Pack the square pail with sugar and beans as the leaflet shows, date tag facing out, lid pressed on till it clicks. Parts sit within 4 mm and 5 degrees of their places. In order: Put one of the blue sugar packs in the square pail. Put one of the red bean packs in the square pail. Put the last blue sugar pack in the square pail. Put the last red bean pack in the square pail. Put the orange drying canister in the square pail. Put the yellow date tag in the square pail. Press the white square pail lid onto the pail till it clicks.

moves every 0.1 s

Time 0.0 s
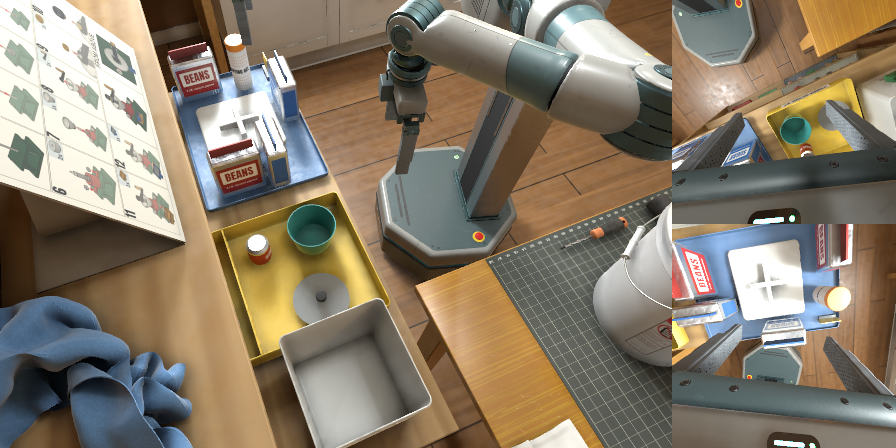C560 R442685501500600500491500600128e485630574 L528676397500600500509500400128e600605351

R501499501 L501499501
B504497497
B515491491
B528483484
B537478480
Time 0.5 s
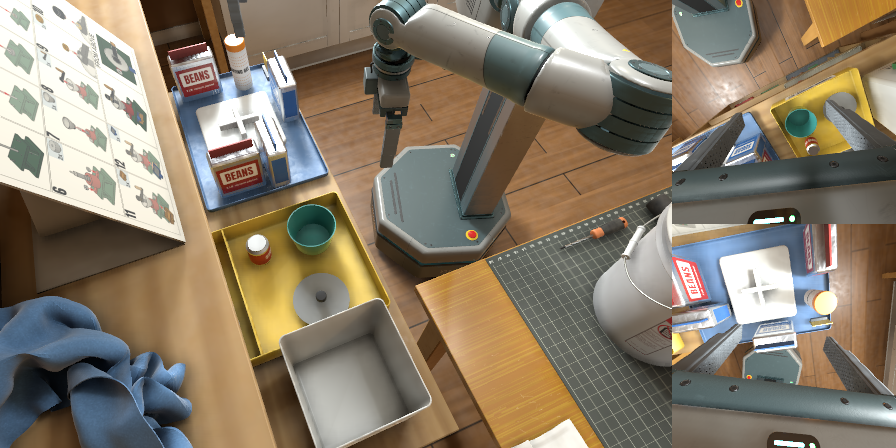C560 R435684509500600501494499600128e481630579 L518676403499600501506501400128e590605354

B537476479
B530481482
B517489489
hold
L510498495
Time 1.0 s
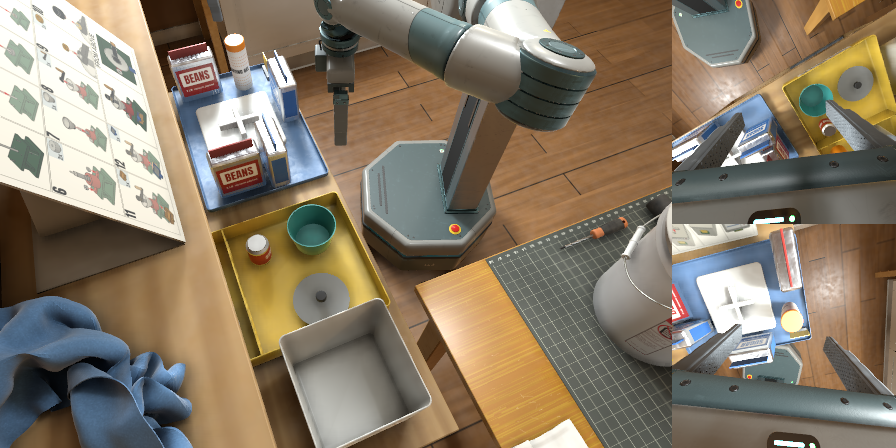C560 R423685524500600500498500600128e471629594 L501676414500600500502500400128e570606362

hold
hold
hold
hold
hold
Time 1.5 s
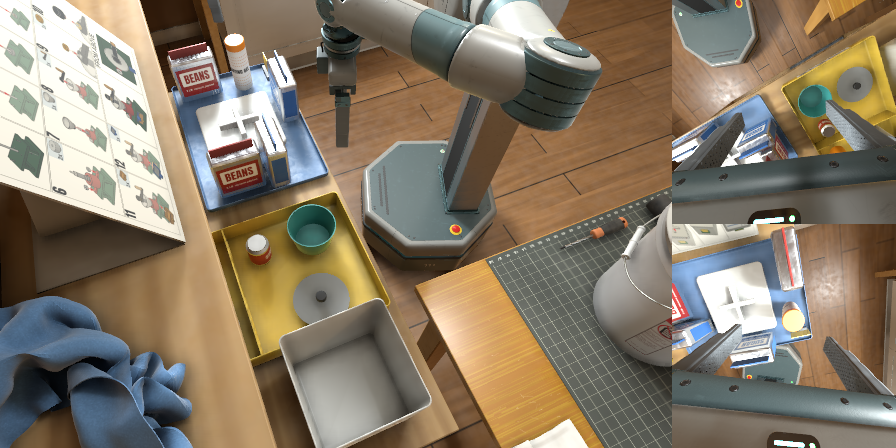C560 R422686524501600500498500600128e471630593 L501677414500600500502500400128e569605362

hold
hold
hold
hold
hold
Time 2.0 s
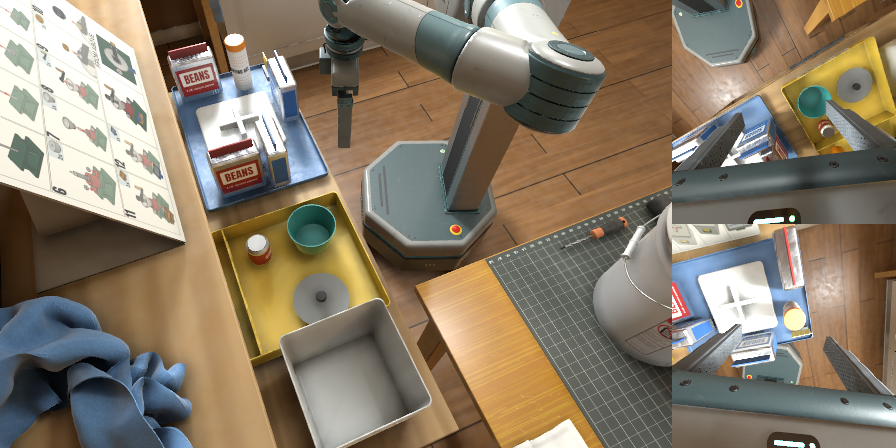C560 R423685523500600500498500600128e471630593 L502676413500600500502500400128e570605362

hold
R502499508 L497499504500497500460
R502498515 L491500507501493501460
R501498529 L483503513502487501460
R500499541 L478505518502481501500
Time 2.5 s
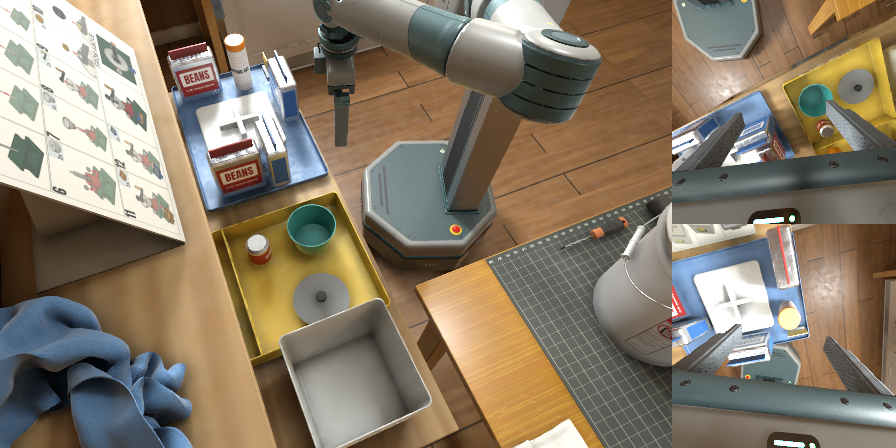C560 R423685528500600500498500600128e472630596 L498677415500600501510501401128e567602364

R500500554 L475508520503477501500
R500500562 L475509519503475501500
R501499568 L477511517504474501460
R501498570 L479512516504474501460
R501498571 L480513515504474501466
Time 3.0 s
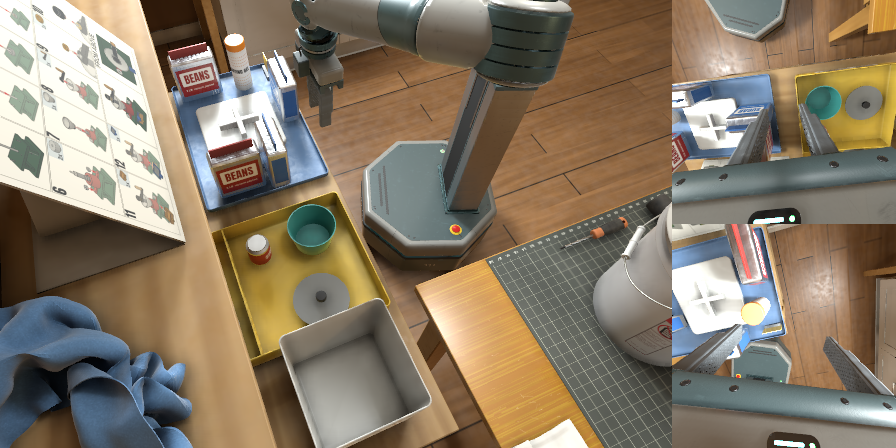C560 R422685552500600500498500600128e476631615 L489681422499600505543505410037e557593369

R501499571 L482514515504474501500
R501499571 L482514515504474500500
R501499571 L483514514504474500500
R501499571 L483514513505474499500
R501499570 L484514513505474499500
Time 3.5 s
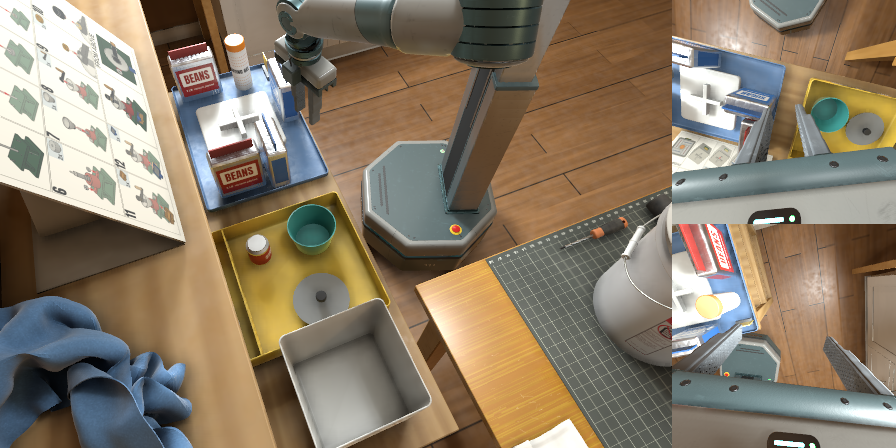C560 R422685579500600500498500600128e484632634 L481687427497599510571509430037e549590374

R501499564 L484514513505474499500
R501499556 L484514512504474499500
R501499543 L484515512504474499500
R501499531 L484515511505474499500
R501499518 L484515511505474498500
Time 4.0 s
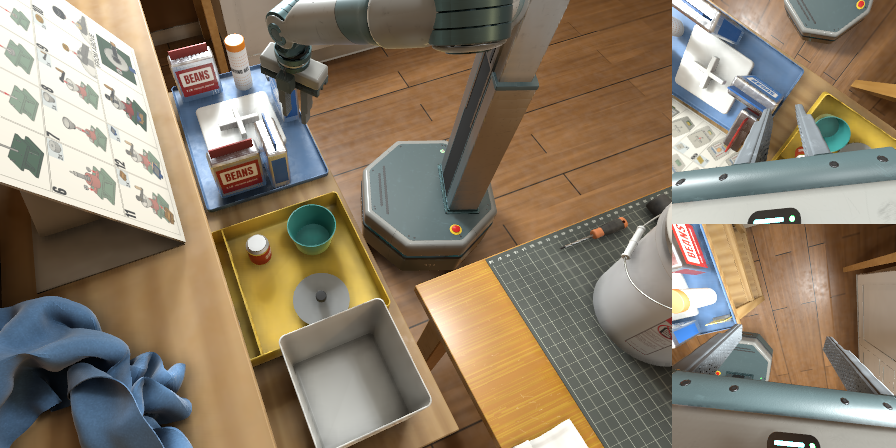C560 R422685598500600500498500600128e491633645 L475693432495599514591511460037e541588378

L483515511505474498500
R501499503 L483515511505474498500
L483516512505475498500
L482516512505475497500
L482516512505475497500
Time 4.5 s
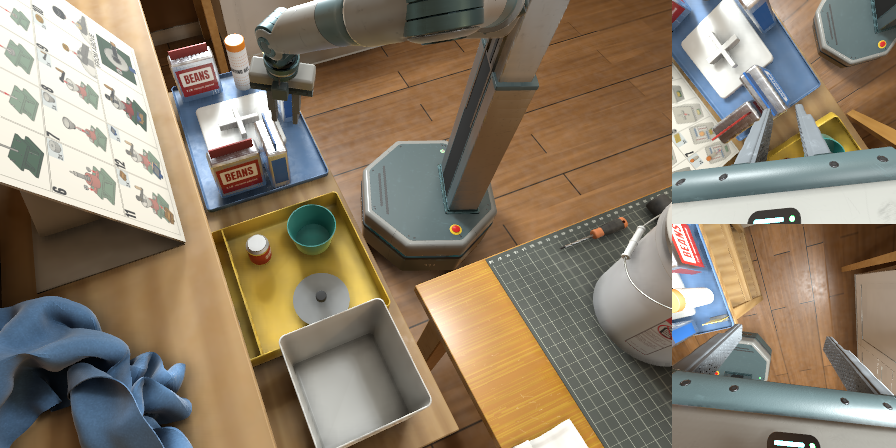C560 R422685599500600500498500600128e491633646 L468699436493598518599509490037e533588382

L481517512505474497500
L480518513505474497500
L479520513506475496500
L479521514506477496500
L481519512505481497500
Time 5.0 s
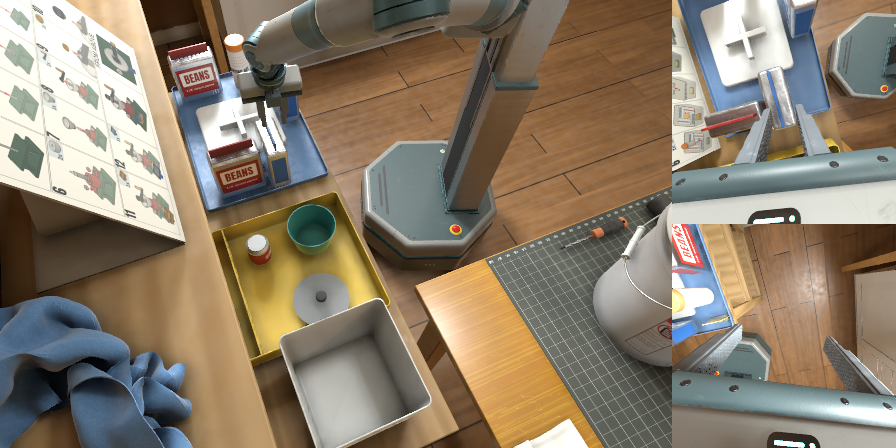C560 R422685599500600500498500600128e491633646 L459708441492597523596502527037e523590388

L486516510503486498500
L492510507
hold
hold
L501500500
hold
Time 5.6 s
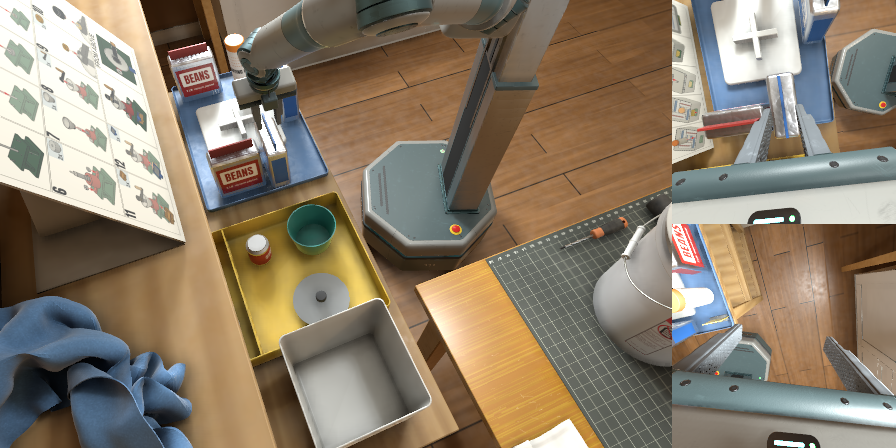C560 R422685599500600500498500600128e491633646 L456711443491597524593500536037e517591391

hold
hold
hold
R502498500 L502498500
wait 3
R502499501
hold
hold
L501506502
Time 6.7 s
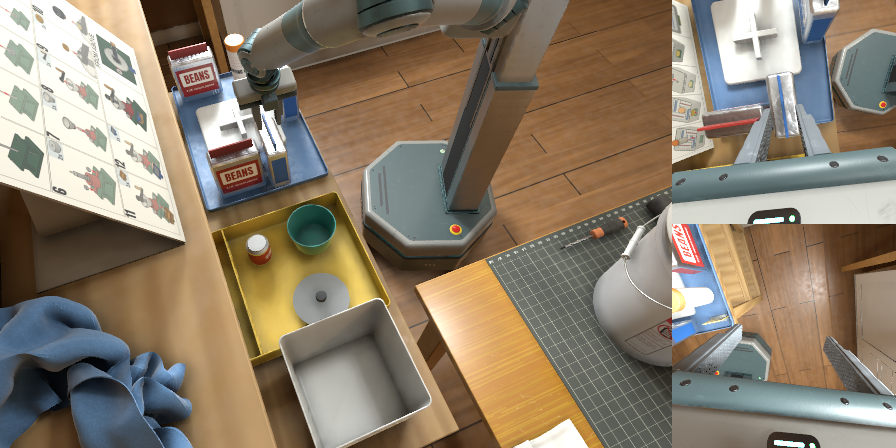C560 R422685599500600500498500600128e492633647 L456711443491597524593500536037e518591391

L500514504
L499522505
L497526506500499501500
L498524506
L499519505
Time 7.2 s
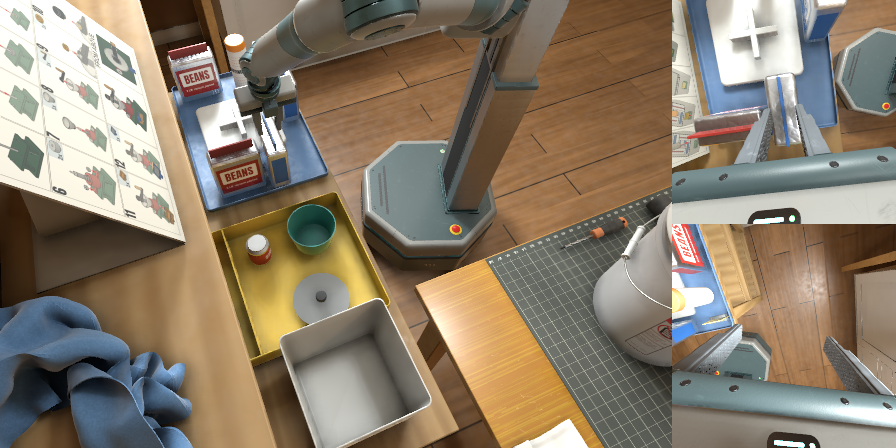C560 R422685599500600500498500600128e492633647 L455719445491597524593500537037e513594394

L500511503
hold
L501501501
hold
L501500500500500500464
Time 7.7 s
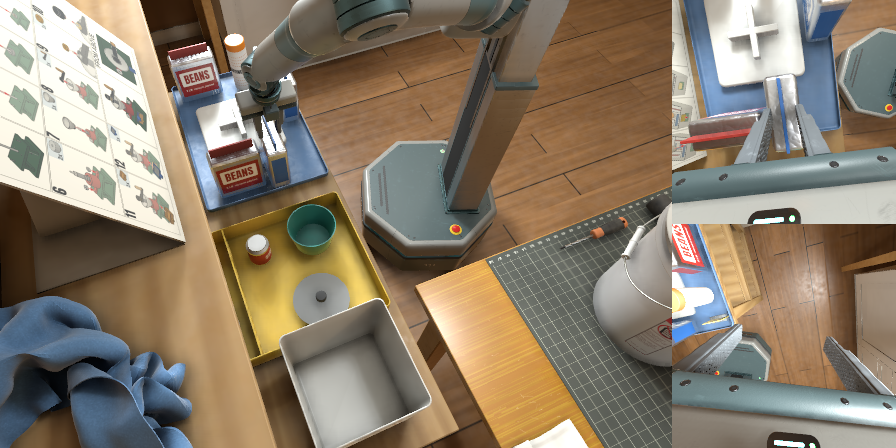C560 R422685599500600500498500600128e492633647 L455722445490597524593501537037e511595395

hold
hold
hold
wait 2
L502491500
L502483500
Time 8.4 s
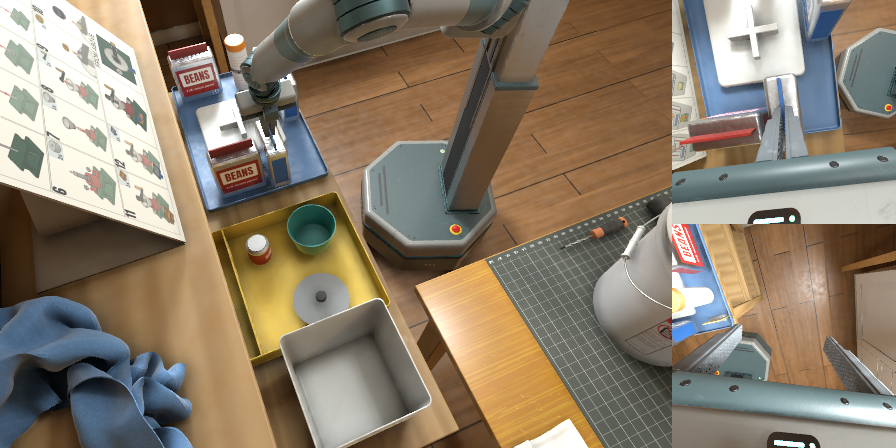C560 R422685599500600500498500600128e492633647 L455722445490597524593500537005e511596395

L506474498500497500500e515491491
L511466495501493501500e524488485
L521457489501487501500e536481481
L529453483501482501500e547481475
R502499500 L534451479500478500500e554477476
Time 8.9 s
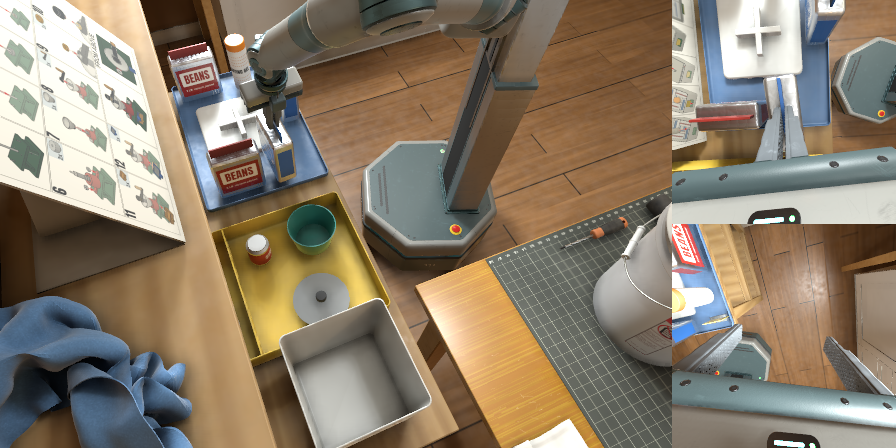C560 R422685599500600500498500600128e492633647 L460710442488597523588500547005e521589390

L535454474500476500500e555477480
L532458470500475500500e555477484
L529462466500474500500e554479487
L526467462500474500500e551481490
L524470460500474500500
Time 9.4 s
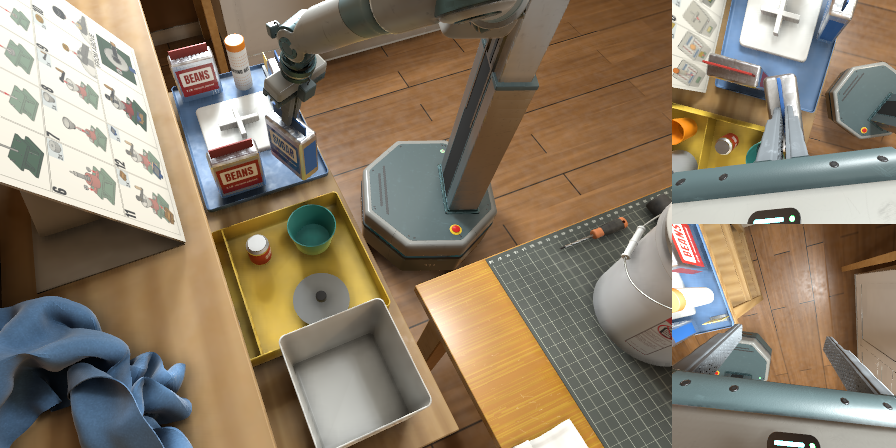C560 R422685599500600500498500600128e492633647 L471695431481597517568500573005e543580383

L522474459500474501500
L520475458500473501500
L519477458500473500500
L518478457500474500500
L517479457500474500500
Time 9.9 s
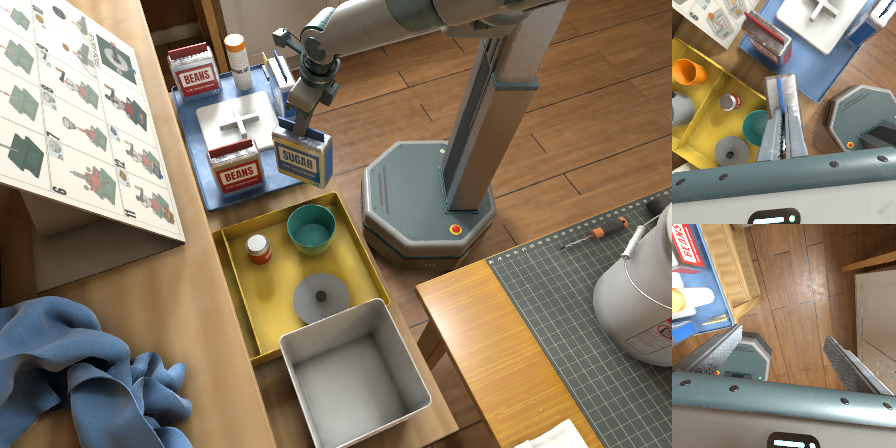C560 R422685599500600500498500600128e492633647 L478688416476597511542500591005e561574381

L516480457499474500500
L516481458499474500500
L515482459499474500500e523489507
L515482459500474501500e524496502
L515482459500474501500e521497503
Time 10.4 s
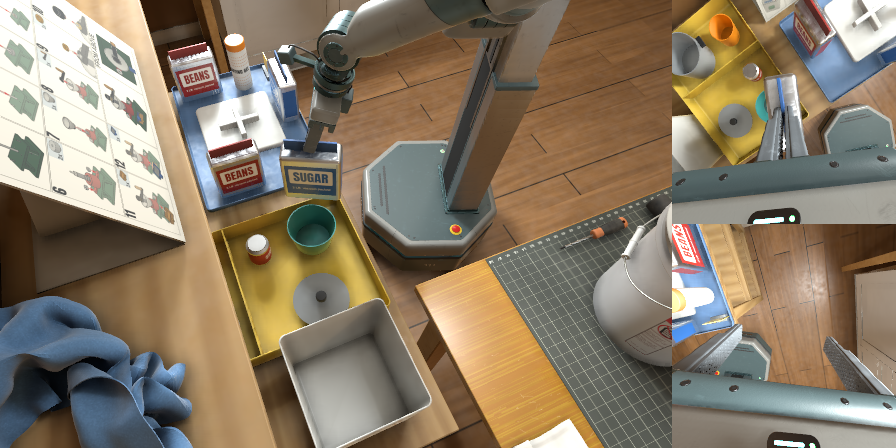C560 R422685599500600500498500600128e492633647 L484682400474597502508500600005e573570383

L515483459500474501500e520498502
L515484459499474500500e519502498
L515484460499474500500
L515484460499474500500
L515484460500474501500e515502499
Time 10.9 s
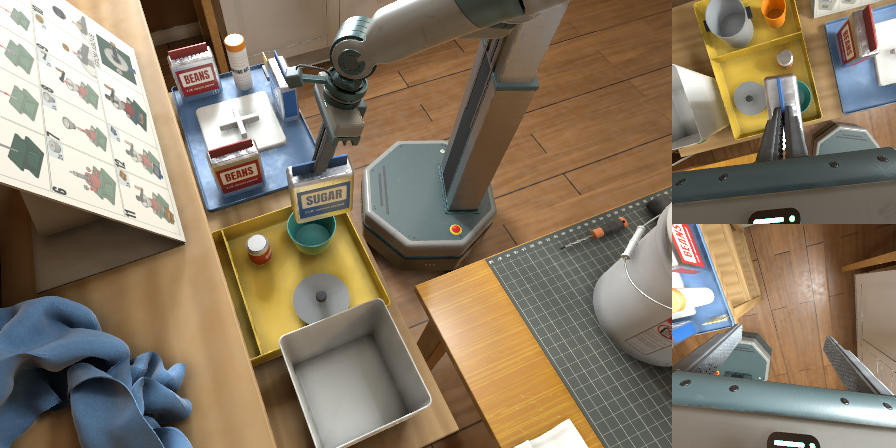C560 R422685599500600500498500600128e492633646 L490677382476597492470500595005e581569383

L515484460500474501500e512504498
L516485460500474501500e509502499
L516486460499474500500e504496504
L516486460499474500500e502496504
L516485460499474500500e504503498
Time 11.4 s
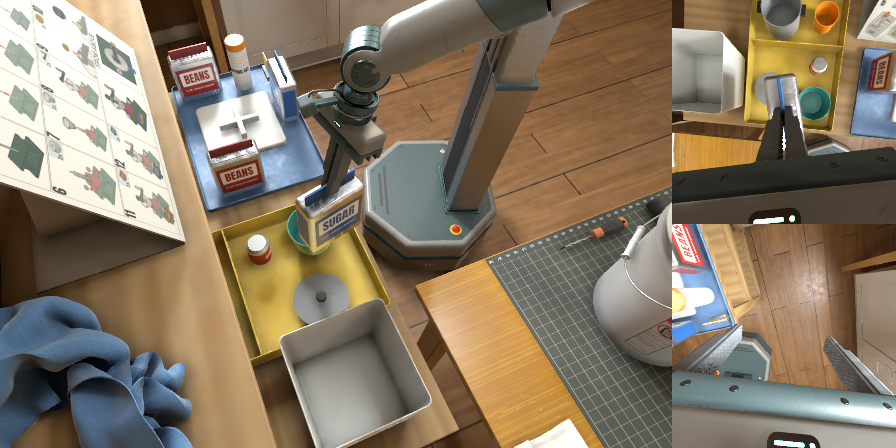C560 R422685599500600500498500600128e491633646 L495673365480597485439500579005e586569383

L517485460499474500500e504504497
L517486460499474501500e502502498
L518487459499474501500e497498502
L518487459499474501500e494496503
L519487458500474500500e491496503
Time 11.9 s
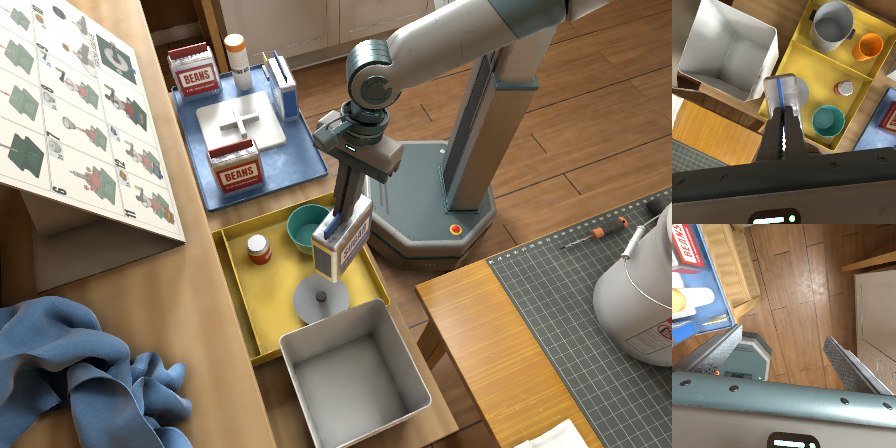C560 R422685599500600500498500600128e492633646 L502669349486597478415500553005e587570383

L519488458499474500500
L520488457499474500500
L520489456499474500500
L521490455499474500500
L522491454499474501500
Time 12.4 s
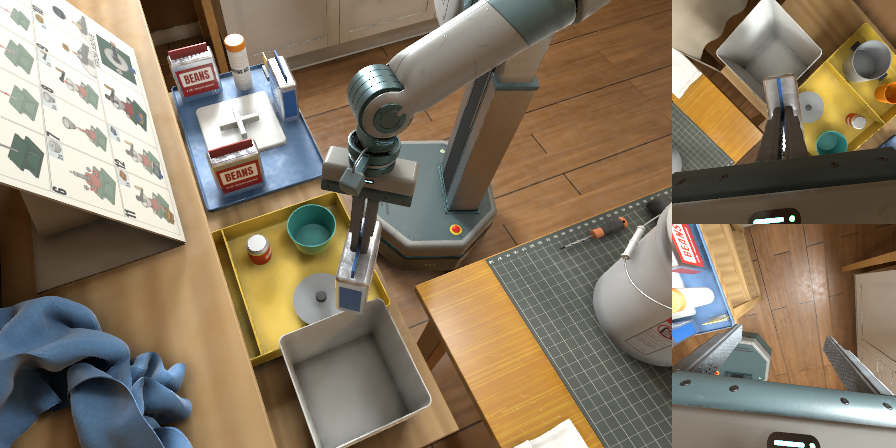C560 R422685599500600500498500600128e492633647 L509666332495597476402500520005e584569383

L523493452499474500500
L524493451499474500500
L525494448499474500500
L526496446498475500500
L526497445498476500500
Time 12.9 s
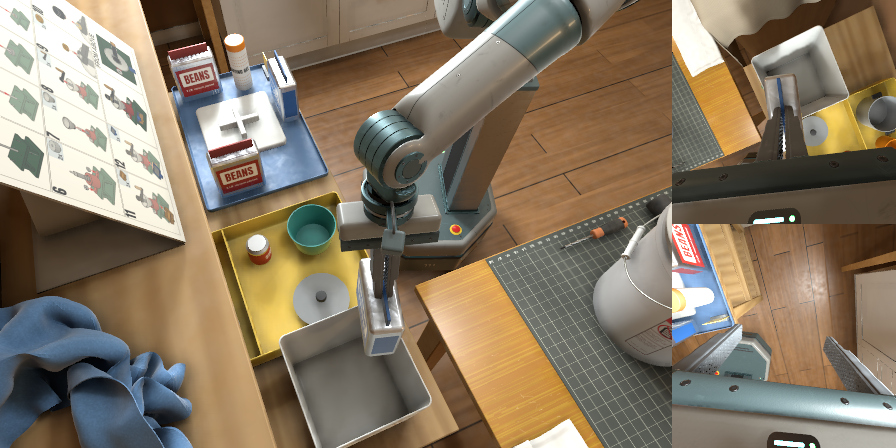C560 R422685599500600500498500600128e492633647 L517665312504597476401500485005e579574379

L526499447498477500500
L522502456499481500500
L517503468499486500500
L511502482
hold
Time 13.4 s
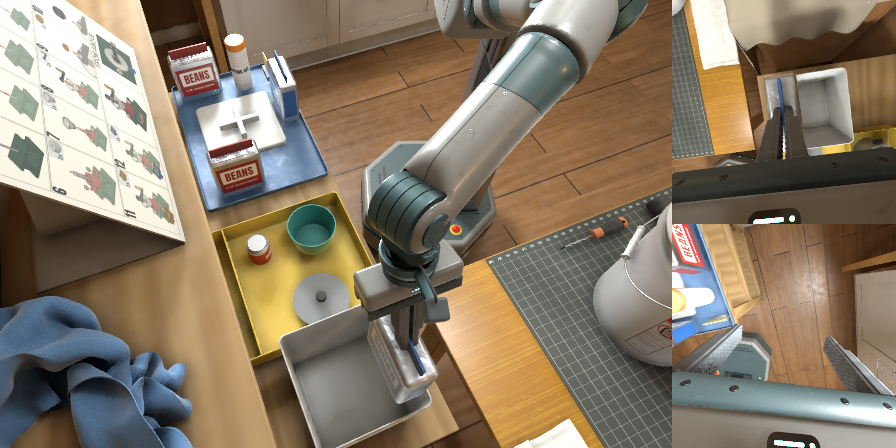C560 R422685599500600500498500600128e492633647 L525668294510597477408500462005e573582373

L503496499
hold
hold
hold
hold
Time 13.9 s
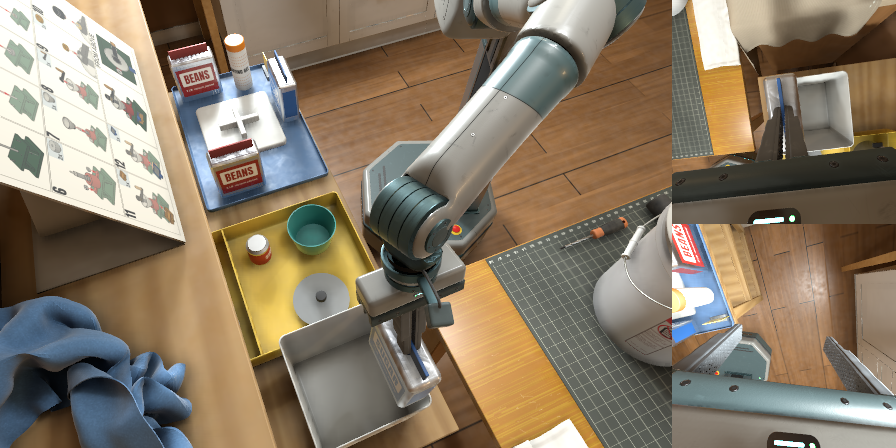C560 R422685599500600500498500600128e492633647 L525668294510597477408500461005e573583373

hold
L502494504
L502494505
hold
hold
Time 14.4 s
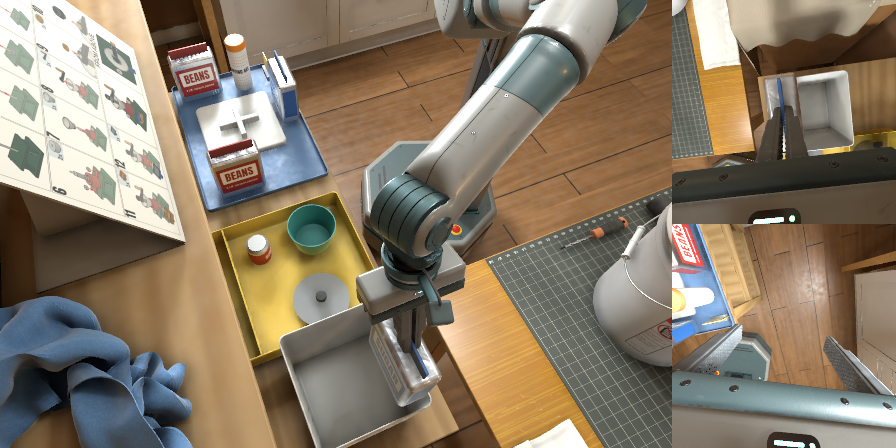C560 R422685599500600500498500600128e492633647 L525668294510597476408500461005e573582373

hold
L501502502
L500509502
L499519502
L499527501
L499536501
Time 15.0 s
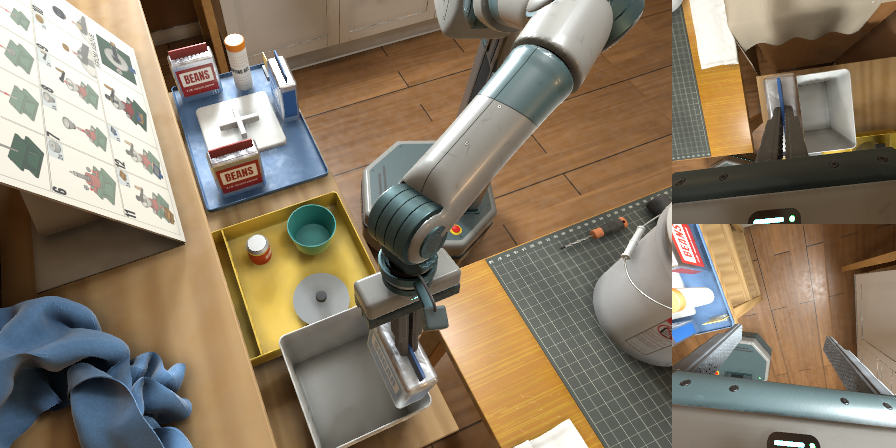C560 R422685599500600500498500600128e492633647 L525674294510597476408500461005e573584372

L500542501
L501546502
L502548503
L501549503
L502549503
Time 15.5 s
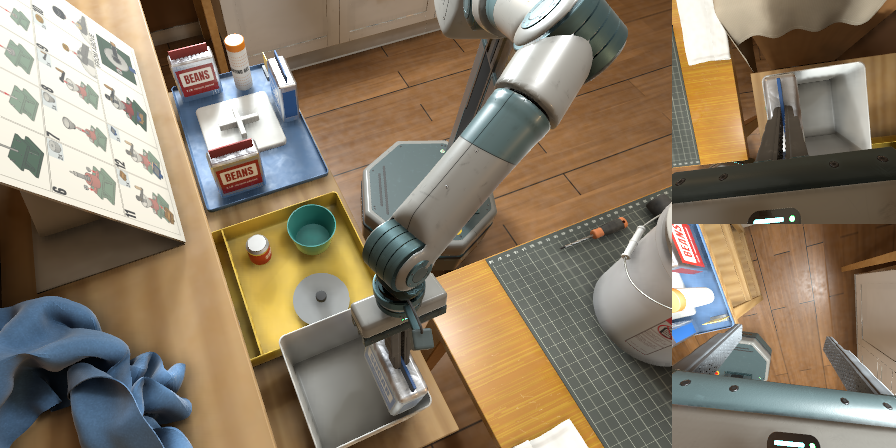C560 R422685599500600500498500600128e492633647 L525693294510597476408500461005e570592368

L501549503
L501549503
L501546502
L502541502
L502532502
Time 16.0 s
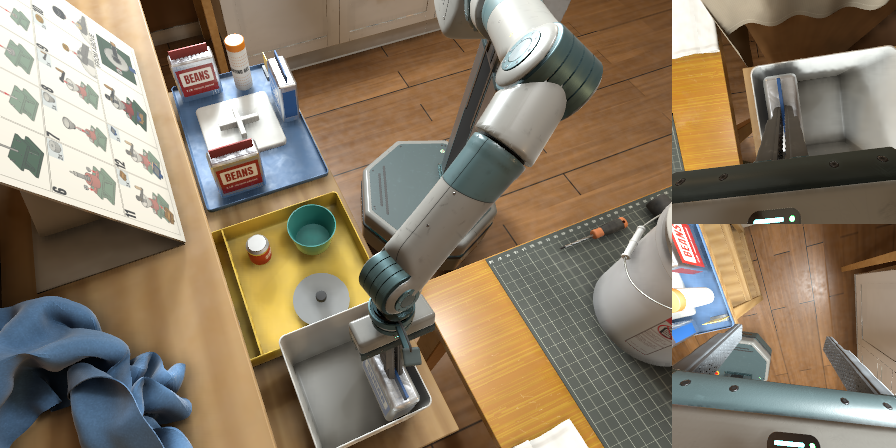C560 R422685599500600500498500600128e492633647 L524713294510597476408500461005e567602364

L502523502
L501515502
L501509503
hold
L501499502
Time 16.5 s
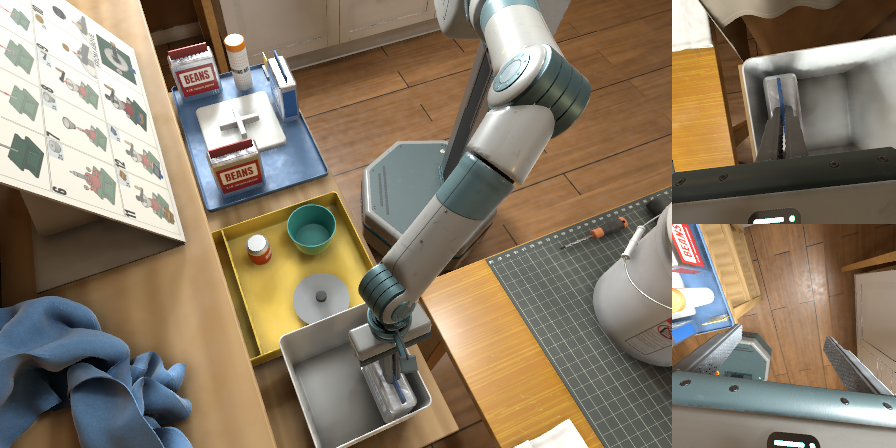C560 R422685599500600500498500600128e492633647 L525722294510597476408500461005e566608362

hold
hold
hold
L501498501500500500519
hold
hold
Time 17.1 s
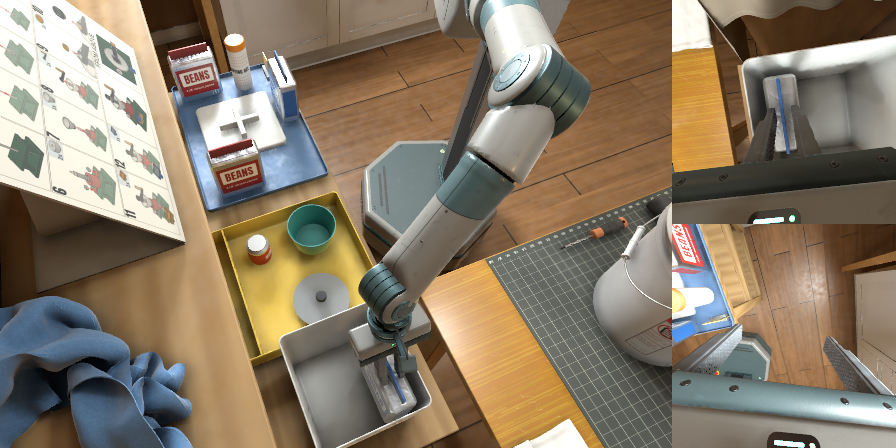C560 R422685599500600500498500600128e492633647 L524721294510597476408500461024e566608362

hold
L502499501
L502491502
L501480504
L500471506500501500500
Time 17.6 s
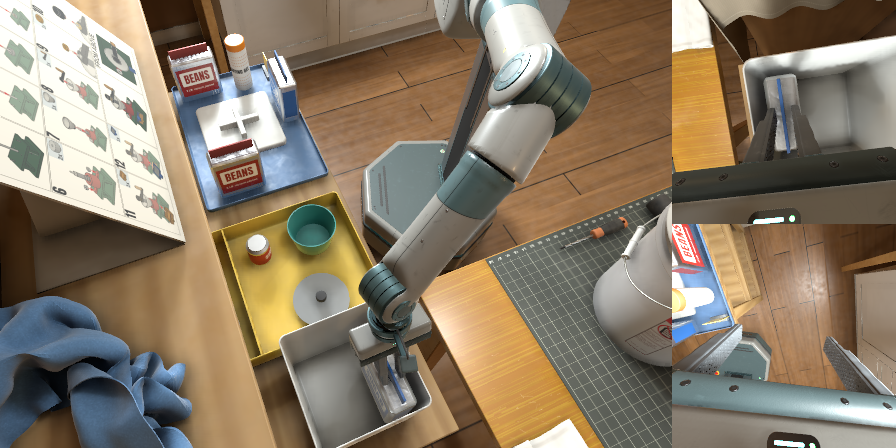C560 R422685599500600500498500600128e491633646 L525720294510597477408500461024e566607362

L498466509500502500500
L494469516501503500500
L487472524501506500500
L478476537502509500500e499476511
L470476548502513500500
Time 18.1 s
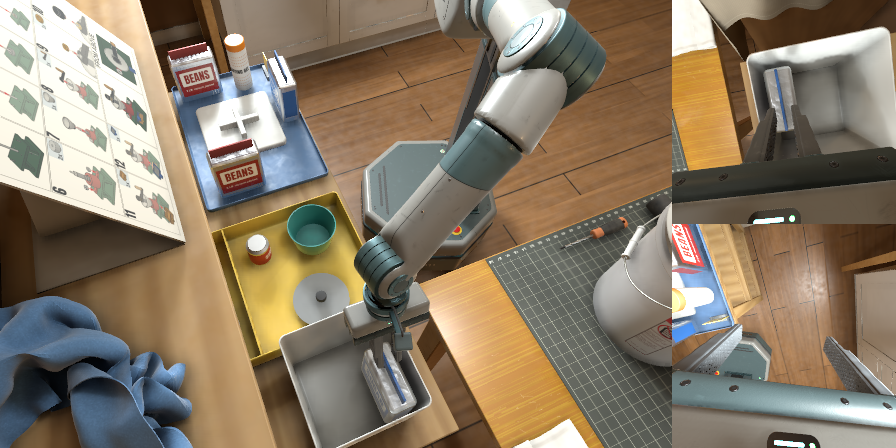C560 R422685599500600500498500600128e492633646 L521709300509597477406500466024e567597366

L465480557503515500500
L462485563503517500512
L461491565503519500500
L460495566503521500500
L460499565503522500500
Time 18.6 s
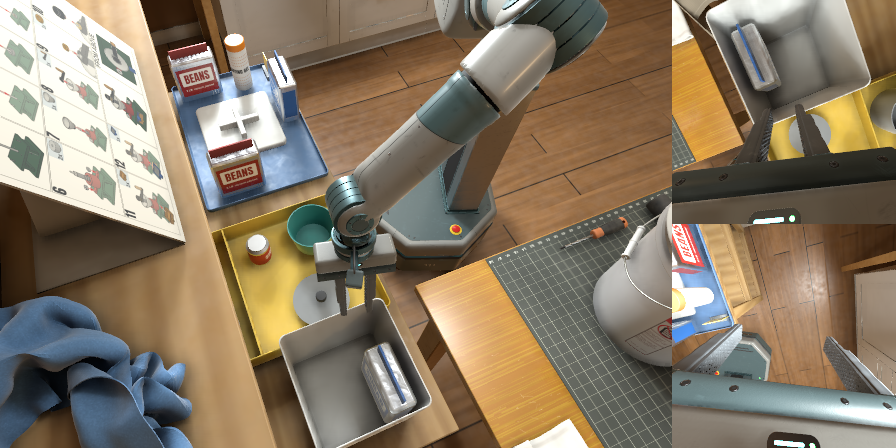C560 R422685599500600500498500600128e491633646 L506704323504597478401502488036e563587372

L459500565503523501500
L460502566503523501500
L459502566503524501500
L459503566503524501500
L459503566502525501500
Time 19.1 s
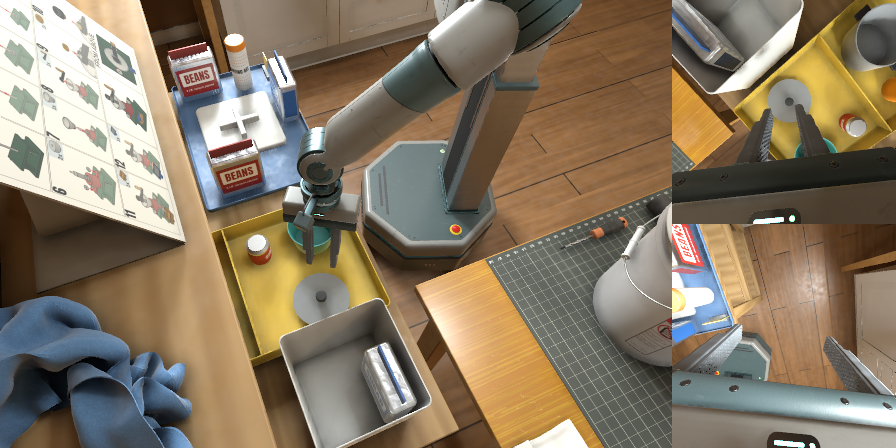C560 R422685599500600500498500600128e491633646 L490705348497598481402501520036e555584376

L459504566502525501500
L459504566501526502500
L459504566501525502500
L459503565501525502500
L459503566500525502500
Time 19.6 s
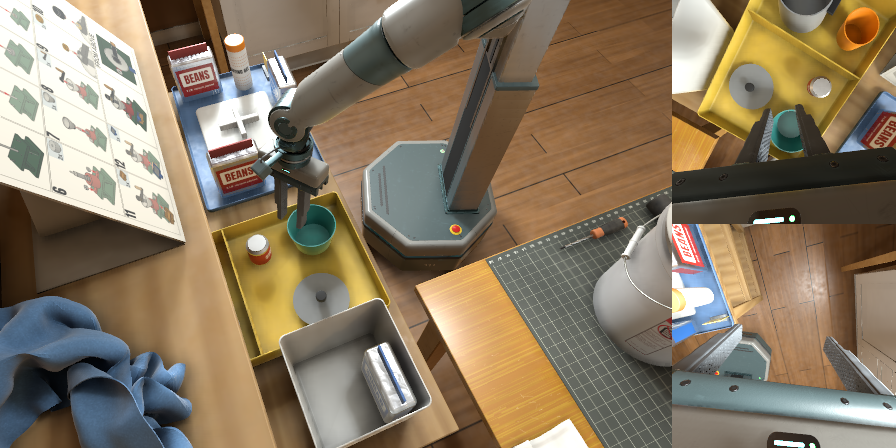C560 R422685599500600500498500600128e492633646 L473707373490598484414500551036e543582381

L459503566500525502500e462507515
L459503566500524502500e464513511
L460503566500523502500e467521505
L460503565499522503500e466524505
L460502565499521503500e464522510
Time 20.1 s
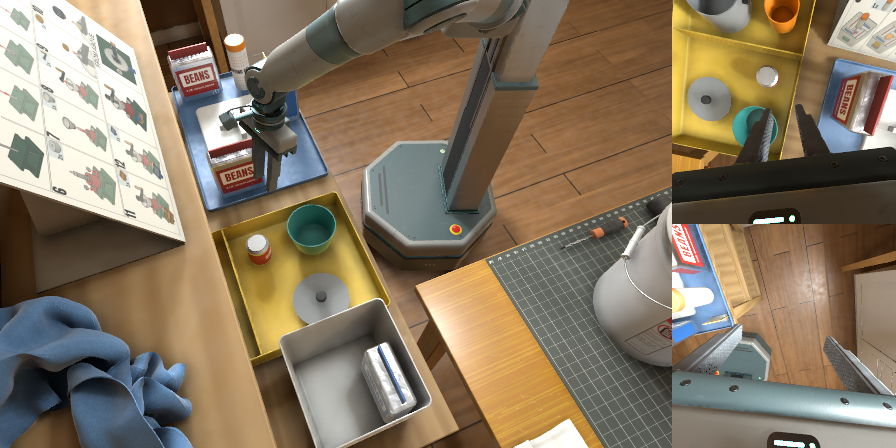C560 R422685599500600500498500600128e492633647 L457708398484598487435500576036e529586386

L459501565499520503500e461522514
L460501565499519503500e459519520
L461501564499518503500e459521521
L463503559499516503500e460521522
L469504548499512502500e465519521
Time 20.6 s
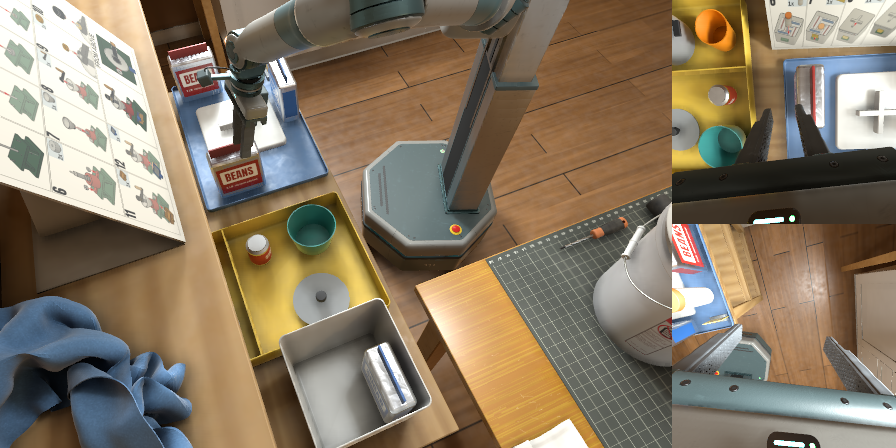C560 R422685599500600500498500600128e492633647 L441709423478597489456500590036e514593393

L477505535499508502500
L487504521500505501500
L494502511
hold
hold
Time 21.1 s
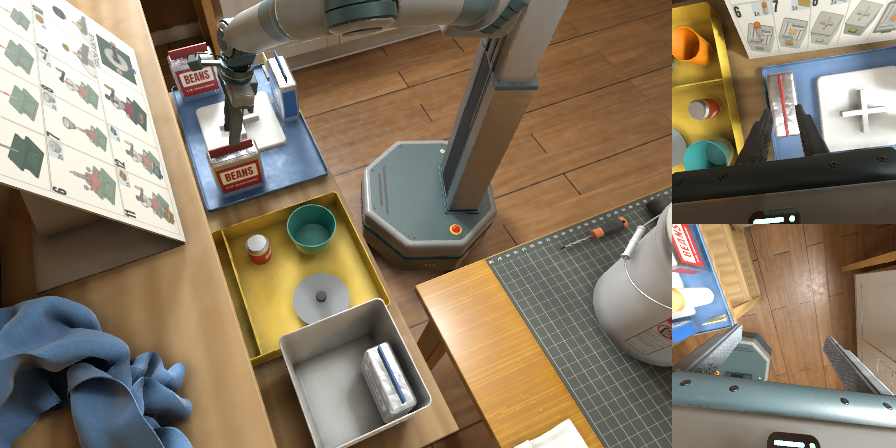C560 R422685600500600500498500600128e492633647 L434711432476597490463500593036e507596397

hold
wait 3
L502499499
L502500498
hold
hold
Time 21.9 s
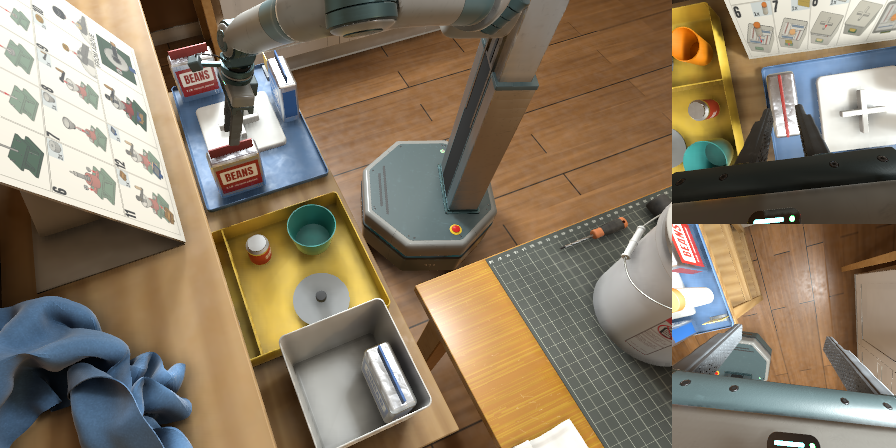C560 R422685599500600500498500600128e492633647 L434711432476597491463500593036e508597397

hold
hold
L499506499
L497514498
L495522497
L494525497
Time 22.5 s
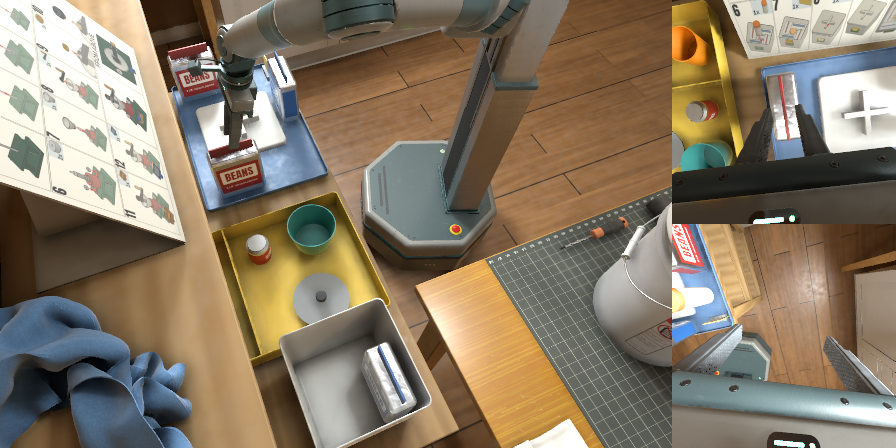C560 R422685599500600500498500600128e492633647 L434715431476597491463500593036e506599398

L495523498
L496518499
L499511499
L500505500500499501500
hold
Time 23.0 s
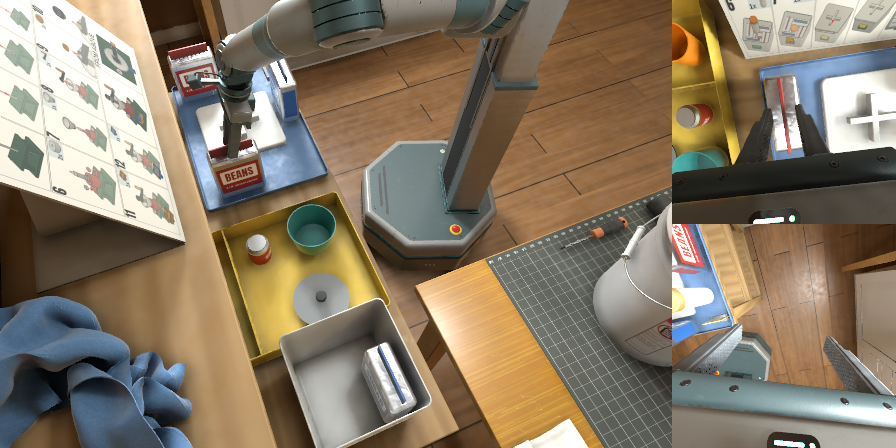C560 R422685599500600500498500600128e492633647 L432722430476597490463500593036e503602399

hold
hold
L501499500500500500464
hold
hold
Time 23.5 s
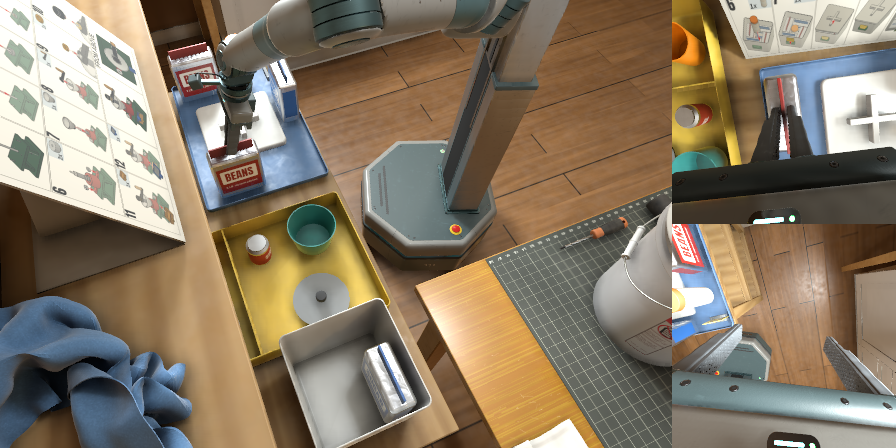C560 R422685599500600500498500600128e492633647 L432722431476597490462500593012e503603399

hold
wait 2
L501491500
L501482500
L502472499
L505464498
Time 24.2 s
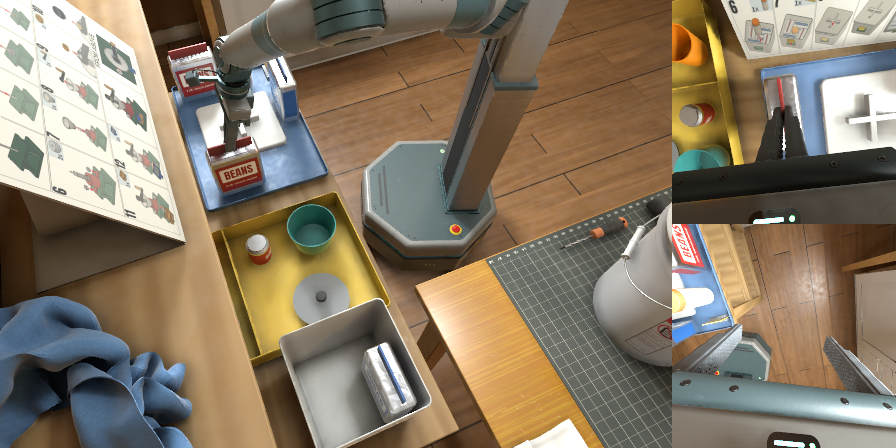C560 R422685599500600500498500600128e492633647 L432718430477597491462500593005e504601399

L514459491
L524460482e531485477
L535460472
L543461463
L548462458
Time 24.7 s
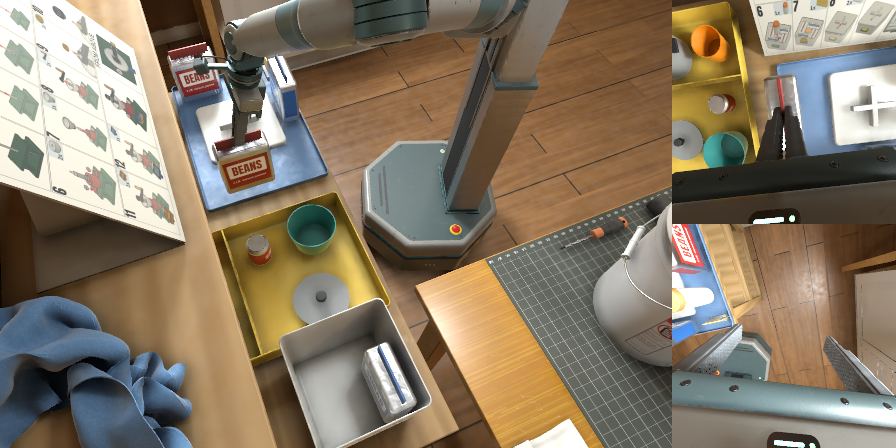C560 R422685599500600500498500600128e492633647 L442704421476597490463500593005e517594389

L550462456
L548464453
L545464450
L542466447
L539466444
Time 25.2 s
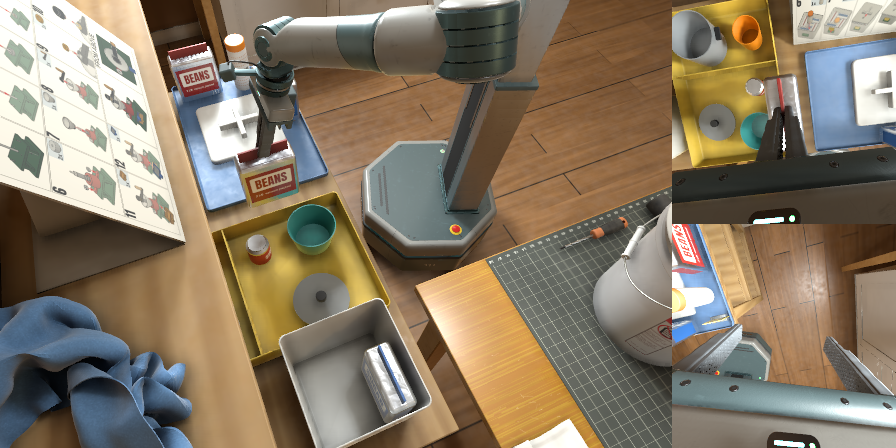C560 R422685599500600500498500600128e492633647 L460691402476597491463500593005e544595373

L535468441e562531468
L532468439e557538471
L529470437e551542475
L526470436
L524472435499499501500
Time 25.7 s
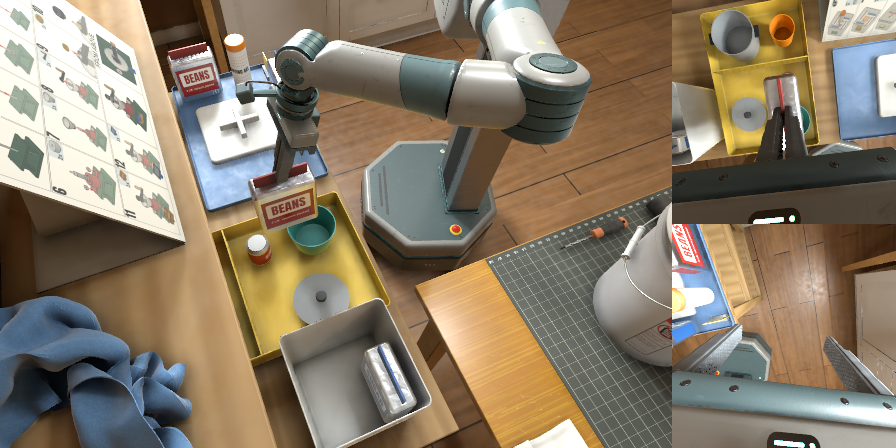C560 R422685599500600500498500600128e492633647 L471680377476597491463500593005e568610361

L522472435
L521475440e518547489
L520478447e513540492
L520481452500499500500e514516497
L523481449e519491501
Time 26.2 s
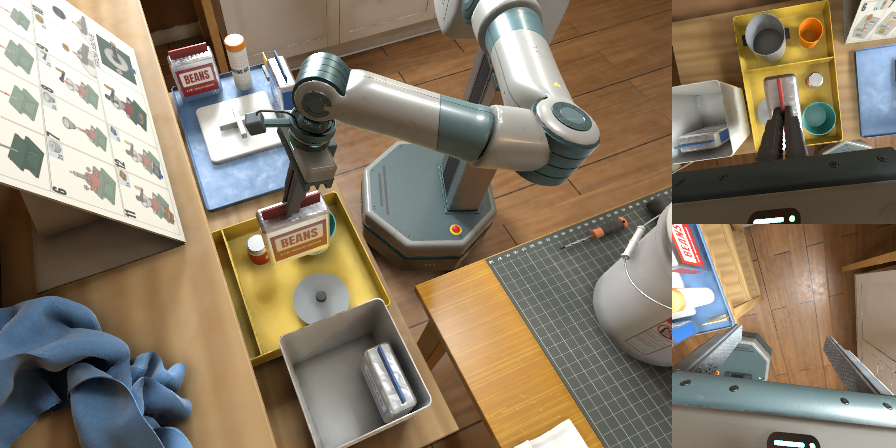C560 R422685599500600500498500600128e492633647 L477673357476597490462500593005e577626357

L528479442e524475504
L535478437e529471506
L540481436
L543485438
L545488440
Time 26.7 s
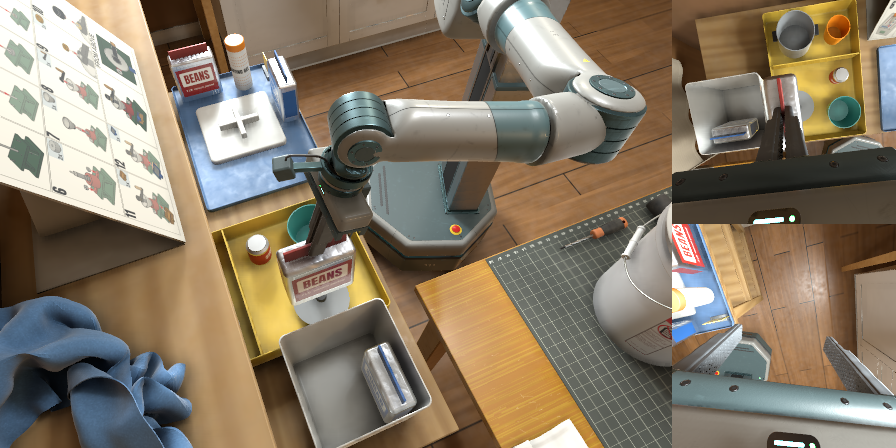C560 R422685599500600500498500600128e492633647 L491668331476597491462499592005e588617359

L546492445
L544494450
L537497461
L528499471
L517499484
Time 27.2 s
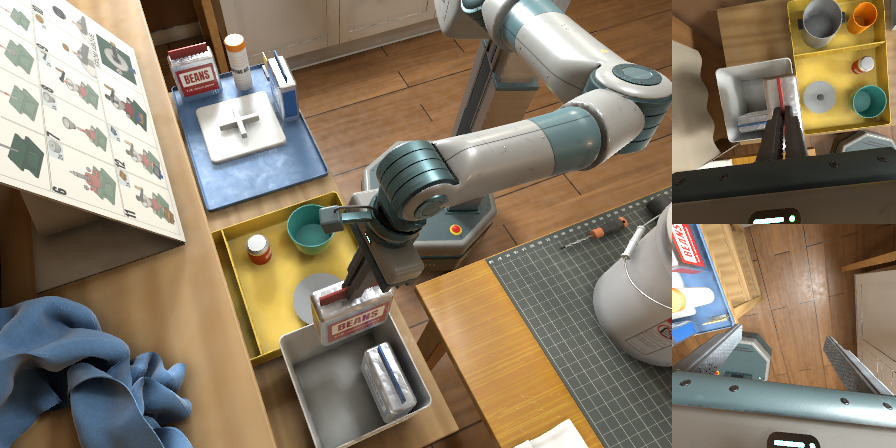C560 R422685599500600500498500600128e492633647 L505668314476597490461500592005e596613361

hold
hold
hold
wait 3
L503495503
hold
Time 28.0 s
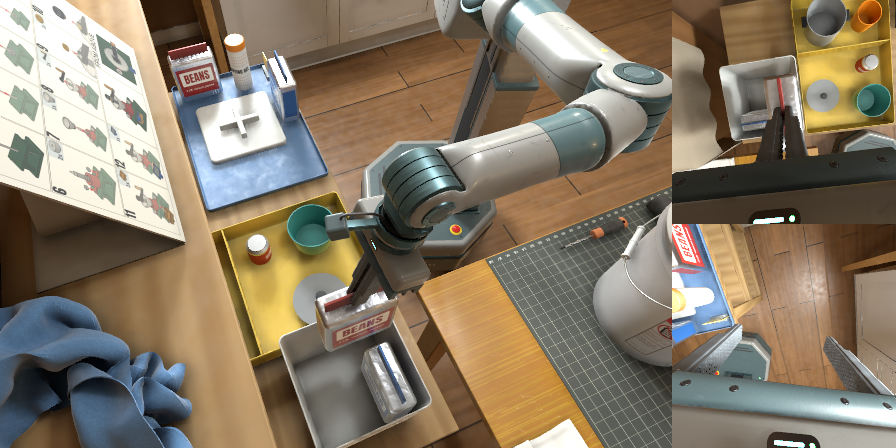C560 R422685599500600500498500600128e492633647 L506668313476597490461500592005e596613361

hold
L502495503
hold
hold
L501502502
L501510502
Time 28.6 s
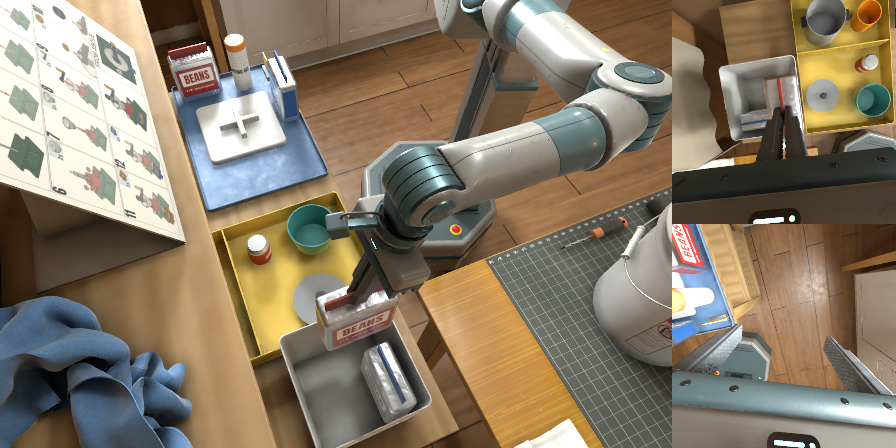C560 R422685599500600500498500600128e492633647 L506669313476597490461500592005e597613361

L501520502
L501528502
L501536502500499500500
L501541502
L502546502
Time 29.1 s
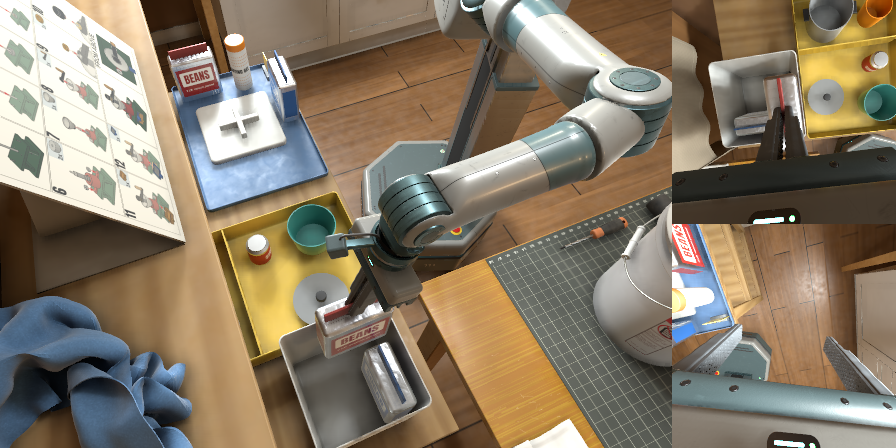C560 R422685599500600500498500600128e492633647 L506681313476596490461500592005e598615361

L502548502500500500500
L503549502
L503549503
L503549502
L502548502
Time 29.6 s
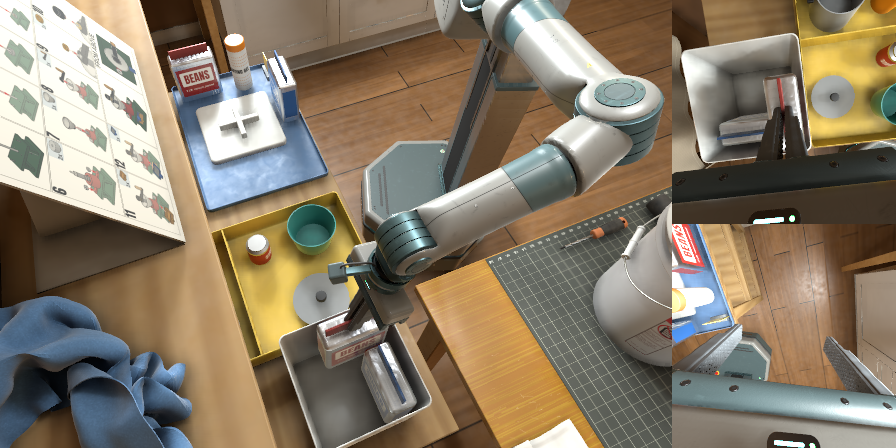C560 R422685599500600500498500600128e492633647 L506704313475596490461500592005e596618359

L502546502
L502541502
L503532502
L502523502
L502515502
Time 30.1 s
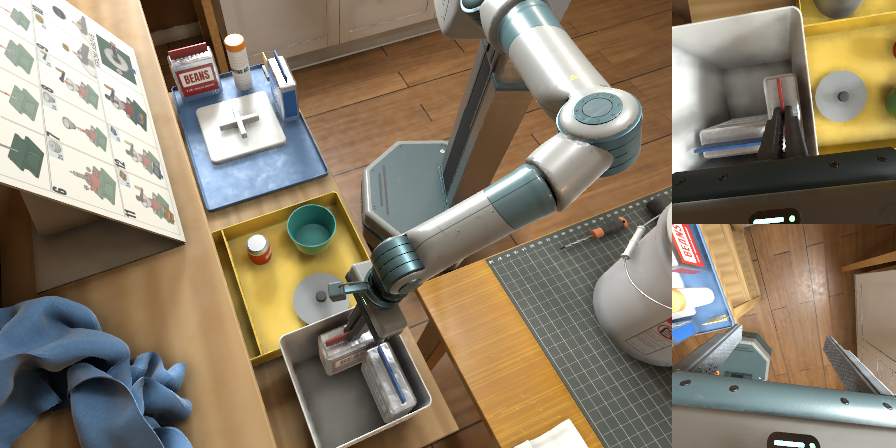C560 R422685599500600500498500600128e492633647 L506719313476596490461500592005e593623358

L502509502
hold
hold
L502497501
hold
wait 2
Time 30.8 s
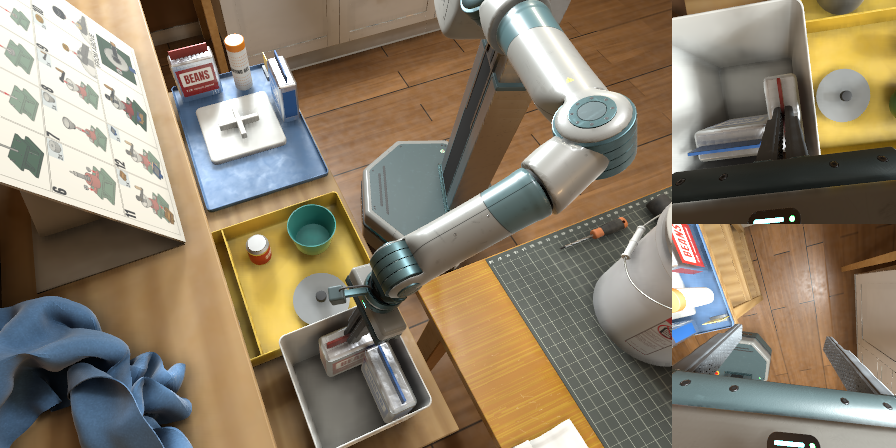C560 R422685599500600500498500600128e492633647 L506722313476597490461500592005e592624358

L501496502
hold
L501499502500500500519
hold
hold
hold
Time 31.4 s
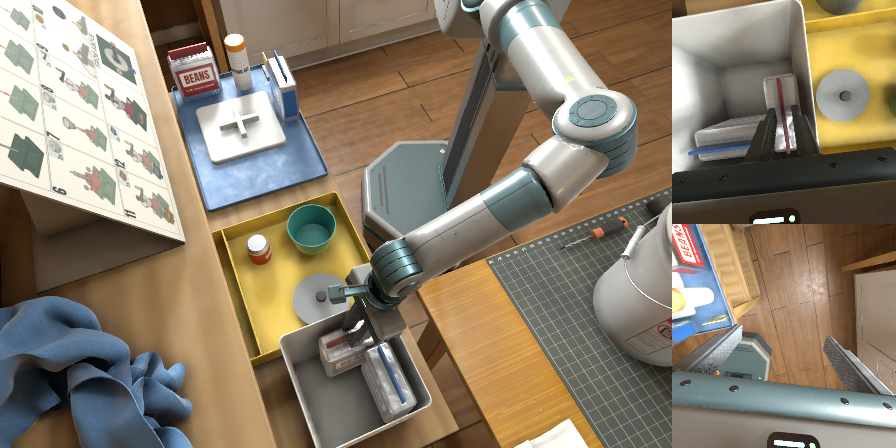C560 R422685599500600500498500600128e492633646 L506722313476597490461500592024e592624358

L502495501
L503485501
L505471503500501500500e509494502
L506459504499502500500
L505456510499503499500
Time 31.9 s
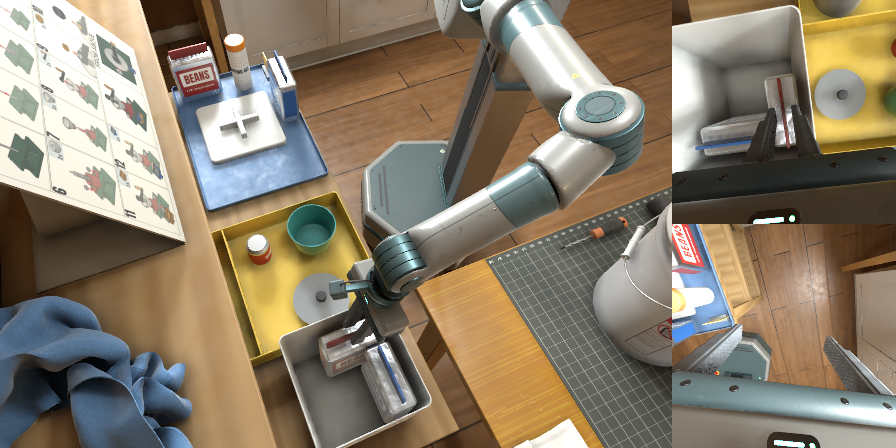C560 R422685599500600500498500600128e491633646 L507716313476597490461500592024e594622358

L501461518498504499500
L495468533498507498500
L489473548497509497500
L484476561497511496512
L482478568496513496500e495496500
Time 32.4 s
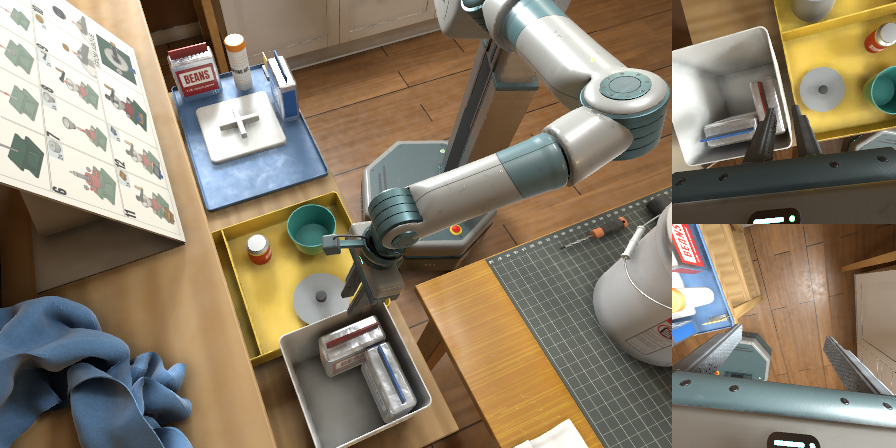C560 R422685599500600500498500600128e491633646 L504703326478597489470504595036e597616360

L481482572496514495500e491502498
L481486574496515495500e485511495
L481491575496516494500e478516493
L480494575496517494500e472525491
L480498576496518494500
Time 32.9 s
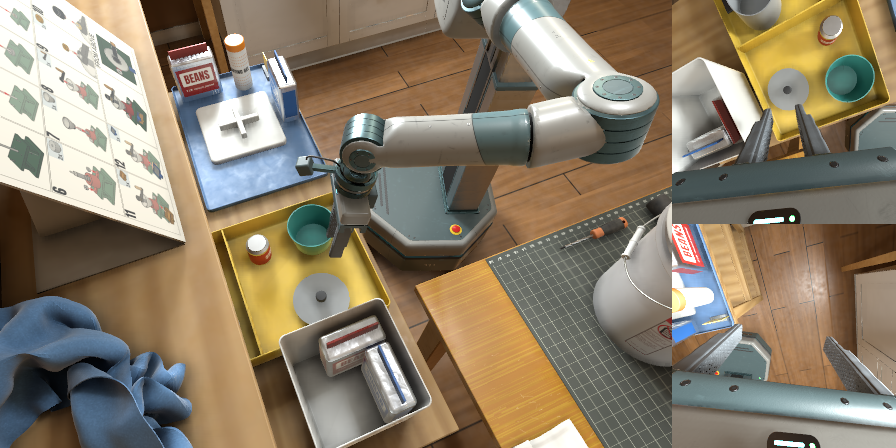C560 R422685599500600500498500600128e491633646 L496698354482598487490512599036e592618359

L481501576496518494500
L482503576496518494500
L482504575496519493500
L482506575496519493500
L481507575496519493500e419588512
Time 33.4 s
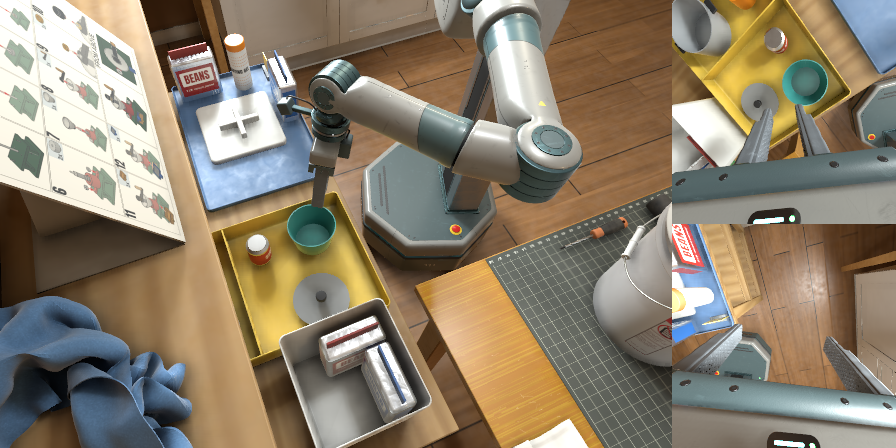C560 R422685599500600500498500600128e491633646 L488700383488598485516517597036e573641356

L481508575496519493500e416572520
L481508575496520492500e414550526
L482508576496520492500e415529530
L482507576496520492500e418514532
L482507576497520492500e420503536
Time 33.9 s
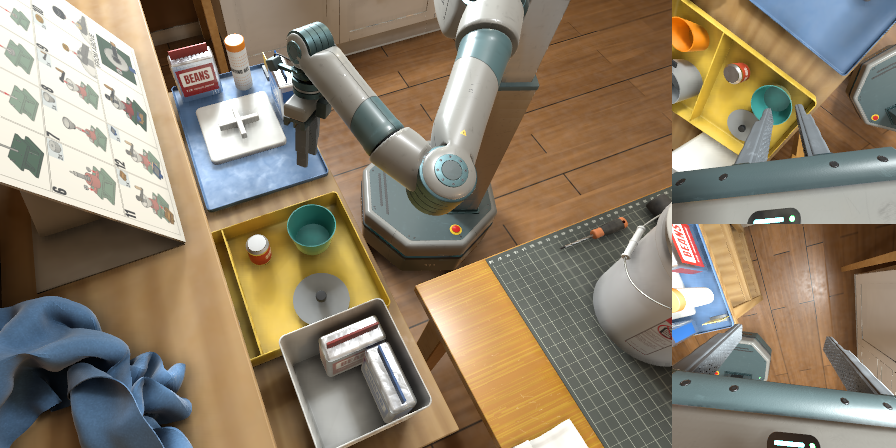C560 R422685599500600500498500600128e491633646 L481704412493598482543519589036e541661365

L482507576497520492500e422494539
L483507575498520492500e426484541
L483507575498520492500e428477545
L483506575498519492500e430471550
L483505576499519492500e434465553
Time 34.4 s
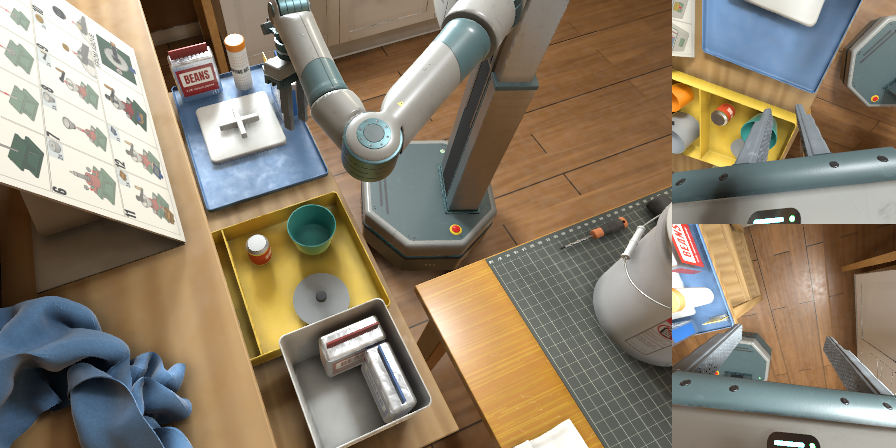C560 R422685599500600500498500600128e492633647 L473707441499598480567516573036e512655381

L483504575499518493500e438462558
L484504575500517493500e442456563
Re499498498 L484503575500517493500e447457567
L484502575500516493500e452466571
L484500575500515494500
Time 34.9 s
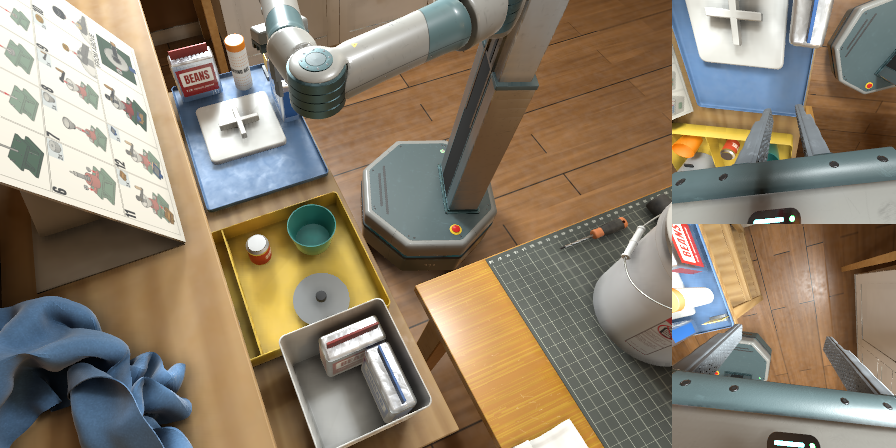C560 R422685600500600500498500600128e492632647 L466709471505597477583509555036e489640405

L484501575500514494500
L485501574500513494500e467490577
L485502573500513495500e473488575
L487503564501511496500
L491506551501508497500
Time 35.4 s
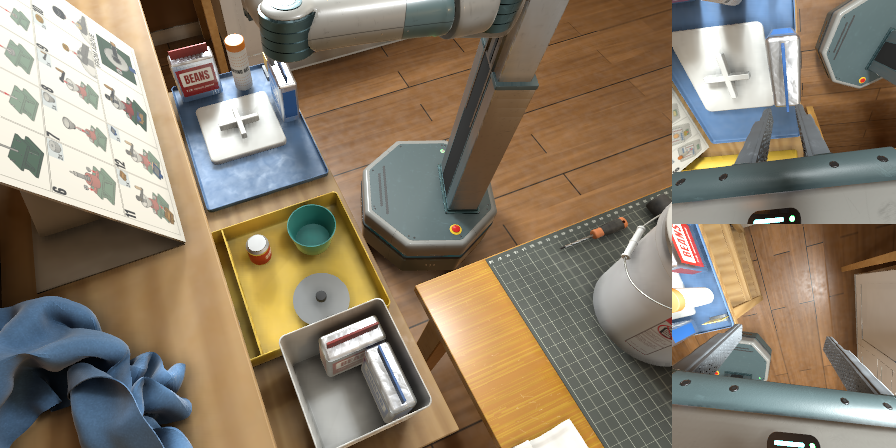C560 R422685600500600500498500600128e492632647 L460710499509596475592502539036e476635434

L494505533501505498500
L497504517
hold
hold
hold
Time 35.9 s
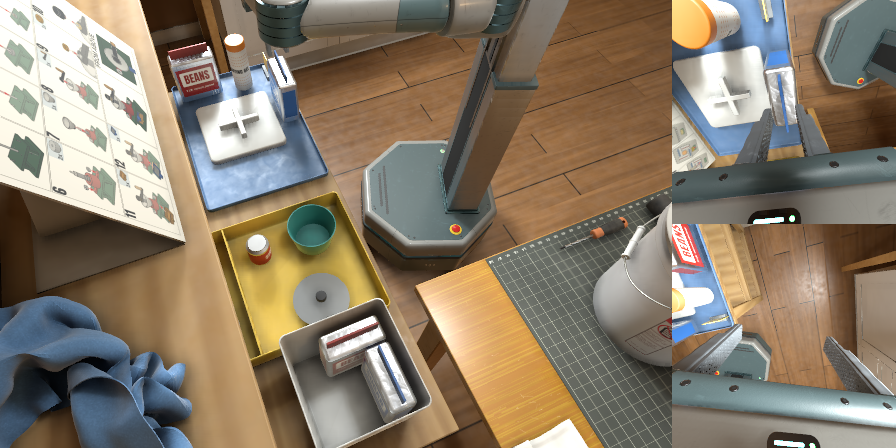C560 R422685600500600500498500600128e492632647 L458711508510596475594500535036e474636443

hold
hold
hold
hold
L501500497
L501500496
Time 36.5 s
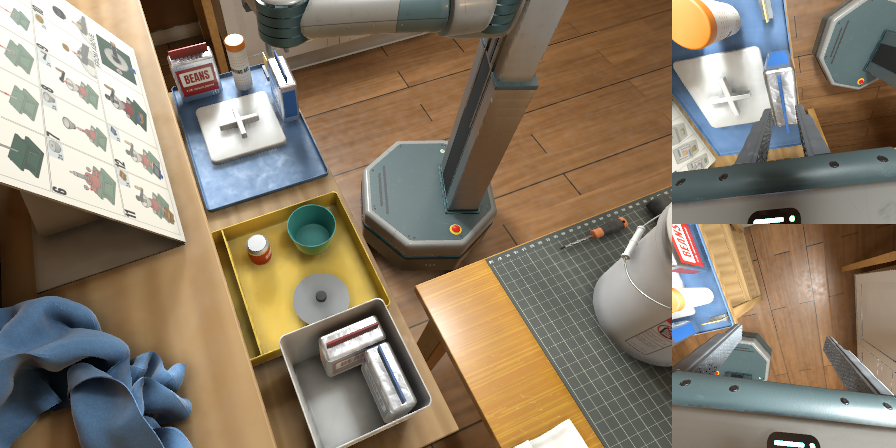C560 R422685600500600500498500600128e492632647 L458711508509597476594500535036e474636443

hold
hold
hold
hold
L502507497
L502514496
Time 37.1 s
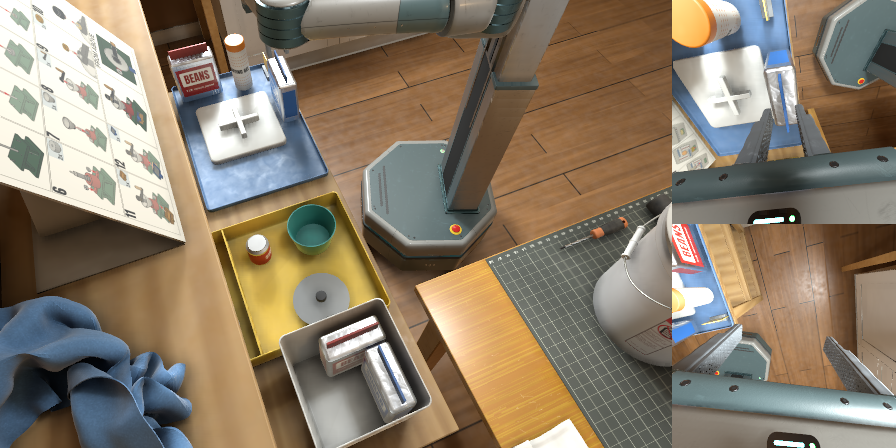C560 R422685600500600500498500600128e492632647 L458712507509597476594500535036e474636442

L503522493
L503525493
L504523493
L504518494
L503511496
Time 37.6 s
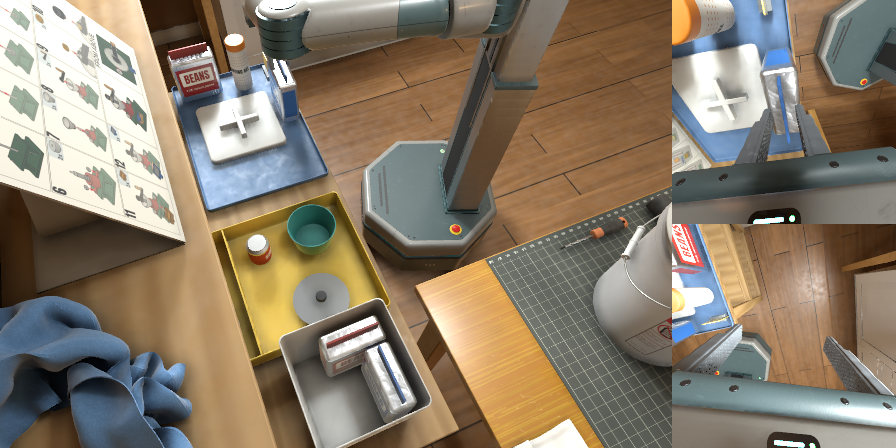C560 R422685600500600500498500600128e492632647 L458720505509596476594500535036e475641440

hold
hold
L501500499
L501499499500500501464
hold
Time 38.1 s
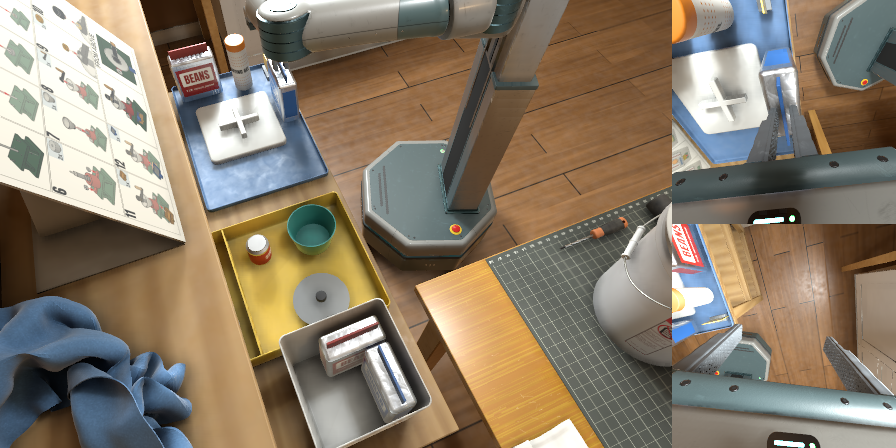C560 R422685600500600500498500600128e492632647 L459722505509597476594500535005e475642440

L501499499
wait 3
L501491499
L501484497
L502478492
L503474485
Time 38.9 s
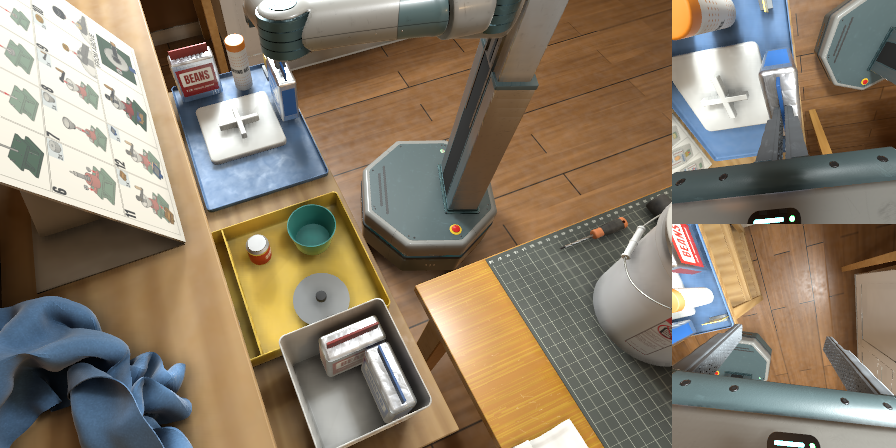C560 R422685600500600500498500600128e492632647 L459719503509597476594500535005e475641439

L505472472
L505471458
L506470443
L507470434
L508469429
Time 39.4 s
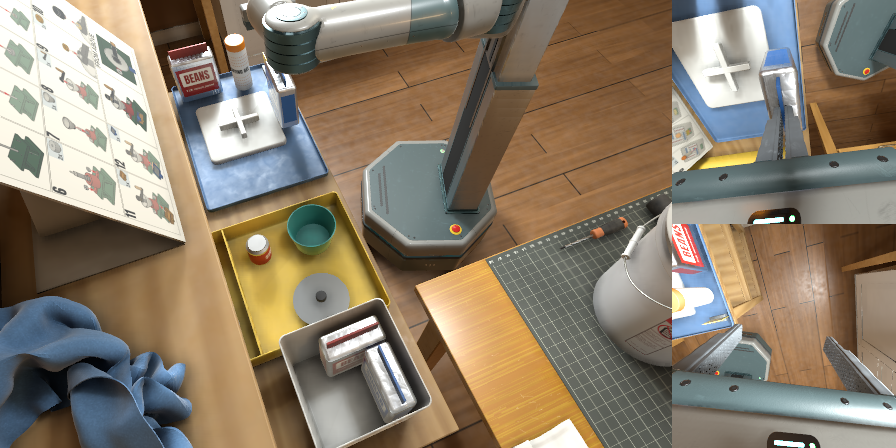C560 R422685600500600500498500600128e492632647 L460710488508597476594501535005e480635423

L508469427e532484437
L508469426e535484440
L507470426e538485442
L506471426500499499500e540489445
L505472426e542490448
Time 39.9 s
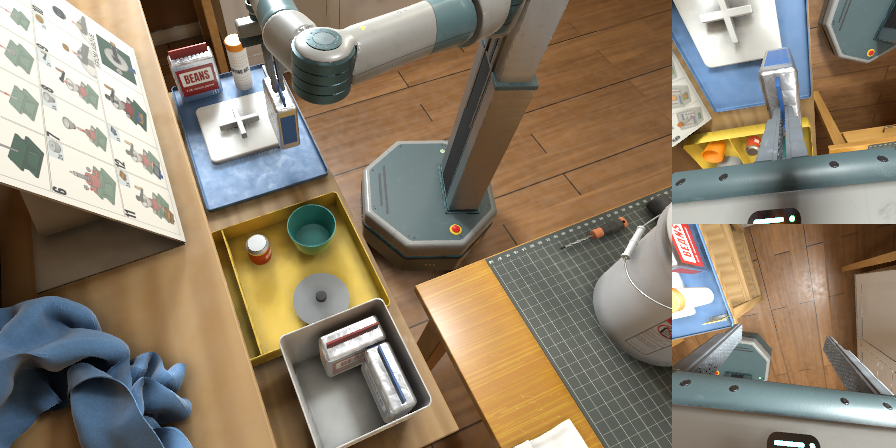C560 R422685599500600500498500600128e492632647 L463698457509597476594500535005e494629399

L504473426e543490452
L503474426e545483456
L502475425e545484460
L501475425e544487464
L500476425499499501500e542493468
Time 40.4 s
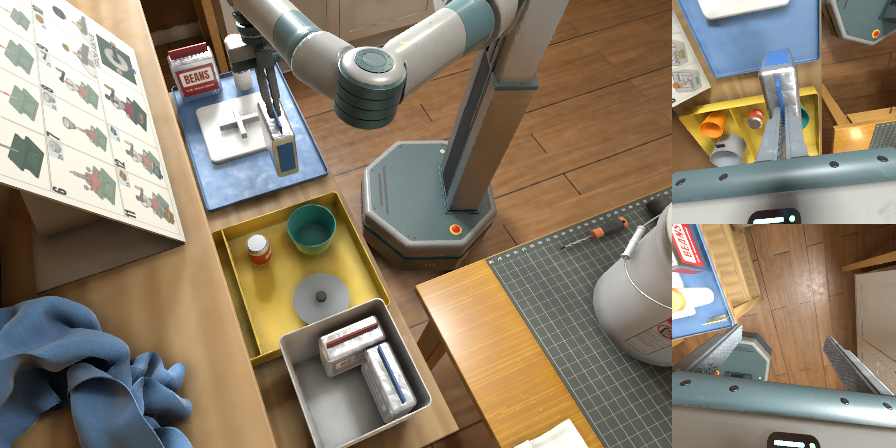C560 R422685599500600500498500600128e492632647 L463690427510597476593499536005e512624381

L500477425e540498471
L499478425e538501474
L500478425e534503478
L501478425500499500500e532502481
L503478425e531501483
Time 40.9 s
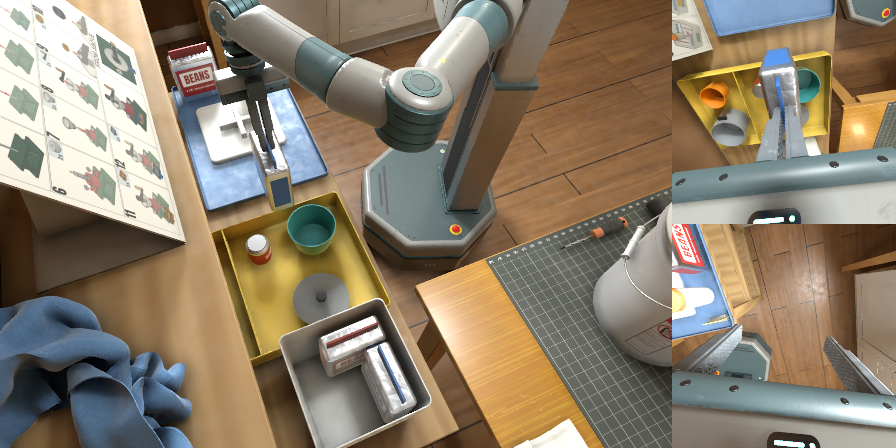C560 R422685599500600500498500600128e492632647 L463683398509597477593500537005e528624370

L506478425
L508478425
L510478426
L512478426499499500500
L514479427
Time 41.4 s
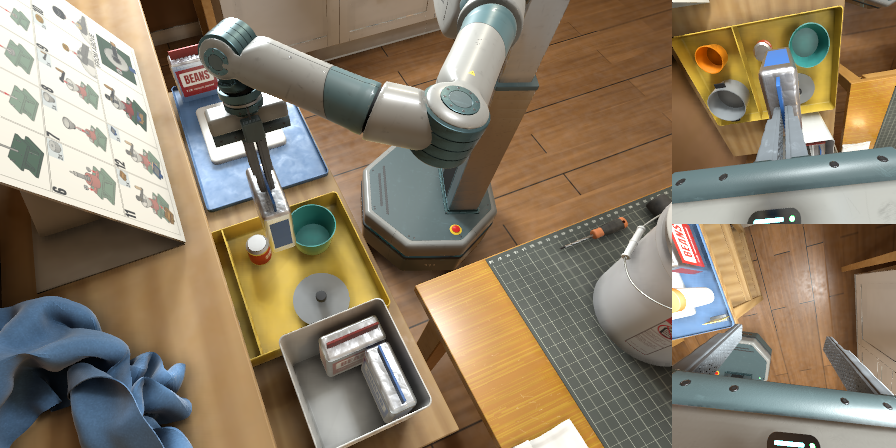C560 R422685599500600500498500600128e492632647 L466676368510597477593500537005e540626364

L516479427
L519479427
L520478428e517499495
L522479428e513496497
L523479429
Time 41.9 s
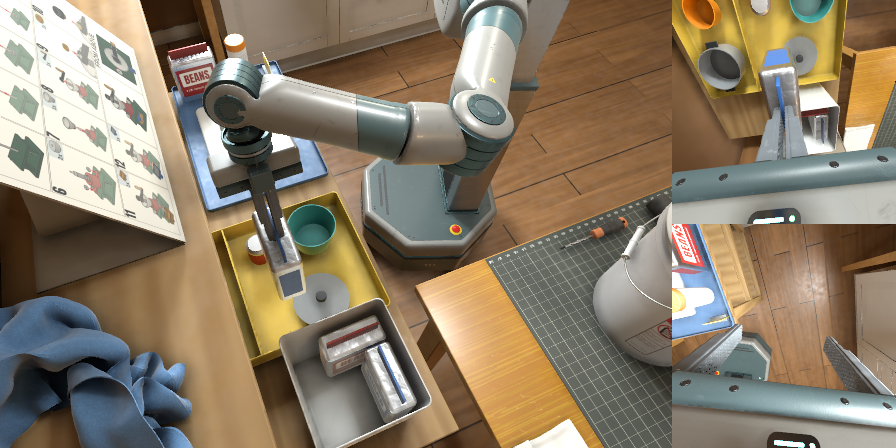C560 R422685599500600500498500600128e492632647 L473670339510597477593500538005e549627361

L524480429
L525480429499499501500
L525482429
L526484429
L525489432
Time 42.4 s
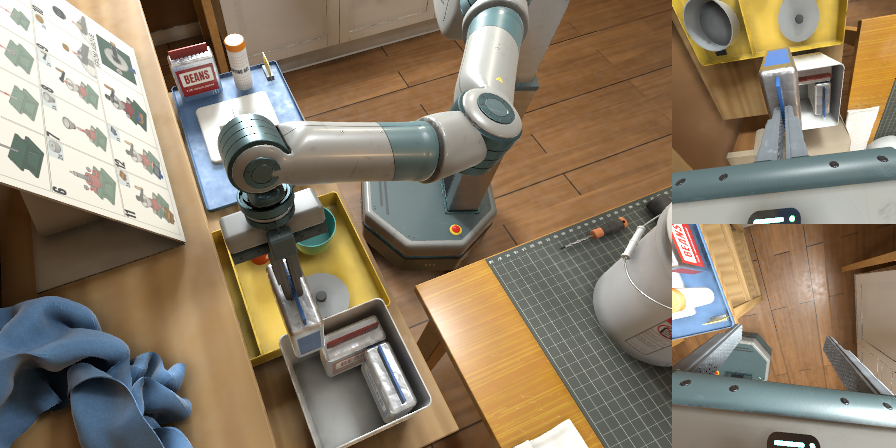C560 R422685599500600500498500600128e492632647 L483665311509597478592500539005e551626361

L523494437
L517502451
L512507467
L506505483
L503501494
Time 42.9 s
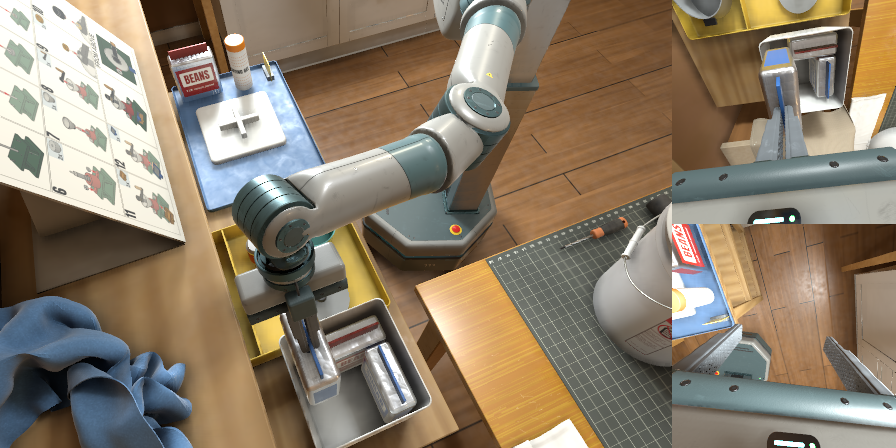C560 R422685599500600500498500600128e492632647 L489668294509597477592500539005e546624362

hold
hold
hold
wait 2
L502495505
L502494506
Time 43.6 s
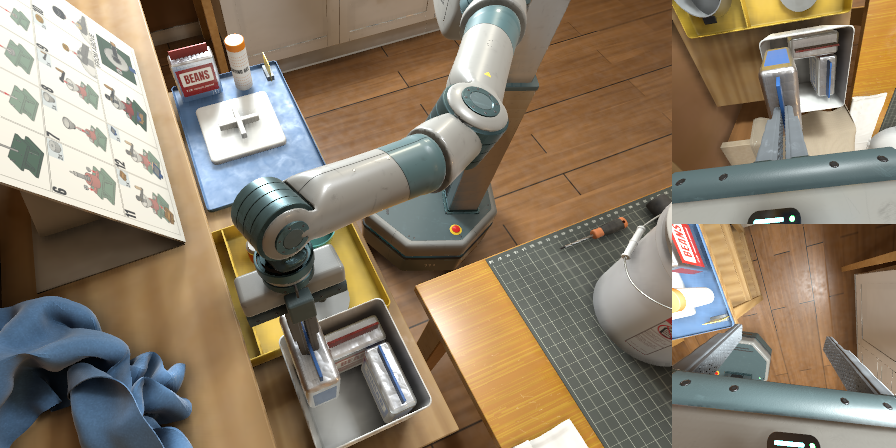C560 R422685599500600500498500600128e492632647 L488668294509597477592500539005e546624363

hold
hold
hold
hold
L501502503
L501510504499500499500
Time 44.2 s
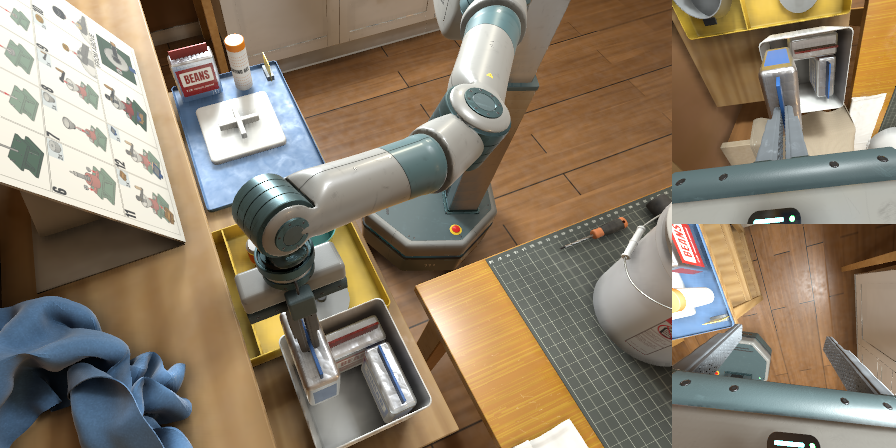C560 R422685599500600500498500600128e492632647 L488668294509597477592500539005e547625362

L501520504
L500527504
L500535503
L501541503e503514496
L502546503e506516497
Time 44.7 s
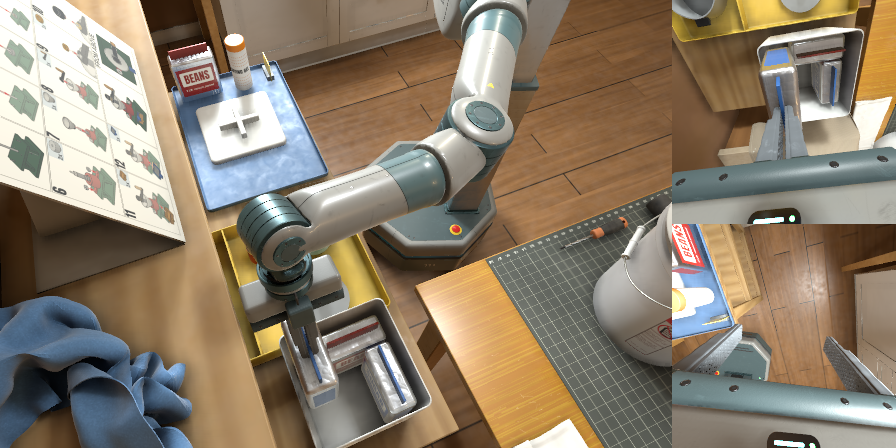C560 R422685599500600500498500600128e492632647 L488681295510597476592500539005e550630361

L502548503e504514498
L503549503e500514498
L502549503
L502549503
L502548502
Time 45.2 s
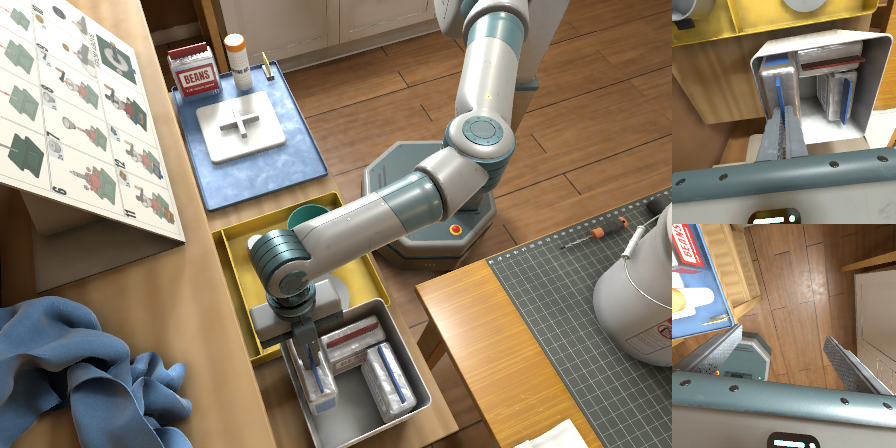C560 R422685599500600500498500600128e492632647 L488702295510597476592500539005e552636359

L502545502
L502540502
L502532502499499499500
L502524503
L502515502
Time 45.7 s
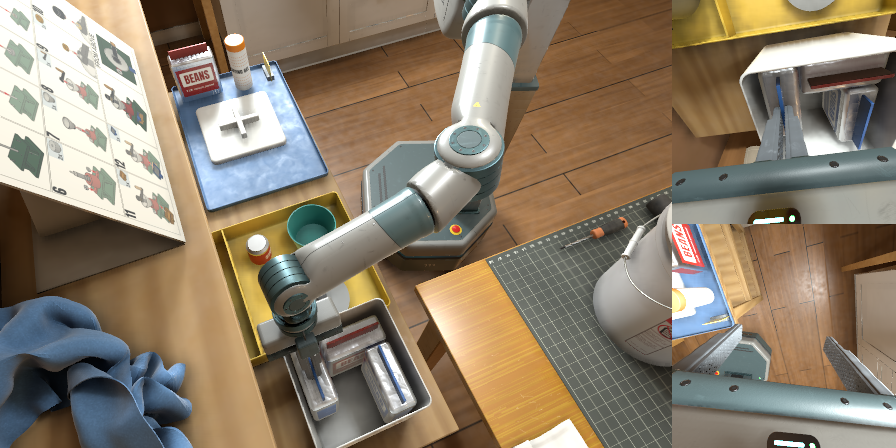C560 R422685599500600500498500600128e492632647 L488719295511596476592500539005e551641360

L501508503
L502503502
hold
hold
hold
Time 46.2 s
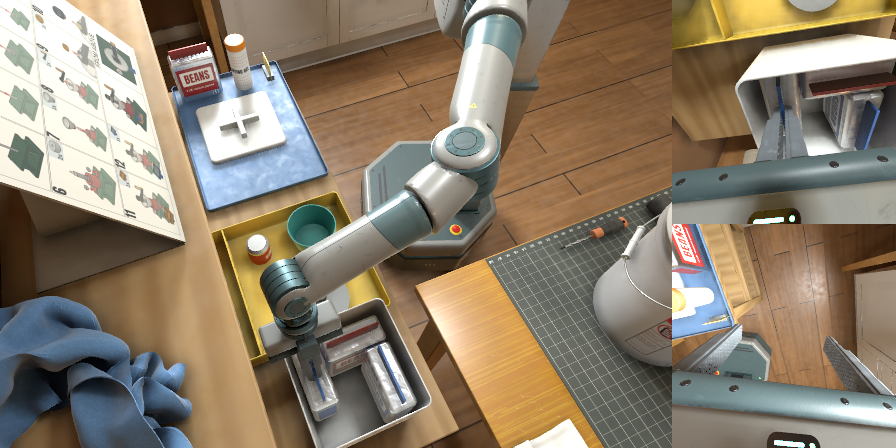C560 R422685599500600500498500600128e492632647 L488722295511596476592500539005e550642360

hold
L501499501500500500519
hold
hold
hold
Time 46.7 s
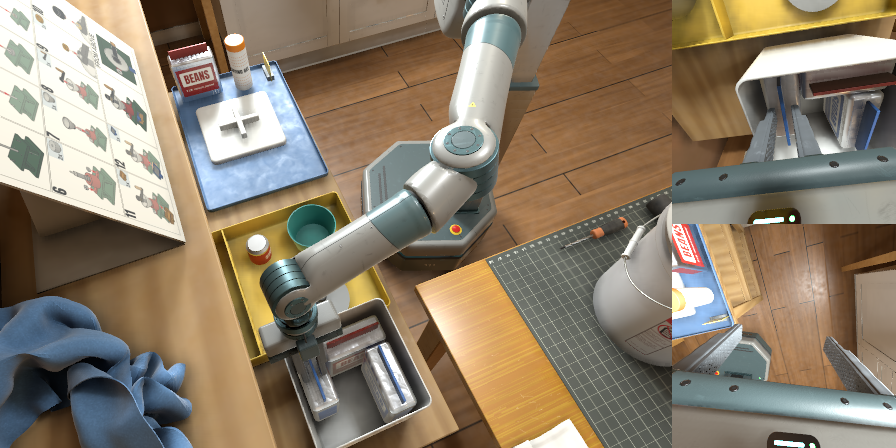C560 R422685599500600500498500600128e492632647 L488722295510597476592500539024e550642360

L501494502
L501485503
L500473504
L500462506500500501500
L498460511500499502500
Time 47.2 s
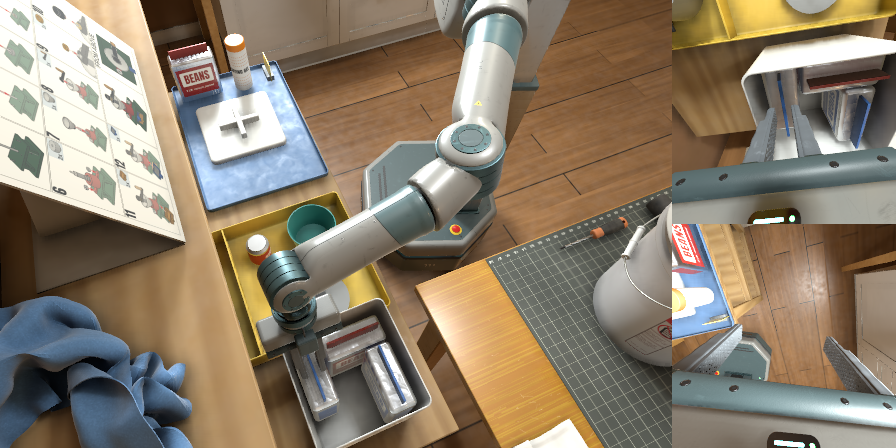C560 R422685599500600500498500600128e492632647 L487715296510597476592500539024e551640359

L496466518499497502500
L492474530499495503500
L487481545499494504500
L482485558500493506512
L480487567500491507500
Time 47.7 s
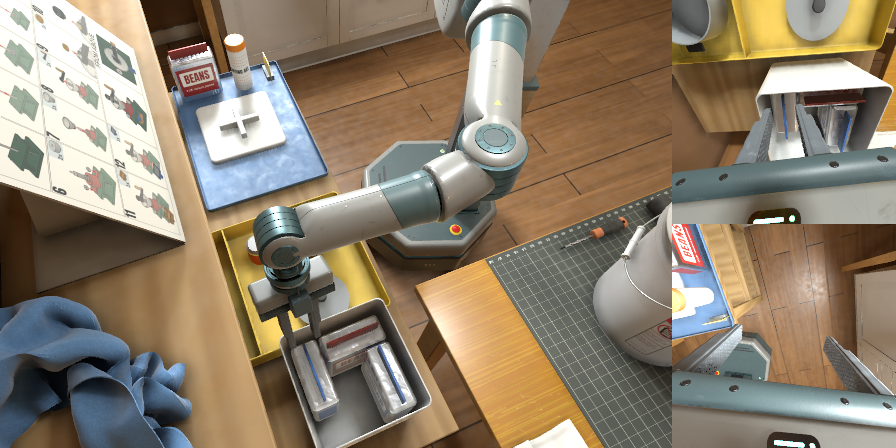C560 R422685599500600500498500600128e492632647 L483706310506597475589506545036e558638358

L479489571500490508500
L478491573500489509500e502497500
L477493574500489509500e497496501
L476494574501489509500e492495502
L476496574501488510500e486495503
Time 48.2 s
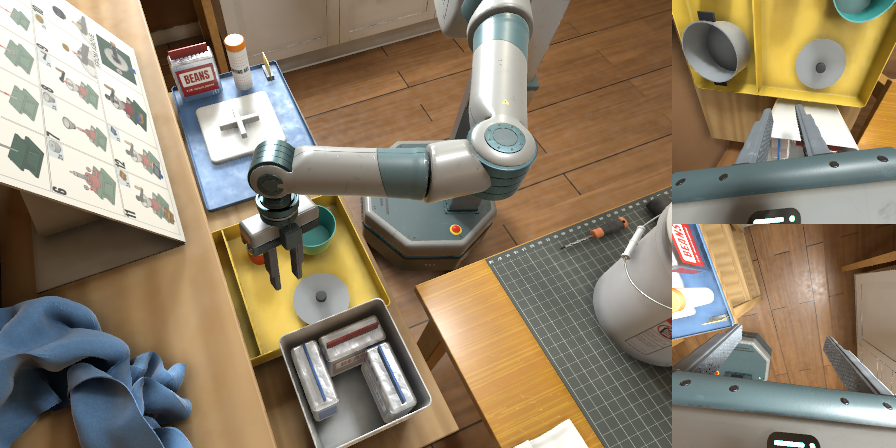C560 R422685599500600500498500600128e492632647 L473703338499597474580516557036e560638357

L475497574502487510500
L474498574502487511500
L474499574502487511500
L474500574502487511500
L474501573503486511500
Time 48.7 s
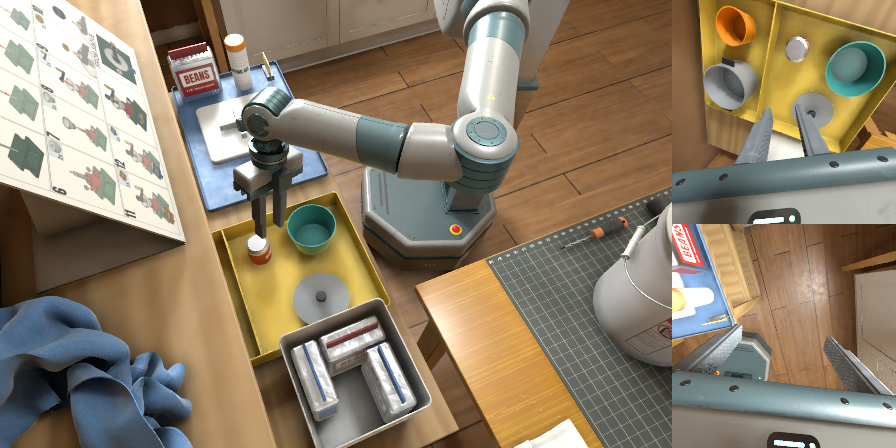C560 R422685599500600500498500600128e492632647 L463703365489596474566526571036e554636359

L473501573503486511500
L473501573503486511500
L472502573503486512500e457495516
L472502573504486512500e456493518
L472503572504486512500
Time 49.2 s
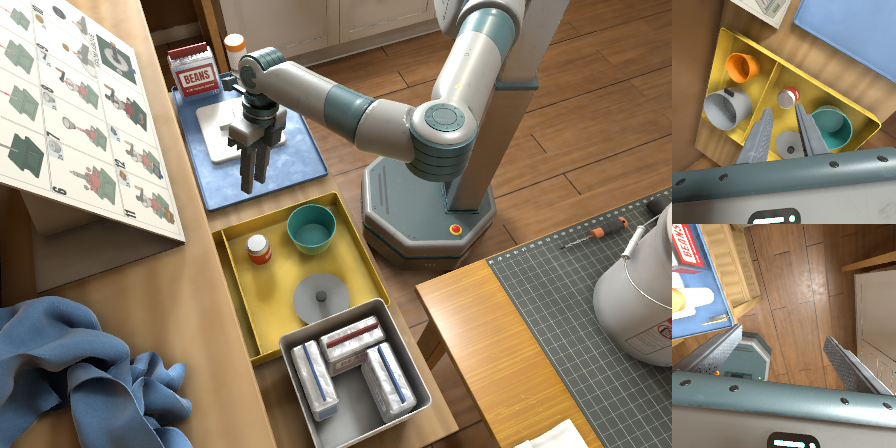C560 R422685599500600500498500600128e492632647 L452704393479595475546532583036e539635364

L472503572504486512500
L472503572504486512500
L472503572505486512500
L472503572505486512500e448500534
L472503572506486512500
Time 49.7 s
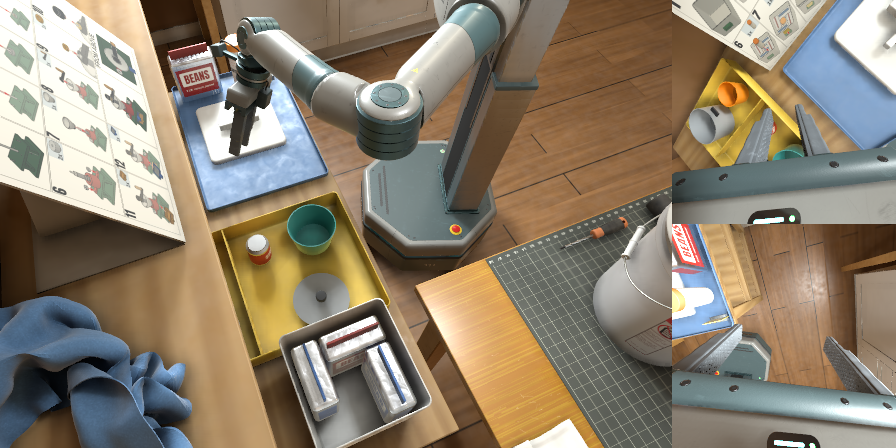C560 R422685599500600500498500600128e492632647 L440705421470592475524533591036e520634374

L472503572506487512500
L472503572506487512500
L472503571506487512500
L472502571506487512500
L473502571506487512500e454507553
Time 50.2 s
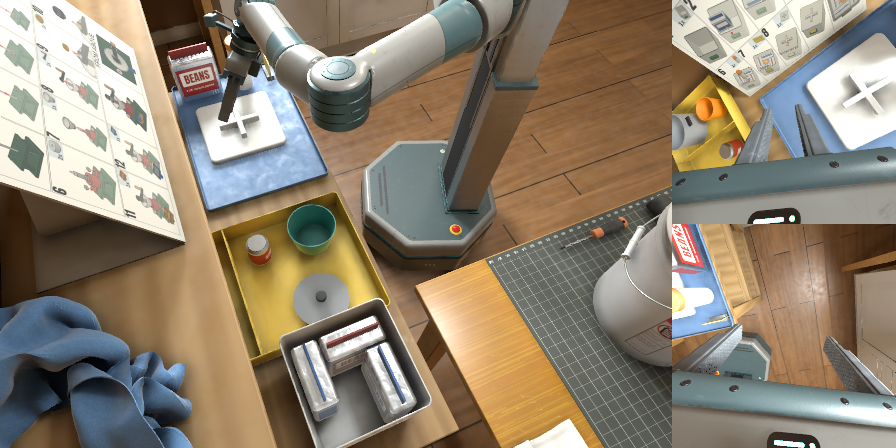C560 R422685599500600500498500600128e492632647 L429707448460588475503528596036e501636390

L473501572506488512500
L473501572506489512500
L474501572507489511500
L474501572507489511500
L474500571507490510500
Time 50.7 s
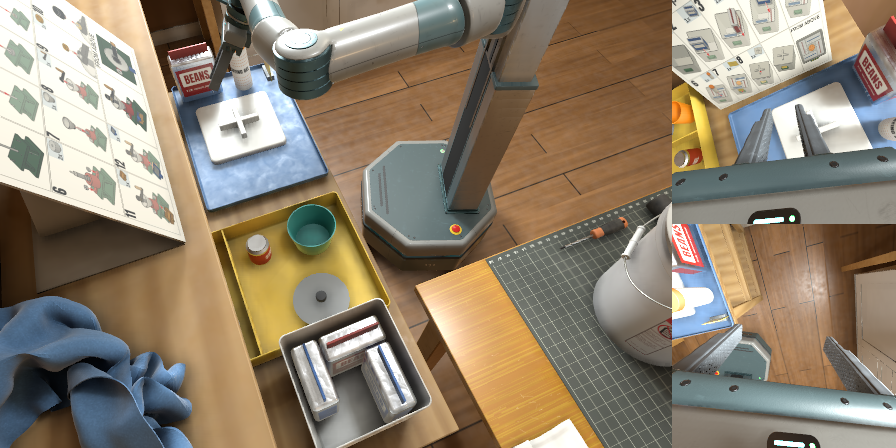C560 R422685600500600500498500600128e492632647 L418708476452584476484519597036e485640412

L474500572506490510500e472512566
L474499571506491510500e475511569
L475499572506491510500e479509569
L475500572507492509500
L475500570506493509500
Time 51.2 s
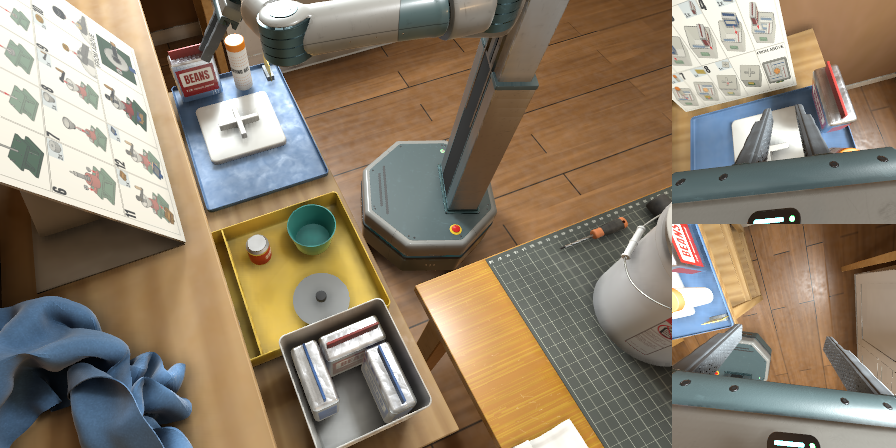C560 R422685600500600500498500600128e492632647 L407708504445580475470508595036e475644439

L475501567506494508500
L477502558505495507500
L480504544504496505500
L485503528
L492502514
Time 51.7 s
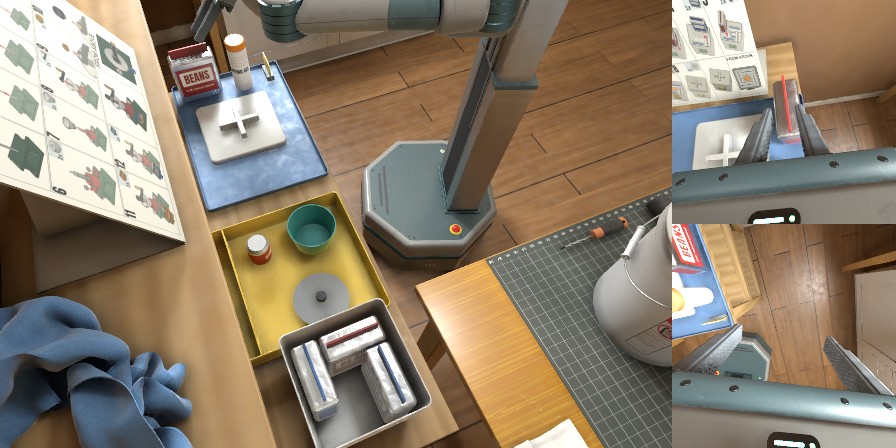C560 R422685600500600500498500600128e492632647 L398710524441577476463501593036e472648461

L497501505501500502500
hold
hold
hold
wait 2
L501499498
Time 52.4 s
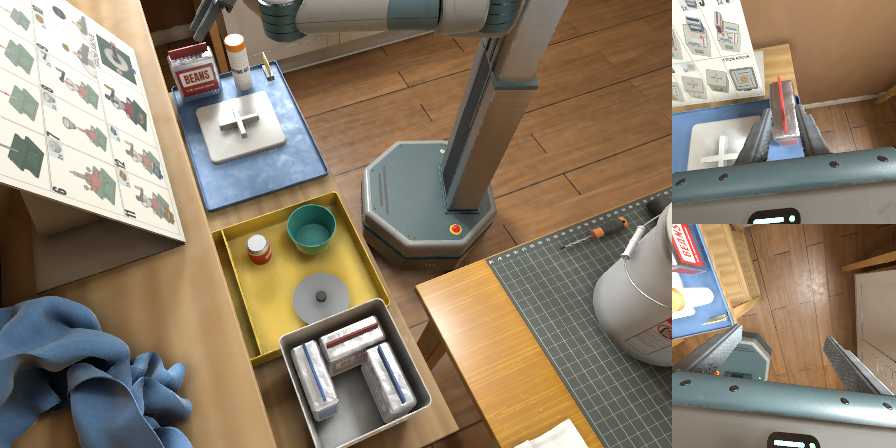C560 R422685600500600500498500600128e492632647 L398710525440576476463500593036e473648463

L501499496
L501499495
hold
hold
hold
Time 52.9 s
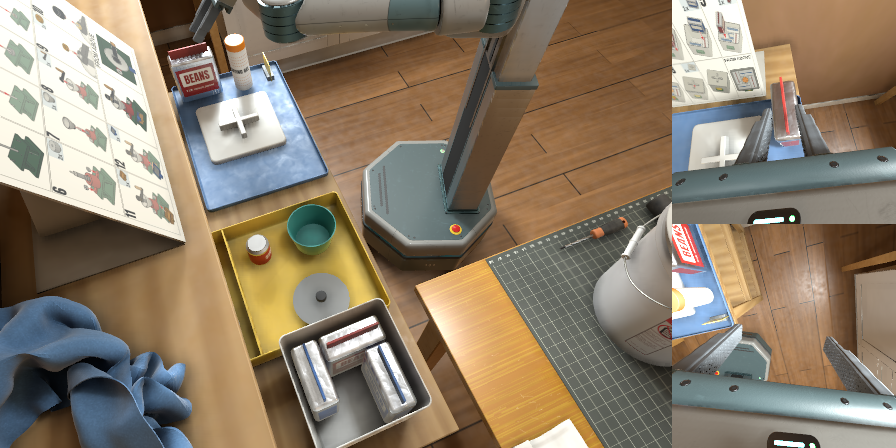C560 R422685600500600500498500600128e492632647 L398710524440576476463500593036e473648462

L501500499
L498504498
L493509496
L488515494
L484520492
L484521492
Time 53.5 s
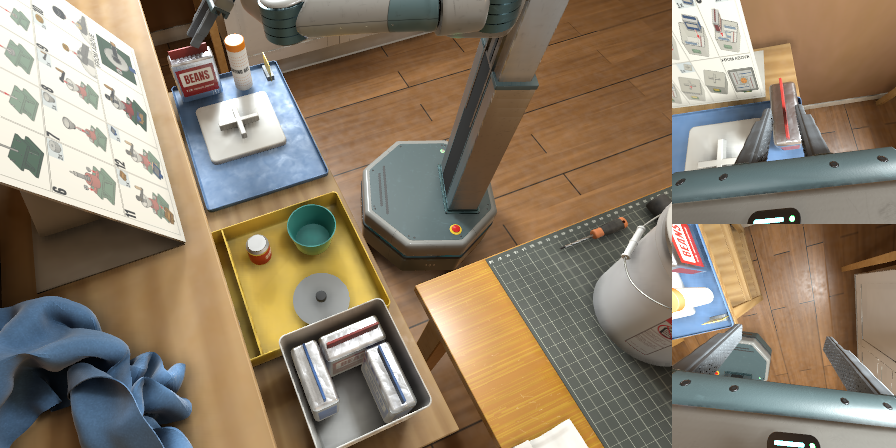C560 R422685600500600500498500600128e492632647 L394714522440576476463500593036e473651463

L485519493500500500500
L489515494
L492510495
L496506496
L498503498
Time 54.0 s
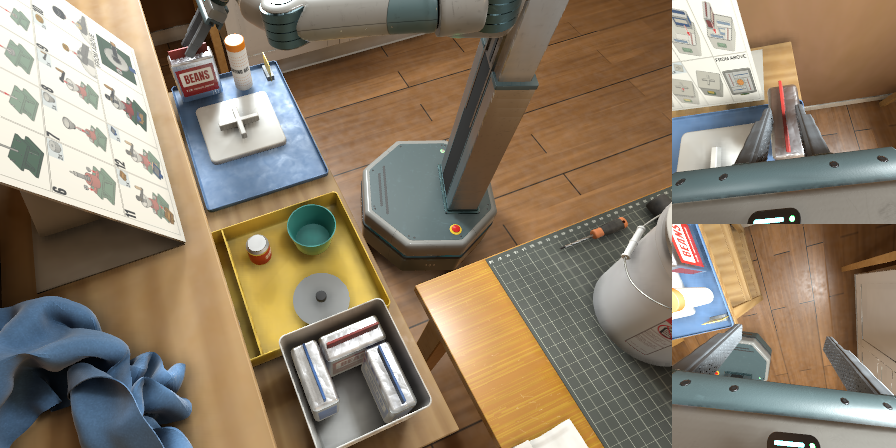C560 R422685600500600500498500600128e492632647 L390720520440577476463500593036e473654464

hold
hold
hold
L501499499500500500464
hold
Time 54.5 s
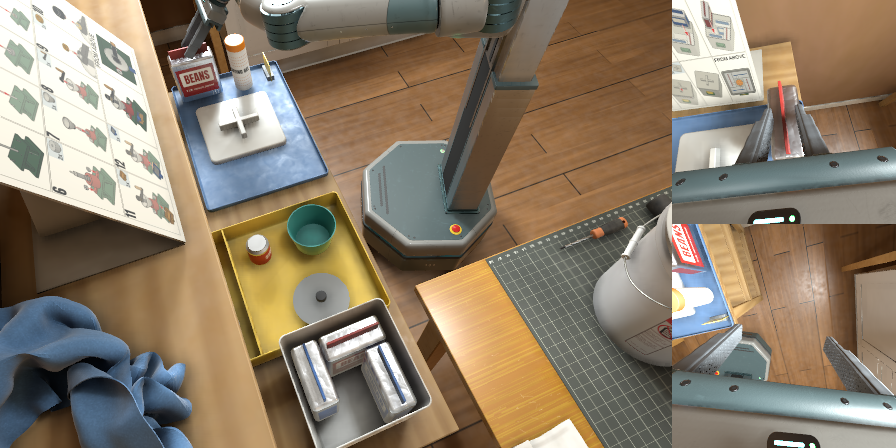C560 R422685600500600500498500600128e492632647 L389721521440577476463500593021e473655464

hold
hold
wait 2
L502491499
L502484498
L504478494
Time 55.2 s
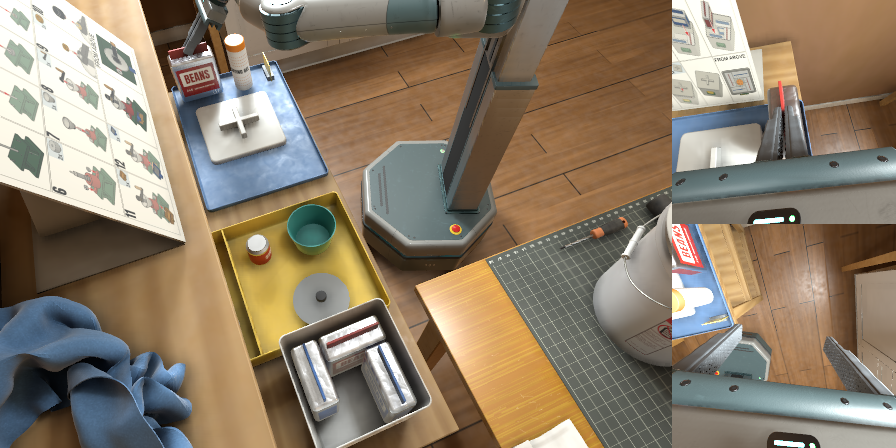C560 R422685600500600500498500600128e492632647 L389720520441577476463501593005e473654464

L506473488
L513474477
L519472466
L525472453e503483448
L529470443e507482438
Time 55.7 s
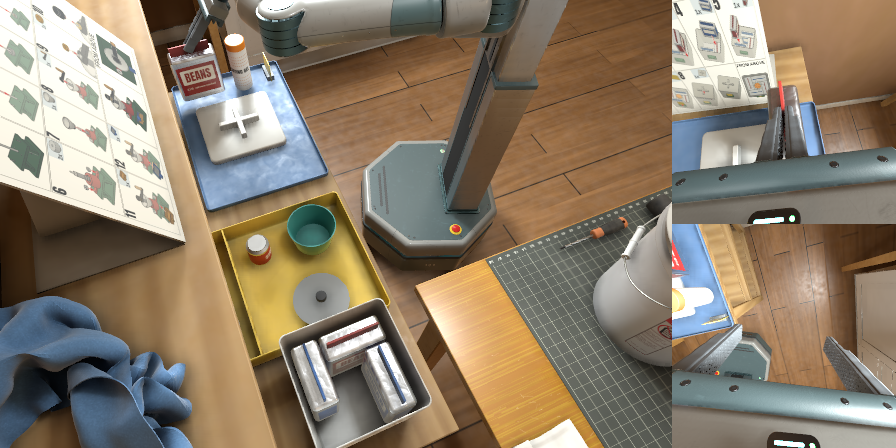C560 R422685600500600500498500600128e492632647 L395711510441577476463500593005e473649452

L531470437e511481433
L533470434500499501500e515482432
L533470434e519482432
L533470433e523485433
L534472433e527486434
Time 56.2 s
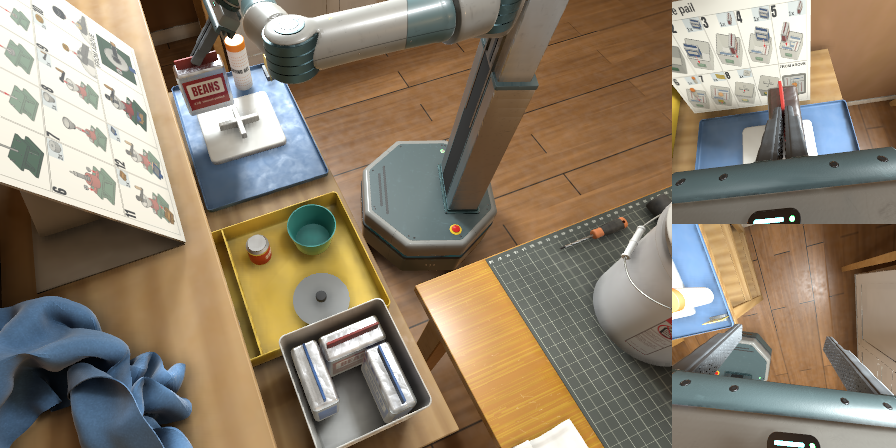C560 R422685600500600500498500600128e492632647 L407701485440577476463500593005e479642425

L534473432e531486435
L534475432e534486438
L534476432e538487439
L534477432e542491440
L534477432e547491440
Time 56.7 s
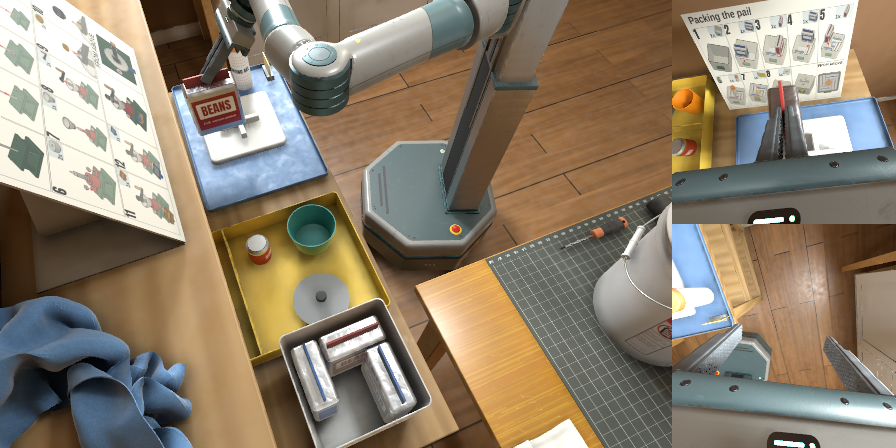C560 R422685599500600500498500600128e492632647 L419692459441577476463500593005e493637400

L534478432e550494443
L534479432e554494445
L534480432e556495450
L534480432e560496452
L534480432e563499455
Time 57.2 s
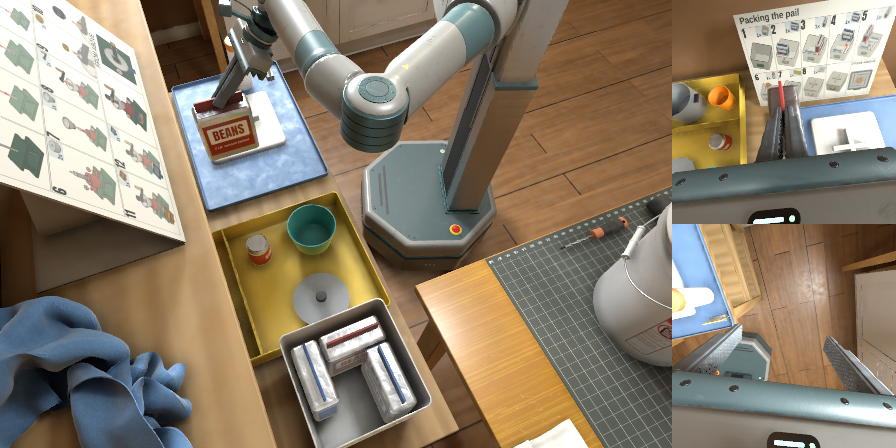C560 R422685599500600500498500600128e492632647 L432686432441577476463500593005e515634378

L535481432e566501458
L534481432e567502463
L534482432499499501500e567503468
L534483432e570504471
L534483433
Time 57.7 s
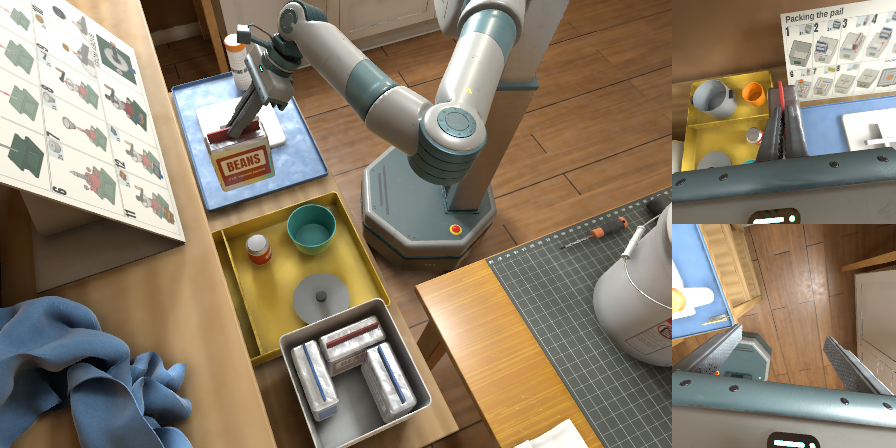C560 R422685599500600500498500600128e492632647 L445680405441577476463500593005e542635363

L534483433
L535483433
L535483433
L535483433
L534484433
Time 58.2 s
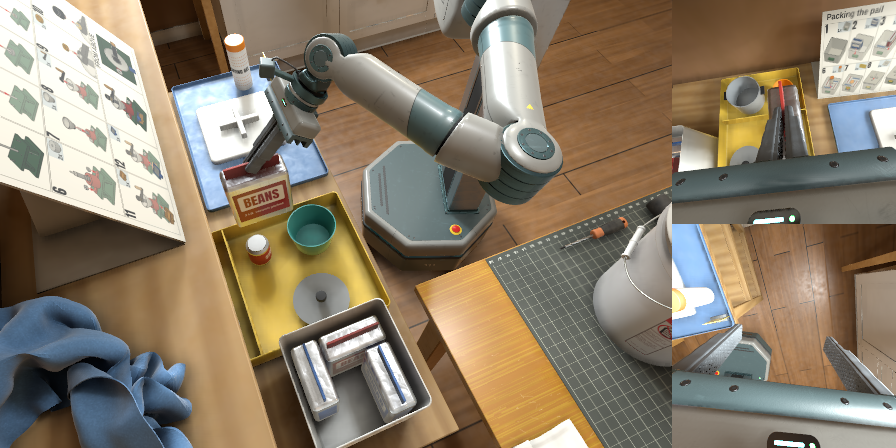C560 R422685599500600500498500600128e492632647 L457675379441577476463500593005e569638356

L534484433
L534484432
L534484432e544511502
Re497503497 L534485432e539512503
L534485433500499501500
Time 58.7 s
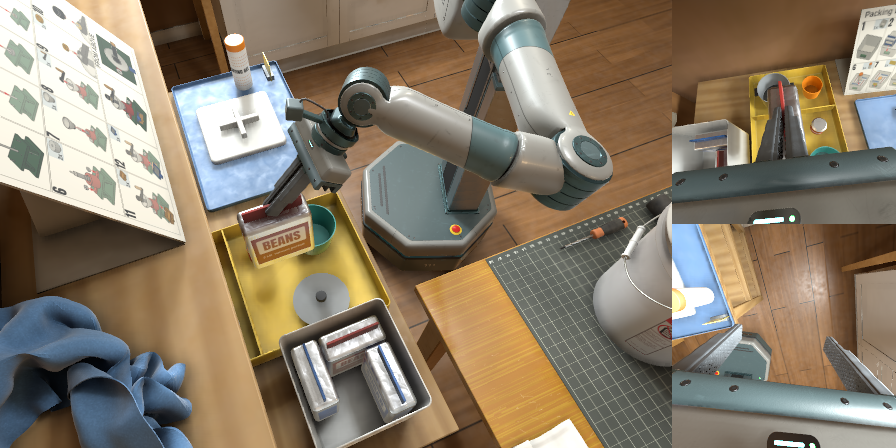C560 R422685599500600500498500600128e492633647 L470671352441577476463500593005e590642356

L534486433
L534487433
L534488432
L534488432e515506503
L534488432e510506502
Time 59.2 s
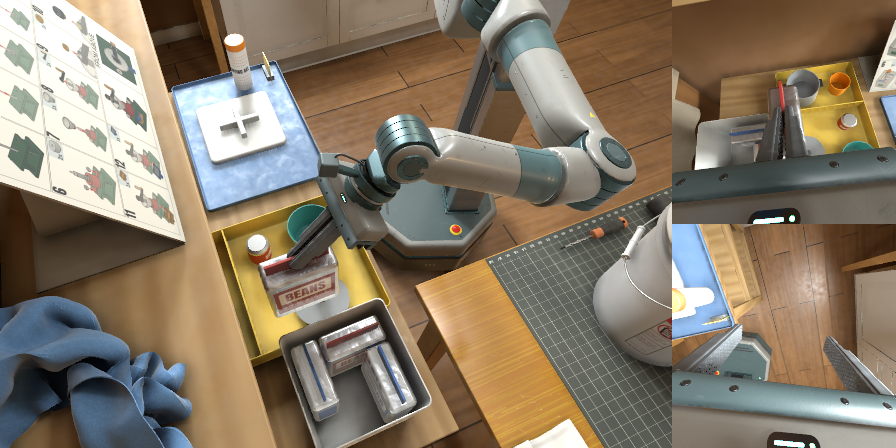C560 R422685599500600500498500600128e492633647 L482668325441577476462499593005e600645358

L534489433499499501500e505505501
L534490433e501502500
L534491432e499499500
L534492432e492497498
L533493433e486496497
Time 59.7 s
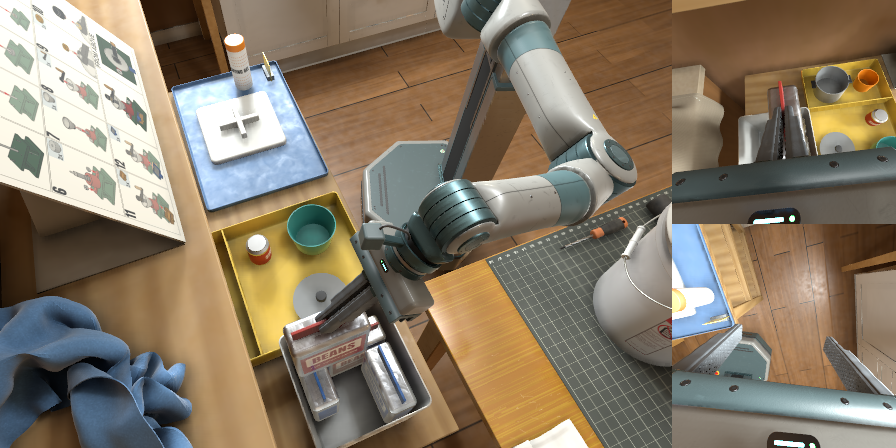C560 R422685599500600500498500600128e492633647 L495666298441577476462499592005e601646358

L532495435499499500500
L529496440
L524499452
L518501466
L511500482
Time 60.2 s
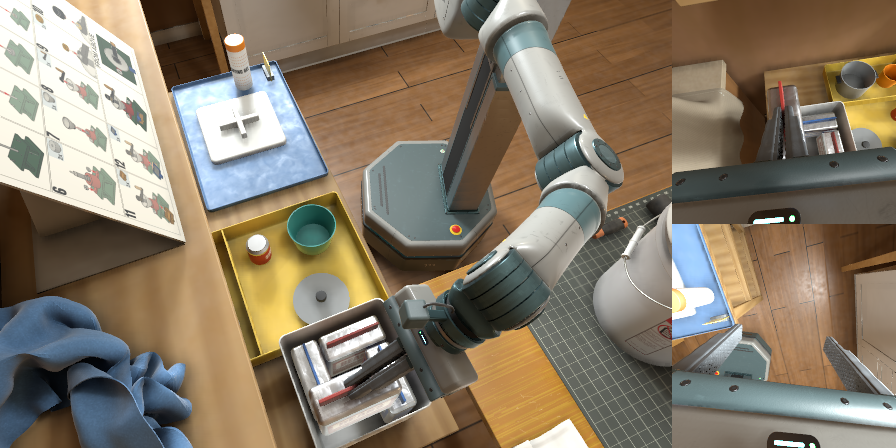C560 R422685599500600500498500600128e492633647 L505667277441577476461500592005e595644357

hold
hold
hold
L501496502
hold
L501497502
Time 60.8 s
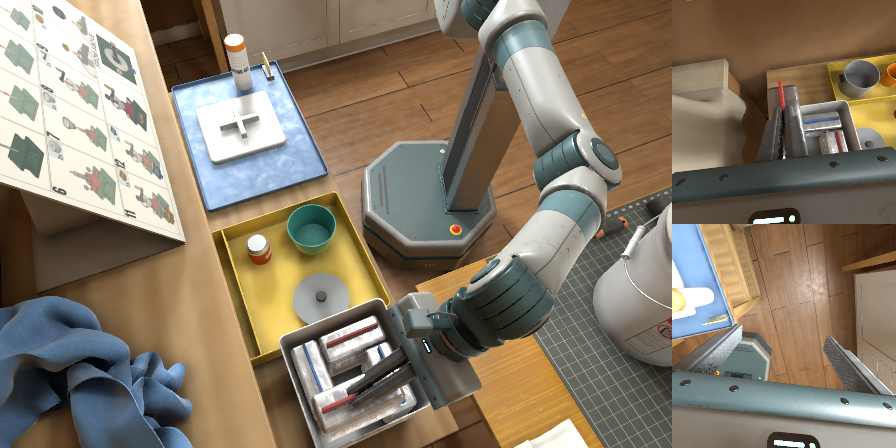C560 R422685599500600500498500600128e492633647 L505667275441577475461500592005e594643357

L501502502
L501509502
L501519503
L501527503499500501500
L501536503e510509502
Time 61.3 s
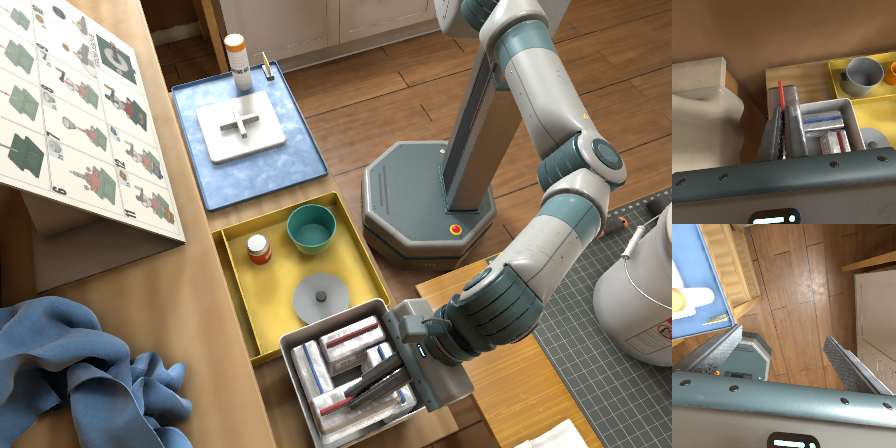C560 R422685599500600500498500600128e492633647 L504675275440576475461500592005e596644357

L502542503e508511501
L502546503
L503548503
L503550503
L503550502
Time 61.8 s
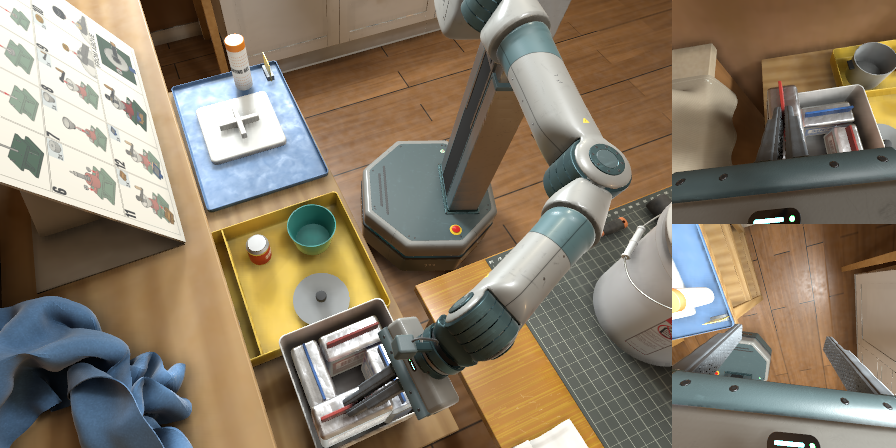C560 R422685599500600500498500600128e492633647 L504694276440576475461500592005e600648358

L503550502
L503549502e493507498
L503546502e493507499
L503541502e492507499
L503532502e491506498
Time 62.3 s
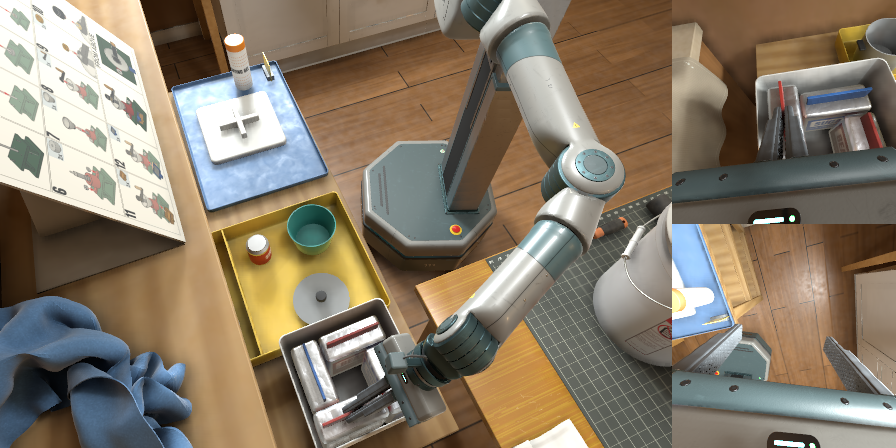C560 R422685599500600500498500600128e492633647 L504714276440576475461500592005e600651358

L503523502
L502515502
L502509502
hold
L502499502
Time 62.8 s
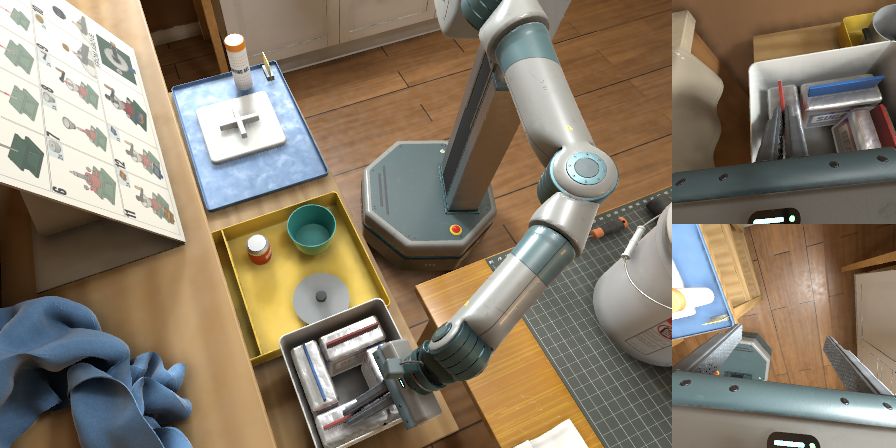C560 R422685599500600500498500600128e492633647 L504721276441576475461500592005e598652358

hold
hold
L501499501500500500519
hold
hold
hold
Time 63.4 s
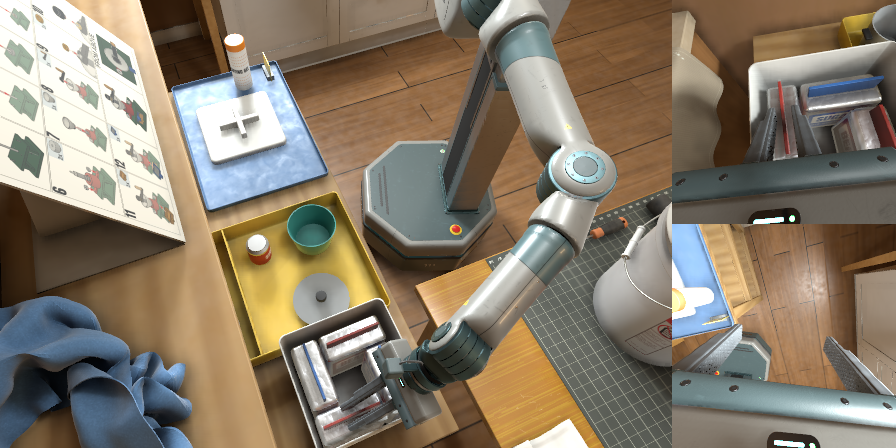C560 R422685599500600500498500600128e492633647 L504721276441576475461500592024e597652358

L502498501
L505490503
L509480504501500500500
L513468507
L515460509500501499500
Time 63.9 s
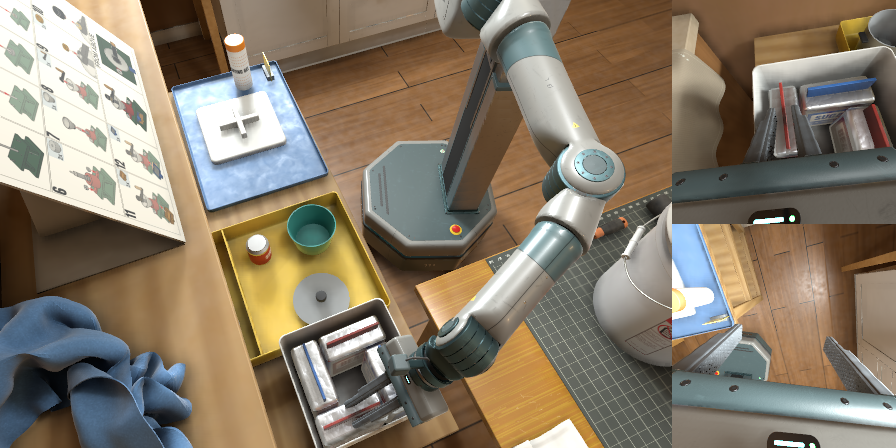C560 R422685599500600500498500600128e491633646 L506715277441577475461500592024e600652358

L511462516499502499500
L505469524499503498500e519499504
L496478539499504497500
L489483552499505497540
L484487564499507496540
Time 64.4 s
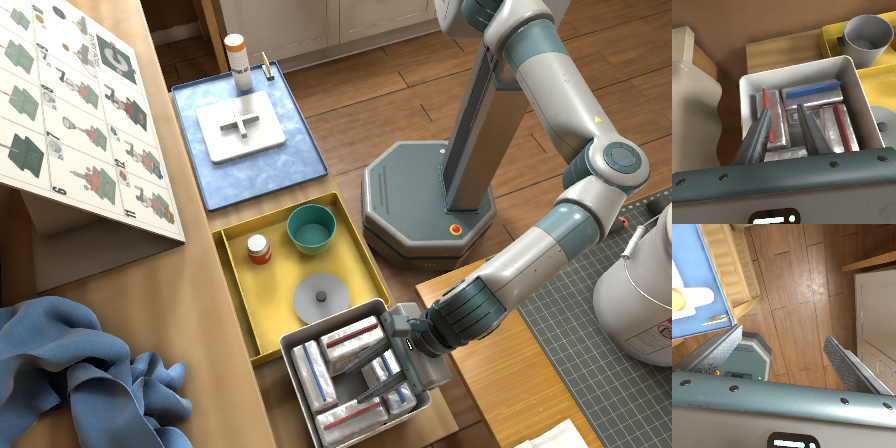C560 R422685599500600500498500600128e491633646 L507706287442578476465502594041e609650360

L481489572499508496540e515495504
L479491575499509495522e511493503
L478492577498510495500e504496501
L477494576498510494500e498495499
L477495577499511494500
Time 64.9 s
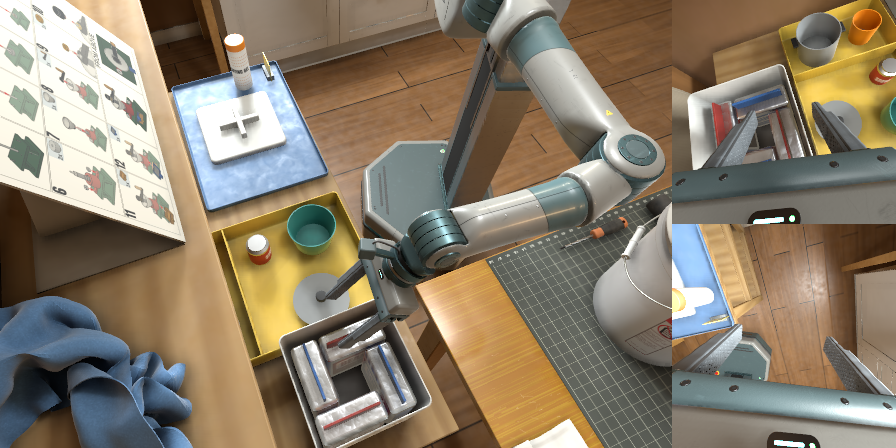C560 R422685599500600500498500600128e491633646 L498702317445582481477507597086e614648362

L477497576499511494500
L477498577499512494500
L477499577499512494500e477494493
L477500577499512494500e472495492
L476501576499512495500e468497492
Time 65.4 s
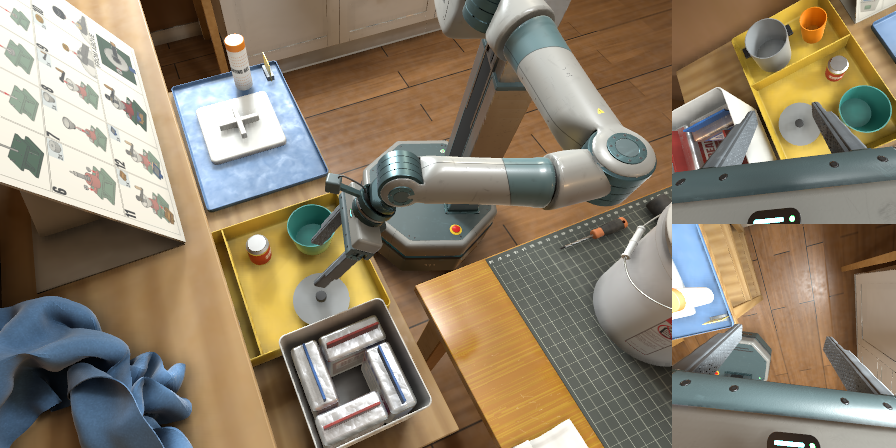C560 R422685599500600500498500600128e491633646 L488702347450586487492510599086e608645360

L476501576499513495500e463497492
L476501576500513495500
L476501576500514494500
L476502576500514494500
L476502576499514495500
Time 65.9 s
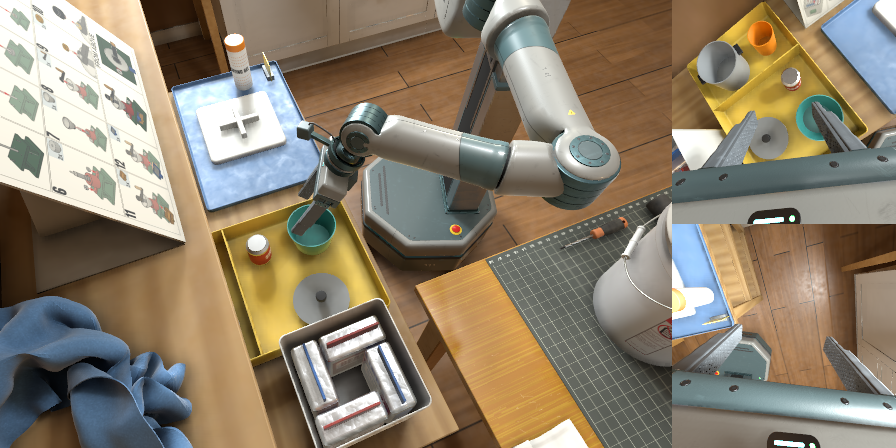C560 R422685599500600500498500600128e491633646 L478703376455589495511511599086e593643356

L475503576499514495500
L476503575500514495500
L476504575500514495500
L476504575500514496500
L475504576500515496500
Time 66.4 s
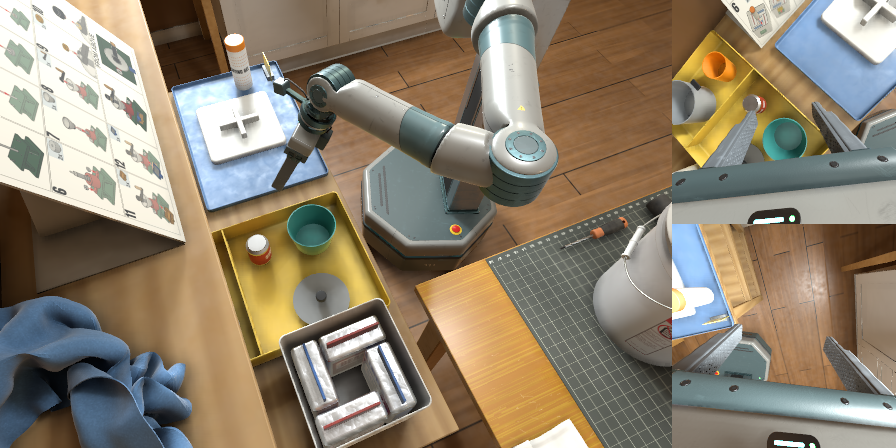C560 R422685599500600500498500600128e491633646 L468705404460592501530511595086e569640356

L475504576501515496500
Re499500498 L476504576501515496500e426494519
L476503576501514497500
L475502575501514497500
L476502575501514497500
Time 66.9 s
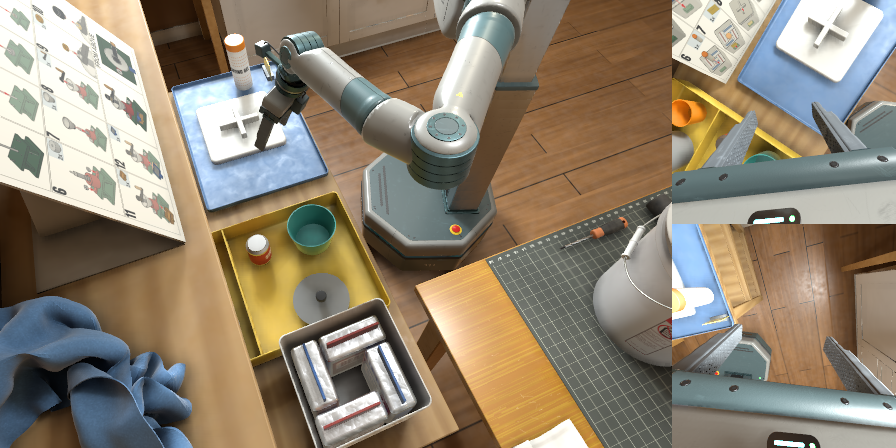C560 R422685599500600500498500600128e492632647 L458707433466594509548509587086e541639363

L475502575501514497500
L476502575501514498500e432498539
L475502575502514498500e434497544
L476502576502513499500
L476502575502513499500
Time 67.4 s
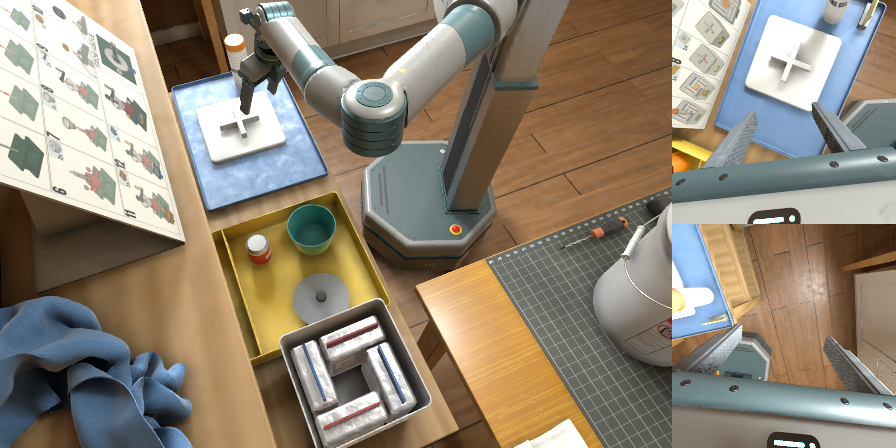C560 R422685599500600500498500600128e492632647 L449708459472595516562506578086e515637378

L476500575502512499500
L476500575502512499500
L476500575502512499500e450501557
L476499575502512500500e453501560
L475499575502511500500e457502561
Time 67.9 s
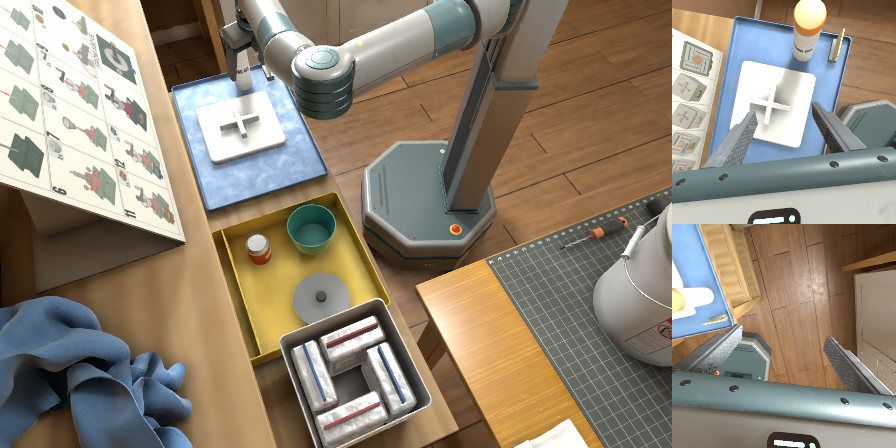C560 R422685599500600500498500600128e492632647 L437709491477595523575502566086e494638398

L476499574502510500500e461505562
L476501573502510500500e465506563
L476502571502509500500
L477503568502508501500
L481504556502506501500
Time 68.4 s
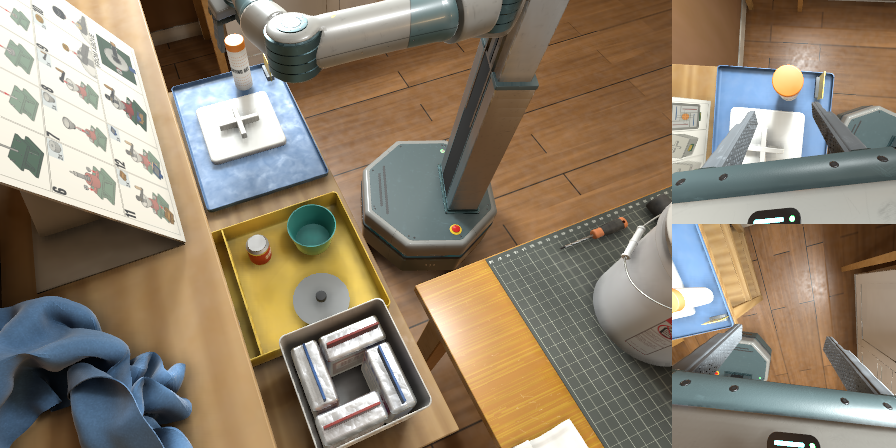C560 R422685600500600500498500600128e492632647 L428710519481594527583500556086e480639423

L486505541502505501500
L492504524
hold
hold
hold
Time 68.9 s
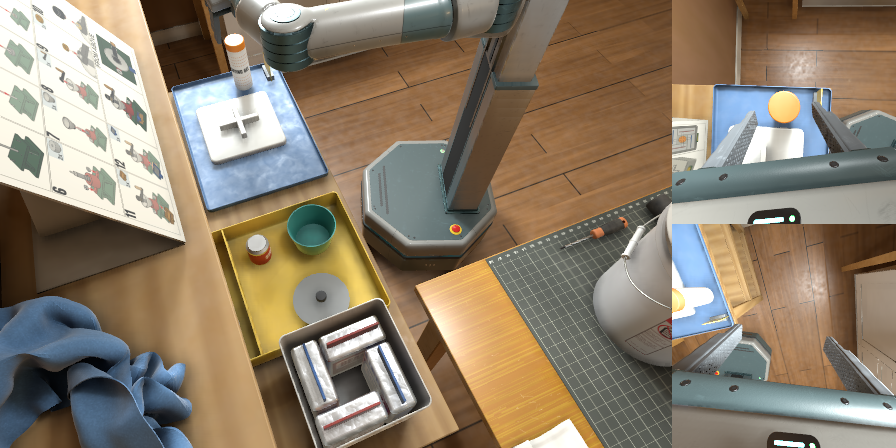C560 R422685600500600500498500600128e492632647 L425711528482594529585500553086e477641433

hold
hold
L500506501
L498513503500499500500
L497521505
L497523506
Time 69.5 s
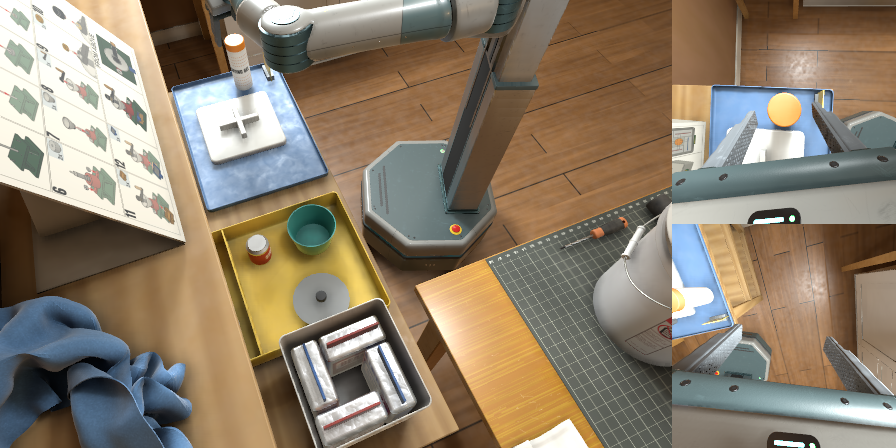C560 R422685600500600500498500600128e492632647 L424716529482594529584500554086e476643434

L497521505
L498517504
L499510502
hold
hold
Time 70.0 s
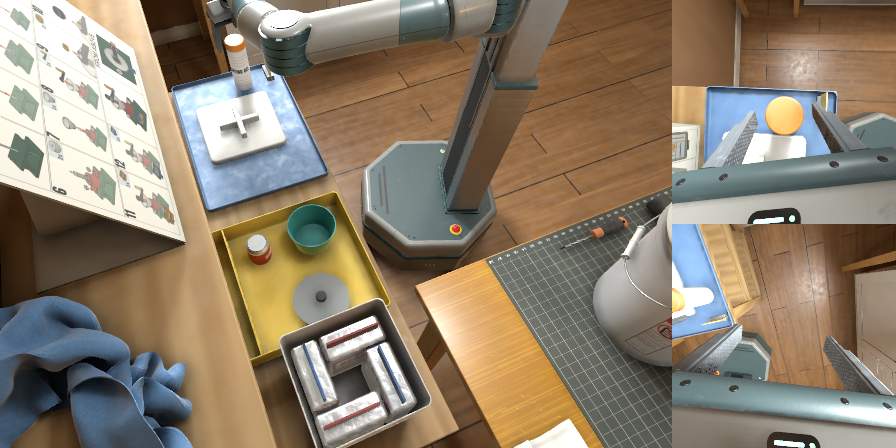C560 R422685600500600500498500600128e492632647 L423721530482594529584500554086e476647436

L501500499500499500500
L501499499500499500460
L501499499500499500460
L501499499500500500460
L502499499500500500460
L502499499500500500490
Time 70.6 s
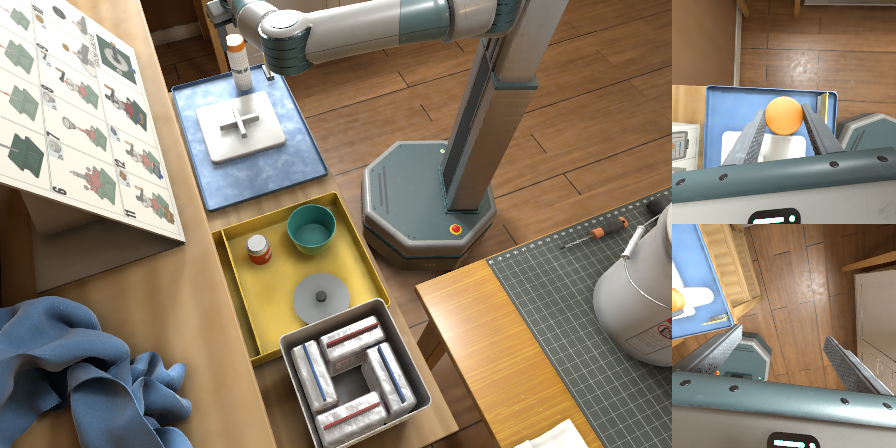C560 R422685600500600500498500600128e492632647 L423721530481594529584500554055e476647437

L502499499500500500490
L501499499500500500490
hold
L501499499
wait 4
L502492499
L502485498
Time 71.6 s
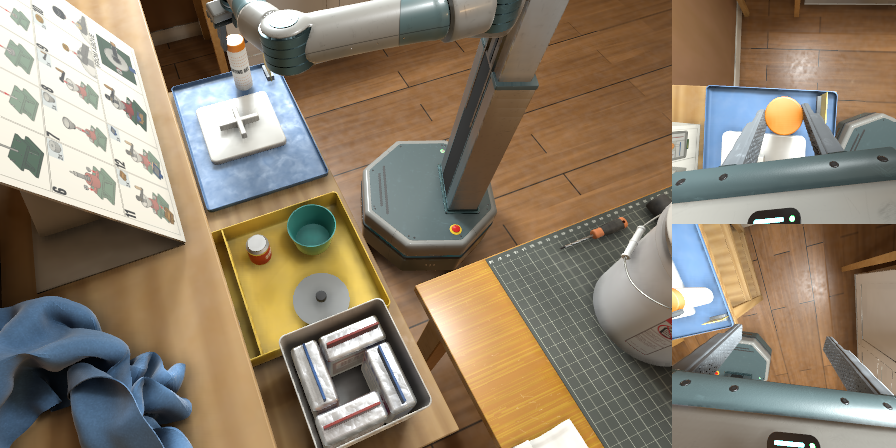C560 R422685600500600500498500600128e492632647 L423721530482594528584500554055e476647437

L504478494
L506475487500498501500
L510473473500496501500
Re498501497 L514472460501493500500e512482462
L518470447501491500500
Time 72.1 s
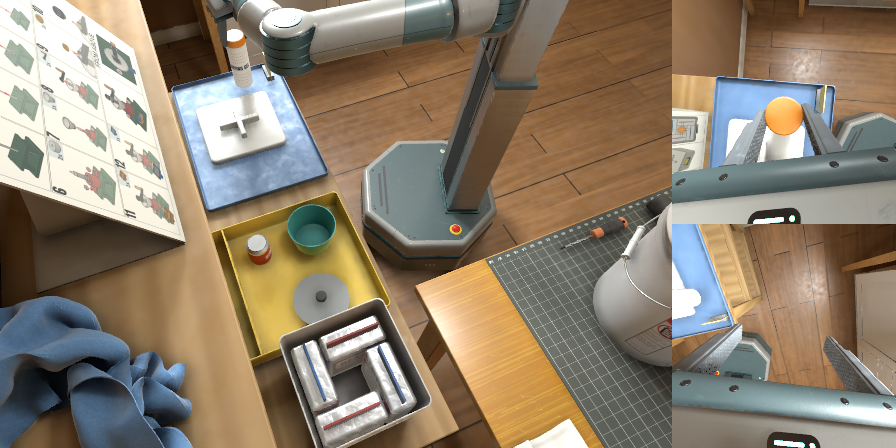C560 R422685600500600500498500600128e492632647 L426712522480594528581501558055e478642430

L521469439501489500500
L523469434500488500500
L524468432500486500500
L525470431500486499500
L525471431500485499500e536484446
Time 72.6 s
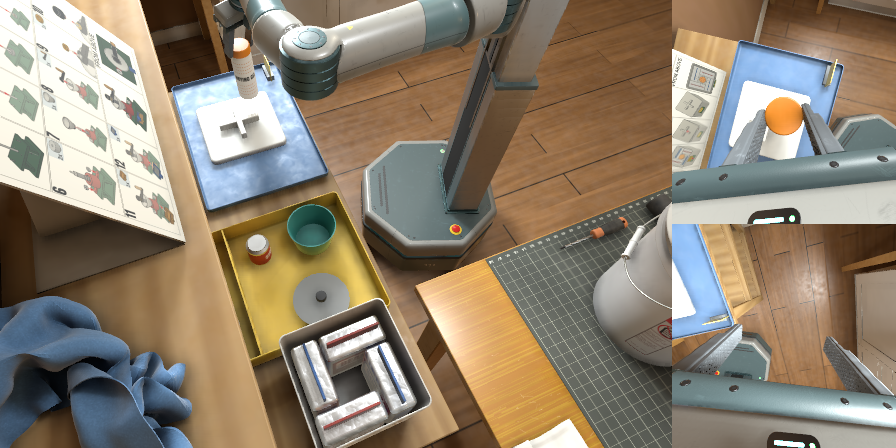C560 R422685600500600500498500600128e492632647 L434700497475594524570500571055e488635407

L525474430500484499500e539484448
L525474429500483500500
L525476428499483500500
L525477428500483500500
L525478428500482499500
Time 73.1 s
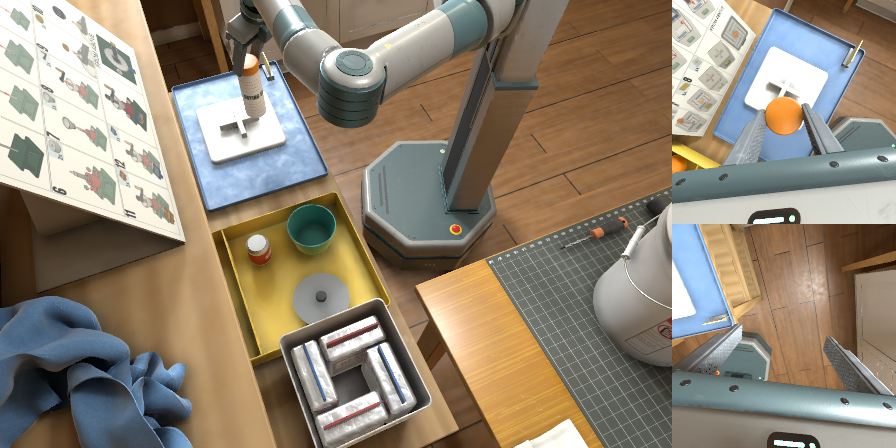C560 R422685599500600500498500600128e492632647 L442692473471594519555500584055e505630386

L526479428500482499500
L526480428500481500500e552496462
L526480428499481500500e553497464
L526481428500481500500e555498467
L526481428500480500500
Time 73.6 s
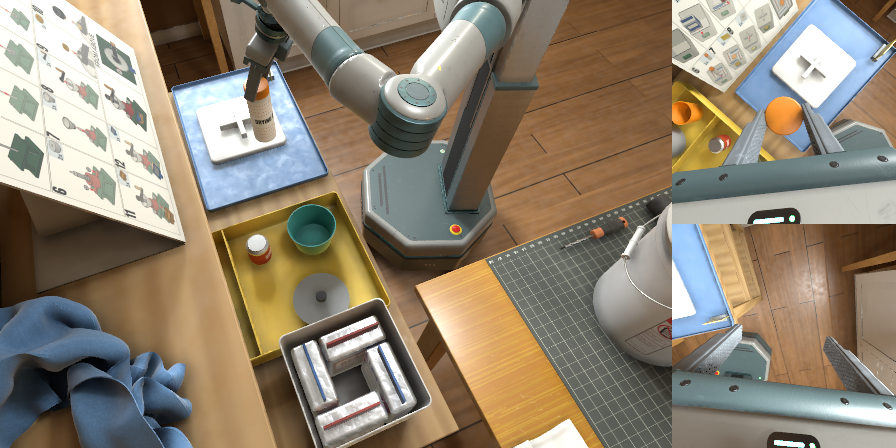C560 R422685599500600500498500600128e492632647 L452685445467594511532500595055e527628371

L526482427500480500500
L526482427500480500500
L526483427499480500500
L526483428499480500500
L526483428499480500500
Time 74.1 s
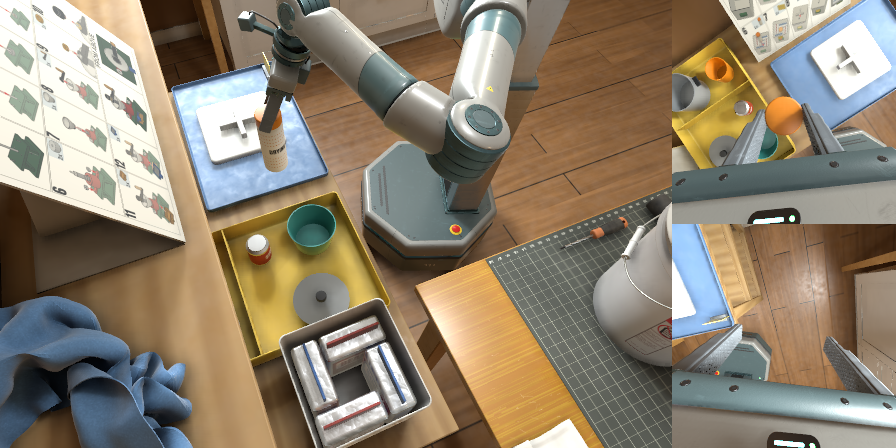C560 R422685599500600500498500600128e492632647 L461679417465594502506500600055e549631361

L527484428500480500500
L527484427500480500500
L527484427500480500500
L527484427500480500500
L527485428499480500500
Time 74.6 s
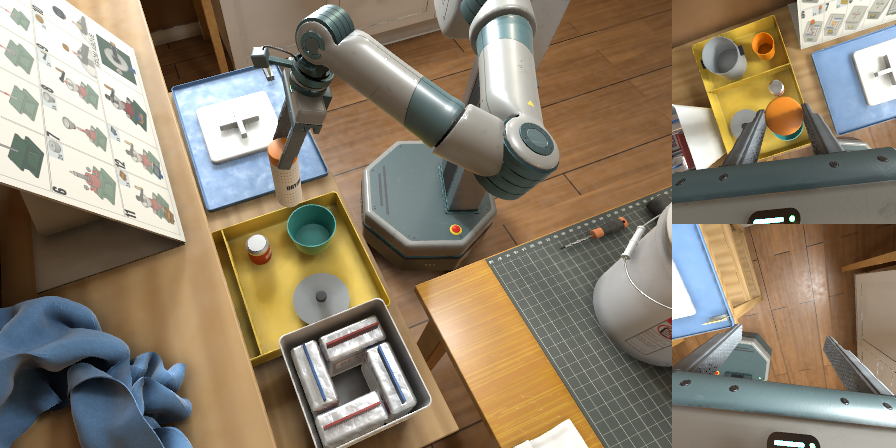C560 R422685599500600500498500600128e492632647 L472673385467594493477499597055e567636357

L527485428499480500500
L528486428499481500500
L528486428500481500500
L528487428500482500500
L528488428500482500500
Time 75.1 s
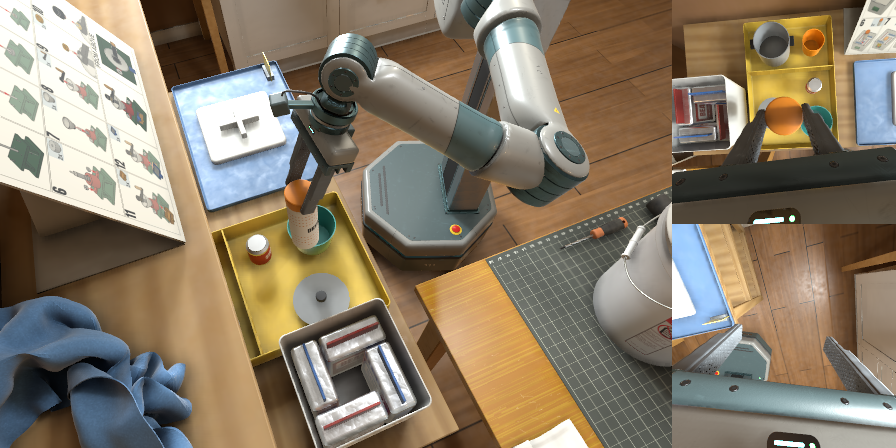C560 R422685599500600500498500600128e492632647 L483668357470594485453499588055e579639356

L528489428499483500500
Re497501498 L528490428499483500500e511507500
L528491429499484500500
L528493428499484500500
L528494427499484500500
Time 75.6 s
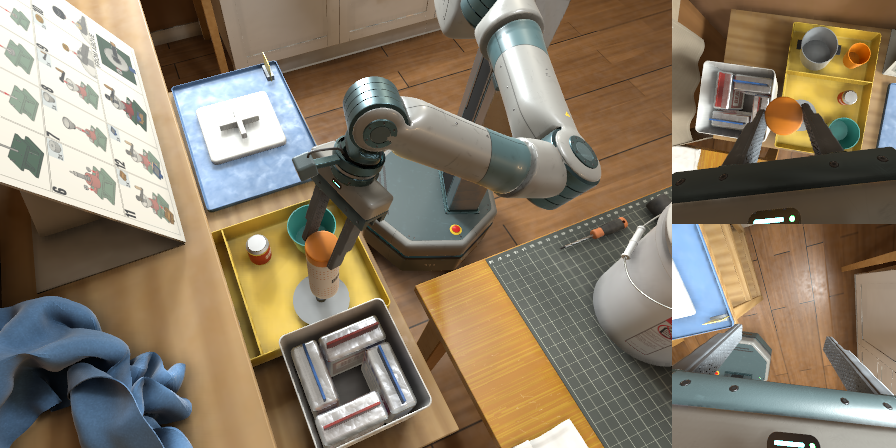C560 R422685599500600500498500600128e492632647 L493665329474594479435499576055e585642356

L528496427499485500500
L528497428499486500500
L527499431499488500500
L525501437499489500500
L520504449499492500500
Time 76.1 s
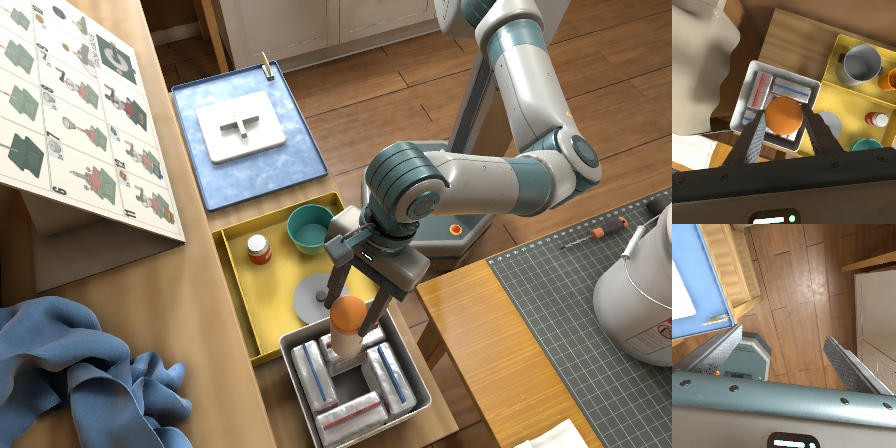C560 R422685599500600500498500600128e492632647 L503666304478594475424499565055e585641356

L515506464498494500500
L509504479
L504501491
hold
hold
hold
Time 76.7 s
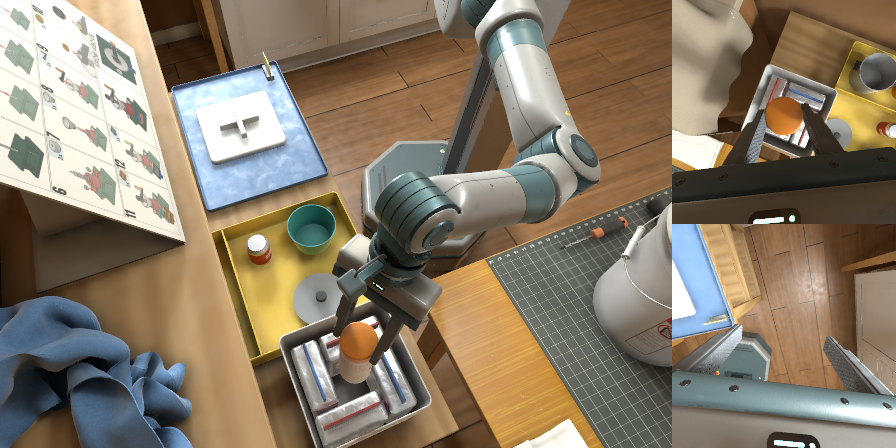C560 R422685599500600500498500600128e492632647 L506668294480594473420500560055e584641356

hold
hold
L501497503
L501497504
hold
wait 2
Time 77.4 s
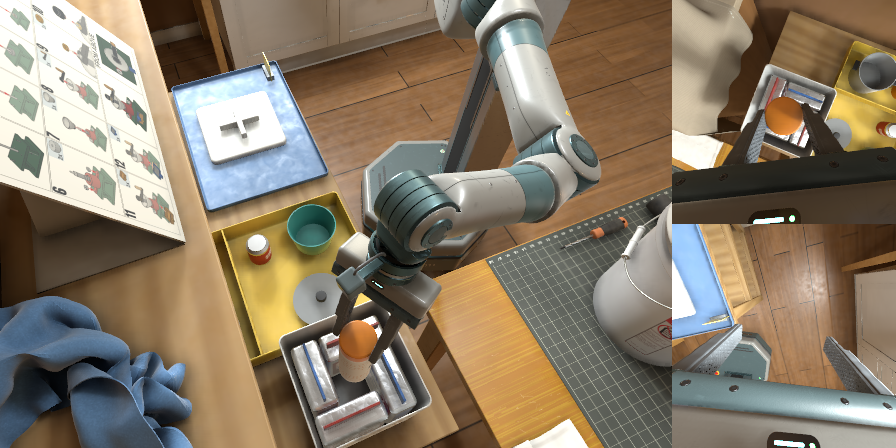C560 R422685599500600500498500600128e492632647 L506668294479594473420500561055e584641356

L501504502
L501512502
L501522501
Re498500498 L500530501e507508500
L501538501
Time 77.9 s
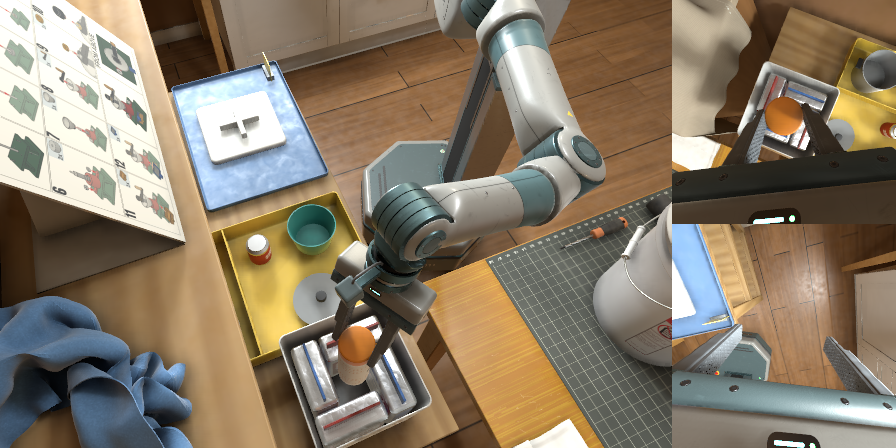C560 R422685599500600500498500600128e492632647 L506675294480594472420500560055e587642356

L501543501
L501548502
L502550502
L502551502
L502551502
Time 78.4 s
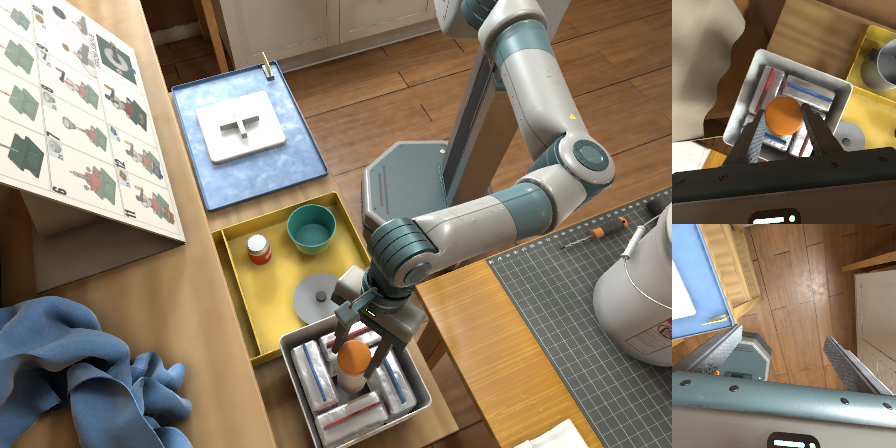C560 R422685599500600500498500600128e492632647 L505695294479594472420500560055e592645356

L502551502e504504501
L502551502e500506500
L501547502
L501542501
L502534501
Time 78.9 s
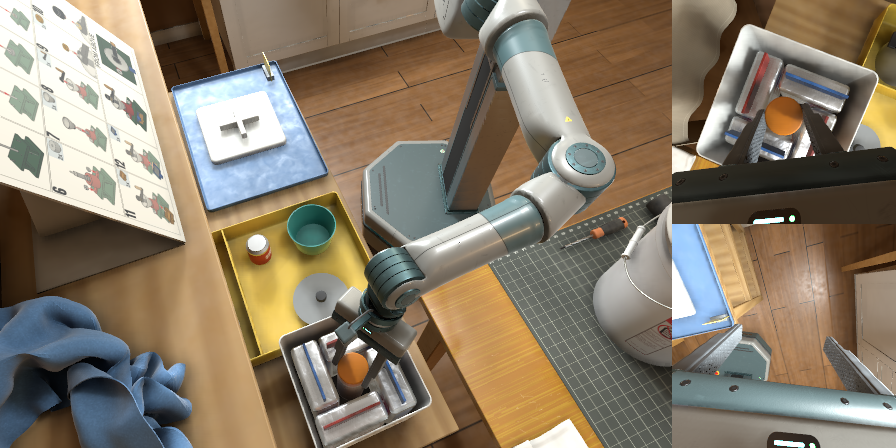C560 R422685599500600500498500600128e492632647 L505715294479594472420500560055e593647357

L502525502
L502517502
L502511502
hold
L501502501
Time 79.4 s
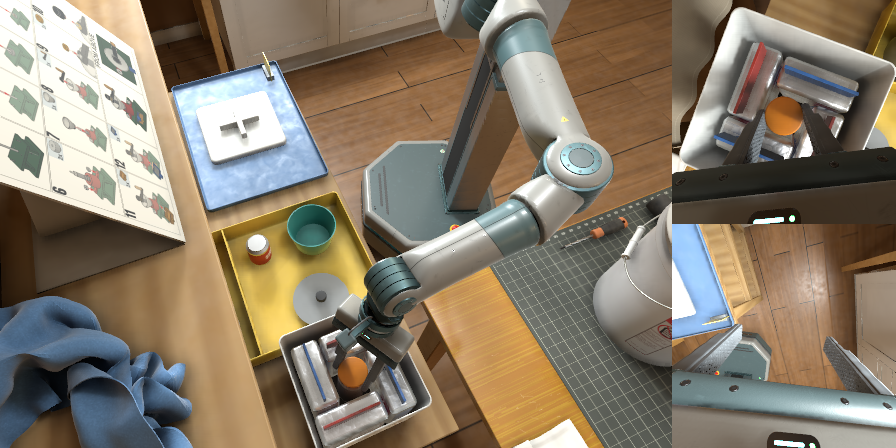C560 R422685599500600500498500600128e492632647 L506721294479594472420500561055e593647357

hold
hold
hold
L501498501
hold
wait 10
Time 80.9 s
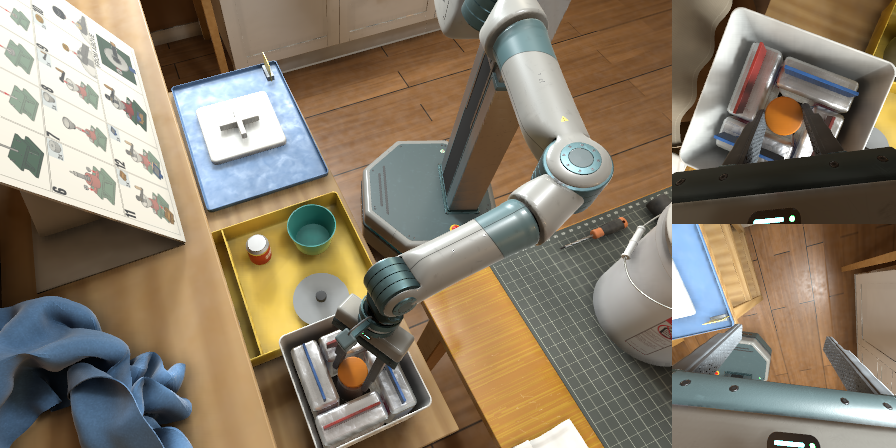C560 R422685599500600500498500600128e492632646 L506721294479594472420500561055e592647357

L501498501500500500512
hold
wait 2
L501498501
L502492502
L503483503
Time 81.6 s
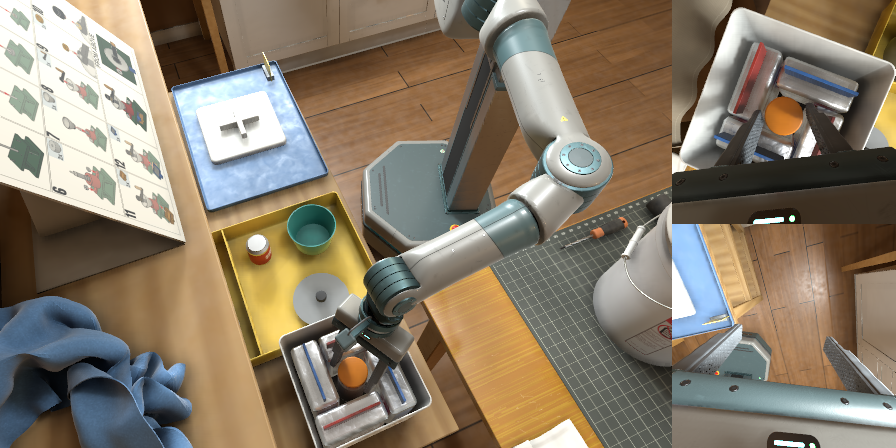C560 R422685599500600500498500600128e492632647 L506721294480594473420500561067e592647357

L505470505
L505461508
L503462514500501500500
L500470522
L496480536501502499500
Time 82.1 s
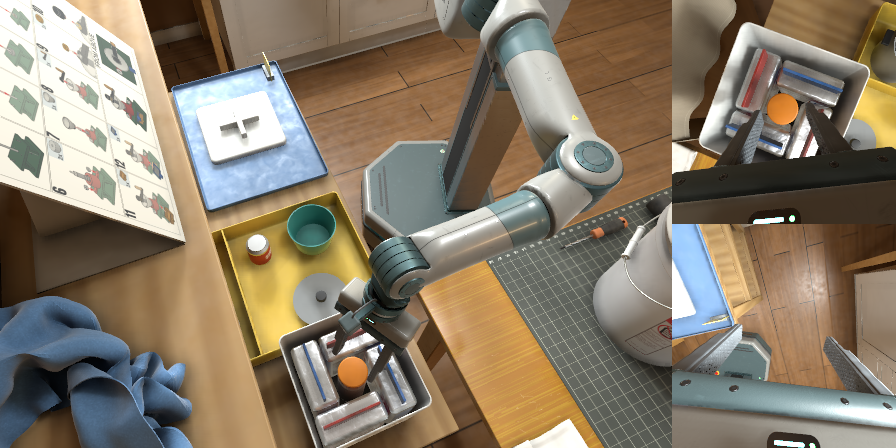C560 R422685599500600500498500600128e492632647 L507709298479594473421500561067e596646357

L491487550501502499520e505503501
L487492563501503499500e505503501
L485495570501503499500e501502500
L485498574501504499500e499501500
L484500576501504498500e494500499
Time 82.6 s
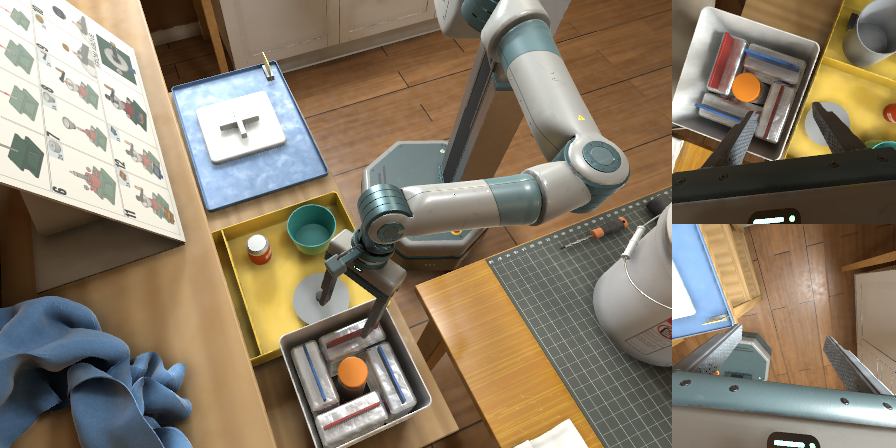C560 R422685599500600500498500600128e492632646 L502706320480594474423501564087e599647357

L483501576502504498500
L483503576502504498500
L483505576502505499500
L483506577502505499500
L483507576502505498500
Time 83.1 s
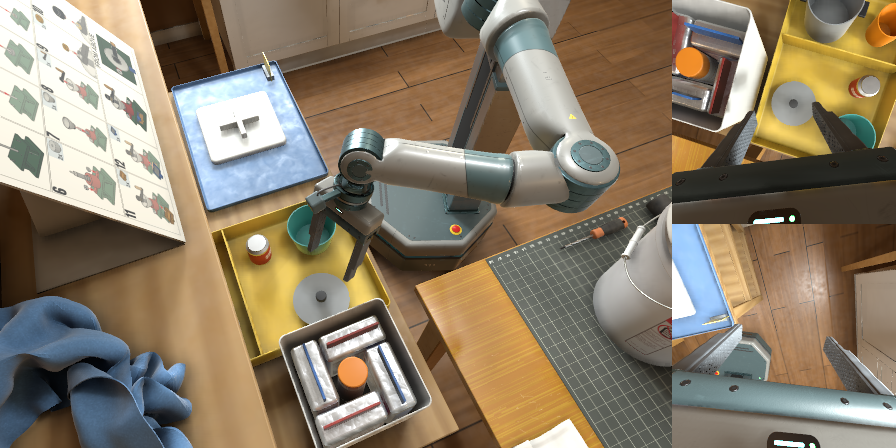C560 R422685599500600500498500600128e492632646 L495708349480595476427502568087e593646357

L482507576502505498500
L482509576502505498500
L482509576502505498500
L483510575502505498500
L483510575502505499500
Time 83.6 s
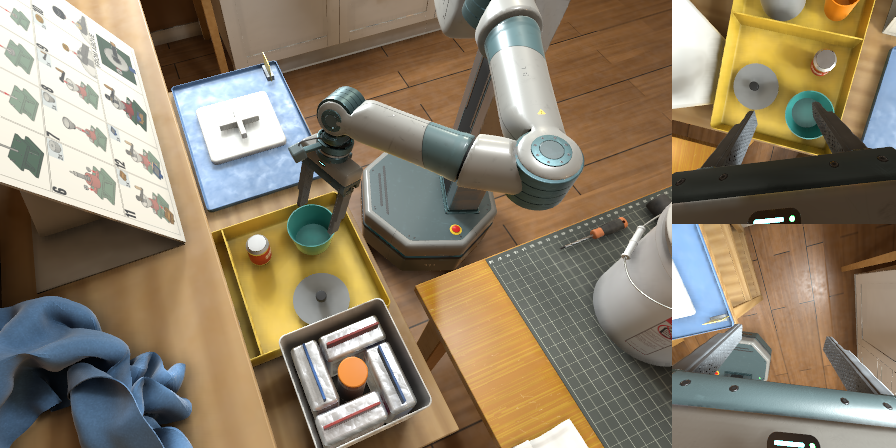C560 R422685599500600500498500600128e492632646 L487711378481596479431502573087e577642356

L483510575502506499500
Re499500498 L483511575502506499500e434491510
L483511575502506498500
L483511575502506498500
L482511574501505498500
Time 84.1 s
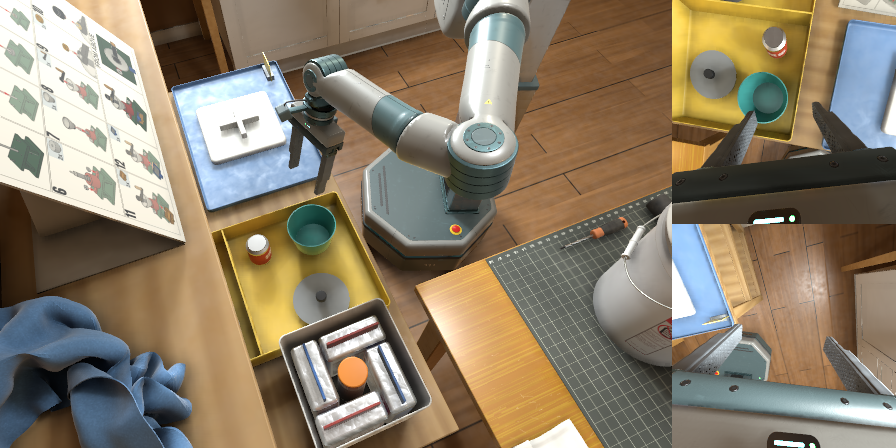C560 R422685599500600500498500600128e492632647 L480716407481597482437502577087e552639359

L483512574501505499500e424494528
L482512574502505499500e425497533
L483513575502506499500e427499537
L483513575502506499500e428502543
L483512575502506499500e430503548
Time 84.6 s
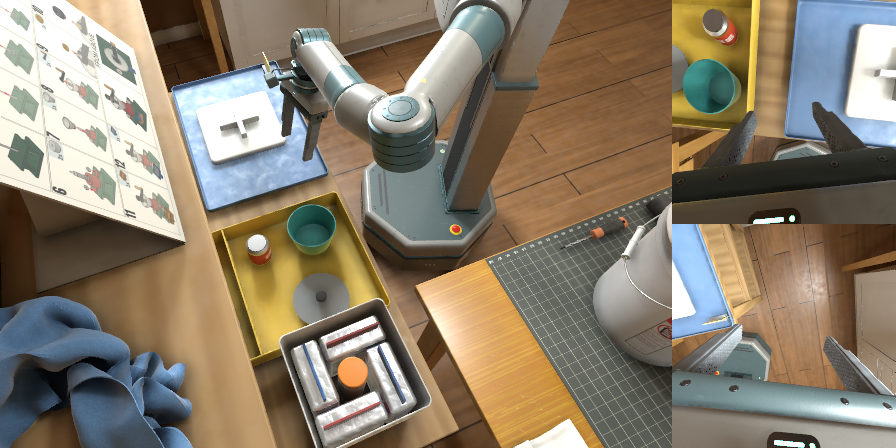C560 R422685599500600500498500600128e492632647 L472721435482597484443503582087e523638372

L482511574502506499500
L482511574502505499500
L483511574502505499500
L483512574501505499500e444510561
L483511574501505499500e449509564
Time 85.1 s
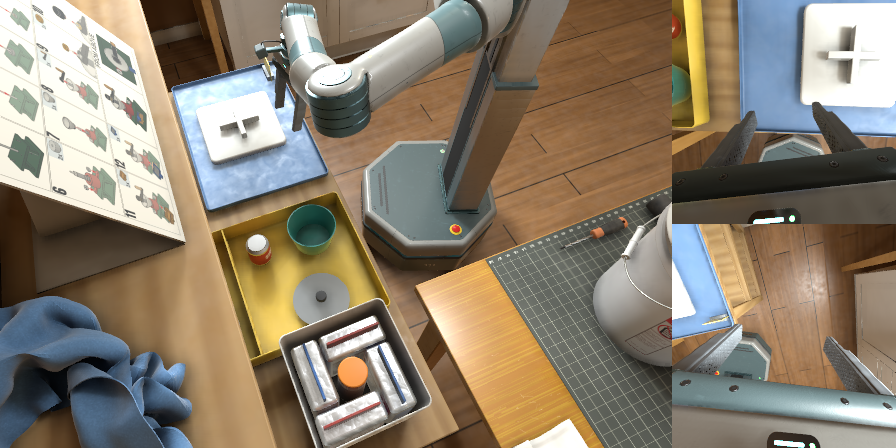C560 R422685599500600500498500600128e492632647 L465726464483598487448502586087e499640393

L483511575502505500500e454509565
L483510575502505500500e459510566
L483509574502505500500e464512566
L483509574502505500500e468512567
L483509573502505500500e472511568
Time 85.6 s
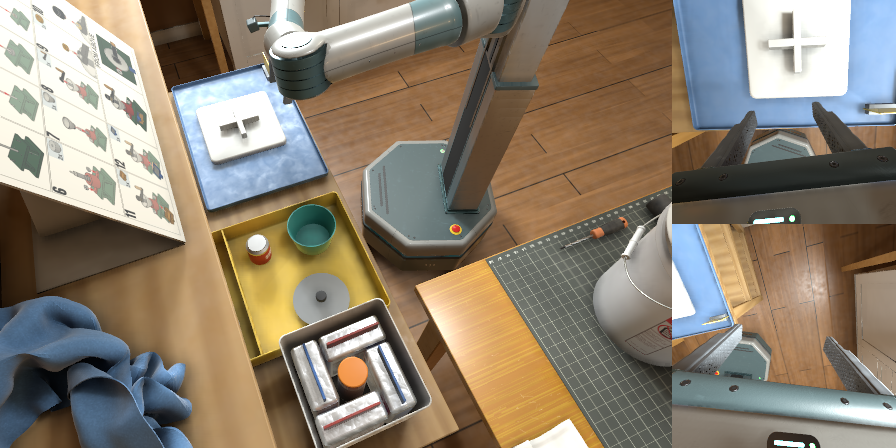C560 R422685600500600500498500600128e492632647 L458730493483598489454502589087e482644418

L483509574502505500500
L483508574501505500500
L483508574501504500500
L483508573502504500500
L483509571502503500500
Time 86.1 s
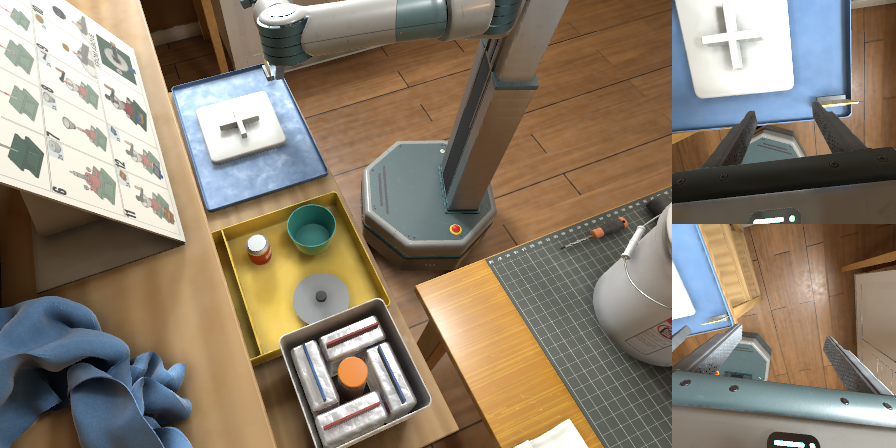C560 R422685600500600500498500600128e492632647 L450734521484598491459501591087e474648445

L484510567502503500500
L486511555
L489511541501502501500
L493508524
hold
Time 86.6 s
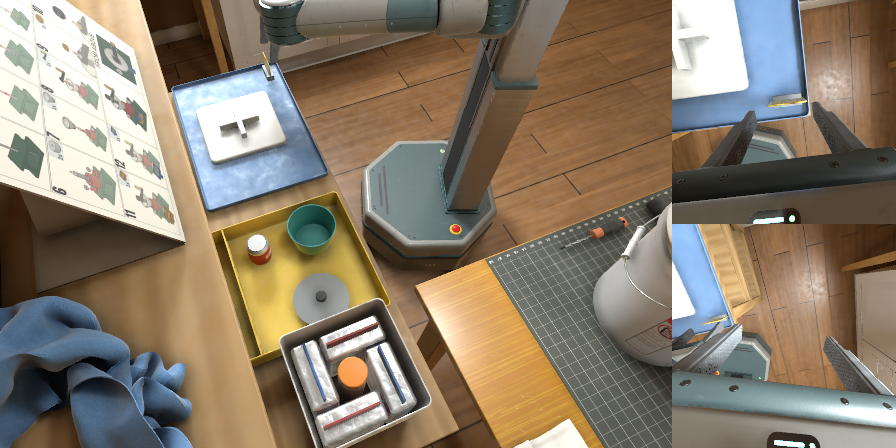C560 R422685600500600500498500600128e492632647 L445738542484599493462501592087e473653466

hold
hold
hold
hold
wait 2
L501499497
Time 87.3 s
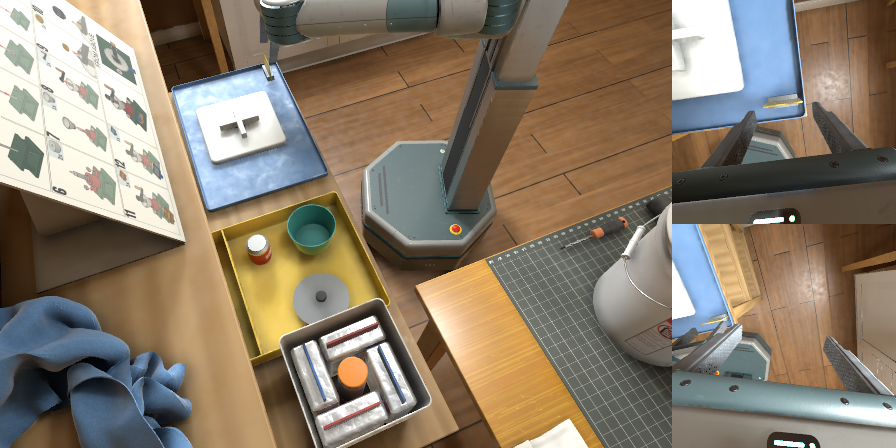C560 R422685600500600500498500600128e492632647 L444739543484598493463500593087e473653466

hold
L501499497
hold
hold
L499506498
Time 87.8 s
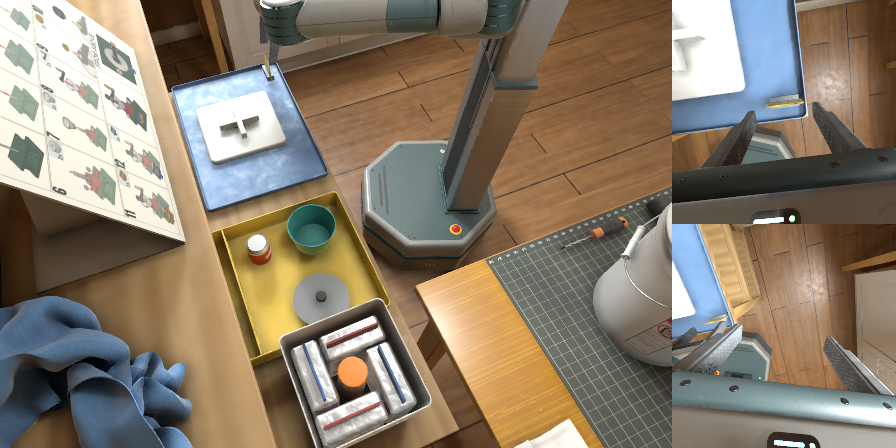C560 R422685600500600500498500600128e492632647 L444739543484598493462500593087e473653466

L498513498e501506505
L497521498
L497523498500501500500
L498521498
L498517498
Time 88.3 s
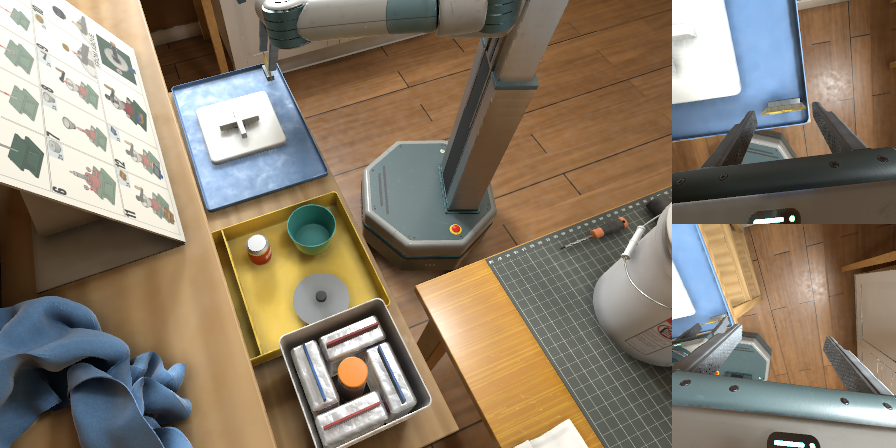C560 R422685600500600500498500600128e492632647 L443747542484598493463500593087e473657467

L499510499
hold
hold
hold
L501499498500500500460
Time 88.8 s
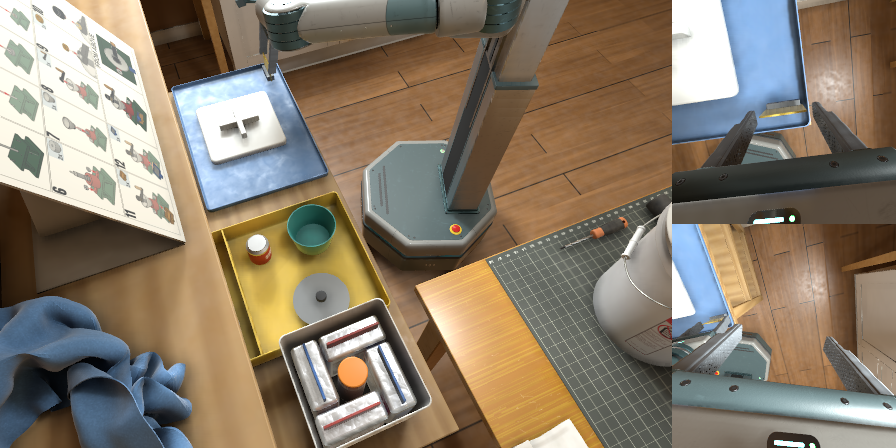C560 R422685600500600500498500600128e492632647 L443749542484598493463500593087e474659467

L501499498500500500460
L501499498500500500460
L501499499500500500490
L501499499500500500490
L501499499500500500490
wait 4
L502492500
L502483500501499500500
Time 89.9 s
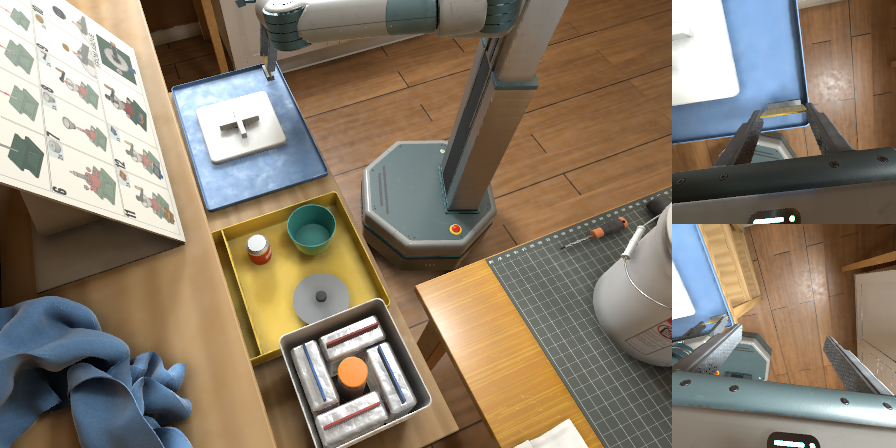C560 R422685600500600500498500600128e492632647 L443748542484598493463501593068e474658467

L502469500
L502459498
L503459493
L504465484
L507473469
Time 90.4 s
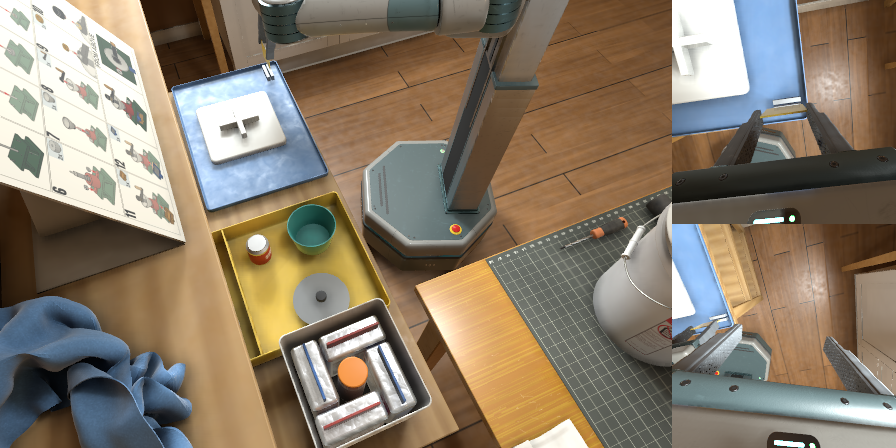C560 R422685600500600500498500600128e492632647 L443735540484598494463500593068e473651464

L509478454
L512482440
L514485431
L515486426e512486430
L516488424
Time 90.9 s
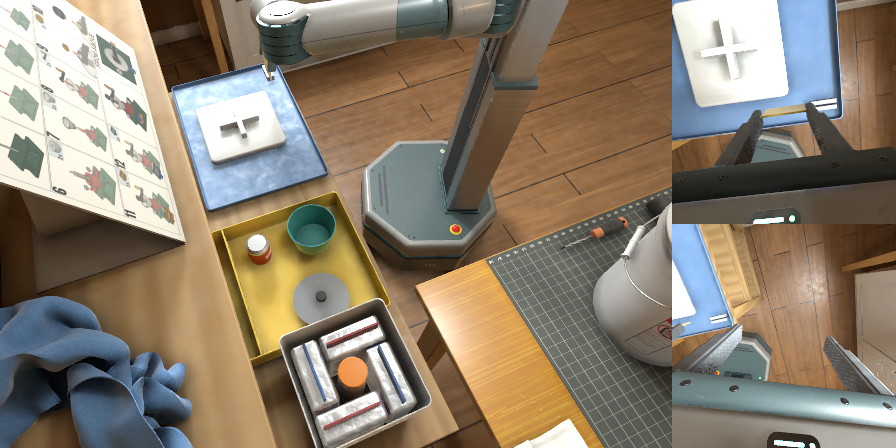C560 R422685600500600500498500600128e492632647 L447728516483598494463499593068e475645441

L517489424
L517491424
L518491424
L520492424e533493431
L522492424e538492433
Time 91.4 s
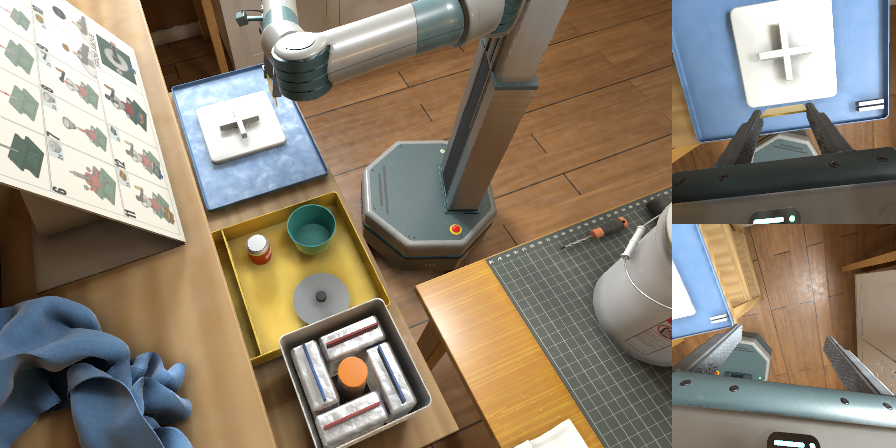C560 R422685600500600500498500600128e492632647 L454725487484598494463499593068e485642413

L524492425e542492435
L526493426e547494435
L527493427e550496440
L529494427e555498442
L530494428e559499445
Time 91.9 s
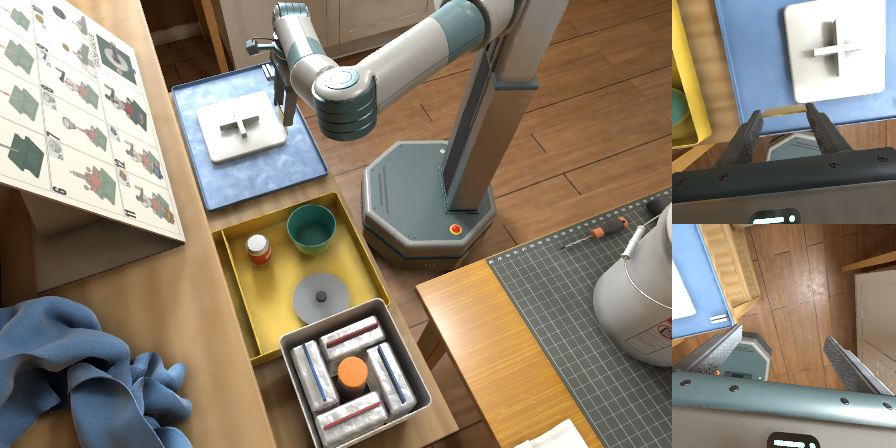C560 R422685599500600500498500600128e492631647 L464722459484598494463499593068e503639387

L532495429e563499448
L533494430e569499449
L534494430e573500453
Re498499497 L535495431499499500500e575502459
L536495431e577504464
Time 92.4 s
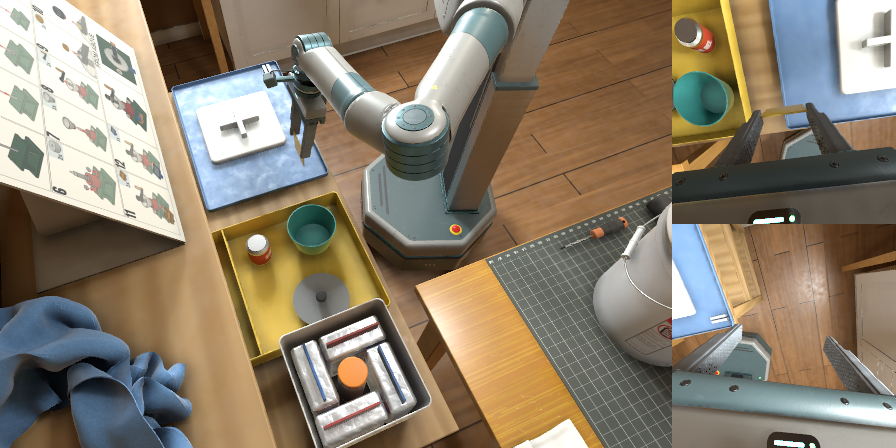C560 R422685599500600500498500600128e492631647 L476721431484598494462499593068e531639367

Re498504497 L537496432e579505468
L537495432
L538496432
L539496433
L539496433
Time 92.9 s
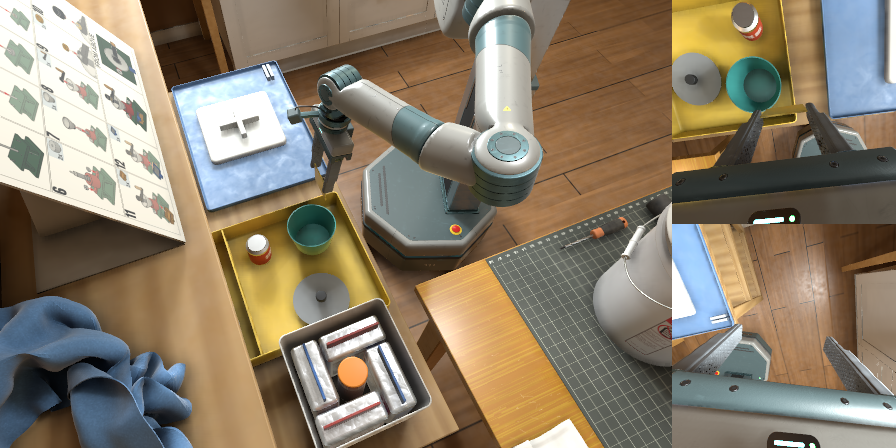C560 R422685599500600500498500600128e492632647 L491719405484598494462499593068e564641357

L540495433
L540495433
L540496434500499499500e573510504
L540496434e565512508
L539496434
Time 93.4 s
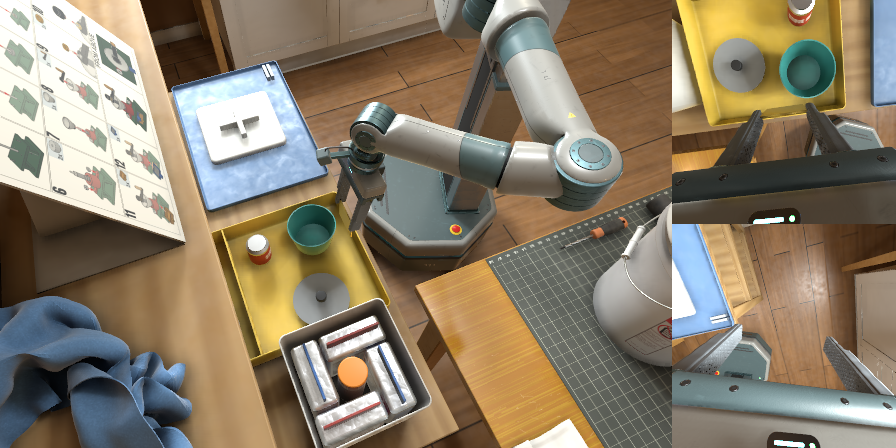C560 R422685599500600500498500600128e492632646 L506718379484599494462499592068e595645357

L539495434
L539495433
L538495433e542506512
L538495432e537506512
L537494432e528505510
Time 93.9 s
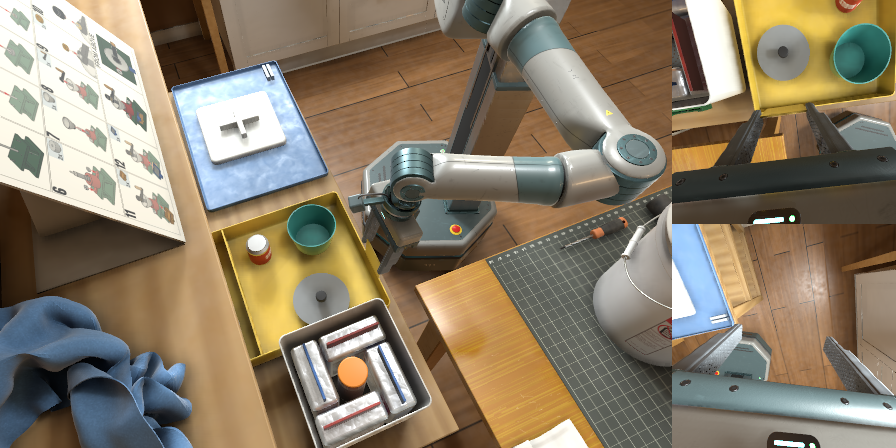C560 R422685599500600500498500600128e492632646 L520716352484599495462499592068e615648362

L536494432e524503509
L535494431499499500500e515502506
L531492430e507502503
L528491429
L523492431
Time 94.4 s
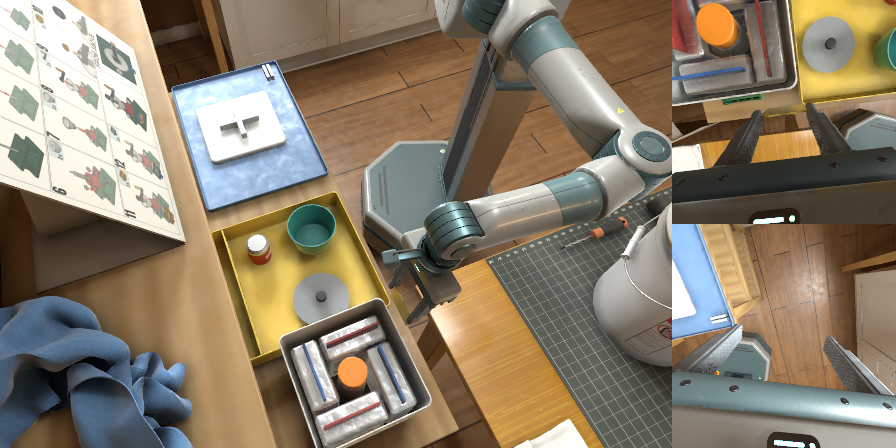C560 R422685599500600500498500600128e491632646 L532714325484599495461499592068e621649364

L517493435
L512498447e482499493
L507502462
L504504478
hold
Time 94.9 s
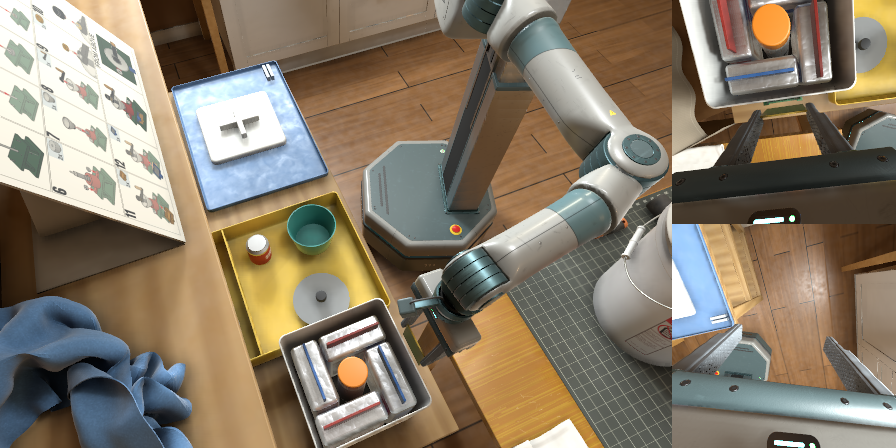C560 R422685599500600500498500600128e491632646 L536715307484599494461499592068e616648362

L501500497
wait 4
L501498502
L501498503
hold
hold
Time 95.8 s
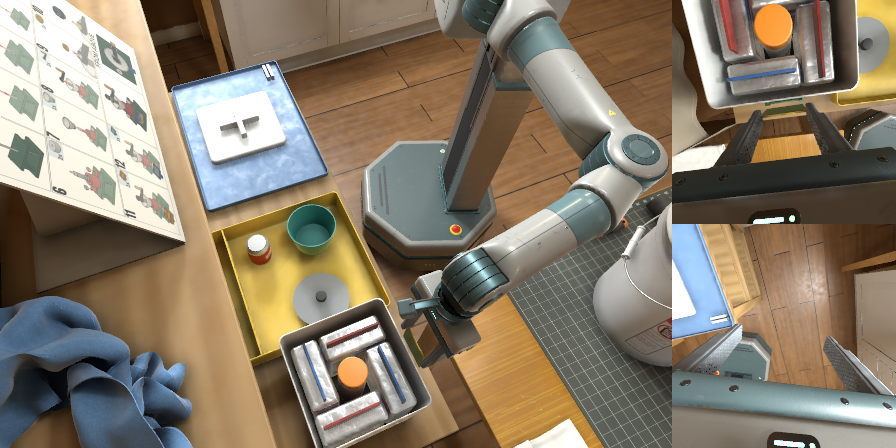C560 R422685599500600500498500600128e492632646 L536715307484599494461500592068e616648362

hold
L500499502
L499500501
L498502500499500501500
L497503499
L496504499
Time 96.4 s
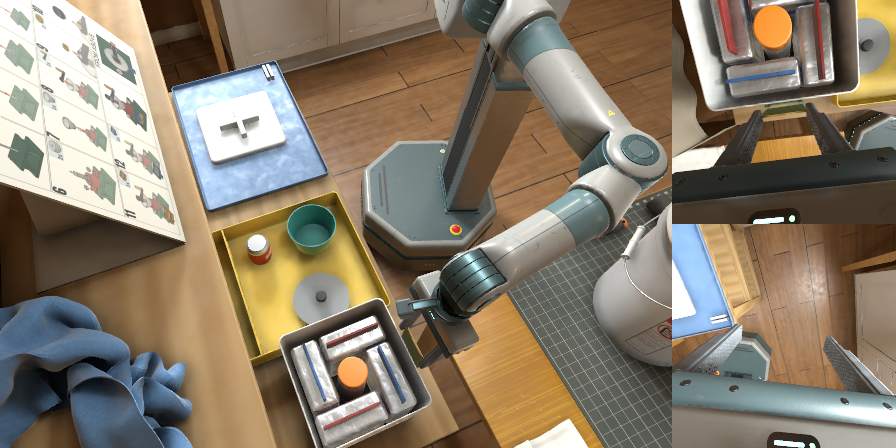C560 R422685599500600500498500600128e492632646 L535716307484598493461500592068e616649362

L496504500
L497505500
L499505500499501500500
L500506500
L501506501
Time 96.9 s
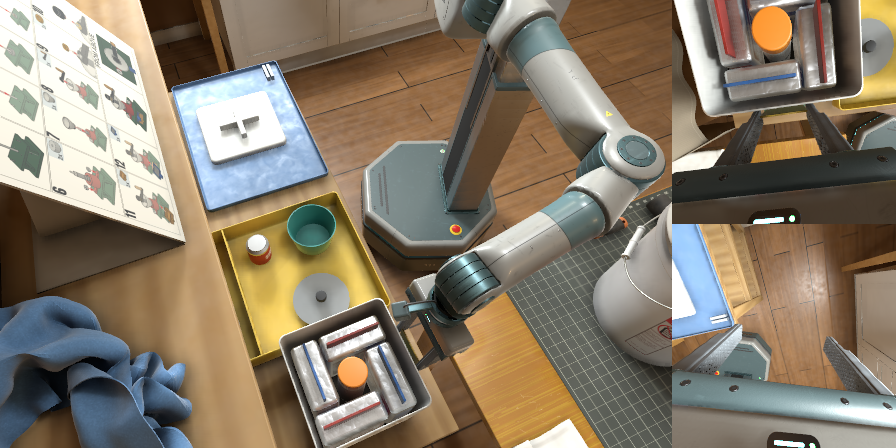C560 R422685599500600500498500600128e492632646 L534718307484598493461501592068e615649362

L501506501
L501506501
L501506501
L501506501
L501506501
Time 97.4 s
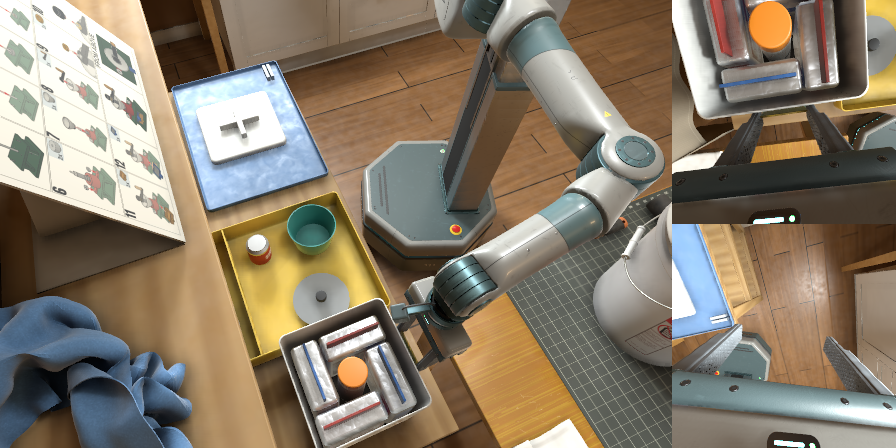C560 R422685599500600500498500600128e492632646 L534721307484598492462501592068e614649362

L501506501
L501506501
L501506501
L501506501
L501506501
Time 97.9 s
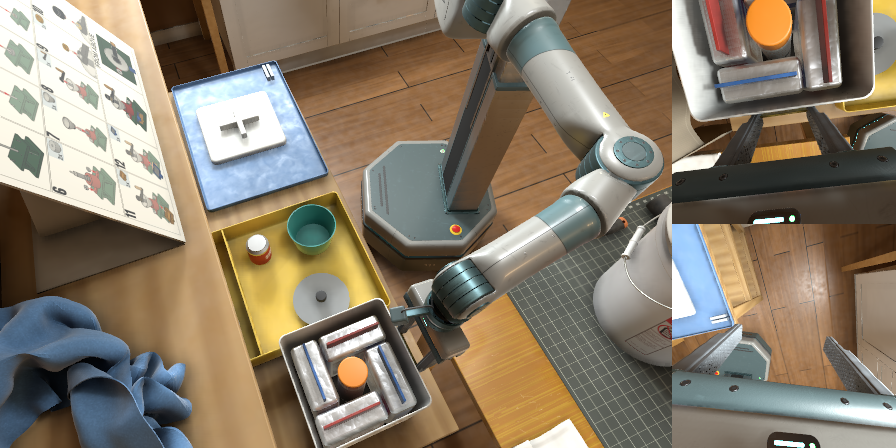C560 R422685599500600500498500600128e492632646 L534724307484598492462501592068e614649362

L501506501
L501506501
L501506501
L501504501
hold
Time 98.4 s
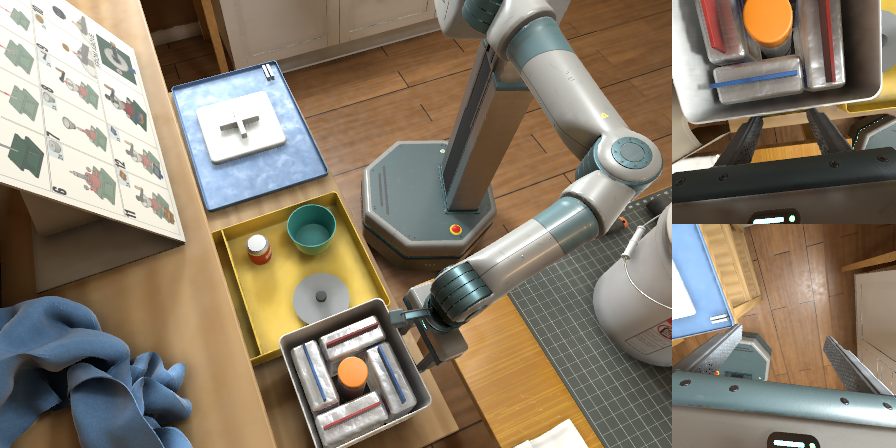C560 R422685599500600500498500600128e492632646 L534727307484598492462501592068e614649362

hold
hold
L501499501500500500514
Le498505500
hold
hold
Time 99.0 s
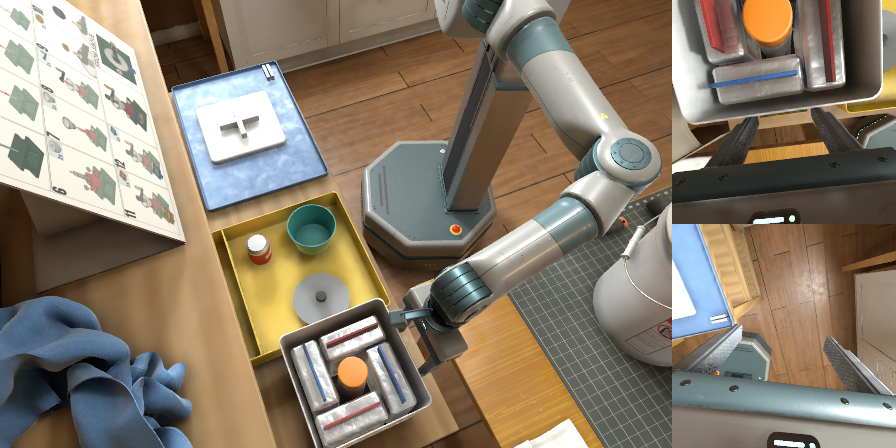C560 R422685599500600500498500600128e492632646 L534727307484598493462501592082e614650362

L501498501
L503490502
L505480503
L506470504
L507464506500499500500
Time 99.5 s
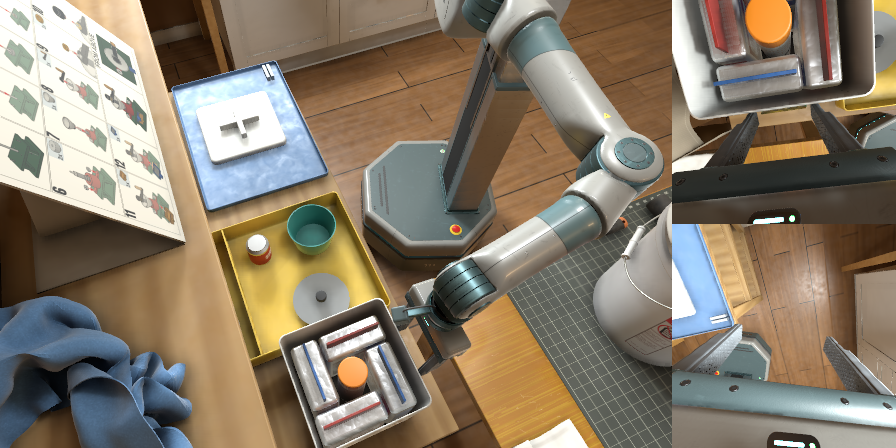C560 R422685599500600500498500600128e492632646 L535723307483598492462501592082e615649362

L504467514
L500474524500500500500e511498504
L496482540500502500500e513502505
L492487555500505499500e513500505
L487490566500508499500e510500504
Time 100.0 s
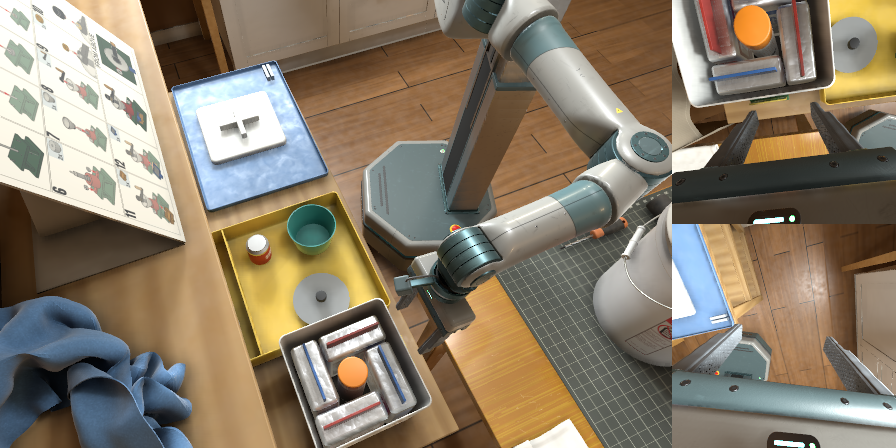C560 R422685599500600500498500600128e492632646 L534713317483598492463501593082e620649364

L483494571499511498464e505499502
L478499572499513498500e495498498
L473503571499515497500e486497494
L469506569500516497500e475494490
L465508568500516497500e469496488
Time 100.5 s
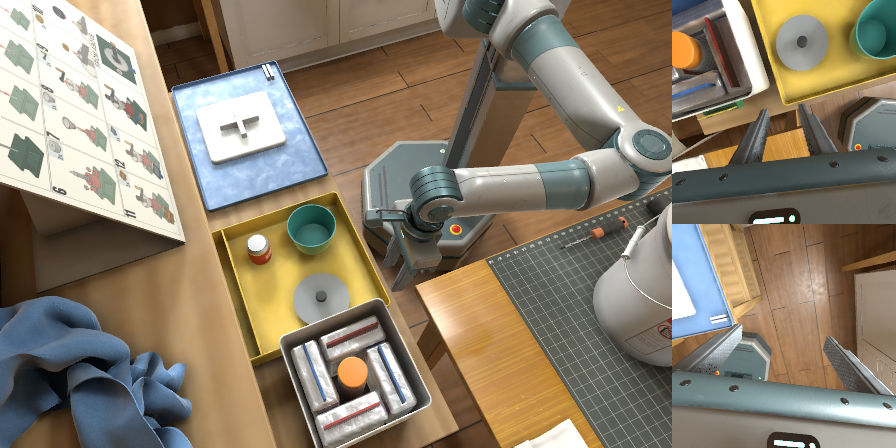C560 R422685599500600500498500600128e491632646 L526713344485599492479504598046e619648363

L463510567500517497500
L461511565499517497500
L460512564499518498500
L459513563499519498500
L459513563500519498500
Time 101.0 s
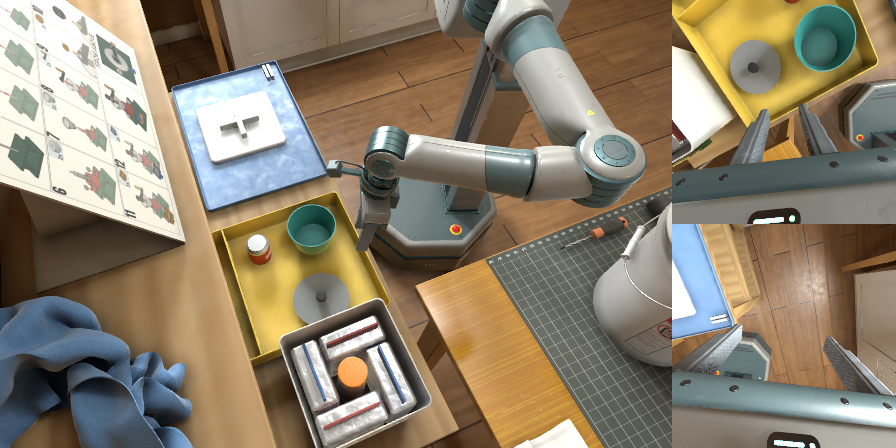C560 R422685599500600500498500600128e491632646 L510718368488599494502507600046e602645358

L458514562500520497500
L458514561500520497500
L457514560499520497500
L457515560499520497500
L456514560499521498500
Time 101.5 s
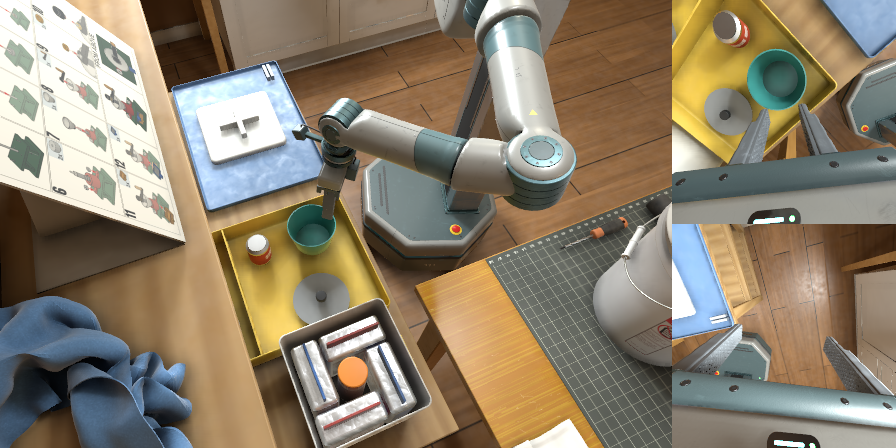C560 R422685599500600500498500600128e492632646 L493724391491599495528507596046e574642356

L456515560500521498500e417499512
L456514560500521498500e418498518
L457514560500520498500
L457513560500520498500
L457513560500520498500
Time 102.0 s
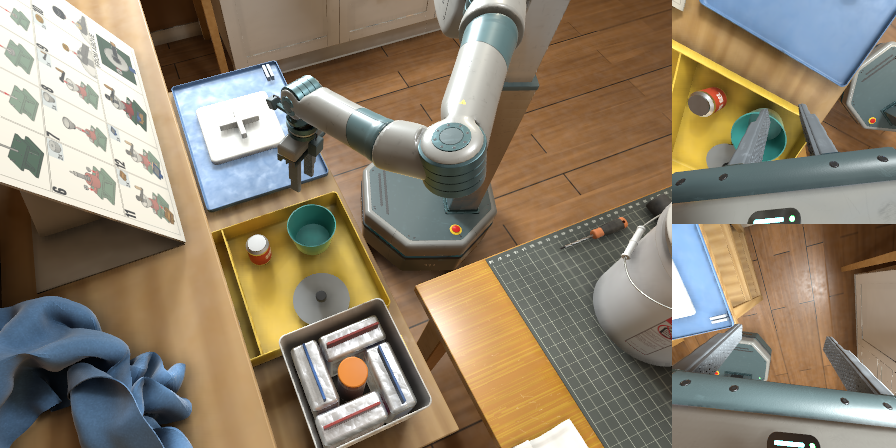C560 R422685599500600500498500600128e492632647 L475730414494600497554506584046e543642362

L457513560500520498500
L457513561500520498500e427504541
L457513561500519498500e430504545
L456512561500519498500
L456511560500518499500
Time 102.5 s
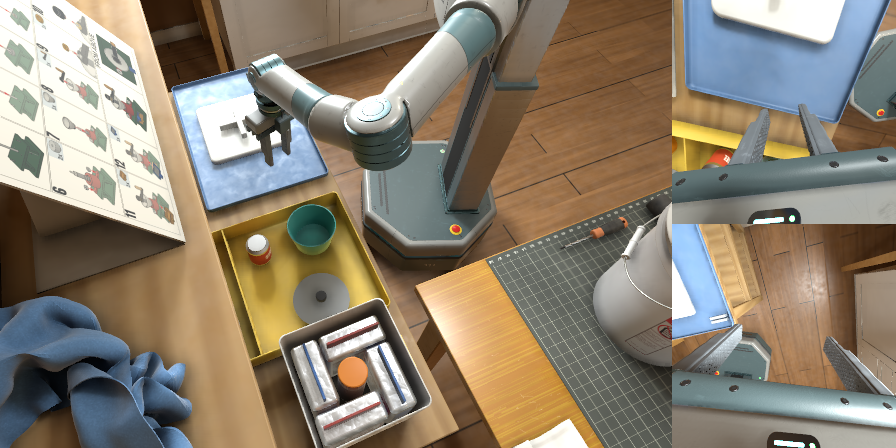C560 R422685599500600500498500600128e492632647 L458735437497600498574504567046e515644378

L457511561501517499500
L457511560501517499500
L458511561501516499500
L457511560501515499500e453511561
L458512559501513500500e456511564
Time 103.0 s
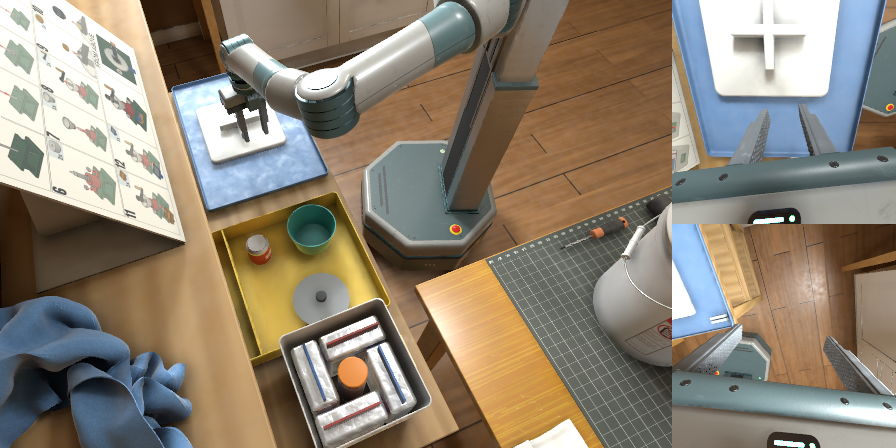C560 R422685599500600500498500600128e492632647 L441740461499600499587501549046e494648399

L461513556501512500500
L468513546500510500500
L477512534500507500500
L486508520
hold
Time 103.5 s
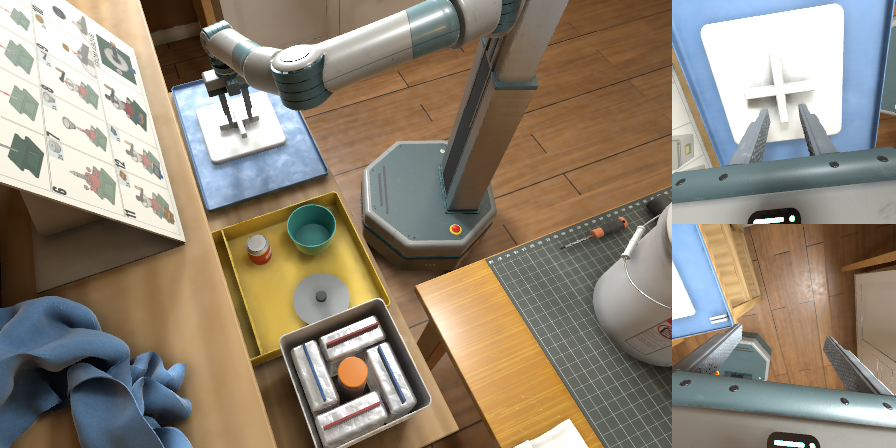C560 R422685600500600500498500600128e492632647 L428745478501600499593500538046e483652418

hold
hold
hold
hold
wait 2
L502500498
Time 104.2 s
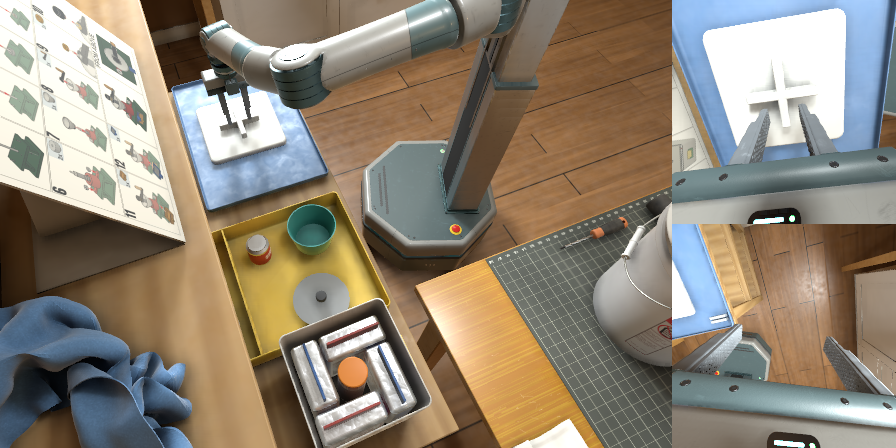C560 R422685600500600500498500600128e492632647 L428746479500600499593500537046e483652419

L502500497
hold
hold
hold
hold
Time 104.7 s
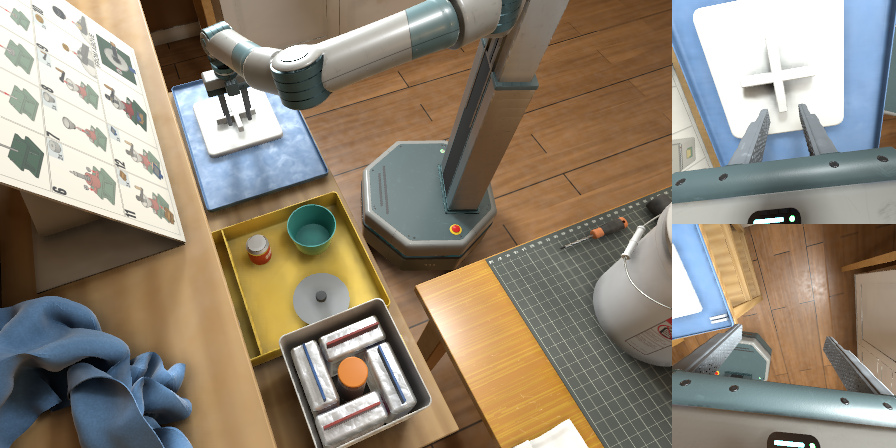C560 R422685600500600500498500600128e492632647 L428746478500600500593500537046e483652418

hold
hold
L498496506
L494494513500499500500
L489494523
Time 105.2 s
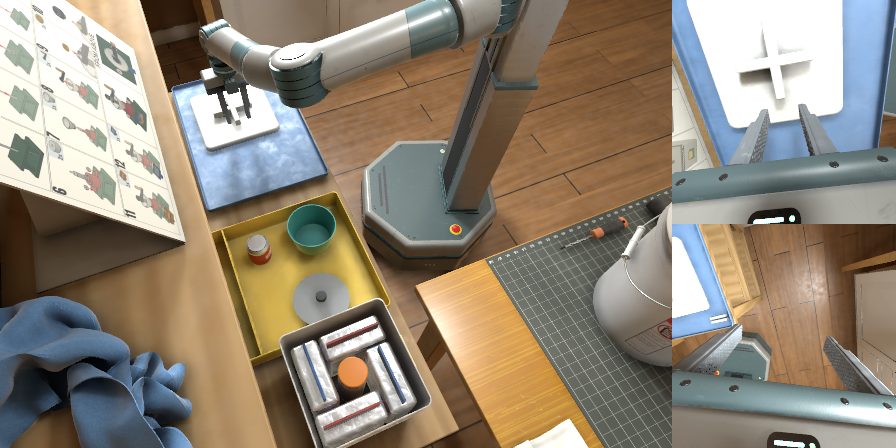C560 R422685599500600500498500600128e492632647 L427745480500600500593500538046e482652419

L487497530500498500500
L487501530
L489503525500498501500
L493502516
L497501507501499501500
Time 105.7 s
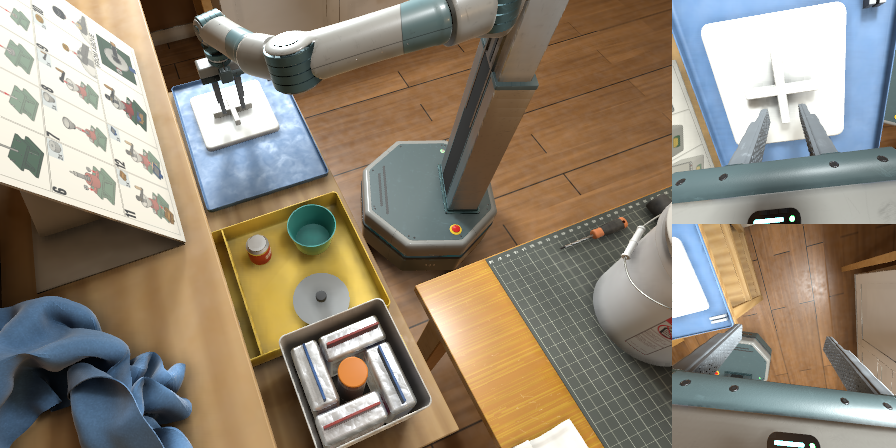C560 R422685600500600500498500600128e492632647 L422746490500600499592500540046e478653430

hold
hold
hold
L501499500
hold
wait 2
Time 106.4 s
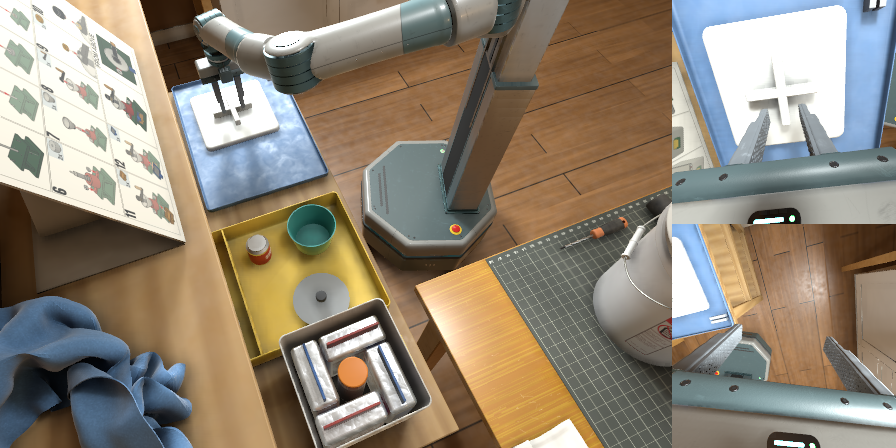C560 R422685600500600500498500600128e492632647 L422746490500600500592500540046e478654430

L501499500
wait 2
L501505501
L500511501499501500500
L500518502
L500521501
L501520501
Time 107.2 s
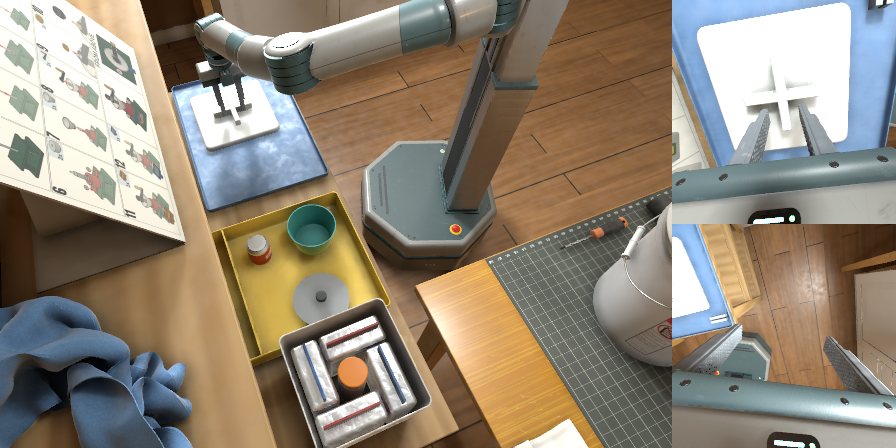C560 R422685600500600500498500600128e492632647 L421750491500600499592500539046e478656432

L501516500
hold
hold
L501501499
hold
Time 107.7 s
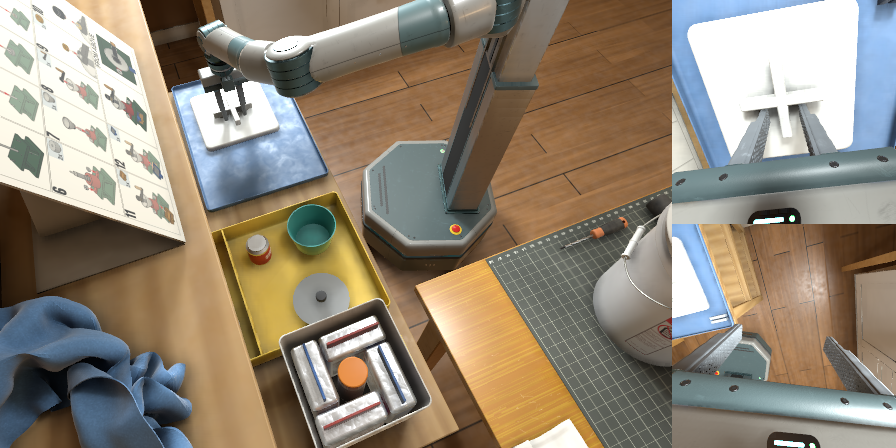C560 R422685600500600500498500600128e492632647 L421755491500600499592500539046e478659433

L501500499500500500460
L501499499500500500460
L502499499500500500460
L501499499500500500485
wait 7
L502499499
hold
hold
hold
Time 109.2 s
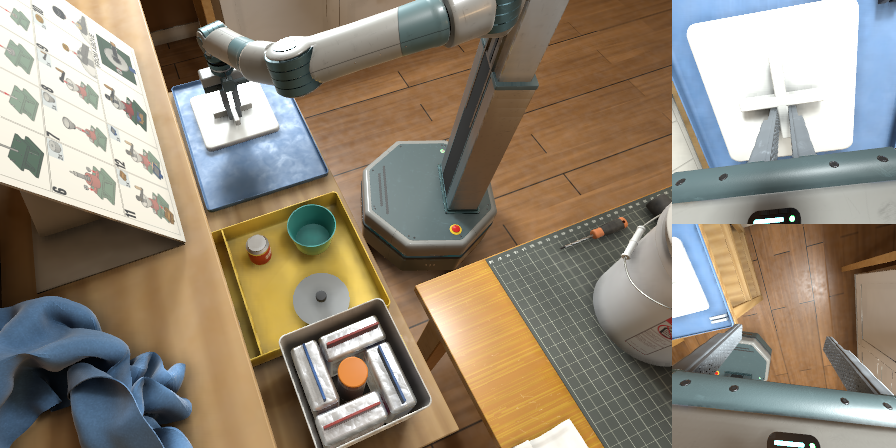C560 R422685600500600500498500600128e492632647 L421755491500600499592500539015e478659433

L501491499501500500500
L502483498
L504477493501499500500
L508476486501497500500
L514476474500495500500
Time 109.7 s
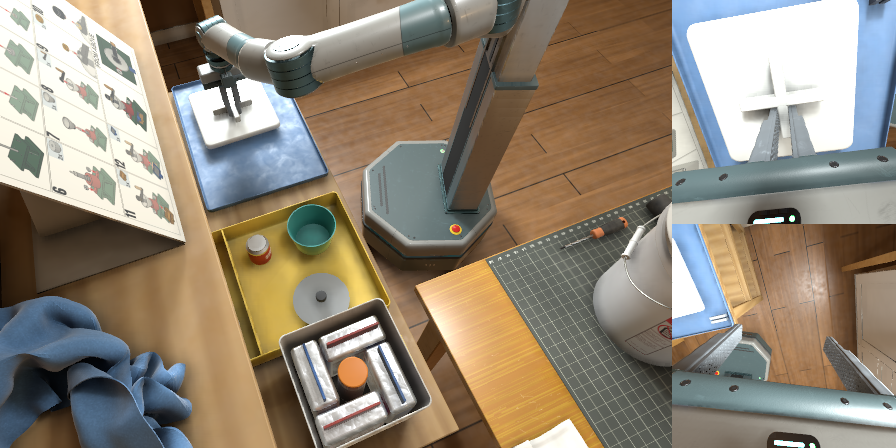C560 R422685600500600500498500600128e492632647 L423749489500600500591500540015e479656430

L519474461500493500500
L525472450500491500500
L529469441501489500500e525479442
L531468437501488500500e529477441
L533468435500486499500
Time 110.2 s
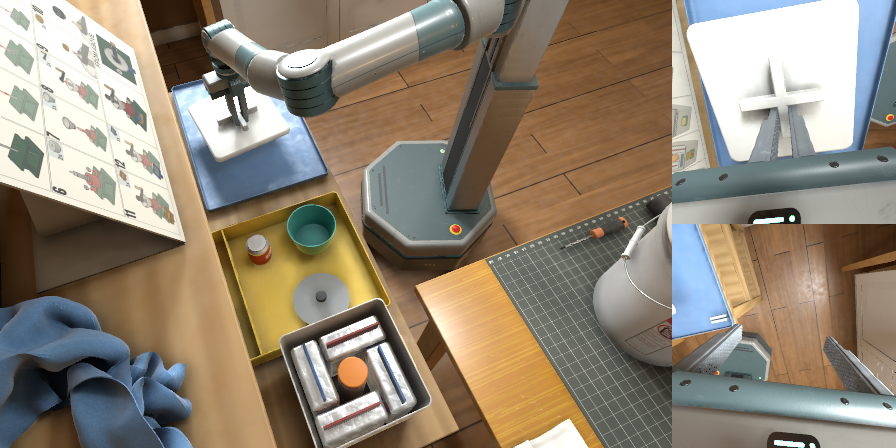C560 R422685600500600500498500600128e492632647 L432738469499600500585501552015e487648410

L533468434500486499500
L533469434500485499500
L533470434500484499500
L532471433500483499500
L533472433500483499500
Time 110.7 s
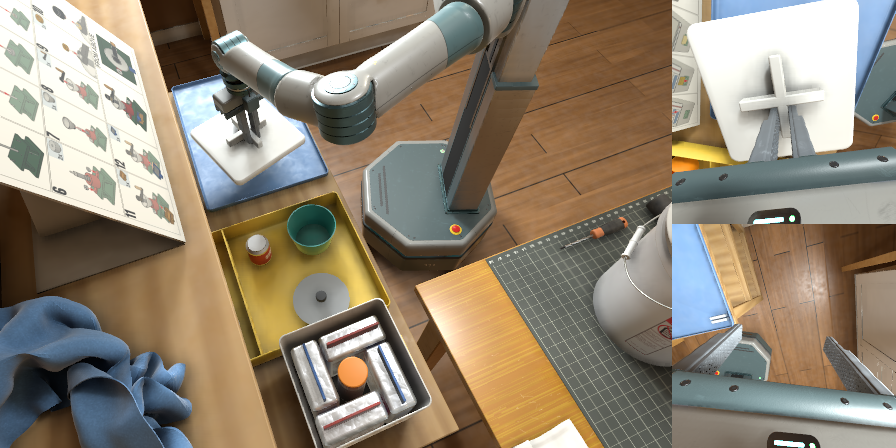C560 R422685599500600500498500600128e492632647 L443728446500600500574500567015e503641388

L532472433500483500500
L533473433500482500500e553488459
L533473433500482500500
L533474433500481499500
L533474434500481499500
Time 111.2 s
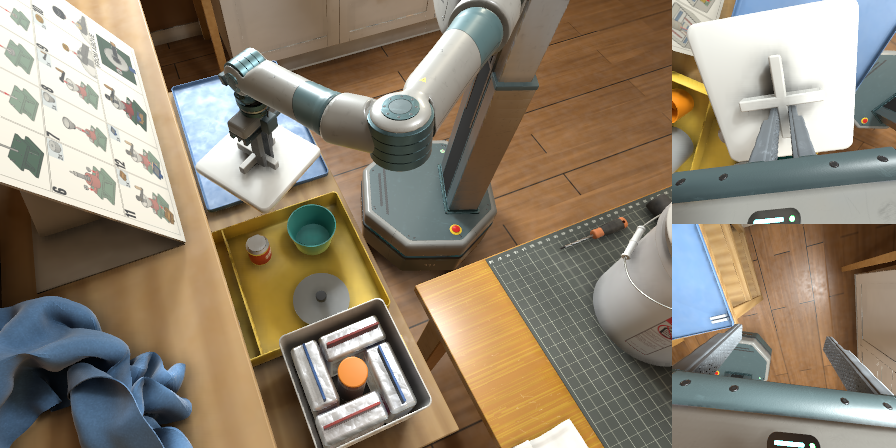C560 R422685599500600500498500600128e492632647 L457717417500600501554500584015e525637371

L532475434499481499500
L532475433499481500500
L532476432499481500500
L533477432500481500500
L533478432500481500500e550500485
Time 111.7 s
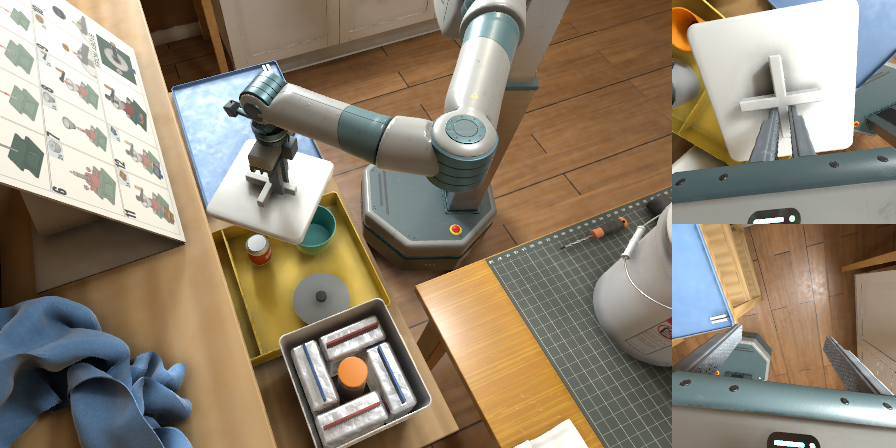C560 R422685599500600500498500600128e492632647 L469708391500600501531500595015e547637361

L534479433500481500500
L533481432499482500500
L533483432499482500500
L533484431499482500500
L534485431500482500500
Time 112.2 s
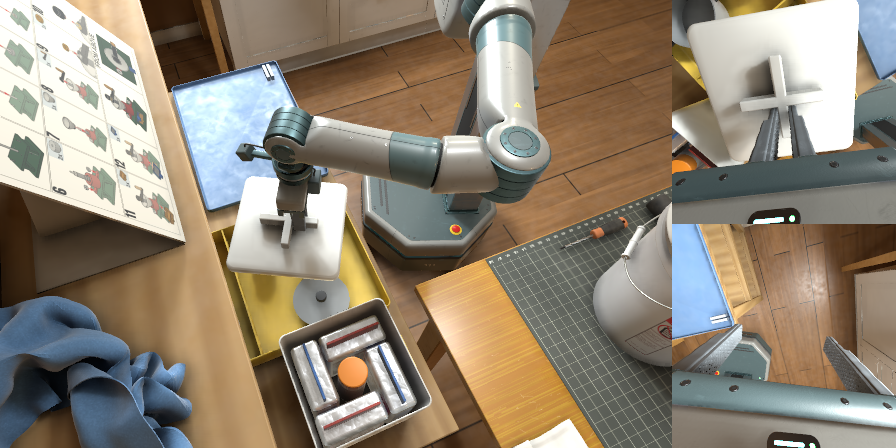C560 R422685599500600500498500600128e492632647 L481702364499600501507499600015e565639357

L534487431500482500500
L534489431499483499500
L534491431499484500500
L534494430499484499500
L534496430499485500500
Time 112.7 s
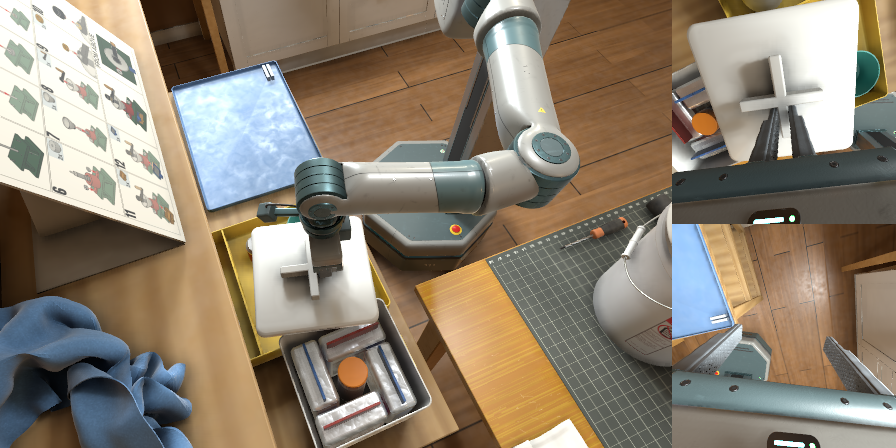C560 R422685599500600500498500600128e492632647 L494699336500600501484499599015e576641356

L534498430499485500500
L534499430499486500500
L533501431499487500500
L532503433499488500500
L530504438498490500500
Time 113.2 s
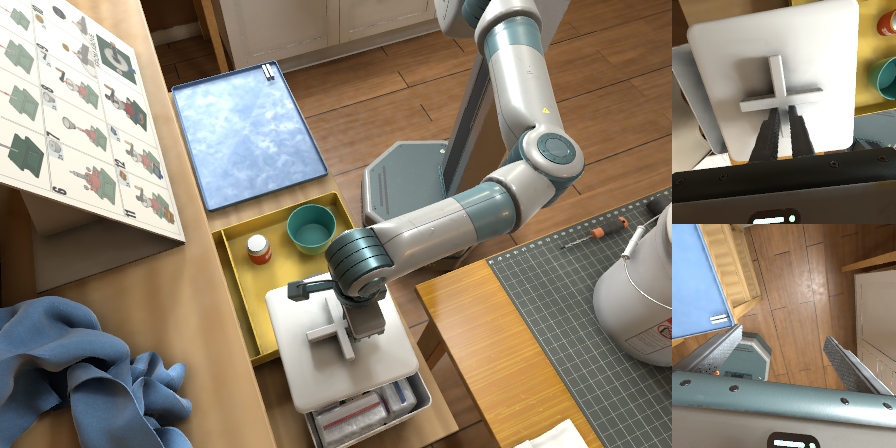C560 R422685599500600500498500600128e492632647 L507699309500600502466498594015e578641356

L525505449498493500500
L518506463498495500500
L511504478
hold
hold
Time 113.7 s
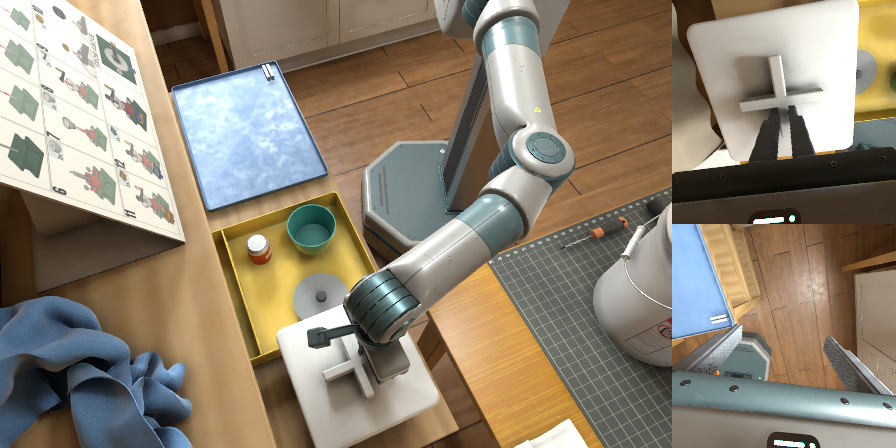C560 R422685599500600500498500600128e492632647 L513702297500600501461499592015e574640356

hold
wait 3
L500498503
hold
L500497504
hold
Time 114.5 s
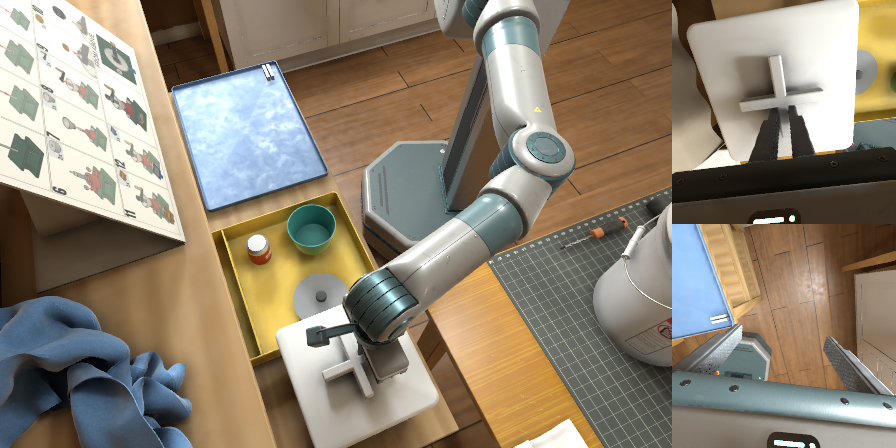C560 R422685599500600500498500600128e492632647 L512702297500600500461500592015e574640356

hold
hold
L501502501
L500505501
L500509500499500499500
L499510500
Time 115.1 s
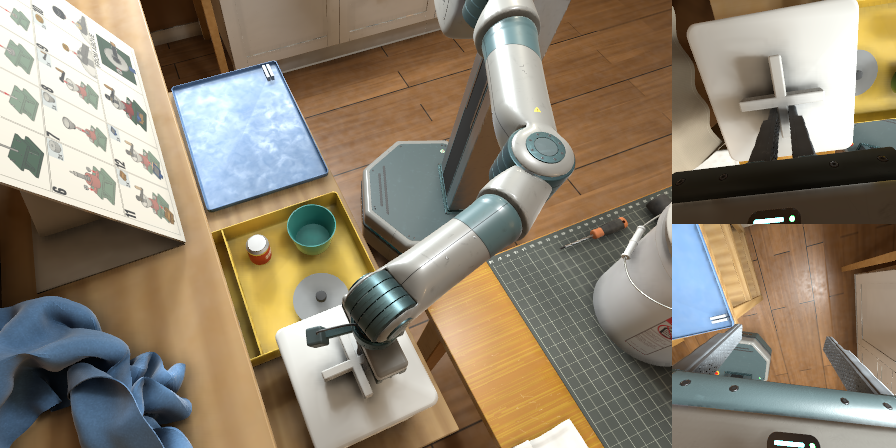C560 R422685599500600500498500600128e492632647 L512703297500600500461500592015e574640356

L500510500
L500510501
L501510501
L501511502
L501511502
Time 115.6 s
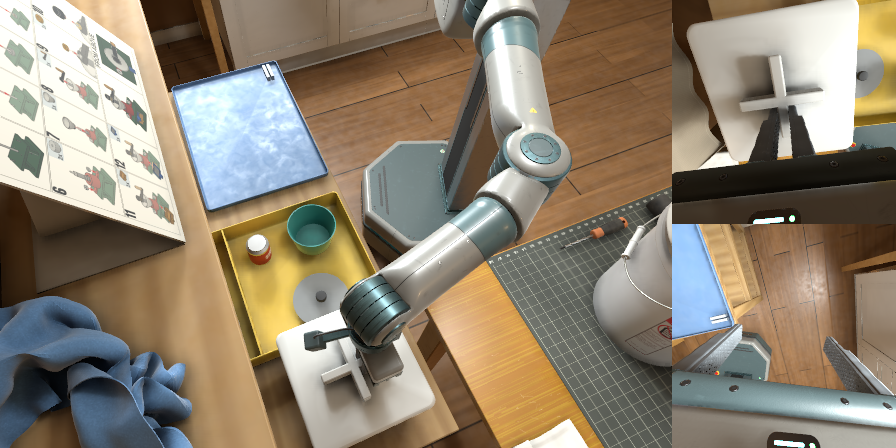C560 R422685599500600500498500600128e492632647 L512708297501600500461501592015e574641356

L501510501
L501512501
L501514501
L501514501
hold
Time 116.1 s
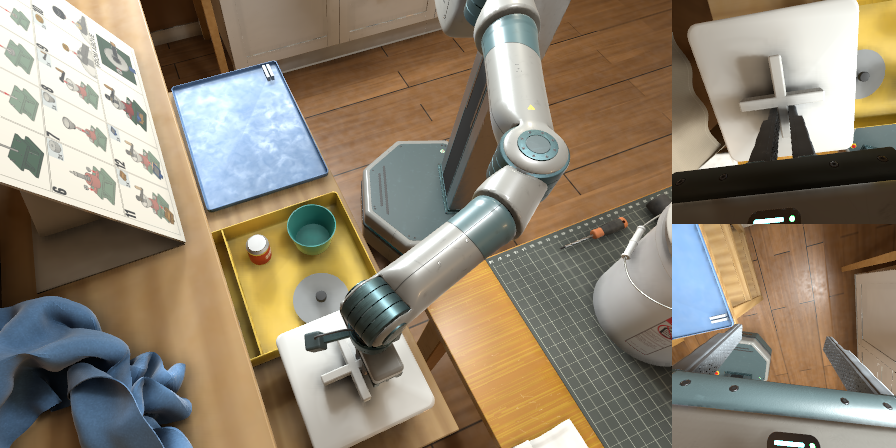C560 R422685600500600500498500600128e491632646 L512709297500600499461501592016e573641356

L501508501
L502502501
L501498502
L501494502
hold
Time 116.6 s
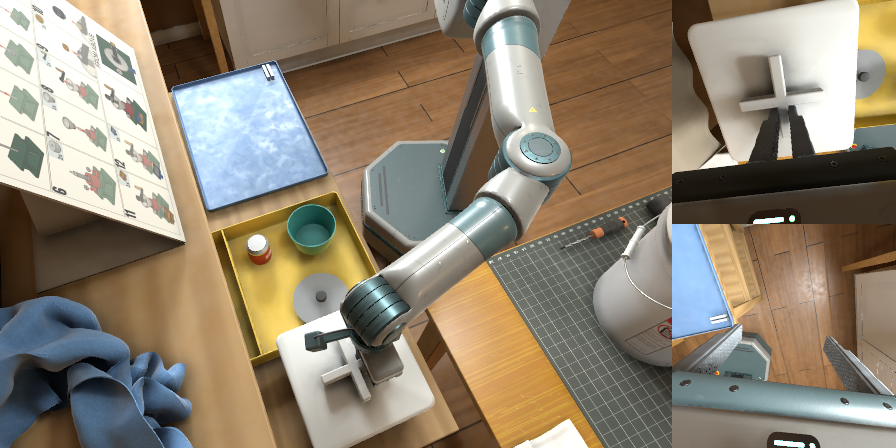C560 R422685599500600500498500600128e491632646 L512709297500600499461501592015e574641356

hold
hold
L501494502
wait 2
L501496502
L502498502500500500540
L502499502500500500540
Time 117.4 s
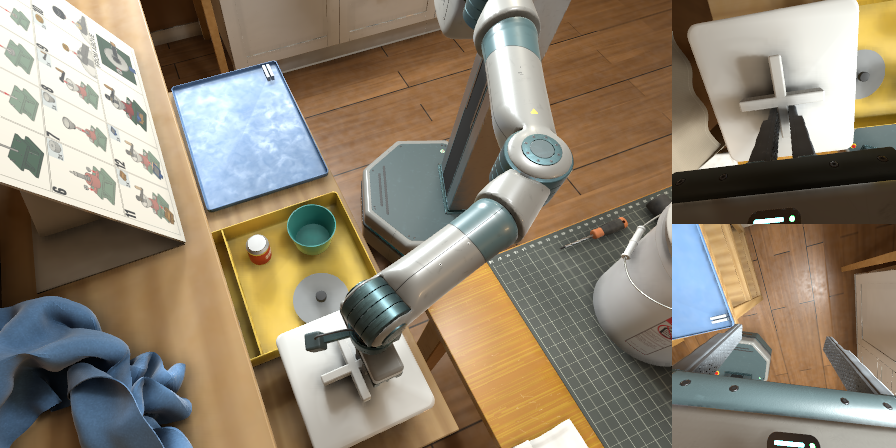C560 R422685599500600500498500600128e492632647 L511709297500600499461501592024e574641356

L502499502500500500532
hold
L501499500
L501492500
L502482501
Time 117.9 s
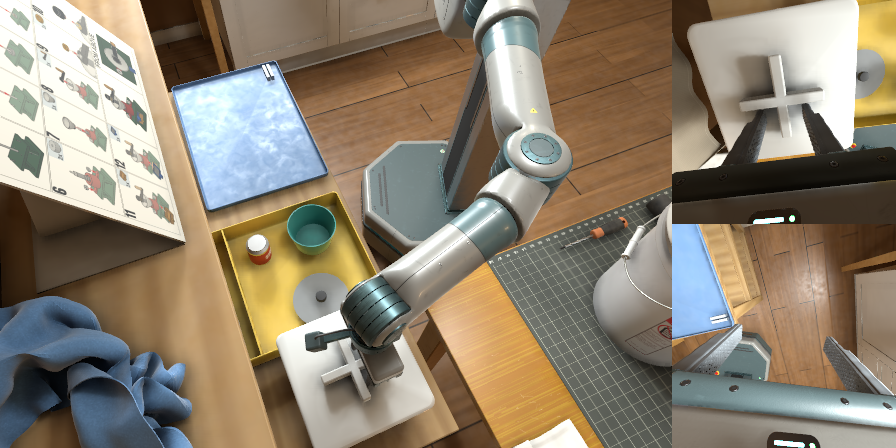C560 R422685599500600500498500600128e492632647 L512709297500600500461501592056e574641356

L502468503
L504456507
L509449517
L515448527
L520453535
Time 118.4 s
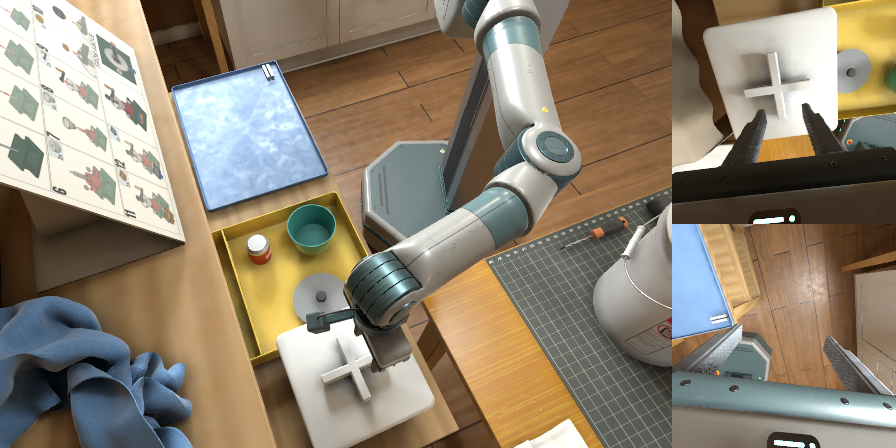C560 R422685599500600500498500600128e492632647 L513693301500600499461501592056e578640356

L521460538
L518470533
L514479526
L509487516
L505493509
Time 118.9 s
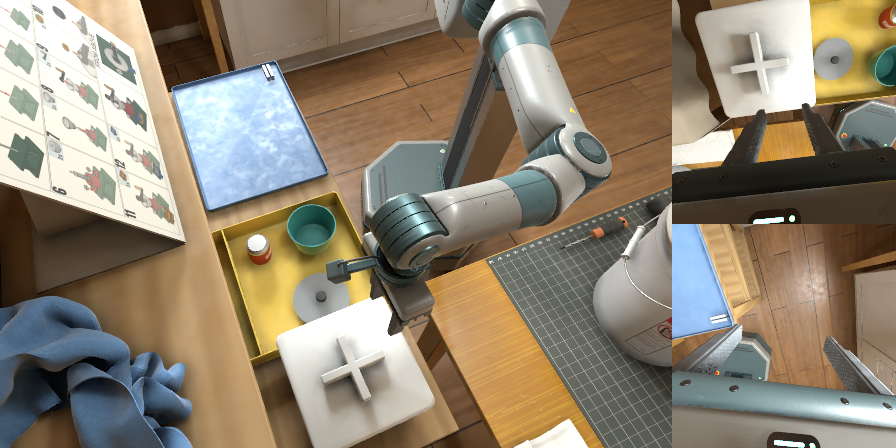C560 R422685599500600500498500600128e492632646 L519682312500600499461501592056e588641356

hold
hold
hold
hold
hold
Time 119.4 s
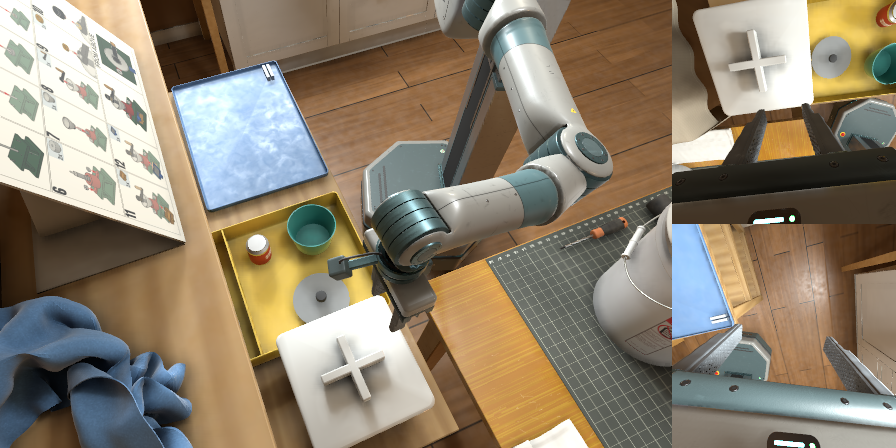C560 R422685599500600500498500600128e492632646 L520681313500600499461501592056e588641356

hold
hold
hold
hold
hold
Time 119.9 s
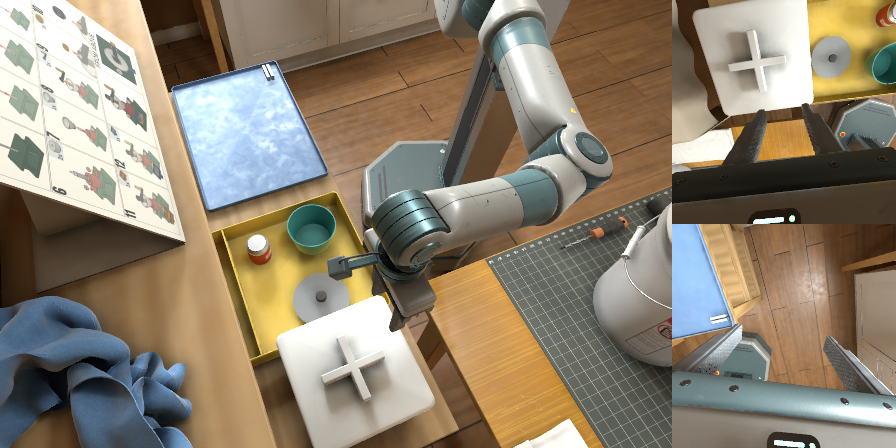C560 R422685599500600500498500600128e492632647 L520681313500600500461501592056e588641356

done
